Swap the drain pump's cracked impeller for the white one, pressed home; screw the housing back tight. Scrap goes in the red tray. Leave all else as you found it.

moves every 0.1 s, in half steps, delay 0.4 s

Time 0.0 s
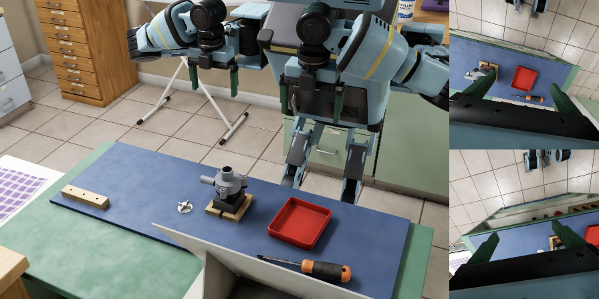C536 R486649528500600500590500456110e434630571 L543639472500600501590500456110e612615459

hold
R500496500 L500496500
R500484500e500482503 L500484500e494496501
R500470500e502466507 L502468501e493484502
R502458501499500502500e504458505 L502456501499500502500e496466505
R502448501e505454504 L500446500e497452508
R500446500e505452504 L499446502e498450509
R500450500e504454505 L499452502e498452509
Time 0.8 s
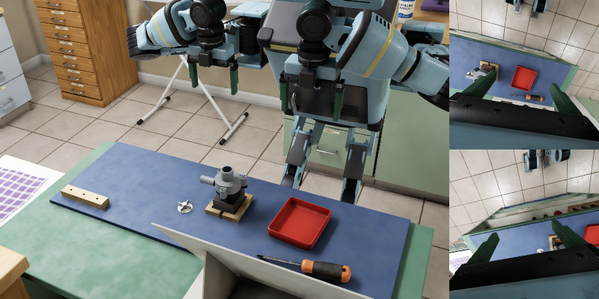C536 R486647528500600500590500456110e434628571 L543637472501600501590500456110e611615459

R500456500e504456505 L500456500e501456508
R500466500e502466507 L500464500e502464507
R500466500e502466507 L502466501e501466506
R500458500498500499500e505460506 L500458500497500500500e501458508
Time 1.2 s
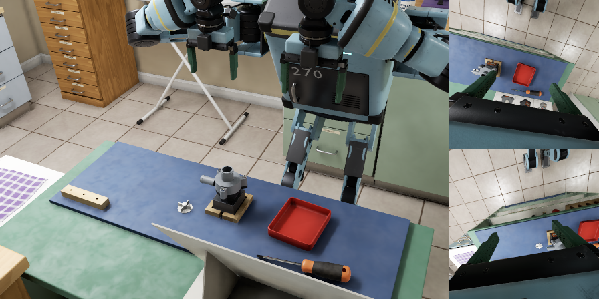C536 R486635528499600499590500456110e435618572 L543624472500600500590500456110e611605460

R500454500e505456506 L500454500e501452508
R500462500e506462505 L500464500500500500500e501460508
R500468500e505464506 L500470500e502468511
R501474498e506466509 L500476497e503470510
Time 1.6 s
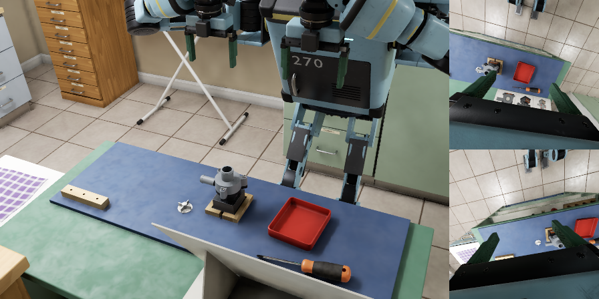C536 R486626528499600499590500456110e436609573 L543616472500600500590500456110e611597462

R498488499503500500500e504474511 L500486497503500500500e504478508
R498500499 L500500497
R498504499 L500506497501500498500
hold
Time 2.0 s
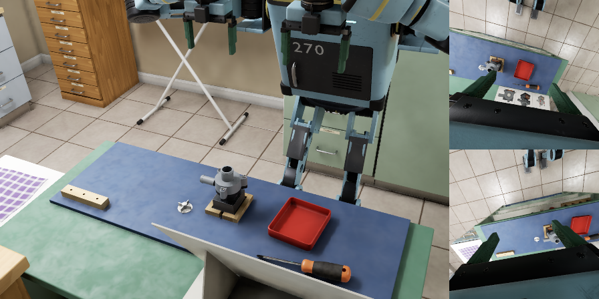C536 R486617528500600498590500456110e437600575 L543608472500600500590500456110e611588464

hold
hold
B501499500
B504494499
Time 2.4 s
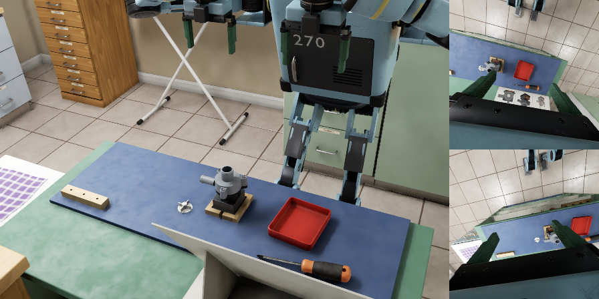C536 R485618528500600500590500457110e437597576 L543608471501600501590500456110e612586465

B510486498
L494500501 B515478498
B520473497
B522470497
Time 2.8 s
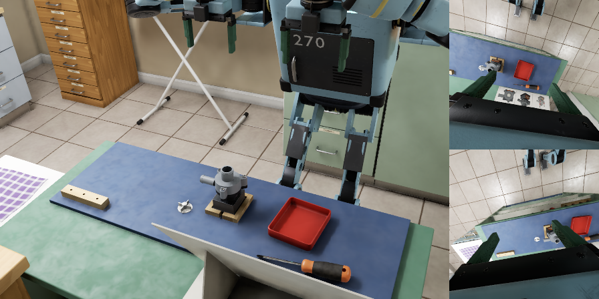C536 R485617528500600500590500456110e437597576 L543607471500600501590500456110e612585465

B522469497
B521471497
B518475497
B514481497
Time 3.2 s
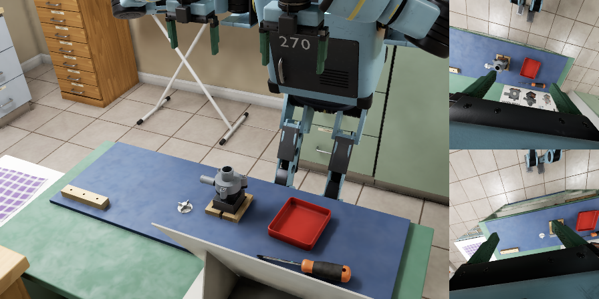C536 R472617527500600500590500456110e427597575 L529607470501600501589500455110e600585463

B508488498
hold
hold
hold
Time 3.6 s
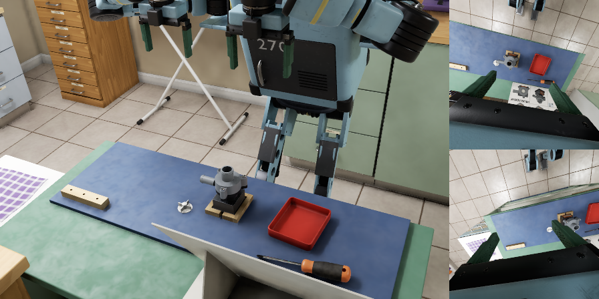C536 R457617525500600500589500455110e411597574 L513607468501600501589500455110e584585460

hold
hold
hold
hold
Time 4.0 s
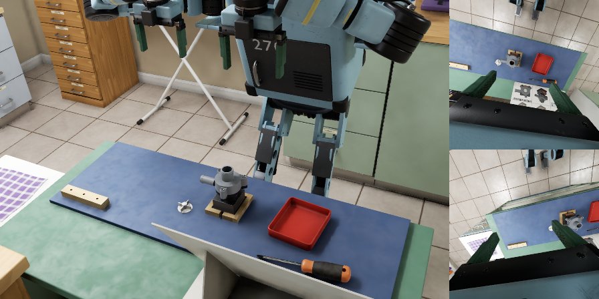C536 R455617525500600500589500455110e407597574 L511607468501600501589500454110e580585460

hold
hold
R500500500
R501500498500502500460 L500502500500498500465
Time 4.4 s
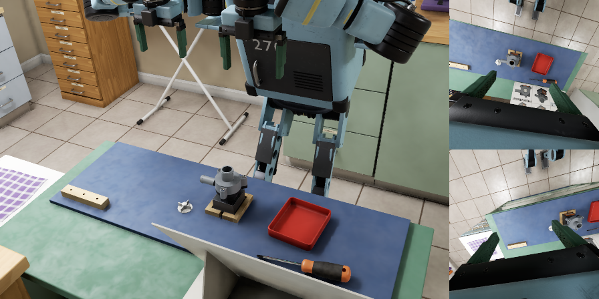C536 R455617525500600500589500455110e408597574 L511607468501600501589500454110e580585460

R502500494500510497460e499488504 L502506497500488500500e509490502
R505502486499524494460e499476512 L506512489500476500500e522478501
R509502474497544490471e501466513 L509522482500454500500e533470502
R513502462498562486500e503462510 L512534474500434500500e539460504
R516504452499578482500e503474502 L515544466500418500500e540462502
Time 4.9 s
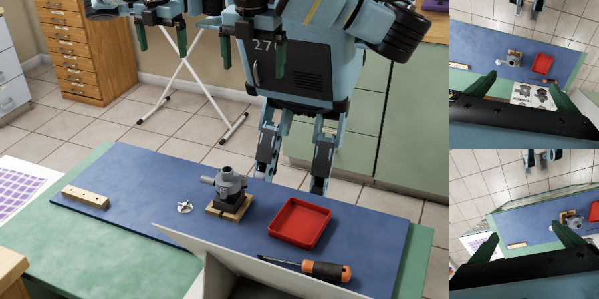C536 R455617525500600500589500454103e408597574 L511607468501600501589500455102e580585460

R519504447499586477500 L516548462500406500500e533488499
R520504445503590475500 L516550462499404502500e526504495
R519506444506590475500 L516552462499404502500
R519504444509588474500 L517548460499402502500
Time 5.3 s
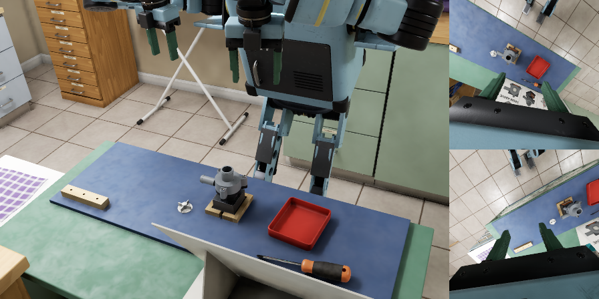C536 R457617520507600498570494429060e408590576 L513612464501600501599499487075e586579460

R520502445511588471500 L516548462500404500500
R520504445515588469500 L516550462500404500500
R518504446519584467500 L516552462500404500500e514514495
R520504445522584467500 L517550460500402500500e512520494
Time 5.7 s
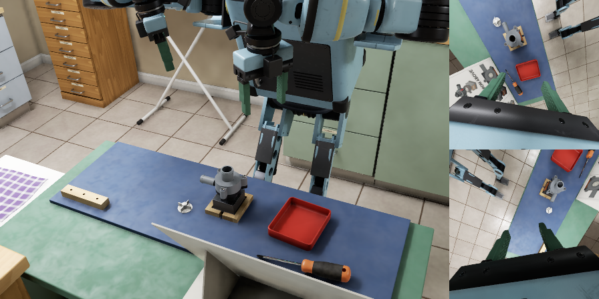C536 R461618508521597491508489401060e409590573 L516624455501600501583499556075e592578459

R520502445525584466500 L517548460499402502500
R520502445527582463500 L517552463499402502500
R518504446531578461500 L517550463500404500500
R518502446534576461500 L516550462500404500500
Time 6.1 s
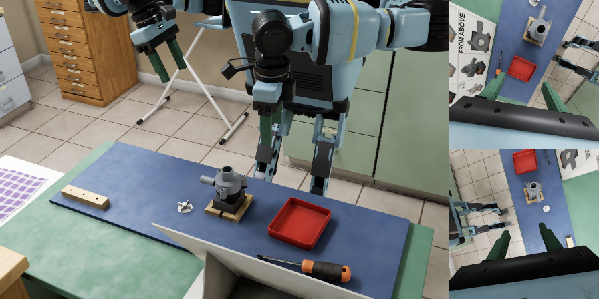C536 R465619495535592484445506417060e410591568 L520635447501600501524499597075e596582458

R518502449534574461500 L516550462498404499500
R517502453534566463500 L516550462500404500500
R512500459531554468500 L516550462499404502500e504514498
R509500472521536478500 L516550462499404502500
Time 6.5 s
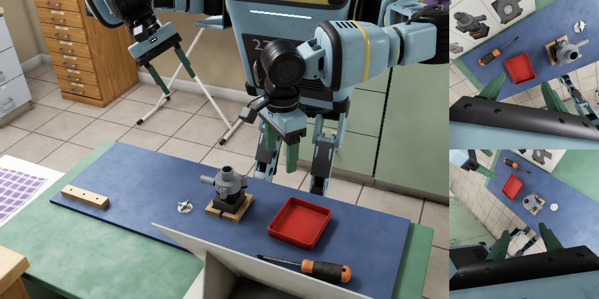C536 R469620483548585477414540468060e412592563 L524646439500600501451499587075e598588457

R505500484511522488500 L516548462500404500500
R503500492505510494500 L517550463500402500500
R501500498 L517550463500404500500
L516552462500404500500
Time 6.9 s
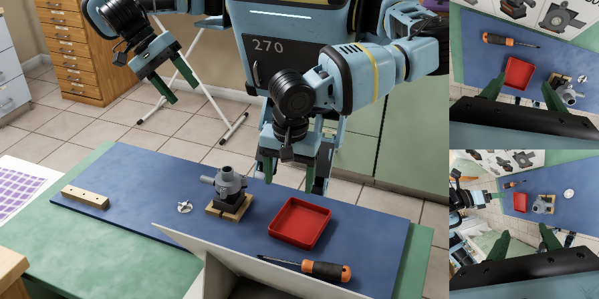C536 R473620473558577472427564523060e414594558 L527657430500600501405500532075e599592456

L514550463500406500500
L513544465497414500500
L514536471497428500500
L509526482500450500500e492508501
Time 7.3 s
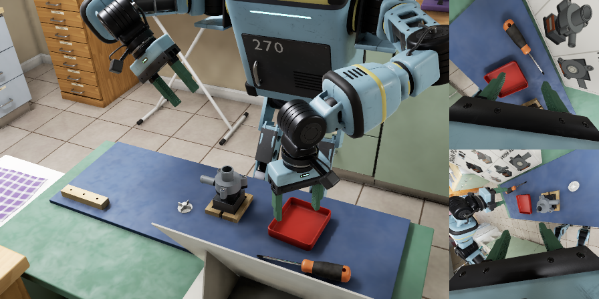C536 R473620470560574470434567534060e415594557 L531668422500600501409500459075e598597455

L506514489500470500500
L502504494500486500500
hold
hold
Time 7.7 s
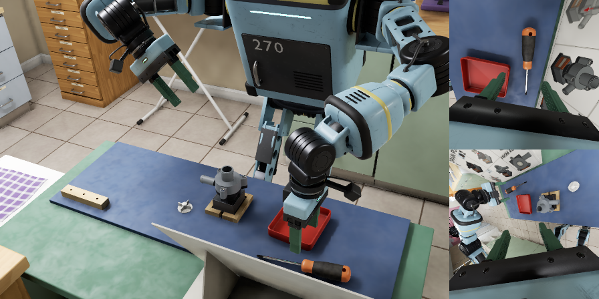C536 R473620470560574470434567534060e415594557 L533677415500600500446500416075e596603455

L498502499500500500483
L500512497
L501526498499498502500
L502546497499496502500
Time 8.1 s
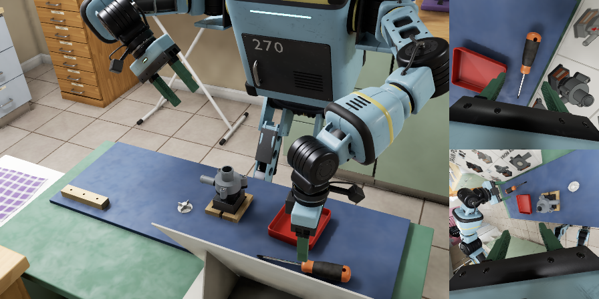C536 R473620470560574470434567533060e415594557 L535680413500600500465500406075e595603455

L504560495500496500500
L502562494500496500500
L501554496
L500536500
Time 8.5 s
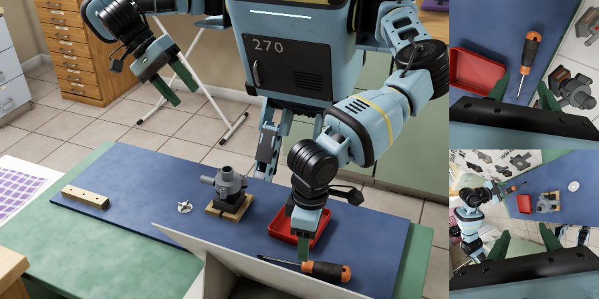C536 R473620471560574470434567533060e415594557 L535682412500600500465500406058e595605455

L500518500
L501506498
hold
L500500500
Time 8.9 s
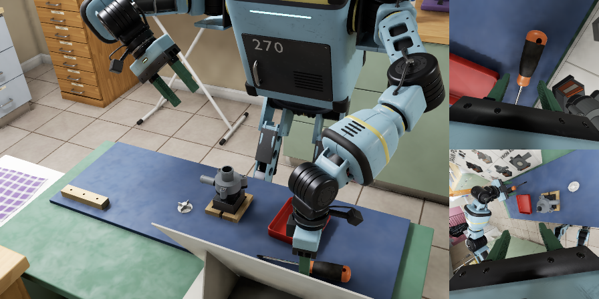C536 R473620470560574470433567533060e415594557 L535696411500600500468500405058e592612456

L500500500500500500460
L500500500500500500460
L500500500500500500460
L500500500500500500464
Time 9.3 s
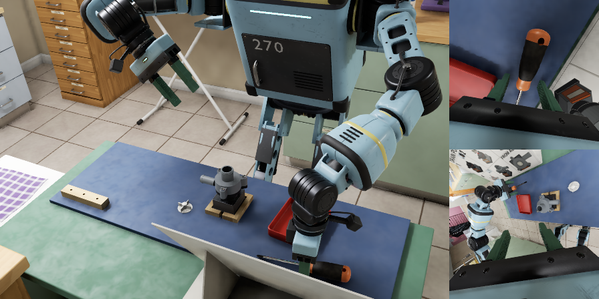C536 R473620470560574470433567533060e415594557 L535698411500600500468500405058e591614456

L500500500
hold
hold
hold
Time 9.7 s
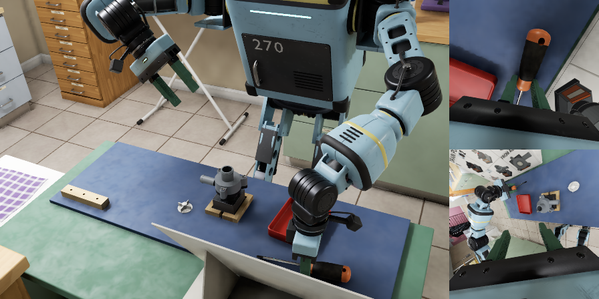C536 R473620470560574470434567533060e415594557 L535698411500600500468500405029e592614456

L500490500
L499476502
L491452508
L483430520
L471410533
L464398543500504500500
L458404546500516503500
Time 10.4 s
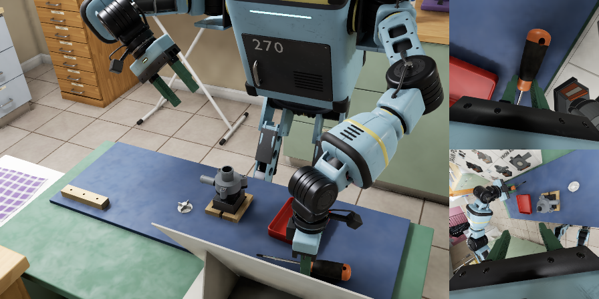C536 R473620470560574470434567533060e415594557 L535696412500600500468500405026e592612456

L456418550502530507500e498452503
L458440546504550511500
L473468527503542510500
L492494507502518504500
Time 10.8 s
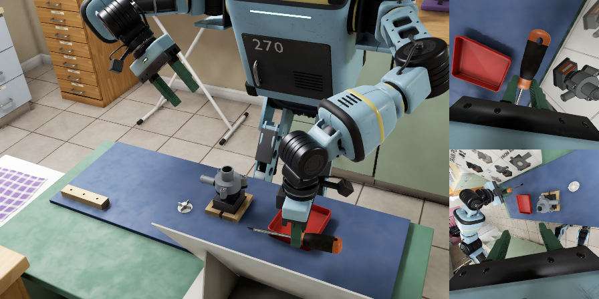C536 R473620470560574470434567533060e415594557 L530680417499600499468499405025e595601455

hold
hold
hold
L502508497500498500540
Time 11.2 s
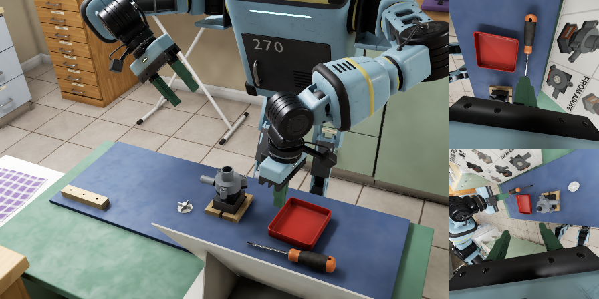C536 R473620471560574470434567533060e415594557 L521664427493600502442497419000e595594456

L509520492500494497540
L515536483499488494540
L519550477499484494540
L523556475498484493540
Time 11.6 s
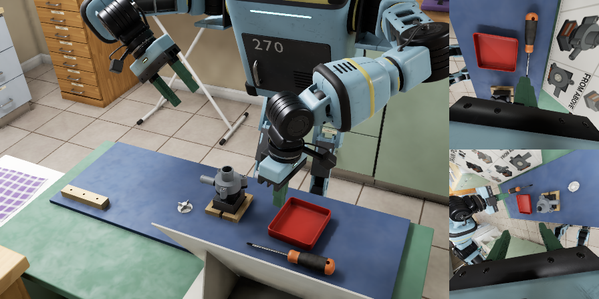C536 R473620470560574470434567533060e415594557 L521664427493600502440498420000e595595456

L523554475498484493533
L519540481499488494500
L511524488500492497500
L504510495498496499500
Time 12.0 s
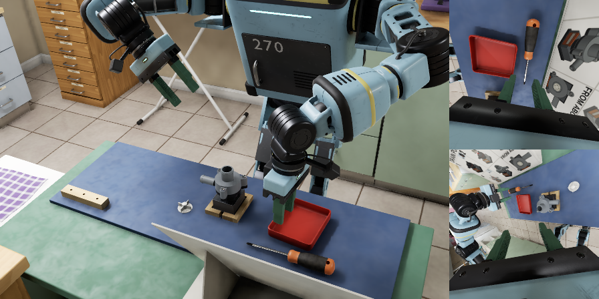C536 R473620471560574470433567533060e415594557 L523670424495600502445499416035e594598455

hold
L500500500
hold
hold
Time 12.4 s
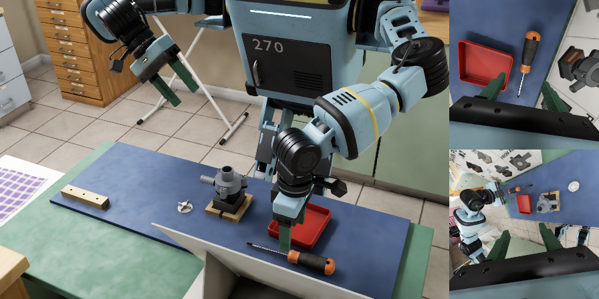C536 R473620470560574470433567533060e415594557 L528680419500600501455500411075e593603455

L500512500500500500483
L501526498
L501544498
L501556498
L503558500
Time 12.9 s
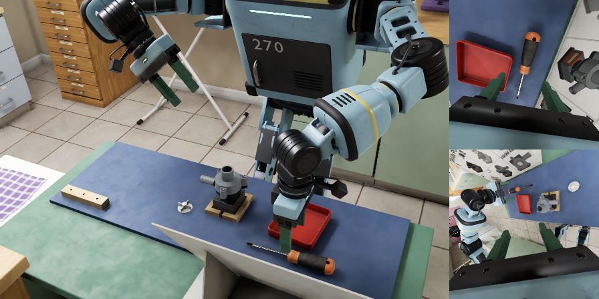C536 R473620470560574470434567533060e415594557 L528681419500600500455500411075e593603455

L501548498
R500500500 L500534500
L500538500498500499460
L501538498497500500460
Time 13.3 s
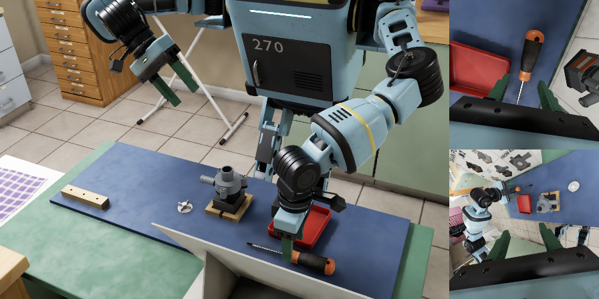C536 R473620470560574470434567533060e415594557 L528690419500600500455500411058e591608455

L500538497496500502460
L504532501497500500465
hold
hold
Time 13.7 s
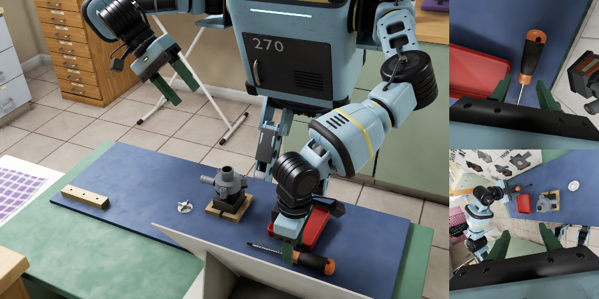C536 R474620471560574470433567533060e415594557 L528693419501600501455502411044e589611456

hold
hold
L502508497499500502515
L502504497499500502504
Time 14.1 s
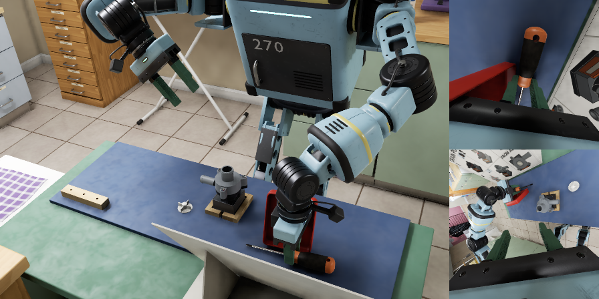C536 R473620471560574470433567533060e415594557 L528696419500600501455501411025e589612456

L502502497
L501498496
L501498496
L500496497
L501496498
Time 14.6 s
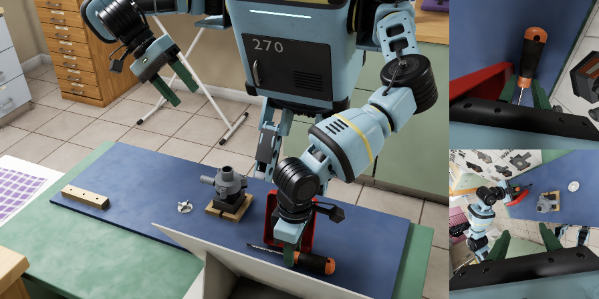C536 R473620471560574470434567533060e415594557 L528697419500600501455501411033e589612456

L500496500498500499506
L500496500
L499496502500502500509
L500496500
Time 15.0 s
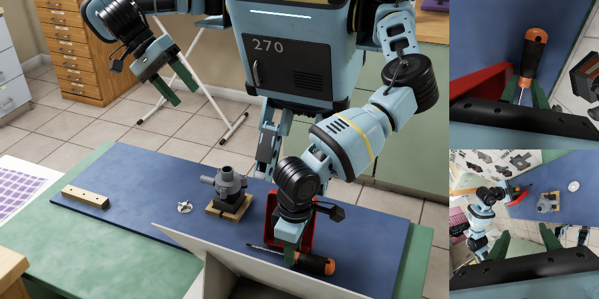C536 R473620470560574470434567533060e415594557 L528696419500600500455500410029e590612456

L500498500500500500504
L500498500
L500498500500500500503
hold
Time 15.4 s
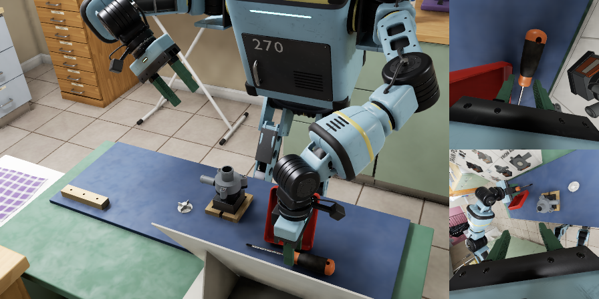C536 R473620471560574470433567533060e415594557 L529695419500600500455500411039e590611456

L500500500500500500504
L500498500
L500500500500500500504
L501500498
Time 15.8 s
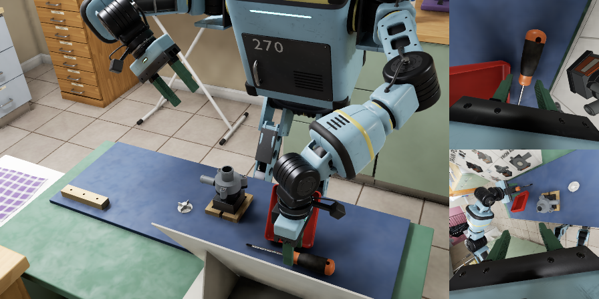C536 R473620470560574470433567533060e415594557 L529694419500600500455500411046e590611456

L501500498500500500503
hold
L501502498499500502505
L501500498
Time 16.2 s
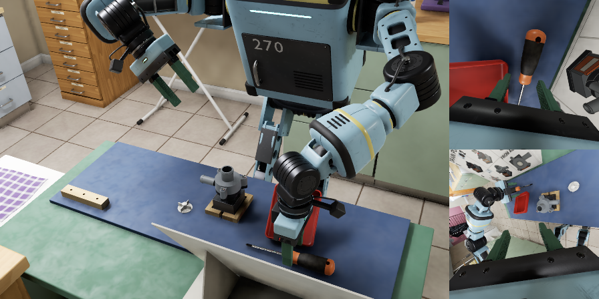C536 R473620471560574470434567533060e415594557 L528693419500600500455500411055e590610456

hold
L501500498
hold
L500498497
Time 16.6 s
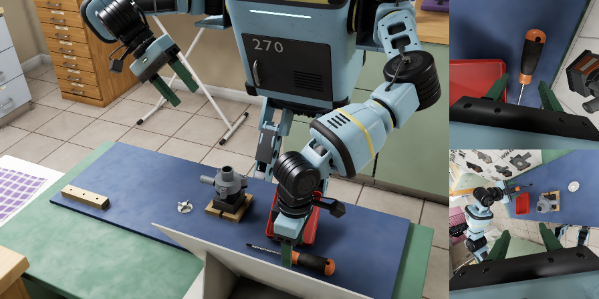C536 R473620471560574470434567533060e415594557 L528693419500600500455500411062e591610456

L498494499
L498494499
L500494500
hold
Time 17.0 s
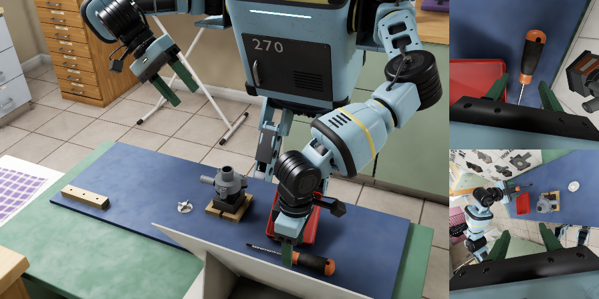C536 R473620471560574470434567533060e415594557 L529693419500600500455500411063e591610456

L500498500
hold
hold
L500500500500500500478
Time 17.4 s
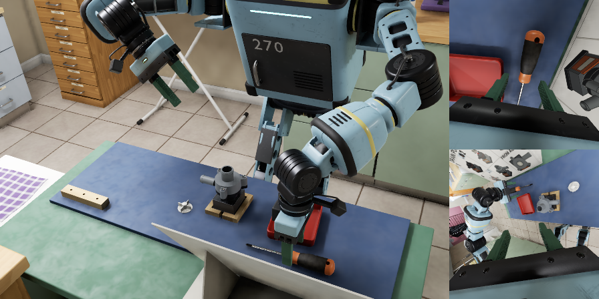C536 R473620470560574470434567533060e415594557 L529692419500600500455500411062e591609456

hold
hold
hold
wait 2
L500502500
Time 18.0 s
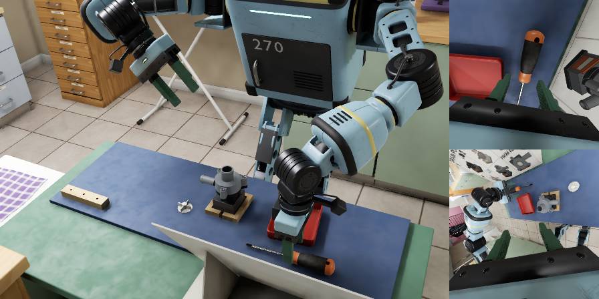C536 R473620470560574470433567533060e415594557 L529691419500600500455500411054e591609456

L500504500
L500512500500498497500
L498518499
L498522499500498500500
L500522500
L500518500
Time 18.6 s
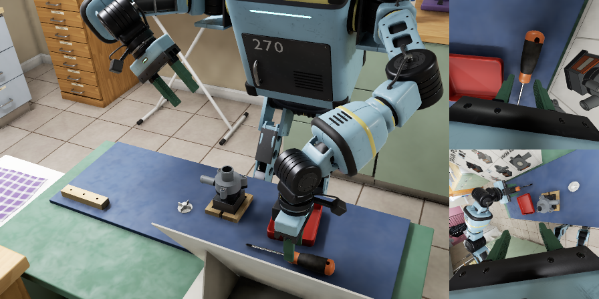C536 R473620470560574470434567533060e415594557 L529692419500600500455500411040e591609456

L500512500
L500506500
hold
L500500500500500500460
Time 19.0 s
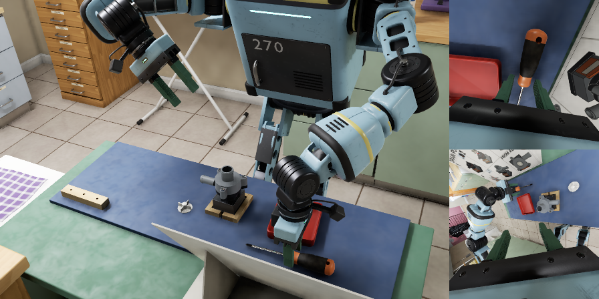C536 R473620470560574470434567533060e415594557 L528695418501600500456500410040e589612456

hold
hold
hold
hold
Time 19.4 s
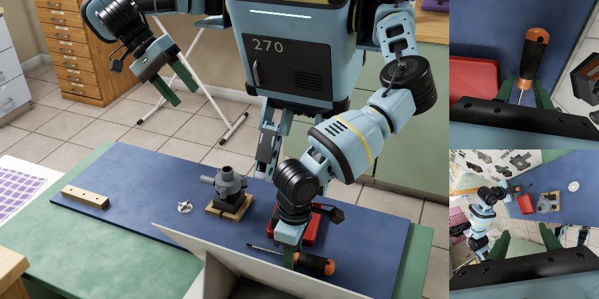C536 R473620470560574470433567533060e415594557 L528698418500600500456500410040e589613456

hold
L500492500
L499478502
L498452503
L492428507e508452496
L487406515
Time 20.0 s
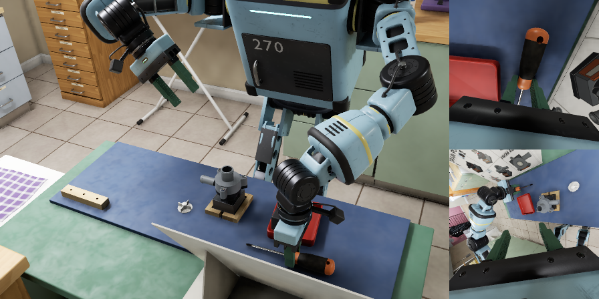C536 R473620470560574470434567533060e415594557 L528698418500600500456500410026e589613456

L482394521502506501500
L478402526502518504500
L474420528502534507500
L469442532503556512500
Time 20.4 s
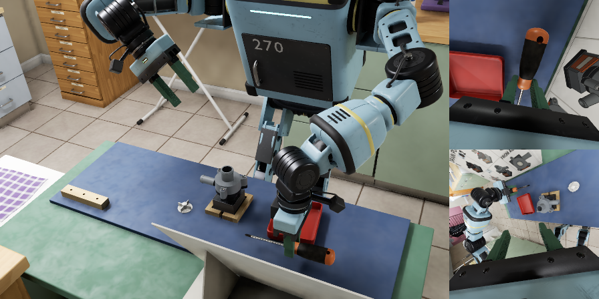C536 R473620470560574470434567533060e415594557 L528688419500600500456500410026e591607455

L467460535504574518500
L466472537502582521500
L463476537498584523500
L463478537495586526500
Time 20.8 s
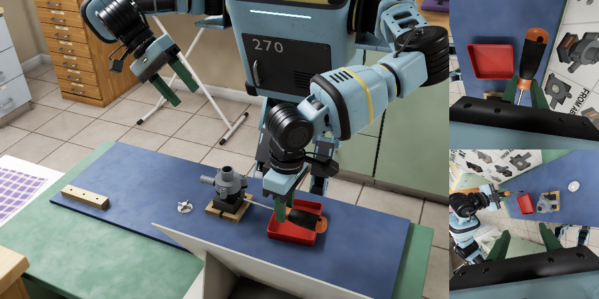C536 R473620471560574470434567533060e415594557 L523667425497600501444499417026e593596456

L464478538491586528500
L466476537487584531500e513508499
L466476537485584531500
L466476537482582531500
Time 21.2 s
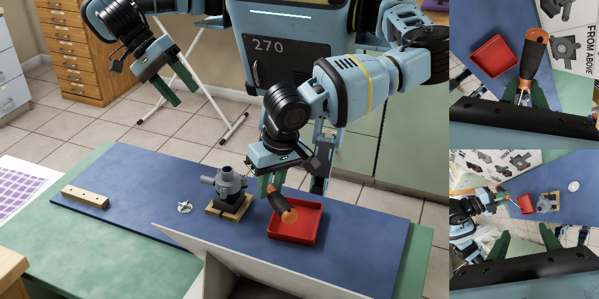C536 R473620470560574470434567533060e415594557 L515660433484598507408488463026e596596455

L466478537481580533500
L464474536477580535500
L466476537473578537500
L464476538469576539500
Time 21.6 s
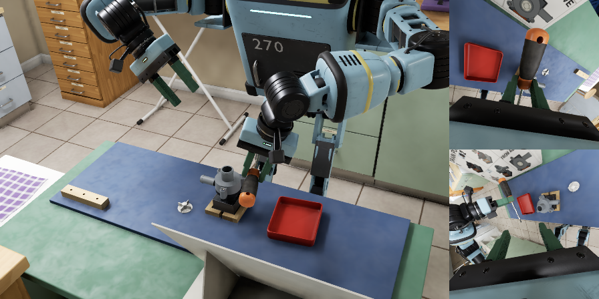C536 R473620470560574470433567533060e415594557 L507655441469594515410466527026e598599455

L466476537468574541500
L466474537465572541500
L466474537465568541500e497520500
L469478532464562538500e497518500
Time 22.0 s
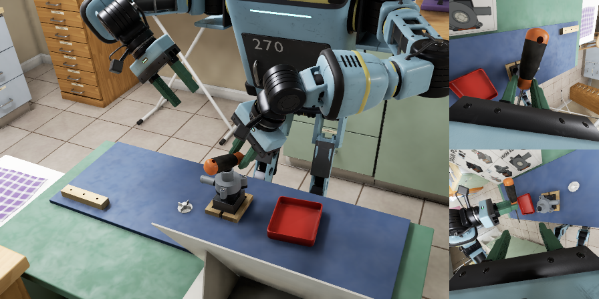C536 R473620470560574470434567533060e415594557 L499649449456587522454457578026e599604455

L474482528468552533500e496520502
L482486521477536525500e496516502
L489490512487520515500e499508502
L494498505494510508500
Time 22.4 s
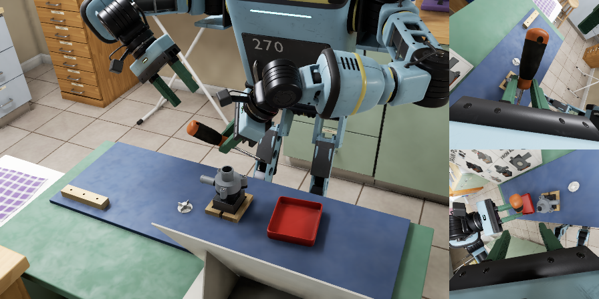C536 R473620470560574470434567533060e415594557 L492644457443578528514476596026e599609455

L499498502
hold
hold
L500500500
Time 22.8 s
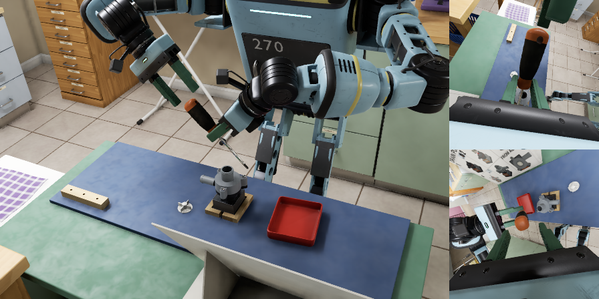C536 R473620470560574470434567533060e415594557 L488641462437571531544499590026e598612455

hold
R501500498500500500495
R505506496
R512514491
R522526487
R530534480
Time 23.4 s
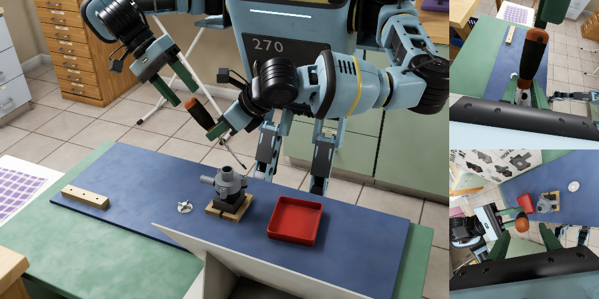C536 R473620470560574470434567533060e415594557 L487641462437571532545500589026e598612455

R534540478
R534542481
R528534486
R520524490
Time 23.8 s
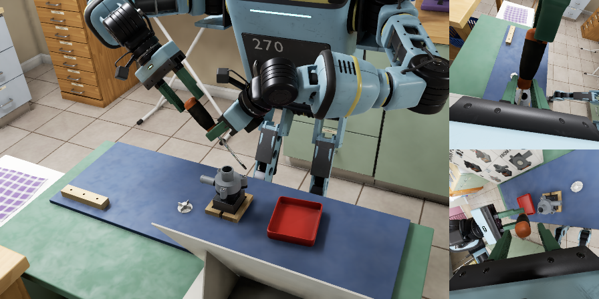C536 R477624468560574470434567533055e416595555 L487641462437571532545500589026e598612455

R512516494
R508510496
hold
hold
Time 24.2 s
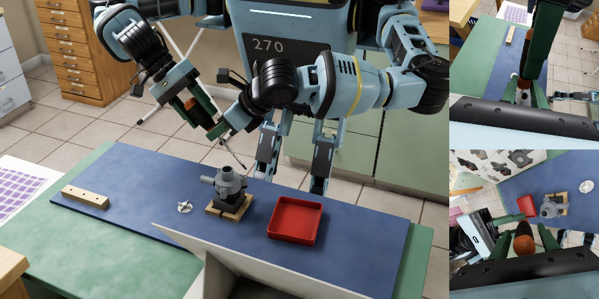C536 R483632464560574470434567534055e419599550 L487641462437571532545500589026e598612455

R500500500500500503460
R500500500500500503460
R500498500500500500460
R500500500500500500468
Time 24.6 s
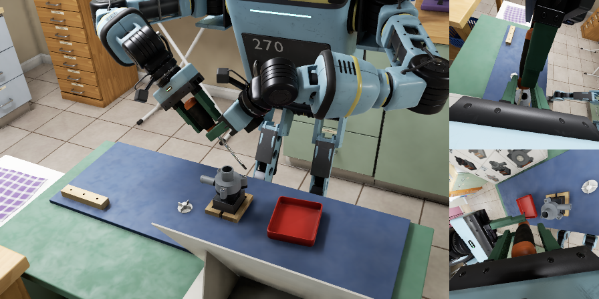C536 R485634463560574470434567534055e419600548 L487641462437571532545500589026e598612455

hold
hold
hold
hold
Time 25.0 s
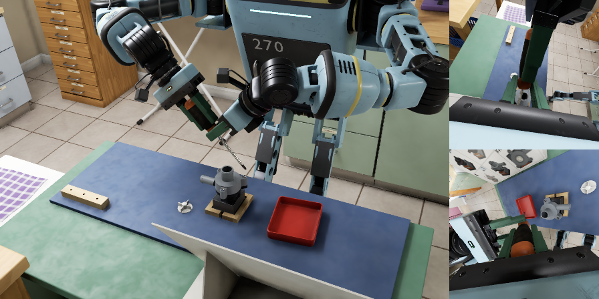C536 R485634463559575470433566534029e420599548 L487641462437571532545500589026e598612455

L500500500500500500524
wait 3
L504496498
L511488496
R500498500 L522480491
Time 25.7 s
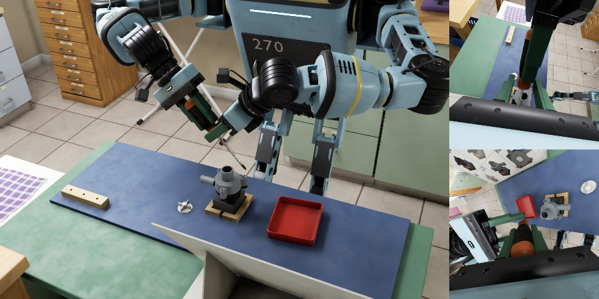C536 R485634463559575470433566534029e420599548 L487641462437571532545500589046e598612455

L533474485500498503500
R502498501503504500500 L549484481502498507540
R505496504509510502500 L557510483504496511500
R511490508519522504500 L559542487507494518500
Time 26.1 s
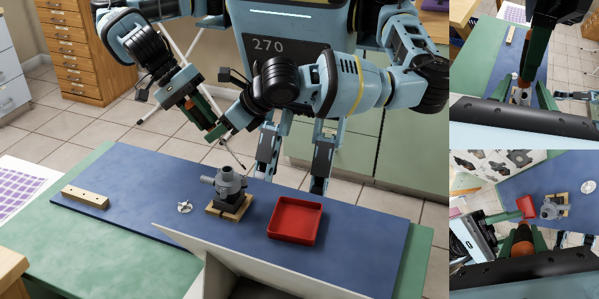C536 R485634463559575470433566534029e420599548 L488640461437571532545500589050e599612455

R519484514532536507500 L560570489511492523500
R526480519542548511500 L560586492511492526500
R531478523548560516500 L559592494511492526500
R535480521550568517500 L556588494509492524500
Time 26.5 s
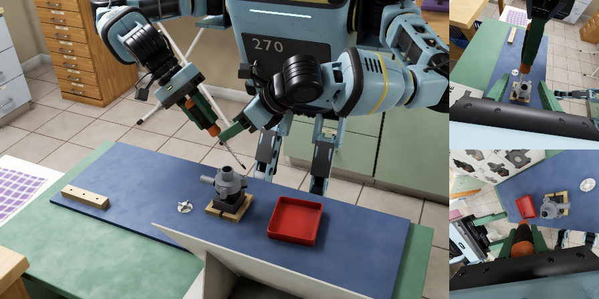C536 R485634463558576471434565538029e420598548 L498638458433567532543501590067e610613456

R537488514544572518500e566422464 L551576495509492522500e556548542
R535496506539574521500 L541560495508494516500
R535504496534576525500 L527542497504496511500
R536510489528572526500 L512520497502498507500
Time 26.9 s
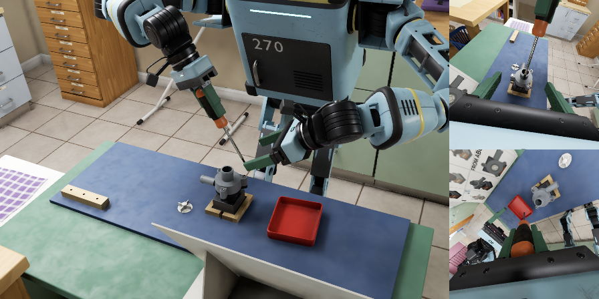C536 R491630467542588477451543576029e426585543 L511655456420551532537501593090e628628464

R532516487522566524500 L504508498
R524514488516552519500 L500502500
R516512492509534512500
R506506495502518507500
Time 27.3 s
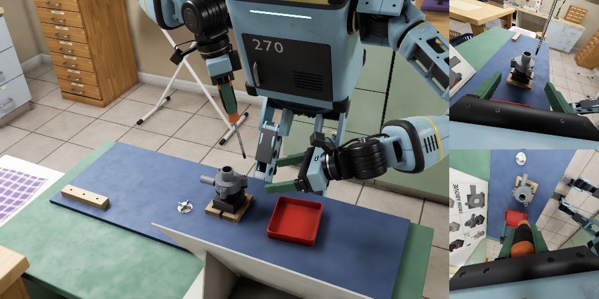C536 R499629469518598490498511599029e443570535 L520668455413539530533500595090e637637471

hold
R500500500
hold
hold
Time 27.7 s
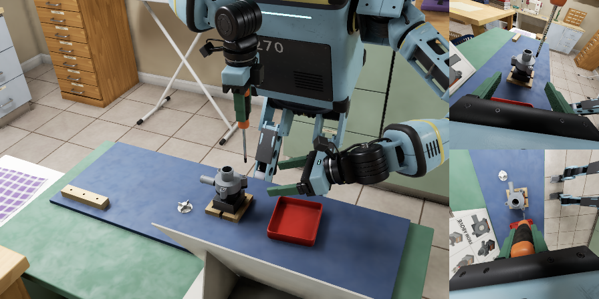C536 R504631466502600499533500594029e459567527 L521670455412537530532500595090e638638472

hold
R500506500
R500514500
R498524499
R497530498
R497528500
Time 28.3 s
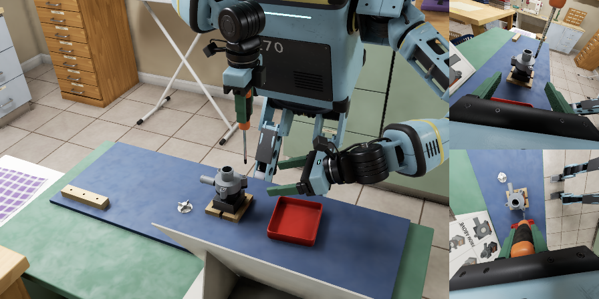C536 R505632466500600500538500592029e460567527 L521670455412538530532500595090e638638472

R497518500
R498508499
R500502500
hold
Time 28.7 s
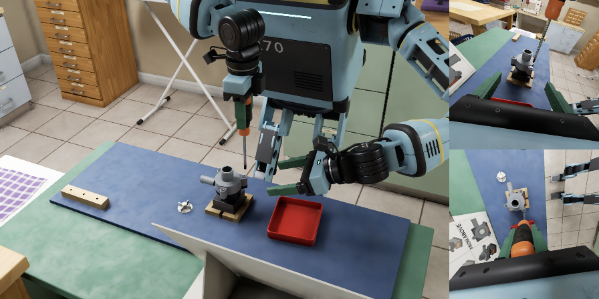C536 R505637466500600500538500592029e459569526 L521670455412538530532500595090e638638472

hold
hold
R499504502
R496508502
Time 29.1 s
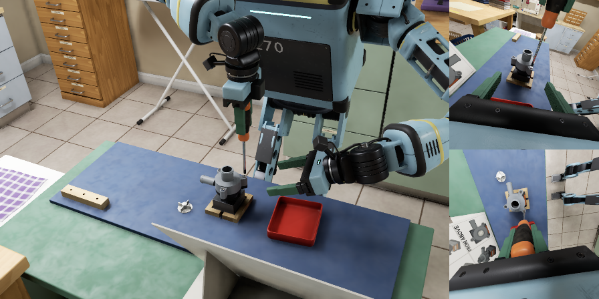C536 R504640466500600500538500592029e459570525 L521670455412538530532500595090e638638472

R497512500
R500512500500492500500
R502508501500452500500
R502506501503408500500
R502506501503388500500
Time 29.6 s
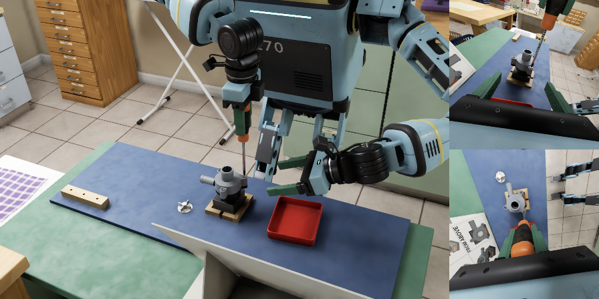C536 R504641466500600500538500592029e458570526 L521670455412538530532500595090e638638472

R500506503501384498500
R500506503501386498500
R500506503501384498500
R500506503501384498500e492516497
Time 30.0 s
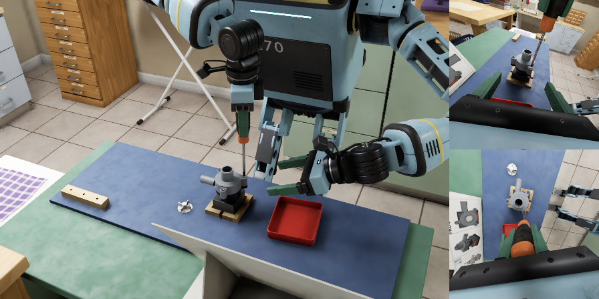C536 R504641466500600500492500600029e457573525 L521670455412538530532500595090e638638472

R500506500501384498500
R500504500501384498500
R500504500501384498500
R500504500501384498500
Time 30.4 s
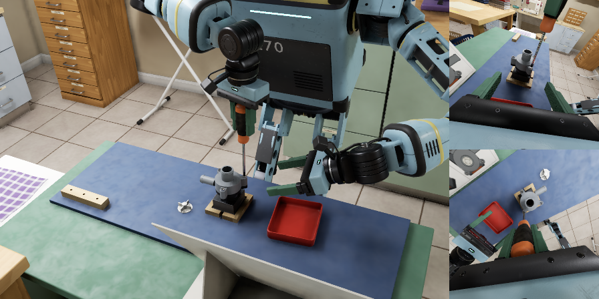C536 R504642466500600500419500558029e455578524 L521670455412538530532500595090e638638472

R500504500501384498500
R500504500501386498500
R500504500501384498500
R501504498501382498500
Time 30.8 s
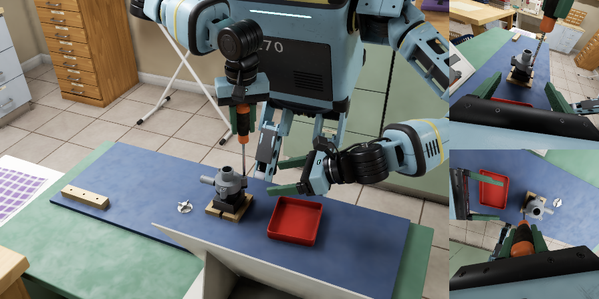C536 R503642467499600500403499475029e453582523 L521670455412538530532500595090e638638472

R501504498501384498500
R503504500502384497500e496514499
R503504500502384497500
R503504500502384497500
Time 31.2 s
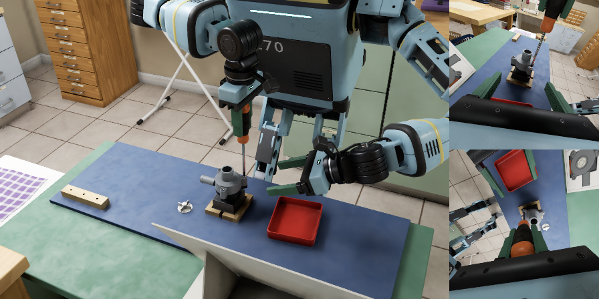C536 R503642466499600500457499410029e452585523 L521670455412538530532500595090e638638472

R503504500502386497500
R504504498501386498500
R506504499501384498500e501508498
R506504499502384497500
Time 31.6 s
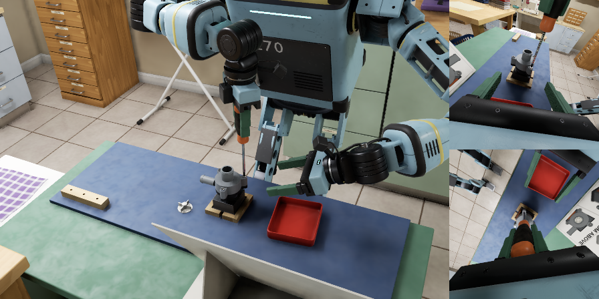C536 R503642466499600500542500409029e452588522 L521670455412538530532500595090e638638472

R504504501502390497500 L500500500
R504504501501432498500
R504504501501476498500
hold
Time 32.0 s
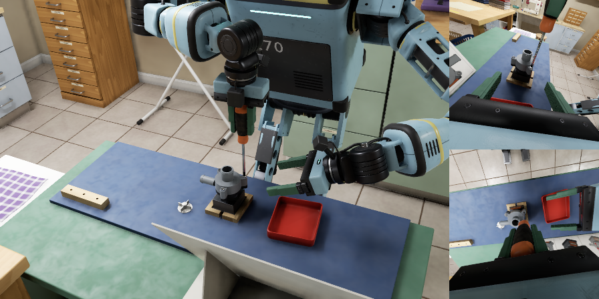C536 R503642466499600499596501474029e452590522 L521669455412538530532500595090e638638472

hold
R502496501
R502490501502508497500
R502490501500548497500
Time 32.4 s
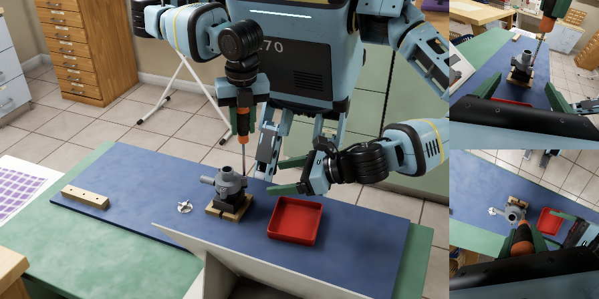C536 R503642466499600499599501515029e452591522 L521670455412538530532500595090e638638472

R500494500500592500500
R499498502500610500500
R500500500500614500500e500486503
R499500502500614500500
R499498502500614500500
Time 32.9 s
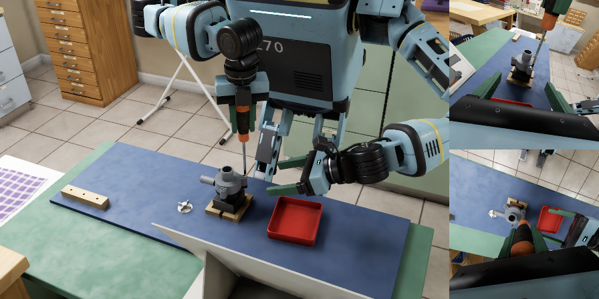C536 R503640466500600500600500499029e452591522 L521669455412538530532500595090e638638472

R499500502500616500500
R499500502500614500500
R500500500499614502500e502482504
R500500500499614502500
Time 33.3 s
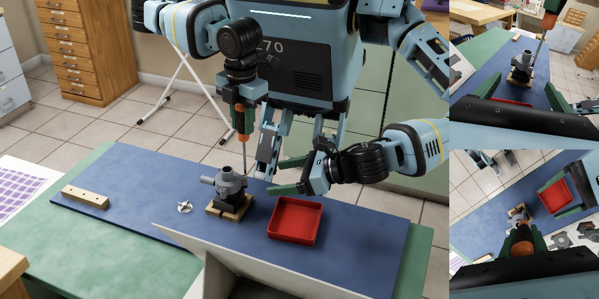C536 R503640466500600500565500424029e452588522 L521670455412538530532500595090e638638472

R502498501498616499500
R500500503498614499500
R500498500500616500500
R502500501500614500500e509478502
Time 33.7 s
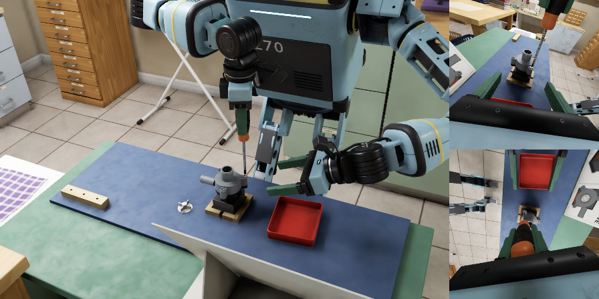C536 R503640466500600500494500400029e452586523 L521669455412538530532500595090e638638472

R502500501500614500500
R502498501500614500500
R500500500500616500500
R501500498500616500500
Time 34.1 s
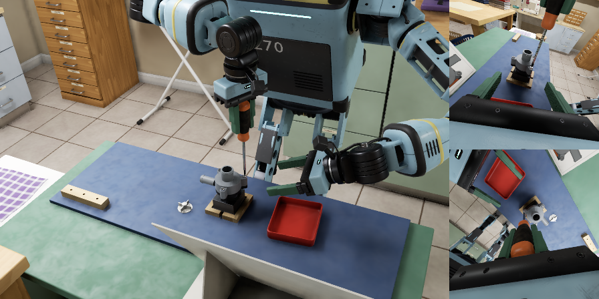C536 R503640466500600500413500450029e452583523 L521669455412538530532500595090e638638472

R501500498500614500500
R501498498500614500500e512474504
R498498499500614500500
R498498499499608502500
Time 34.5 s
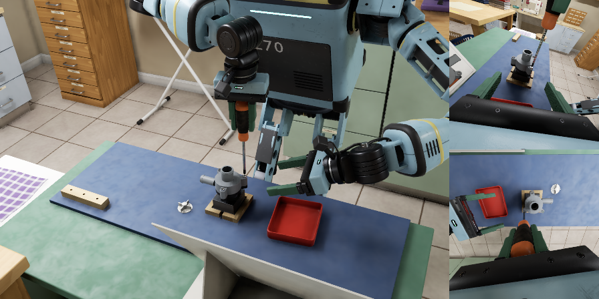C536 R504640467500600500406500534029e454578524 L521669455412538530532500595090e638638472

R500502500500568500500
hold
hold
R500500500500500500500
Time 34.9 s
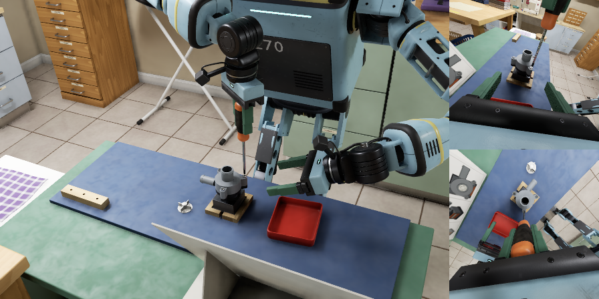C536 R504640466501600500466500594029e456573525 L521669455412538530532500595090e638637472

hold
hold
R498500499
R498504499
R498510499
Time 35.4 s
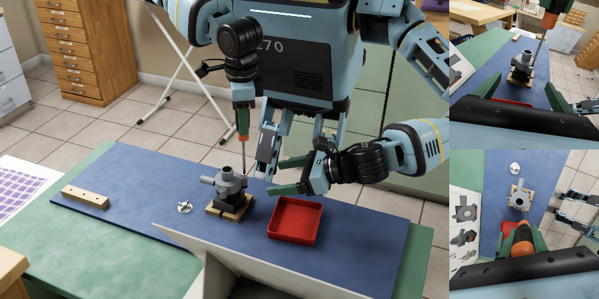C536 R504640466501600500496500600029e457572525 L521670455412538530532500595090e638637472

R500512500500492500500
R500508500500452500500
R500504500502408501500
R499504502502388501500
R499504502500384500500
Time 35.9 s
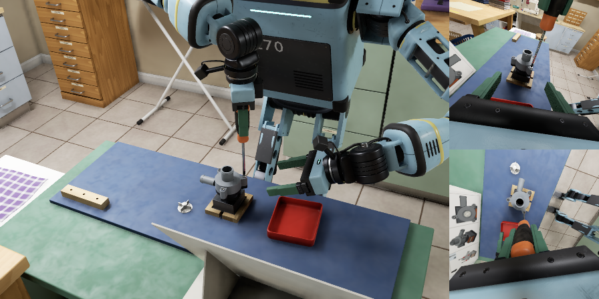C536 R504641466500600500495500600029e457573525 L521669455412538530532500595090e638637472

R499504502500384500500
R499504502500384500500
R497504500501384498500e491516498
R497504500501384498500
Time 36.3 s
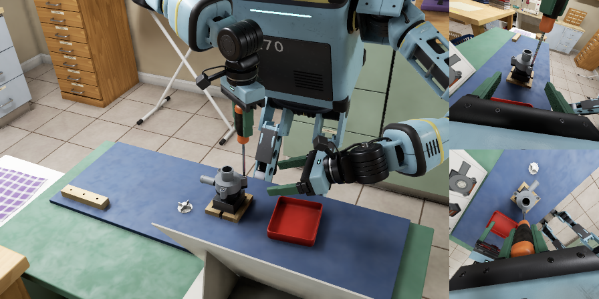C536 R504642466500600500441500581029e455576524 L521670455412538530532500595090e638637472

R497504500500384500500
R497504500500382500500
R498504499500384500500
R498504499500384500500
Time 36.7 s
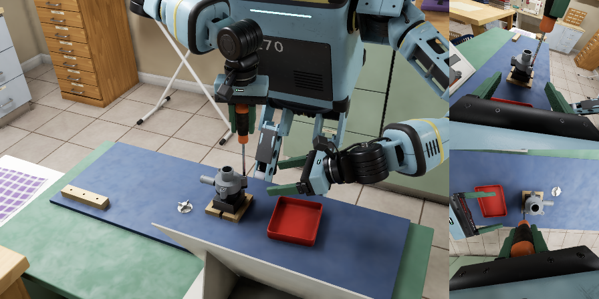C536 R504642466500600500402500518029e453580524 L521670455412538530532500595090e638638472

R498504499500384500500
R497504498501384498500
R498504496501382498500e500510497
R500504497500382500500
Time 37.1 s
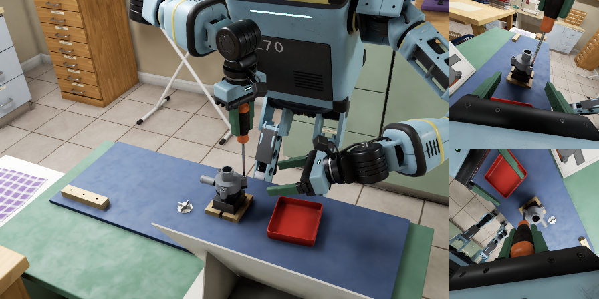C536 R503642466500600500431500428029e452584523 L521669455412538530532500595090e638638472

R501504498500384500500
R501504498500384500500
R501504498500384500500
R501504498500384500500
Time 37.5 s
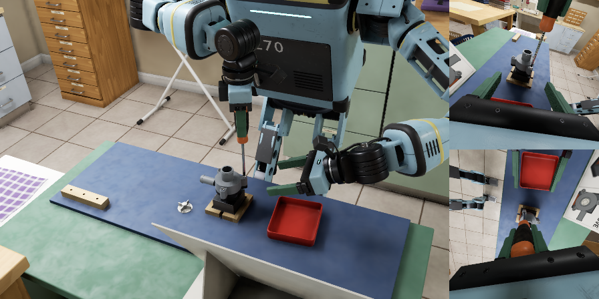C536 R502641466501600500512500401029e451587523 L521670455412538530532500595090e638638472

R501504498500382500500
R501502498500390500500
R500496500500432500500
R500490500500484500500
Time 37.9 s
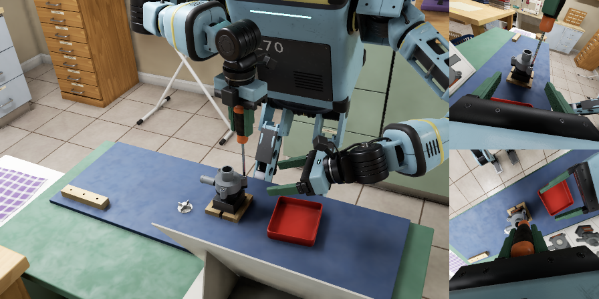C536 R503641466500600500577500436029e451590522 L521669455412538530532500595090e638638472

R500490500500546500500e500488503
R500496500500592500500e500486503
R500498500500610500500
R499500502500614500500
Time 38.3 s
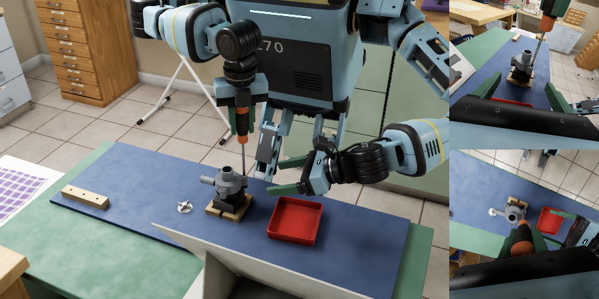C536 R503641466500600500599500515029e451592522 L521670455412538530532500595090e638638472

R499498502500614500500
R499500502500614500500e498486506
R500500503498614499500
R502500501498614499500
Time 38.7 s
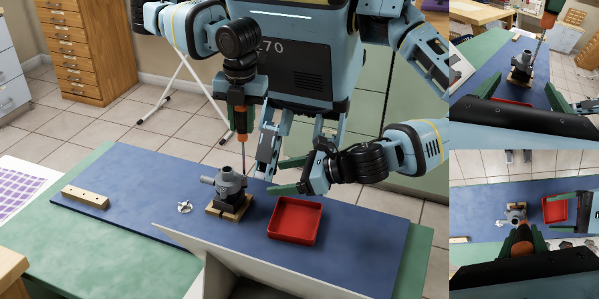C536 R503640466500600500595500470029e452590522 L521670455412538530532500595090e638638472

R500500500500614500500
R500498500500616500500e506478502
R502498501500616500500
R502500501500614500500
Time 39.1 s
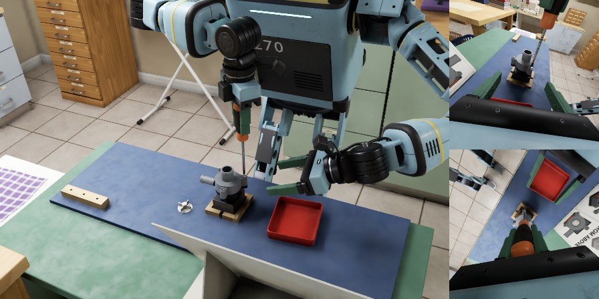C536 R503640466500600500538500408029e451587523 L521669455412538530532500595090e638637472

R502500501500614500500
R502500501500614500500
R503498500500614500500
R503500500500616500500
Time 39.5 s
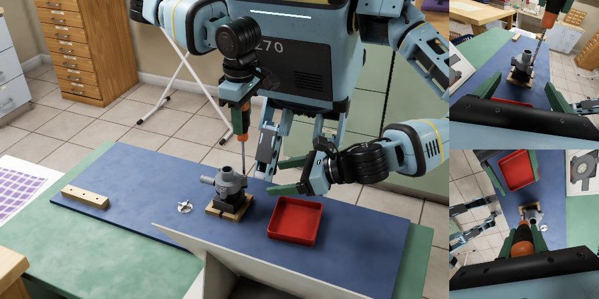C536 R503640466500600500444500417029e452583523 L521670455412538530532500595090e638638472

R500500500499616502500e510476503
R500500500499616502500
R500498500500614500500
R501498498500614500500
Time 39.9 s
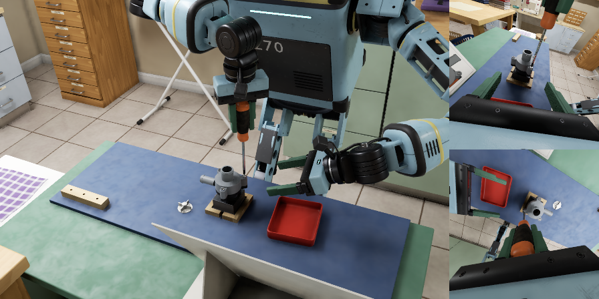C536 R503640466501600500401501489029e453580524 L521669455412538530532500595090e638638472

R500498497500614500500
R498500499500606500500e512474507
R500500500500568500500
hold
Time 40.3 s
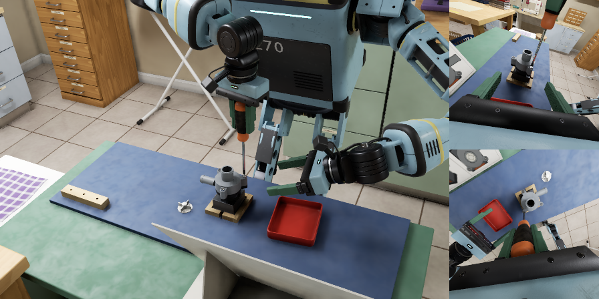C536 R504640466500600500428500570029e455576525 L521669455412538530532500595090e638638472

hold
R500500500500500500500
hold
hold
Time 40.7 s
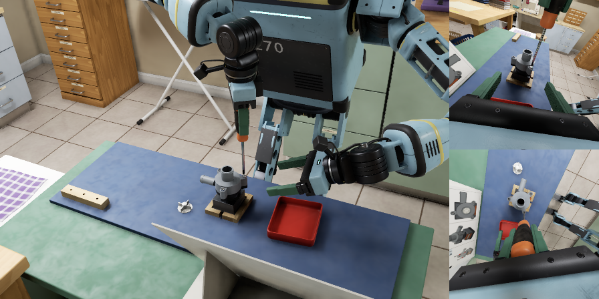C536 R504640466500600500492500600029e458571525 L521670455412538530532500595090e638638472

R500502500
R498504499
R498508499
R500510500500492500500
R502508501500452500500
R500504500500410500500
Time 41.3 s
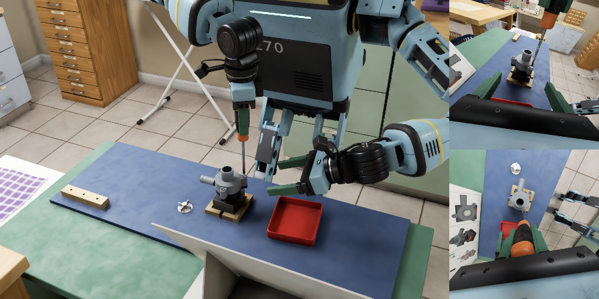C536 R504640466500600500494500600029e458571525 L521669455412538530532500595090e638638472

R500504500500390500500
R499504502500386500500
R499504502500386500500
R499504502500384500500
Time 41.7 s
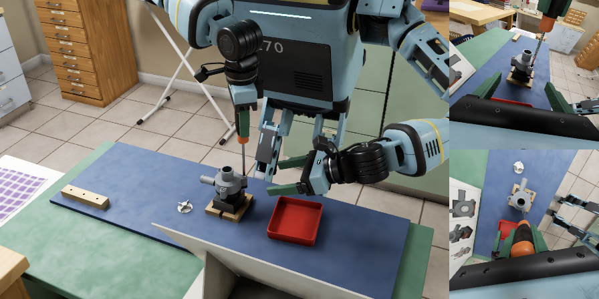C536 R504641466500600500478500598029e457573525 L521669455412538530532500595090e638638472

R497504500501384498500
R497504500501384498500
R497504500500384500500e494514498
R498504499500384500500
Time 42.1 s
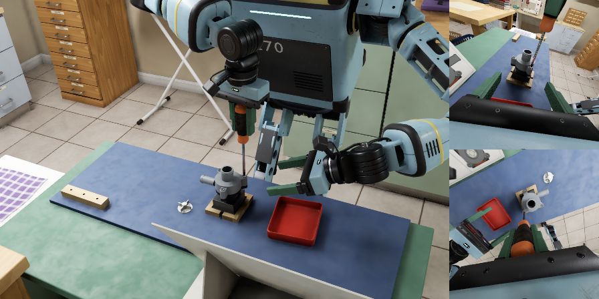C536 R504641466500600500413500548029e455578524 L521670455412538530532500595090e638638472

R498504499500386500500
R497504498500386500500
R497504498500384500500
R498504496501386498500
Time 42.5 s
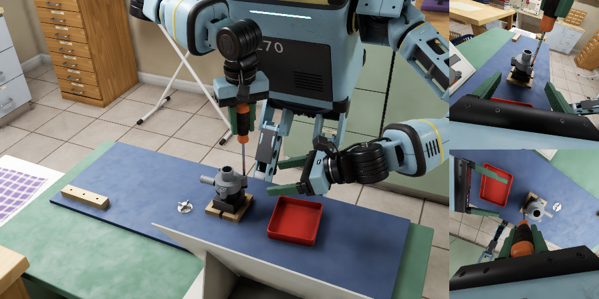C536 R503641466500600500407500463029e453582524 L521669455412538530532500595090e638638472

R498504496500384500500
R500504497500384500500e498510499
R500504497500384500500
R500504497500384500500
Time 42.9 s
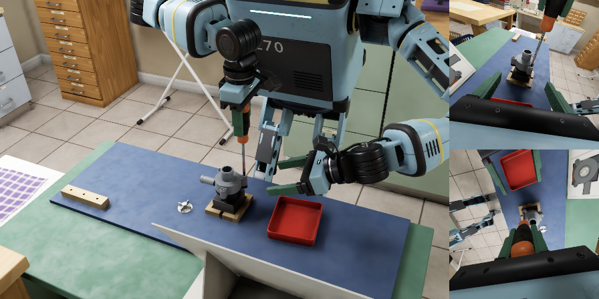C536 R503641466500600500468500405029e452586523 L521670455412538530532500595090e638638472

R501504498500386500500
R501504498500386500500
R501504498500384500500
R501504498500392500500
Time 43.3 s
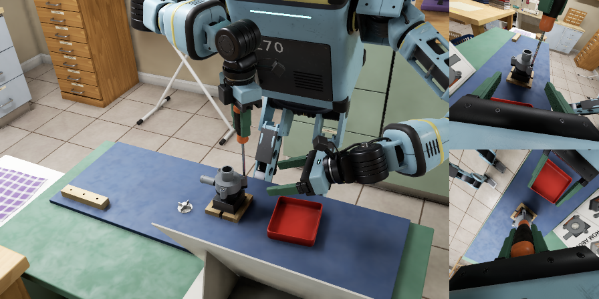C536 R503641466500600500543500410029e452588522 L521670455412538530532500595090e638638472

R500496500500432500500
R500490500500484500500e502490501
R500490500500544500500e499486504
R500496500500592500500e500486503
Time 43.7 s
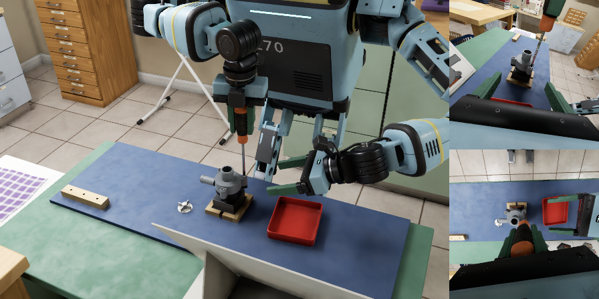C536 R503641465500600500599500485029e452591522 L521669455412538530532500595090e638638472

R499500502500610500500
R499498502500614500500
R499498502500616500500
R500500500500616500500
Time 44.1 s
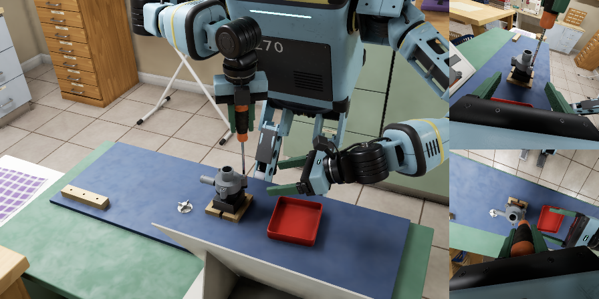C536 R503640465500600500600500499029e452590522 L521669455412538530532500595090e638638472

R502500501498614499500
R502500501498614499500e503480502
R499500502500614500500
R502498501500614500500
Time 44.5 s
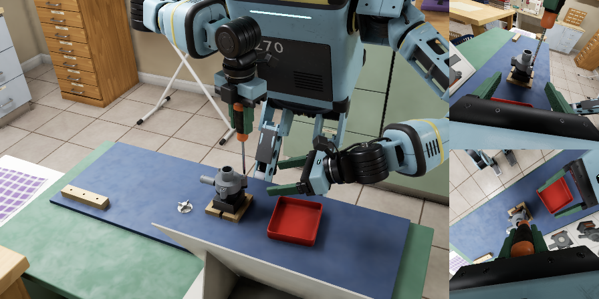C536 R503640466500600500565500424029e452588522 L521669455412538530532500595090e638638472

R502500501500614500500
R502498501499614502500
R502500501500616500500
R502500501500616500500
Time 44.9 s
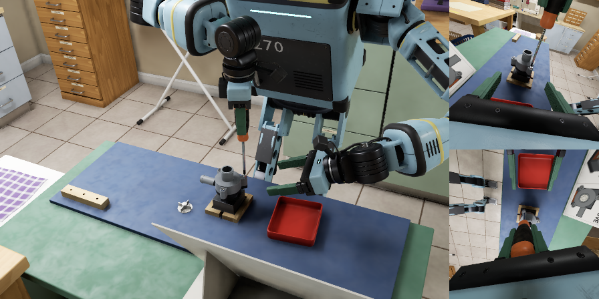C536 R503640466500600500483500401029e452584523 L521669455412538530532500595090e638637472

R501498498500616500500e506478505
R501500498500616500500
R501500498500614500500
R500498500500614500500
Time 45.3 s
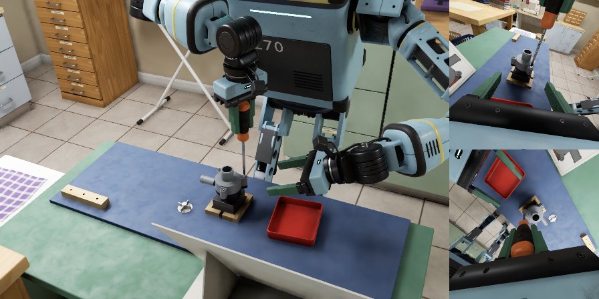C536 R503640466500600500414500449029e453582524 L521670455412538530532500595090e638638472

R500498500500616500500
R500500500499614502500e514474505
R501500498499614502500
R501498498500606500500
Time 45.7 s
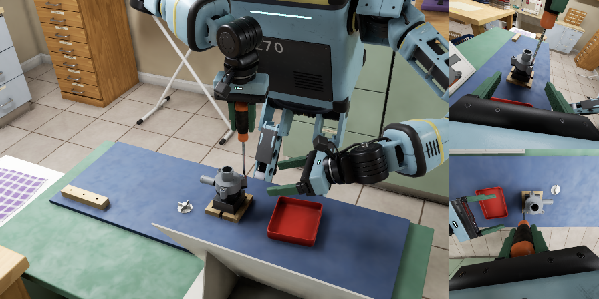C536 R504640466500600500406500534029e454578524 L521669455412538530532500595090e638638472

R498500499501566498500
hold
R500500500500504500500
hold
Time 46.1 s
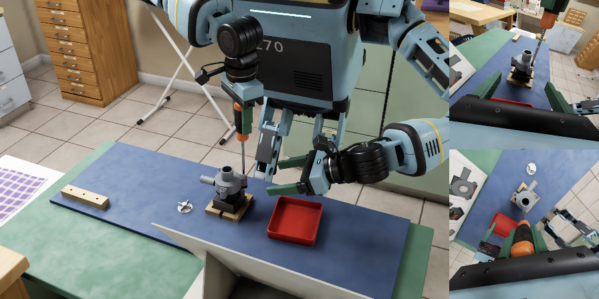C536 R504640466500600500456500590029e457572525 L521669455412538530532500595090e638637472

hold
R500506500
R500514500500492500500
R502512501500452500500
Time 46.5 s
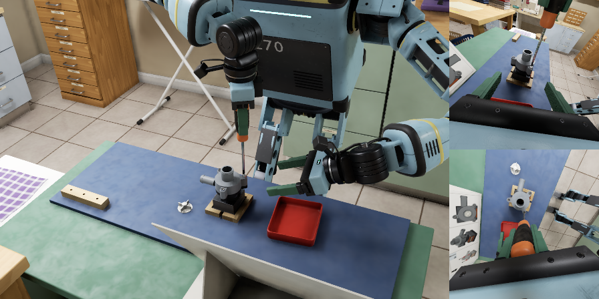C536 R504640466500600500495500600029e458571525 L521670455412538530532500595090e638638472

R500504503500408500500
R499504502500388500500
R499504502501384498500
R499504502500384500500e491520496
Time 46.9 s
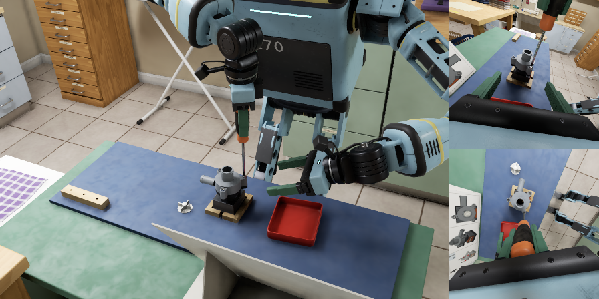C536 R504641466500600500493500600029e458572525 L521669455412538530532500595090e638637472

R499504502500384500500
R499504502500384500500
R497504500501384498500
R498504499501384498500
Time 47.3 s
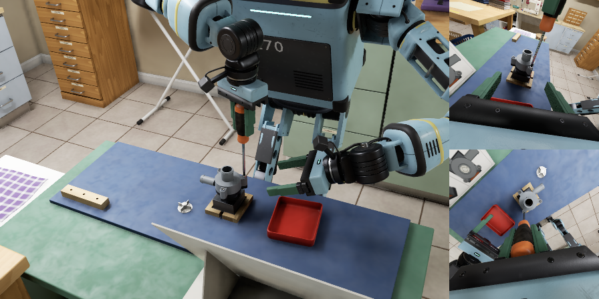C536 R504641466500600500425500567029e455577524 L521670455412538530532500595090e638638472

R498504499500384500500e493514500
R498504499500382500500
R497504498500384500500
R497504498501386498500
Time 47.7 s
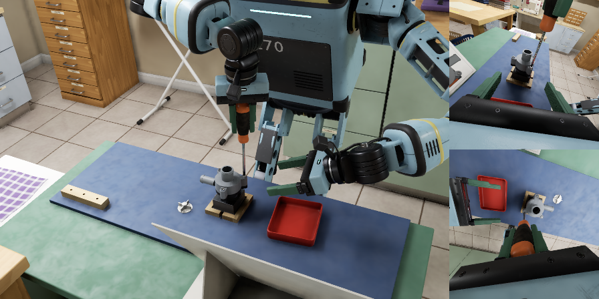C536 R503641466500600500401500485029e453581524 L521670455412538530532500595090e638638472

R498504496501384498500
R500504497500382500500
R500504497498384499500
R500504497498384499500e500508497
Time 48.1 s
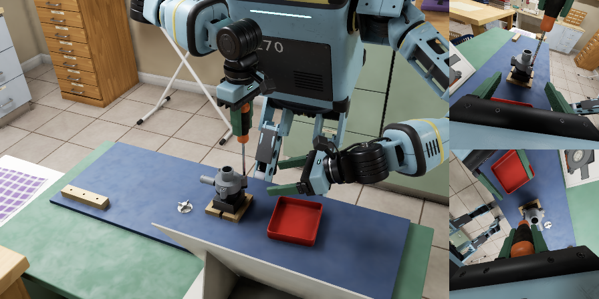C536 R503641466500600500439500421029e452584523 L521670455412538530532500595090e638638472

R500504497500384500500
R501504498500384500500
R501504498500384500500
R501504498500384500500
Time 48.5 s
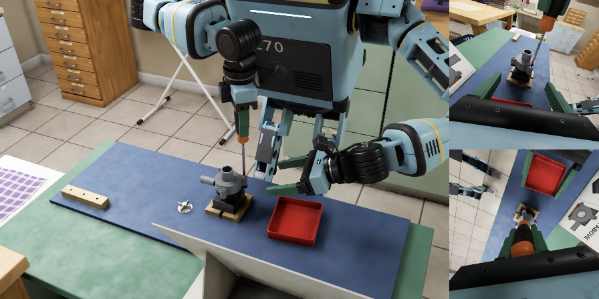C536 R503641466500600500532500405029e452588523 L521669455412538530532500595090e638638472

R501502498501392498500
R501496498500434500500
R500490500500484500500
R500488500500544500500
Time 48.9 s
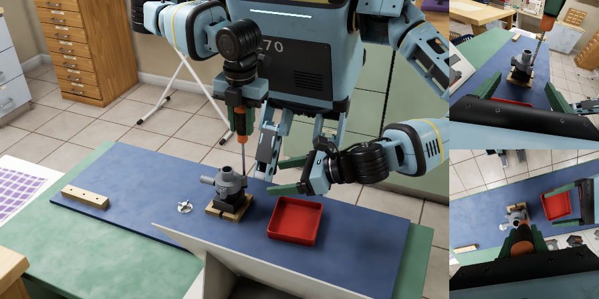C536 R503641466500600500593500464029e452590522 L521670455412538530532500595090e638638472

R500494500500592500500
R499500502500612500500e500484503
R499500502498614499500
R499498502498614499500
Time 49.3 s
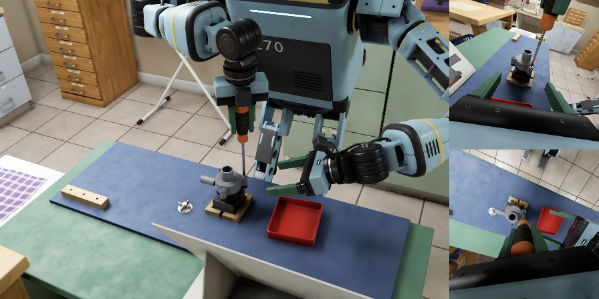C536 R503640465500600500599500513029e452591522 L521670455412538530532500595090e638638472

R500500503500614500500
R502500501500616500500
R502500501500614500500e503482502
R500500503500614500500
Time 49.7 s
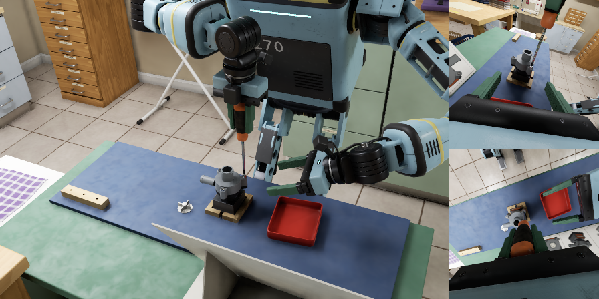C536 R503640466500600500586500449029e452588523 L521669455412538530532500595090e638637472

R502498501500614500500
R500498500500616500500
R500500500500614500500
R502500501500614500500
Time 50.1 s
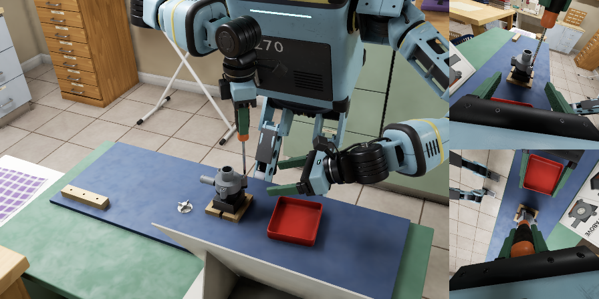C536 R503640466500600500505500400029e452585523 L521670455412538530532500595090e638638472

R503498500499614502500e509474504
R503500500499616502500
R501500498500614500500
R500498500500614500500
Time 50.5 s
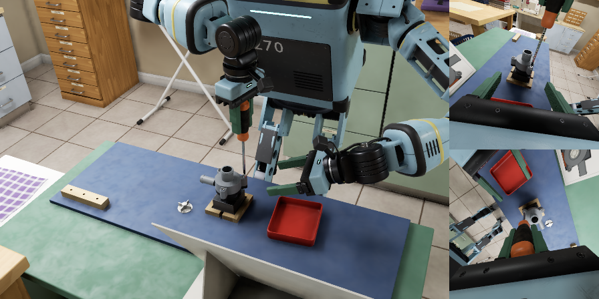C536 R503640466500600500434500425029e453582523 L521669455412538530532500595090e638638472

R500498500500616500500
R501500498500616500500
R501500498500614500500
R500500500499614502500e516472505
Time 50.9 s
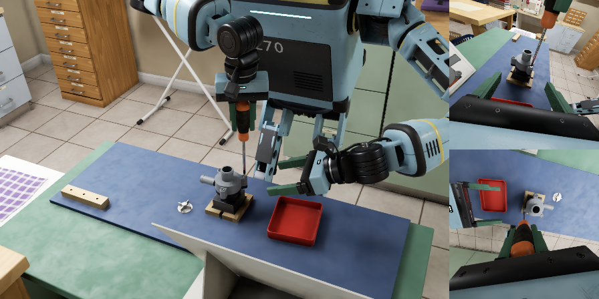C536 R504640466500600500401500512029e454578524 L521670455412538530532500595090e638638472

R498498499499606502500
R500498500500566500500
R500500500500524500500
hold
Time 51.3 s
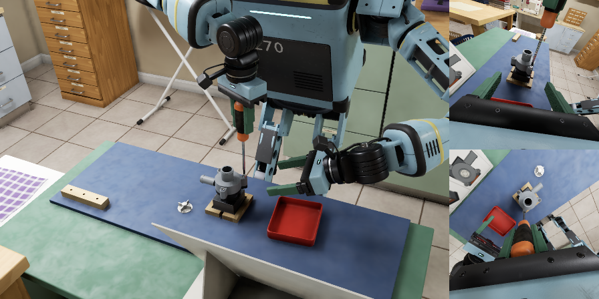C536 R504640466500600500438500578029e456574525 L521669455412538530532500595090e638638472

hold
R500502500
R502504501
R502510501
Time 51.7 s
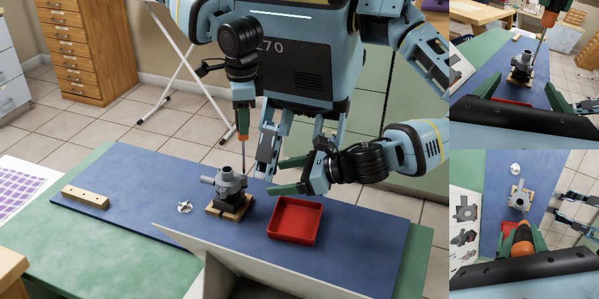C536 R504640466500600500495500600029e459570526 L521670455412538530532500595090e638638472

R500512500500492500500
R500508500500452500500
R500504500501408498500
R500504500501388498500
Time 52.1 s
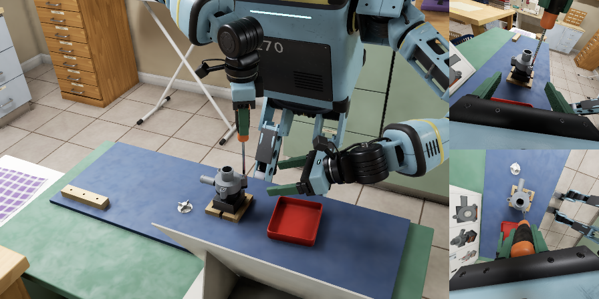C536 R504640466500600500495500600029e459570525 L521670455412538530532500595090e638638472

R500504503501384498500
R500504503500384500500
R500504503501382498500e490520497
R499504502501384498500
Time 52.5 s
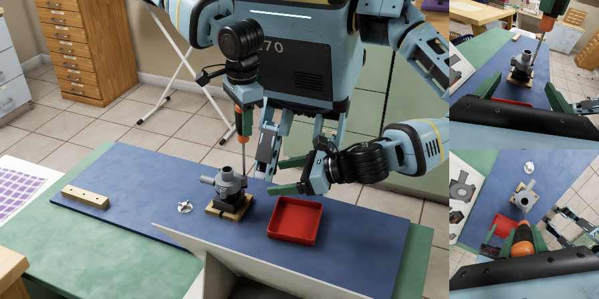C536 R504641466500600500451500587029e457573525 L521670455412538530532500595090e638638472

R499504502501384498500
R497504500501384498500
R498504499501384498500
R498504499501382498500
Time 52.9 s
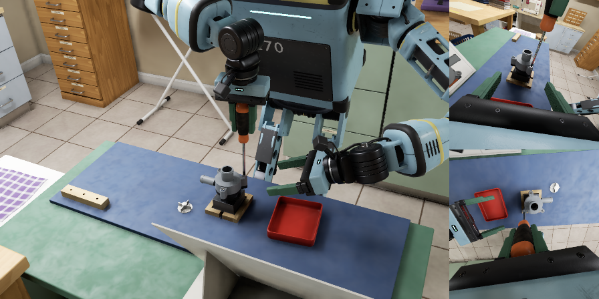C536 R504641466499600500402499518029e455578524 L521670455412538530532500595090e638638472

R498504499501384498500e493516500
R498504499501386498500
R500504497501384498500
R500504497501384498500
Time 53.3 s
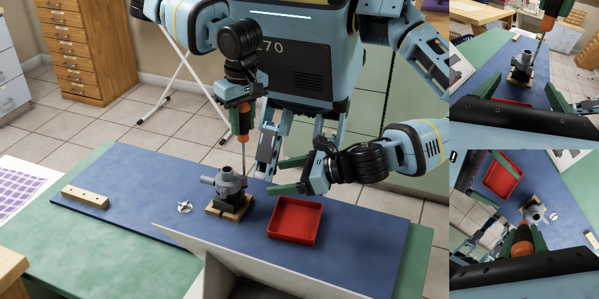C536 R503641466499600500423500436029e453582523 L521669455412538530532500595090e638638472

R500504497501384498500
R501504498501384498500e498510499
R501504498501384498500
R501504498501384498500
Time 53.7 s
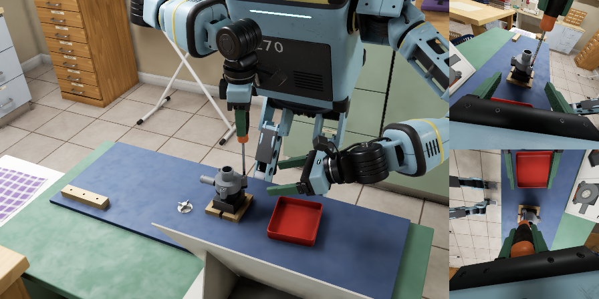C536 R503641466500600500499500400029e452585523 L521670455412538530532500595090e638638472

R503504500501384498500
R503504500501384498500
R503504500501392498500
R501496498501432498500
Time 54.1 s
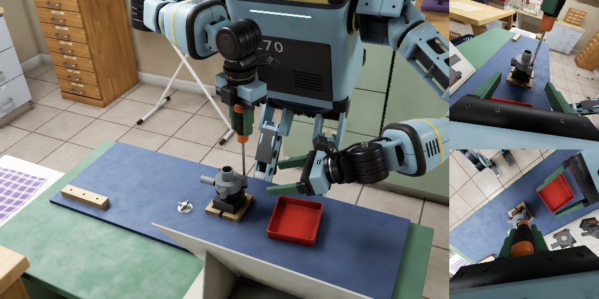C536 R503641466500600500576500435029e452588522 L521669455412538530532500595090e638638472

R502490501500484500500
R502490501498544499500
R499496502500590500500e499484504
R499500502500610500500
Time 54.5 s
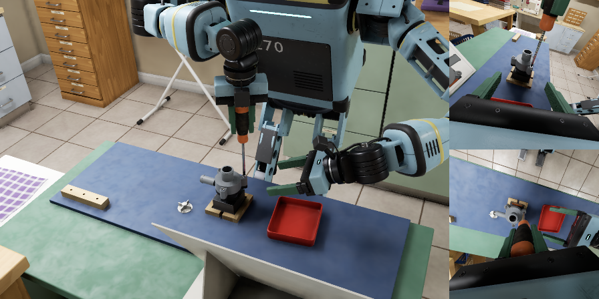C536 R503641466500600500600500504029e452591522 L521670455412538530532500595090e638638472

R500498500500614500500
R499500502500616500500
R499500502498616499500
R502498501498614499500
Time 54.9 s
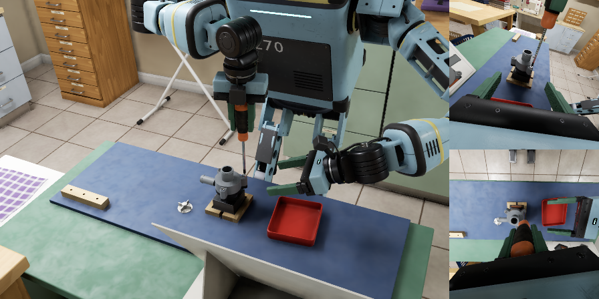C536 R503640466500600500595500468029e452589522 L521669455412538530532500595090e638638472

R502498501500614500500e502482504
R502500501500614500500
R502500501500614500500
R500498500500616500500
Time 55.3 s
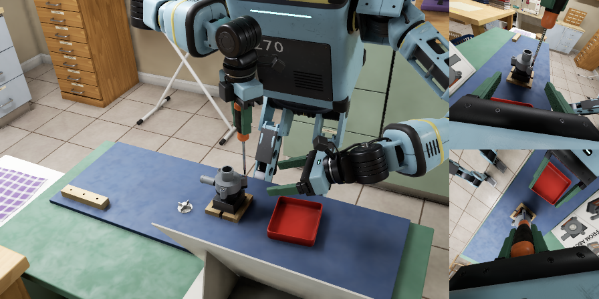C536 R503640466500600500536500407029e452587523 L521670455412538530532500595090e638638472

R500500500500616500500e504480505
R502500501500616500500
R503498500499614502500
R503500500500614500500
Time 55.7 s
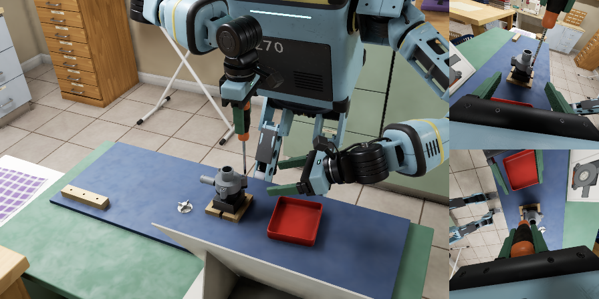C536 R503640466500600500462500407029e452584523 L521670455412538530532500595090e638638472

R500498500500614500500
R500500500500616500500e512472504
R501500498499616502500
R501498498499614502500
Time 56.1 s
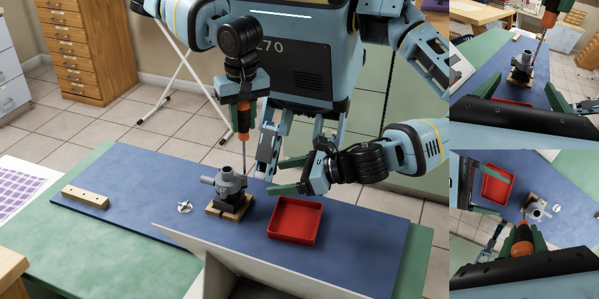C536 R504640466500600500402500481029e454580524 L521670455412538530532500595090e638638472

R500498500500614500500
R498500499500614500500
R498500499500608500500
R498498499500566500500
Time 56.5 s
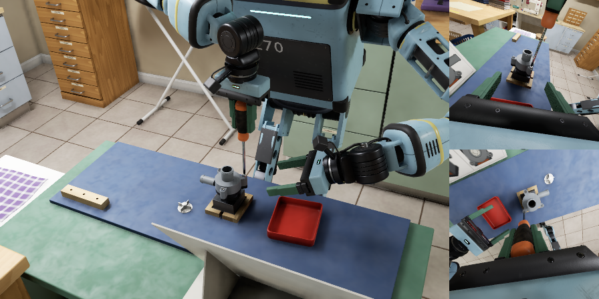C536 R504640466500600500423500563029e456574525 L521670455412538530532500595090e638638472

hold
hold
R500500500500500500500
hold
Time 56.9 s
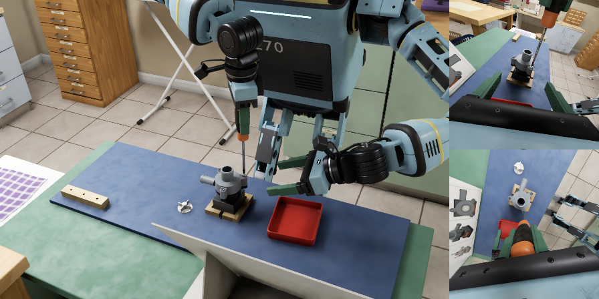C536 R504639466500600500492500600029e459570525 L521670455412538530532500595090e638638472

R502502501
R502508501
R500514500500492500500
R500512500500452500500
R502506501500408500500
R500506500500388500500
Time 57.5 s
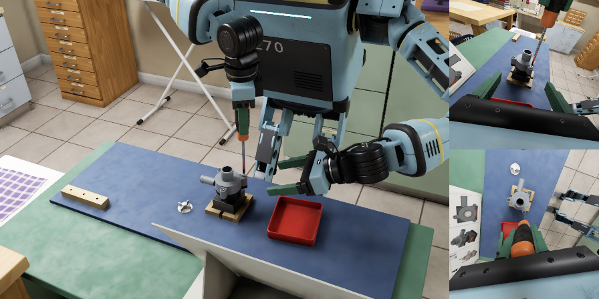C536 R504639466500600500496500600029e459570526 L521670455412538530532500595090e638638472

R500506500501384498500
R499506502501386498500
R499506502500386497500e490516497
R499506502500384497500
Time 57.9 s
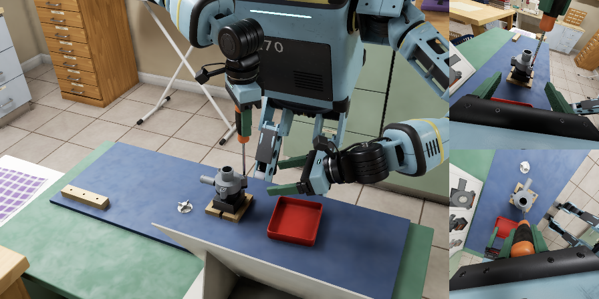C536 R504641466500600500461500592029e458573525 L521669455412538530532500595090e638638472

R500506500501382498500
R498506499501384498500
R498506499501384498500
R498506499500384497500
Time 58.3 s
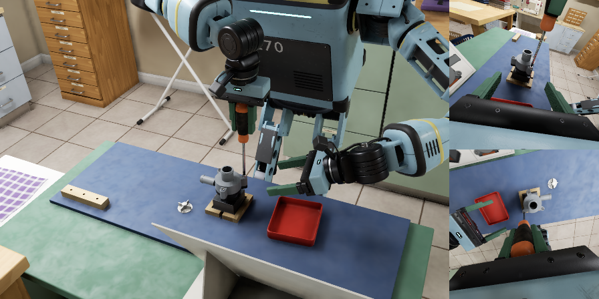C536 R504641466500600500405500530029e455577524 L521669455412538530532500595090e638638472

R498506499500384497500
R498506499501386498500
R500506497501384498500
R500506497501384498500e496514499
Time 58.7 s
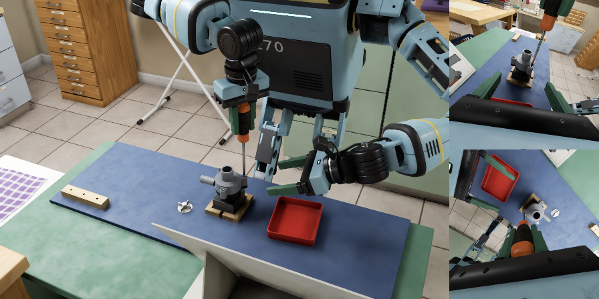C536 R503641466499600500416500446029e453581523 L521670455412538530532500595090e638638472

R500506497498384499500
R501506498498384499500
R502506497501386498500
R502506497501384498500
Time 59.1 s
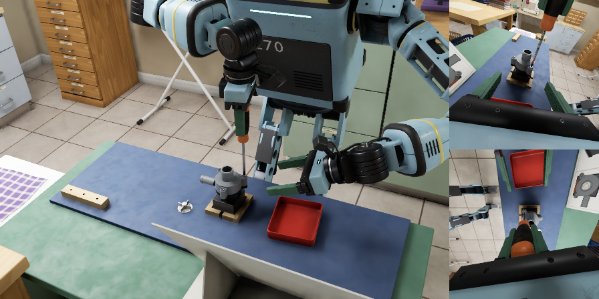C536 R503641466500600500477500403029e452585523 L521670455412538530532500595090e638638472

R501506498501384498500
R501506498501384498500
R501504498501392498500e497508500
R503498500500432500500
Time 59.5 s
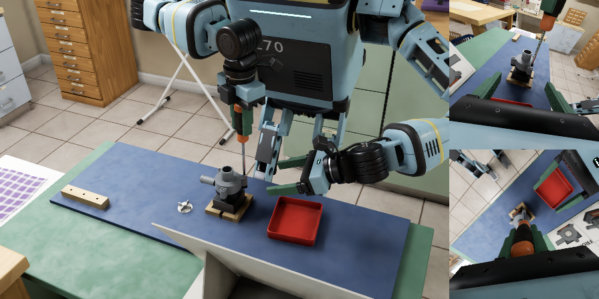C536 R503641466500600500559500420029e452588522 L521669455412538530532500595090e638638472

R502492501500484500500
R500490500498544499500
R499494502498590499500
R499498502500610500500
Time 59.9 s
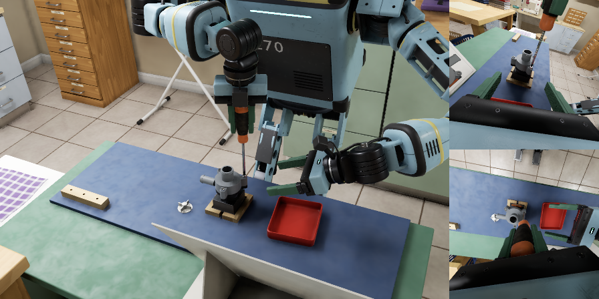C536 R503641465500600500600500503029e452590522 L521670455412538530532500595090e638638472

R500500500500614500500e502482504
R500500500500614500500
R499498502500614500500
R500500503500614500500
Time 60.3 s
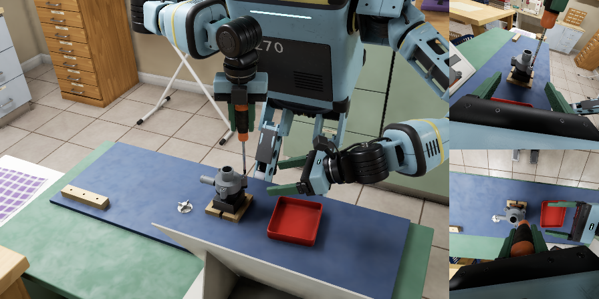C536 R503640466500600500597500478029e452589522 L521669455412538530532500595090e638638472

R502500501498616499500
R502500501498616499500
R499500502500614500500e505478504
R500500500500616500500
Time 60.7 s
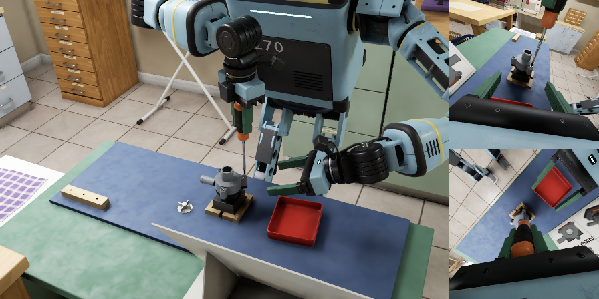C536 R503640466500600500546500411029e452586523 L521669455412538530532500595090e638638472

R503498500500614500500
R502500501500614500500
R502500501500614500500
R502500501500616500500
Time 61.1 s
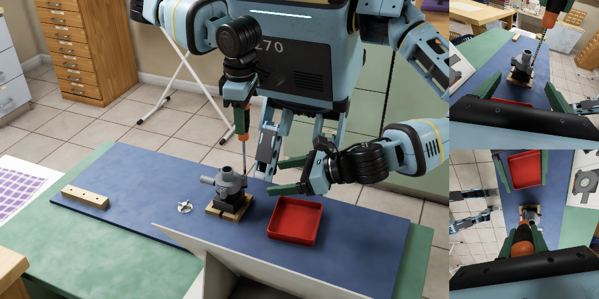C536 R503640466500600500461500408029e453583523 L521669455412538530532500595090e638638472

R501498498500616500500
R501498498499614502500e512474504
R501500498499614502500
R500500500500614500500
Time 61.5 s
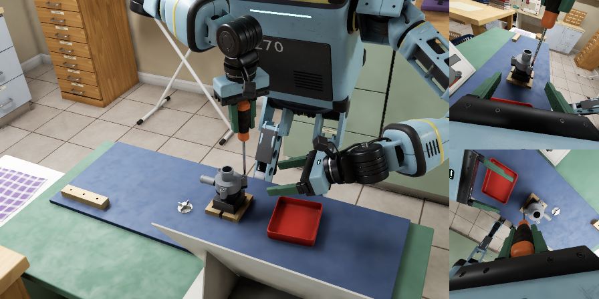C536 R504640466500600500404500471029e454579524 L521670455412538530532500595090e638638472

R498498499500616500500
R498498499500616500500
R501500498500606500500e516476505
R500500500500566500500
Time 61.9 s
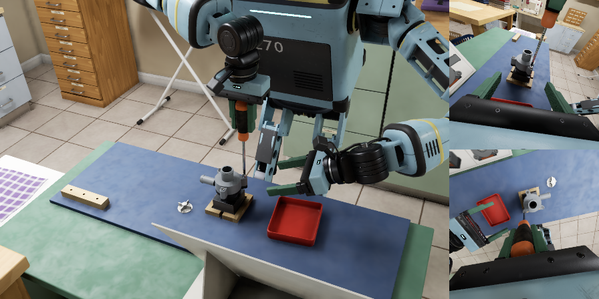C536 R504640466500600500411500546029e456574525 L521670455412538530532500595090e638638472

hold
R500500500500504500500
hold
R500500500
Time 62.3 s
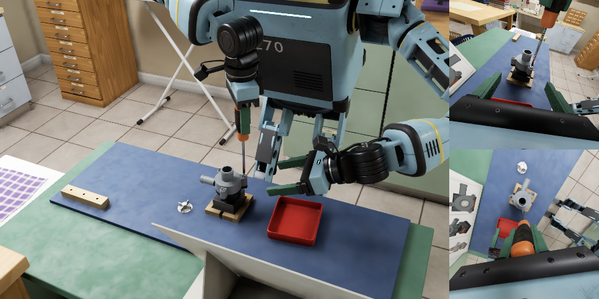C536 R504640466500600500487500599029e459570526 L521670455412538530532500595090e638638472

hold
hold
R497502500
R497508500
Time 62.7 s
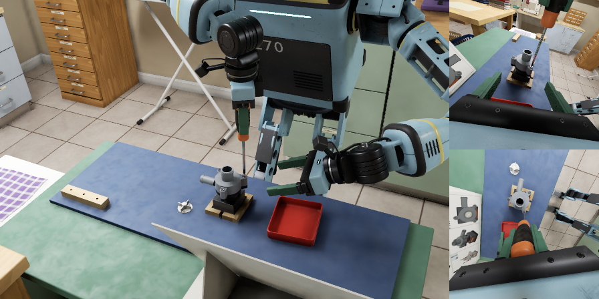C536 R504640466500600500497500600029e459569526 L521669455412538530532500595090e638638472

R500512500500492500500
R500508500500456500500
R500504500500416500500
R500504500500398500500
R499504502500394500500
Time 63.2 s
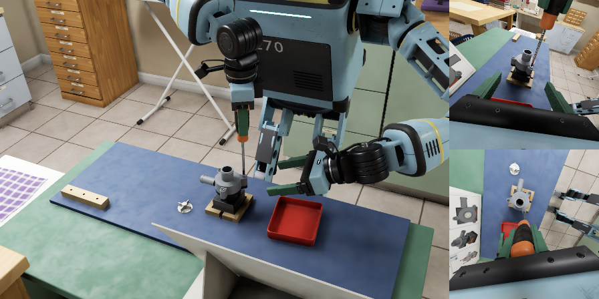C536 R504640466500600500497500600029e459569526 L521669455412538530532500595090e638638472

R499504502500394500500
R499504502500394500500
R499504502500392500500e491514498
R500504500501392498500
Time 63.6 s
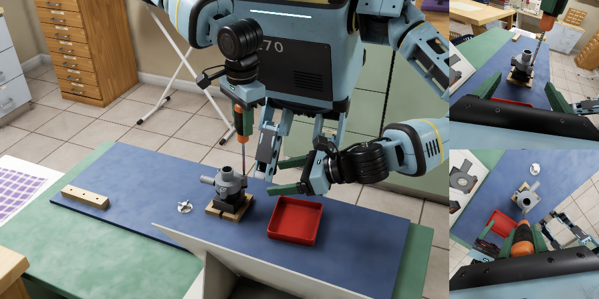C536 R504641466500600500439500579029e457573525 L521670455412538530532500595090e638638472

R498504499500394500500
R498504499500394500500
R498504499500394500500
R498502499501402498500
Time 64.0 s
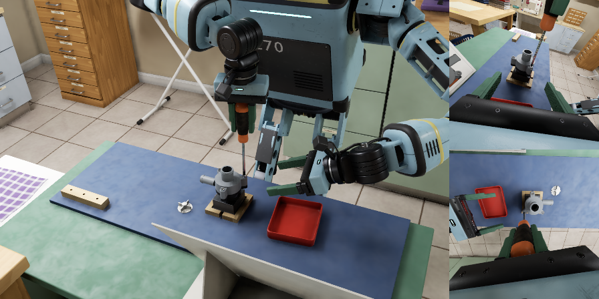C536 R504641466500600500402500521029e455577524 L521670455412538530532500595090e638638472

R498494499501438498500
R500484500500480500500
R500482507500520500500
R497488515500548500500
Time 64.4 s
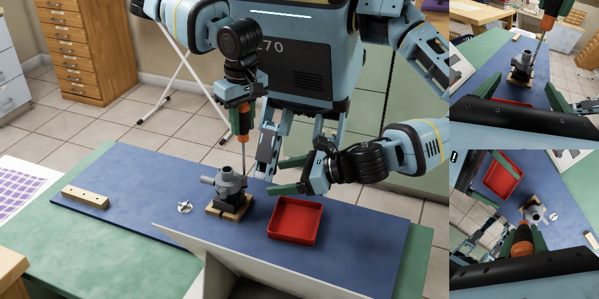C536 R503641466500600500422500437029e453581524 L521670455412538530532500595090e638638472

R489492522500576500500e484472518
R483494527500598500500
R477496528500606500500
R473498523500608500500
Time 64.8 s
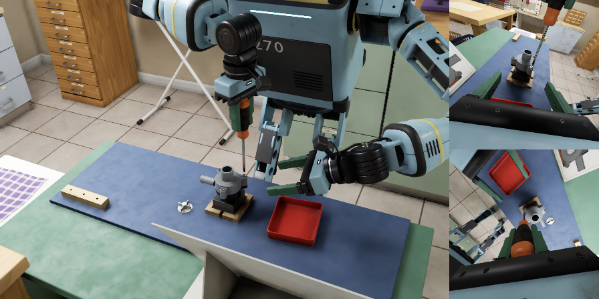C536 R503638467500600500426500433029e453581524 L521669455412538530532500595090e638638472

R467500515500610500500
R464500508500610500500
R464500501500608500500e490474520
R466500495502608501500
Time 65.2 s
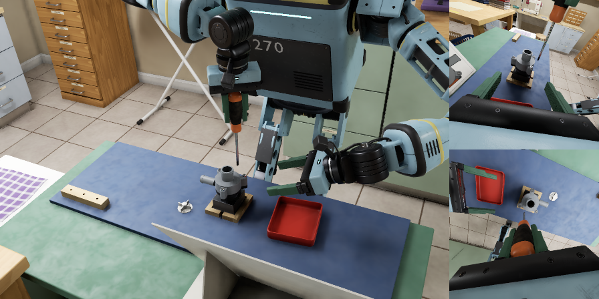C536 R499637473500600500400500500029e448575528 L521669455412538530532500595090e638638472

R476502492500608500500
R486506495499608502500
R492506497499608502500
R498506499500606500500
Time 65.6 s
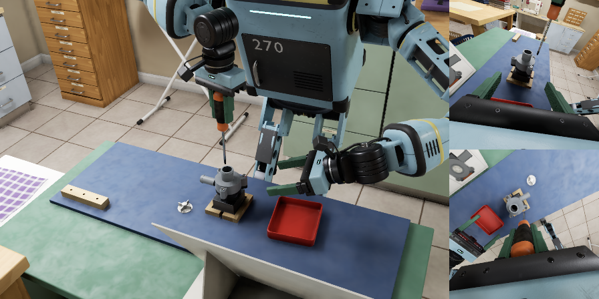C536 R491637474501600500433500574029e445570533 L521669455412538530532500595090e638638472

R500506500500586500500
R500504500500560500500
R498502499500532500500
hold
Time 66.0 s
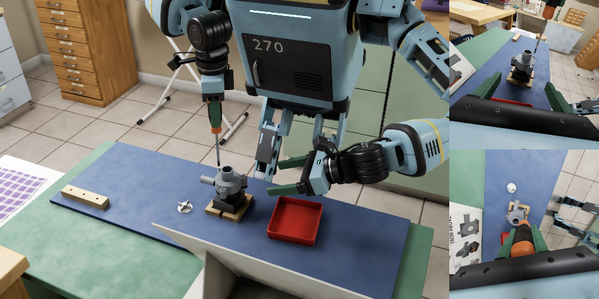C536 R489639473500600500509500600029e446566534 L521670455412538530532500595090e638638472

R500500500500502500500
hold
hold
R502504501
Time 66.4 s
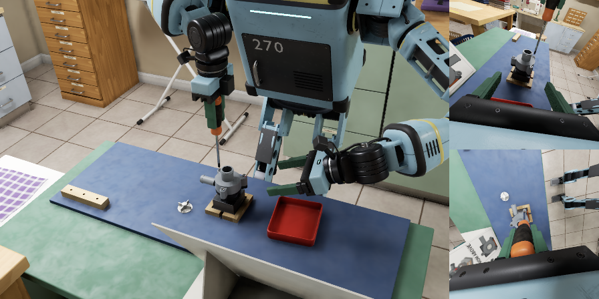C536 R489640473500600500546500589029e448564535 L521670455412538530532500595090e638638472

R502508501
R502512501
R500512500500492500500
R500508500500452500500e495510496
R502506501500408500500e487518498
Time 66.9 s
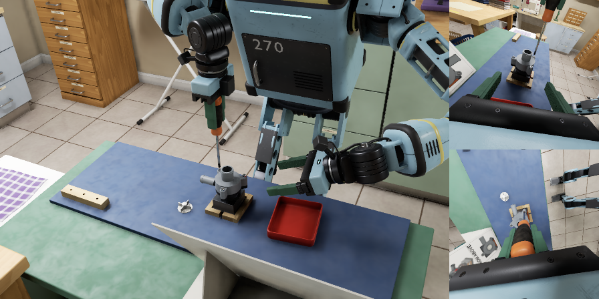C536 R489640473500600500546500589029e448564534 L521669455412538530532500595090e638638472

R502506501500388500500
R500506500501384498500
R500506500501384498500
R500506500501384498500
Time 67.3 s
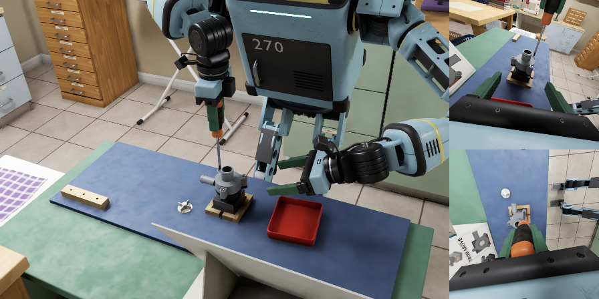C536 R489641473500600500522500597029e448565534 L521669455412538530532500595090e638638472

R499506502500384500500e486522499
R499506502500384497500
R500504500501384498500
R500504500500382500500
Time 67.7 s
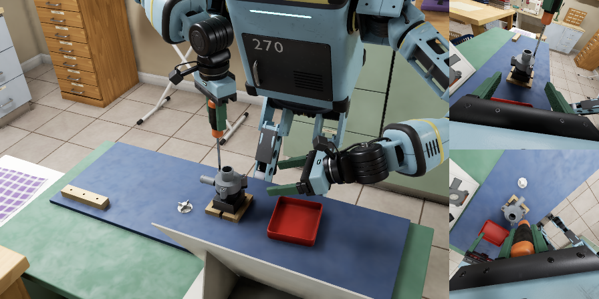C536 R489641474500600500449500586029e444571533 L521670455412538530532500595090e638638472

R498504499500384497500
R498504499500384497500e490518500
R498504499500386497500
R498504499498384499500
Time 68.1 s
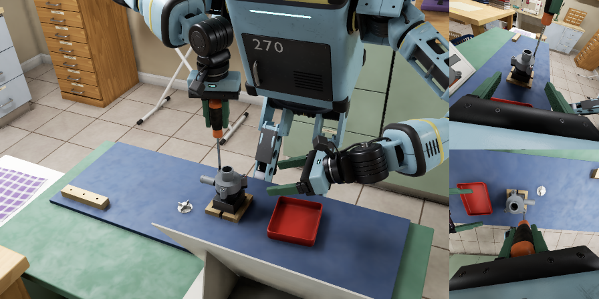C536 R489642474500600501401500515029e442576532 L521669455412538530532500595090e638638472

R500504497500384497500
R500504497501384498500
R501504498498384499500e496512499
R501504498500384497500
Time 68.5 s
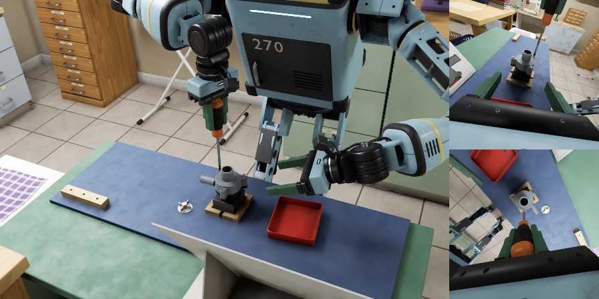C536 R488642474500600500432500426029e440580532 L521669455412538530532500595090e638638472

R501504498500384497500
R501504498500384497500
R502504497501384498500
R502504497501382498500
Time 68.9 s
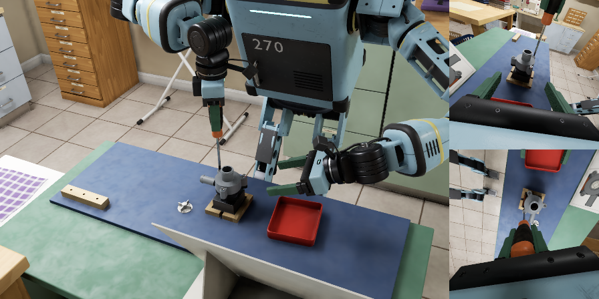C536 R488642474499600500513500401029e439584532 L521670455412538530532500595090e638638472

R501504498501382498500e498512499
R501504498500392497500
R501496498500434497500
R501490498501484498500
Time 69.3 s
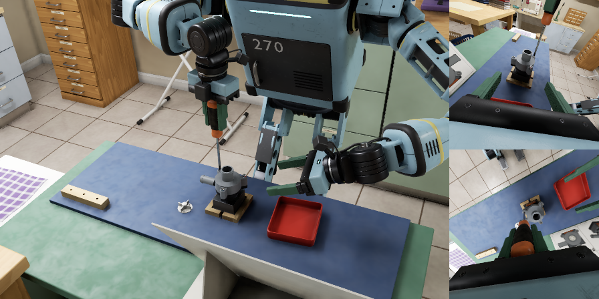C536 R488642473499600500585501447029e438587531 L521669455412538530532500595090e638638472

R500490500500544500500
R499496502500592500500
R499498502500612500500e499484504
R499498502500614500500
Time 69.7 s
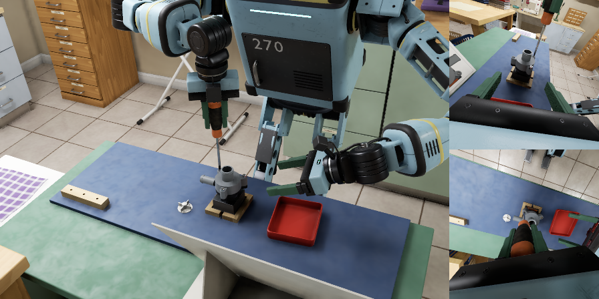C536 R488642473500600500600500506029e438589531 L521670455412538530532500595090e638638472

R502498501500614500500
R502500501500614500500e502482504
R502500501499614502500
R500498503499614502500
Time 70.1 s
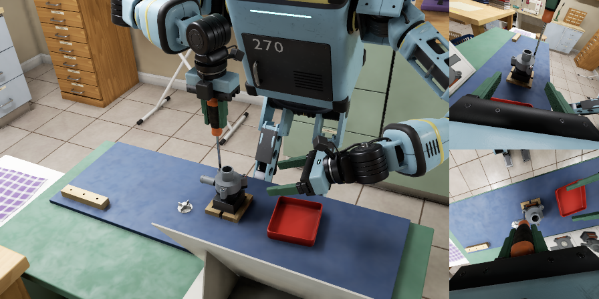C536 R488640473500600500582500442029e438587531 L521670455412538530532500595090e638638472

R502500501500614500500
R500500500500616500500e505480504
R500500500500614500500
R502500501498614499500
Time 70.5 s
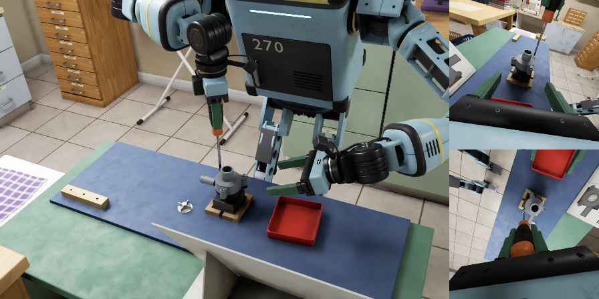C536 R488640474500600500508500400029e439584532 L521669455412538530532500595090e638638472

R502500501499614502500
R502498501500614500500e509478502
R503498500500616500500
R501498498500614500500
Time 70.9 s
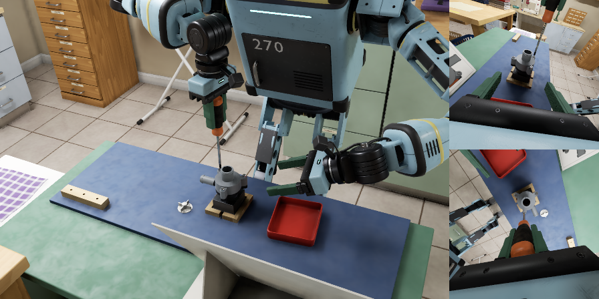C536 R488640474500600500437501422029e440580532 L521669455412538530532500595090e638638472

R501498498499614502500
R500500500500616500500e516472502
R500500500500616500500
R501500498500616500500
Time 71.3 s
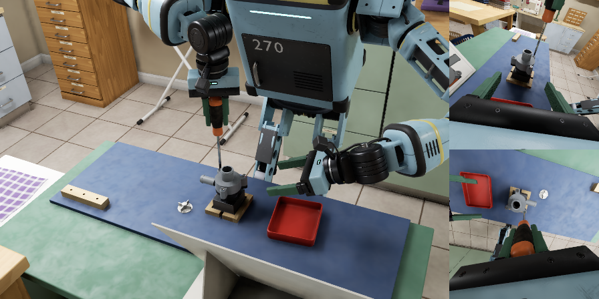C536 R489640474501600500400501499029e441576533 L521670455412538530532500595090e638638472

R500500497500614500500
R498498499500606500500
R500498500500566500500
hold
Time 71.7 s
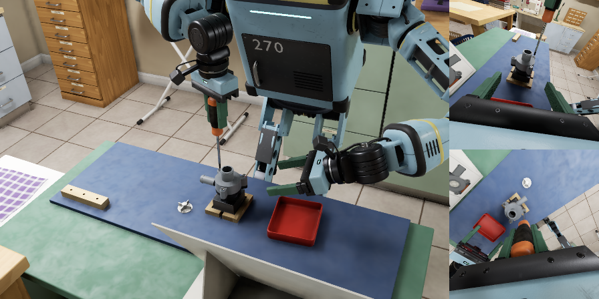C536 R489640474500600500444500583029e444570533 L521669455412538530532500595090e638638472

R500500500500504500500
hold
hold
R500502500
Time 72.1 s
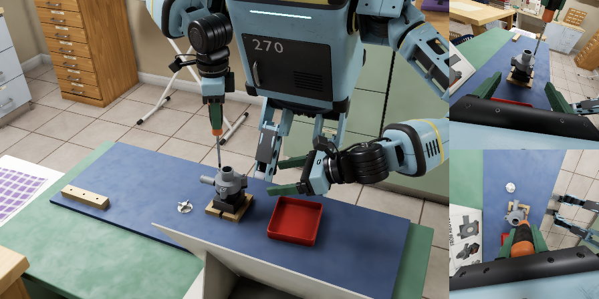C536 R489640473500600500501500600029e447566534 L521669455412538530532500595090e638638472

R500504500
R499510502
R499512502500492500500
R500508500500452500500
R500504500500408500500e492518494
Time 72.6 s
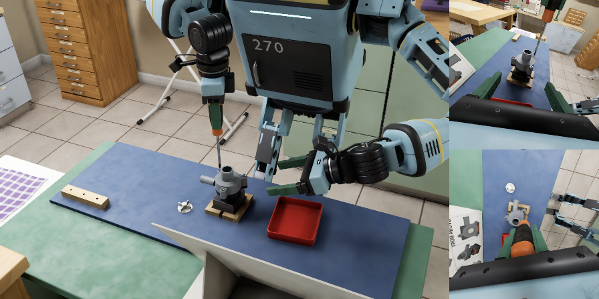C536 R489640473500600500503500600029e447566534 L521670455412538530532500595090e638638472

R500504500500388500500
R502506501500382500500
R499504502500382500500
R499504502501384498500
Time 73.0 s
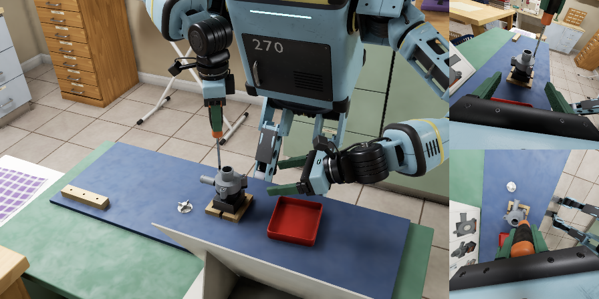C536 R489642473500600500487500599029e446568534 L521669455412538530532500595090e638638472

R499504502501382498500
R499504502501382498500e488522499
R497504500500384497500
R497504500501384498500
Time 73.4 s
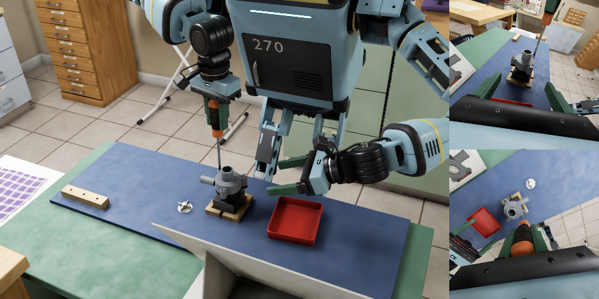C536 R489642474500600500417500555029e443573533 L521670455412538530532500595090e638638472

R498504499500384500500e491522498
R498504499500382500500
R498504499501382498500e492516501
R498504499501384498500
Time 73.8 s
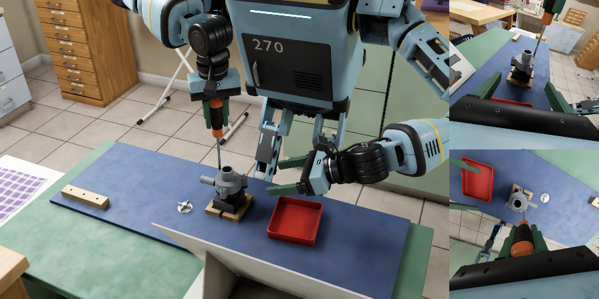C536 R488642474500600500404500471029e440578532 L521670455412538530532500595090e638638472

R498504499500384500500
R500504497500382500500
R500504497501382498500
R500504497501382498500e496516499
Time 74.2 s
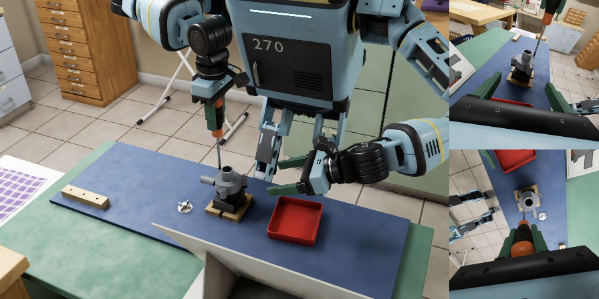C536 R488642474500600500462500407029e439582532 L521670455412538530532500595090e638638472

R501504498501382498500
R501504498501384498500
R501504498501384498500e498512499
R501504498501390498500
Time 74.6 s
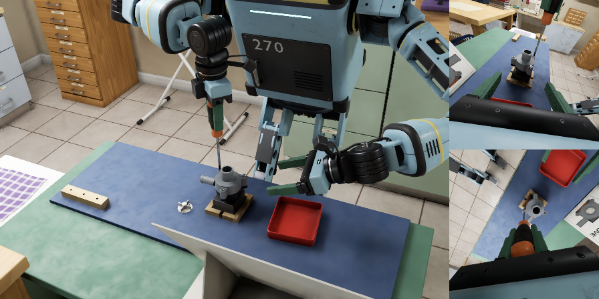C536 R488642474500600500537500407029e438586531 L521669455412538530532500595090e638638472

R500498500500432500500
R500492500500484500500
R500490500500544500500
R499494502500590500500
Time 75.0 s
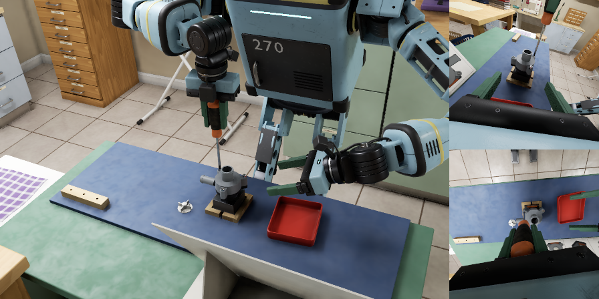C536 R488641473500600500598500480029e438588531 L521669455412538530532500595090e638638472

R500498503500610500500e498484506
R502500501498614499500
R500498500500614500500
R499498502500616500500e502482504
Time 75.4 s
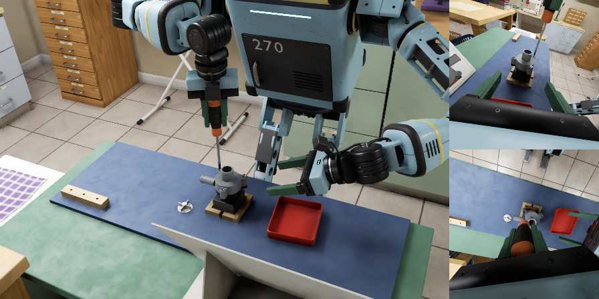C536 R488640473500600500600500494029e438588531 L521670455412538530532500595090e638638472

R500500503500616500500
R502500501500614500500
R502500501500614500500e506480502
R500498500499614502500
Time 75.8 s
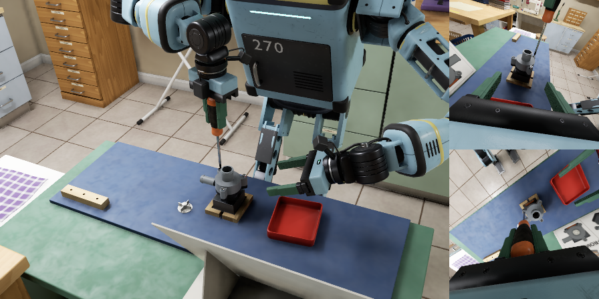C536 R488640473500600500561500421029e438586531 L521669455412538530532500595090e638638472

R502498501499614502500
R502500501500614500500
R502500501500614500500
R501500498500616500500e510474503
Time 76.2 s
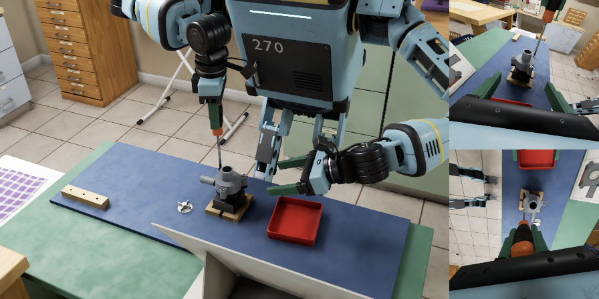C536 R488640474500600500478500402029e439582532 L521670455412538530532500595090e638638472

R501500498500616500500
R501498498499614502500
R500500500499614502500
R500498500500616500500
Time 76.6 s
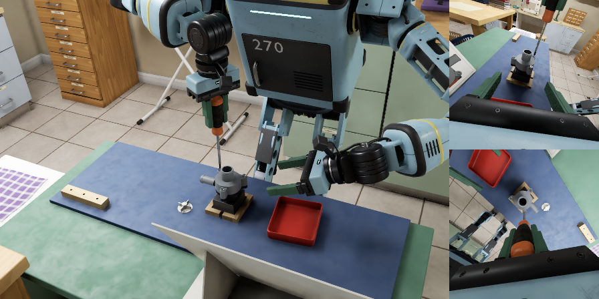C536 R488640474500600500412500453029e440578533 L521670455412538530532500595090e638638472

R501500498500614500500e515474503
R501500498499614502500
R501498498499614502500
R498498499500606500500
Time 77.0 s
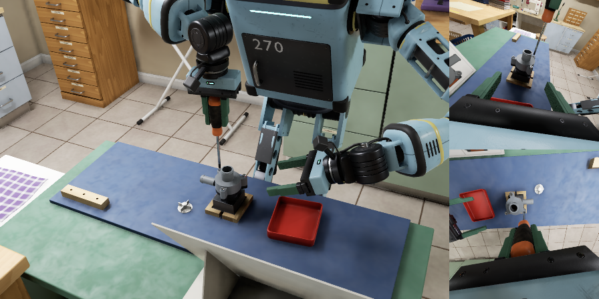C536 R489640474500600500408500539029e443573533 L521670455412538530532500595090e638638472

R498498499500566500500
R500500500500524500500
hold
hold
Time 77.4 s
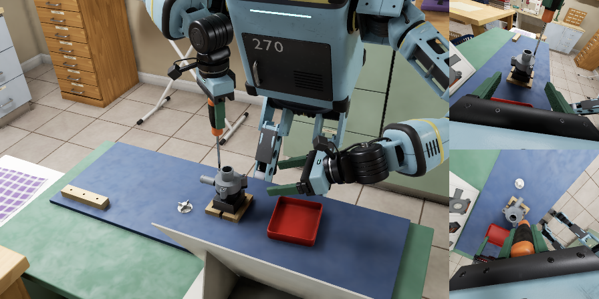C536 R489640473500600500461500592029e446567534 L521669455412538530532500595090e638638472

hold
R500504500
R500510500
R500512500500492500500
R502508501500452500500
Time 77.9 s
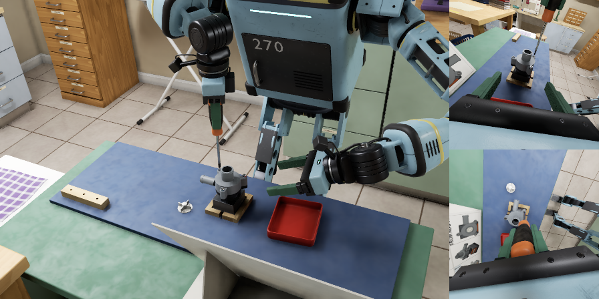C536 R489640473500600500500500600029e447566534 L521670455412538530532500595090e638638472

R502504501500408500500e487520498
R500504500501388498500
R499504502501386498500
R500504503500384497500e484524498
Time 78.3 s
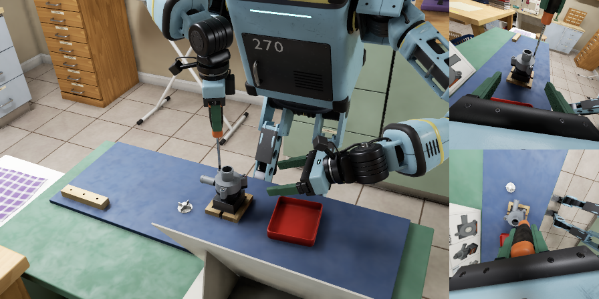C536 R489641473500600500499500600029e447566534 L521670455412538530532500595090e638637472

R500504503500384497500
R499504502500384500500
R500504500501384498500
R498504499501382498500e490524497
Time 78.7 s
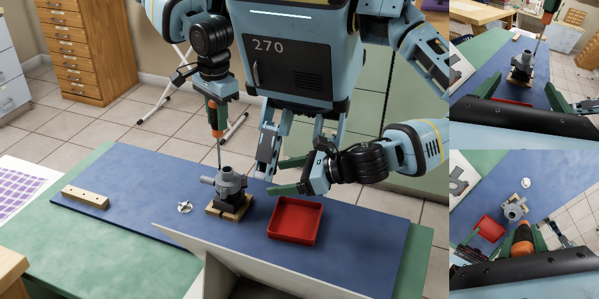C536 R489641474500600500429499571029e444571533 L521670455412538530532500595090e638638472

R499504502500384497500
R498504499500384497500
R498504499501384498500e495518496
R500504497501384498500
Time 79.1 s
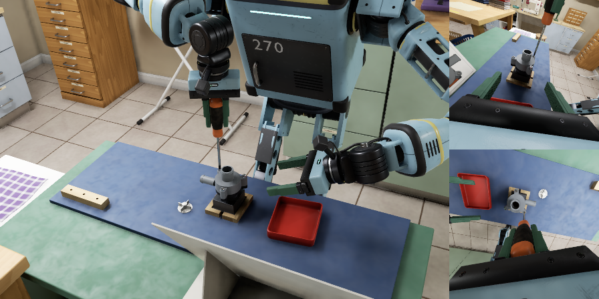C536 R489641474499600500400500491029e441576532 L521669455412538530532500595090e638638472

R501504498498384499500
R500504497500384497500
R500504497500384497500
R501504498501384498500e497516498
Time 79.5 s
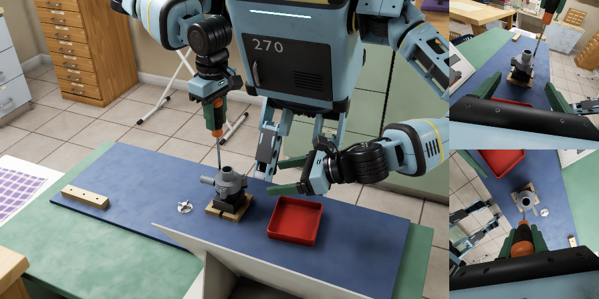C536 R488641474500600500435500424029e440580532 L521669455412538530532500595090e638638472

R502504497500384500500
R502504497501384498500
R501504498500384497500e496514499
R503504500500384497500
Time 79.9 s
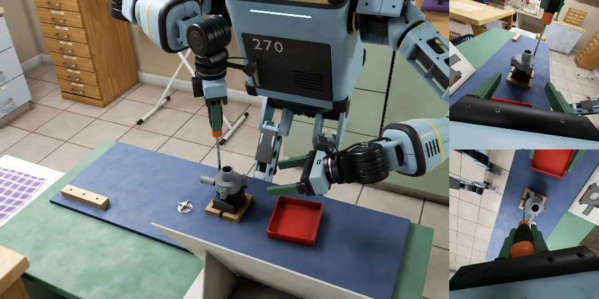C536 R488641474500600500527500404029e438585532 L521670455412538530532500595090e638638472

R503504500501392498500
R501498498501432498500
R501490498501484498500
R502490501498544499500
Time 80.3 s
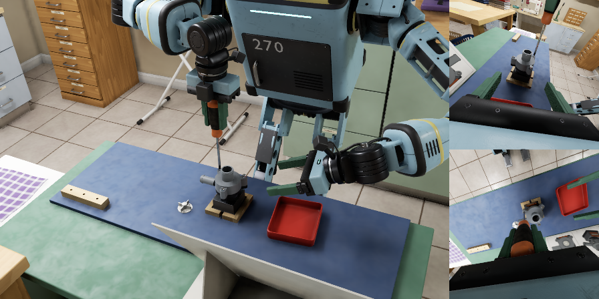C536 R488641473500600500591500459029e438587531 L521670455412538530532500595090e638638472

R500494503500590500500e498486506
R499500502500610500500
R500498500500614500500
R499500502500614500500e502480504
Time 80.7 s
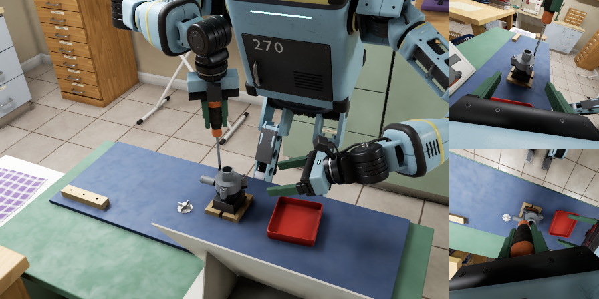C536 R488641473500600500600500507029e438589531 L521670455412538530532500595090e638638472

R499498502500614500500
R502498501500614500500
R502500501500614500500
R502500501499614502500
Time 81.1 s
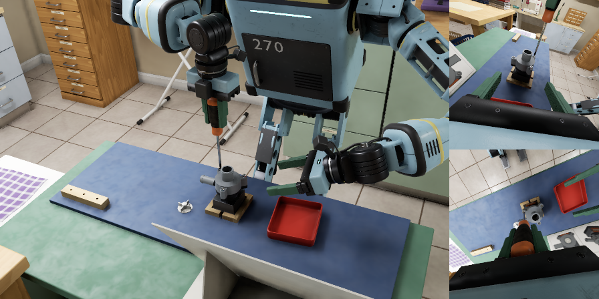C536 R488640473500600500576500435029e438586531 L521669455412538530532500595090e638638472

R502500501499616502500e506474505
R502500501500614500500
R502498501500614500500
R503500500500616500500
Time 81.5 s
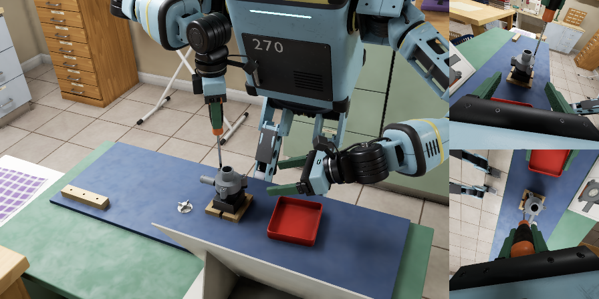C536 R488640474501600500511500401029e439583532 L521669455412538530532500595090e638638472

R500500500500614500500
R500498500500614500500e508476503
R500498500499614502500
R501498498499614502500
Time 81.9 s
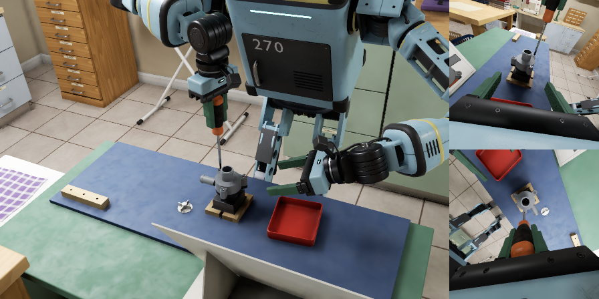C536 R489640474500600500430500428029e440578533 L521669455412538530532500595090e638638472

R501502498500614500500e515474503
R501498498500614500500
R500498500500616500500
R498498499499616502500
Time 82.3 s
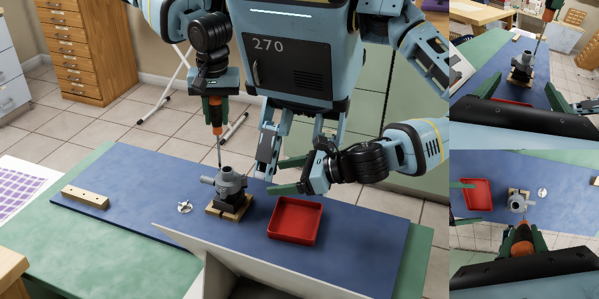C536 R489640474500600500400500507029e442573533 L521669455412538530532500595090e638637472

R498500499500606500500
R500500497500566500500
hold
hold
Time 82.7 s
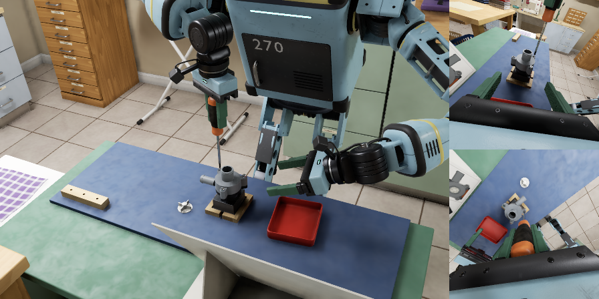C536 R489640473500600500451500587029e445568534 L521669455412538530532500595090e638638472

R499498502500500500500
hold
R502500501
R502508501
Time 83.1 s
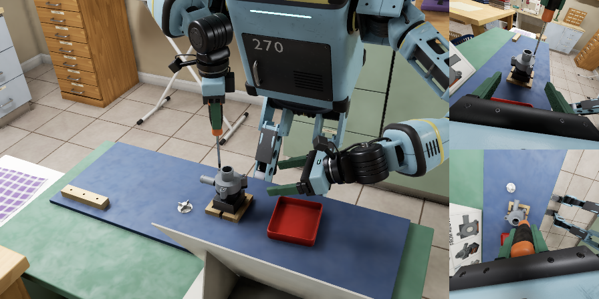C536 R489640473500600500500500600029e448565534 L521670455412538530532500595090e638638472

R500514500500492500500
R500510500500452500500
R502504501500410500500e486518499
R500504503501390498500
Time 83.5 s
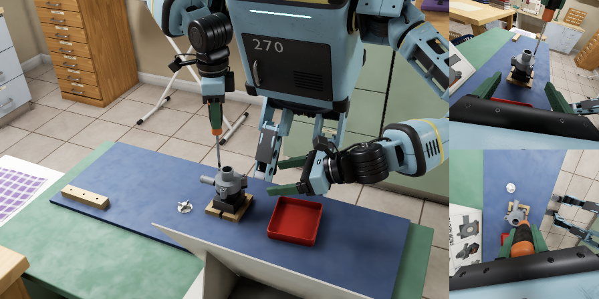C536 R489640473500600500500500600029e448565534 L521670455412538530532500595090e638638472

R500504503501384498500
R500504503501382498500
R500504503501384498500e487522498
R499504502501384498500
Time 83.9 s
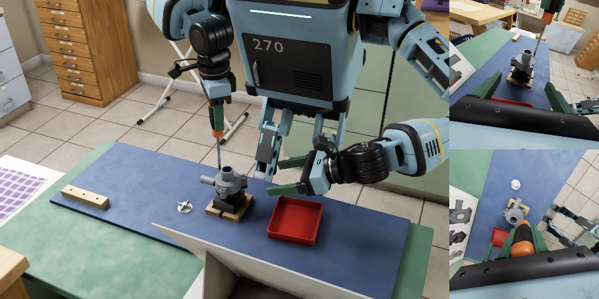C536 R489641474500600500466500594029e446567534 L521669455412538530532500595090e638638472

R499504502501384498500
R499504502501384498500
R499504502501386498500
R498504499501384498500e491520498
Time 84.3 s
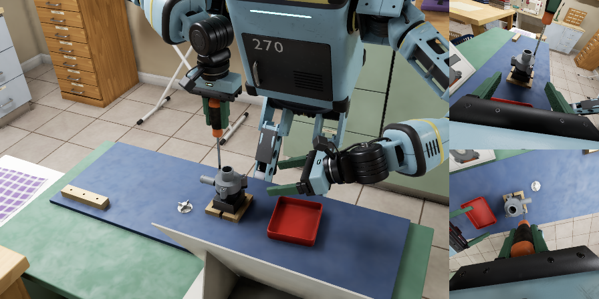C536 R489641474500600500406500534029e443573533 L521670455412538530532500595090e638638472

R498504499501384498500
R498504499501384498500
R498504499501384498500
R500504497501386498500
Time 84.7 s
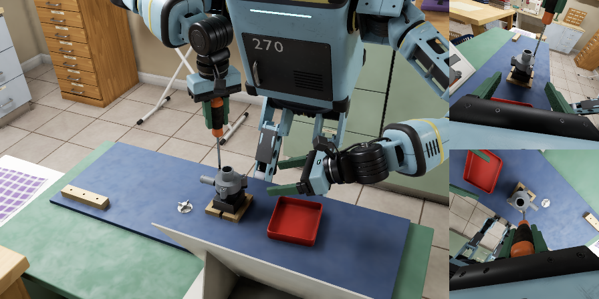C536 R489641474499600500409500460029e440578532 L521670455412538530532500595090e638637472

R500504497500386497500e496512499
R501504498500384497500
R501504498500384500500
R503504500500384500500
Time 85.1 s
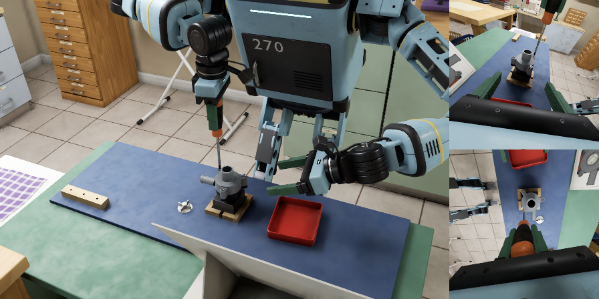C536 R488641474500600500483500401029e439582532 L521670455412538530532500595090e638638472

R501504498501384498500
R501504498501384498500
R501502498501392498500e498510499
R501496498501434498500
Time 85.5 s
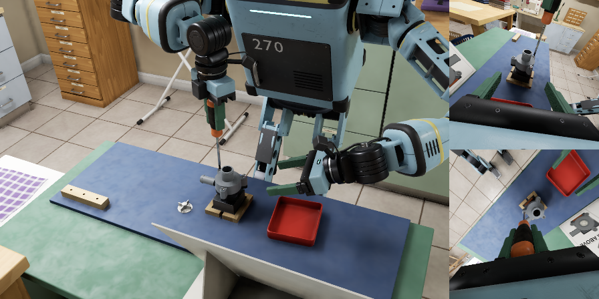C536 R488641473499600500564500423029e438585531 L521670455412538530532500595090e638638472

R502490501501484498500
R502490501500544500500
R499494502500592500500
R499498502500610500500
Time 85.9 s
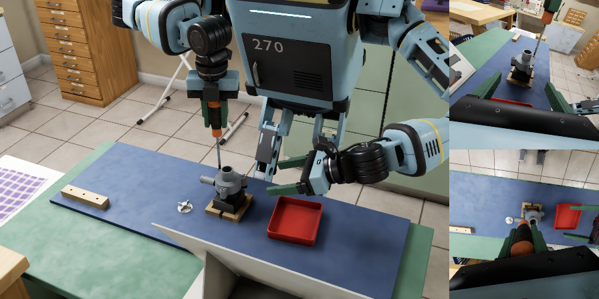C536 R488641473500600500599500489029e438588531 L521670455412538530532500595090e638638472

R499500502500614500500e502480504
R500500500500614500500
R502498501499614502500
R502500501499616502500
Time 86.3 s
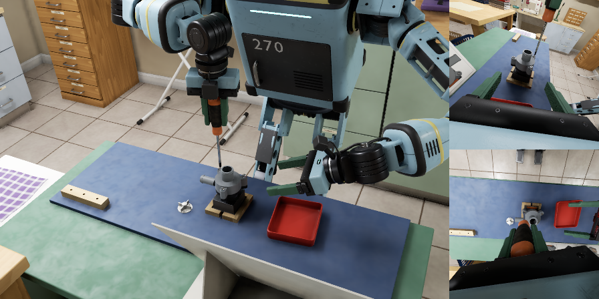C536 R488640473500600500596500473029e438587531 L521669455412538530532500595090e638638472

R502500501500616500500
R502500501498616499500e505478504
R500498500500614500500
R502498501500614500500
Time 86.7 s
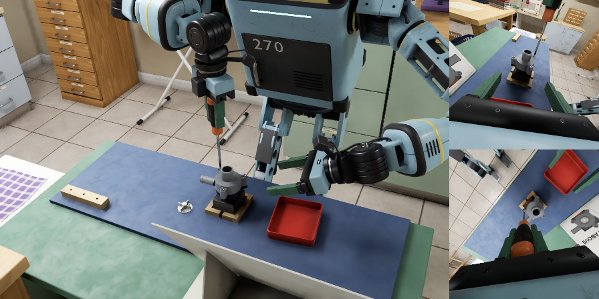C536 R488640474500600500541500409029e439583532 L521669455412538530532500595090e638638472

R502500501500614500500
R502500501499614502500e508474503
R500500500499616502500
R501498498500614500500
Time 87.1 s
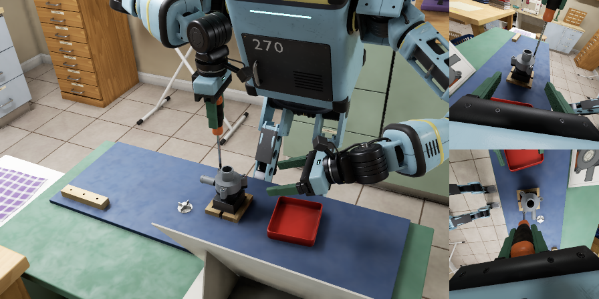C536 R488640474500600500466500406029e440579532 L521670455412538530532500595090e638638472

R501500498500614500500
R501498498500614500500e514472505
R500498500500614500500
R500498500499616502500
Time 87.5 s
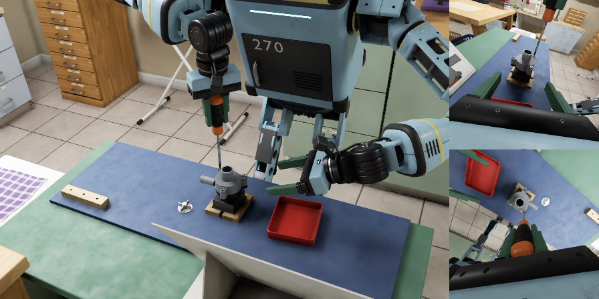C536 R489640474500600500403500476029e441575533 L521669455412538530532500595090e638638472

R501500498499614502500
R500500497500614500500
R498498499500608500500
R500498500500566500500
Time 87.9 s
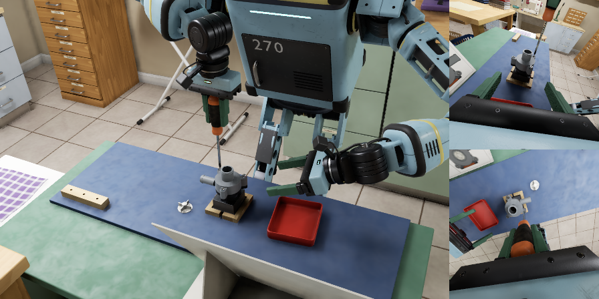C536 R489640474500600500419500559029e444570534 L521670455412538530532500595090e638638472

R500500500500522500500
hold
hold
R500508500500500500500
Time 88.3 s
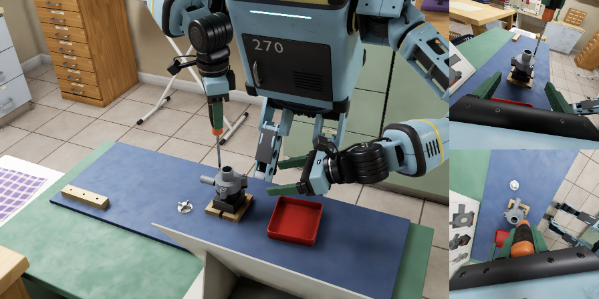C536 R489640473500600500483500598029e448565534 L521670455412538530532500595090e638638472

R502516501500492500500
R502512501500452500500e495510496
R502504501500408500500e487518498
R500504503501388498500
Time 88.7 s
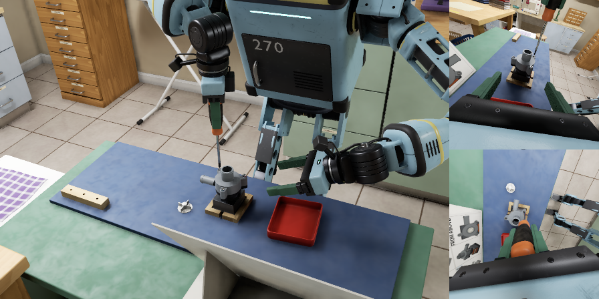C536 R489640473500600500502500600029e448564534 L521670455412538530532500595090e638638472

R499504502501384498500
R500504503501384498500
R500504503501384498500e483524500
R499504502501384498500
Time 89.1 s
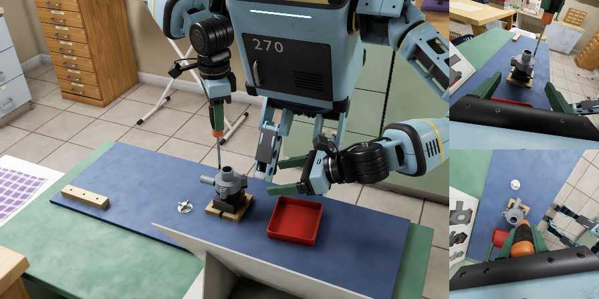C536 R489641473500600500467500594029e447566534 L521669455412538530532500595090e638638472

R499504502501382498500
R499504502501384498500
R499504502501384498500e488522499
R498504499501384498500
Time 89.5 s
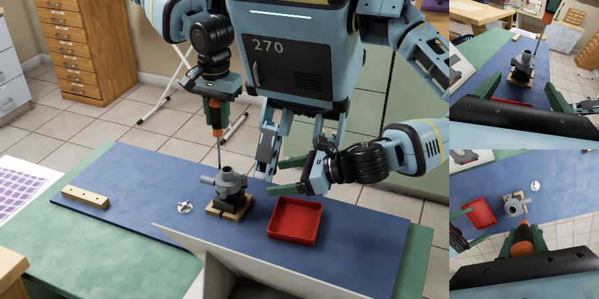C536 R489641474499600500407499536029e443572533 L521669455412538530532500595090e638638472

R498504499501384498500
R498504499501384498500e491522498
R498504499500384497500
R500504497501384498500
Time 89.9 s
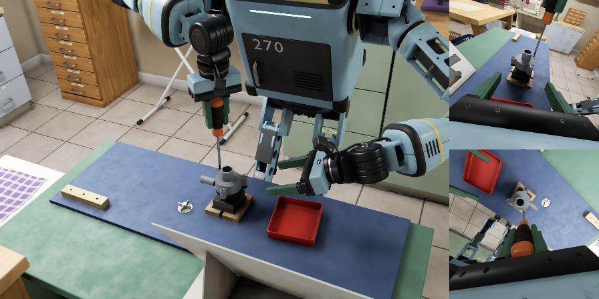C536 R489641474499600500408499461029e441577532 L521670455412538530532500595090e638638472

R500504497501384498500e497514498
R501504498501384498500
R501504498500384497500
R501504498501384498500
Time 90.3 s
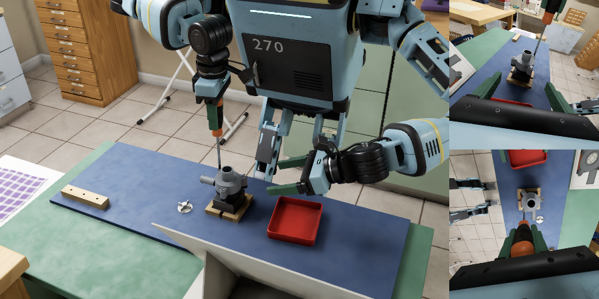C536 R488641474499600500482500402029e439581532 L521669455412538530532500595090e638637472

R501504498501384498500
R503504500501384498500e496516499
R503504500501392498500
R503496500501432498500
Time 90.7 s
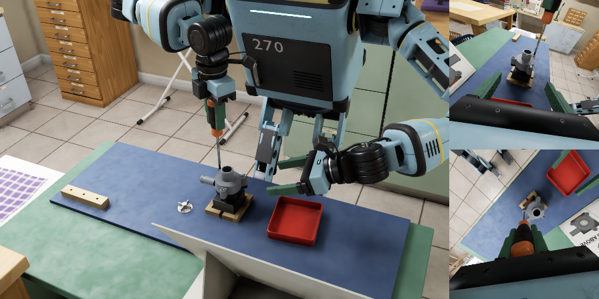C536 R488641474499600500564500423029e439585531 L521670455412538530532500595090e638638472

R500490500501484498500
R500490500501544498500
R500496500500592500500e502482504
R500498503500610500500
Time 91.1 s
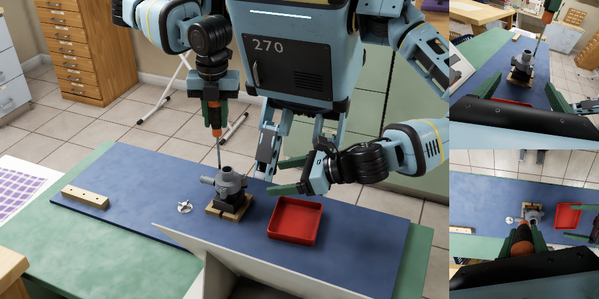C536 R488641473499600500600501497029e438588531 L521670455412538530532500595090e638638472

R500498503500612500500
R499502502500614500500
R500500500499616502500e501482506
R502498501499616502500
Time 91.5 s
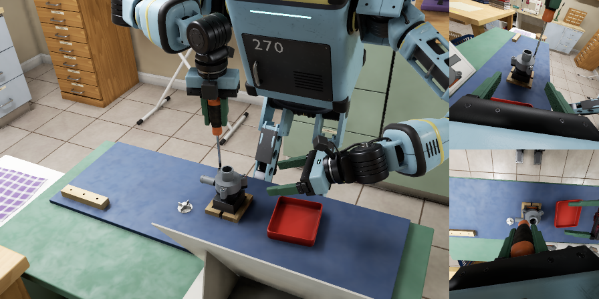C536 R488640473500600500596500472029e439586531 L521669455412538530532500595090e638638472

R502498501500614500500
R500498503498614499500e505478504
R500500503500616500500
R502498501500616500500
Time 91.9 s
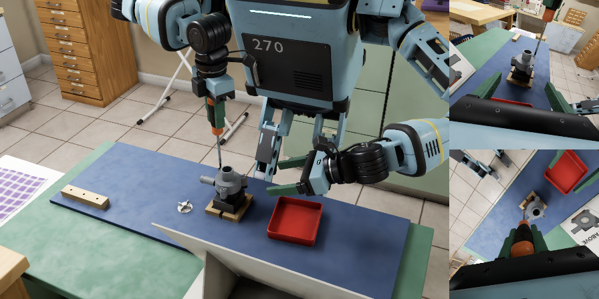C536 R488640474500600500550500414029e439583532 L521670455412538530532500595090e638638472

R503500500500614500500
R501500498499614502500e509476502
R500500500499614502500
R500498500500614500500
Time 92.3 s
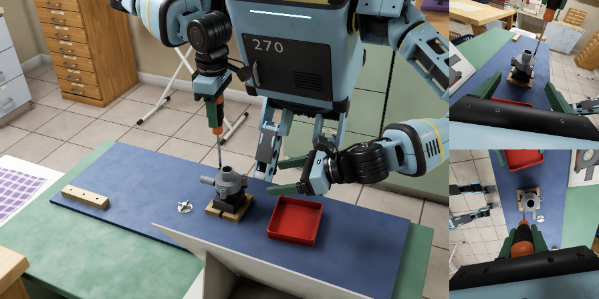C536 R488640474500600500465500406029e440579533 L521669455412538530532500595090e638638472

R501500498500616500500e512476504
R501500498500614500500
R501498498500614500500
R500498500499616502500e516472505
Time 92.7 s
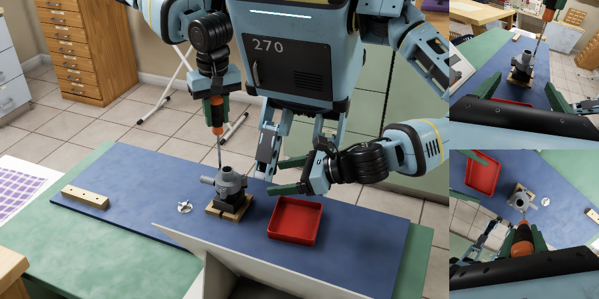C536 R489640474500600500403500476029e442574533 L521669455412538530532500595090e638638472

R498500499499614502500
R498500499500614500500
R498498499500606500500e520474503
R501498498500566500500
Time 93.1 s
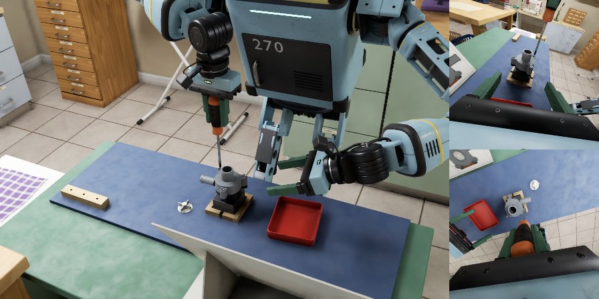C536 R489640474501600500420500560029e444570534 L521670455412538530532500595090e638638472

hold
R500500500500504500500
hold
hold
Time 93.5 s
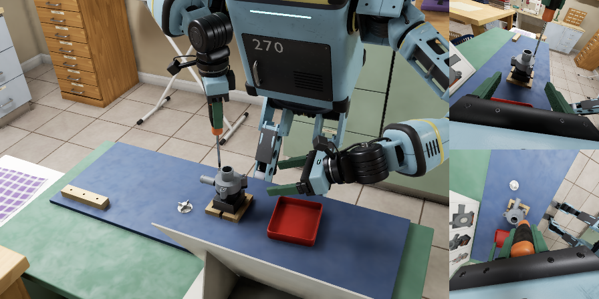C536 R489640473500600500492500600029e448564534 L521669455412538530532500595090e638638472

R500508500
R500516500500492500500
R499512502500452500500
R499504502500408500500
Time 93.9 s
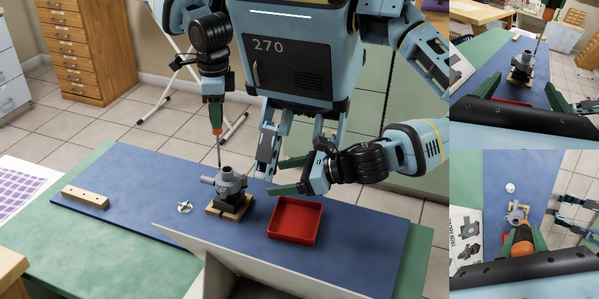C536 R489639473500600500503500600029e449563535 L521670455412538530532500595090e638638472

R499506502500388500500
R499506502501384498500e482526497
R499506502501384498500
R500506503500384500500
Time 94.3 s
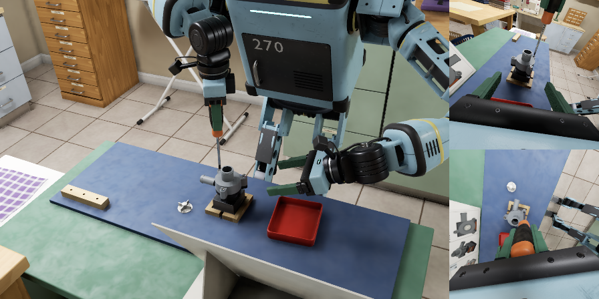C536 R489641473500600500496500600029e448565534 L521669455412538530532500595090e638638472

R499506502500384500500
R497506500501384498500
R497506500501384498500e487522498
R497506500501384498500
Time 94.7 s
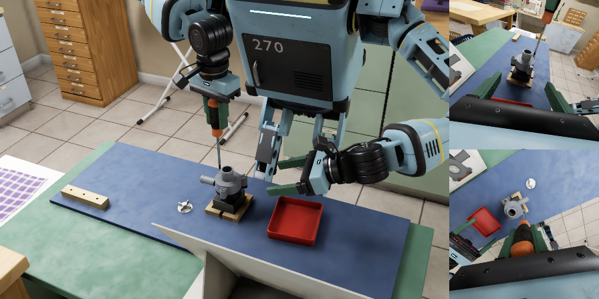C536 R489641474500600500423500564029e444570533 L521670455412538530532500595090e638638472

R498506499501384498500
R498506499501384498500
R498506499500384497500e491520498
R498506499500382497500
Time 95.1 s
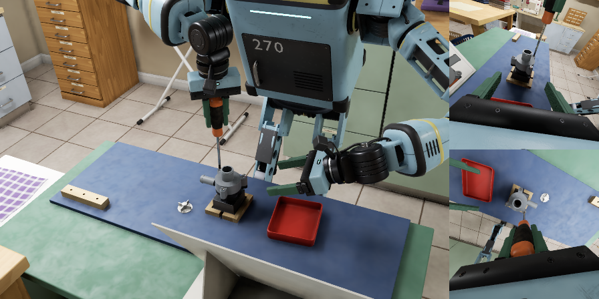C536 R489641474500600500404500472029e441575533 L521670455412538530532500595090e638638472

R498506499500382500500
R500506497500384500500
R500506497501384498500
R500506497501384498500e497516498
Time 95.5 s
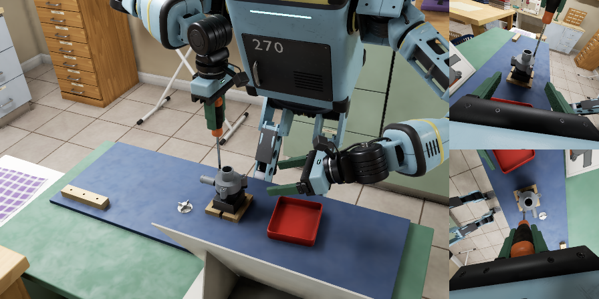C536 R488641474500600500450500413029e440580532 L521669455412538530532500595090e638638472

R501506498501384498500
R501506498500384500500
R501506498500386500500
R501504498501394498500e498510499
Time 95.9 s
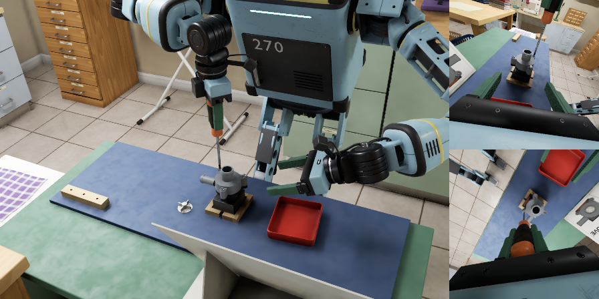C536 R488641473500600500545500411029e439584532 L521670455412538530532500595090e638638472

R500494500501432498500
R500486500500478500500
R504484501500520500500
R508490503500550500500
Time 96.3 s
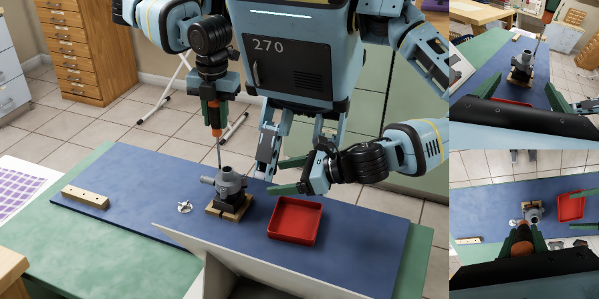C536 R488641473499600500597500477029e438587531 L521669455412538530532500595090e638638472

R512494507500578500500
R517494507500598500500
R519494504500606500500e510478500
R520496503500610500500e514476498
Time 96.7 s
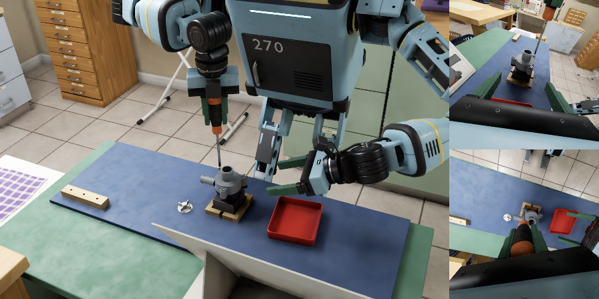C536 R488639473500600500600500504029e439586531 L521670455412538530532500595090e638638472

R522500501500610500500e515480496
R523500499498610499500e514480498
R522500497498612499500
R522496494500614500500
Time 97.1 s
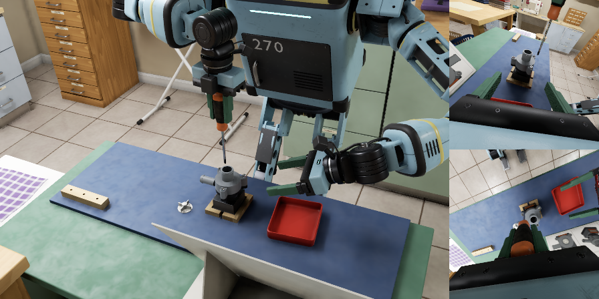C536 R491638474500600500583500444029e440583531 L521669455412538530532500595090e638638472

R520502493500616500500
R518500489499614502500e526478492
R518500486500614500500e529478491
R517500483500614500500e531478495
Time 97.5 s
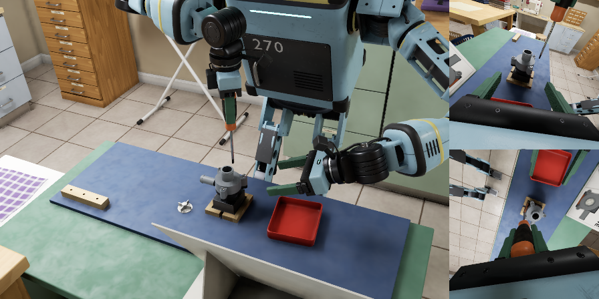C536 R497637474501600500503500400029e444578530 L521669455412538530532500595090e638637472

R514498481499616502500
R510500480499616502500
R509500482498614499500
R506500485498614499500
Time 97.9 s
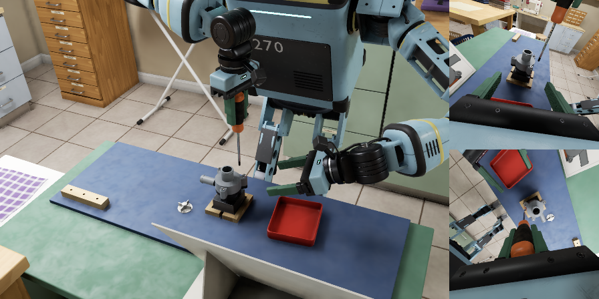C536 R501638472500600500425500434029e450575528 L521669455412538530532500595090e638637472

R503500490499616502500e527476500
R501502496500616500500e524472505
R500504497500616500500
R498504499500614500500
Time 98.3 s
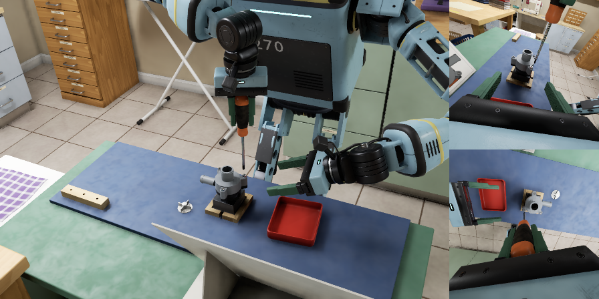C536 R504638468500600500401500515029e456571526 L521670455412538530532500595090e638637472

R498502499499616502500
R498502499499614502500
R498502499500598500500
R498502499500574500500
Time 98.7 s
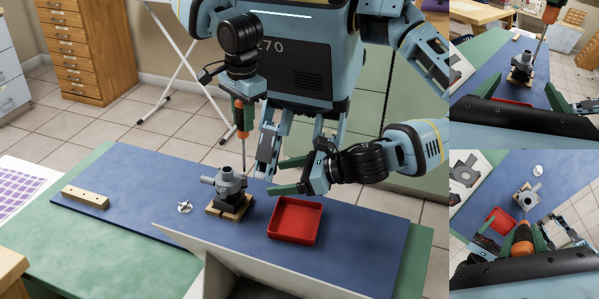C536 R504638466501600500440500580029e461566527 L521670455412538530532500595090e638638472

R500500500500542500500
R500500500500516500500
R500500500500504500500
hold
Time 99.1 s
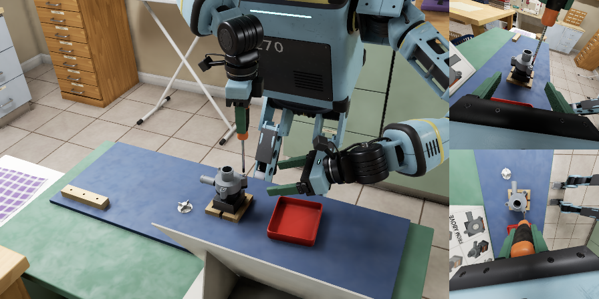C536 R504639466500600500529500596029e466561528 L521669455412538530532500595090e638638472

hold
R500502500
R501508498
R501512498
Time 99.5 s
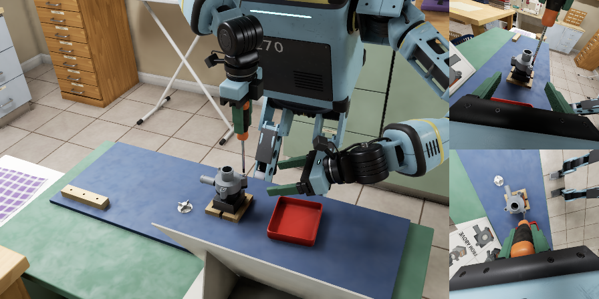C536 R504639466500600500548500588029e467560528 L521670455412538530532500595090e638638472

R500512500498494499500
R502508501500452500500
R502508501500408500500
R502508501501390498500e478524493
R502508501501386498500e479526492
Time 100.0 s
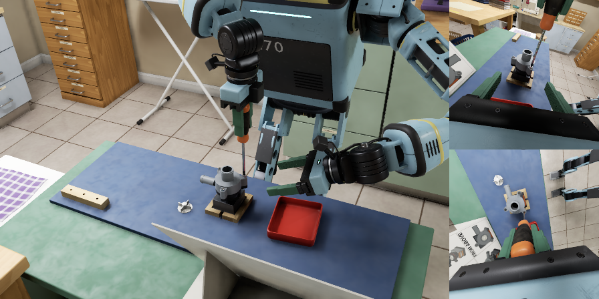C536 R504641465500600500547500588029e467561527 L521670455412538530532500595090e638638472

R500508503500384500500e479526492
R500508503501384498500
R499508502501384498500
R499508502501384498500
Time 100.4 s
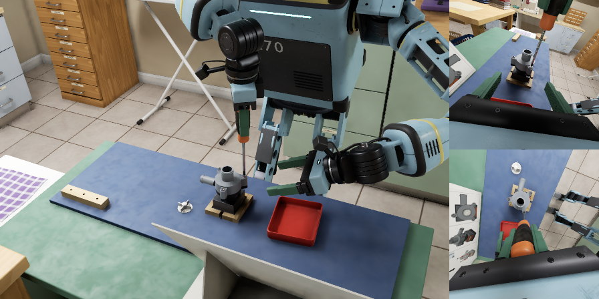C536 R504641466500600500482500598029e464564527 L521670455412538530532500595090e638638472

R499508502501384498500
R499508502501384498500
R499508502501382498500e485522497
R499508502501384498500
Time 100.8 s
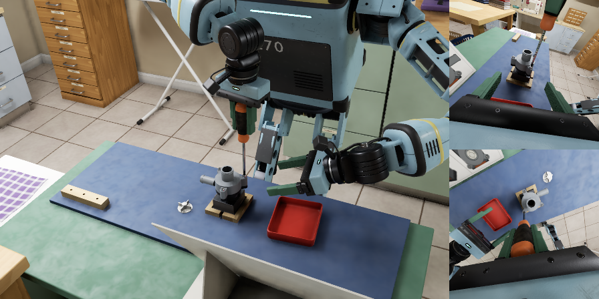C536 R504641466500600500419500559029e459569526 L521670455412538530532500595090e638638472

R498508499501384498500
R498508499501386498500
R498508499501386498500
R498506499500384497500e492516497
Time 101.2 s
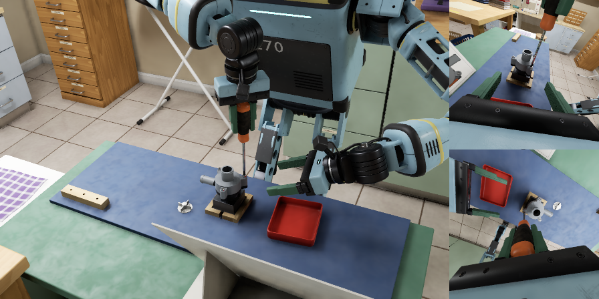C536 R504641466500600500403500476029e456574525 L521670455412538530532500595090e638638472

R500506497500382497500
R500506497500384500500
R501506498500384500500
R501506498501386498500
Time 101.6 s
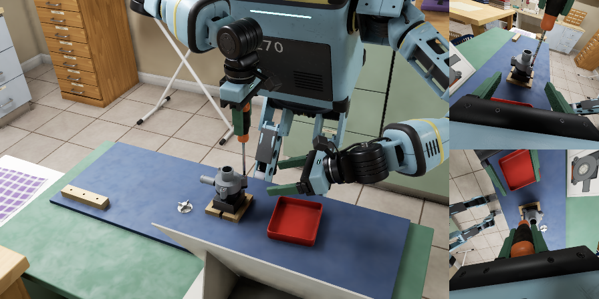C536 R503641466500600500465500406029e454579524 L521669455412538530532500595090e638638472

R501504498501386498500
R501504498501384498500
R503504500501384498500e498510499
R503504500501392498500
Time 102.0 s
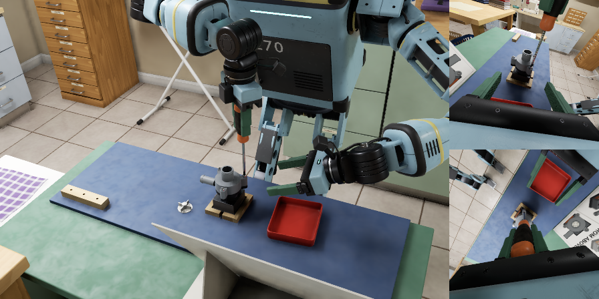C536 R503641466500600500550500413029e453583523 L521670455412538530532500595090e638638472

R503494500500434500500
R501486498500480500500
R501484496500518500500
R502490494500548500500
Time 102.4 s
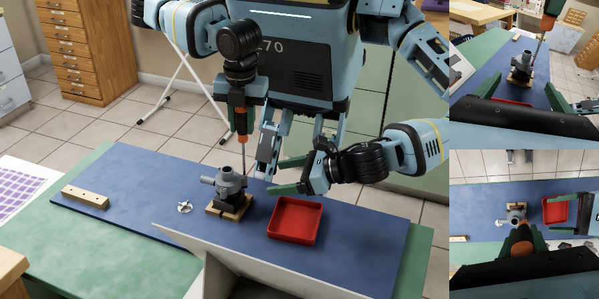C536 R503641466500600500598500482029e452586523 L521669455412538530532500595090e638638472

R501492488500578500500
R499492484498600499500
R496496482498608499500
R494498481500610500500e514488498
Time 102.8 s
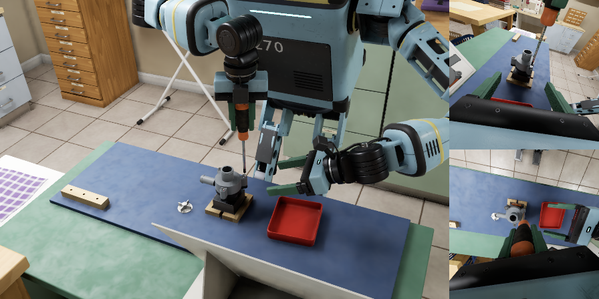C536 R503639465500600500600500494029e453586522 L521669455412538530532500595090e638638472

R491498481500610500500e514486498
R490498483498610499500e511484498
R489500484499610502500
R488500486500610500500
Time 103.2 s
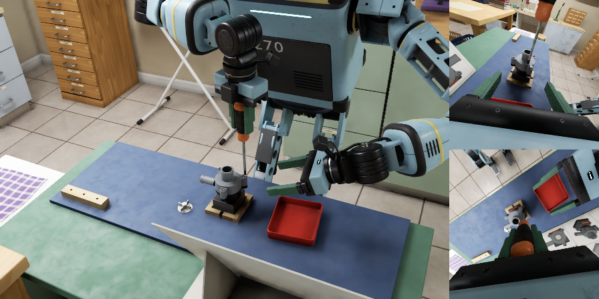C536 R503637462500600500573500431029e455584522 L521669455412538530532500595090e638638472

R485500487498610499500
R484500488499610502500
R483500490499610502500
R483500493500608500500
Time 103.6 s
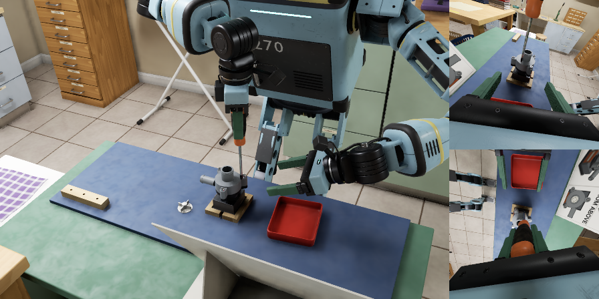C536 R501637458500600500486500401029e458581521 L521669455412538530532500595090e638638472

R479498495498612499500e500484503
R478500496500612500500e501482506
R478500499500610500500
R483502500499610502500
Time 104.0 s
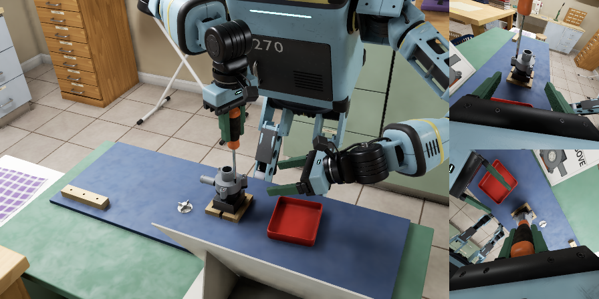C536 R498637456500600500424500435029e459580522 L521669455412538530532500595090e638638472

R487500501499610502500
R493502500500610500500
R496504499500610500500
R498504499500610500500e515482503
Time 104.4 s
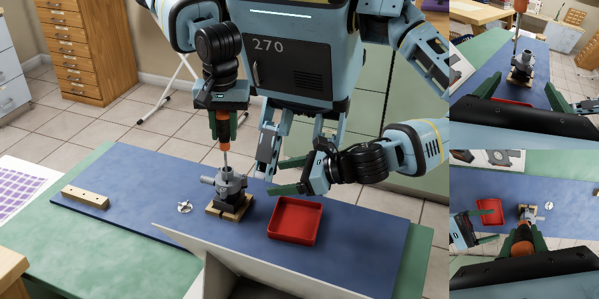C536 R493638455500600500403500525029e459577523 L521670455412538530532500595090e638638472

R498504499497610500500
R500504500499610502500
R498500499500610500500
R498506499500606500500
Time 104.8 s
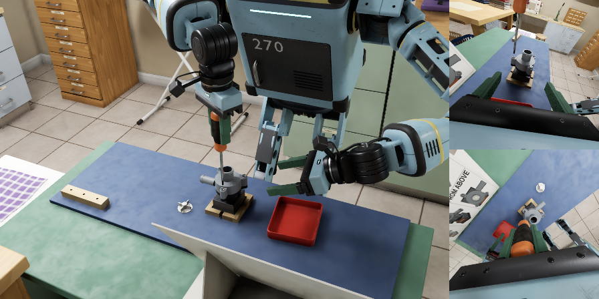C536 R491638455500600500454500589029e460574523 L521669455412538530532500595090e638637472

R498504499500586500500
R500500500498562499500
R500500500498534499500
R499500502500512500500
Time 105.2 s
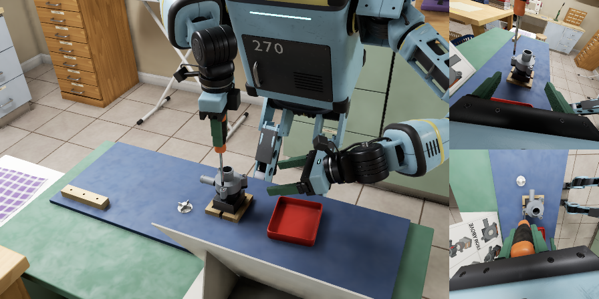C536 R491639454500600500535500594029e463570524 L521669455412538530532500595090e638638472

R500500500
hold
hold
hold
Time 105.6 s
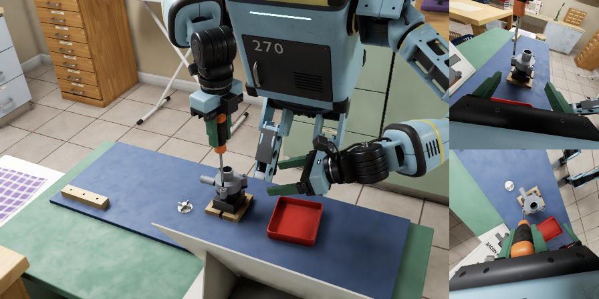C536 R491640454500600500568500573029e465568524 L521669455412538530532500595090e638638472

R499504502
R497508500
R497512500
R500512500500492500500
R502508501500452500500
R502506501502408501500
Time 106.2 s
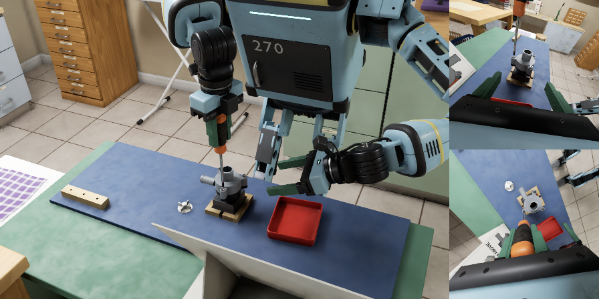C536 R491640454500600500568500573029e465568524 L521669455412538530532500595090e638638472

R500504500502386501500
R500504500501384498500e484520495
R499504502501382498500
R500504500500382500500
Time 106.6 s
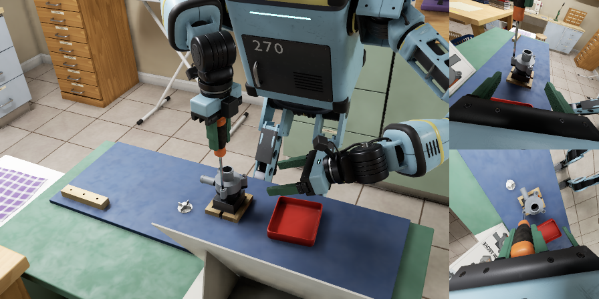C536 R491642454500600500563500578029e463570524 L521669455412538530532500595090e638638472

R500504500500384500500
R499504502500386500500
R499504502500384500500e488514499
R498504499500382500500
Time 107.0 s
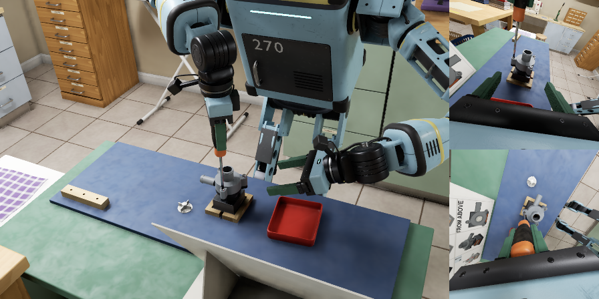C536 R491642455500600500484500599029e460574523 L521669455412538530532500595090e638638472

R498504499500384500500
R498504499500384500500
R498504499501384498500
R497504498501384498500e494514498
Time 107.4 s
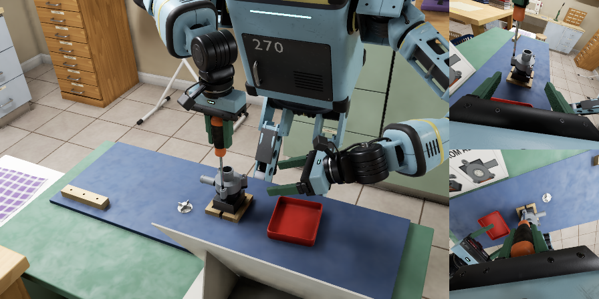C536 R491642455500600500408500540029e457577523 L521669455412538530532500595090e638638472

R498504499500384497500
R498506499498384499500
R500506497500384500500
R500506497501384498500
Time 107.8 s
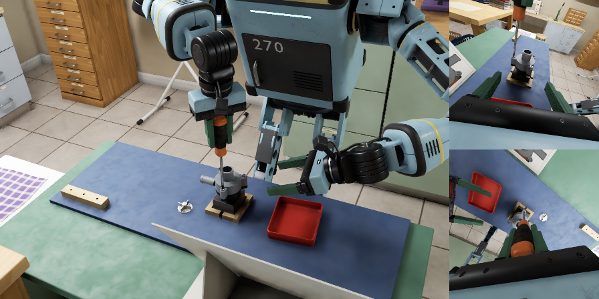C536 R490642455500600501411500455029e456581522 L521670455412538530532500595090e638638472

R500506497501384498500
R500506497500382497500
R500506497501382498500e497508500
R501506498500384500500
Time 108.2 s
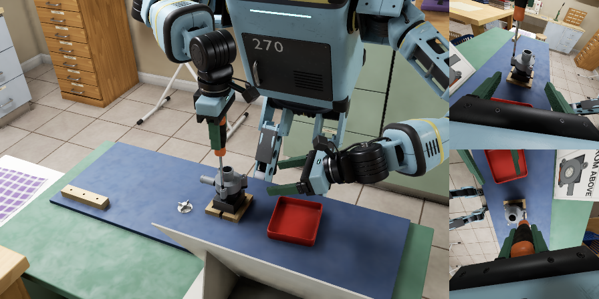C536 R490642455500600500479500402029e454584522 L521669455412538530532500595090e638638472

R501506498500384500500
R501504498501392498500
R500498497501432498500
R501492498500484500500
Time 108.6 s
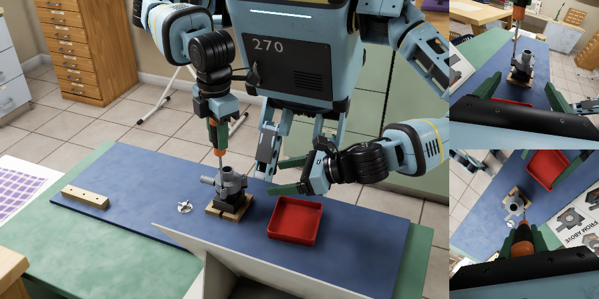C536 R490642455500600500553500415029e454587522 L521670455412538530532500595090e638638472

R500490500500546500500
R500494503498592499500
R499498502498612499500
R499498502500616500500e503482502
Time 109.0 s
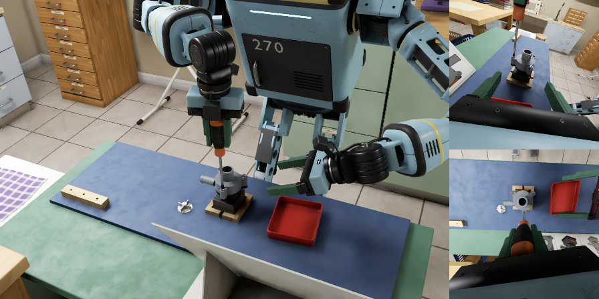C536 R490642454500600500599500483029e453588521 L521670455412538530532500595090e638638472

R500500500500614500500
R502500501500614500500
R500500503500614500500
R500498503500612500500
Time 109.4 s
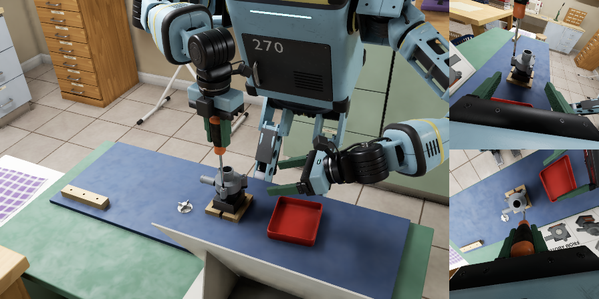C536 R490640455501600500574499432029e453587522 L521669455412538530532500595090e638638472

R502500501500614500500
R503500500499616502500e508482503
R503500500499616502500
R502498501500616500500
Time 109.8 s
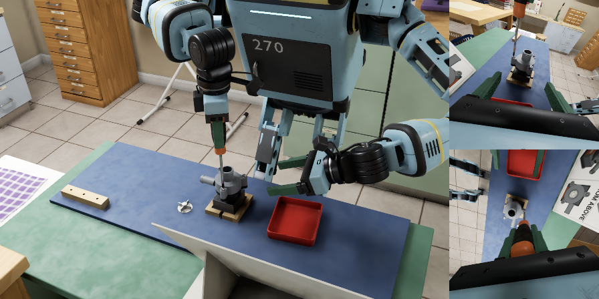C536 R490640455500600500496500400029e454584522 L521669455412538530532500595090e638638472

R502500501498614499500
R501498498497614500500e508480503
R501498498500614500500
R501498498500616500500
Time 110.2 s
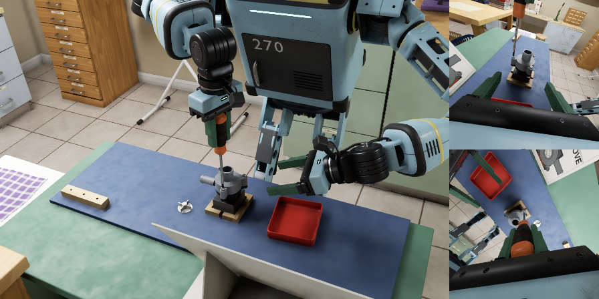C536 R490640455500600500421500439029e455581523 L521669455412538530532500595090e638637472

R501498498500616500500
R500500500500616500500e512482501
R500500500500614500500
R501498498500614500500
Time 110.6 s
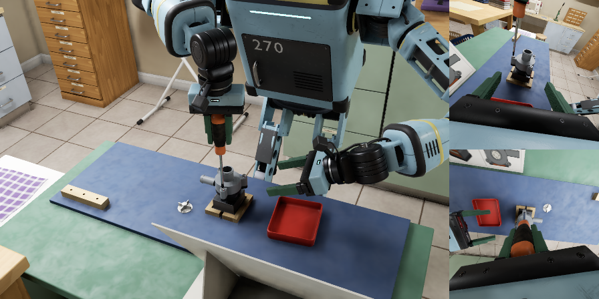C536 R491640455500600500401500511029e457577523 L521670455412538530532500595090e638638472

R500502500500614500500e516482502
R498498499499608502500
R500498500499566502500
R500500500500522500500
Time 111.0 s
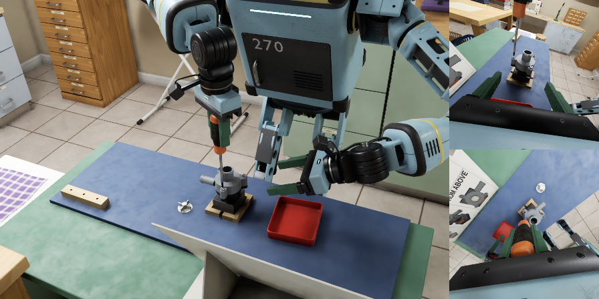C536 R491640455500600500455500589029e460574524 L521669455412538530532500595090e638637472

hold
hold
R500506500500500500500
R500514500500492500500
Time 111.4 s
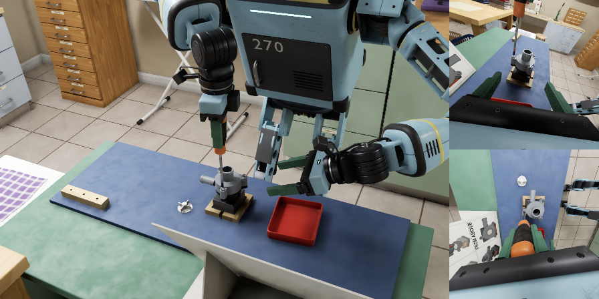C536 R491640454500600500522500598029e463570524 L521670455412538530532500595090e638638472

R502512501500452500500
R502504501500408500500
R502504501501388498500
R500504500501384498500
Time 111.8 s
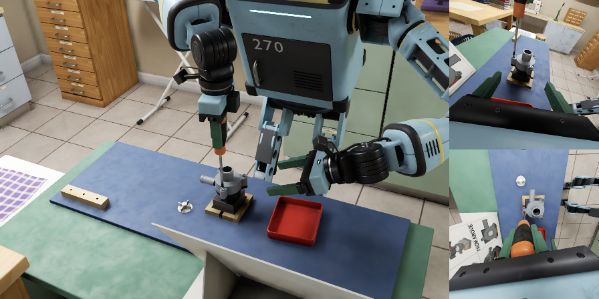C536 R491640454500600500526500597029e462571524 L521670455412538530532500595090e638637472

R500504503501384498500
R500504503501382498500e488514499
R499504502501382498500
R499504502501382498500
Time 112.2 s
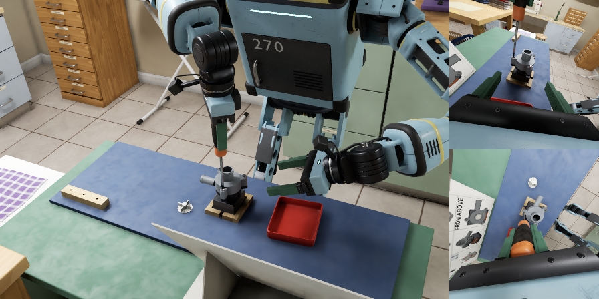C536 R491642455500600500469500595029e460574523 L521670455412538530532500595090e638638472

R499504502500382500500
R499504502500382500500
R498504499501384498500
R497504498501382498500
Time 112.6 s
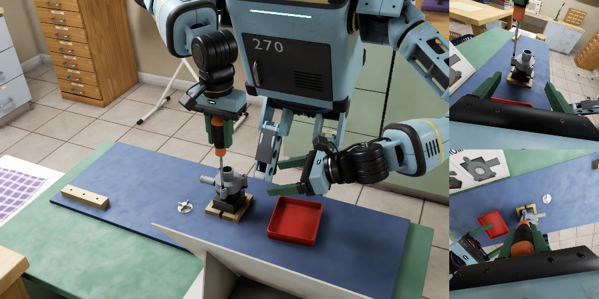C536 R491642455500600500412500547029e458577523 L521670455412538530532500595090e638638472

R498504499501384498500e495514496
R500504497501384498500
R500504497500382500500
R500504497500382500500
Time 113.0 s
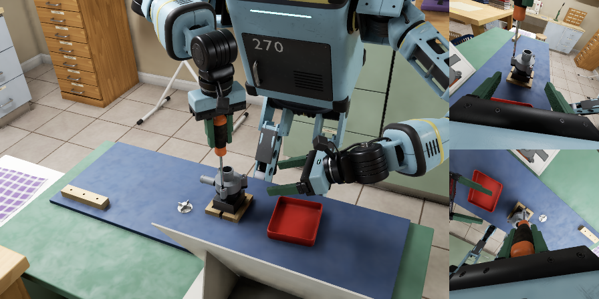C536 R490642455500600500413500451029e455581523 L521669455412538530532500595090e638638472

R500504497501384498500
R500504497501384498500
R501504498500384497500e496508499
R501504498500382497500
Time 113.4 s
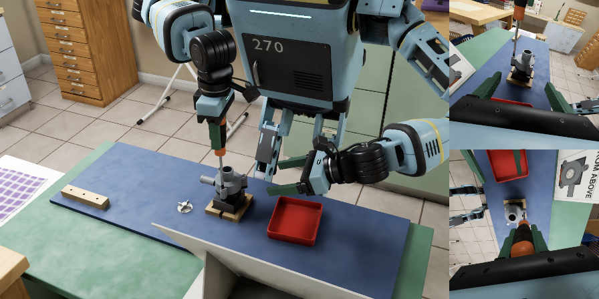C536 R490641455500600500471500404029e454584522 L521670455412538530532500595090e638638472

R502504497501382498500
R502504497501392498500
R503496500500432500500
R502490501498482499500
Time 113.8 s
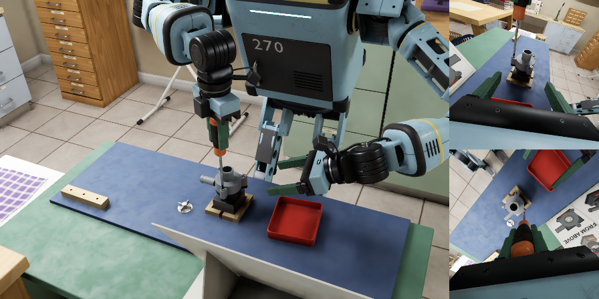C536 R490641455500600500564500423029e454586522 L521669455412538530532500595090e638638472

R500490500498544499500
R500496500500592500500
R500500500500610500500e503486502
R499498502500614500500
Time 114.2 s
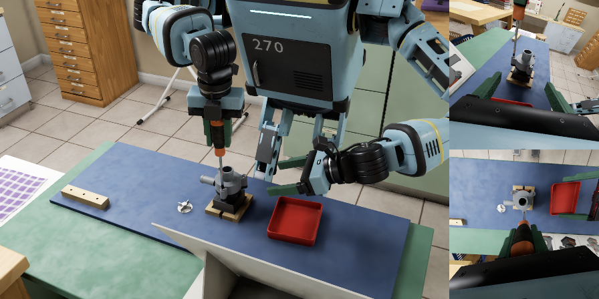C536 R490641454500600500598500482029e454588521 L521670455412538530532500595090e638638472

R500498503498614499500
R500498503498614499500
R499500502500614500500
R500500500500614500500e506484502
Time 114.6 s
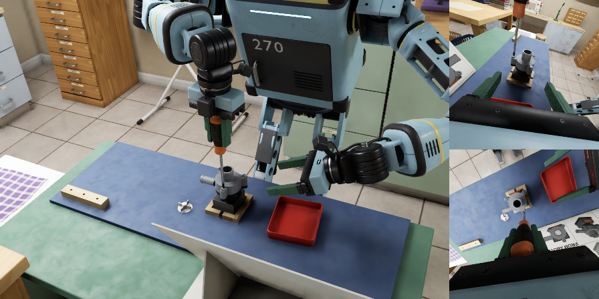C536 R490640454500600500576500435029e454586522 L521670455412538530532500595090e638638472

R503500500500614500500
R502498501500614500500
R502500501500614500500
R502500501499614502500
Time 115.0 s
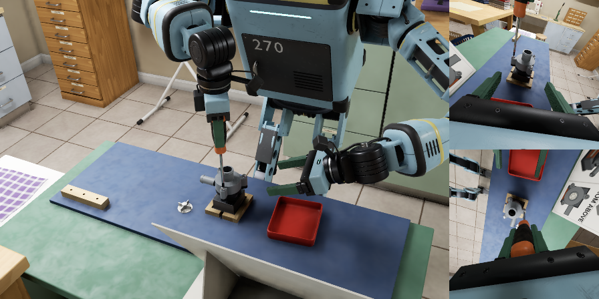C536 R490640455500600500510500400029e454584522 L521669455412538530532500595090e638638472

R503500500499614502500e510480503
R503498500498614499500
R501498498498614499500
R500500500500616500500
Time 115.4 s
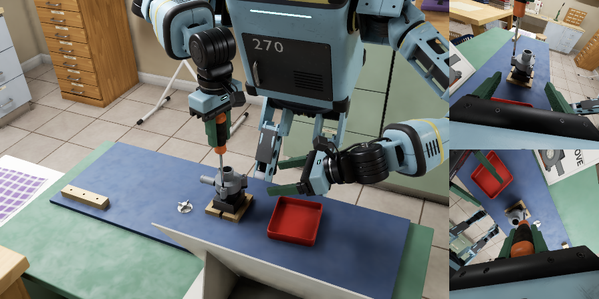C536 R490640455500600500430501429029e455581523 L521670455412538530532500595090e638638472

R500500500500616500500
R501500498500614500500e514480501
R501498498500616500500
R500498500499616502500
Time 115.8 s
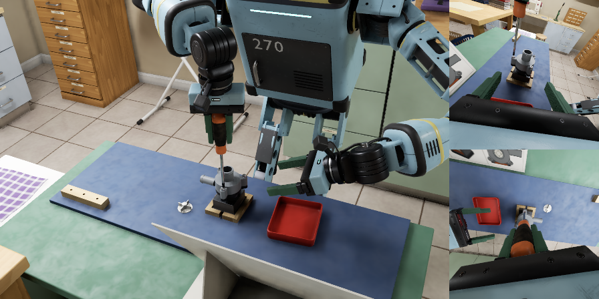C536 R491640455501600500402501518029e457577523 L521670455412538530532500595090e638637472

R498500499499614502500
R498500499500606500500
R501498498500566500500
R500498500500524500500
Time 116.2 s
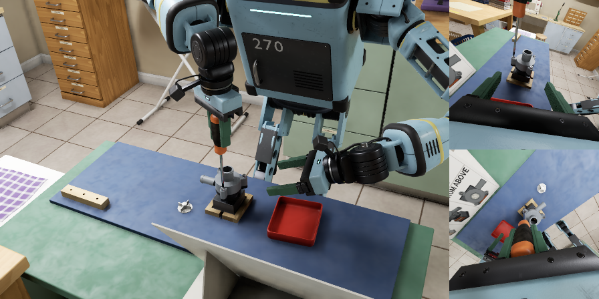C536 R491640455501600500442500582029e460573524 L521669455412538530532500595090e638637472

hold
hold
R500502500
R499506502
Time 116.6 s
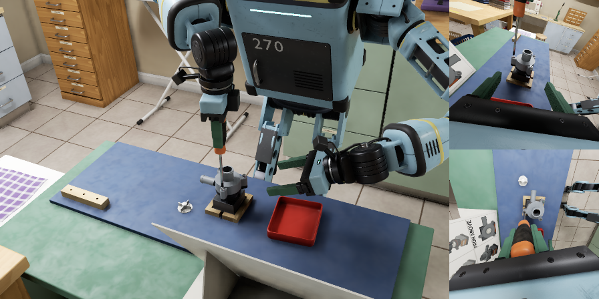C536 R491640454500600500521500598029e462571524 L521670455412538530532500595090e638637472

R499510502
R500512500500492500500
R502508501500452500500
R502504501500408500500
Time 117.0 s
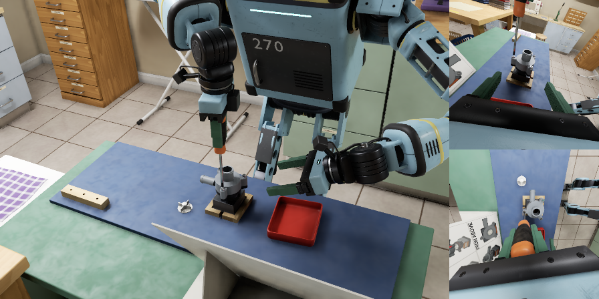C536 R491640454500600500523500597029e462571524 L521670455412538530532500595090e638637472

R502504501503388500500e490518497
R500504500503384500500
R500504503501384498500
R499504504501382498500
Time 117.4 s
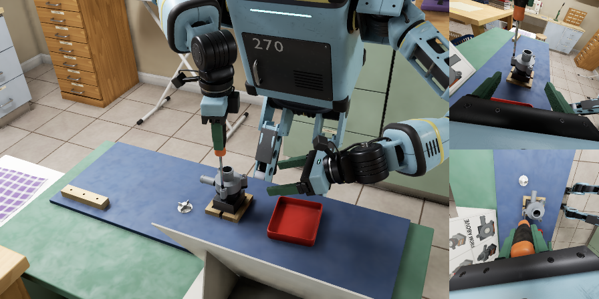C536 R491641455500600500507500600029e461572524 L521669455412538530532500595090e638637472

R499504502501382498500
R499504502501384498500e489512502
R499504502501384498500
R499506502500382500500
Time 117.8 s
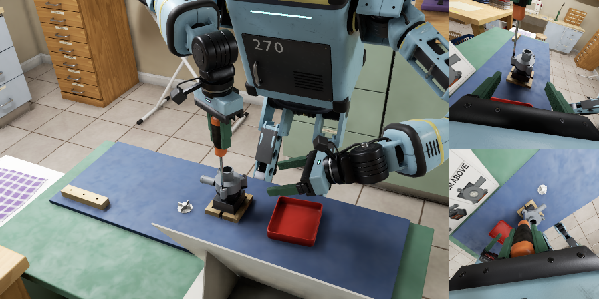C536 R491641455500600500430500571029e458576523 L521670455412538530532500595090e638638472

R498504499500384500500
R498504499503384500500
R498504499501384498500
R498506499501384498500
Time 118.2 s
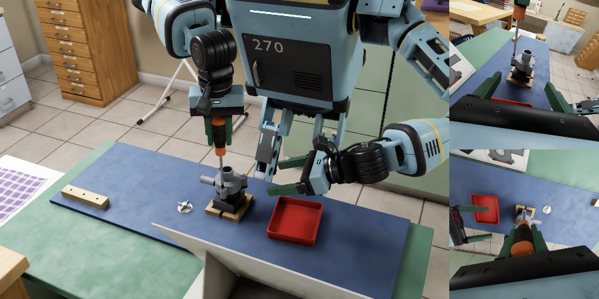C536 R490641455500600500400500491029e456579523 L521669455412538530532500595090e638638472

R498506499500384500500
R500506497500382500500e498508499
R500506497501384498500
R500506497501382498500
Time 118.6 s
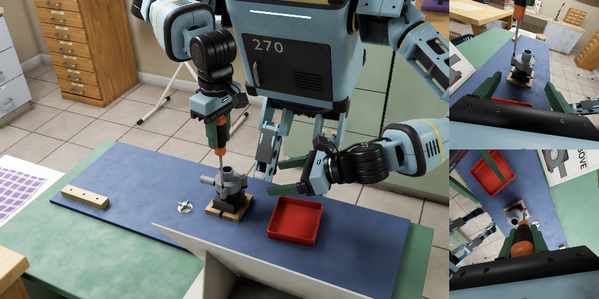C536 R490641455500600500443500418029e454583523 L521670455412538530532500595090e638638472

R501506498501382498500
R501506498501384498500
R501506498500384500500
R503504500501392498500
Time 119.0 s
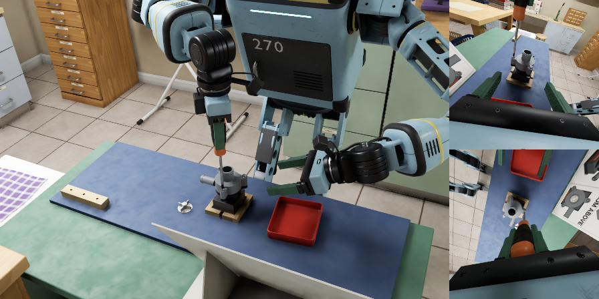C536 R490641455500600500526500404029e454585522 L521669455412538530532500595090e638637472

R501498498501432498500
R501492498500482500500
R502490501500544500500
R500494503500592500500e502482504
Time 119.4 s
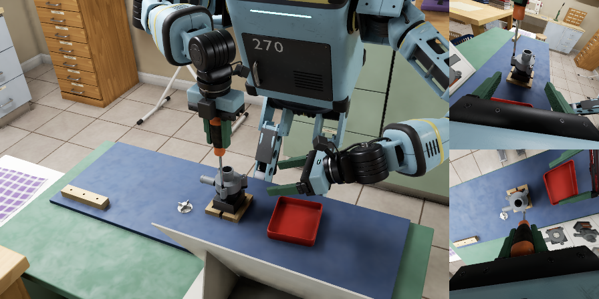C536 R490641455500600500591500460029e453588522 L521670455412538530532500595090e638638472

R499500502500610500500
R500498500500614500500
R502500501498614499500
R500498503498616499500
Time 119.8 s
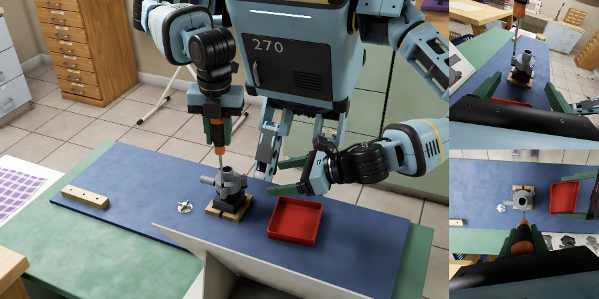C536 R490640454500600500596500473029e453588522 L521669455412538530532500595090e638638472

R499498502500616500500
R500498500500614500500
R502500501500614500500e507482500
R502500501500614500500
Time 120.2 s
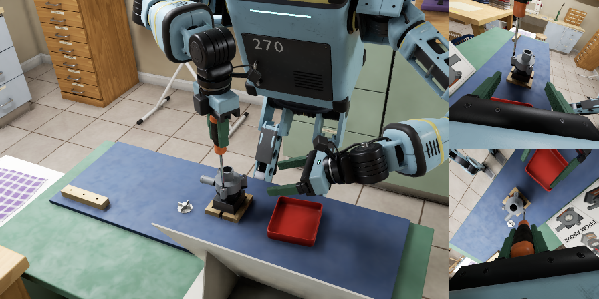C536 R490640455500600500543500410029e454585522 L521670455412538530532500595090e638637472

R502498501499614502500
R502500501499616502500
R503500500500614500500
R501500498500614500500e510482503
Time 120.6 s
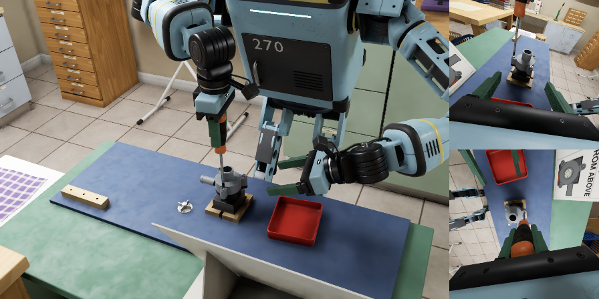C536 R490640455501600500468500405029e454582523 L521669455412538530532500595090e638637472

R501500498498616499500
R500498500499616502500
R500500500500614500500
R501500498500614500500
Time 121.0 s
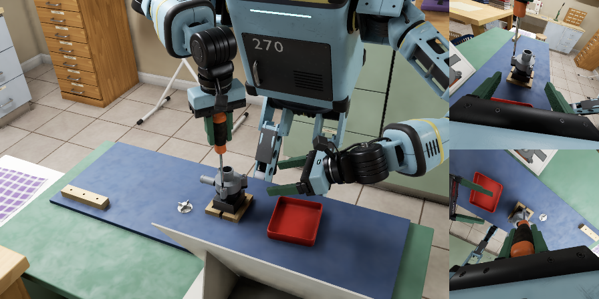C536 R491640455500600500403500474029e456579523 L521669455412538530532500595090e638637472

R501498498500616500500e515478503
R500498500500614500500
R498498499499616502500
R500504500500608500500
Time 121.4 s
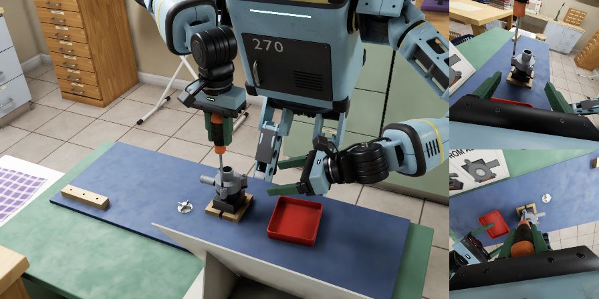C536 R491640455500600500418500557029e458576523 L521669455412538530532500595090e638637472

R500498500500566500500
R500498500500522500500
hold
R500500500500500500500
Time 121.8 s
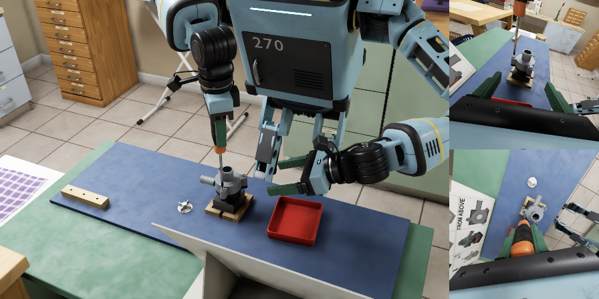C536 R491640455500600500492500600029e461572524 L521670455412538530532500595090e637637472

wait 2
R498502499
R498508499
R500512500500492500500
R500508500500452500500
R499504502500408500500
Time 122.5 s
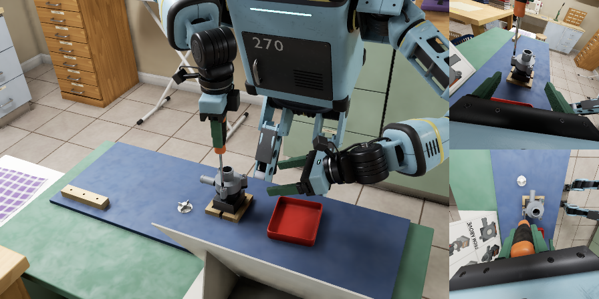C536 R491640455500600500522500598029e462570524 L521670455412538530532500595090e637637472

R499504502500388500500
R500504503500386500500
R499504502500386500500
R499504502500386500500e491514496
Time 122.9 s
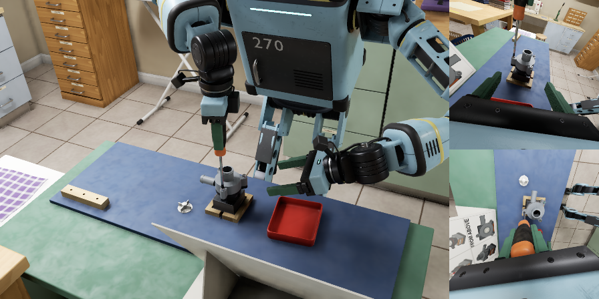C536 R491641454500600500514500599029e461572523 L521669455412538530532500595090e637637472

R499504502500384500500
R499504502500384500500
R497504500502384501500
R497504500503386500500
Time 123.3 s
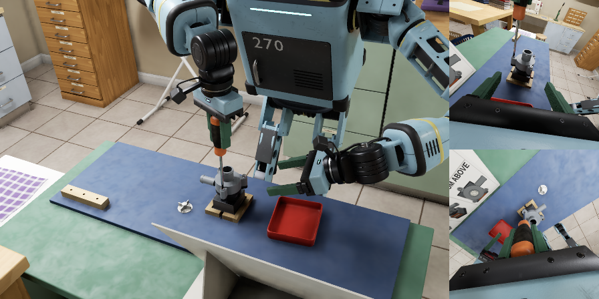C536 R491641455500600500429500570029e458576523 L521670455412538530532500595090e637637472

R496504499501384498500
R497504500500384500500e493510500
R498504499500384500500
R497504498500384500500
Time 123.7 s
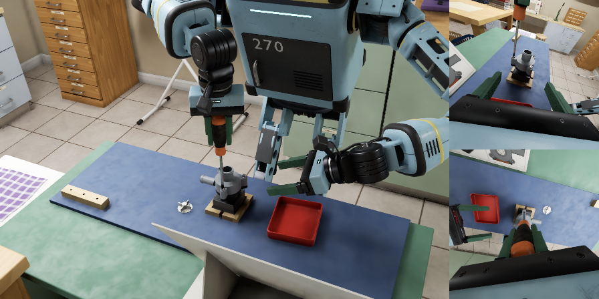C536 R491641455500600500400500490029e456579523 L521669455412538530532500595090e638637472

R498504496500386500500
R498504496500386500500
R500504497500386500500
R500504497500384500500
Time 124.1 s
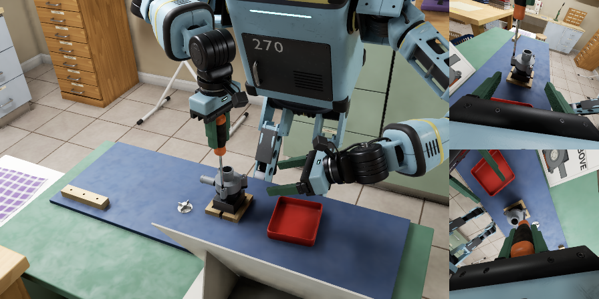C536 R490641455500600500435500424029e454582523 L521670455412538530532500595090e638638472

R500504497500384500500
R501504498500386500500e498506499
R501504498500384500500
R501502498500392500500
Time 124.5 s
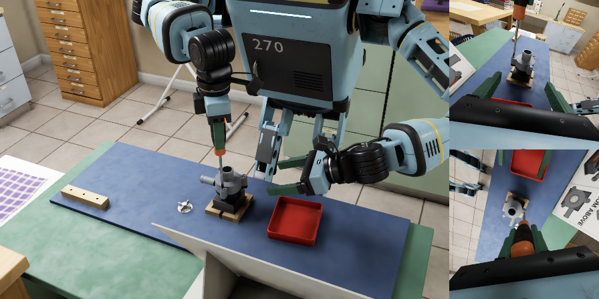C536 R490641455500600500516500401029e454585522 L521669455412538530532500595090e638638472

R501496498501432498500
R500490500501484498500
R500490500500546500500
R500496500499592502500
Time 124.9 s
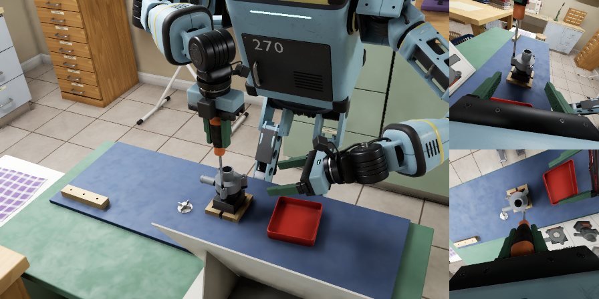C536 R490641455500600500591500459029e453587522 L521670455412538530532500595090e638638472

R500498500500610500500
R499498502500614500500e502484504
R500500503500614500500
R502500501498614499500
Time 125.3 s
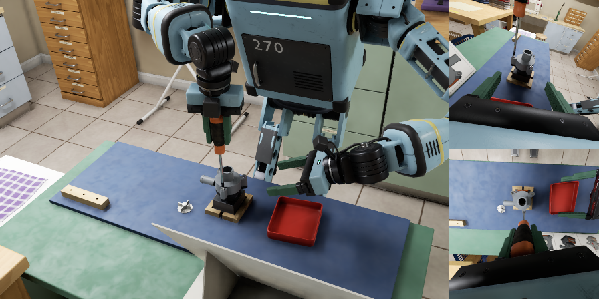C536 R490640454500600500596500472029e453587522 L521669455412538530532500595090e638638472

R500502503500614500500
R499498502500614500500
R502498501499614502500e506482502
R502500501499616502500
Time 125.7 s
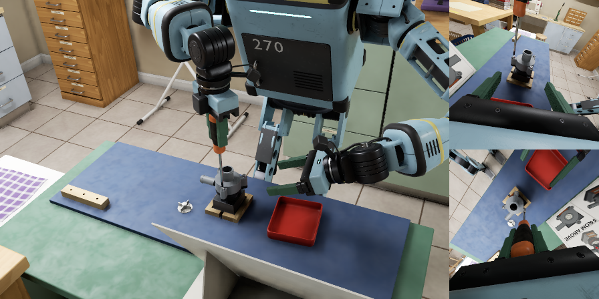C536 R490640455500600500551500414029e454585522 L521669455412538530532500595090e638637472

R502498501500616500500
R501498498498614499500
R501500498498614499500e508480503
R502500501500616500500
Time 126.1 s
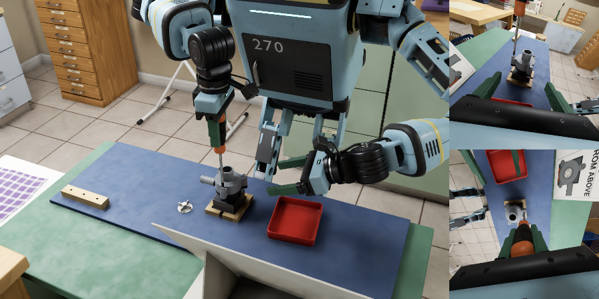C536 R490640455500600500458500409029e454582523 L521670455412538530532500595090e638638472

R502498501500616500500
R501500498499614502500
R501500498500614500500
R501498498500614500500
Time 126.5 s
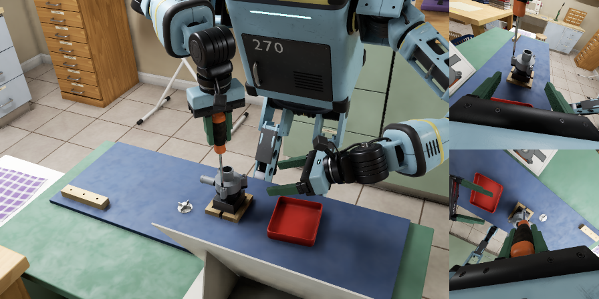C536 R490640455501600500403501474029e456579523 L521670455412538530532500595090e638638472

R498498499500614500500
R500498500500614500500e516476505
R500500500500616500500
R500500497499606502500
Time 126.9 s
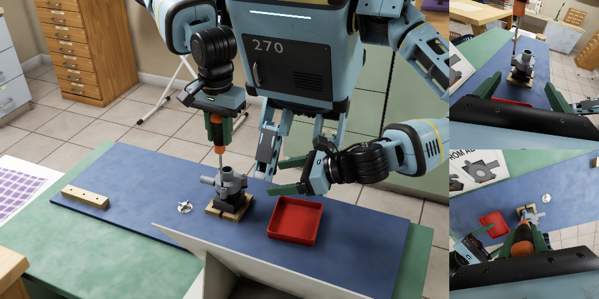C536 R491640455500600500413500549029e458575523 L521669455412538530532500595090e638638472

R500502500500566500500
R500498500500522500500
R497498500500504500500
R500500500
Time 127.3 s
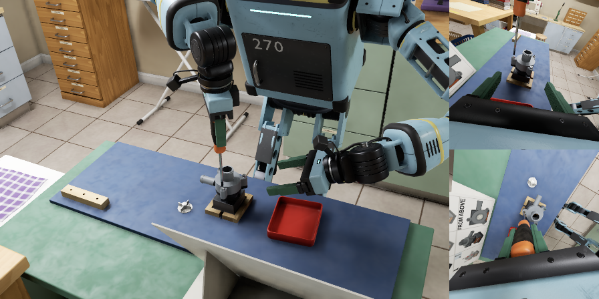C536 R491639455500600500492500600029e461571524 L521669455412538530532500595090e638637472

hold
R502508501
R500514500500492500500
R500510500500452500500
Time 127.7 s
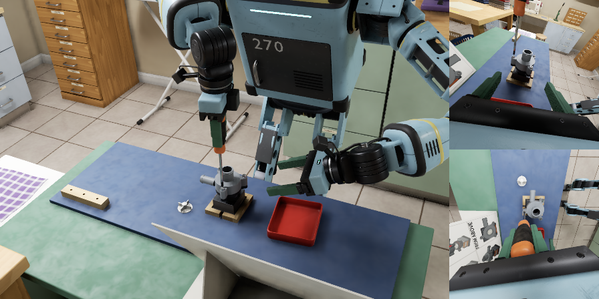C536 R491640454500600500522500598029e462570524 L521670455412538530532500595090e638637472

R502504501500410500500
R500502503500388500500
R499502502501384498500
R499502502503384500500
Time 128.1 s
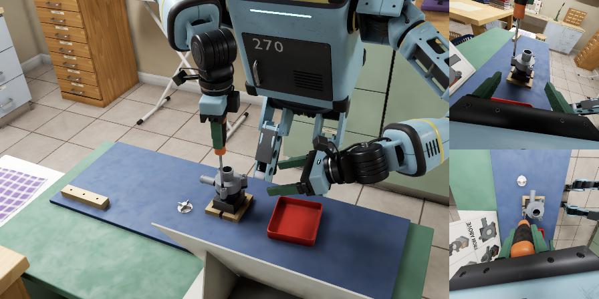C536 R491641454500600500520500598029e462571524 L521669455412538530532500595090e638637472

R500502503500384500500
R499502502500384500500
R499502502501384498500e492514497
R497502500501386498500
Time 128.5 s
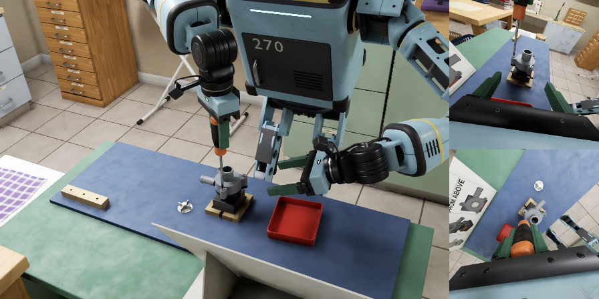C536 R491641455500600500456500590029e459574523 L521670455412538530532500595090e638637472

R497502500500386500500
R498502499500386500500
R498502499500384500500
R498502499500384500500
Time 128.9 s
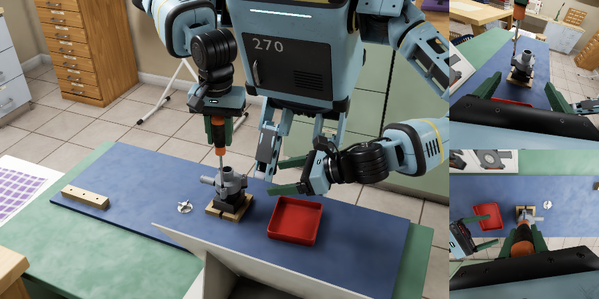C536 R491641455500600500401500512029e456578523 L521669455412538530532500595090e638637472

R498504499500384500500
R500502497500386500500
R498502496501386498500e500508497
R500502497501386498500
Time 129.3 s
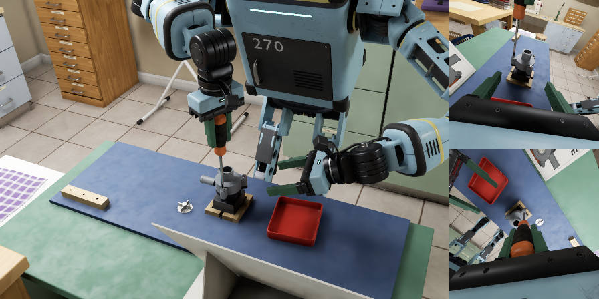C536 R490641455500600500427500432029e455582523 L521670455412538530532500595090e638637472

R501502498500386500500
R501502498500386500500
R501502498501384498500
R501502498501384498500
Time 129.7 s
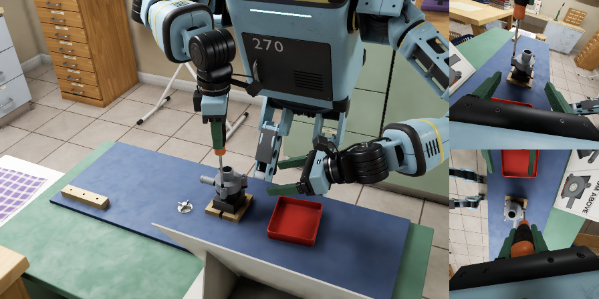C536 R490641455500600500494500400029e454584522 L521670455412538530532500595090e638637472

R501502498500392500500
R501496498500434500500
R500490500500486500500
R500488500500546500500
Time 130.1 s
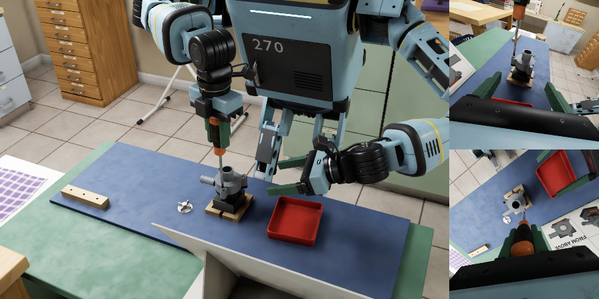C536 R490641455500600500573500431029e453587522 L521669455412538530532500595090e638638472

R500494500500592500500e503486502
R502500501500610500500
R500498503498614499500
R500498503498614499500
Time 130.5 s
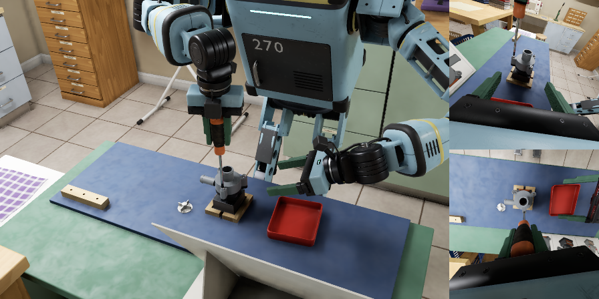C536 R490640454500600500599500485029e453588522 L521670455412538530532500595090e638638472

R499498502500616500500e504486501
R500500500500614500500
R500500500500614500500
R502502501500614500500e505484504
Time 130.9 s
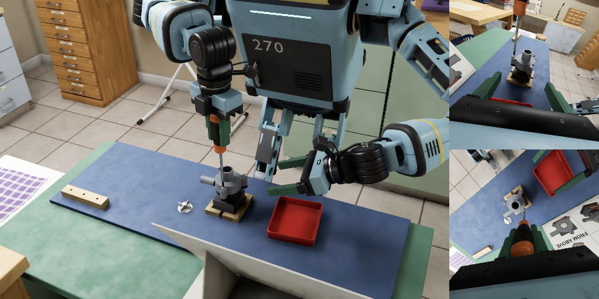C536 R490639455500600500560500420029e454586522 L521670455412538530532500595090e638638472

R502498501499614502500
R502498501499614502500
R502500501498614499500
R503498500498614499500
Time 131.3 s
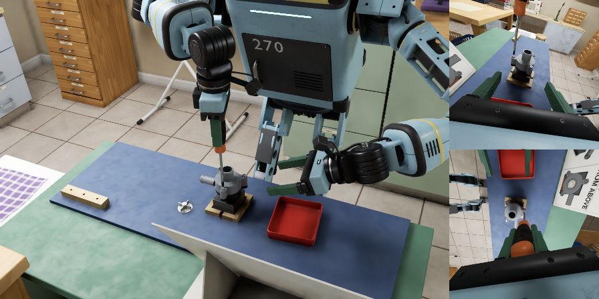C536 R490640455500600500477501403029e454583522 L521669455412538530532500595090e638638472

R501500498500616500500e510482503
R503500500500616500500
R500498500500616500500
R500498500500616500500
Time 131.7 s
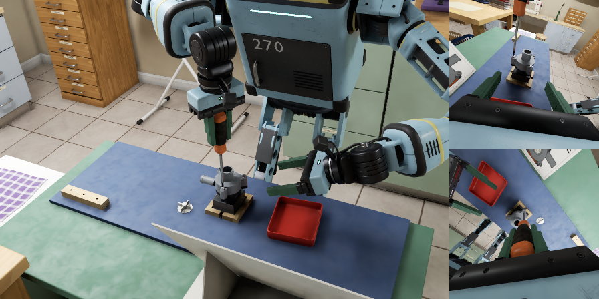C536 R490639455500600500411500455029e455580523 L521670455412538530532500595090e638638472

R498498499500614500500
R501500498499614502500e518478503
R501500498499614502500
R501498498500616500500
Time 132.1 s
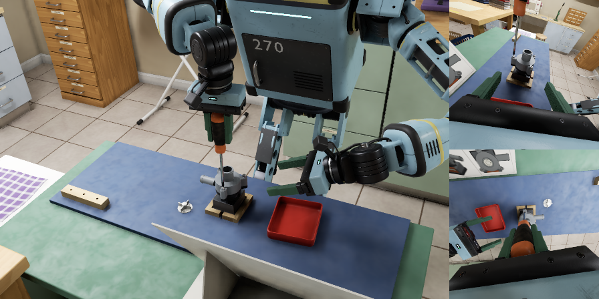C536 R491639455500600500404500530029e457576523 L521670455412538530532500595090e638638472

R500502500501606498500
R498498499500566500500
hold
R500500500500504500500
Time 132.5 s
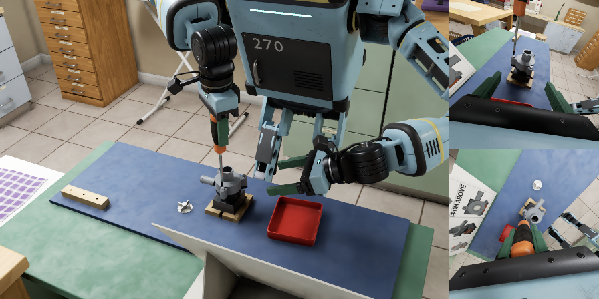C536 R491639455500600500461500592029e461572524 L521669455412538530532500595090e638637472

hold
hold
R500508500
R500514500500492500500
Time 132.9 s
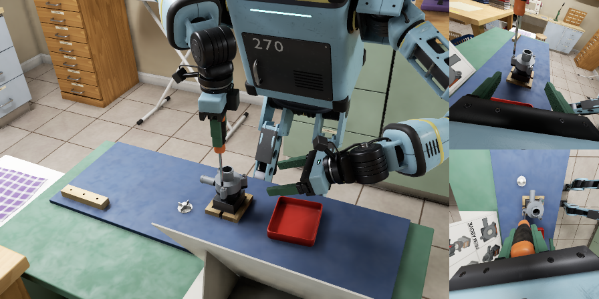C536 R491639454500600500523500597029e462570524 L521670455412538530532500595090e638637472

R500512500500454500500
R502504501500414500500
R502504501500396500500
R502504501500394500500
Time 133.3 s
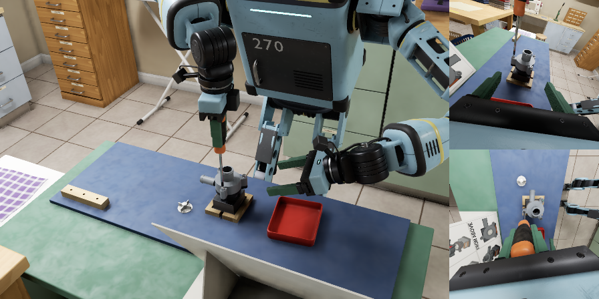C536 R491640454500600500523500597029e462571524 L521669455412538530532500595090e638637472

R499504502501394498500e488512499
R499504502501392498500
R499504502500392500500
R499504502500394500500
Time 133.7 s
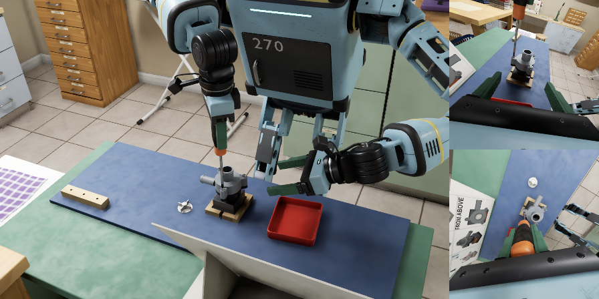C536 R491641455500600500480500598029e460574523 L521669455412538530532500595090e638637472

R499504502501394498500
R497504500501392498500
R498504499500392500500
R498504499500392500500
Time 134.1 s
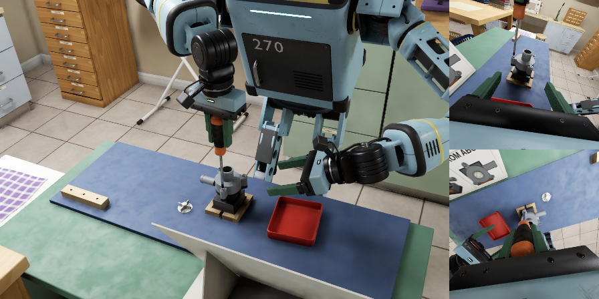C536 R491641455500600500410500544029e458576523 L521670455412538530532500595090e638638472

R498504499500392500500e493512500
R498504499500392500500
R500504497500392500500
R500504497500392500500
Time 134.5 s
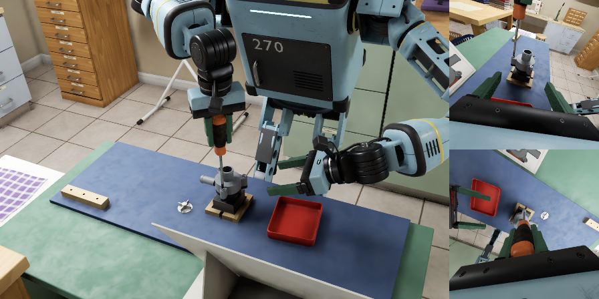C536 R490641455500600500406500465029e455580523 L521669455412538530532500595090e638638472

R500504497501392498500
R500504497501392498500
R500504497500392500500e498508499
R501504498500394500500
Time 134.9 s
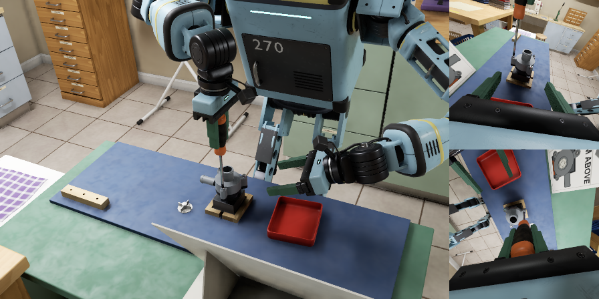C536 R490641455500600500451500413029e454583522 L521670455412538530532500595090e638638472

R501504498500392500500
R501502498501400498500
R501494498501436498500
R501486498
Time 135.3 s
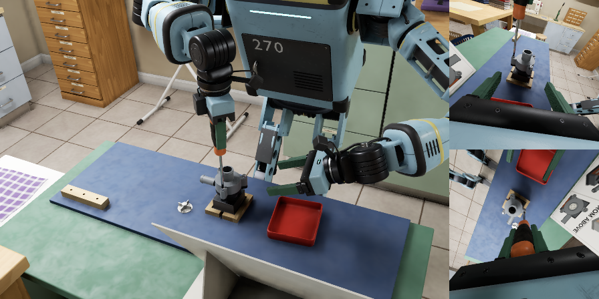C536 R490641455500600500530500405029e454586522 L521669455412538530532500595090e638638472

R500486500
hold
R500498500
hold
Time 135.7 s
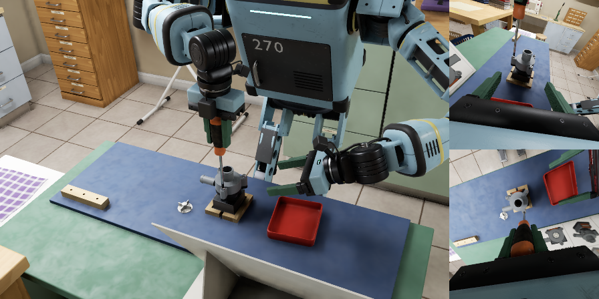C536 R490641454500600500587500450029e454587522 L521670455412538530532500595090e638638472

R500498500 L500498500
R499494502498500499500 L500486497500500497500
R496486502498500496500 L499468494498502493500
R485474507494500488500 L498438486494504488500
R476466512489500477500 L496412482492506484500
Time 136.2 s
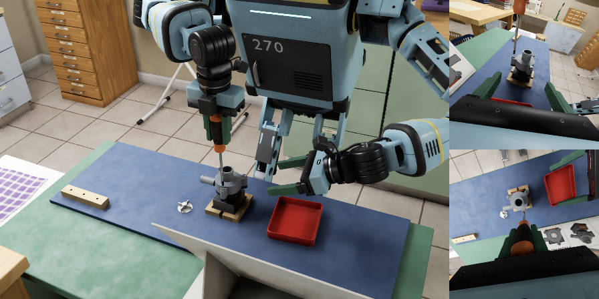C536 R490639454500600500589500454029e454587522 L521669455412538530532500595090e638638472

R470464517485500467500 L489392482493506480500
R472472521482498457500e408518561 L476388485491508476470
R483488523478498452500 L454398498489508474500
R496502522476498452500 L432418515491508476500e411434459
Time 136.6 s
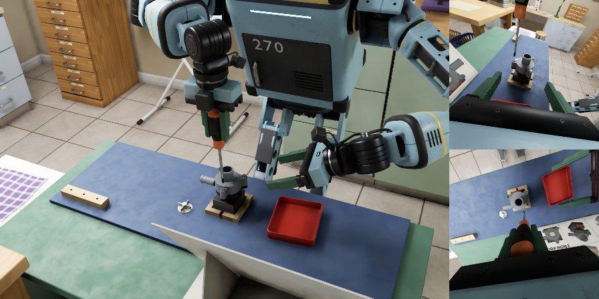C536 R489636455504600498589495454029e450586524 L521662453415542531534500594090e637633469

R506514519478500456500 L419438525491508478500
R509518514481500461500 L416456530491508481500
R511518508489500472500 L437478525495506486500
R508508503493500482500 L462484514498502493500
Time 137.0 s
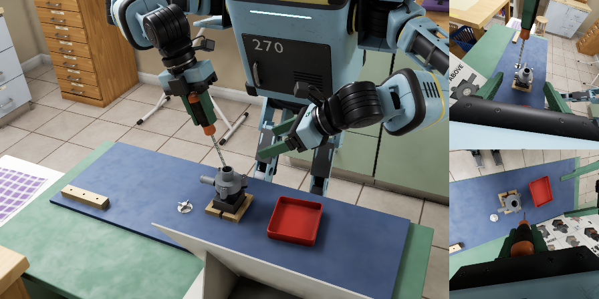C536 R483630459529595486584468457029e431590536 L517641450423556531538501592084e627619461

R506504502 L486494505498500499500
R504502501498498499500 L496498502
L500500500500500500500
L500500500
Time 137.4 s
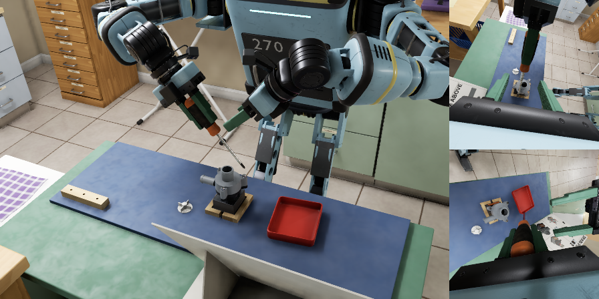C536 R484633463556578472570437465029e421602546 L500629456435569532544500590060e607608455

hold
hold
L498508503500500500494
L491520508
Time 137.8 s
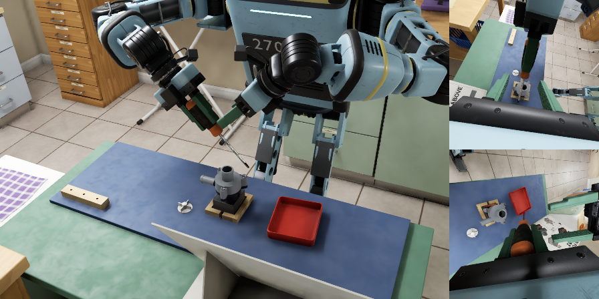C536 R486634463560575471567433467029e420604547 L496627457437571532545500590060e604607455

L482534514501498498500
L474542515
L473542517
L475534514500498500500
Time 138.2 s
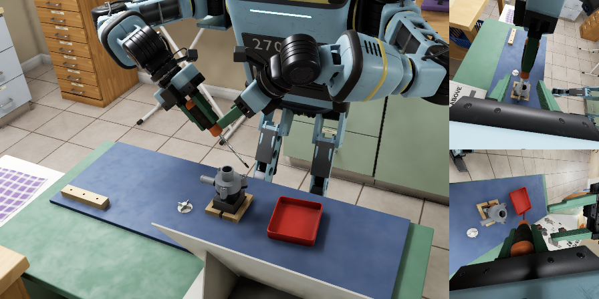C536 R485634463560575471567433467029e420604547 L496629458437571532545500590054e604607455

L483522510
L491512506
L496506502
hold
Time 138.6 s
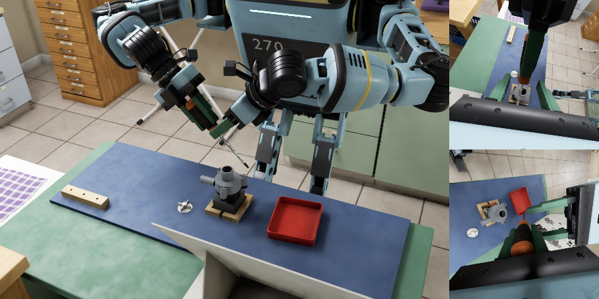C536 R485634463560575471567433467029e420604547 L491637461437571531544499590054e601611455

hold
L500500500500500500460
L500500500500500500460
L500500500500500500460
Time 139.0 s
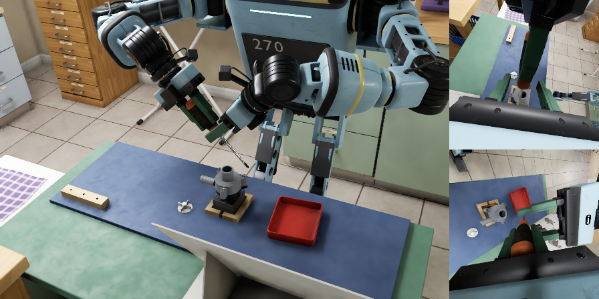C536 R485634463560575471567433467029e420604547 L489640462437571531543499590054e599612455

L500500500500500500467
hold
hold
hold
hold
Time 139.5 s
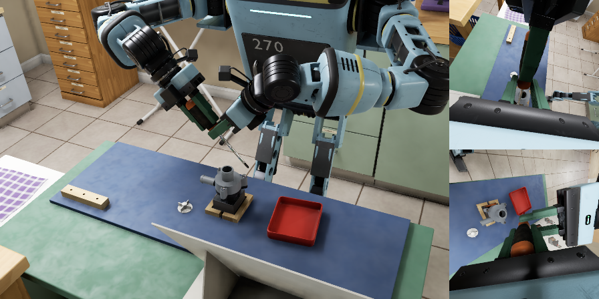C536 R485634463560575471567433467029e420604547 L489640462437571531543499590027e599612455

R500500500500500500526
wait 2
R500500500
R496494502 L500498500
R486484505
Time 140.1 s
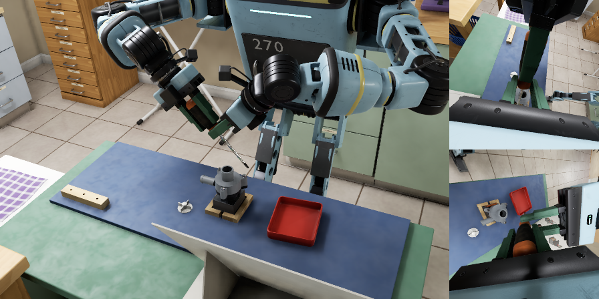C536 R485634463560575471567433467043e420604547 L489640462437571531543499590026e599612455

R473470513501502498500
R457454521
R451458526506510495535 L501502498504496498500
R454484526515522486500 L506504495508490493500
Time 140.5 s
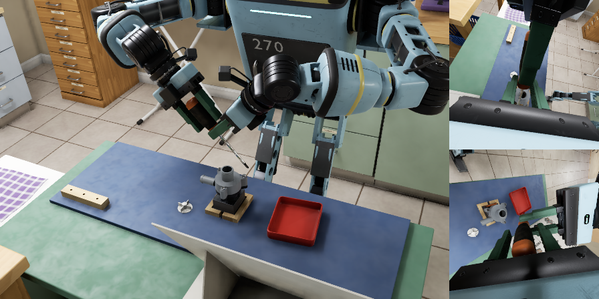C536 R485633463560575471567433467055e420604547 L489640462437571531543499590026e599612455

R465530524528534476500 L512510487517476483500
R480578520538548466500 L519514477527460473500e507476498
R493612517548556458500e482552539 L527518470533444465500
R498626516553558455500e488558536 L532520464537432460500
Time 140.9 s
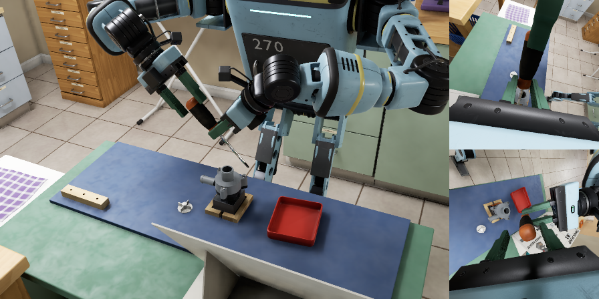C536 R477625467560574470564433463063e416601553 L489640462437571531542498591026e599612455

R498628516556558454500e495564531 L535522459540426460500
R497632518557558453500e500566527 L537522460540420460500
R499626514556552454500e506564519 L537526463535420459500
R498610513551544458500e509558514 L536522462531418461500
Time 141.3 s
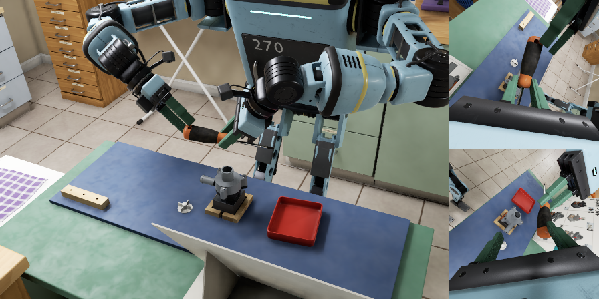C536 R472643472569565467522439424091e412609562 L494644457445579527505471596026e600608455

R500586510538532468500 L534524463528416461500
R500558507525522479500 L536524462526414462500
R500528503514512488500 L536522462522412467500
R500510500 L537522463518410469500
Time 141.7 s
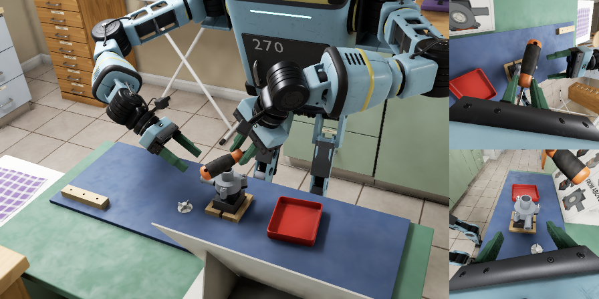C536 R471668475575556463475473407090e412623567 L501648449455587521448456573025e601603455

L537524463515408469500
R500500500 L536522462511408471500
L536522462509408472500
L534522463505408474500e483484503
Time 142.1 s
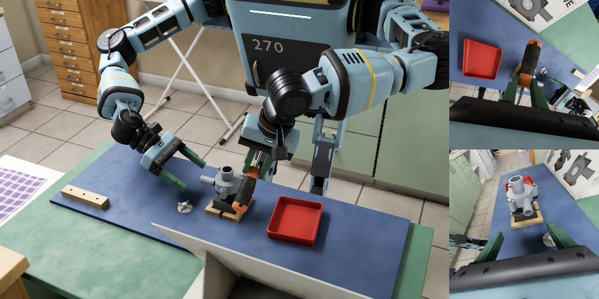C536 R471682476578549461455500411090e413631569 L510654440471595513405470507025e599599455

L537526460501412478500e486486502
L539534457499420482500
L544550453498436486500
L548568448497458490500
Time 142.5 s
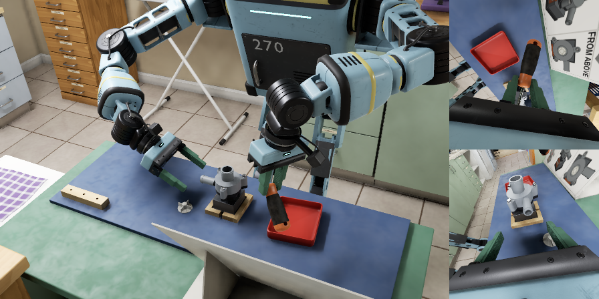C536 R471682476578549461455500411090e414631569 L518659431487599506420493440025e597596455

L548582446498478493500
L540592452500492497500
L531592465
L516578482
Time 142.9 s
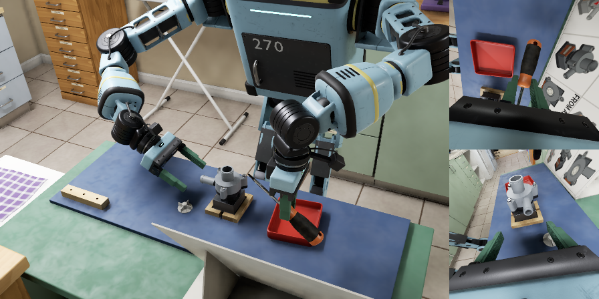C536 R471682476578549461455500411090e414631569 L525667423497600501459500409025e595596456

L513564489
L505552496
L501530498
L500516500
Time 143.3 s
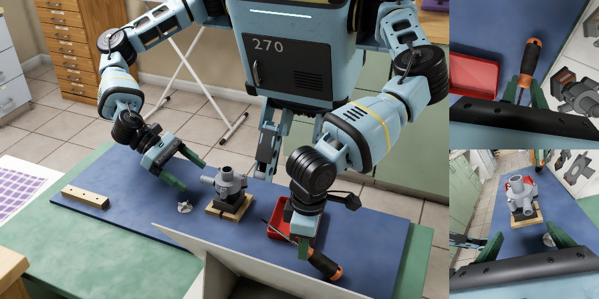C536 R471682476578550461455500411090e414631569 L534687412500600500469500405026e594607455

L500508500
hold
hold
L501504498500500503525
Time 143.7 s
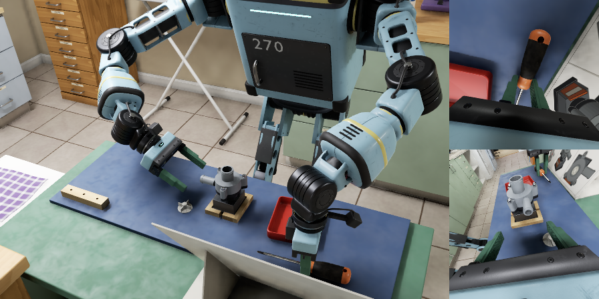C536 R471682476578550461455500411090e414631569 L535697412501600500469500405026e592613456

hold
hold
hold
hold
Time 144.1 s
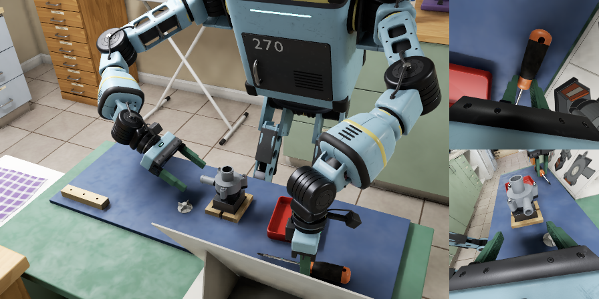C536 R471682476578549461455500411090e414631569 L535697412501600500469500405025e591614456

hold
L500494500
L500484500
L498466503500504500500
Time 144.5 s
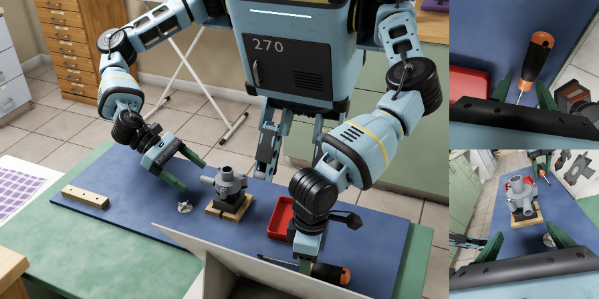C536 R471682476578550461455500411090e414631569 L535698411500600500469500405050e592614456

L494450508502512501500
L488444516502530504519
L481448526501550508500
L473456537501570513500
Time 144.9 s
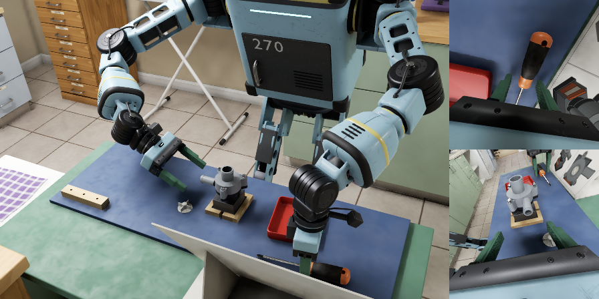C536 R471682476578550461455500411090e414631569 L535695412500600500468500405050e593613456

L466466547501586516500
L462472552499594519500e516490499
L461474553497596520500
L462472552493594522500
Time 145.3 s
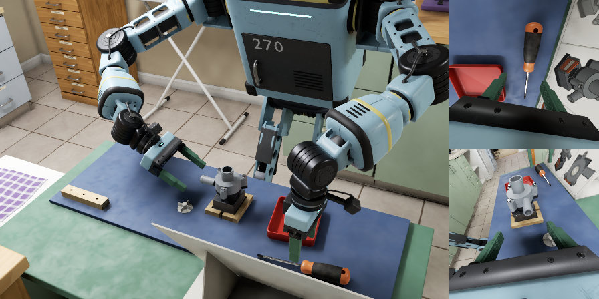C536 R471682476578549461455500411090e414631569 L532683416495600501442498418069e596607455

L461474553489594524500
L460472550487594525500
L460472550484594525500
L462472552481592529500
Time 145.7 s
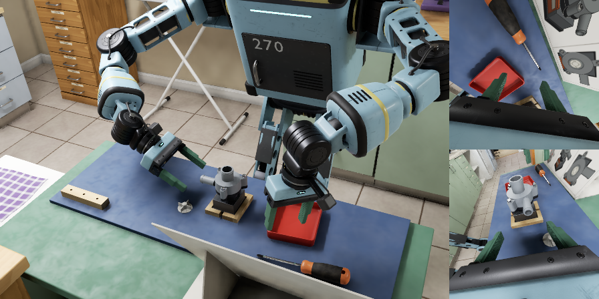C536 R471682476578549461455500411090e414631569 L524677427483598508404486476069e600605455

L462474552479590529500
L462472552475590531500e503504500
L462472552473588533500
L462472552471586533500
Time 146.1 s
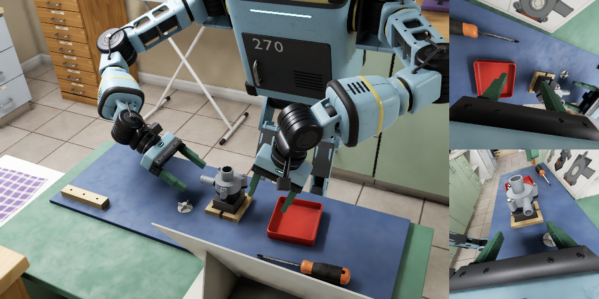C536 R471682476578549461455500411090e414631569 L516671437473595513412470538069e603606455

L460474550468586533500
L462480549468580533500
L467486545469570532500
L476492537475554527500
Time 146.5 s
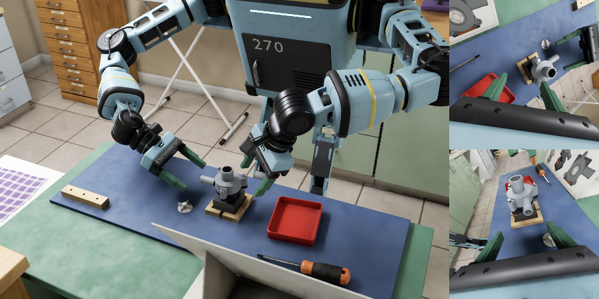C536 R471682476578550461455500411090e414631569 L508665449461590518465467588069e604608455

L483494523484534518500
L492498511491518508500
L496500505498508503500
hold
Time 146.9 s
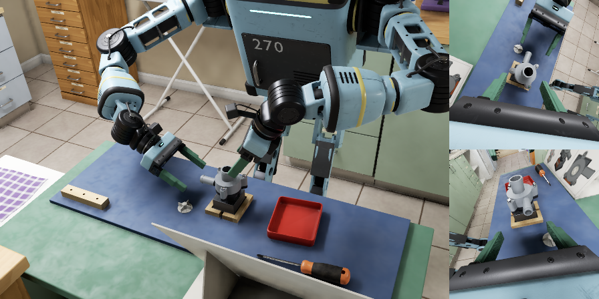C536 R471682476578550461455500411090e414631569 L499660460451584524534493594069e603611455

hold
hold
R508504496 L497506500500500500478
R520508490 L495514504
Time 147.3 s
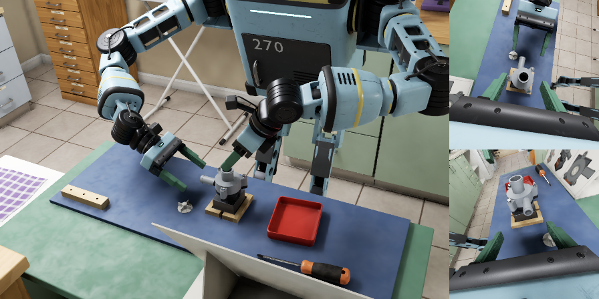C536 R471682476578550461455500411090e414631569 L497660463449582526545500589069e602613456

R536516482 L491526506e490504500
R547520473502500501500 L488534506
R555524469 L487536508
R554522470 L488536509500502500500
R545520479 L491530506
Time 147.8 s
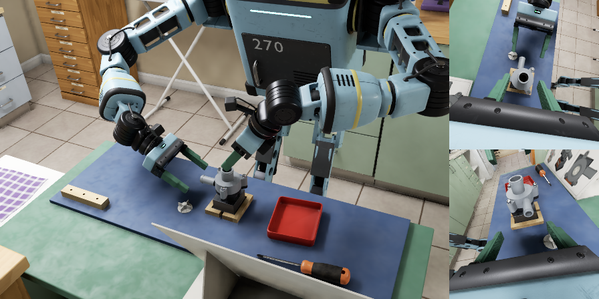C536 R473682476578549461455500411090e415632567 L497661463449582526545500589057e602614456

R533512485 L492522504
R520508490 L495514504
R512506494 L499508502
L500504500
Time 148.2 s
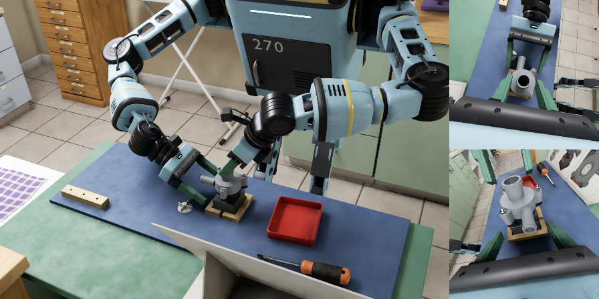C536 R485688469578550462456500410090e420635559 L494669465449582526546500589047e599617456

L500502500
R500498500500500500460 L500500500501500498460
R500498500500500500460 L500500500501500498460
R500500500500500500460 L500500500500500500460
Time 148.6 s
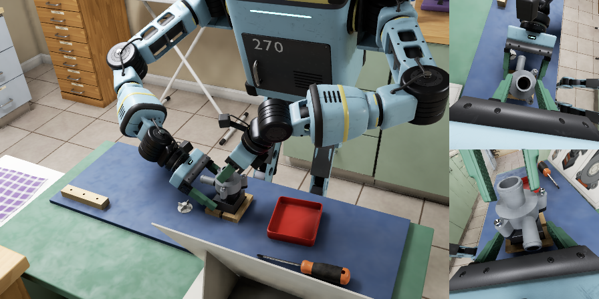C536 R490690466578550462455500410090e423637555 L493673465449582526546500589047e597619456

R500500500500500500460 L500500500500500500466
R500500500500500500490
R500500500500500500490
R500500500500500500490
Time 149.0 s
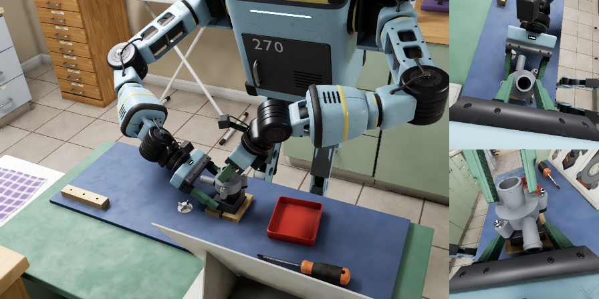C536 R490690466578550462455500410074e423637555 L493673465449582527546499589033e597619456

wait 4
R500502500
R500504500 L500498500
L500494500
L500492500
L500490500
L500490500
L498490499
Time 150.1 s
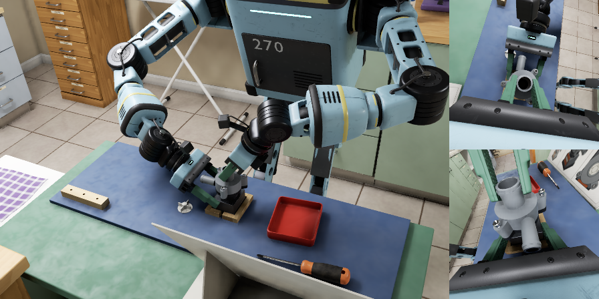C536 R490690466577550461455500411068e423637555 L493673465450582527546499589029e597619456

L498492499
hold
hold
hold
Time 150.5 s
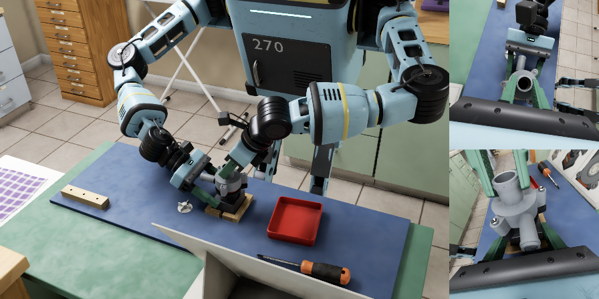C536 R490690466577550461455500411068e423637555 L493671466450582527546499589029e597618456

L501496498
L501490498
L501480498
L499472494
L501472478
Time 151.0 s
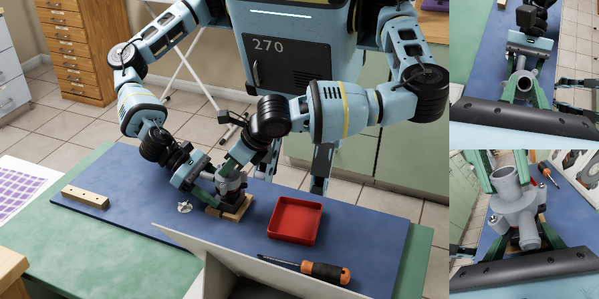C536 R490690466577550461455500411068e423637555 L493670465450582527546499589029e597618456

L504476458
L507484430
L506492410
L506508408
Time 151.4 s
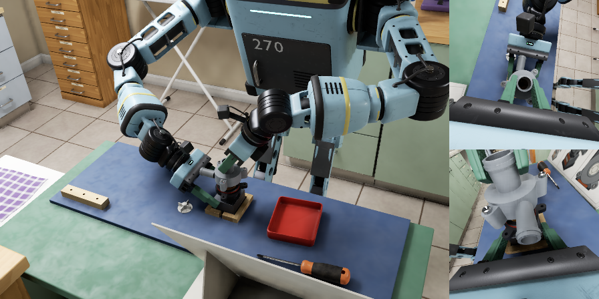C536 R490690466577550461455500411068e423637555 L493667465449582527546499589029e598616456

L504520416
L503542438
L503562462
L500576483
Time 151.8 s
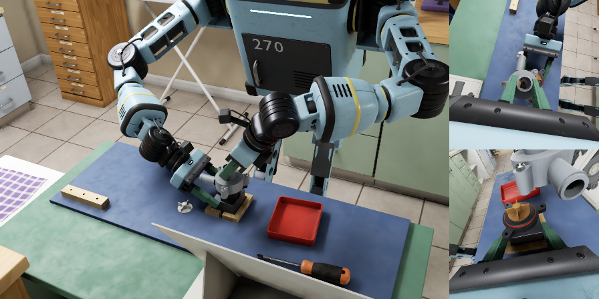C536 R490690466577550461455500411068e423637555 L494662451450582527546499589029e596615456

L500578493
L500570500
L500554500
L500536500
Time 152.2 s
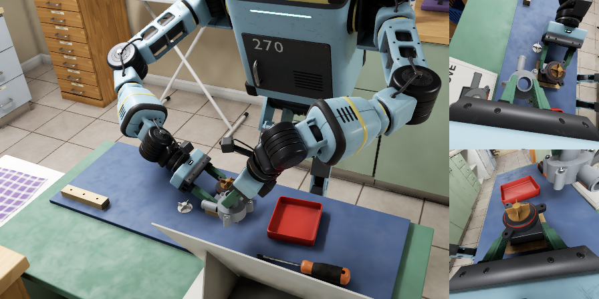C536 R490690466577550461455500411068e423637555 L495671437450582527546499589029e591620457

L500522500
L500512500
L500506500
L500504500
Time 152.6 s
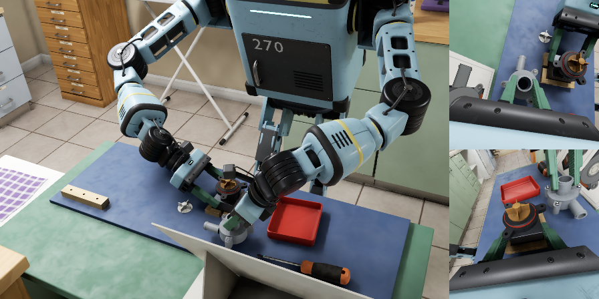C536 R490690466577550461455500411068e423637555 L495686436449582527546499589029e589627459

hold
hold
L500500500500500500519
hold
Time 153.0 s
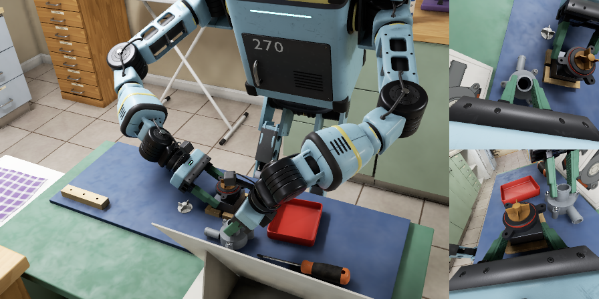C536 R490690466577550461455500411068e423637555 L495689436449582527546499589029e588629460

hold
hold
L500498497
L502490497
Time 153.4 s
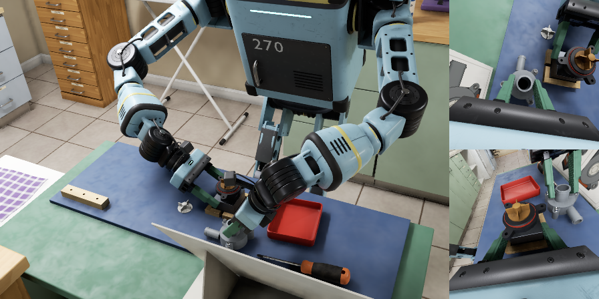C536 R490690466577550461455500411068e423637555 L495689436449582527546500589046e588629460

L504478501500500500522
L507460510e523472489
L508444526
L508438553
L506438579
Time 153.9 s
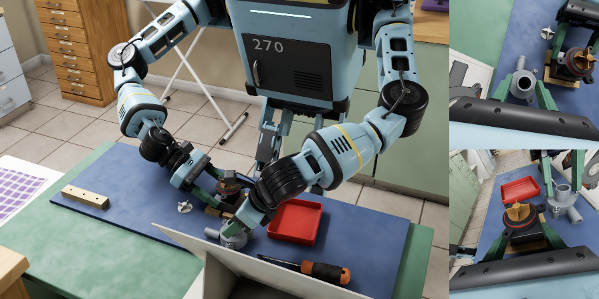C536 R490690466578550461455500411068e423637555 L495689436449582527546500589048e589628459

L502450591
L501464590
L499480569
L500490540
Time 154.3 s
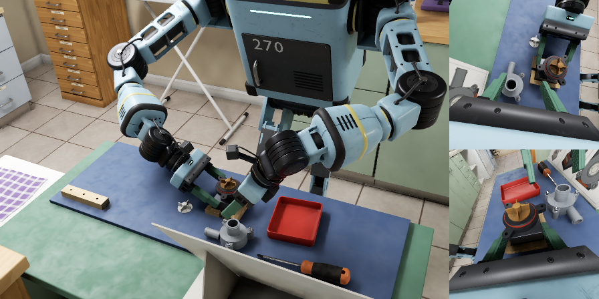C536 R490690466578550461455500411068e423637555 L497676445449582526546500589070e596622457

L501498518
L501500506
hold
hold
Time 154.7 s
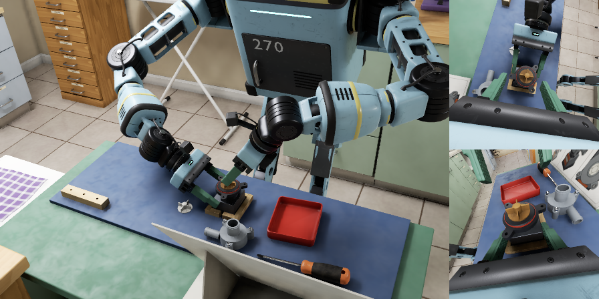C536 R490690466578550461455500411068e423637555 L497669462449582526546500589070e601617456

L496506502500500500484
L492512504
L490520507
L488526509500498500500
L487532511
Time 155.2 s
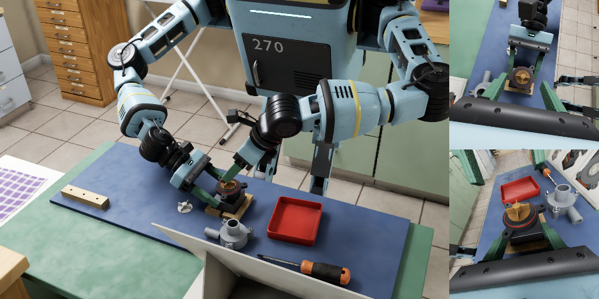C536 R490690466578550461455500411068e423637555 L497668463449582527546500589070e602617456

L488532509
L492526504
L493520502
L496514502
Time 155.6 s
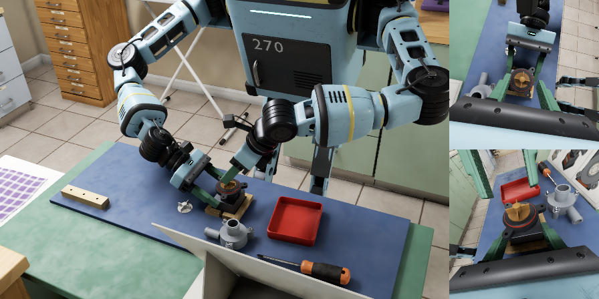C536 R490690466578550461455500411068e423637555 L495673465449582526545500589054e600619456

L497508500
L498504499
hold
hold
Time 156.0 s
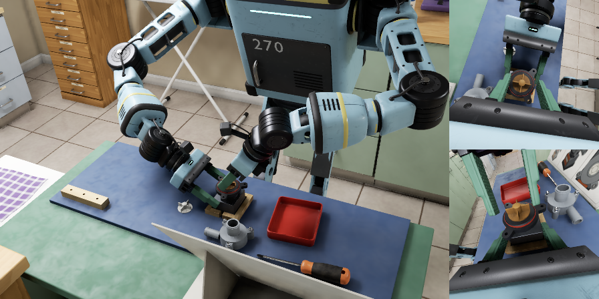C536 R490690466578550461455500411068e423637555 L493679466449582526545500589054e598622457

L501500498500500500460
L500500500500500500460
L500500500500500500460
L502500507500500500463
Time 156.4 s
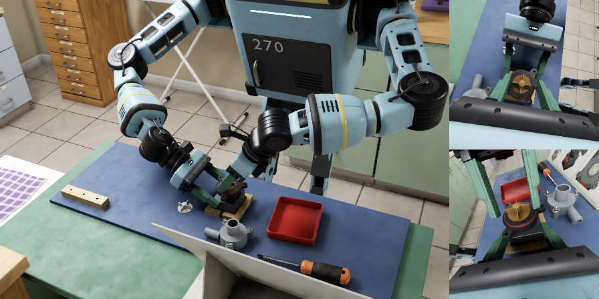C536 R490690466578550461455500411068e423637555 L493679466449582526545500589054e597623457

hold
hold
hold
hold
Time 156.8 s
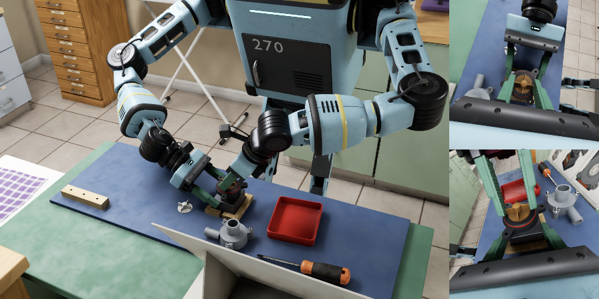C536 R490690466578550461456500410068e423637555 L493679465449582525545500589037e597623457

L502498507
L502494507
L502486507
L502476507
L504466505e501476496
L501460506
L500464500
L500480500
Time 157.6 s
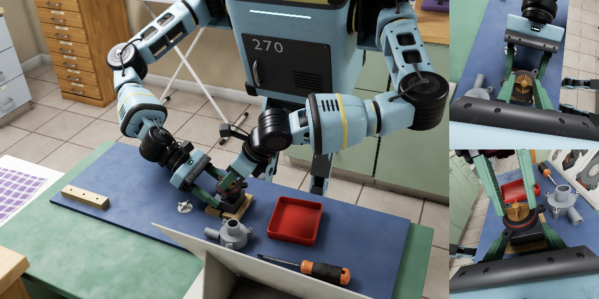C536 R490690466578550461456500410068e423637555 L493678466448582525544501590037e598622457

L500490500
L500496500
hold
hold
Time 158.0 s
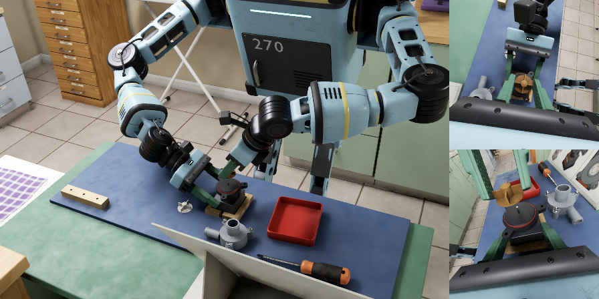C536 R490690466578550461456500410068e423637555 L493671466449582525545500589037e598618456

hold
R500504500502500501520
hold
R500504500
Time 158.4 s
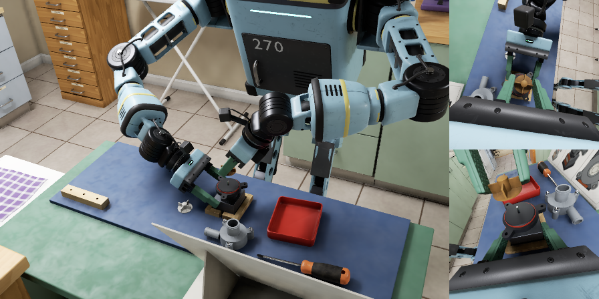C536 R490690466578550461455500410068e423637555 L493669466449582525545500589037e598617456

R500500500
R496498502 L507500498
R488494506 L519500491
R473486513 L541504478
R457478521499498502500 L568510465
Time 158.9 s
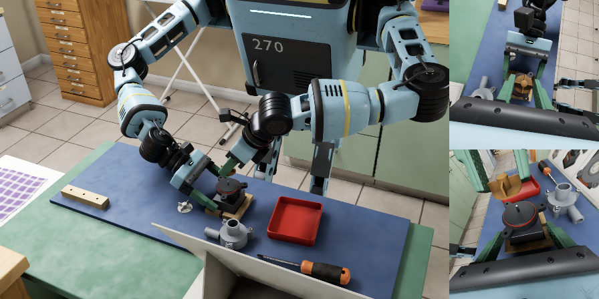C536 R490690466578550462456501410088e423637555 L493669466449582526545500589037e598617456

R452468524494494511487 L590518455
R453460523489486522500e469448519 L605528445
R461454519484474535500 L606536447
R474452511478464551500 L597536450
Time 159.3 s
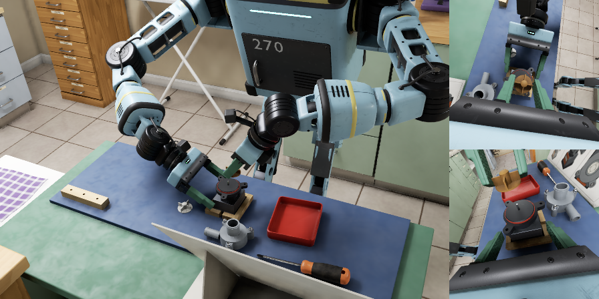C536 R487689468577550462455500411088e421636557 L498670464449582525545500589037e603617456

R481452506475454561500 L574528460e548500516
R480460503477444565500 L548520476
R470472500483440564500 L525510486
R458492496488436561500
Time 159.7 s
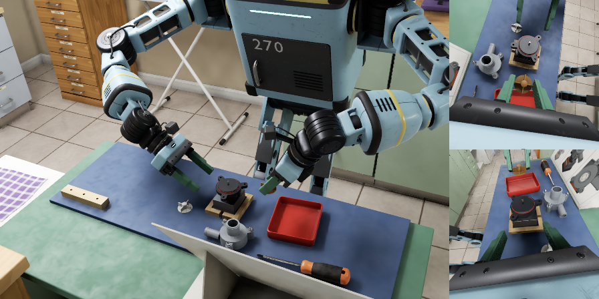C536 R477680473572560465467487407075e415626561 L519675453449582526545500589037e621620459

R445508494492432558500e527458453
R436522493498430556500 L500500500
R436524493504432552500
R443522493507438545500 L500500500
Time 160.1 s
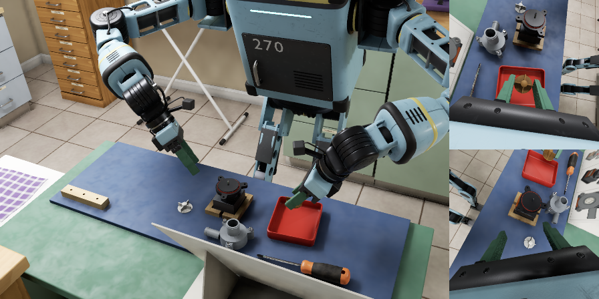C536 R472672474549584477517466408075e416610555 L531680447449582526545500589037e629620462

R455518494508452533500
R470512497506468522500
R484506498504482511500
hold
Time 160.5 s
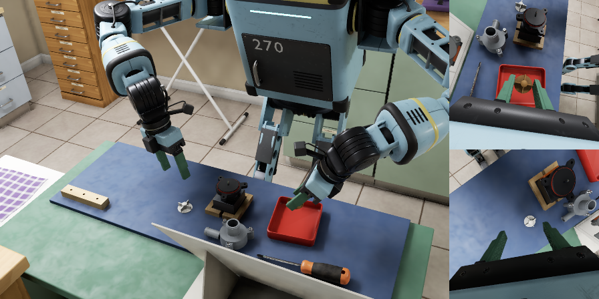C536 R459675472517598493572483432075e422603545 L532680446449582526545500589037e630620462

hold
hold
hold
L502510501
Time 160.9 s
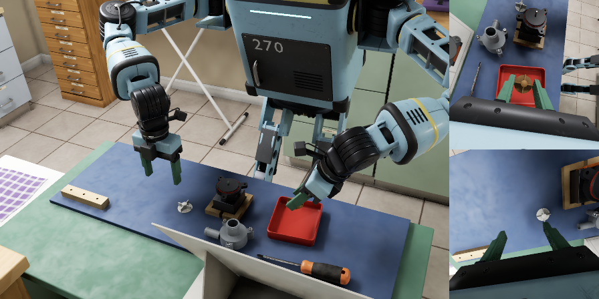C536 R452678472501600500588499453075e426602540 L531680446449582526545500589037e630620462

L502524501
L503542502
L503554502
L502552501
L501544498
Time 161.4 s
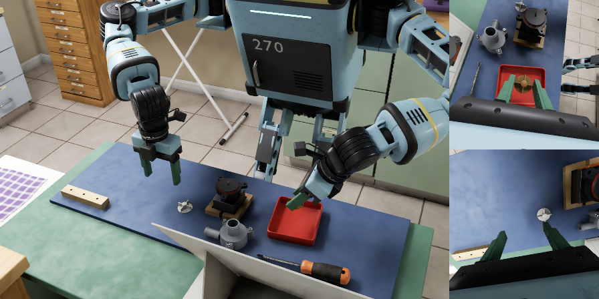C536 R452678471500600501589500454075e426602540 L532681447449582526545500589037e630620462

L503528500
L500514500
hold
hold
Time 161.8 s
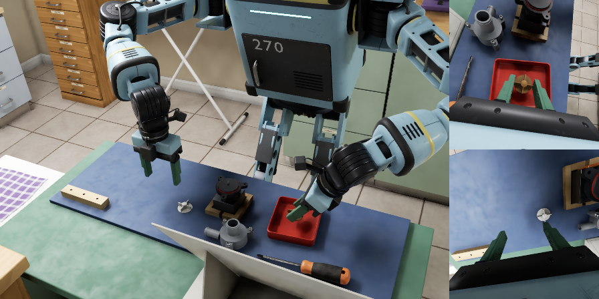C536 R452678471500600501589500454075e426602540 L532691447449582526545500589037e628625463

hold
L500500500500500500519
hold
hold
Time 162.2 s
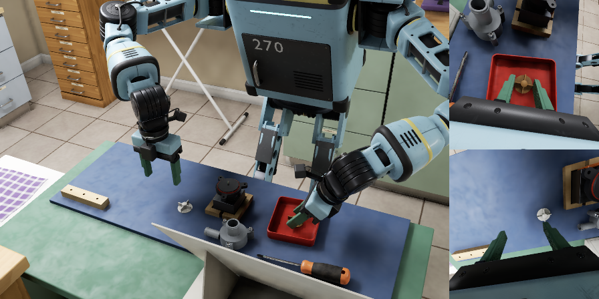C536 R452678471500600501589500454075e426602540 L532695447449582526545500589037e628627463

hold
R507502498499500502500 L502494501
R519506491 L502484501
R535510483 L498468499498502499500
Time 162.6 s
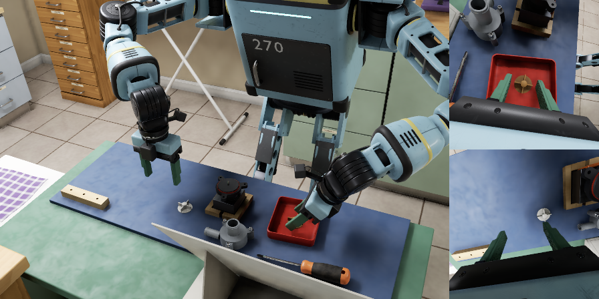C536 R452678471500600501589500454075e426602540 L532695447449582526545500589056e628627463

R551514475 L498452496496506499500
R551516475 L493442490487518498514
R540514480 L489446482476534495500
R524508488 L480456473466550492500e454466478
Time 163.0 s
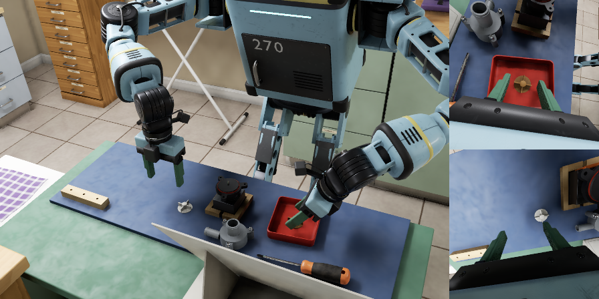C536 R455679470500600500589500454075e427602539 L532693447449582526545500589056e628626463

R509504494 L474470464458566489500e438466477
L472478460455576487500e428470477
Re499494502 L474482458457580484500
L473478455461582482500
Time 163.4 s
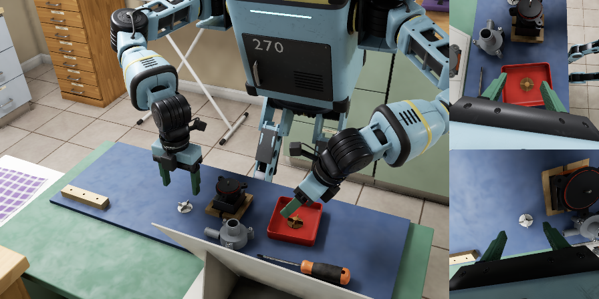C536 R464681466500600500589501454075e434605532 L531682445454585524557508582070e626621461

L473476455467584481500
L475480459473582480500
L477482463478574479500
L483486473483556483500
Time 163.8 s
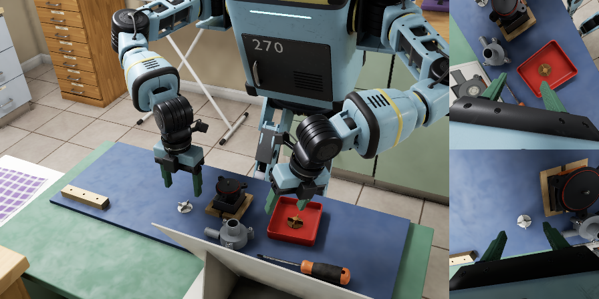C536 R465682465500600500589501454075e435605531 L525677436474595515592520534070e611614456

L487490483489536487500
R502498501 L496496489495520494500
L498498496498508499500
hold
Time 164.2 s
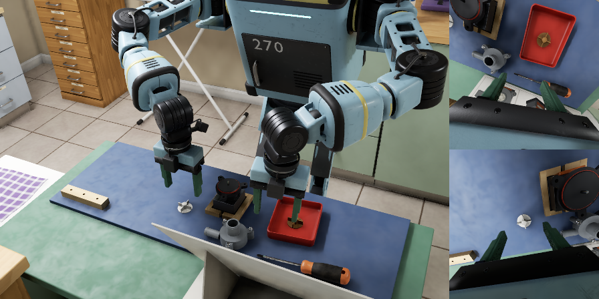C536 R465682465500600500589500454075e435605531 L519672426496600503594505466070e593609455

hold
R498510499498500499481
R498522499
R498538499
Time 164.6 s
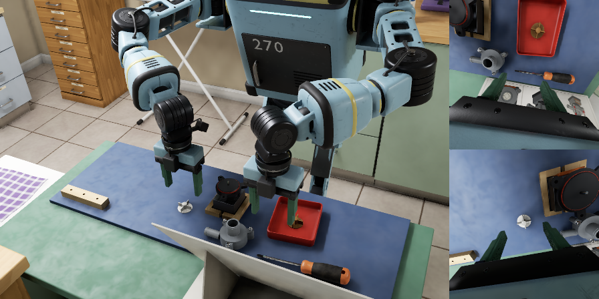C536 R465682465500600500589500454075e435604531 L518671425500600500589500453070e588607456

R500548497500498500500
R498550499
R500544500
R500528500
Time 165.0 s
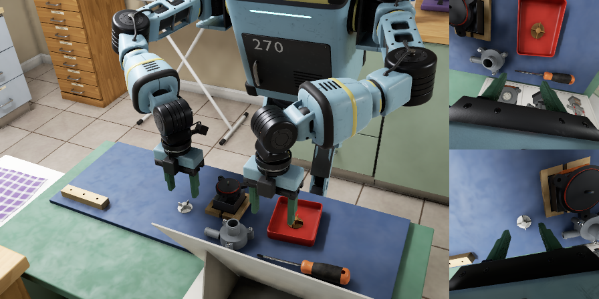C536 R465684465500600499589500454058e435606531 L518671425500600500589500454070e588607456

R500516500
hold
hold
R500500500500500500460
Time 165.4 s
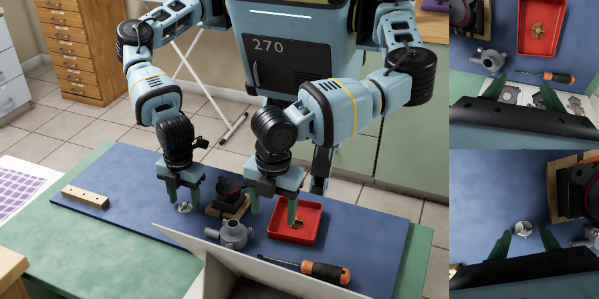C536 R464694464500600500589500455056e437612530 L518671425500600500589500454070e588607456

R500500500500500500460
R500500500500500500460
R500500500500500500463
hold
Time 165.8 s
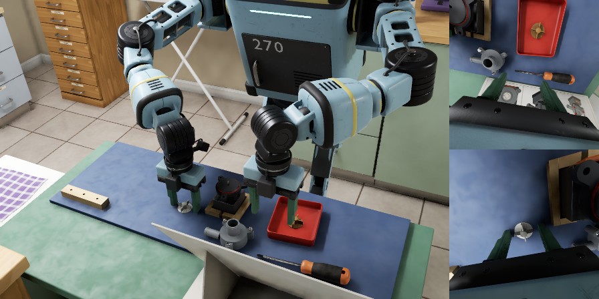C536 R465696464500600500589500455056e437613530 L518671425500600500589500454070e588607456

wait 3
R500490500
R500480500
R506462499
R513446499
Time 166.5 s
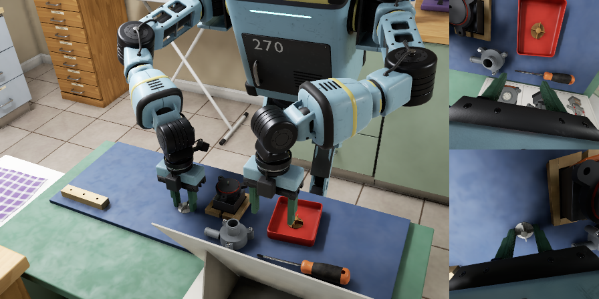C536 R464696464500600500589500455037e437613530 L518671425500600500589500454070e588607456

R532434501
R552432504
R572436503
R585450503e534466478
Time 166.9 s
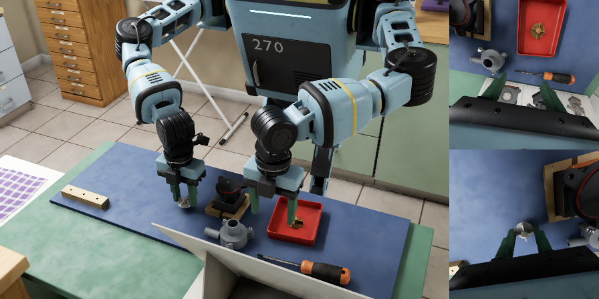C536 R465690464500600499589500455037e436611531 L518671425500600500589500454070e588607456

R588466502e542472474
R578480503e538486476
R558494503
R536498502
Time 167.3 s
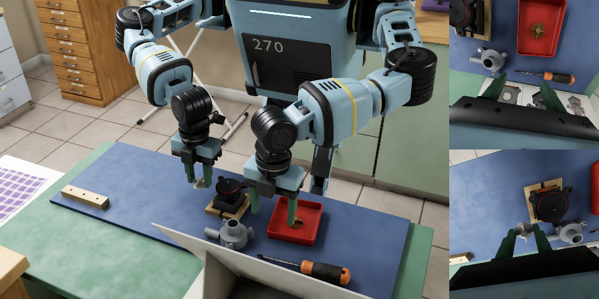C536 R478676465500600499589500455037e438603529 L518671425500600500589500454070e588607456

R516498499 L498496499
hold
R500500500
hold
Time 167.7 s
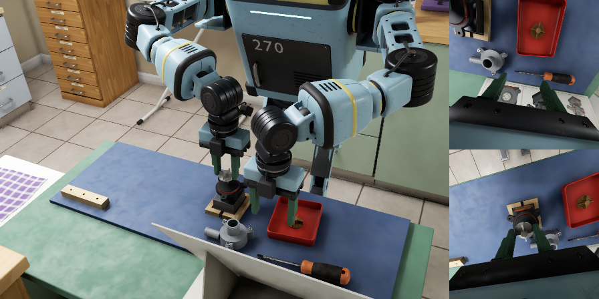C536 R492673465500600500589500455037e446599524 L518671425500600500589500454070e588608456

hold
R497504500
R494510498
R494514498
R495516496
R497516498
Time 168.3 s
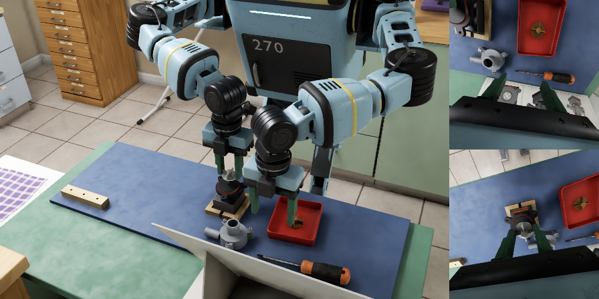C536 R494672465500600500589500455037e447599523 L518671425500600500589500454070e588607456

R500514500
R500510500
R500506500
hold
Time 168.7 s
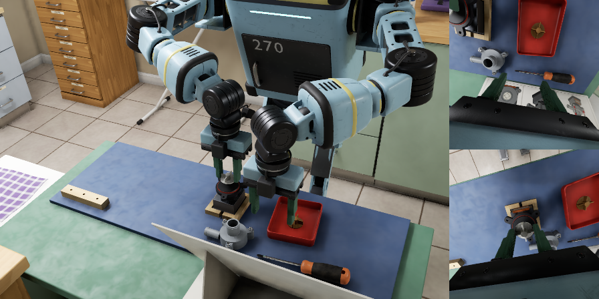C536 R493675465500600500589500455037e447601523 L518671425500600500589500454070e588607456

hold
hold
R500502500
R500504500
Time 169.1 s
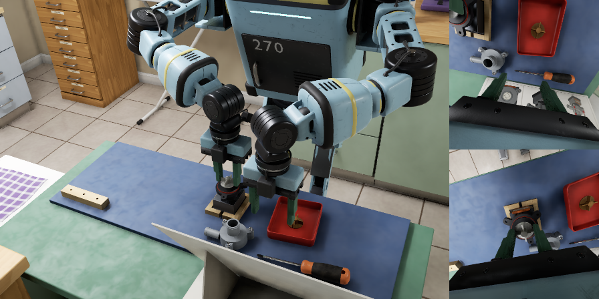C536 R493677465500600500589500455037e448602523 L518671425500600500589500454070e588607456

R500506500
R500508500
R500510500
R500510500
R500510500
R500512500
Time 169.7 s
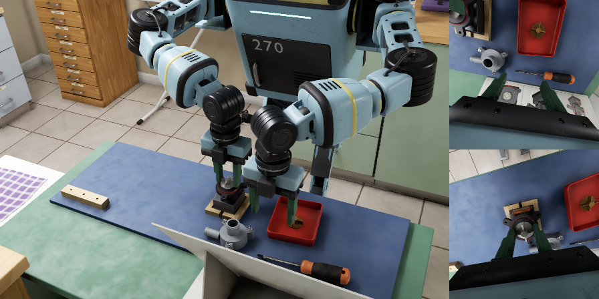C536 R493678465500600500589500455037e448603523 L518671425500600500589500454070e588607456

hold
hold
R500508500
R500504500
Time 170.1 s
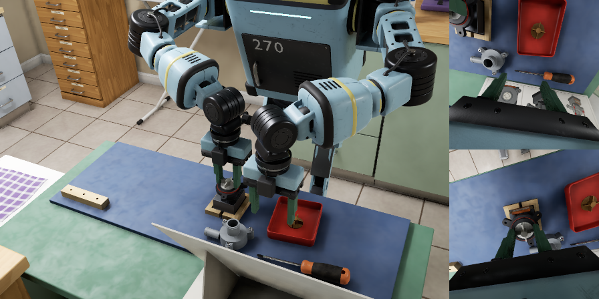C536 R493679465500600500589500455037e448603523 L518670425500600500589500454070e588607456

R500502500
R500498500
hold
L500500500
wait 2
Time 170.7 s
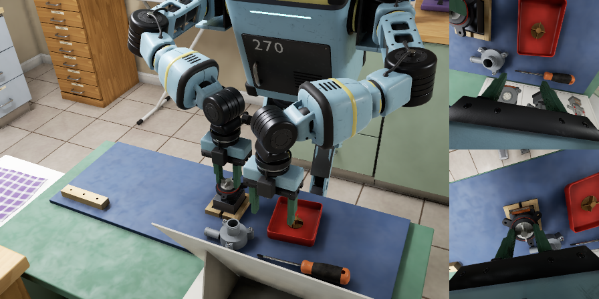C536 R493679465500600500589500455037e448603523 L518671425500600500589500454070e588607456

R500498500500500500519
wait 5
R500494500
R500486500
R496466502498500496504 L495502504
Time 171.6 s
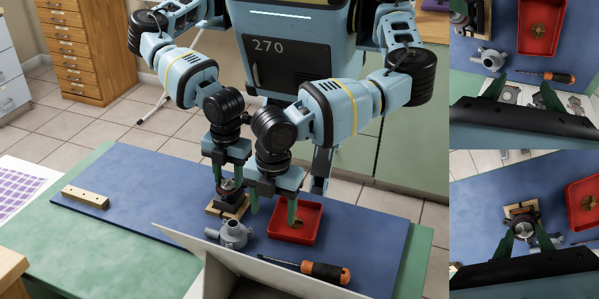C536 R493678465500600500589500455051e448603523 L518671425500600500589500454070e588607456

R486444505496500492500 L484504508
R470422507492500484500 L464510518
R454408516489500474500 L441516529
R439398519485500467500e407470583 L428522537
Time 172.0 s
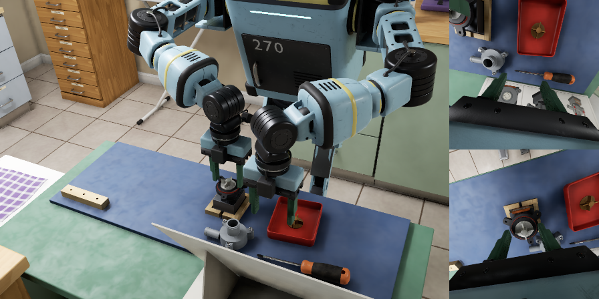C536 R493677465500600500589500455056e448602523 L518671425500600500589500454070e588607456

R429394522482500460500 L424522539498500499500
R426388523482502457500 L436518533
R425390524482500457500 L459514522
R429396522480500460500 L477506511
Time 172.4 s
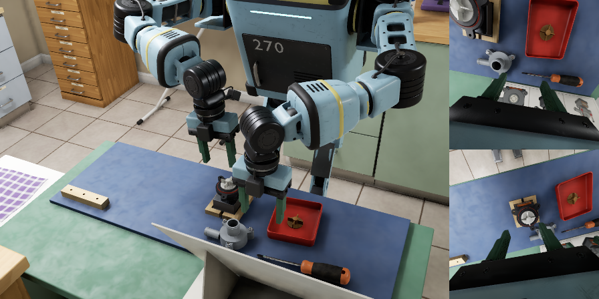C536 R487661467512599493589487456060e436596531 L511673428500600500589500454070e582609457

R436408520483500465500
R449426515489500472500e476502549
R468452509491500481500
R485476504496500489500
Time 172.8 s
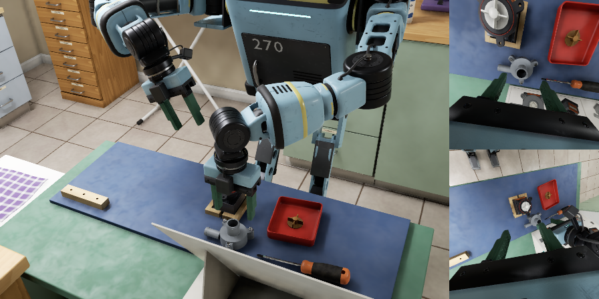C536 R471636472541589479579454460060e417594553 L497677435501600500589499454070e569611461

R494492501 L500500500
hold
R500500500
hold
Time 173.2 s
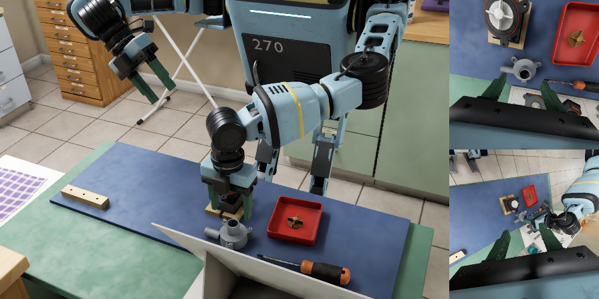C536 R460620476558575470567434466060e411595565 L496677436501600500589499454070e568611462

L500506500500500500482
L501514498
L501528498500498500500
L500540500
L500546500500498503500
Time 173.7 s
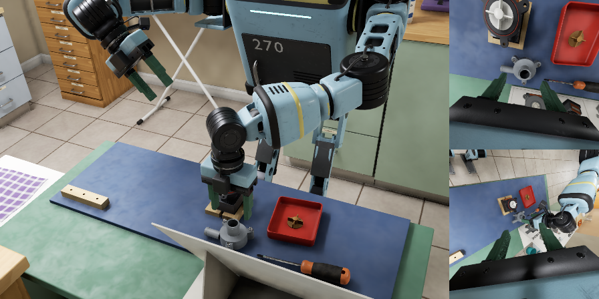C536 R459619476560574470566433466060e410596565 L496677436501600500589499454070e568611462

L501544498
L501534498500498500500
L500520500
L500508500
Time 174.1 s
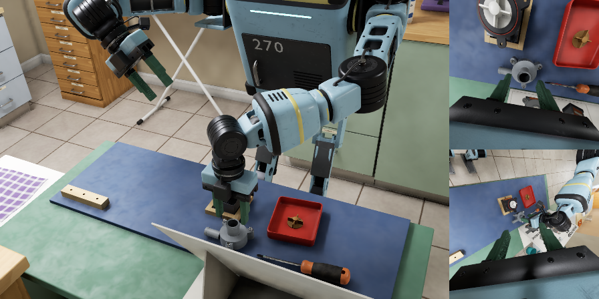C536 R459619476560574470566433466060e410596565 L496683436501600500589499455052e567614462

L500502500
hold
L500500500500500500460
L500500500500500500460
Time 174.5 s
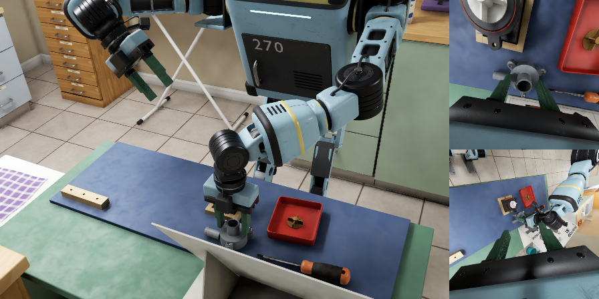C536 R459619476560574470566433466060e410596565 L496690436500600500590500456052e567619463

L500500500500500500460
L500500500500500500465
hold
hold
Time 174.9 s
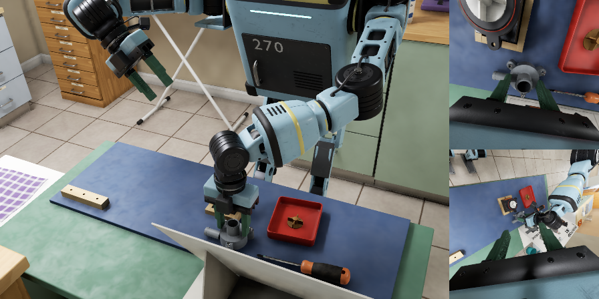C536 R459619476560574470566433466060e411596565 L496691436500600500590500456050e567619463

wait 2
L500494500
L500486500
L500466500
L500446500
L500422500
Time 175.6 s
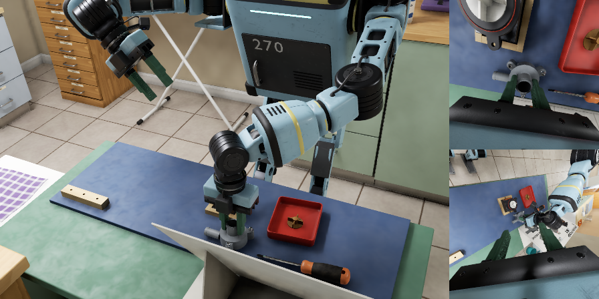C536 R459619476560574470566433466060e410596565 L496691436500600500590500456029e566619463

L500410503
L497414515
L493428530
L487454555
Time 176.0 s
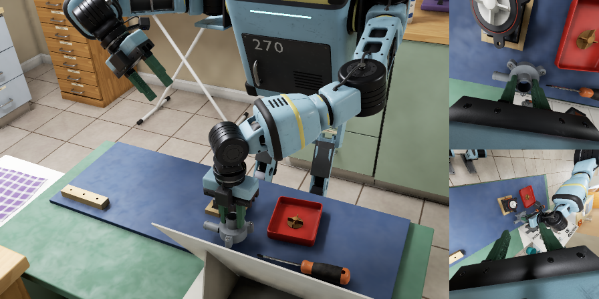C536 R459619476560574470566433466060e410596565 L496685436500600500590500456029e568615462

L483478574
L481494580500502500500e493488502
L480502575
L487506555
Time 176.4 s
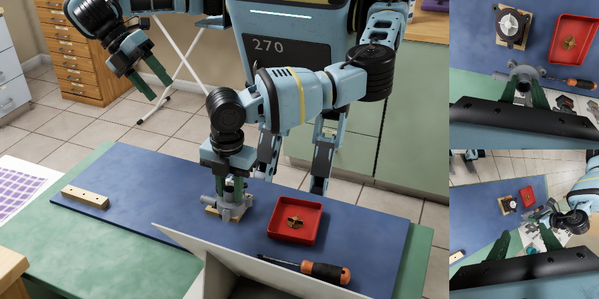C536 R459619476560574470566433466060e410596565 L495665439500600500590500456029e570605461

L493504532
L497502515
hold
hold
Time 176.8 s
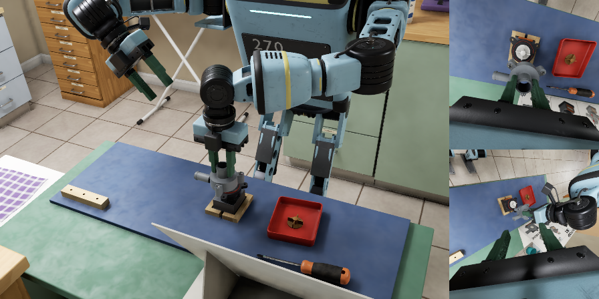C536 R459619476560574470566433466060e410596566 L492662453500600499589500455029e569603461

hold
hold
L504502505
L507506510
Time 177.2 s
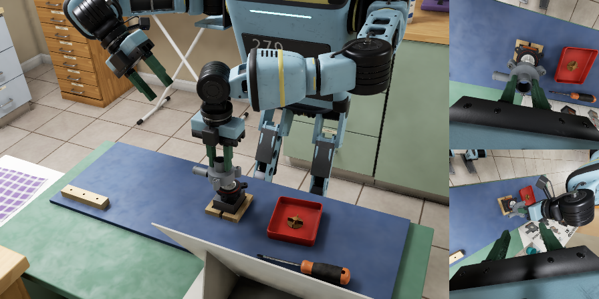C536 R459619476560574470566433466060e411596565 L490663460500600500589500455029e568603461

L513514517
L516520522
L513524519
L506524512
L504520505
L502514501
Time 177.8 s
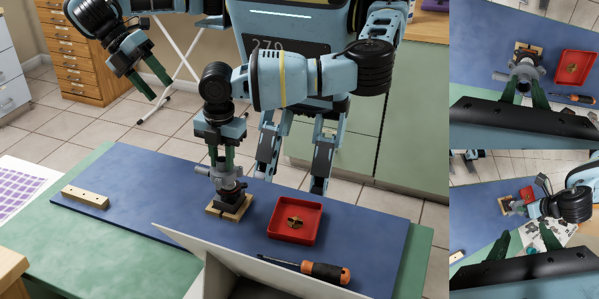C536 R459619476560574470566433466060e410596565 L492665462500600500589500455029e569604461

L500508500
hold
hold
hold
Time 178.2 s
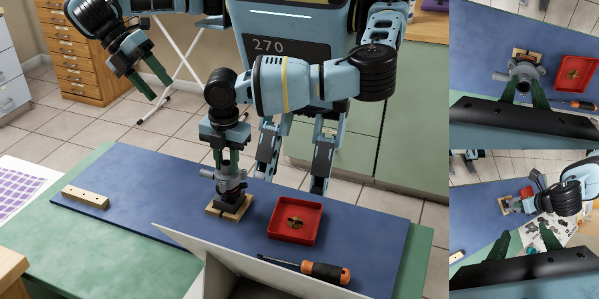C536 R459619476560574470566433466060e410596565 L494669465500600500589500455029e571606460

hold
L501502498
L501506498500498500500
L501512498
L498516499
L498512499
L500508500
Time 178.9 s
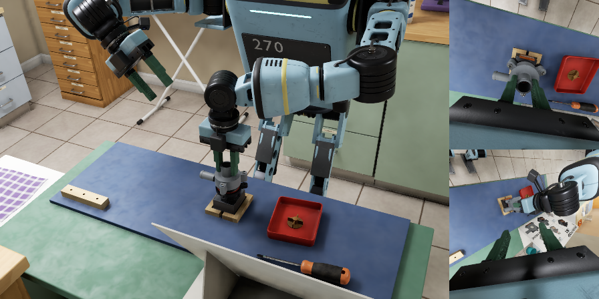C536 R459619476560574470566433466060e410596565 L494671465500600500589500455029e571607460

hold
hold
L500504500500500500523
hold
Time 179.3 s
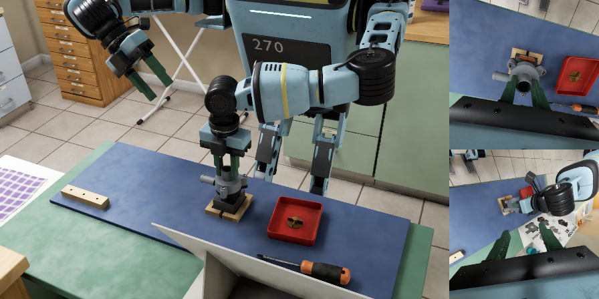C536 R459619476560574470566433466060e411596565 L494674465500600500590500456029e570609460

hold
hold
L500496500
L500490500
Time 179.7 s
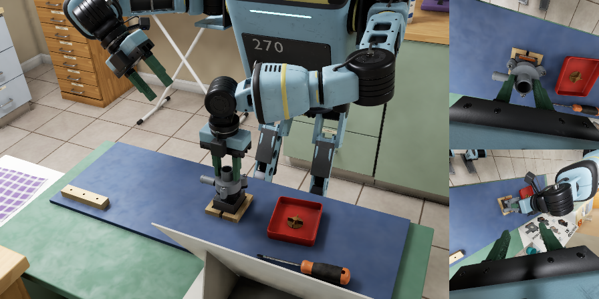C536 R459619476560574470566433466060e411596565 L494675465500600500590500456046e570609460

R501500498 L502480501
R515502493 L503466500500494500500
R531502488 L505456494500484500523
R549504481 L511458486500466500500
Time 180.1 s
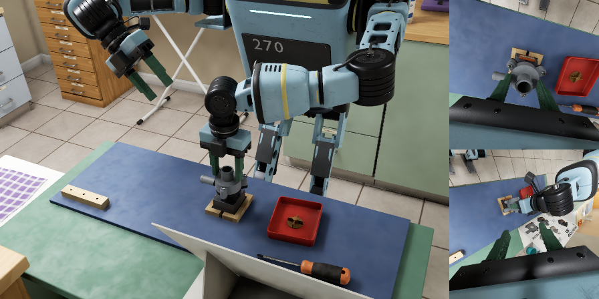C536 R459619476560574470566433466060e411596565 L494674465500600500590500456052e570609460

R561506475499498502500 L517466477500448500500
R554506478 L523480472502428501500
R539504484 L528494466502414501500
R519502491 L529500464500410500500
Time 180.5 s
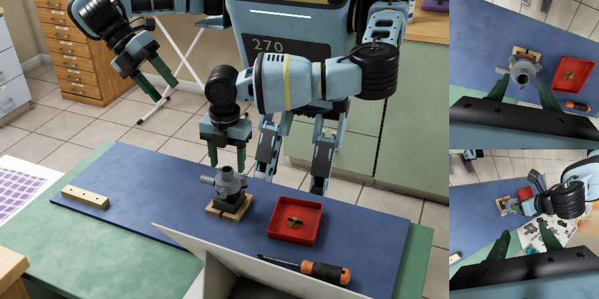C536 R463619474560574470566433466060e411596564 L495666464500600499593500464066e571605460

L529500464500410500500e528492493
L529498464500408500500
L530498463500406500500
L530500463502408501500
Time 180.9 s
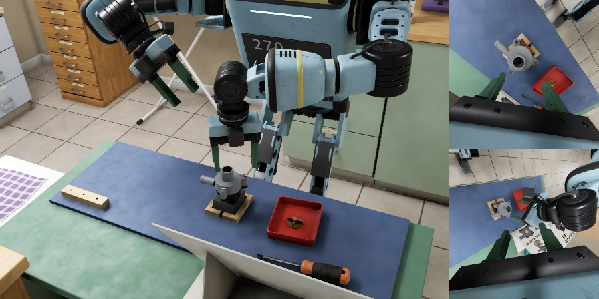C536 R474620470560575470567433467060e415595557 L500663457500600500598500520075e576603458

L527502463500410503500
L526504465499408502500
L527508467500408500500
L528514466500408500500
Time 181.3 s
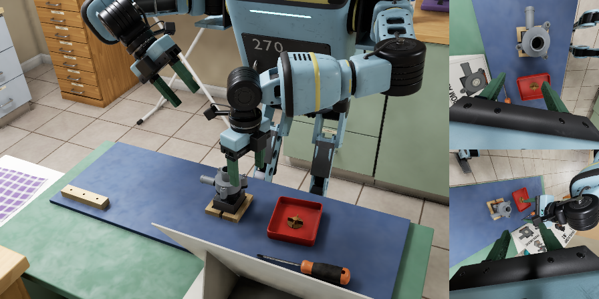C536 R474620470560574470567433467060e415595556 L506662449500600500562500579075e582602457

L528518466500410500500
L528518466500408500500e517502497
L527518467500408500500e516500499
R502500501 L525516466500408500500
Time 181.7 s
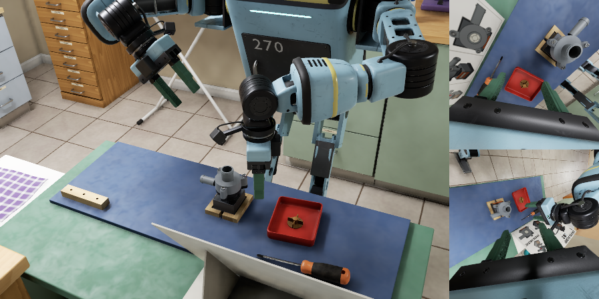C536 R474620470560574470567433467060e415595556 L512664441500600500496500600075e588603456

L527518467500408500500
L527520467499408502500
L528518466499408502500
L528518466502408501500
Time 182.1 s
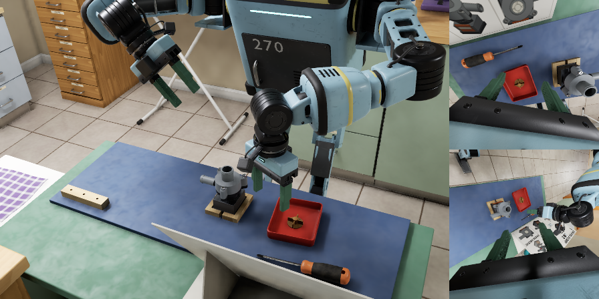C536 R474620470560574470567433467060e415595556 L519668434501600500432501574075e592604455

L525518466500408500500
L525518466500408500500
L527520467500410500500
L528520466499408502500e510504500
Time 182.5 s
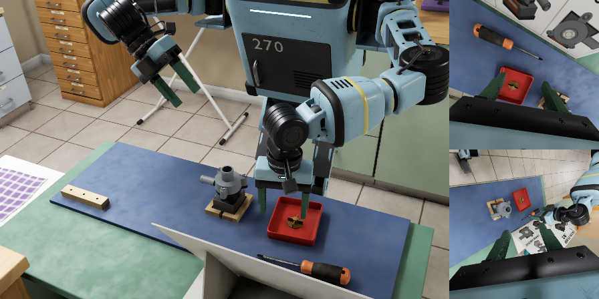C536 R474620470560574470567433467060e415595556 L525672426500600500401500512075e595607455

L527518467499410502500
L524514471500418500500
L519514474500430500500
L513510482500452500500
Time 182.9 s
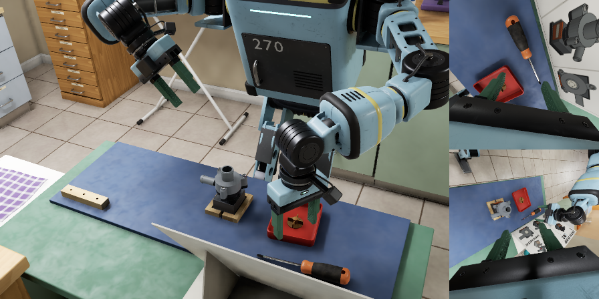C536 R474620470560574470567433467060e415595556 L530676419500600500416501445075e597609455

L507506490500472500500
L504502495500486500500
hold
hold
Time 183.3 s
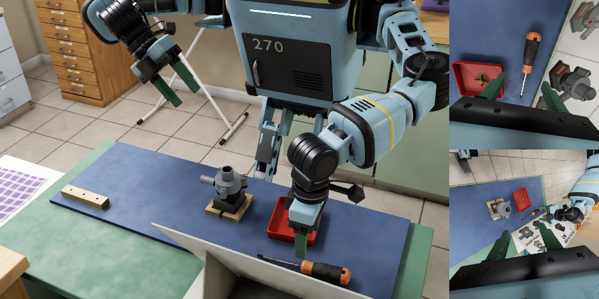C536 R474620470560574470567433467060e415595556 L535680413500600500460500408075e598610455

L500512500500500500483
L500526497500502500500
L498544496500504500500
L496556495499504502500
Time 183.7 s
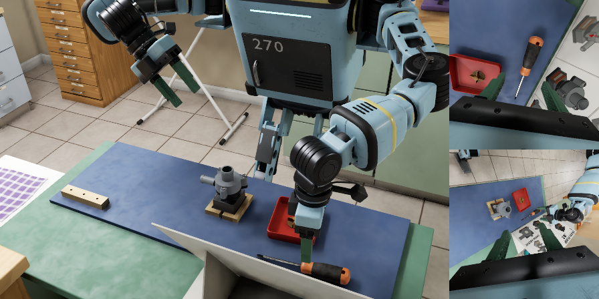C536 R474620470560574470567433467060e415595556 L536680412500600500469500405075e598611455

L499560494499504502500
L500552497
L500534500
L500518500
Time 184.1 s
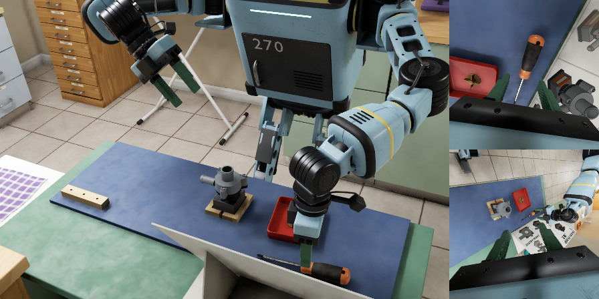C536 R474620470560574470567433467060e415595556 L536687411500600500467500405058e597614456

L501506498
hold
hold
L500500500500500500460
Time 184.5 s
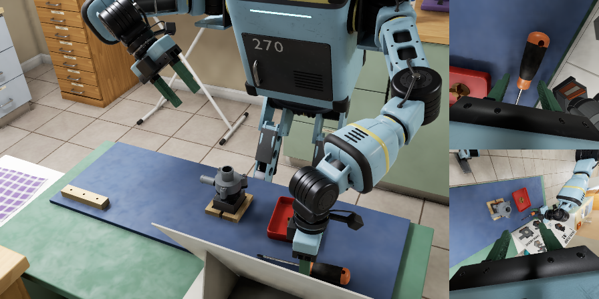C536 R474620470560574470567433467060e415595556 L535697411500600500466500406058e594620457

L500500500500500500460
L500500500500500500460
L500500500500500500460
hold
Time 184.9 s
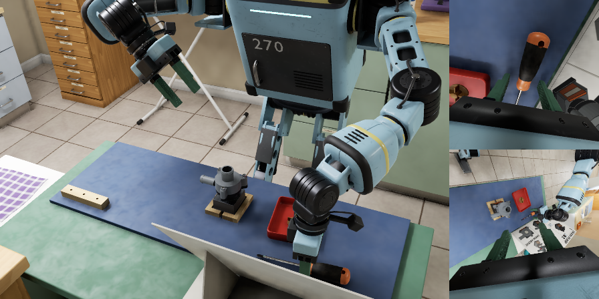C536 R474620470560574470567433467060e415595556 L536697411500600500466500406058e594620457

hold
hold
hold
L500490500
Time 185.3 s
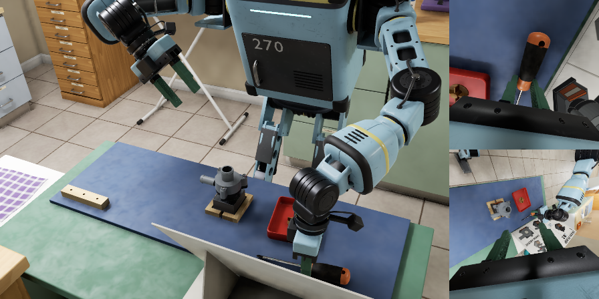C536 R474620470560574470567433467060e415595556 L536697411500600500466500406027e594620457

L498478503
L490454510
L481430519
L469410535
L458402546501502498500
L455408551503514502500e494450495
L453420550502530507500
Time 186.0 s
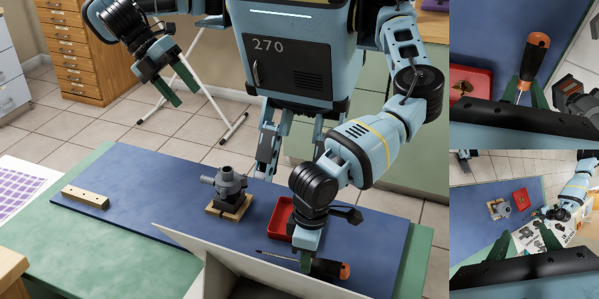C536 R474620470560574470567433467060e415595556 L535692412500600500466499406027e595617456

L458440546503552512500
L458454544503570517500
L462470542500582520500
L462476539499588522500
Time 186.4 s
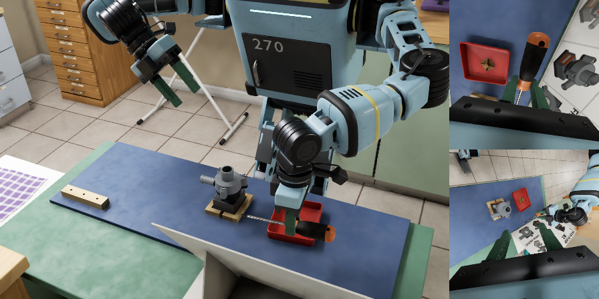C536 R474620470560574470567433467060e415595556 L526672421499600500462500408027e596607455

L463478537497590525500
L463476537491590528500
L466476537487588531500
L464476538485588531500
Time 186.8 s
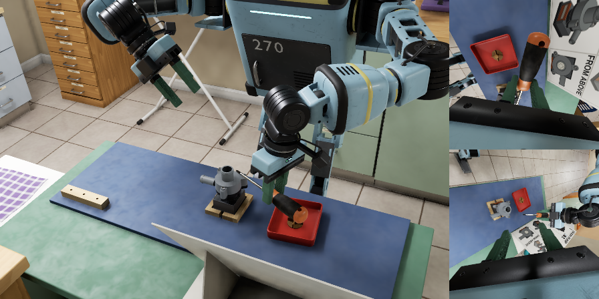C536 R474620470560574470567433467060e415595556 L517661430488599504422493437027e596604455

L464476538482588531500
L462476539478586533500
L462478539476584537500e502512501
L463476537472582539500
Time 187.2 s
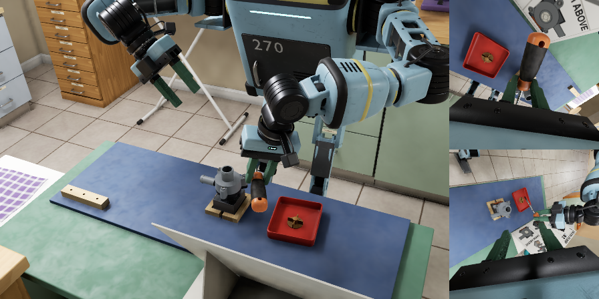C536 R474620470560574470567433467060e415595556 L509656439473596512404473501027e598606455

L466474537469580539500
L464474538466578539500
L464474538462576542500
L466476537461574543500
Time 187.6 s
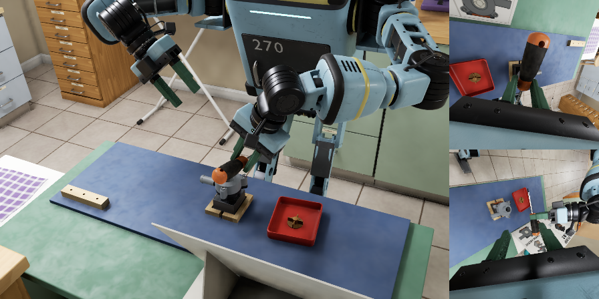C536 R474620470560574470567433467060e415595556 L501651447460589520435457563027e598609455

L468478533462566542500
L471480529467554535500
L480486520477538525500
L489490512485522517500
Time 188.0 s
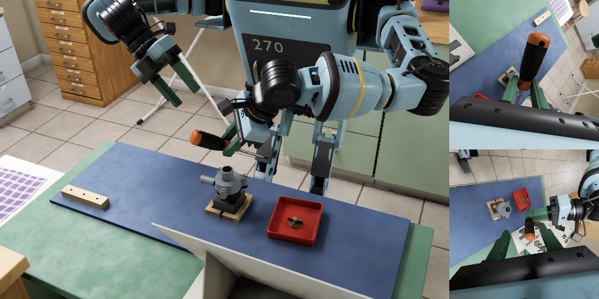C536 R474620470560574470567433467060e415595556 L494646454448582525488464593027e597613455

L496496505494510508500
hold
L500500500
hold
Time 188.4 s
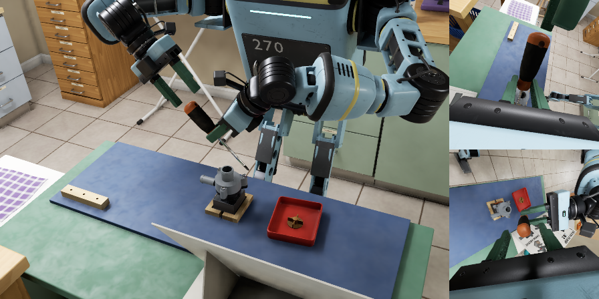C536 R474620470560574470567433467060e415595556 L487641462438572531541495591027e595618456

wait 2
R504508498500502500495
R509516494e502496497
R519530487e507502488
R527538483499502502500
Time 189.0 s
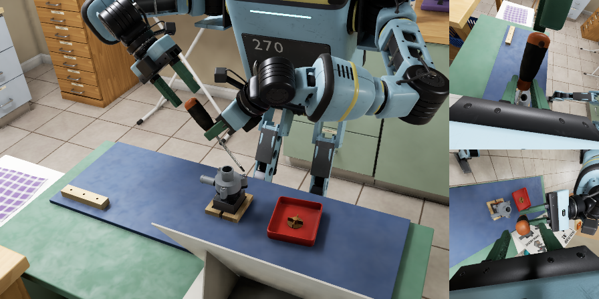C536 R474620470560574470567433467060e415595556 L486641462437571532545499589027e595619456

R530546483
R532540484
R527536487
R520526490
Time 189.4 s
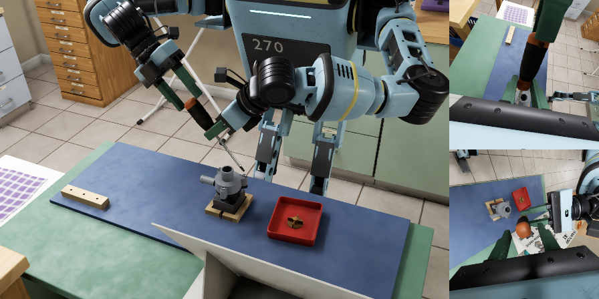C536 R476623468559574469566433467055e415595555 L486641462437571532545499589027e595618456

R512516494
R508508496
R504504498
hold
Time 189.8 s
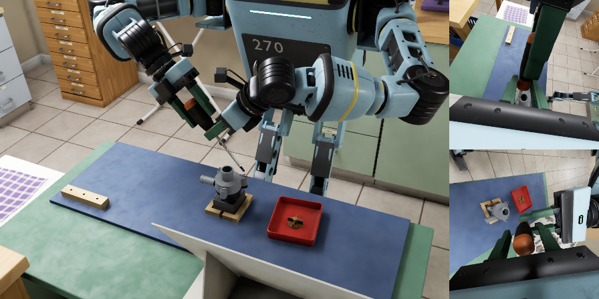C536 R483633465559575469567434466055e418599551 L486641462437571532545499589027e595619456

hold
R500498500500500500460
R500498500500500500460
R500500500500500500460
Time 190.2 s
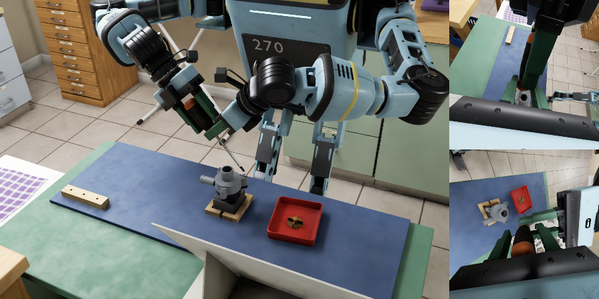C536 R485635464558575469567434466055e419600549 L486641462437571532545499589027e595619456

R500500500500500500463
hold
hold
hold
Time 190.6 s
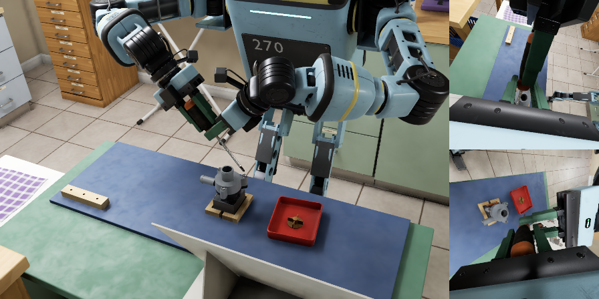C536 R485635464558575469567434466030e419600549 L486641462437571532545499589027e595619456

hold
L500500500499500502523
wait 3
L503496500
L511488496
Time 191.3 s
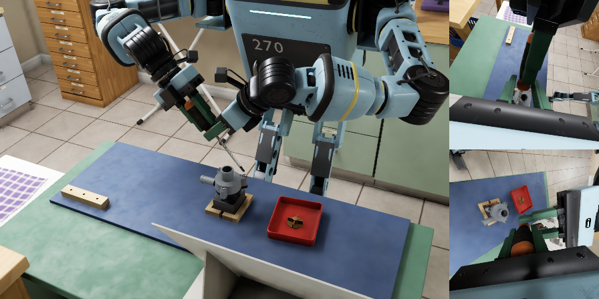C536 R485635464558575469567434466029e419600549 L486641462437571532545500589039e596619456

L523480489
L536474484
R498498499499498504500 L547486483504498505540
R497492498499494512500 L555510483506496512500
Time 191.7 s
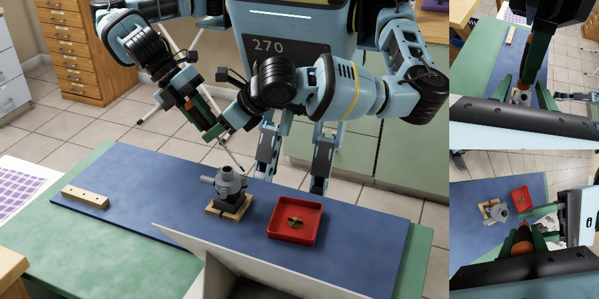C536 R485635464558575469567434466029e419600549 L487640462437571532545500589050e596619456

R498484493499484524500 L559542487507494518500
R497476488502472541500 L562568491509492522500e593556529
R503476482505460554500 L560588492511490526500e595562540
R511480478508450560500 L560592492511490526500
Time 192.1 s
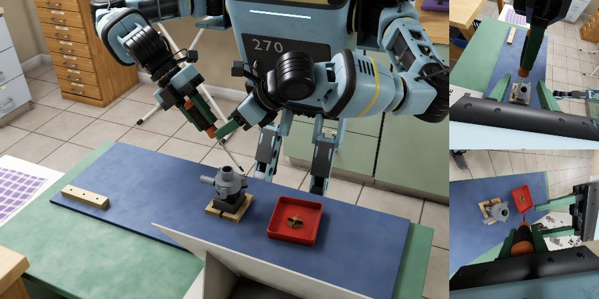C536 R484635464557576469569435467029e419600549 L495637459434568532544500590062e603618456

R521490475511448560500 L558586493509492524500
R528502476514454552500 L551576495509494522500
R529512481512462541500 L541562495507494518500
R522514487510474527500 L525540496506496512500
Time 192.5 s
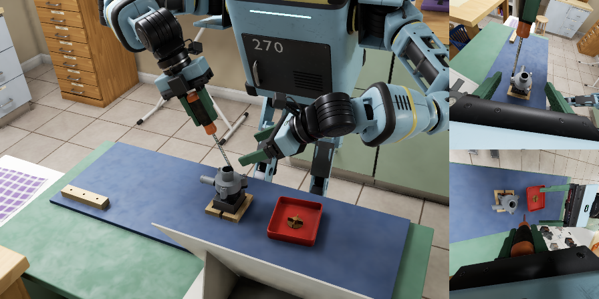C536 R484631461540590480588457482029e428590540 L507650457423556531538501592090e622629462

R512508494505486514500 L513522499504498505500
R504504498501496506500
hold
hold
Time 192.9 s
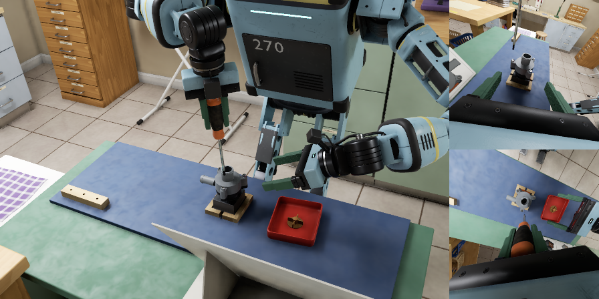C536 R490631456506600498599494513029e450582525 L519666456414541530533500594090e635641472

hold
hold
hold
R499506502
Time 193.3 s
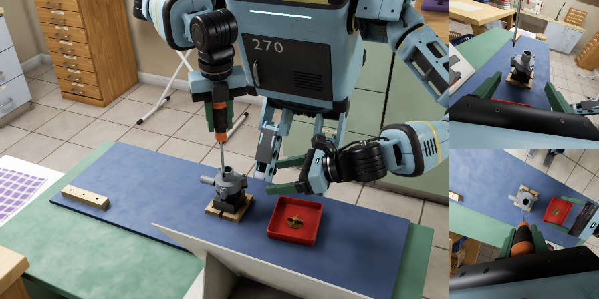C536 R491632455500600500598500519029e455582522 L520669456412538530532500595090e637642474

R499514502
R496524502
R495528504
R495524504
R498516503
R499508502
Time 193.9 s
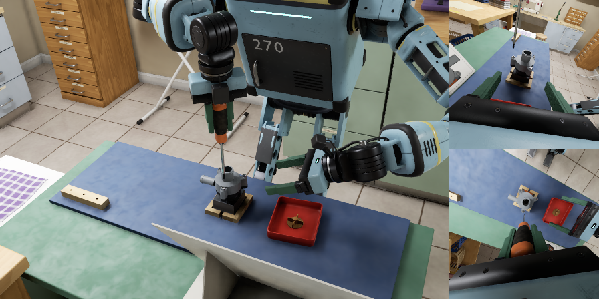C536 R491633455500600500598500519029e454583522 L520669456412538530532500595090e637642474

hold
R500500500
hold
hold
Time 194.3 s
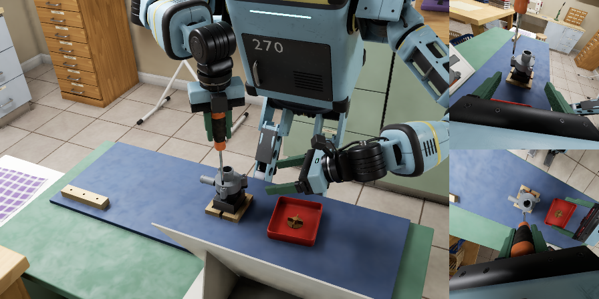C536 R490638456500600500598500519029e452586523 L520669456412538530532500595090e637642474

R499504502
R498510503e497500500
R499514502e500498500
R500512500500506500500
R503508500500548500500
R506508499500592500500
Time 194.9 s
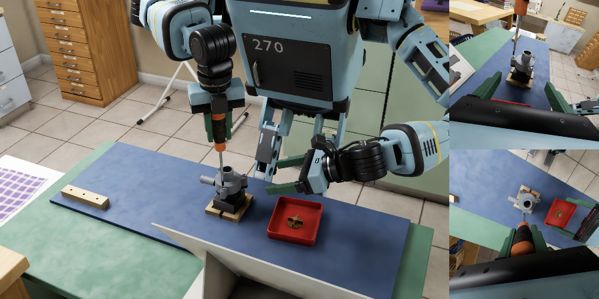C536 R490639456500600500598500519029e452586523 L520669456412538530532500595090e637642474

R507508498500610500500
R505508496500616500500
R504508495500616500500e511486498
R502508494500616500500
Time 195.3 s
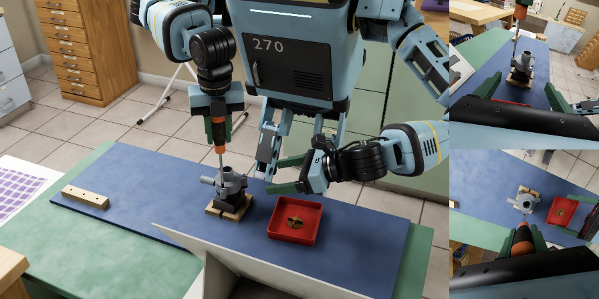C536 R490641456500600500599500512029e452585523 L520669456412538530532500595090e637642474

R500508493499616502500
R499508494499616502500
R498508493499618502500
R496508495499616502500
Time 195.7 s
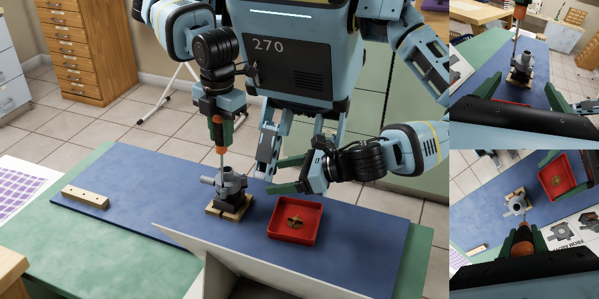C536 R491641456500600500569500427029e455583522 L520669456412538530532500595090e637642474

R496508495499616502500e510488500
R495508496499616502500e510486500
R495508496499616502500e510482503
R494508498499616502500
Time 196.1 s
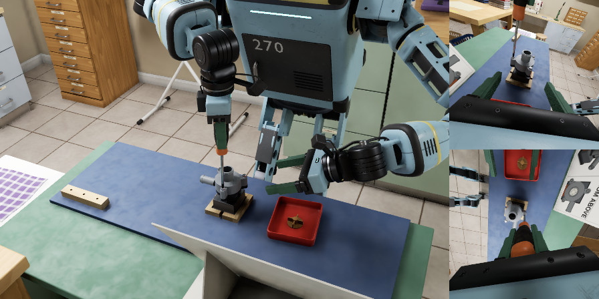C536 R492641455500600500487500401029e457581522 L520669456412538530532500595090e637643474

R493508500500616503500
R493508500500616500500
R493508502500618500500
R493508502500618500500
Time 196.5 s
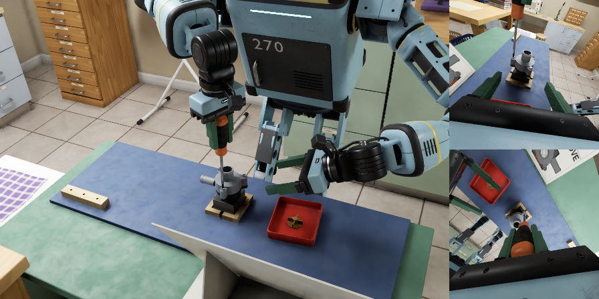C536 R491641454501600500416500446029e459577522 L520669456413538530532499595090e637643474

R495508504502616501500e516478505
R495508504500616503500
R496508505500616503500
R496508505499616502500
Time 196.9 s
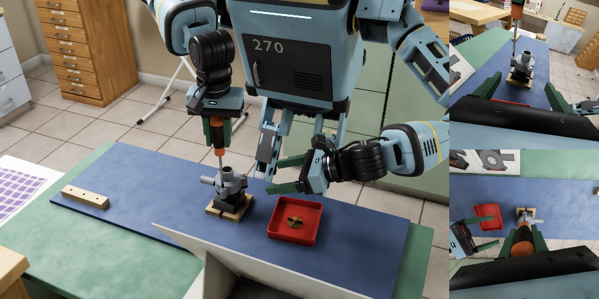C536 R490641454501600499405501531029e460574523 L520669456412538530532500595090e637643474

R495508506499616502500
R498506506499608502500
R498506503500566503500
R499506502500524503500
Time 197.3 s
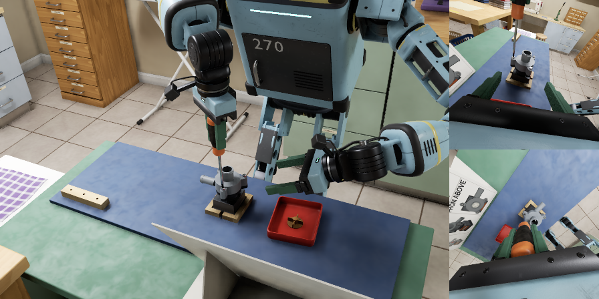C536 R489641454500600500463500593029e463569524 L520669456412538530532500595090e637642474

hold
hold
R497498500
R498492499502492501500e493504502
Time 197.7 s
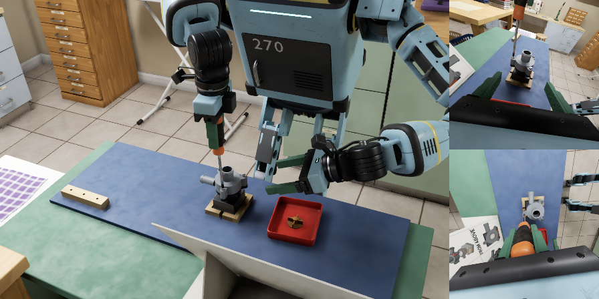C536 R489641456500600500533500594029e465566525 L520669456412538530532500595090e637642474

R498490496502452501500e484516498
R499496494502408501500
R500498493500388500500
R502500494501386498500
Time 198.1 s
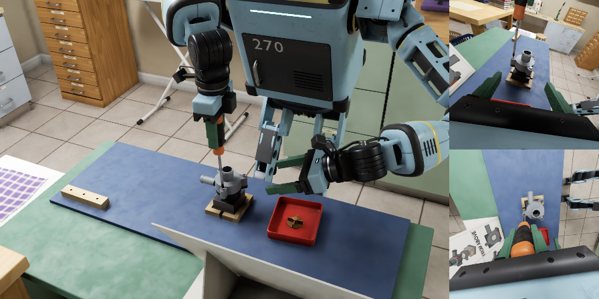C536 R489641456500600500534500594029e465565525 L520669456412538530532500595090e637642474

R502500494501386498500
R505500494500386500500
R506500495500386500500
R507500498500386500500
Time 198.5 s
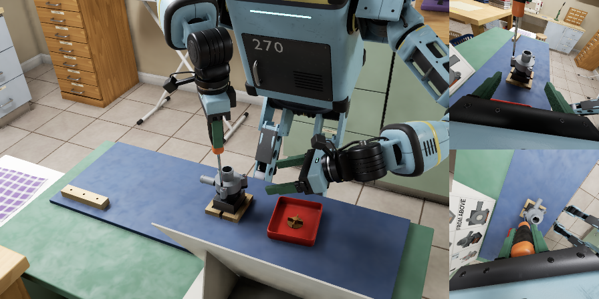C536 R489640454500600500467500594029e462570524 L520669456412538530532500595090e637642474

R506500499500386500500e495512496
R507500500502384501500
R509500502502386501500
R508500503501386498500
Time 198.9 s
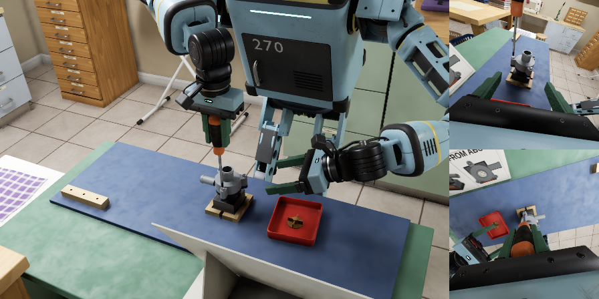C536 R490640453500600500411500546029e460575523 L520669456412538530532500595090e637642474

R505502504501386498500
R504500505501386498500e494510498
R504500505502384501500
R502500507502386501500
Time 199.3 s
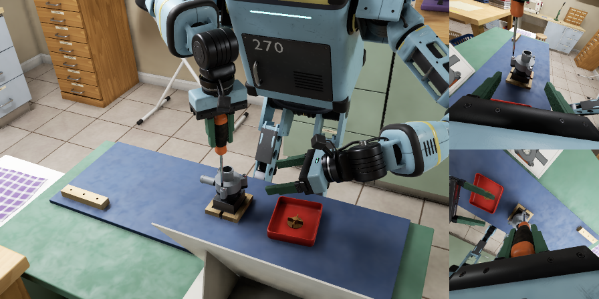C536 R491640453500600500413500451029e459578522 L520669456412538530532500595090e637643474

R500500507501386498500
R498498506501386498500
R498500506500386500500
R496500505500386500500e492506501
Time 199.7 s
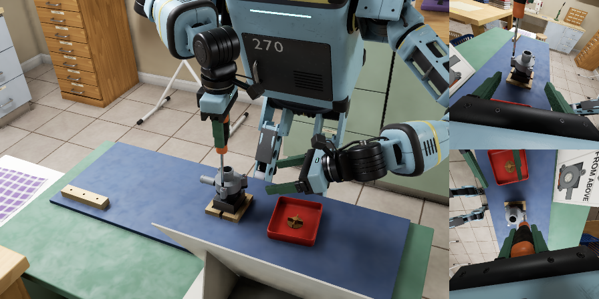C536 R492640454499600500482500402029e457581522 L520669456412538530532500595090e637642474

R495500504502386501500
R495498504502392501500
R496500502502432501500
R497500500500478500500
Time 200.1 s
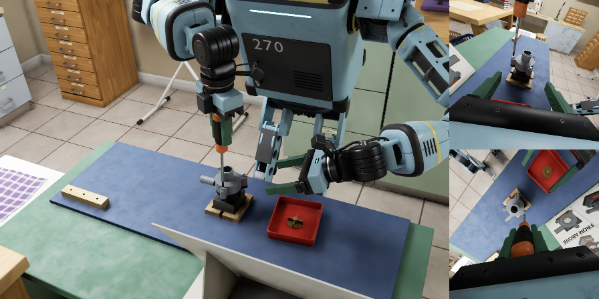C536 R492640456500600500564500423029e454584522 L520669456412538530532500595090e637642474

hold
hold
R502508501
R502516501500508500500
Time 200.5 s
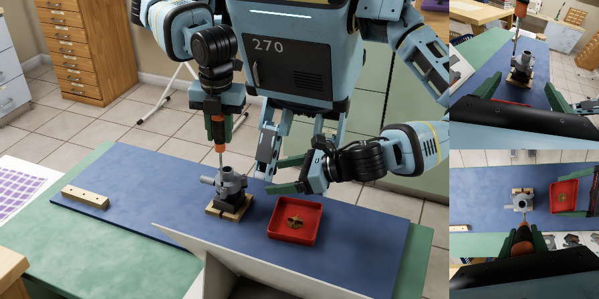C536 R490640456499600500596501473029e453585523 L520669456412538530532500595090e637642474

R501512498500548500500
R504506498500592500500
R505506496500612500500e510490497
R504506495500616500500
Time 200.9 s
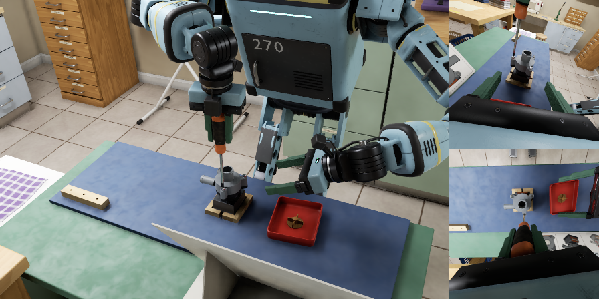C536 R491641456500600500597500474029e453586523 L520669456412538530532500595090e637642474

R502506494500616500500
R500506493500616500500e510490500
R499506494500616500500
R498506496499616502500
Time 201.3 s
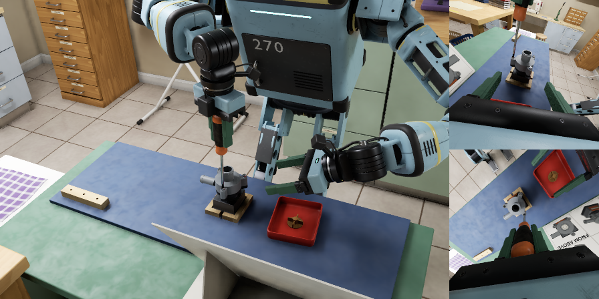C536 R491641456500600500568500426029e454585522 L520669456412538530532500595090e637642474

R498506496499616502500
R495506496500616500500e510484500
R495506496500616500500
R496506499500616500500
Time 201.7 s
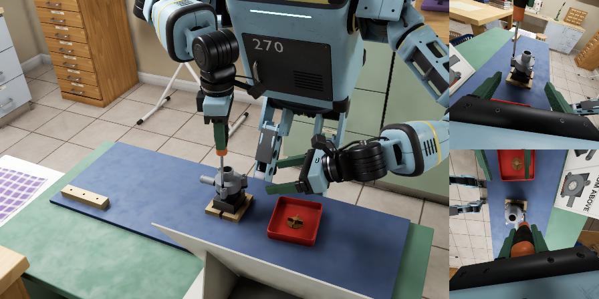C536 R492641455500600500487500401029e456583522 L520669456412538530532500595090e637642474

R496506499499616502500
R494506501500616500500
R494506501500618500500
R496506502500618500500e509482502
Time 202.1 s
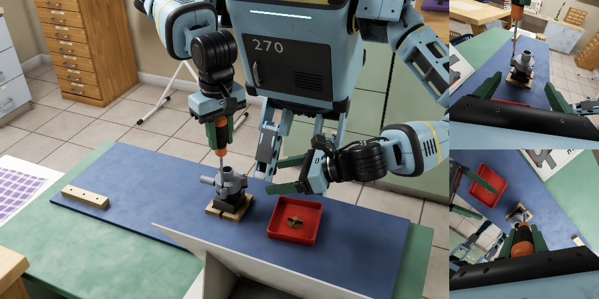C536 R491641454500600500410500456029e458579522 L520669456412538530532500595090e637643474

R496506502500616500500
R496506505500616500500
R496506505500618500500
R498506506500616500500e514478505
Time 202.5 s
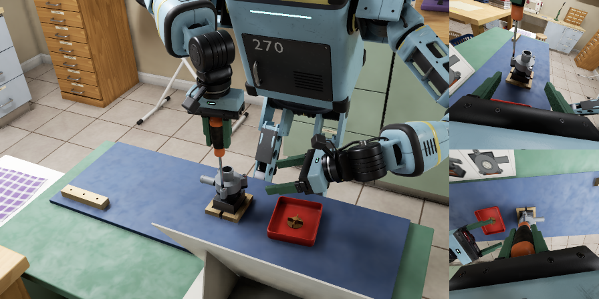C536 R490641454500600500409500541029e458576523 L520669456412538530532500595090e637643474

R498506506500616500500
R500504507499608502500
R499498504502568501500
R499492502502516501500
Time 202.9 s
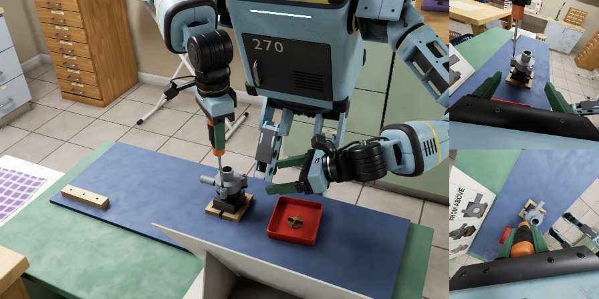C536 R489641455500600500473500596029e460572524 L520669456412538530532500595090e637642474

R500490497502456501500
R499494494502408501500
R499500494501390498500e489518494
R500500493501386498500
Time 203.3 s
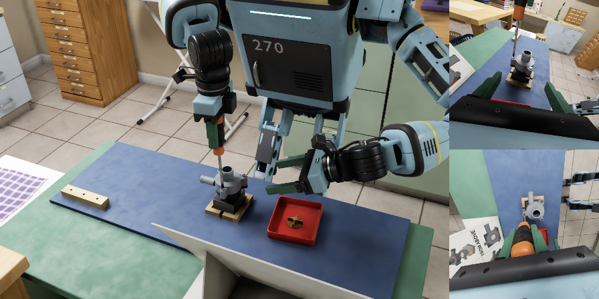C536 R489641455500600500534500594029e463568525 L520669456412538530532500595090e637643474

R505500494500386500500
R506502495500384500500
R505498496500386500500
R505500496501386498500
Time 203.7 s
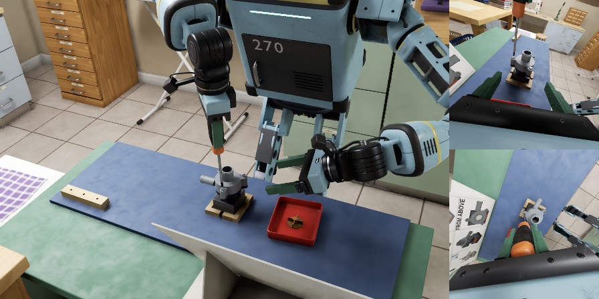C536 R489640454500600500468500595029e461570524 L520669455412538530532500595090e637643474

R507500498501384498500
R506500499500386500500
R506498502500386500500e496508499
R508500503502384501500
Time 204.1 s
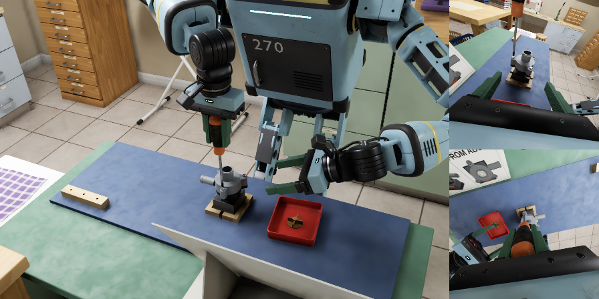C536 R490640453500600500406500535029e460575523 L520669456412538530532500595090e637642474

R506500505502384501500
R505502506501386498500 L500502500
R502500504501386498500
R501498506503384500500
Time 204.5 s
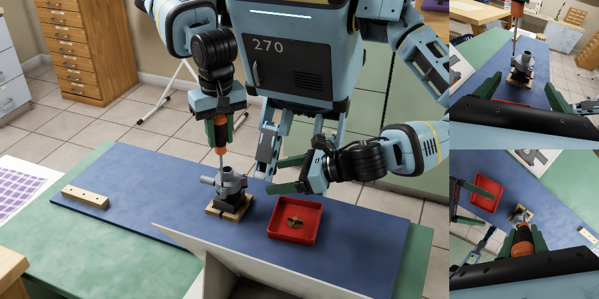C536 R491640453500600500413500451029e458579522 L520669456412538530532500595090e637642474

R500500507502384501500e492508501
R500500507500386500500
R498500506501386498500
R496500505503384500500
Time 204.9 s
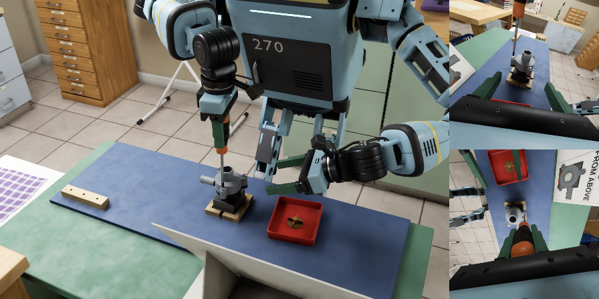C536 R492640454500600500471500404029e456582522 L520669456412538530532500595090e637642474

R495500504502384501500e493506502
R495498504500394500500
R496498502500434500500
hold
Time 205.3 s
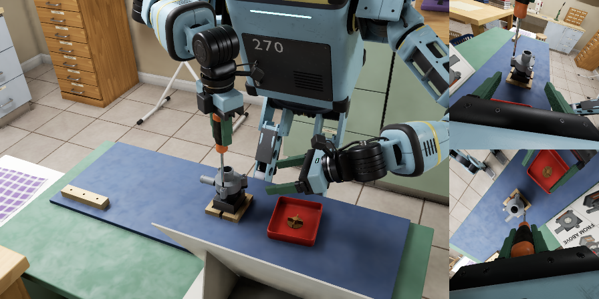C536 R491640456500600500564500423029e454584522 L520669456412538530532500595090e637642474

hold
R500500500500500500500
R500500500
R500502500
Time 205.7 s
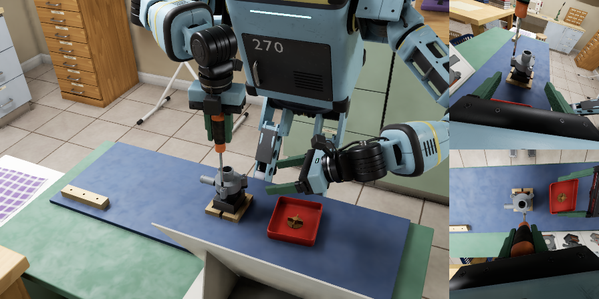C536 R490640456500600500596500474029e452586523 L520669456412538530532500595090e637642474

R500508500
R503514500500508500500
R504512498500548500500
R505506496500592500500
R504506495498612499500
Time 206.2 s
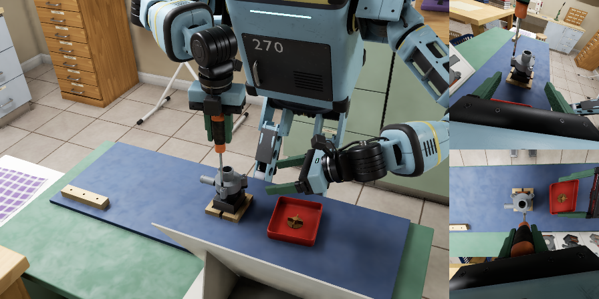C536 R490640456500600500597500475029e452586523 L520669456412538530532500595090e637642474

R504506495498616499500e508486499
R502506494498614499500
R500506493500614500500
R499506494499616502500
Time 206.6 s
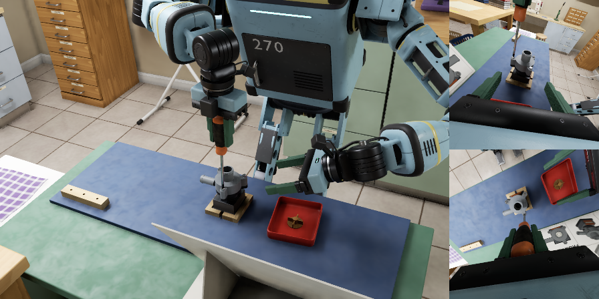C536 R491641456499600500575501434029e454586522 L520669456412538530532500595090e637642474

R499506494499616502500
R496506495497616500500
R495506496498616499500e504488501
R495506496500616500500
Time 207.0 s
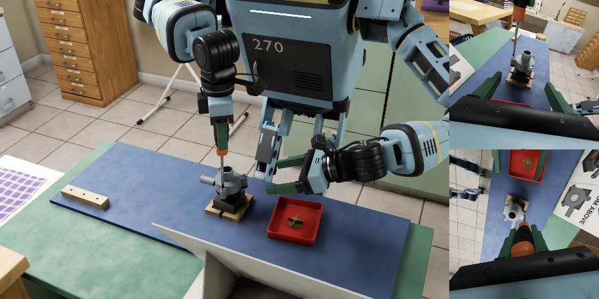C536 R492641455500600501509501400029e456583522 L520669456412538530532500595090e637642474

R497506498500616500500
R496506499499616502500
R494506501499616502500e509482502
R496506502500614500500
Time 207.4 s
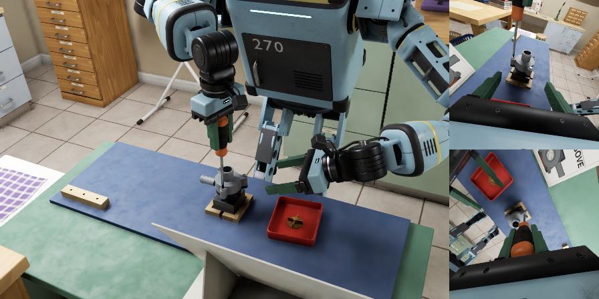C536 R491641454500600500422500437029e457581522 L520669456412538530532500595090e637642474

R496506502500616500500
R495506504500616500500
R496506505500616500500e509480504 Le501500498
R496506505500616500500
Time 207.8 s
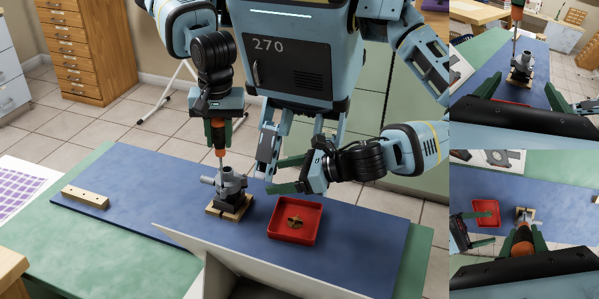C536 R490641453500600500402500520029e458578522 L520669456412538530532500595090e637642474

R498506506500616500500
R500506507500616500500
R500504507500606500500
R499498504500566500500
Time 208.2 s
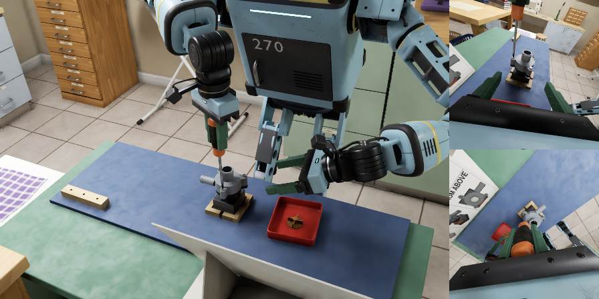C536 R489641454500600500453500588029e460574523 L520669456412538530532500595090e637642474

R499492502500516500500
R500490497502456501500
R499494494502410501500e496514495
R502500494500390500500
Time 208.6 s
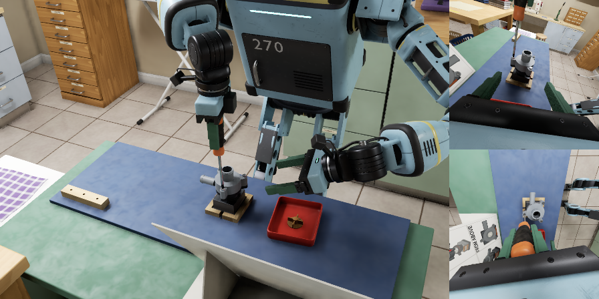C536 R489642455500600500524500597029e462569525 L520669456412538530532500595090e637642474

R502500494500386500500
R502498494500386500500
R504500495503384500500
R505500496503386500500
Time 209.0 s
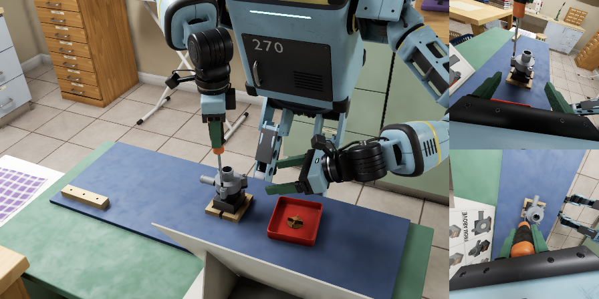C536 R489640455500600500499500600029e462570524 L520669456412538530532500595090e637642474

R506502495500386500500e498514496
R507500498500386500500e496512499
R507500500500386500500
R506502502501386498500
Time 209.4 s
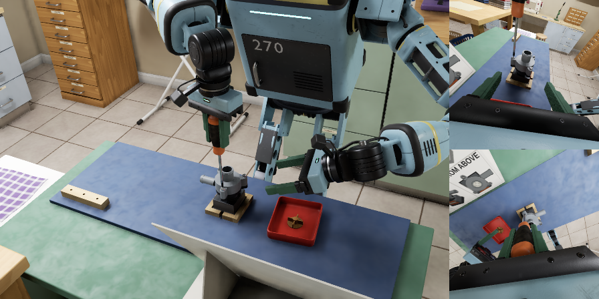C536 R490640454500600501416499554029e459575523 L520669455412538530532500595090e637642474

R506500502501386498500
R505500504502384501500e494510501
R504500505502384501500
R502498507501386498500
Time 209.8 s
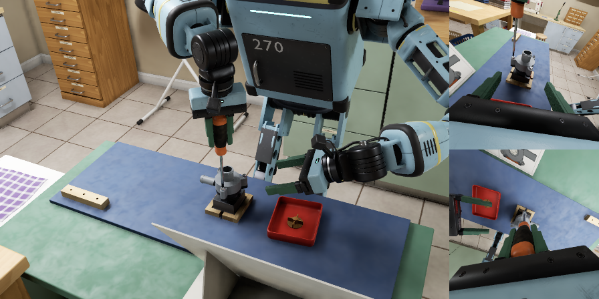C536 R491640453500600500404500471029e458579522 L520669456412538530532500595090e637642474

R502500507501386498500
R501500506500386500500e492508501
R498500506502386501500
R498500506502384501500
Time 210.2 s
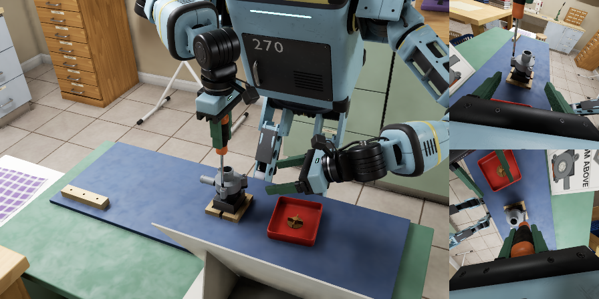C536 R492640454500600500461500408029e457581522 L520669455412538530532500595090e637642474

R496502505503386500500
R495498504501384498500
R493498502500392500500e489506504
R496500502500434500500
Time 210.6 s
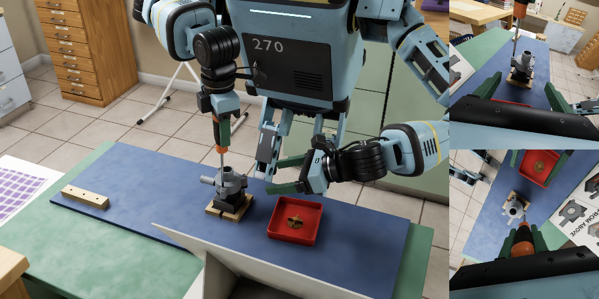C536 R492640455500600500546500411029e455584522 L520669455412538530532500595090e637642474

R499500502502476501500
hold
R501500498500500500500
R500502500
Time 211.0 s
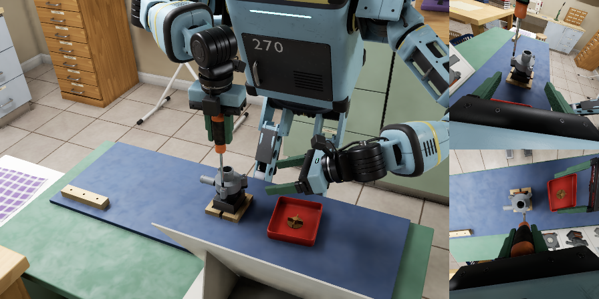C536 R491640456500600500596500471029e453586522 L520669456413538530532500595090e637642474

R500508503
R499514502500508500500
R501510498500548500500
R504506498500592500500
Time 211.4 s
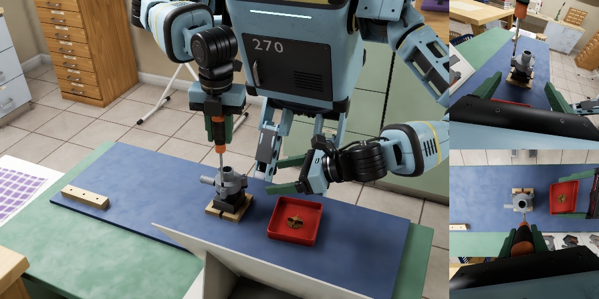C536 R491640456500600500597500476029e453586522 L520669455412538530532500595090e637642474

R505506496500612500500e511484498
R504506495500616500500
R502506494500616500500
R499506494500616500500
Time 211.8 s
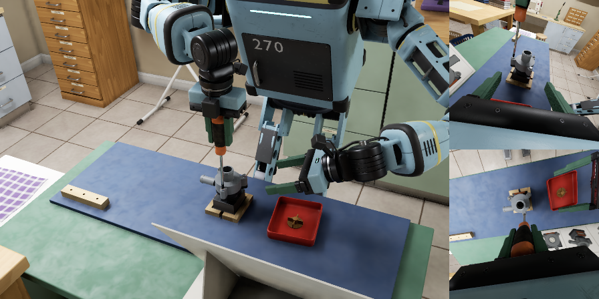C536 R491642456500600500588500452029e452587522 L520669456412538530532500595090e637642474

R499506494499618502500
R498506496499616502500
R498506496499616502500
R495506496500616500500e508488499
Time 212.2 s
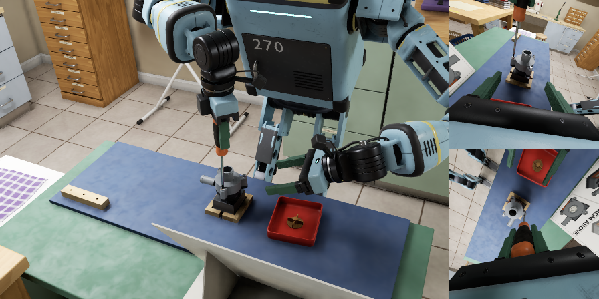C536 R492642455500600500520500402029e455584522 L520669456412538530532500595090e637642474

R495506496500616500500
R496506499500616500500
R496506499502616501500
R496506502502616501500e509482504
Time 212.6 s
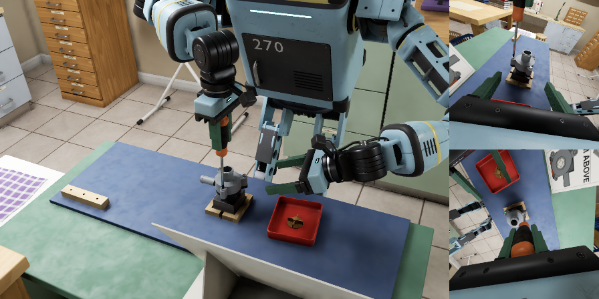C536 R491642454500600500438500422029e456582522 L520669456412538530532500595090e637642474

R496506502500616500500
R496506505500618500500
R496506505502616501500
R498506503502616501500
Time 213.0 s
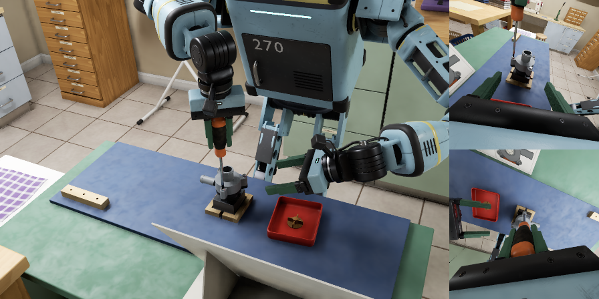C536 R490642453500600500400500498029e457579522 L520669456412538530532500595090e637642474

R496506505500616500500
R497506508500616500500e512478504
R498506506500616500500e515476506
R500504507500608500500
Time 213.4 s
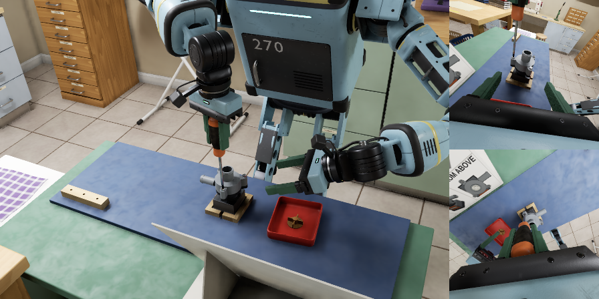C536 R489642454500600500434500576029e459575523 L520669456412538530532500595090e637642474

R501498506502568501500
R500492503502516501500
R500490497502456501500
R499494494501410498500
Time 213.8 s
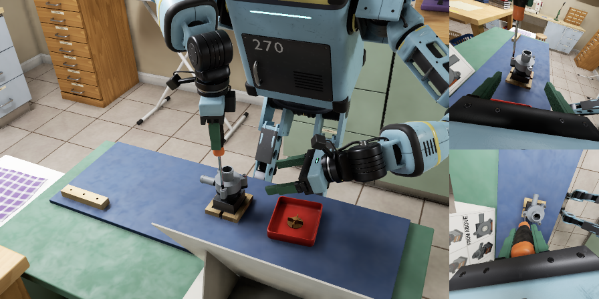C536 R489642455500600500516500599029e461570524 L520669456413538530532500595090e637642474

R499500494501390498500
R502500494500386500500
R505500494500386500500
R504500495502386501500e499514494
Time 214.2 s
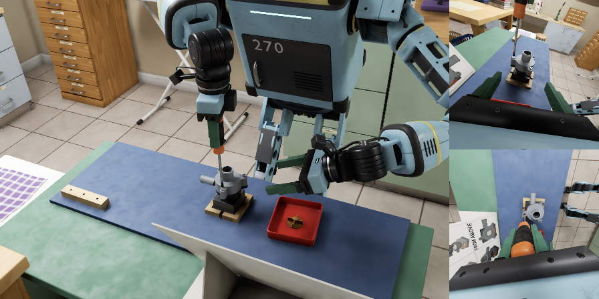C536 R489640455500600500510500599029e462569525 L520669456412538530532500595090e637642474

R504500495500386500500
R505498496500384500500
R506502499500386500500
R507500500500386500500
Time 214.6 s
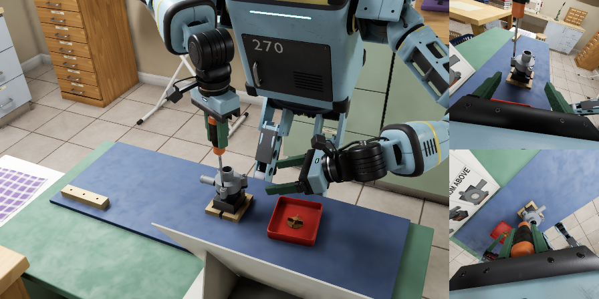C536 R489640454500600500439500579029e459574523 L520669455412538530532500595090e637642474

R506500502503384500500
R506500502503386500500
R505500504500386500500e494510498
R504500505500386500500
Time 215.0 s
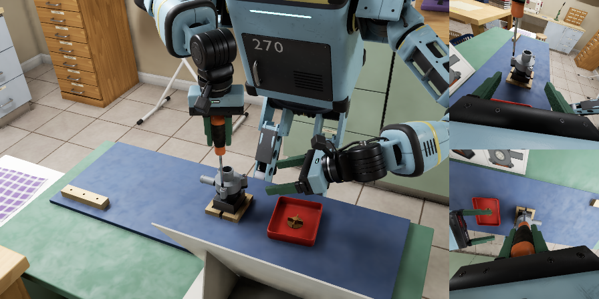C536 R490640453500600500400500493029e458578523 L520669455412538530532500595090e637642474

R504500505501386498500
R501502506503384500500
R501500506502386501500e493506502
R500498507500386500500
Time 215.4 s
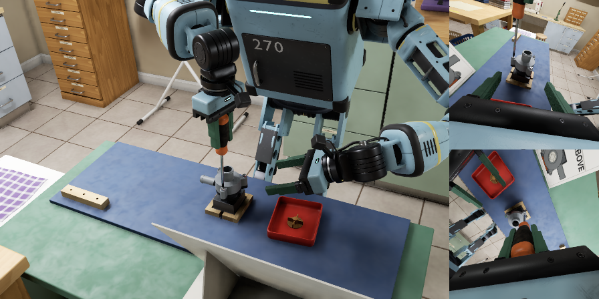C536 R492640454500600500433500426029e457581522 L520669455412538530532500595090e637642474

R498498506501384498500
R495500504503386500500
R495502504502386501500
R495500504500392500500
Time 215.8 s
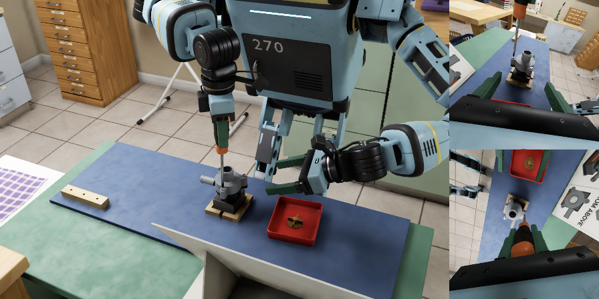C536 R492640455500600500525500403029e455584522 L520669456413538530532500595090e637642474

R496500502500432500500e495500504
hold
hold
hold
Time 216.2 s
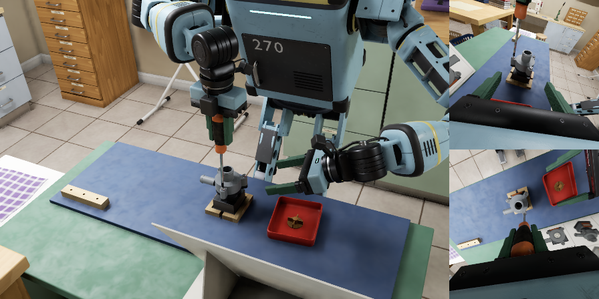C536 R491640456500600500590500456029e453586522 L520669455412538530532500595090e637642474

R500506500500500500500
R500512500500506500500
R501510498500548500500
R504504498500592500500
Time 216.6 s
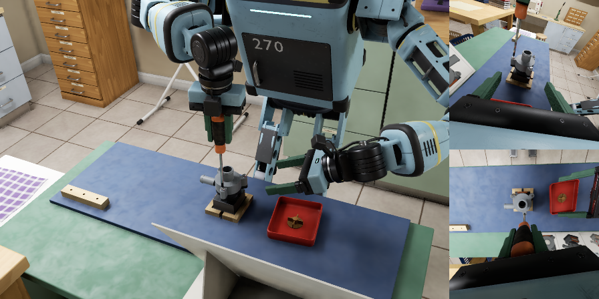C536 R490640456500600500597500474029e452586523 L520669456412538530532500595090e637642474

R505504496500612500500
R504504495500616500500
R502504494500616500500e510486500
R499504494499616502500
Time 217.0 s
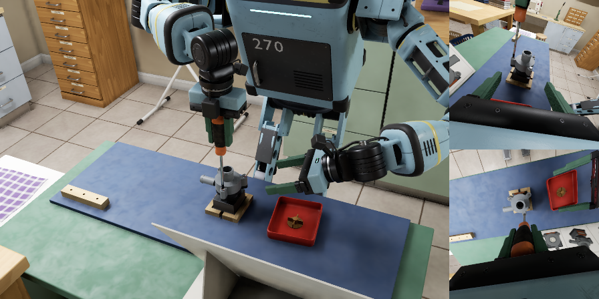C536 R491642456500600500587500452029e453587522 L520669456412538530532500595090e637642474

R499504494499616502500
R498504496499616502500
R496504495499616502500
R495504496499616502500
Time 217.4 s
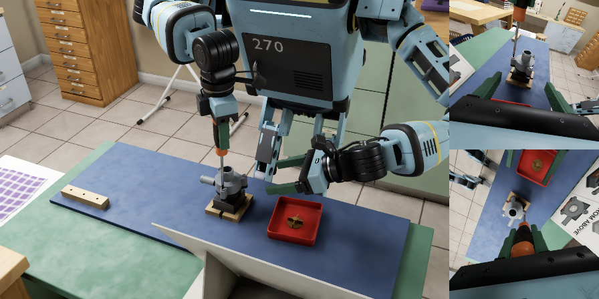C536 R492642455500600500520500402029e455585522 L520669456412538530532500595090e637642474

R495504496499616502500e509482502
R494504498500616500500
R496504499500616500500
R494504501499616502500
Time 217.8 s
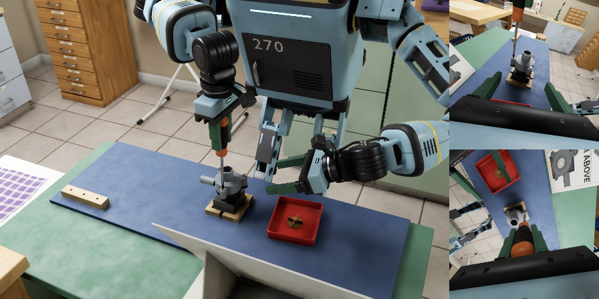C536 R491642454500600500438500422029e456583522 L520669456412538530532500595090e637642474

R496504502500616500500
R496504502500614500500
R498504503500616500500
R496504505500616500500e510476503
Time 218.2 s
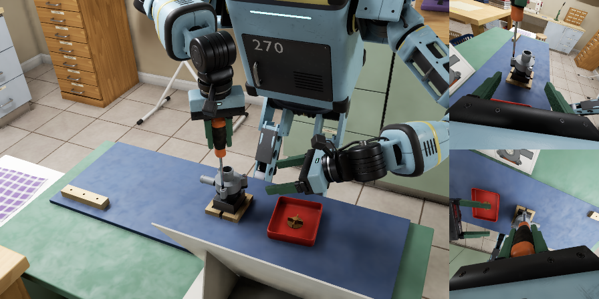C536 R490642453500600500401500487029e457579522 L520669456412538530532500595090e637642474

R496504505500616500500
R498504506500616500500
R498504506500614500500
R500504507500606500500
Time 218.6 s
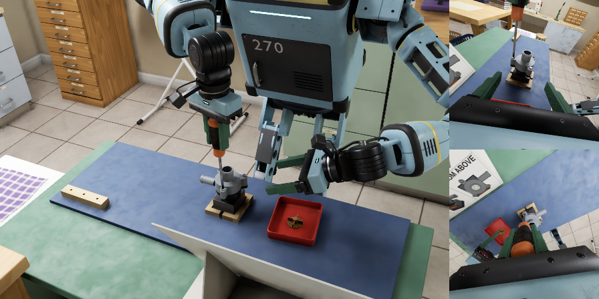C536 R489642454500600500426500568029e458576523 L520669456412538530532500595090e637642474

R500498503502566501500
R500490500502514501500
R500490497502454501500
R500494497500408500500
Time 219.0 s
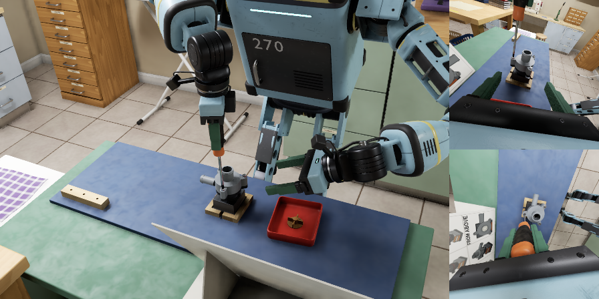C536 R489642455500600500506500600029e460571524 L520669456413538530532500595090e637642474

R499500494500390500500
R500500493500388500500
R503498492500386500500e498516493
R504498495502386501500e499512494
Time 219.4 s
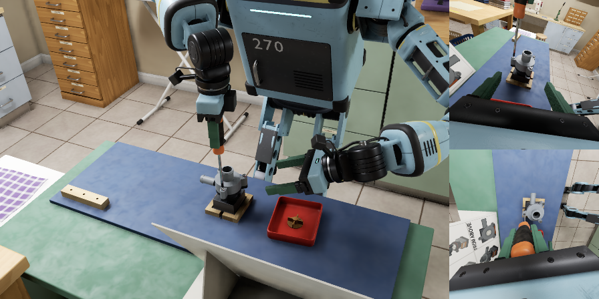C536 R489641455500600500509500600029e461570525 L520669455412538530532500595090e637642474

R505500496502384501500
R505500496501386498500
R507498498501386498500
R507500500500386500500
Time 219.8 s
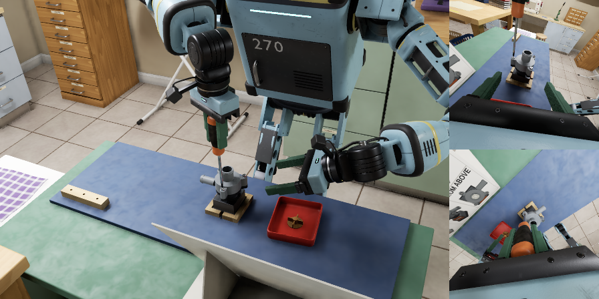C536 R489640454500600500430500571029e459575523 L520669455413538530532500595090e637642474

R506502502500386500500
R506500502501384498500
R505500504503386500500e498508499
R504500505502386501500
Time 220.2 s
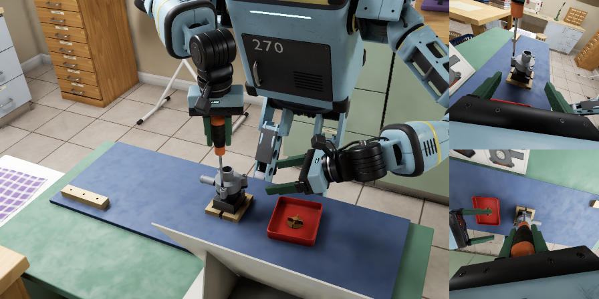C536 R490640453500600500400500503029e458579522 L520669455412538530532500595090e637642474

R505500506500384500500
R501500506501384498500
R498498506501386498500
R498500506500386500500
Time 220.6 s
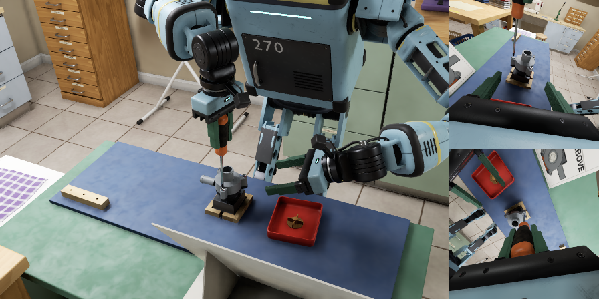C536 R491640454500600500442500419029e457582522 L520669455412538530532500595090e637642474

R498500506502386501500e493506502
R496500505502386501500
R495500504501386498500
R495500504501392498500
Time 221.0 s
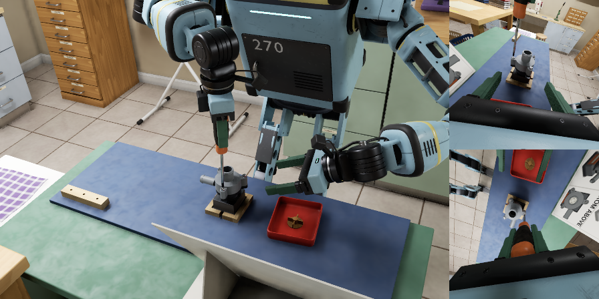C536 R492640455500600500526500403029e455584522 L520669455412538530532500595090e637642474

R496500502500432500500
hold
hold
R500498500500500500500
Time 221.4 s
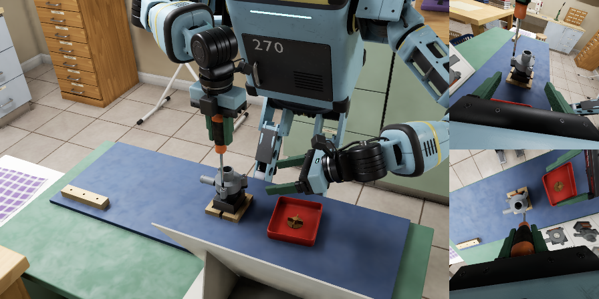C536 R491640456500600500590500457029e453586522 L520669456412538530532500595090e637642474

hold
R500500500
R500508500
R502514501500506500500
R503510500500544500500
R504504498500586500500e508488499
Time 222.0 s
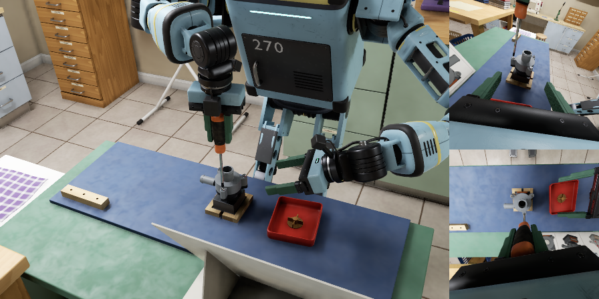C536 R490640456500600500597500475029e452587522 L520669455412538530532500595090e637642474

R505504496500604500500
R505504496500606500500
R504504495500606500500
R502504494500606500500
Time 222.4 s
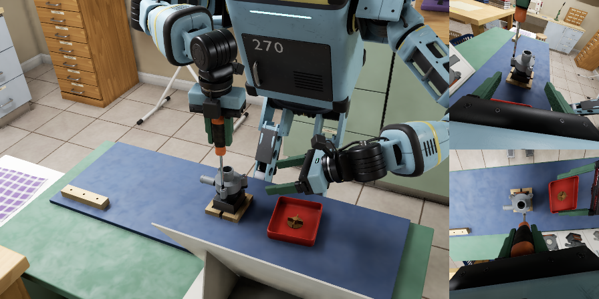C536 R491642456500600500592500462029e452588522 L520669456412538530532500595090e637642474

R502504494500606500500
R501504496500608500500e508490499
R499504494499608502500
R498504496499608502500
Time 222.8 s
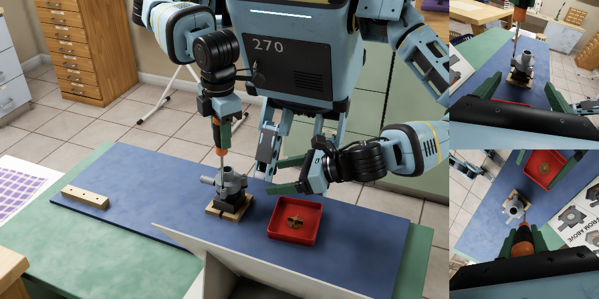C536 R492642455500600500537500407029e454585522 L520669456412538530532500595090e637642474

R496504495498608499500
R495504496498608499500e504488501
R495504496498610499500
R494504498500612500500
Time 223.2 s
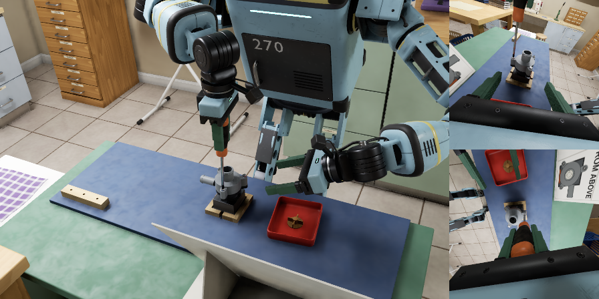C536 R492642454500600500458500409029e456583521 L520669456412538530532500595090e637642474

R496504499500612500500
R494504501499604502500
R497504500500566500500e505486504
R500504500500526500500
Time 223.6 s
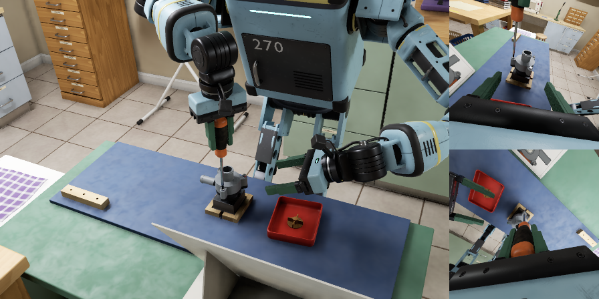C536 R491642453500600500406500467029e457581522 L520669456412538530532500595090e637642474

hold
hold
R500504500501500498500
R500502500501494498500
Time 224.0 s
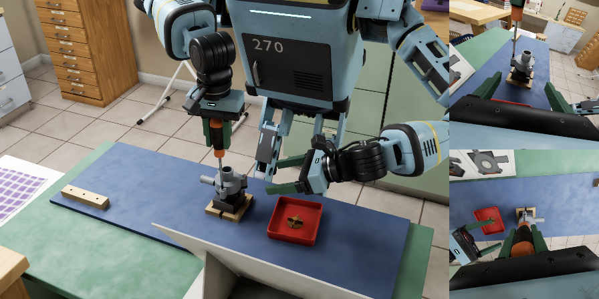C536 R490642453500600500405500532029e458578522 L520669456412538530532500595090e637642474

R500494500
R503484500500494500500
R506478499500476500500
R511482498500450500500
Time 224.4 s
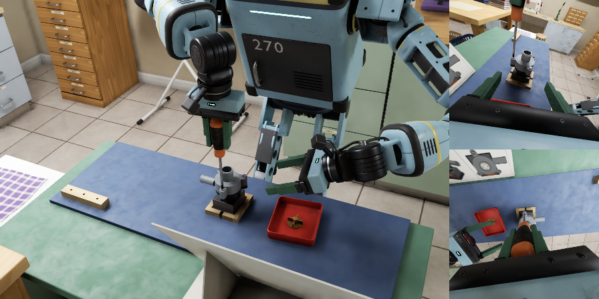C536 R490642453499600500406499533029e458578522 L520669456412538530532500595090e637642474

R521490498500422500500
R530492500500402500500
R534496505501392498500
R533498512503390500500
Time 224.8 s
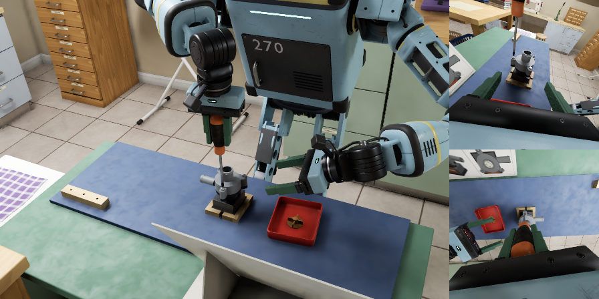C536 R490640453500600500404500528029e459577522 L520669455412538530532500595090e637642474

R531500518500390500500
R529502524500390500500
R523500529501390498500e486500505
R517500530503390500500e484500508
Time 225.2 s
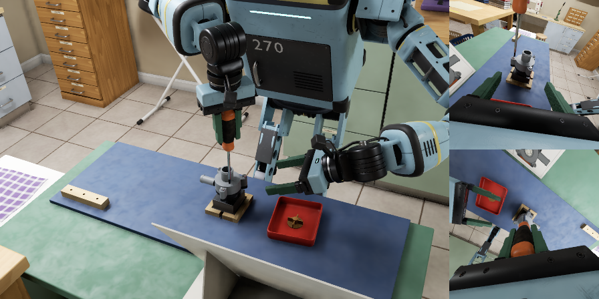C536 R496637454500600500410500456029e460579521 L520669455412538530532500595090e637642474

R511500533503390500500e481500509
R509500534501390498500e478506506
R503500530501392498500
R498502526502390501500
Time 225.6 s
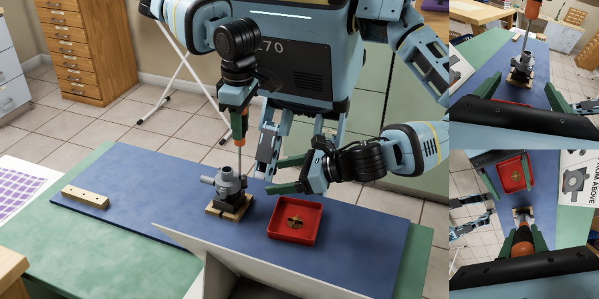C536 R502638459500600500473500404029e459581521 L520669455412538530532500595090e637642474

R497502515500390500500
R495504506501390498500
R493506502503390500500
R494504501500394500500e496510499
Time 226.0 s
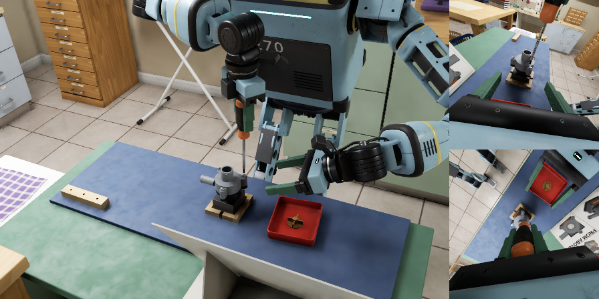C536 R504637465500600500545500411029e454582523 L520669456413538530532500595090e637642474

R496504499500414500500
R497502500500438500500
R500500500500466500500
hold
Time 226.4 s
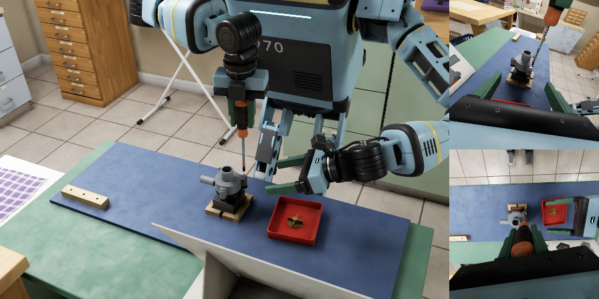C536 R503638468500600501599500484029e451586523 L520669455412538530532500595090e637642474

R500500500500498500500
hold
hold
R500504497
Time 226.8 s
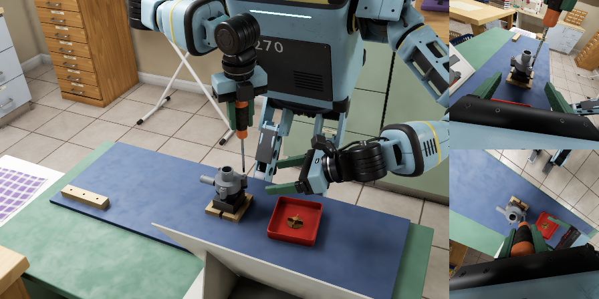C536 R502639468500600500595500532029e450587523 L520669455412538530532500595090e637642474

R501508496
R501512496
R501514498499508502500
R502508501499548502500
R504506501500590500500
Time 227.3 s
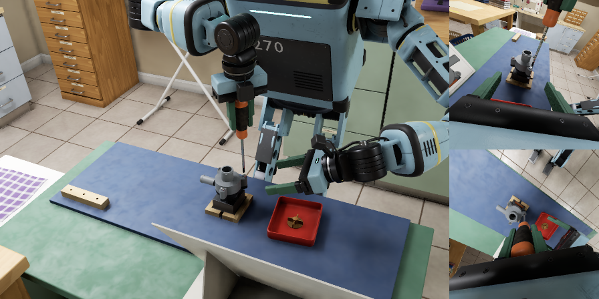C536 R502639467500600500594500533029e450588523 L520669456412538530532500595090e637642474

R504506498500610500500e504488501
R505506496500614500500
R504506495499614502500
R504506495499616502500
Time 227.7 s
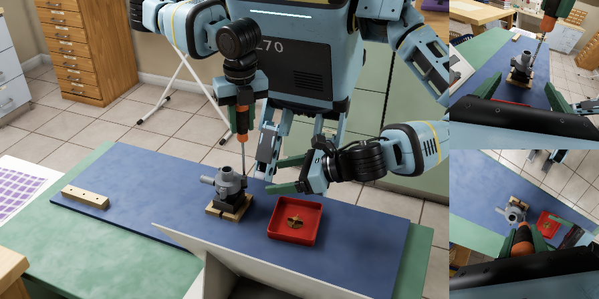C536 R503641467500600500598500518029e451588523 L520669456412538530532500595090e637642474

R502506494497614500500e506484502
R499506494497614500500
R499506494497616500500
R498506493499614502500
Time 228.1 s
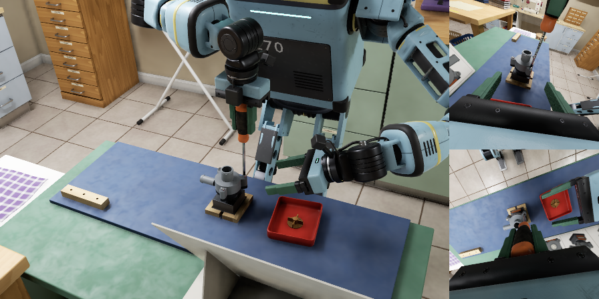C536 R504641467500600501579501439029e453586523 L520669456412538530532500595090e637642474

R498506493499614502500e509482502
R496506495499616502500
R495506496499614502500
R495506496499612502500
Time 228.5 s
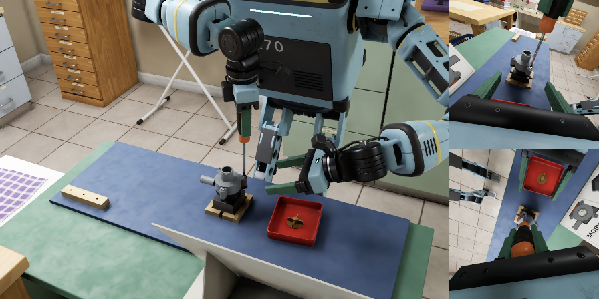C536 R504641466500600500505500400029e454582523 L520669456412538530532500595090e637642474

R494506498499614502500
R496506499499614502500e509476504
R494506501499614502500
R494506501500614503500
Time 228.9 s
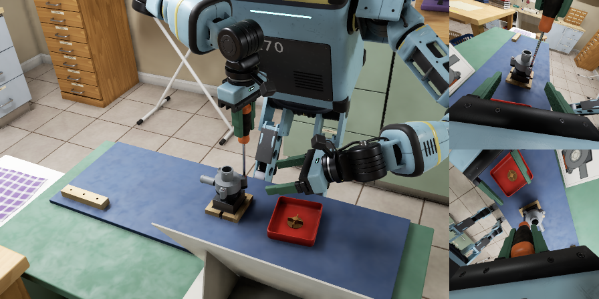C536 R504641465501600500427501431029e456579523 L520669456412538530532500595090e637642474

R494506501500614500500
R495506504500614500500e514474505
R495506504499614502500
R496506505499614502500
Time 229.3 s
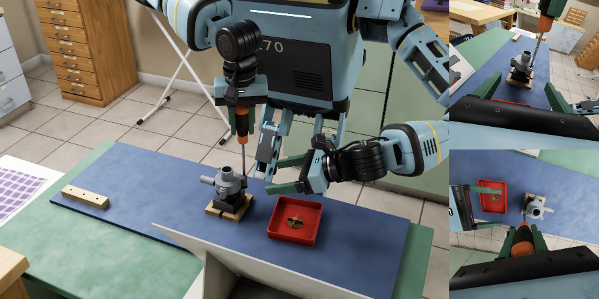C536 R503641464501600500400501500029e457574524 L520669456412538530532500595090e637642474

R496506505499614502500
R496504505499606502500
R498498503500568500500
R499492502502518501500
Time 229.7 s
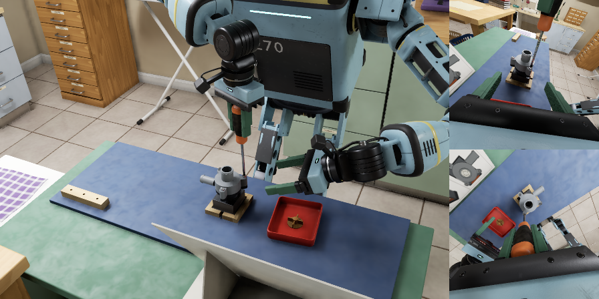C536 R502641465501600500435500576029e459569526 L520669456413538530532500595090e637642474

R500490497502456501500
R499494494500408500500
R502500494500388500500
R502500494500386500500e493522490
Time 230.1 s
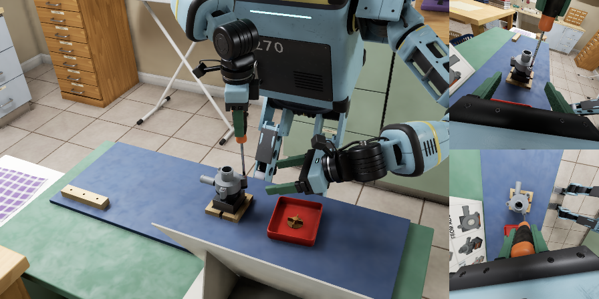C536 R502641466501600500511500599029e462564527 L520669456412538530532500595090e637642474

R505500494500386500500
R506500495500386500500
R506502499500384500500
R506498499501386498500
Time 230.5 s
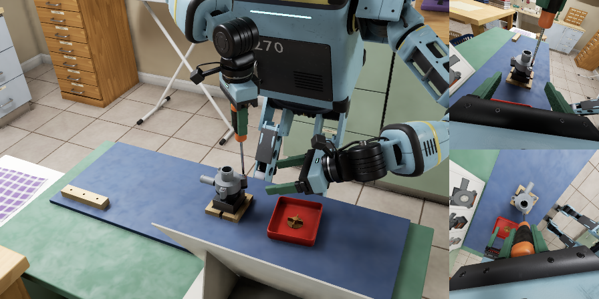C536 R502640465500600500467500594029e459568526 L520669456412538530532500595090e637642474

R506500499503386500500
R506500502502386501500
R506500502500384500500e494514498
R505500504501384498500
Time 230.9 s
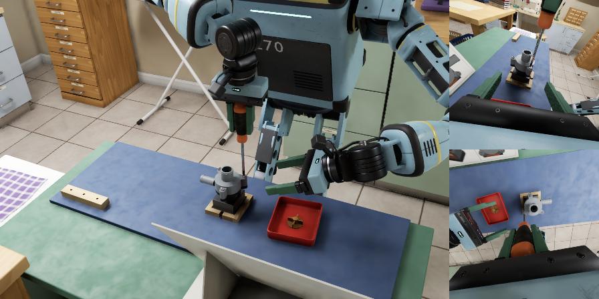C536 R503640464500600500406500535029e457573525 L520669455412538530532500595090e637642474

R504500505501386498500
R504500505500386500500
R502500507500386500500
R501500506500386500500e494512498
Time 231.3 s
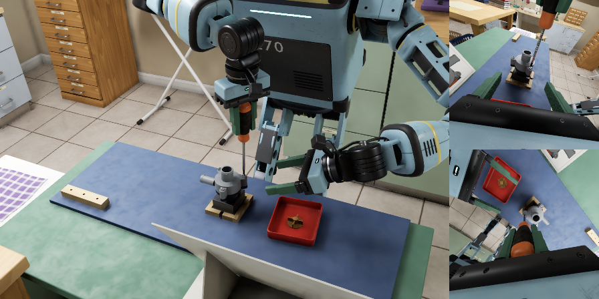C536 R504640464500600500419500441029e456578523 L520669455412538530532500595090e637642474

R498500506502384501500
R496498505503386500500
R496500505501386498500
R495500504500386500500
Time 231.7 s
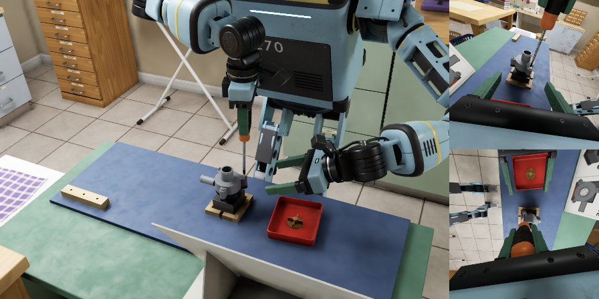C536 R505640465500600500493500400029e454582523 L520669455412538530532500595090e637642474

R495500504500384500500e494506501
R496500502502392501500
R497500500502434501500
hold
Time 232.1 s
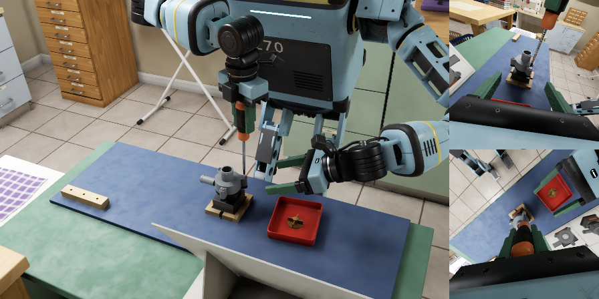C536 R504640466500600500564500423029e452585523 L520669456412538530532500595090e637642474

hold
R500498500498500499500
hold
R499500502500500500500
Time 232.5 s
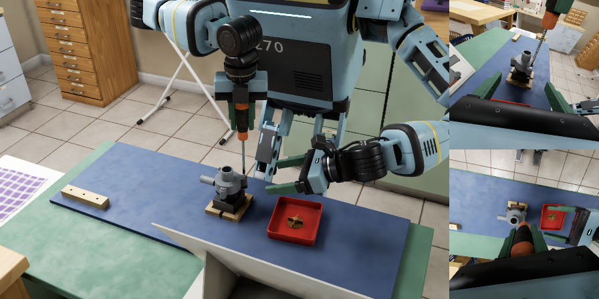C536 R503640467500600500600500496029e451587523 L520669456412538530532500595090e637642474

R500500500
hold
R500500500
hold
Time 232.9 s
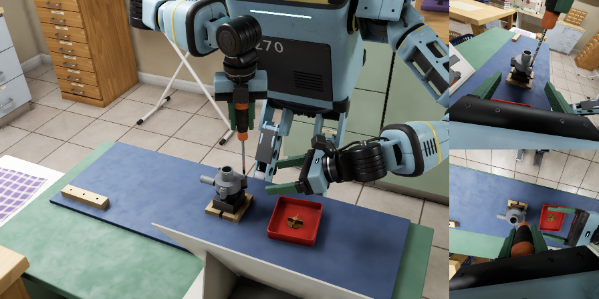C536 R503640467500600500600500497029e451587523 L520669456412538530532500595090e637642474

R500506503
R502510501
R503510500500526500500
R503506500500572500500
R504504498500604500500
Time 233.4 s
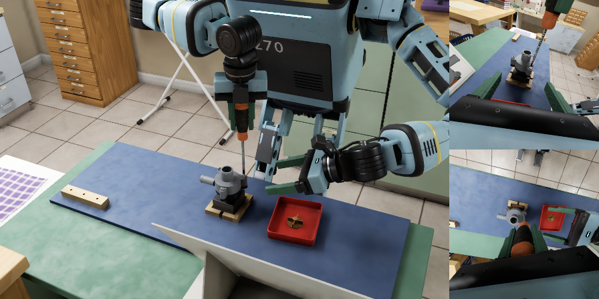C536 R503640467500600500600500497029e451587523 L520669456412538530532500595090e637642474

R505504496500614500500
R504504495500614500500e507486500
R502504494500616500500
R501504496499616502500
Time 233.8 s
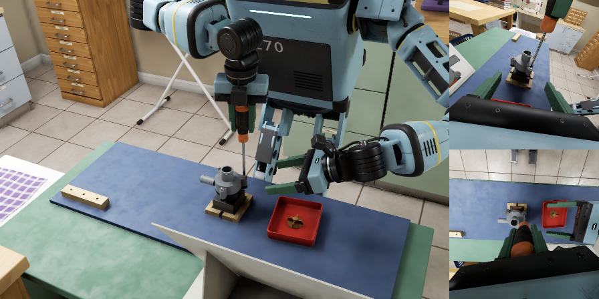C536 R503641467500600500596500472029e451587523 L520669456412538530532500595090e637642474

R501504496499616502500
R498504496499616502500e509480502
R496504495499616502500
R496504495499616502500
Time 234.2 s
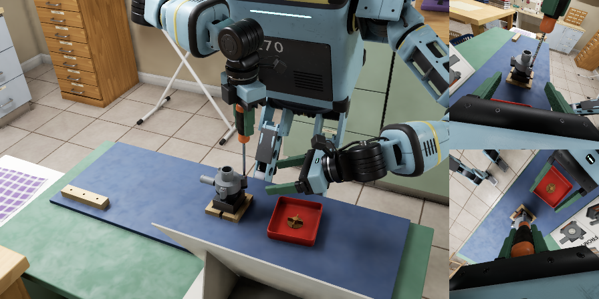C536 R504641466500600501551500414029e453585523 L520669456412538530532500595090e637642474

R495504496500616500500
R494504498500614500500e508478503
R496504499499616502500
R497504500500616503500
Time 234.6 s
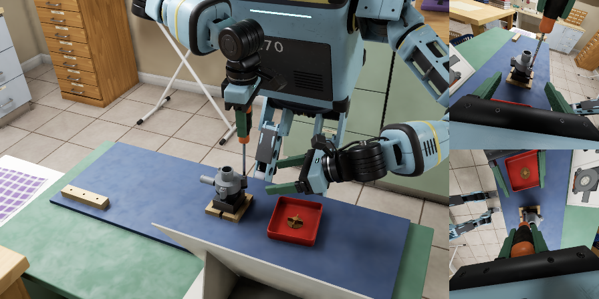C536 R504641465500600500457500410029e455581523 L520669456412538530532500595090e637642474

R496504502502616501500
R494504501500614500500
R495504504500614500500
R495504504502616501500
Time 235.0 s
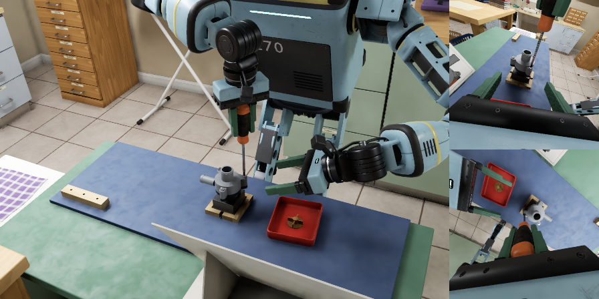C536 R504641465501600500406501465029e456577524 L520669456413538530532499595090e637643474

R496504505502616501500e517470507
R496504505502614501500
R498504506500614503500
R498500506499588502500
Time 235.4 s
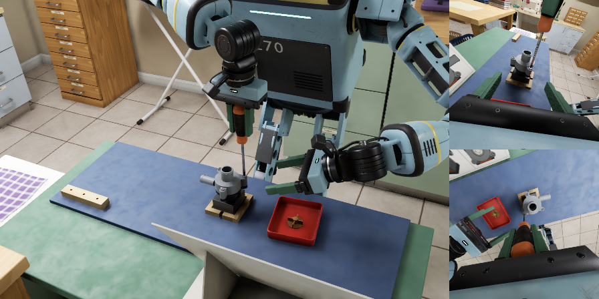C536 R503641465501600500419501559029e457573525 L520669456412538530532500595090e637642474

R499494504499544502500
R498490499502486501500
R499492494502428501500
R502498494502394501500
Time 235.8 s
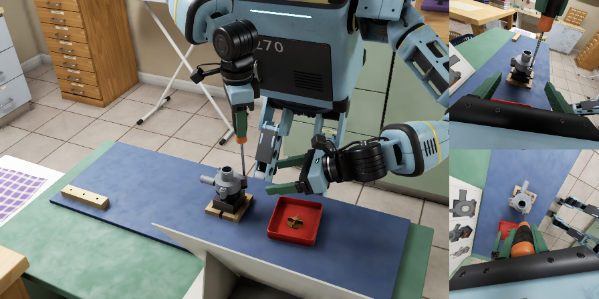C536 R502641466501600500494500600029e460566527 L520669456412538530532500595090e637642474

R502498494500386500500
R504498495501386498500
R504500495501386498500
R505500496500386500500e496520492
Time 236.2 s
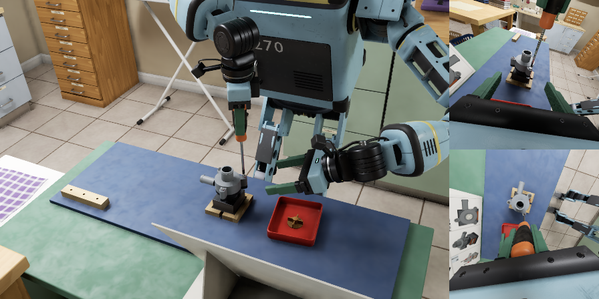C536 R502640466500600500487500599029e460566527 L520669456412538530532500595090e637642474

R507500498500386500500
R507500500500386500500
R504500501500384500500
R504500501500384500500
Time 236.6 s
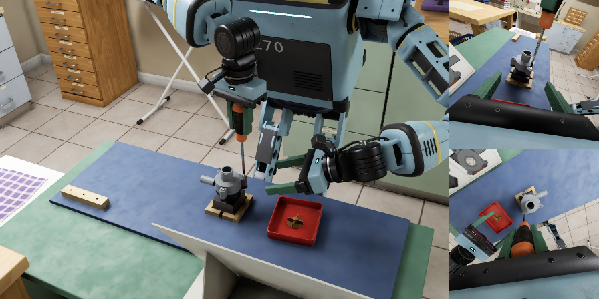C536 R502640465500600500416500554029e457573525 L520669456412538530532500595090e637642474

R506500502501386498500e498512496
R506500505503386500500
R504500505500386500500
R504500505500386500500
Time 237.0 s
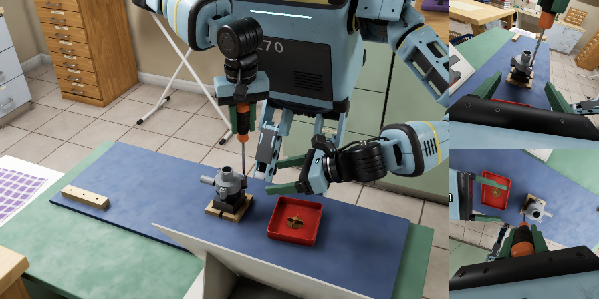C536 R503640464500600500402500481029e456577524 L520669456412538530532500595090e637642474

R501498506500386500500
R498500506503386500500
R498500506502384501500
R496500505500384500500e492510501
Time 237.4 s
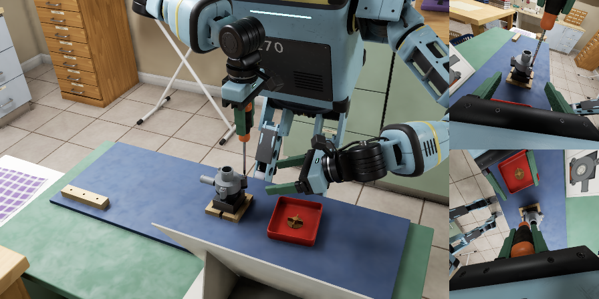C536 R505640465500600500461500408029e455581523 L520669455412538530532500595090e637642474

R496500505501384498500
R495498504501384498500
R493500502500386500500
R494500501500412500500
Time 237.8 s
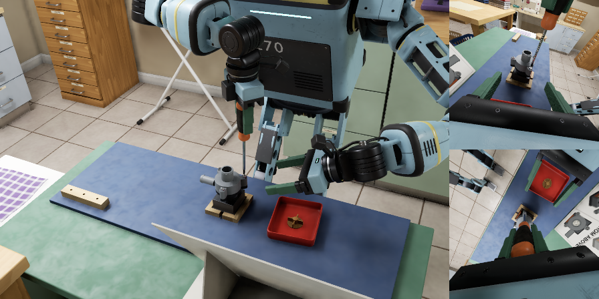C536 R504640466500600500546500411029e453585523 L520669455412538530532500595090e637642474

R500500500500460500500
R500500500502490501500
hold
R500500500500500500500
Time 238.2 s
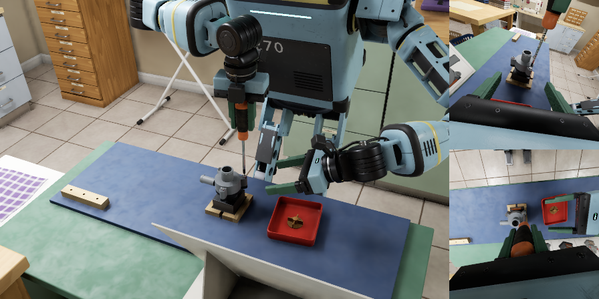C536 R503640467500600500598500479029e451588523 L520669455412538530532500595090e637642474

R500504500
R500512500
R502514501500526500500
R503508500499572502500e506490499
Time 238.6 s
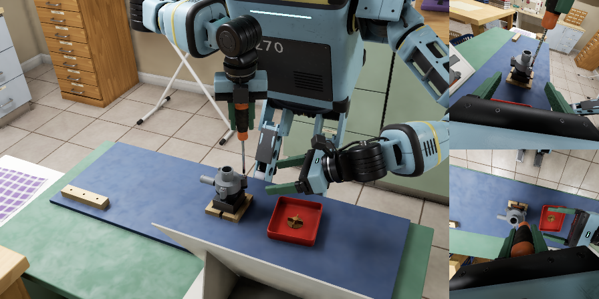C536 R503640467500600501600500497029e451588523 L520669456412538530532500595090e637642474

R504504498500604500500e507484500
R504504495500614500500
R504504495500616500500
R502504494499616502500
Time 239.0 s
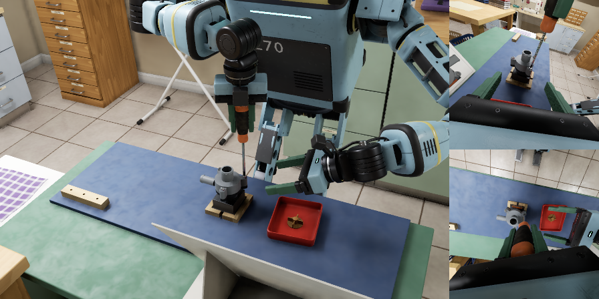C536 R503641467500600500599500490029e451589523 L520669456412538530532500595090e637642474

R501504496499616502500
R499504494499616502500e507484500
R499504494499616502500
R498504496499616502500
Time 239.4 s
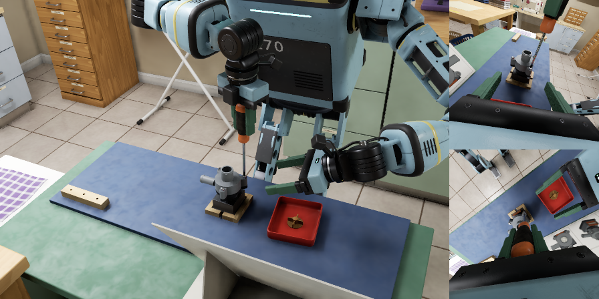C536 R504641467500600500560500420029e452586523 L520669456412538530532500595090e637642474

R495504496499616502500e506484502
R495504496500616500500
R494504498502616501500e509482502
R496504499502616501500
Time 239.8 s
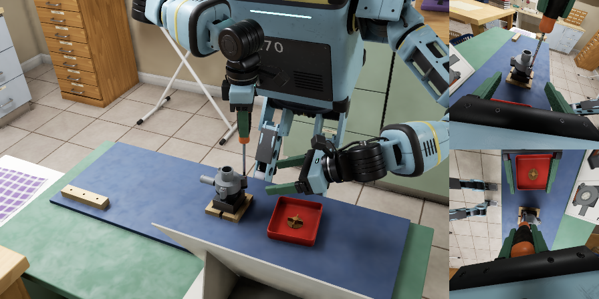C536 R504641465500600500478500403029e454583523 L520669456413538530532500595090e637642474

R496504502500616503500
R496504502500616503500
R496504502500616500500e509476504
R495504504500616500500
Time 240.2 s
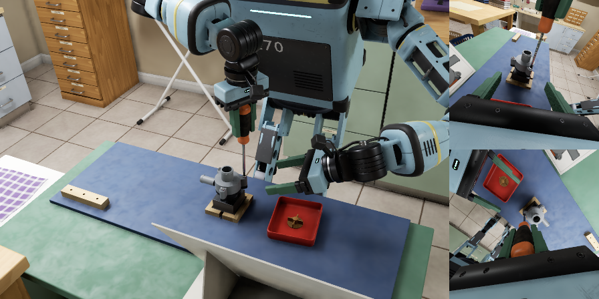C536 R504641465501600500411501455029e455579523 L520669456412538530532500595090e637642474

R495506504502614501500
R495506504502614501500
R496506505502614501500e515474506
R498504506500616500500
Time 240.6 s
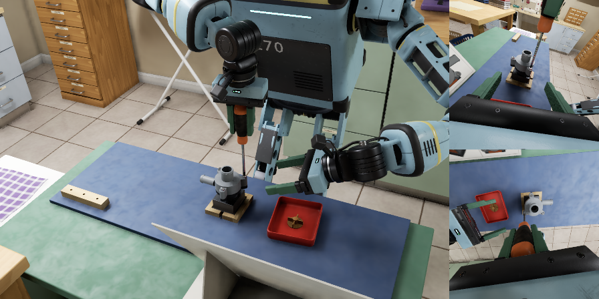C536 R503641465500600499409500541029e456575524 L520669456412538530532500595090e637642474

R498500506499590502500
R500494503500542503500
R500490500502484501500
R500492497502428501500
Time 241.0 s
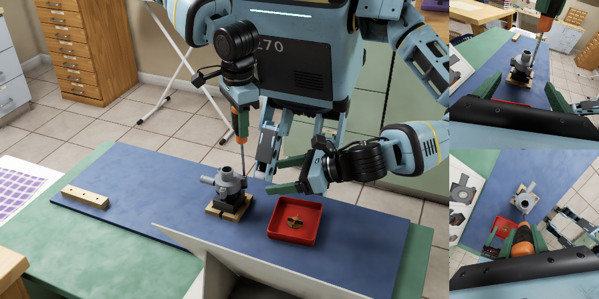C536 R502641465501600500472500596029e458569526 L520669456412538530532500595090e637642474

R499498494500396500500
R503498492500388500500
R505498494500386500500
R504500495500386500500
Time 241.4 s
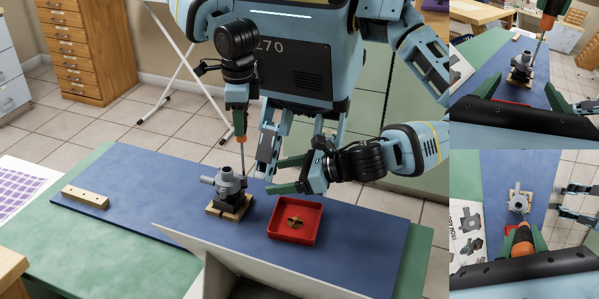C536 R502641466500600500510500599029e460566527 L520669455412538530532500595090e637642474

R502500497500386500500e493520492
R505500496503386500500
R508500499503386500500
R507500500500386500500
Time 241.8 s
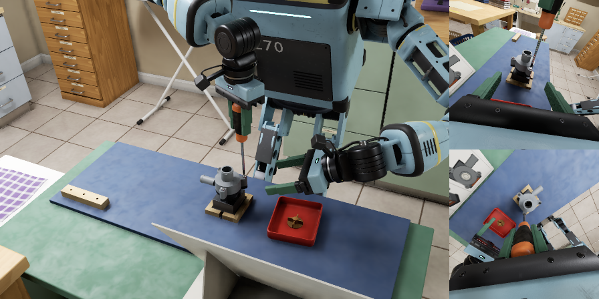C536 R502640465500600500429500571029e457572525 L520669455412538530532500595090e637642474

R506500502500384500500
R505500504501386498500e498512496
R504500505501386498500
R504498505500384500500
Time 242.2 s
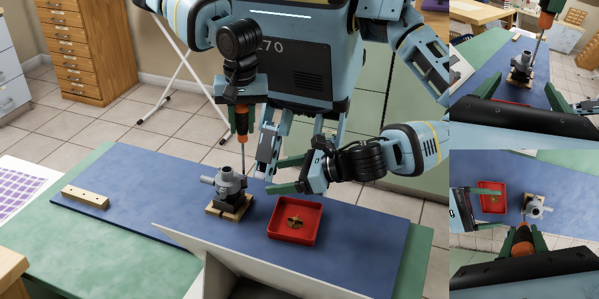C536 R503640464500600501400500492029e456577523 L520669456412538530532500595090e637642474

R502500507500386500500
R501500506501386498500
R498500506503384500500
R498500506502386501500
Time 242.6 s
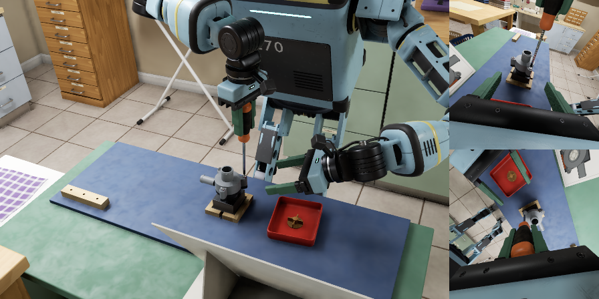C536 R504640465500600500442500418029e455581523 L520669455412538530532500595090e637642474

R498500506500386500500e493504502
R496500505500384500500
R496498502500384500500
R494500501501386498500
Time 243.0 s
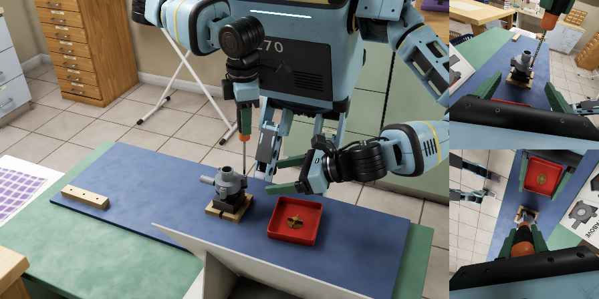C536 R505640466500600500515500401029e453585523 L520669456412538530532500595090e637642474

R494500501502412501500
R497500500502458501500
hold
hold
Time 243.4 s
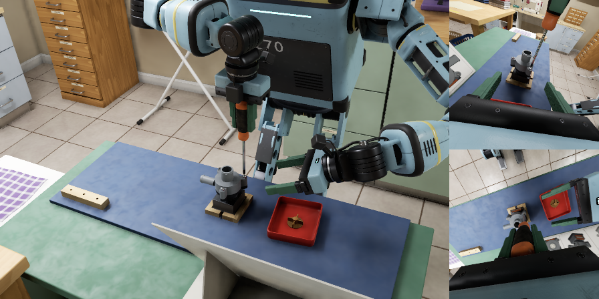C536 R504640467500600500591500458029e452587523 L520669456412538530532500595090e637642474

R499508502
R499516502498508499500
R503512500498548499500
R504506498500592500500
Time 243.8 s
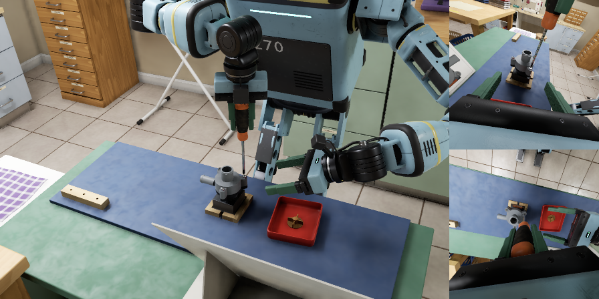C536 R503640467500600501600500498029e451588523 L520669456412538530532500595090e637642474

R505504496500612500500e510486497
R504504495500616500500
R504506495500616500500
R502506494499616502500
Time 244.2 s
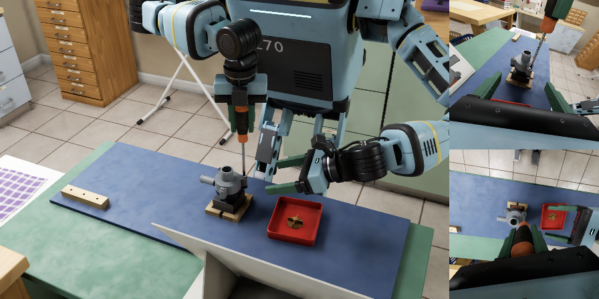C536 R503641467500600500598500482029e451589523 L520669456412538530532500595090e637642474

R499506494499616502500
R499506494499616502500e506484502
R498506496499616502500
R496506495499616502500
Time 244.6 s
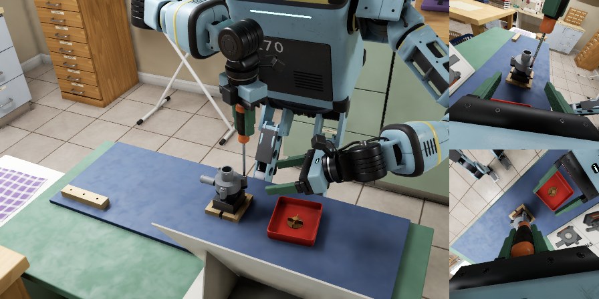C536 R504641466500600500551500414029e452586522 L520669456412538530532500595090e637642474

R495506496499618502500
R495506496500616503500e509484502
R494506498502616501500
R496506499502616501500
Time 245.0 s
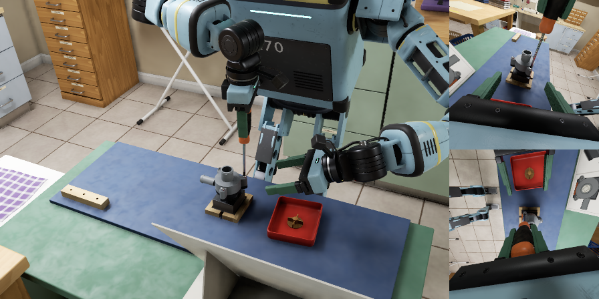C536 R504641465500600500467500406029e454583523 L520669456412538530532500595090e637642474

R494506501500616503500e510478503
R496506502499616502500
R495506504500616500500
R495506504500616500500
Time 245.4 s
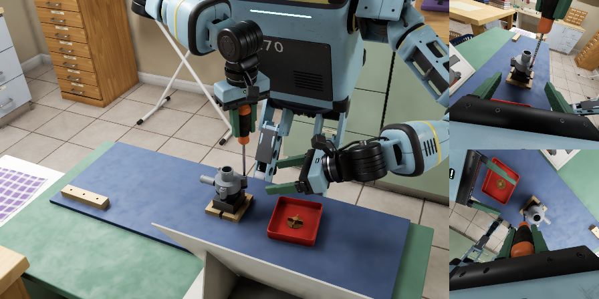C536 R504642465501600500406500465029e455580523 L520669455412538530532500595090e637642474

R495506504502616501500
R496506505502616501500e515472506
R498506506502616501500
R498504506502608501500
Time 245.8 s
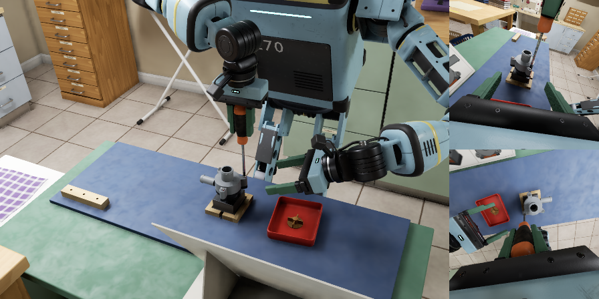C536 R503642465500600499413501550029e456575524 L520669456412538530532500595090e637642474

R499498504502568501500
R499492502502516501500
R498490499502456501500
R501494496500408500500
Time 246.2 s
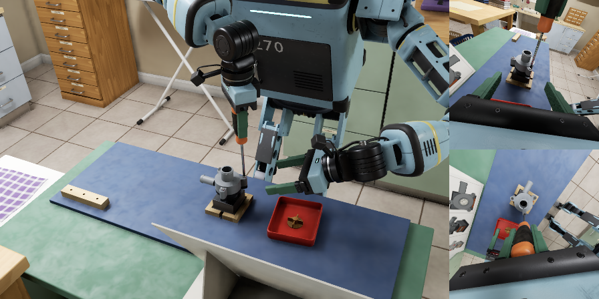C536 R502642466500600500483500598029e458570526 L520669456412538530532500595090e637642474

R502500494500388500500
R502500494500388500500
R504500495500388500500
R505500496500384500500
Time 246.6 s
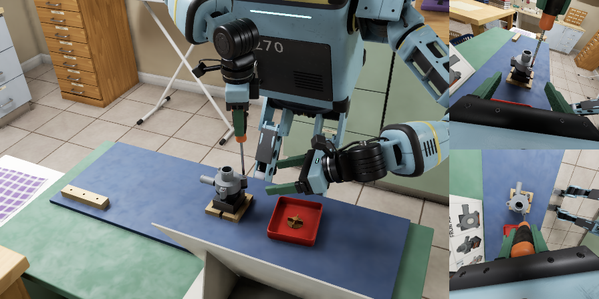C536 R502640466500600500497500600029e459568526 L520669455412538530532500595090e637642474

R505500496500384500500
R507500498500386500500e500516493
R507500500501386498500
R506500502501384498500
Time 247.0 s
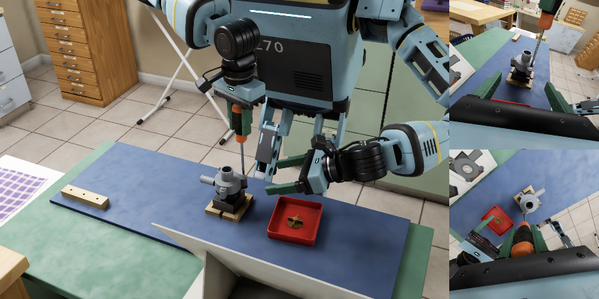C536 R502640465500600500423500563029e456574525 L520669455412538530532500595090e637642474

R505500504500386500500
R505498504500386500500
R504500505502386501500
R502500504502386501500e496512499
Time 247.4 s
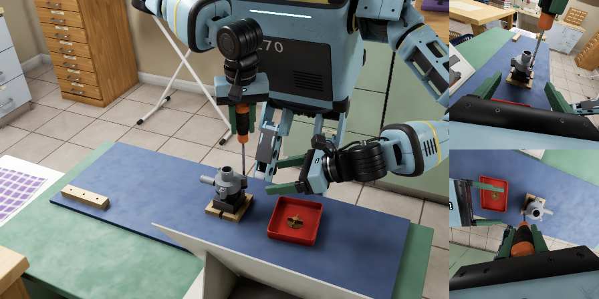C536 R503640464500600500400500492029e455579523 L520669455412538530532500595090e637642474

R501500506501386498500
R501500506501384498500
R499500504500386500500
R498500506500386500500e494506501
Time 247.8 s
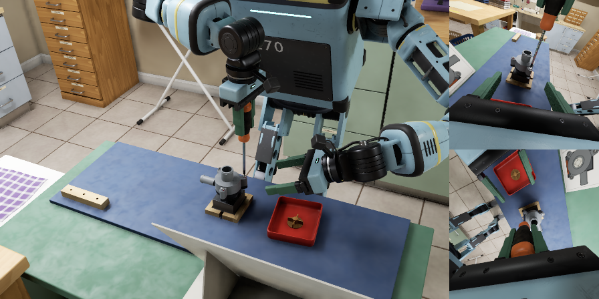C536 R504640465500600500452500412029e454583523 L520669456412538530532500595090e637642474

R496500505502384501500
R495498504502384501500
R495500504501386498500
R493500502501394498500
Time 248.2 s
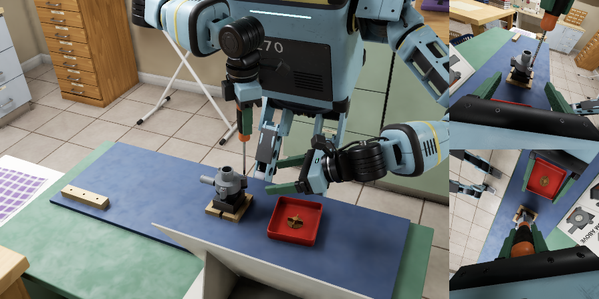C536 R504640466500600500536500407029e453586522 L520669456412538530532500595090e637642474

R496500502500432500500
hold
hold
hold
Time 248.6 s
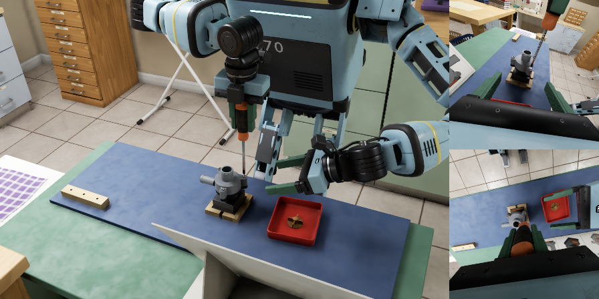C536 R503640467500600500595500468029e451588523 L520669455412538530532500595090e637642474

R498508499
R501514498500508500500
R503512500500548500500
R506506499499590502500e510486497
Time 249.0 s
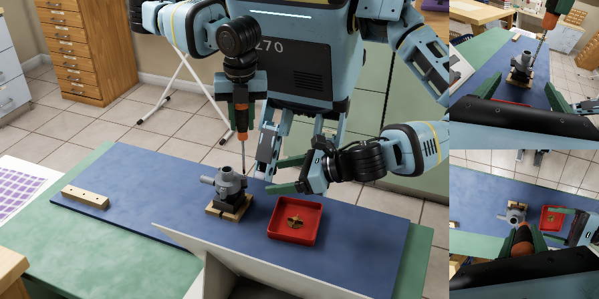C536 R503640467500600500600500497029e451589523 L520669456412538530532500595090e637642474

R505504496500610500500
R504504495500614500500
R502504494500616500500
R501504496499616502500
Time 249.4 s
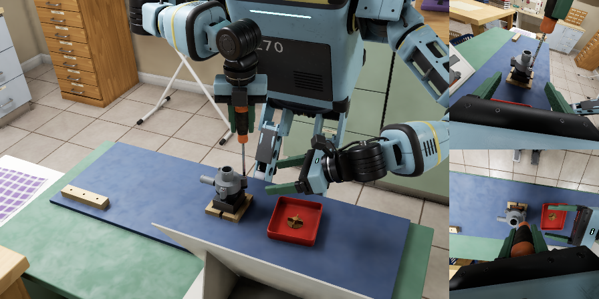C536 R503642467500600500598500482029e451590523 L520669456412538530532500595090e637642474

R499504494499616502500
R499504494499616502500e506484502
R498504496499616502500
R498504496499614502500
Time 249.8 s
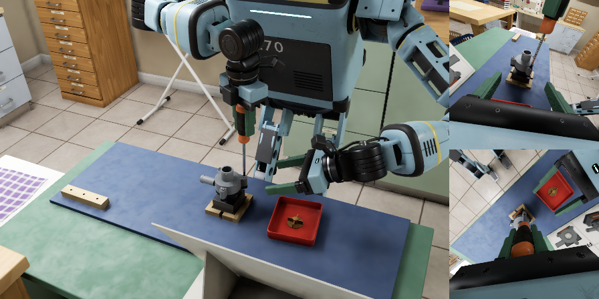C536 R504642467500600500560500420029e452587522 L520669456412538530532500595090e637642474

R495504496499614502500
R495504496500614500500e506482502
R494504498500616500500
R496504499499616502500
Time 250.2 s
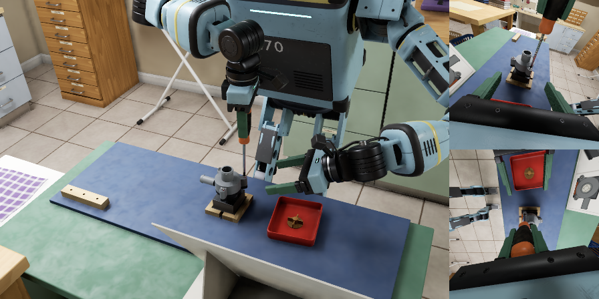C536 R504642465500600500477500403029e454584522 L520669456412538530532500595090e637642474

R494504501500616503500
R494504501502614501500
R494504501500616500500e506478505
R495504504500614500500
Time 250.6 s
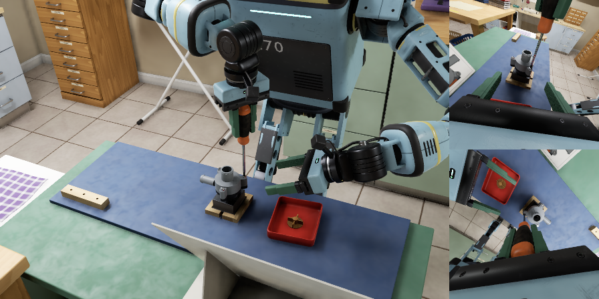C536 R504642465501600500406501465029e455581523 L520669456412538530532500595090e637642474

R496504505500616500500
R496504505502616501500
R498504506502614501500
R498504506499608502500
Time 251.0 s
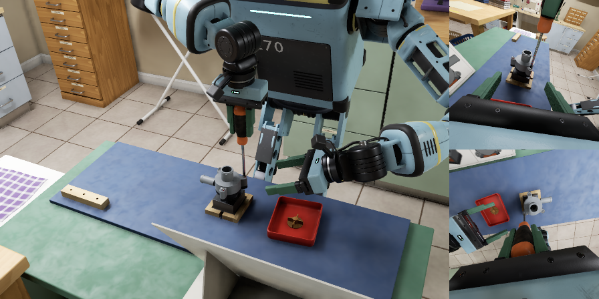C536 R503642465500600500408500539029e456577524 L520669456412538530532500595090e637642474

R499498504499566502500
R499490502502516501500
R500490497502456501500e502498501
R502496494500408500500
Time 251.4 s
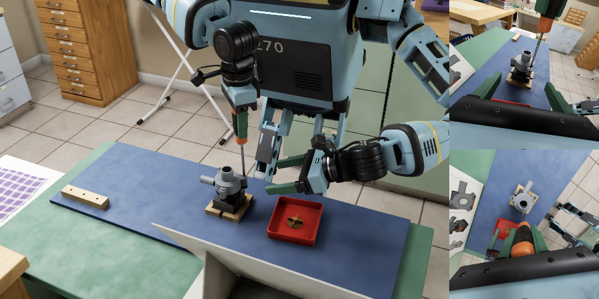C536 R502642466501600500482500598029e457572525 L520669456412538530532500595090e637642474

R502500494500388500500
R502500494500386500500
R504498495500386500500
R505498496500386500500
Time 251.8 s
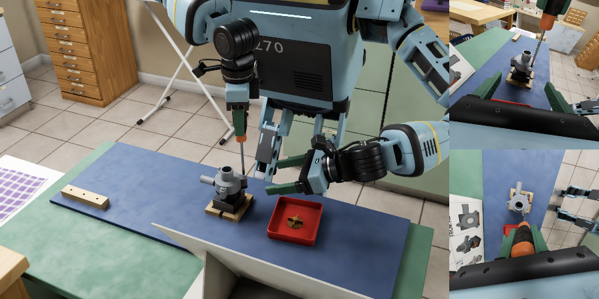C536 R502640466500600500496500600029e458570526 L520669455412538530532500595090e637642474

R505500496502386501500
R507500498502384501500
R507500500501384498500
R506500502501386498500e497512498
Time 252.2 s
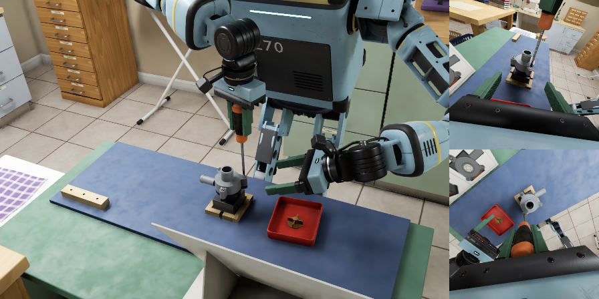C536 R502640465500600500421500562029e456575524 L520669455412538530532500595090e637642474

R505500504500386500500
R505500504500386500500
R504500505501386498500
R502500504502388501500
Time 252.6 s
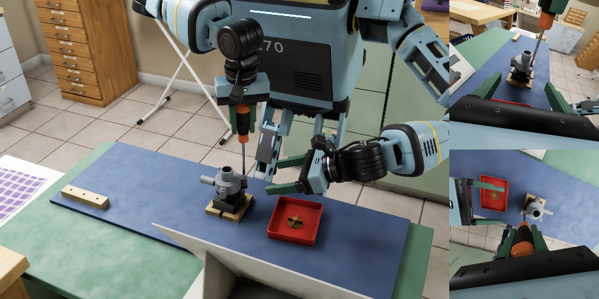C536 R504640464500600500402500479029e455580523 L520669455412538530532500595090e637642474

R501500506502386501500
R501500506501384498500
R498498506501386498500e490508503
R498500506500386500500
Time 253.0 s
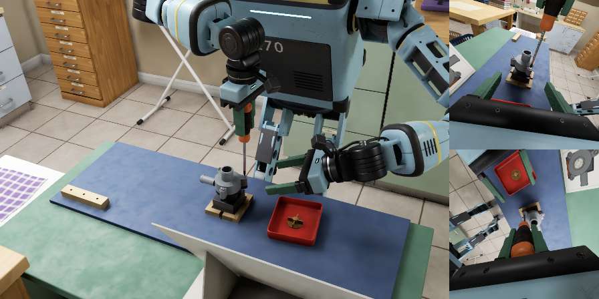C536 R505640465500600500453500412029e454583522 L520669456412538530532500595090e637642474

R496500505500386500500
R495500504502386501500
R493498502502384501500
R494500501501394498500
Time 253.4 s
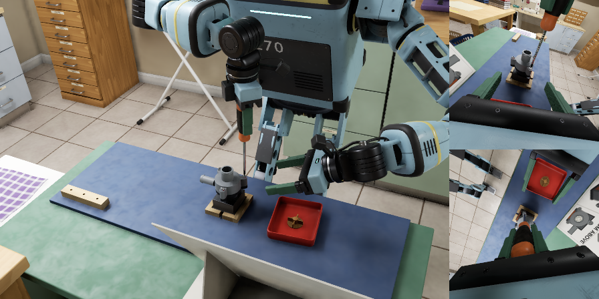C536 R505640466500600500527500404029e453586522 L520669455412538530532500595090e637642474

R497500500500434500500
R499500502500476500500
hold
R500500500500500500500
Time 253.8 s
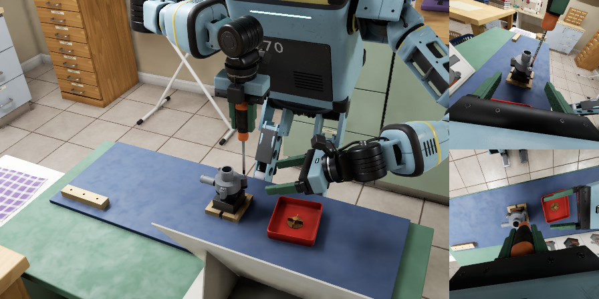C536 R503640467500600500595500469029e451589522 L520669456412538530532500595090e637642474

R500502500
R500508500
R500514500500508500500
R503512500500546500500e503494500
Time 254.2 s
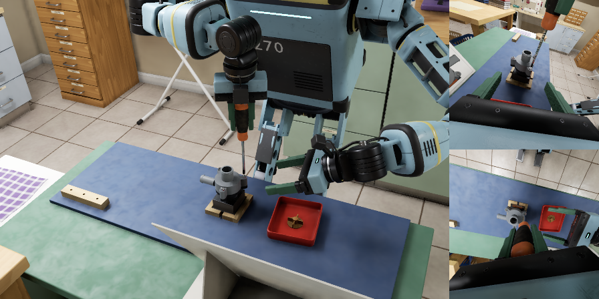C536 R503640467500600500600500499029e451590523 L520669455412538530532500595090e637642474

R504506498500588500500
R504504498500606500500
R505504496500610500500
R504504495500612500500
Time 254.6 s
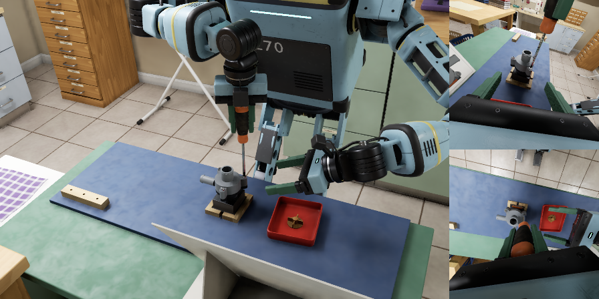C536 R503642467500600500600500491029e450591522 L520669456412538530532500595090e637642474

R504504495499610502500
R502504494499610502500e507486500
R502506494500612500500
R499506494500612500500
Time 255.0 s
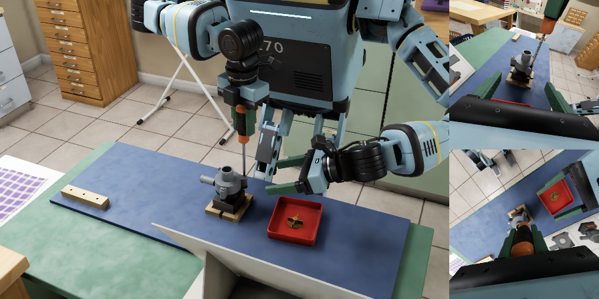C536 R504642467500600500572500430029e452589522 L520669456412538530532500595090e637642474

R498506496497612500500
R496506495497612500500
R496506495500612500500e506484502
R494506495500612500500
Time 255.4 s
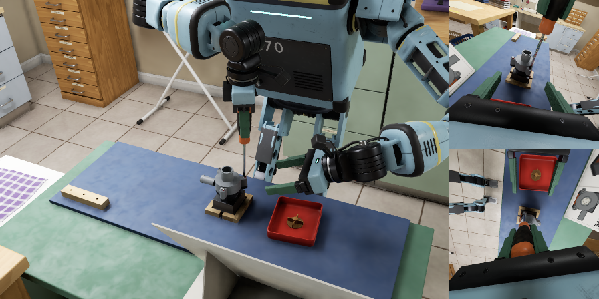C536 R505642465500600501486500401029e454586522 L520669456412538530532500595090e637642474

R494506498500614500500
R494506498499614502500
R494506501499606502500
R496506499500568500500
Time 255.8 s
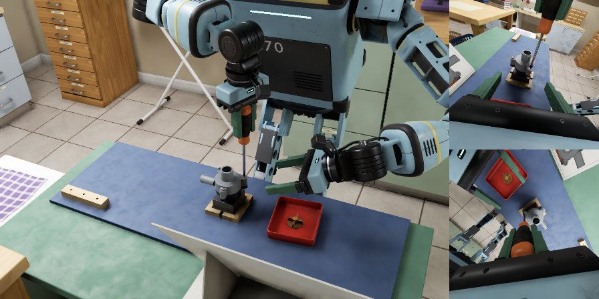C536 R504642465500600500418500443029e454583522 L520669456412538530532500595090e637642474

R498506499500528500500
hold
hold
R497506500500554500500
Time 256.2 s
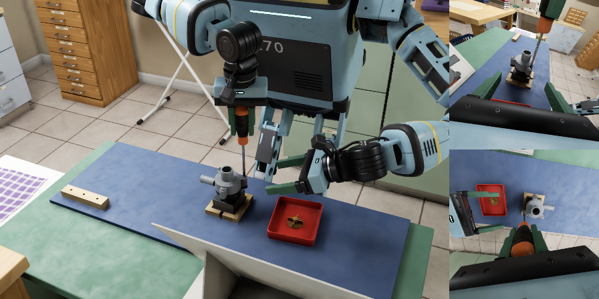C536 R503642464500600500400500510029e455580523 L520669456412538530532500595090e637642474

R494506501500594500500
R494506501500572500500e502486504
R497506500500530500500
hold
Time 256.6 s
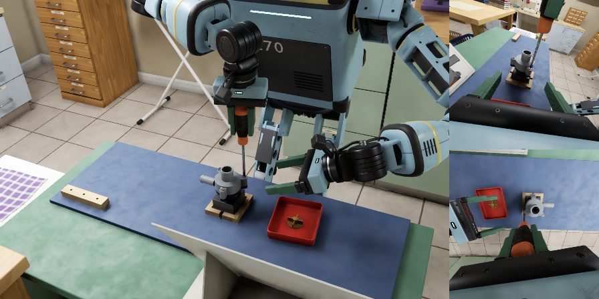C536 R503642464500600500403500524029e455580523 L520669456412538530532500595090e637642474

hold
R498506499502502501500
R498504499502496501500
R500496500
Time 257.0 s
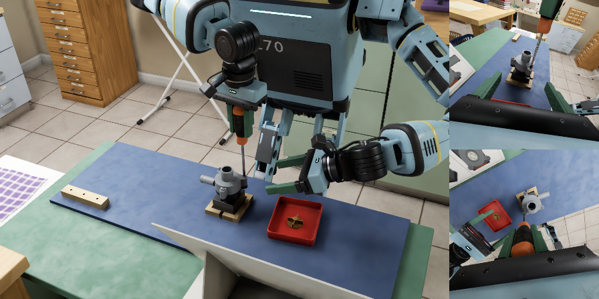C536 R502642465500600500419500558029e455577524 L520669456412538530532500595090e637642474

R499486502499496502500
R498480503500478500500
R500480507500452500500
R498490513500424500500
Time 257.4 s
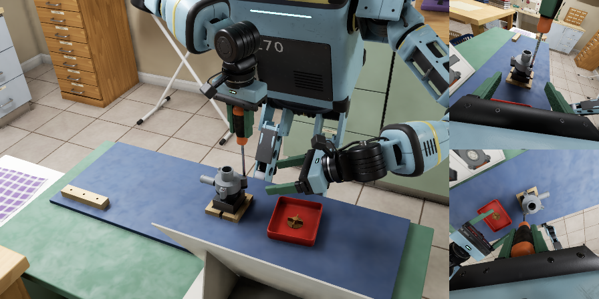C536 R502642465500600500418500557029e455577524 L520669456412538530532500595090e637642474

R495492516501404498500
R491494518503396500500
R489498522500394500500
R487500521500392500500e474508511
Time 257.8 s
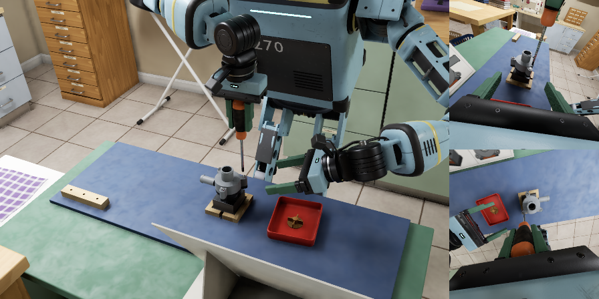C536 R502638466500600500406500534029e454577525 L520669456412538530532500595090e637642474

R484500518503392500500
R483498517503394500500
R477498515501394498500
R474502511500394500500
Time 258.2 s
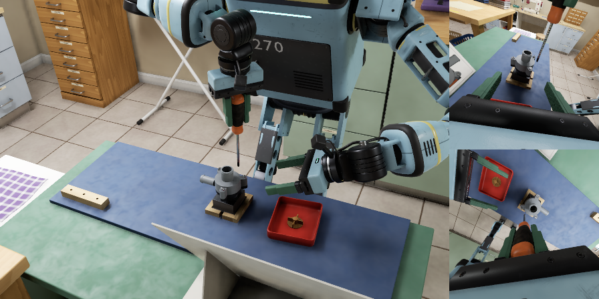C536 R500638470500600500410500457029e449579526 L520669455412538530532500595090e637642474

R474502508500392500500
R475500504501392498500e484508508
R476500499502392501500
R480500500500394500500
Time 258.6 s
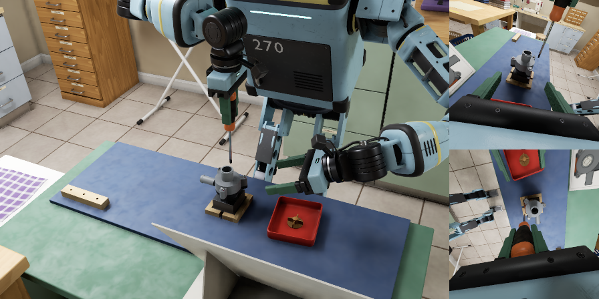C536 R496637473500600500460500408029e444582529 L520669455412538530532500595090e637642474

R486504502500392500500
R493504502500392500500
R496502502502392501500
R496504502502394501500
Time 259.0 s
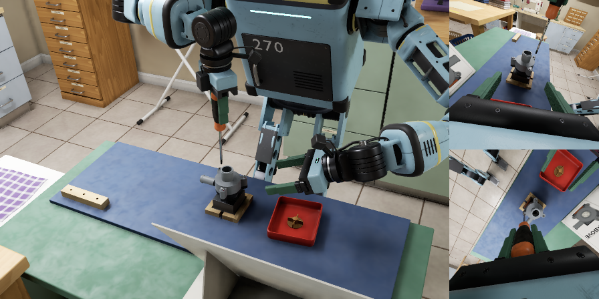C536 R491637474500600500540500408029e439585531 L520669455412538530532500595090e637642474

R494504501500396500500e497506500
R496502499501416498500
R496502499500442500500
R498502499500468500500
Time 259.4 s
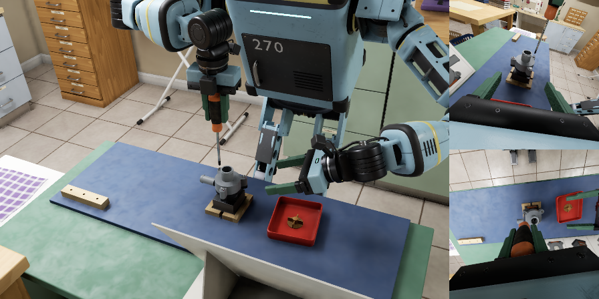C536 R488638475500600500597500477029e437589531 L520669456412538530532500595090e637642474

R500500500500488500500
hold
hold
hold
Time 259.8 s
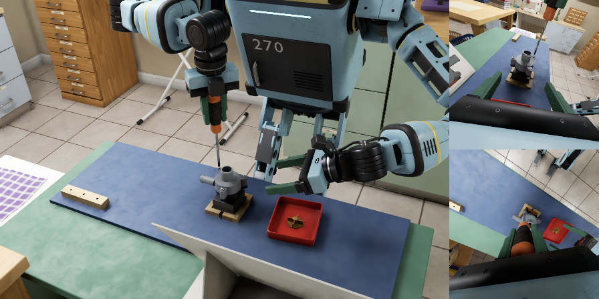C536 R487639475500600500595500532029e437591531 L520669455412538530532500595090e637642474

R502502501
R504506501
R502512501
R500514500500508500500
R503508500500548500500
R504506501500590500500
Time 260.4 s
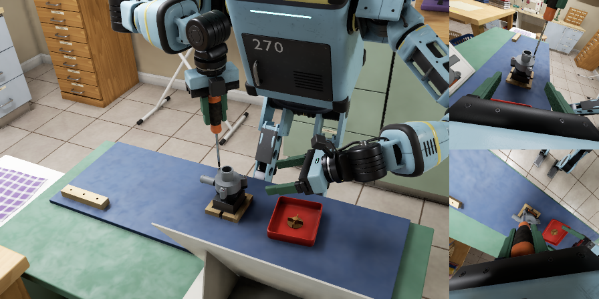C536 R487639475500600500594500534029e437591531 L520669456412538530532500595090e637642474

R506504499500610500500
R507504498500614500500e506486499
R505504496500614500500
R504504495498614499500
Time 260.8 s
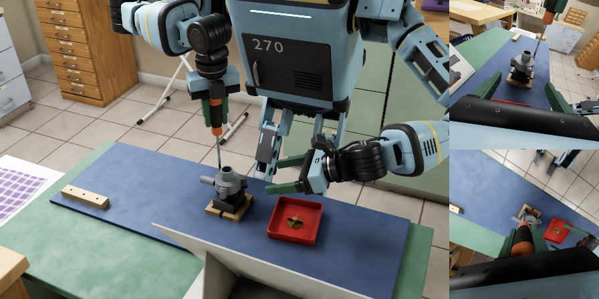C536 R488641475500600500596500527029e437592531 L520669456412538530532500595090e637642474

R504504495498614499500
R501504496498614499500
R501504496498616499500e503488500
R501504496500616500500
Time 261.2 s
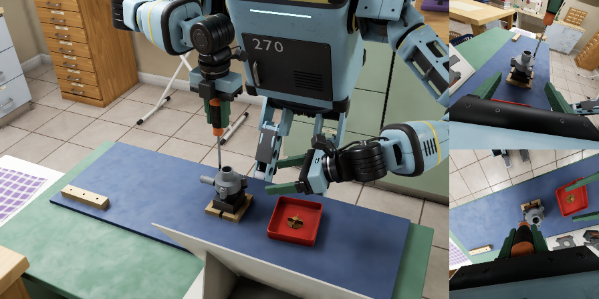C536 R489641475499600501579501439029e438589531 L520669456412538530532500595090e637642474

R501504496499614502500
R500504497499614502500
R498504496500616500500e502486504
R497504498500616500500
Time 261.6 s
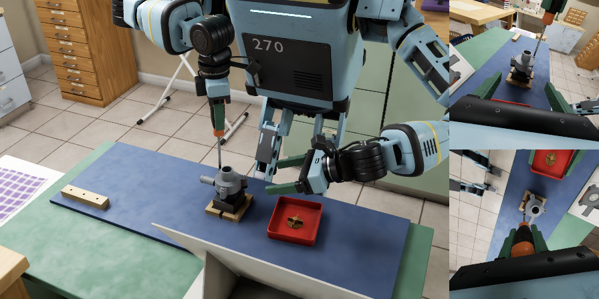C536 R490641474500600500504500400029e439587531 L520669456412538530532500595090e637642474

R496504499500614500500
R497504500500612500500e502484504
R496504502500614500500
R496504502500614500500
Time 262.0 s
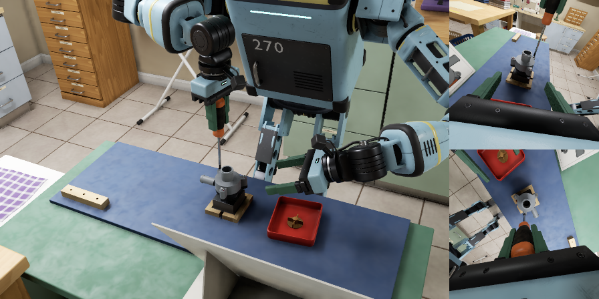C536 R489641473500600500427500432029e440584531 L520669456412538530532500595090e637642474

R496504502501616498500
R498504503501614498500e504480505
R496504505500614500500
R498504506500614500500
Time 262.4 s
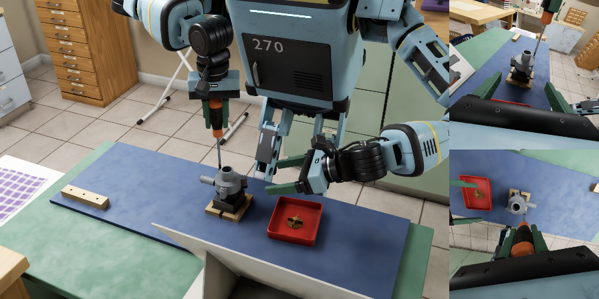C536 R488641472499600500401499512029e440581531 L520669456412538530532500595090e637642474

R498504506500612500500
R499504504500606500500
R499498504500568500500
R500490503501514498500e506486502
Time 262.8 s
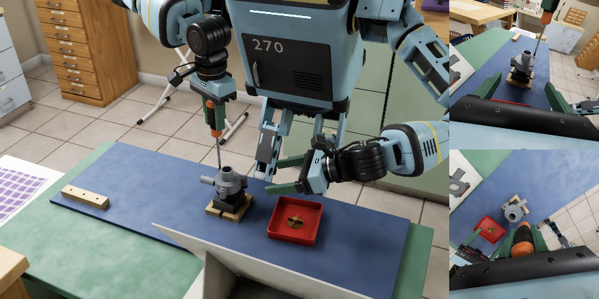C536 R488641473500600500445500584029e441576533 L520669456413538530532500595090e637642474

R501490498501454498500
R501494496500408500500
R500500493500388500500
R502500494500386500500
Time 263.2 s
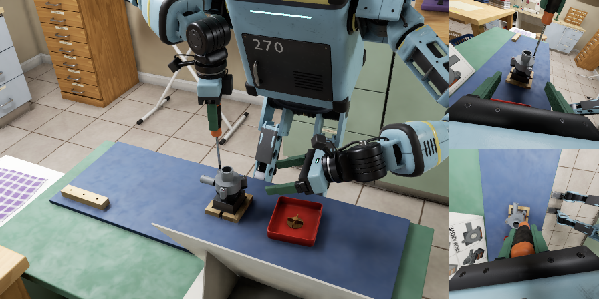C536 R487641474500600500513500599029e442573534 L520669456412538530532500595090e637642474

R504500495500386500500
R504498495500386500500
R505500496500386500500
R507500498500386500500e502512494
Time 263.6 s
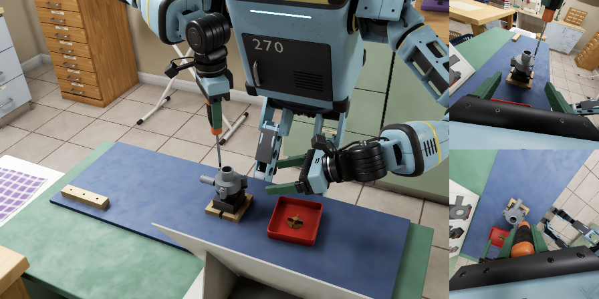C536 R488640473500600500458500591029e441575533 L520669456412538530532500595090e637642474

R506500502500386500500
R506498502501386498500
R505502504503386500500
R503500502500386500500
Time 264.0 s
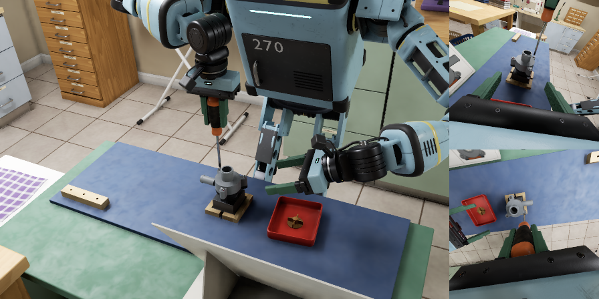C536 R488640472500600500403500526029e440580531 L520669456412538530532500595090e637642474

R505500504500386500500
R502498504500384500500e498506499
R502500507501384498500
R501500506501386498500
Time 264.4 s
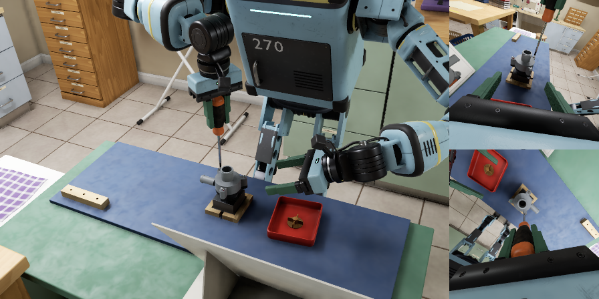C536 R489640473500600500418500443029e440584531 L520669456413538530532500595090e637642474

R498500506500386500500
R496500505500386500500
R496500505502384501500
R495498504502386501500
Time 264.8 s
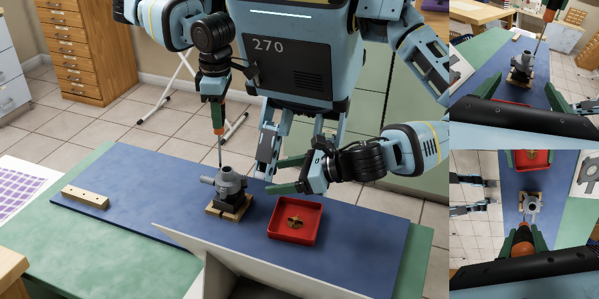C536 R490640474500600500491500400029e439586531 L520669456412538530532500595090e637642474

R496498502500386500500e496504502
R494500501501394498500
R496500502500432500500
hold
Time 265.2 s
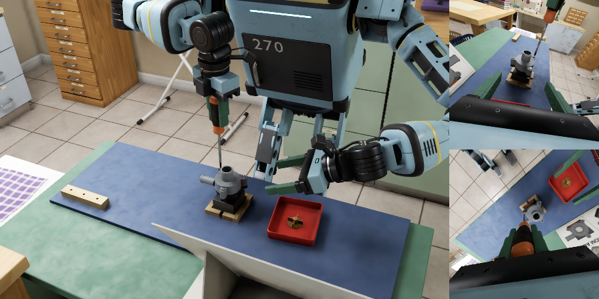C536 R490640475500600500563500422029e438590531 L520669456412538530532500595090e637642474

R500500500500496500500
hold
hold
hold
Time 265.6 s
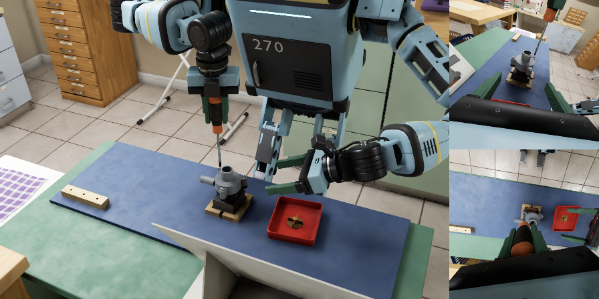C536 R488640475500600500600500491029e437591531 L520669456412538530532500595090e637642474

R498504499
R498508499
R500512500500508500500
R503508500500548500500
R506504499500592500500
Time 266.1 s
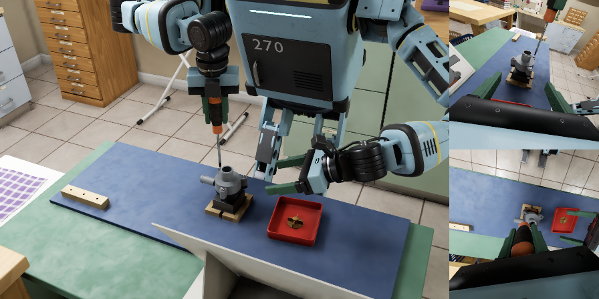C536 R488640475500600500600500496029e437591531 L520669455412538530532500595090e637642474

R505504496500610500500
R505504494500616500500e507486498
R502504494500616500500
R502504494497616500500
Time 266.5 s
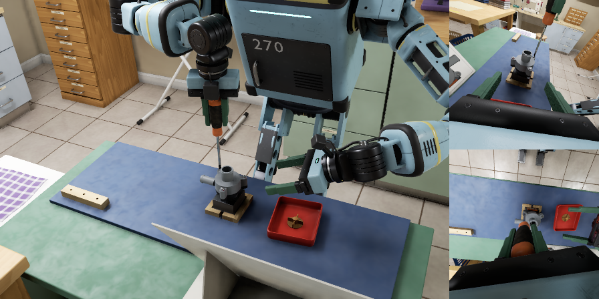C536 R488641475500600500598500480029e437592531 L520669456412538530532500595090e637642474

R501504496497616500500
R499504494499616502500
R499504494499616502500e504484501
R498504496499616502500
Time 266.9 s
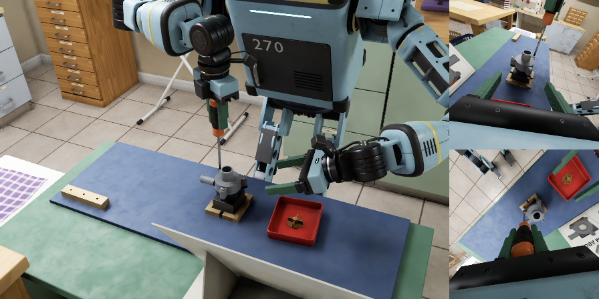C536 R489641474500600501559501419029e438589530 L520669456412538530532500595090e637642474

R497504498499616502500
R497504498499616502500
R496504499499616502500
R496504499500616500500e501482506
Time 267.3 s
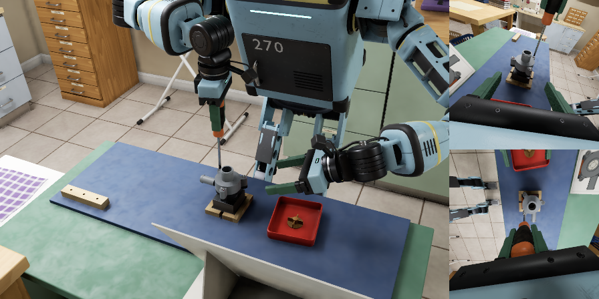C536 R489641473500600501465501406029e439587530 L520669456412538530532500595090e637642474

R494504501500616500500
R496504502500616500500
R496504502500616500500
R498504503500614500500
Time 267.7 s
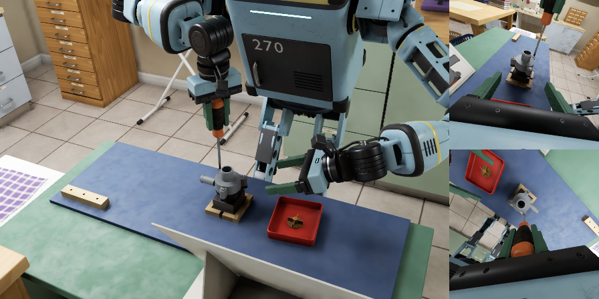C536 R489641473500600500406500467029e440584531 L520669456412538530532500595090e637642474

R498504503500614500500e508476503
R498504503500616500500
R498504506500616500500
R499504504500606500500
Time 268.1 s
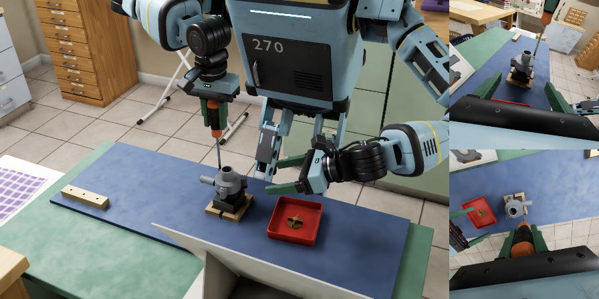C536 R488641473500600500414500551029e440581532 L520669456412538530532500595090e637642474

R500498503500566500500
R500490500500516500500
R500490497500454500500
R500494497502408501500
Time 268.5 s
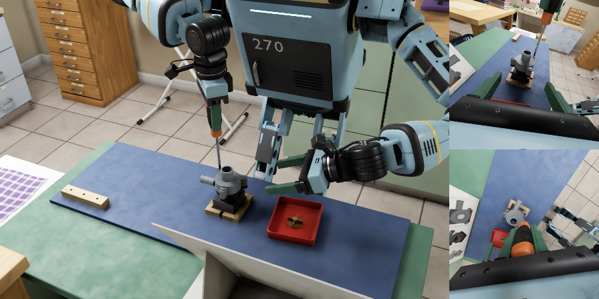C536 R487641474500600500485500599029e441576533 L520669456412538530532500595090e637642474

R501500496503388500500
R502500494501386498500
R504500495500386500500e498514496
R504498495500386500500
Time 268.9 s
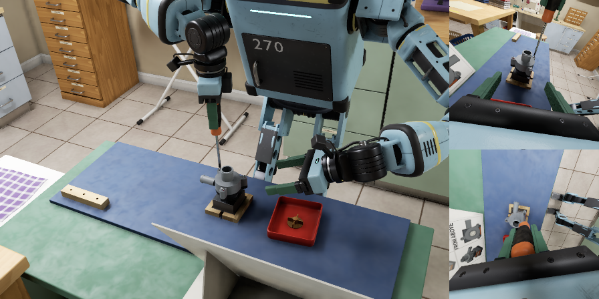C536 R487640474500600500498500600029e441575534 L520669456412538530532500595090e637642474

R507498498500386500500
R506500499500386500500
R504500498501384498500
R504500501501386498500
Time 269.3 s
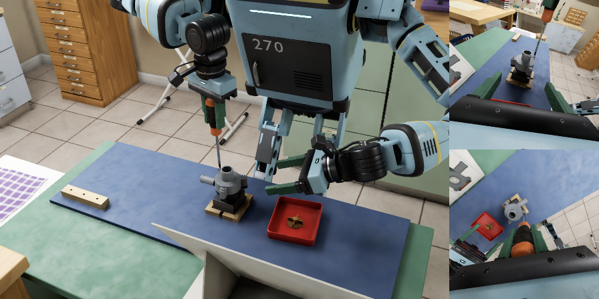C536 R487640473500600500423500564029e440579532 L520669455413538530532500595090e637642474

R506500502500386500500e500510497
R505500504500386500500
R505500504501384498500
R502500504501386498500
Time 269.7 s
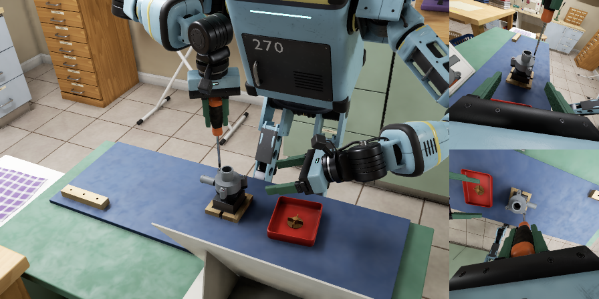C536 R489640472500600500402500482029e440583531 L520669455412538530532500595090e637642474

R501500506500386500500
R501498506500386500500e497506500
R499500504502386501500
R498500506502384501500
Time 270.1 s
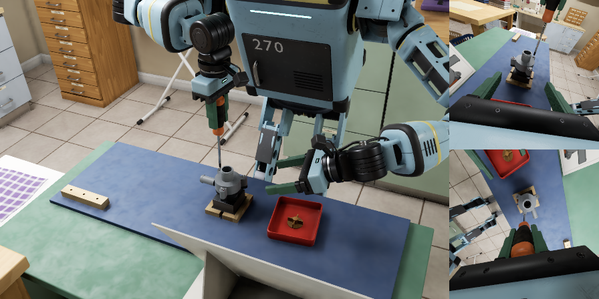C536 R490640473500600500451500413029e439586530 L520669456412538530532500595090e637642474

R496500505501384498500
R495498504501386498500
R495500504500386500500e496504502
R496500502500394500500
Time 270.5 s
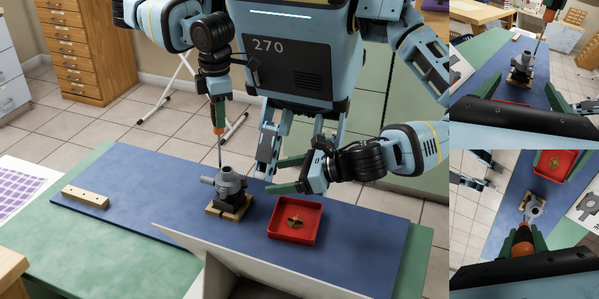C536 R490640474500600500535500406029e439589530 L520669456412538530532500595090e637642474

R497500500500432500500
hold
hold
R500498500500500500500
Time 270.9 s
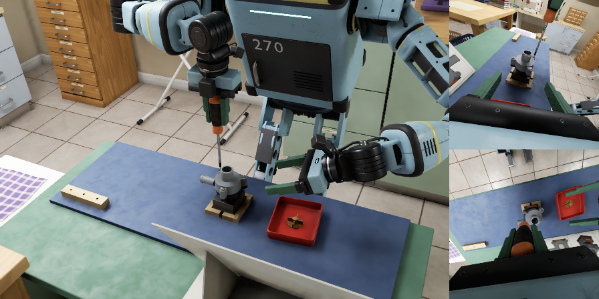C536 R489640475500600500590500457029e437591531 L520669456412538530532500595090e637642474

hold
R500500500
R500508500
R500514500500508500500
R501512498500548500500
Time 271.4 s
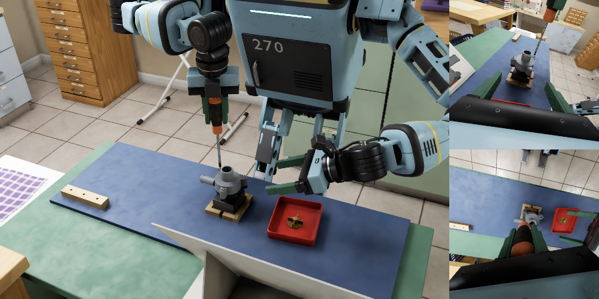C536 R488640475500600500600500496029e437592531 L520669456412538530532500595090e637642474

R504504498500590500500
R505504496500610500500
R504504495500616500500e503490500
R501504496497616500500
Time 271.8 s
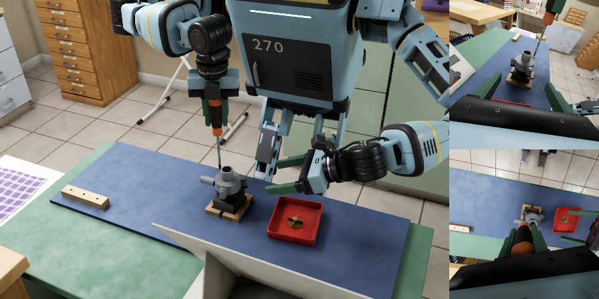C536 R488641475500600500600500494029e437593531 L520669456412538530532500595090e637642474

R501504496497616500500
R499504494499616502500
R499504494499616502500e504486501
R498504496499616502500
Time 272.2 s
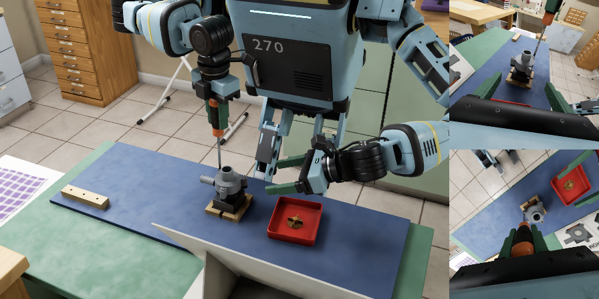C536 R489641474500600501568501427029e438591530 L520669456412538530532500595090e637642474

R496504495499616502500
R495504496499616502500
R496504499499614502500e504482501
R496504499499614502500
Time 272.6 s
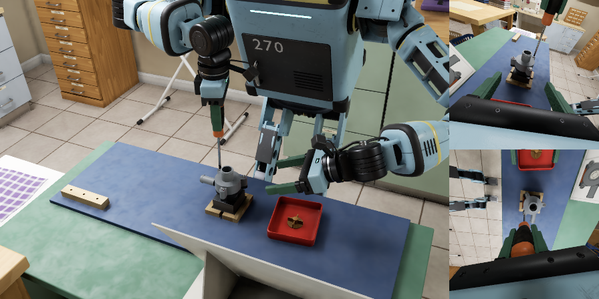C536 R489641473500600500477500403029e439589530 L520669455412538530532500595090e637642474

R496504499499614502500
R496504499502614501500
R496504502502616501500
R496504502500614500500
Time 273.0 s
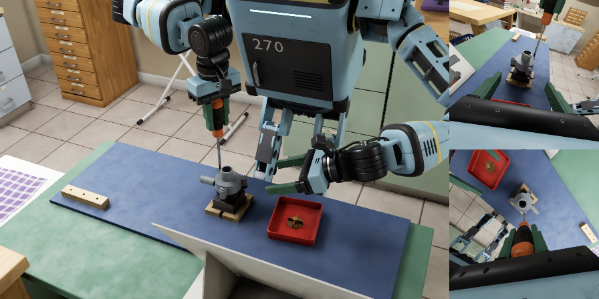C536 R489641473500600500410500456029e439586531 L520669456412538530532500595090e637642474

R496504505500616500500e502482504
R496504505500614500500
R496504505502614501500
R499504504502614501500
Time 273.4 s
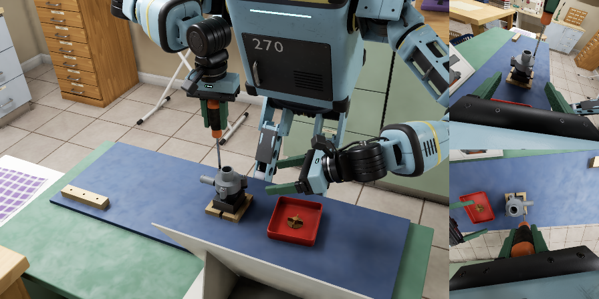C536 R488641473500600500405500530029e439583531 L520669456412538530532500595090e637642474

R501504506502608501500e508478503
R499496504500566500500
R500490503500514500500
R501490498502456501500
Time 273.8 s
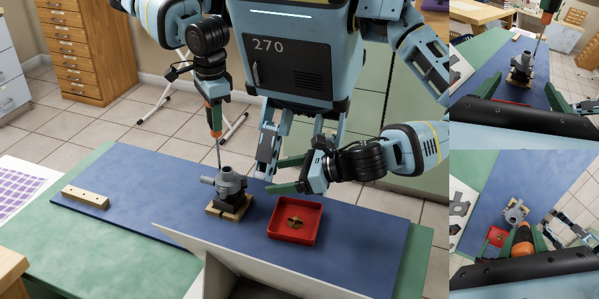C536 R487641473500600500473500596029e439579533 L520669456412538530532500595090e637642474

R501496496502408501500
R500498493500388500500
R500498493501386498500
R502500497500386500500e500516493
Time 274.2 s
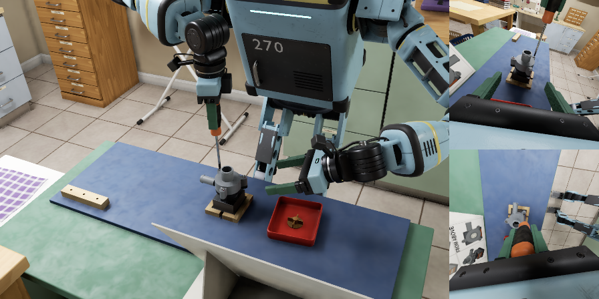C536 R487640474500600500506500600029e440576534 L520669455412538530532500595090e637642474

R504502498500386500500
R505498496500386500500
R507498498501386498500
R506500499501384498500e501512496
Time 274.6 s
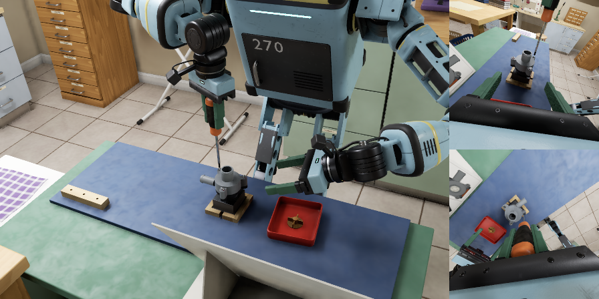C536 R487640473500600500438500579029e440580532 L520669455412538530532500595090e637642474

R504500501500384500500
R504500501500386500500
R505500504500386500500
R505500504501386498500
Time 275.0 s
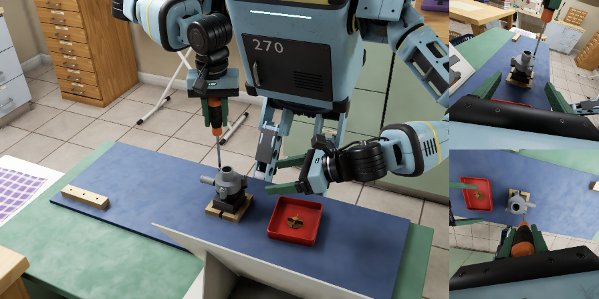C536 R488640472500600500400500492029e440584531 L520669455412538530532500595090e637642474

R502500504501384498500
R501500506500384500500e497506500
R501500506500384500500
R499498504500386500500
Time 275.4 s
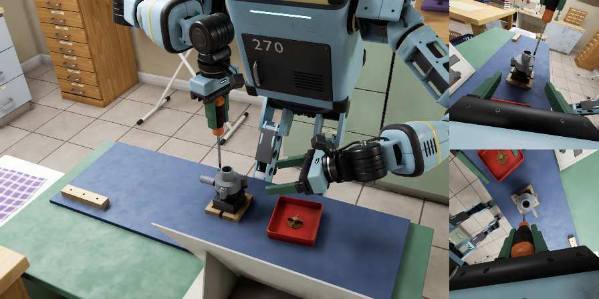C536 R489640473500600500442500419029e439587530 L520669455412538530532500595090e637642474

R496500505502386501500
R496500505502384501500
R496500505501386498500
R495500504501386498500e496504502
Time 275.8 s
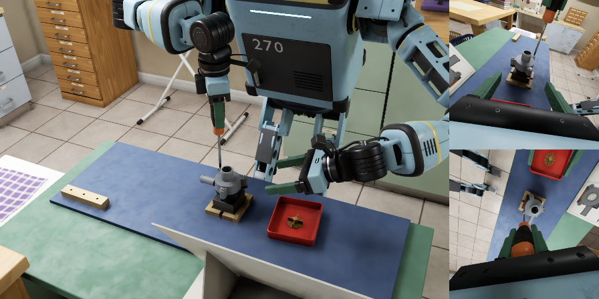C536 R490640474500600500526500403029e439589530 L520669456412538530532500595090e637642474

R494500501500392500500
R497498500500434500500
R500500500500478500500
hold
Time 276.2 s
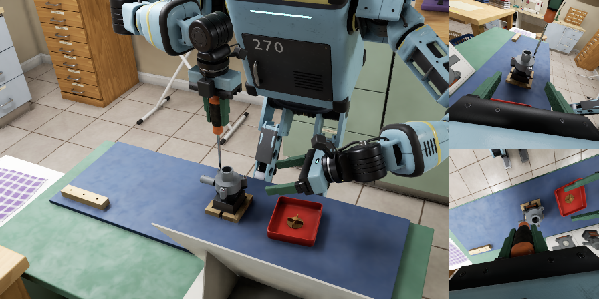C536 R489640475500600500591500458029e437592530 L520669455412538530532500595090e637642474

R500500500
R500502500500500500500
R500508500
R502514501500508500500
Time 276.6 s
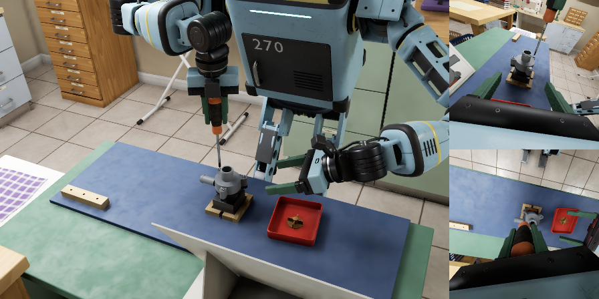C536 R488640475500600500600500497029e437592531 L520669455412538530532500595090e637642474

R503510500500548500500
R504504498500592500500
R505504496500612500500
R504504495500616500500
R502504494498616499500e503488500
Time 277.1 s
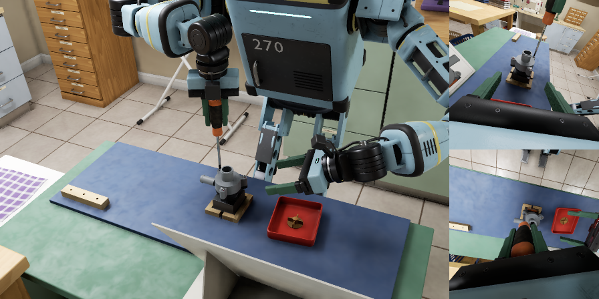C536 R488641475500600500600500496029e437593531 L520669456412538530532500595090e637642474

R501504496497616500500
R501504496499618502500
R499504494499616502500
R498504496499616502500
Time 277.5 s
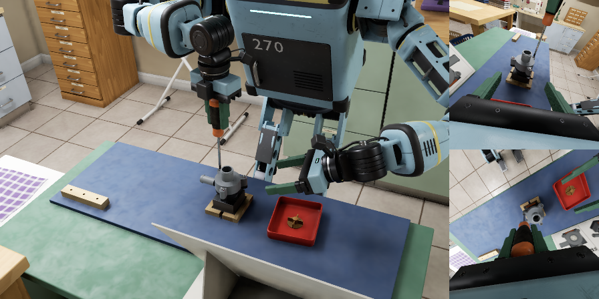C536 R489642474500600501568501427029e438592530 L520669456412538530532500595090e637642474

R497504498499616502500e500488503
R497504498499616502500
R497506498500616500500
R496504499500616500500
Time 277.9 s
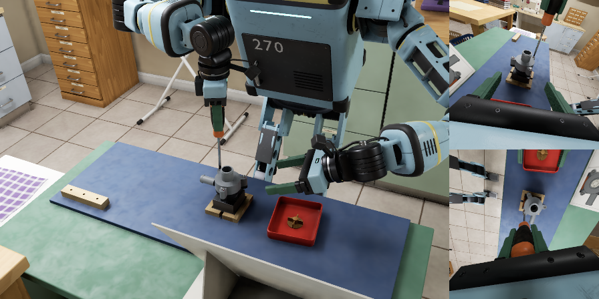C536 R489642473500600501487501401029e439590530 L520669456412538530532500595090e637642474

R494504501500614500500e500486503
R496506502500616500500
R496506502502616501500
R496506502502616501500e502484504
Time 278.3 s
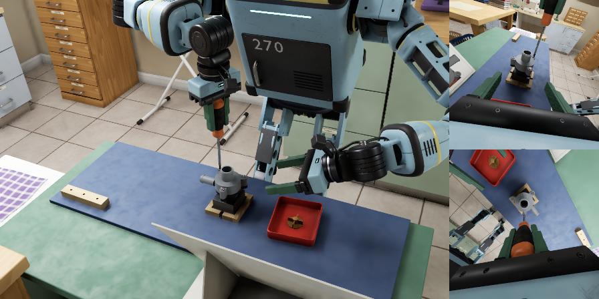C536 R489642473500600500415500447029e439588530 L520669456412538530532500595090e637642474

R496506502500618500500
R496506505500616500500
R496506505500616500500
R498506506500616500500e506480502
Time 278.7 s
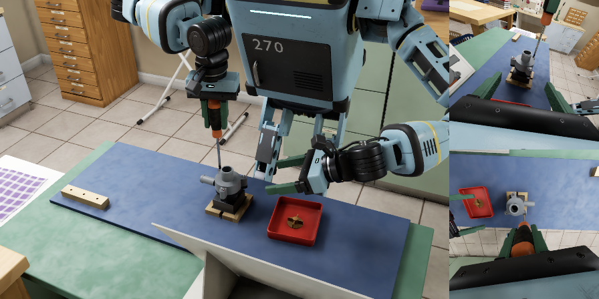C536 R488642473500600500405500530029e439585531 L520669456412538530532500595090e637642474

R501504506502610501500
R500498503502568501500
R500492503500516500500
R500490500501456498500
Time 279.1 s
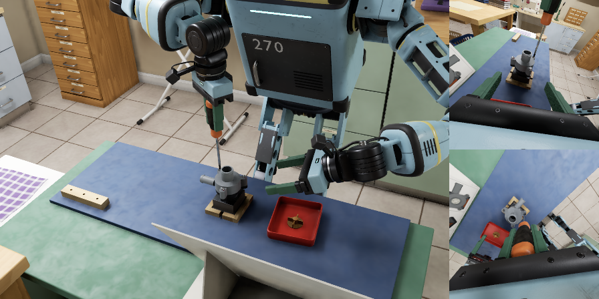C536 R487642473500600499462501593029e439581532 L520669456412538530532500595090e637642474

R498494496501408498500
R499500494500390500500
R502500494500386500500
R504498495500386500500
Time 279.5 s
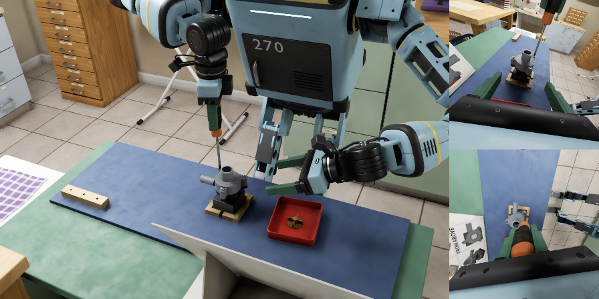C536 R487641474500600500512500599029e440578533 L520669455412538530532500595090e637642474

R504500495500386500500e501512496
R505500496500386500500
R507500498500386500500
R506500499500384500500
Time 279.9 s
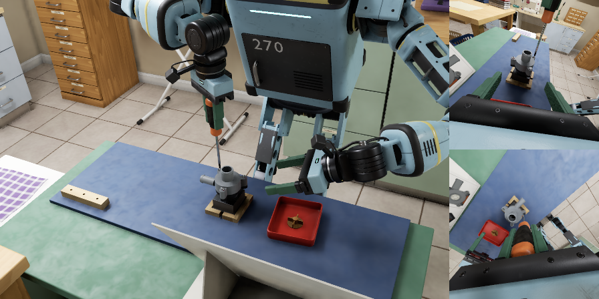C536 R487640473500600500439500579029e439582532 L520669455412538530532500595090e637642474

R504500501500386500500
R506500502500386500500
R503500502500386500500e502504497
R502500504503384500500
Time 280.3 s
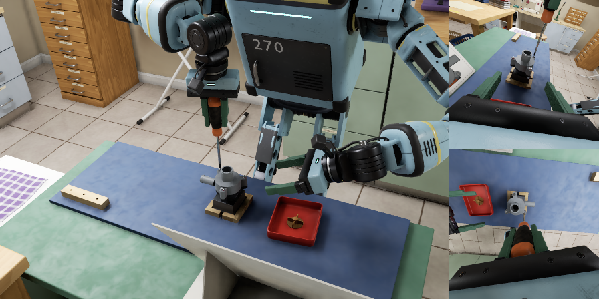C536 R488640472500600500401500515029e439585531 L520669456412538530532500595090e637642474

R504498505501386498500
R502500504501386498500
R499500504500384500500
R499500504500384500500
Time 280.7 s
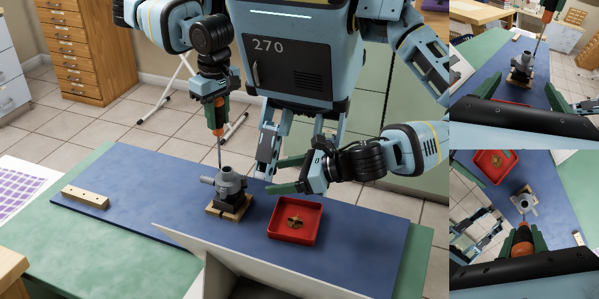C536 R489640472500600500425500434029e439588530 L520669455412538530532500595090e637642474

R498500506500386500500
R496498505500386500500
R496500505502384501500
R496500502502384501500e496506502
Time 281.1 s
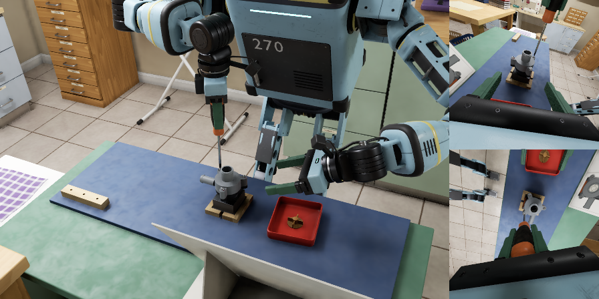C536 R490640473500600500503500400029e438590530 L520669456412538530532500595090e637642474

R496500502500392500500
R496498502500434500500
R497498500500478500500
hold
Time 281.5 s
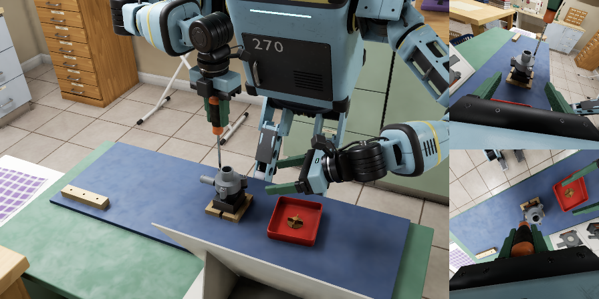C536 R489640475500600500585500448029e438593530 L520669456412538530532500595090e637642474

hold
R500502500
R500506500
R500510500
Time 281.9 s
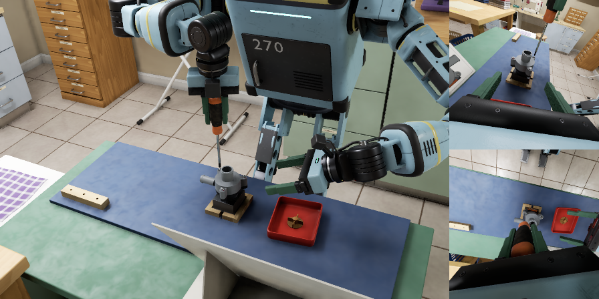C536 R488640475500600500600500497029e437594531 L520669456412538530532500595090e637642474

R500512500500508500500
R503508500500548500500
R504504498500592500500e504490498
R505504496500612500500
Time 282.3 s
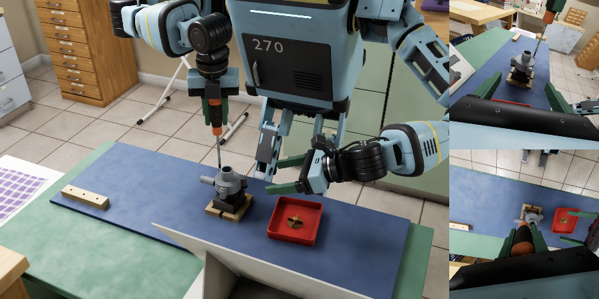C536 R488641475500600500600500497029e437594531 L520669455412538530532500595090e637642474

R504504495500614500500
R501504496500614500500
R501504496498616499500
R501504496499616502500
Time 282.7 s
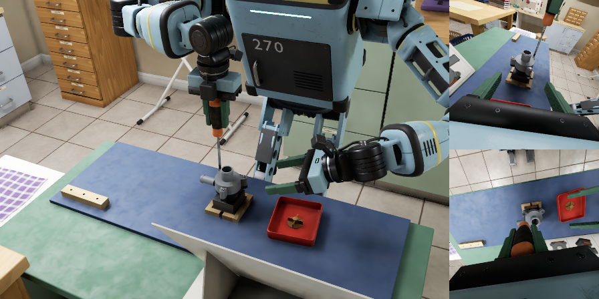C536 R489642475500600500588500452029e437593530 L520669456412538530532500595090e637642474

R499504494499616502500e504484501
R498504496499618502500
R497504498499618502500
R497504498499614502500
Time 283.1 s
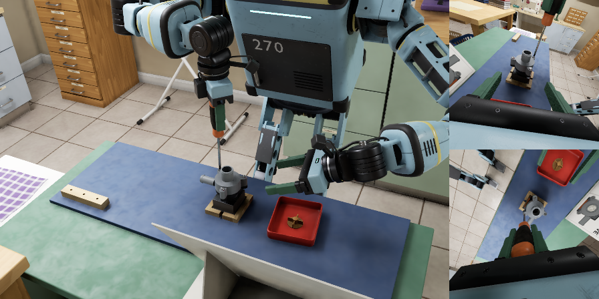C536 R489642474500600500520500402029e438592530 L520669456412538530532500595090e637642474

R497506498500616500500
R496506499500616500500
R496504499500614500500e500484503
R497506500502614501500
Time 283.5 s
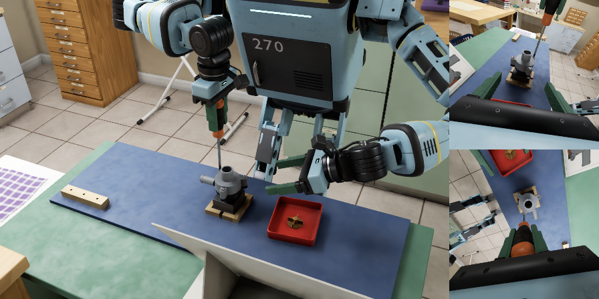C536 R489642473500600500437500422029e439589530 L520669456412538530532500595090e637642474

R496506502502616501500
R498506503499616502500
R498506503500614500500
R498506503500614500500
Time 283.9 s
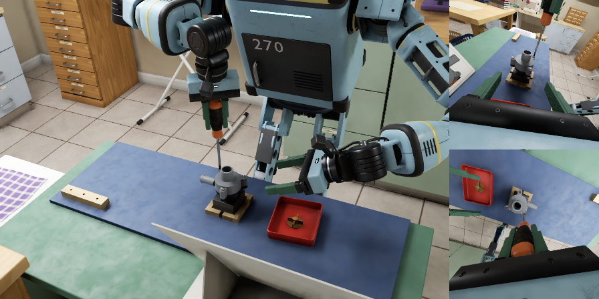C536 R488642473501600500400501498029e438587531 L520669456413538530532500595090e637642474

R498506503500616500500e501482506
R498506506500616500500
R499504504500606500500
R499498504500566500500
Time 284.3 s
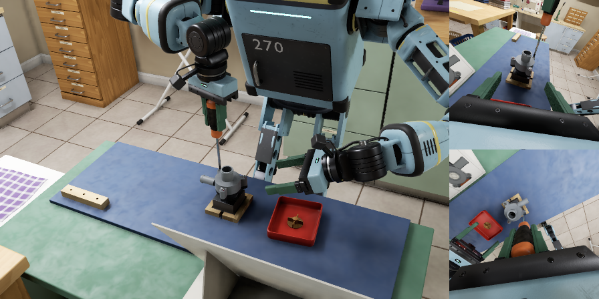C536 R488642473500600500435500576029e439584532 L520669456412538530532500595090e637642474

R499492502502516501500
R500490497502454501500
R501494496503408500500
R501498496501388498500
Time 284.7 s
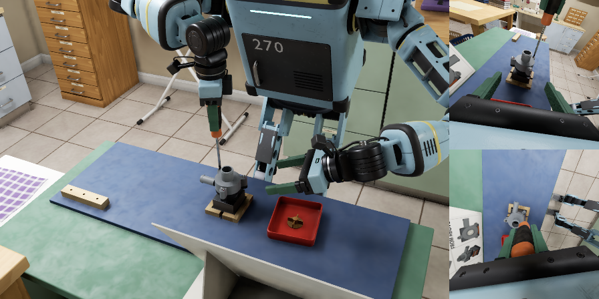C536 R487642474500600500509500600029e439580533 L520669456412538530532500595090e637642474

R502500494498386499500e501510496
R504500495500386500500
R505498496500386500500
R504500498500386500500
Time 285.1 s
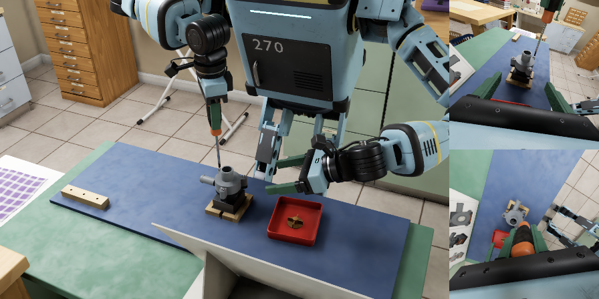C536 R487640473500600501467499594029e439581532 L520669456412538530532500595090e637642474

R504500498500384500500
R506500499501384498500
R506500502501386498500
R504500501500386500500
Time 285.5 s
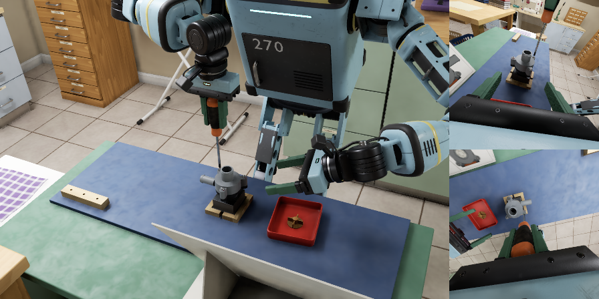C536 R488640473500600500406500535029e439584531 L520669456412538530532500595090e637642474

R503500502500386500500
R505500504500386500500e497508500
R502500504500384500500
R501500506500384500500
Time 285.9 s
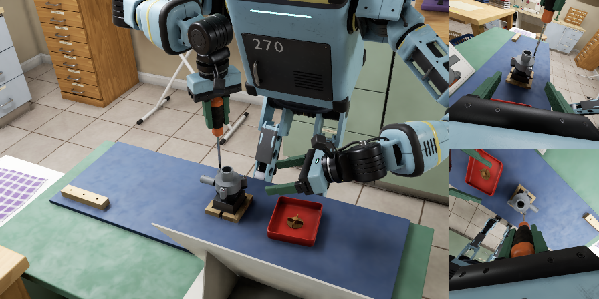C536 R489640472500600500413500451029e439588530 L520669455412538530532500595090e637642474

R501500506503386500500
R499500504503384500500
R498498503500386500500e496502502
R496500505500386500500
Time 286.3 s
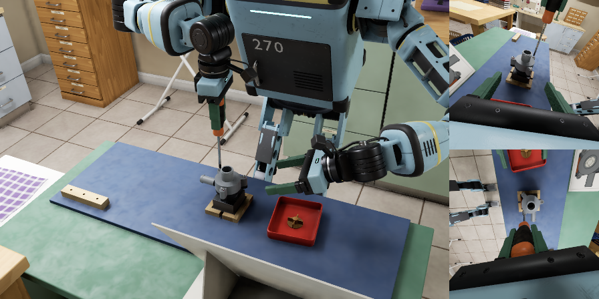C536 R489640473500600500482500402029e439590530 L520669456412538530532500595090e637642474

R496500505500384500500
R496498502500384500500
R494500501501394498500
R496500502502434501500
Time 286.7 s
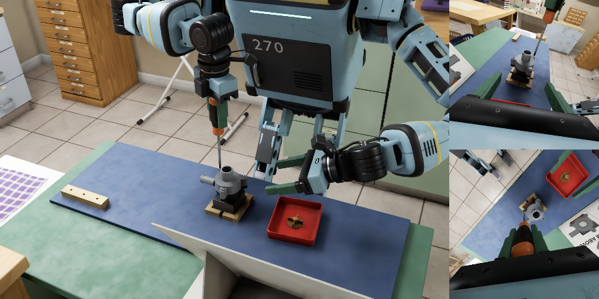C536 R489640474500600500564500423029e438592530 L520669456413538530532500595090e637642474

R499500502500476500500
hold
R500500500500500500500
hold
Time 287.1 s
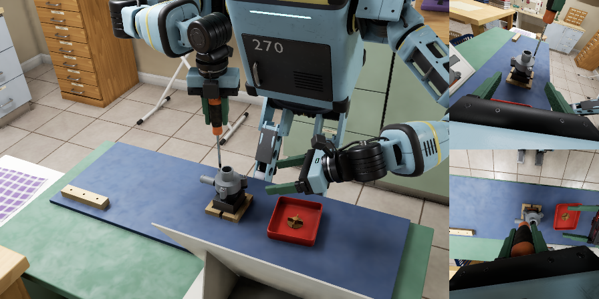C536 R488640475500600500600500492029e437594530 L520669455412538530532500595090e637642474

R500506497
R501514498500508500500
R503512500500546500500
R504504498500586500500e503490500
R504504498500604500500
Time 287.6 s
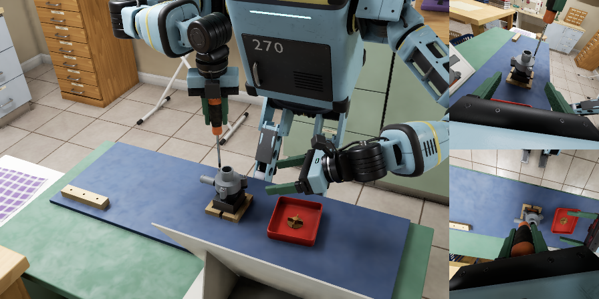C536 R488640475500600500600500497029e437595531 L520669455412538530532500595090e637642474

R504504498500610500500
R502504497500610500500
R504504495500610500500
R502504497499610502500
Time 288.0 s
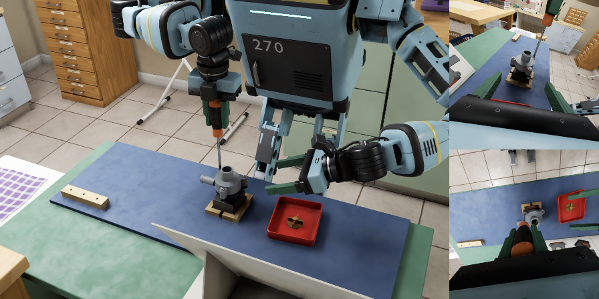C536 R489642475500600501589500454029e437594530 L520669456412538530532500595090e637642474

R501504496497610500500
R499504494498608499500e502490501
R499504494498608499500
R499504494499610502500
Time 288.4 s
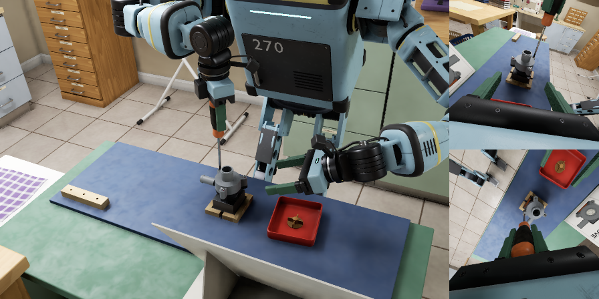C536 R489642474500600501536501407029e438593530 L520669456412538530532500595090e637642474

R498504496499610502500
R497504498497610500500
R494504498497612500500e496488505
R494504498498612499500
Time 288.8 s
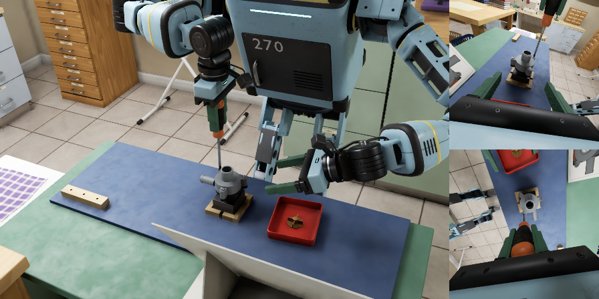C536 R489642473500600501447500415029e439591530 L520669456412538530532500595090e637642474

R496504499498604499500
R497504500499566502500
R498504499500526500500
hold
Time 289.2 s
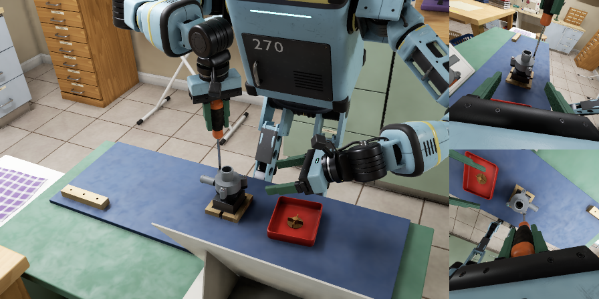C536 R488642472500600500402500481029e439589530 L520669456413538530532500595090e637642474

hold
R498504499499536502500
R497504500499566502500
R497504500499576502500
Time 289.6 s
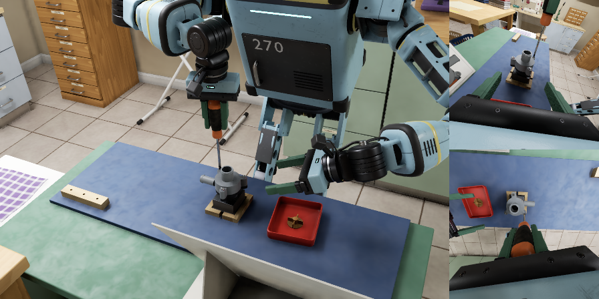C536 R488642472500600500402500519029e439587530 L520669456412538530532500595090e637642474

R496504502500572500500e499486504
R497504500500548500500
hold
hold
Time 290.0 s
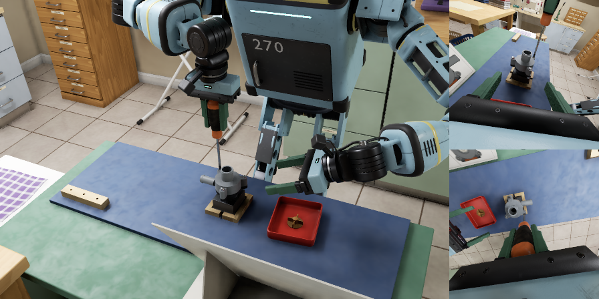C536 R488642473500600500409500540029e439587531 L520669456412538530532500595090e637642474

hold
R498504499500502500500 L500488497498500499500
R498502499500496500500 L498472493498502496500
R500498500 L498446486498502493500
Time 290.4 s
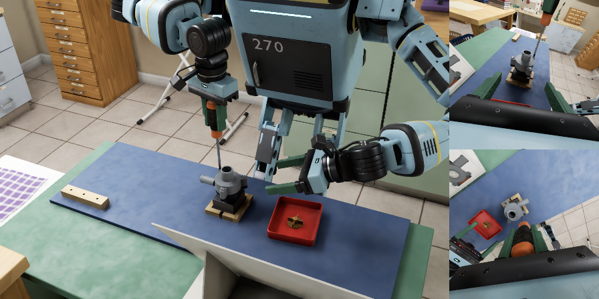C536 R488642473500600500426500567029e439585531 L520669456412538530532500595090e637642474

R500490500 L497424480496504489500
R496474502497496498500 L495406476492506487500
R492460504495496494500 L491396478493506485470
R484454508492494484500 L483404485495504484500
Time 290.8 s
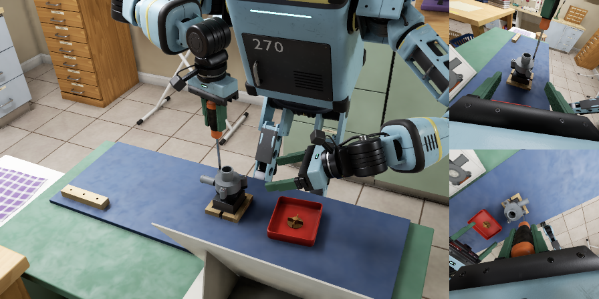C536 R488642473500600501425500566029e439585531 L520665455414540530533500594090e636641473

R478452509488492479500 L472422494492504484500
R479460502483490473500 L458444506492506484500
R485474494481488469500 L448460516495506484500
R493492482479488467500 L441470523495506484500
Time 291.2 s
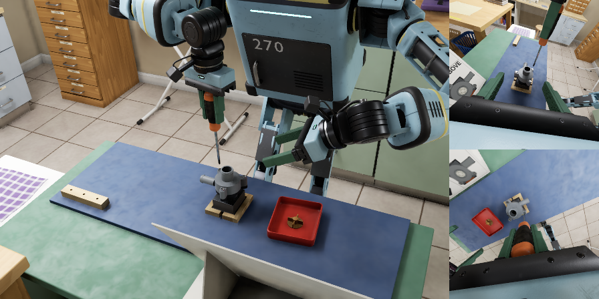C536 R487637473502600498424503565029e437583533 L519647450418549531536501593080e632630466

R502504474477488468500 L438476524493506485500
R505514469477488468500 L445480521493506485500
R505518469478490469500 L454482518494504488500
R507518470479492472500 L468486513496502492500
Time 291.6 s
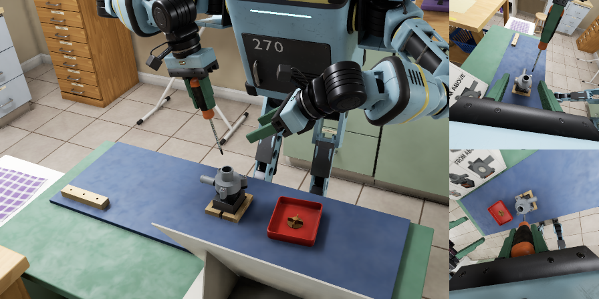C536 R482628473525596485422529556029e427586542 L509632452428561532541500591060e620621459

R509516474479494477500 L481492509498502496500
R506512482486494485500 L492496504
R506508489493496490500
L500500500500500500500
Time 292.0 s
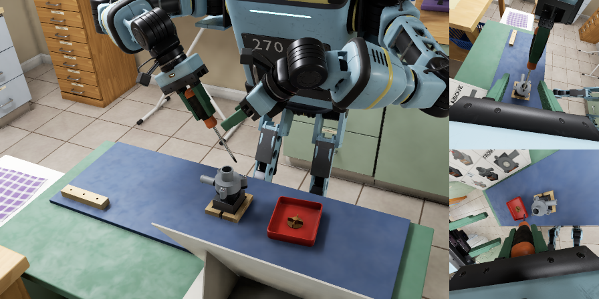C536 R483631466548583473428555542029e421597547 L497628456436570532544500590060e605614456

R501500498498500499500
hold
hold
hold
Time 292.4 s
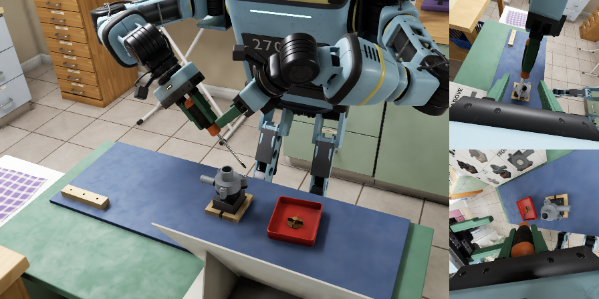C536 R485634463558575468433566534029e419605548 L496627457437570532545500589060e602613455

L495510504500500500495e500496500
L491520508e497502500
L483532513
L475544517
L473542517
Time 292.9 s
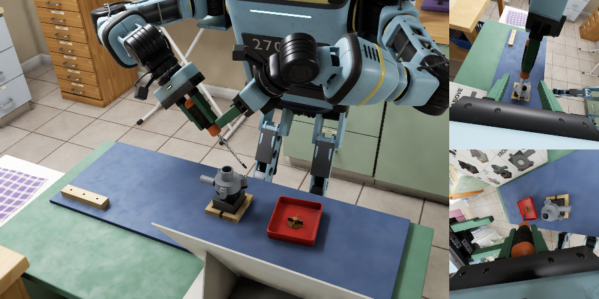C536 R485634463558575467433566534029e419605548 L495627457437571532545500589060e602613455

L474534515
L480524510
R500500500 L489514504
L497504500
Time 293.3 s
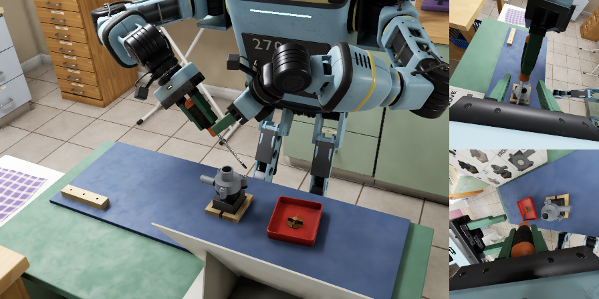C536 R485634463558575467433566534029e419605548 L492634460437571532545500589055e600615456

hold
L500500500500500500460
L500500500500500500460
L500500500500500500460
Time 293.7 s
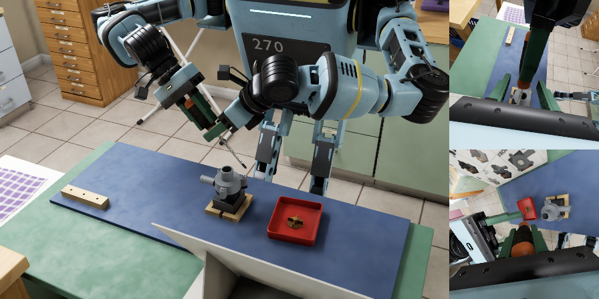C536 R485634463558575467433566534029e419605548 L488639462437571532545500589055e597618456

L500500500500500500461
hold
hold
hold
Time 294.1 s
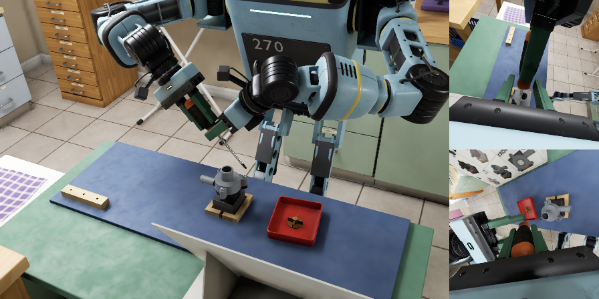C536 R485634463558575467433566534029e419605548 L488640462437571532545500589039e597618456

hold
R500500500500500500526
hold
hold
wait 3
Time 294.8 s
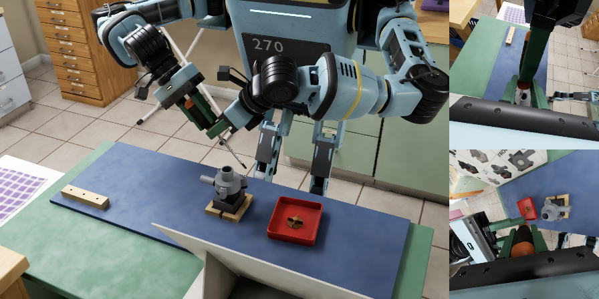C536 R485634463558575467433566534029e419605548 L487640462437571532545500589026e597618456

R496496502
R491488506
R479474512
R466458519
R459446522 L501500498502496497500
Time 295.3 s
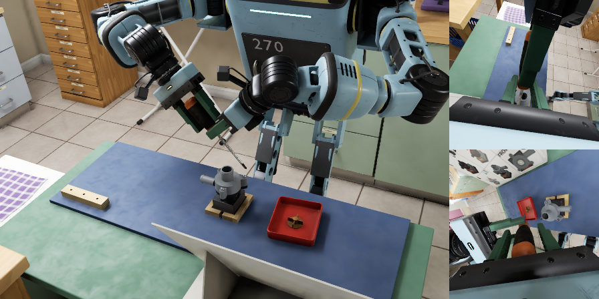C536 R485634463558575467433566534055e419605548 L488640462437571532545500589026e597618456

R456444522 L506504495509488492500
R463454520 L512508487517476483500
R475468514 L521514478527460473500
R487482508 L529520471533444465500
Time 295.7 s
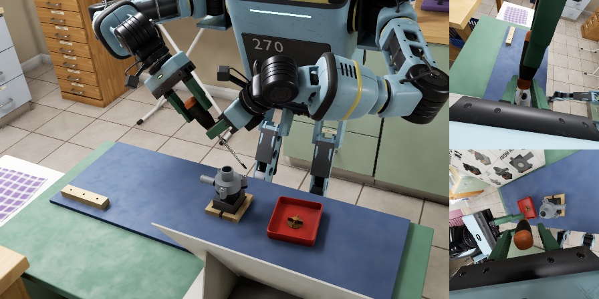C536 R479627466558575467433566534055e417603551 L488640462437571532545500590026e597618456

L533524465538432458500
L536524462540426455500
L536524462539422457500
L536524462534420461500
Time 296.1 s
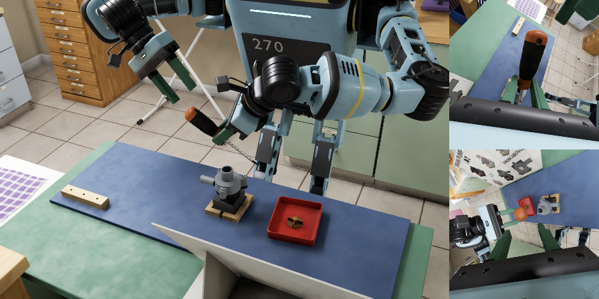C536 R472618470558575467433566534055e415599556 L491642459442576529521479596026e597616456

L537524463531416461500e502474497
L536522462528414461500e500472497
L536522462524414463500
L536522462523412465500
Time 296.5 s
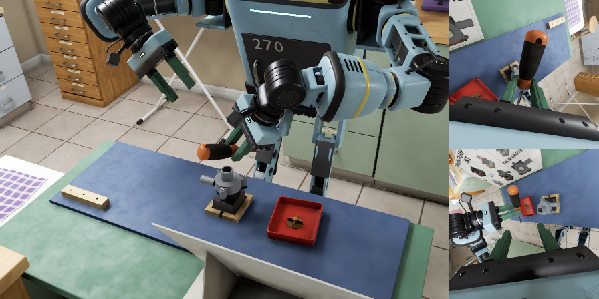C536 R472617470558575467433566534055e414599556 L499648450454586523457456579026e599612455

L537524463519410467500
L537522463515410469500
L537522463511408471500
L536522462509406472500
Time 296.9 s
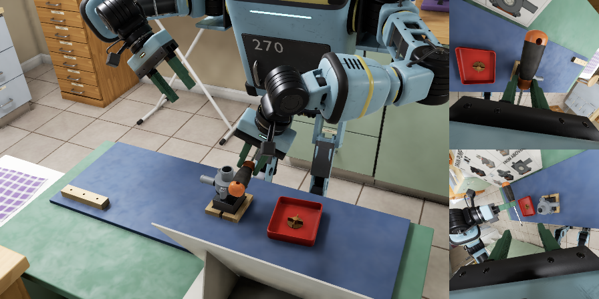C536 R472617470558575467433566534055e414599556 L507653442468593515410465524026e599607455

L536522462505406474500
L536526462499412477500
L541534458497420480500
L546548452498438486500e500508500
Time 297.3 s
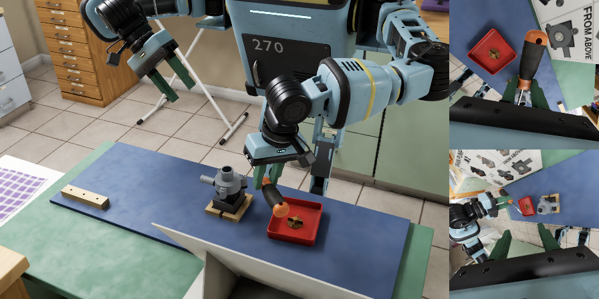C536 R472617470558575467433566534055e414599556 L515658434483598508411488455026e598604455

L552566446497458490500
L549582447499476494500
L543592452
L532590464
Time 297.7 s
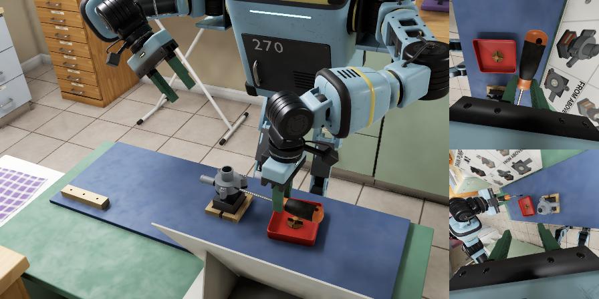C536 R472617470558575467433566534055e414599556 L522664426495600501449499414026e596604455

L517580480
L506562492
L500544497
L500528500
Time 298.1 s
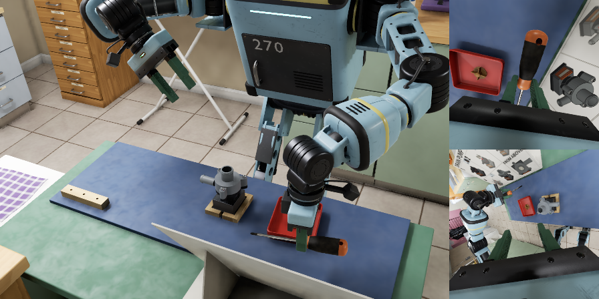C536 R472617470558575467433566534055e414599556 L534684413500600501469501405026e596611455

L500514500
L500504500
L500502500
hold
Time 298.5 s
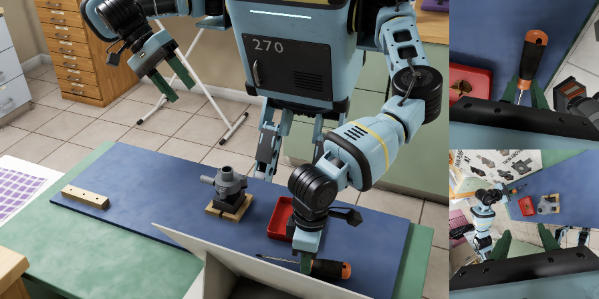C536 R472617470558575467433566534055e414599556 L535696412500600500468500405026e594619456

hold
L500502500500500500524
hold
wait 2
L500494500
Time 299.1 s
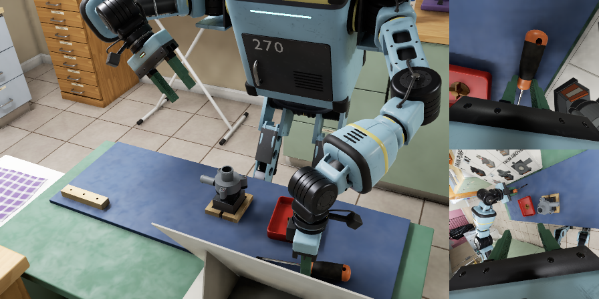C536 R472617470558575467433566534055e414599556 L535697412500600500468500405026e594620457

L500486500
L500470500
L500450503
L502430507500500500525
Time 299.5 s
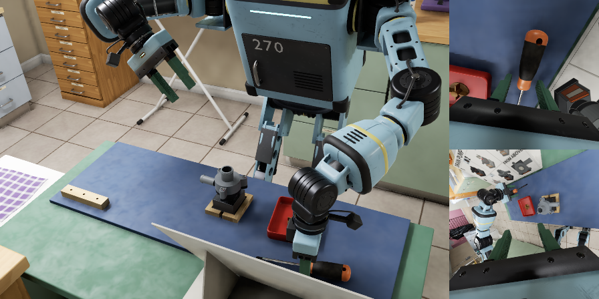C536 R472617470558575467433566534055e414599556 L535698412500600500468500405050e594620457

L504414511
L509410514
L510412517
L507430515
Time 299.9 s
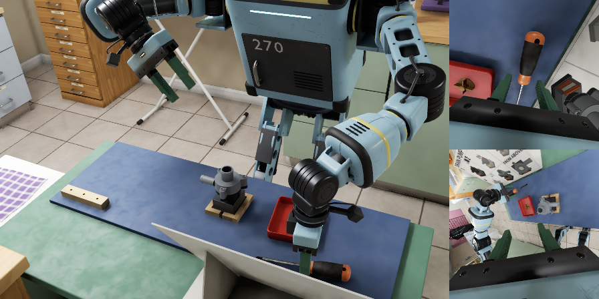C536 R472617470558575467433566534055e414599556 L535691412500600500468500405050e596616456

L504454511e512470501
L502476507
hold
hold
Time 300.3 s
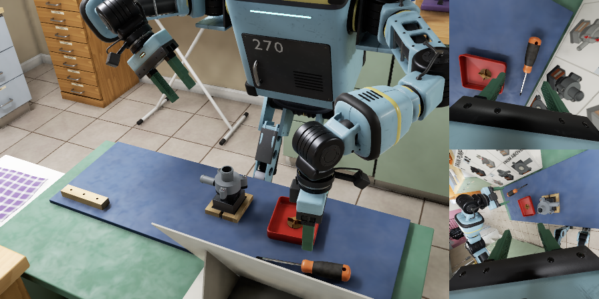C536 R472617470558575467433566534055e414599556 L537672415500600500468500405075e602607455

hold
hold
hold
hold
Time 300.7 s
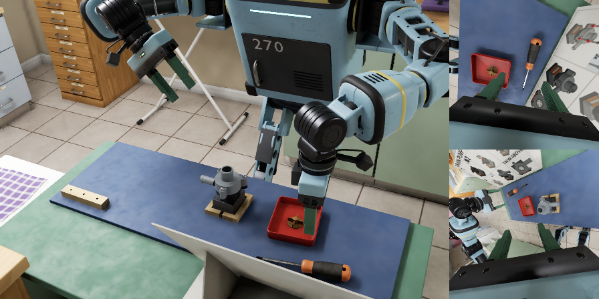C536 R472617470558575467433566534055e414599556 L538665416500600500468500405075e604603455

hold
hold
hold
hold
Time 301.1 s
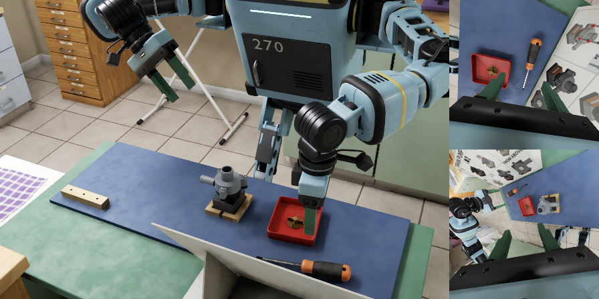C536 R472617470558575467433566534055e414599556 L538665416500600500468500405075e604603455

hold
hold
hold
hold
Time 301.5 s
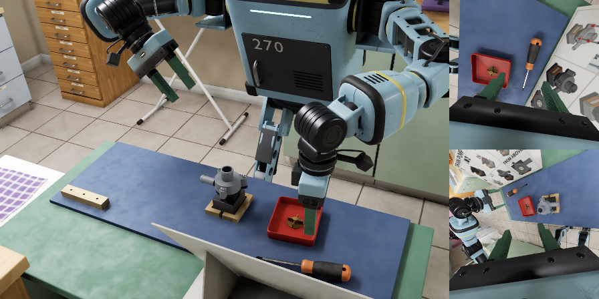C536 R472617470558575467433566534055e414599556 L538665416500600500468500405075e604603455

done
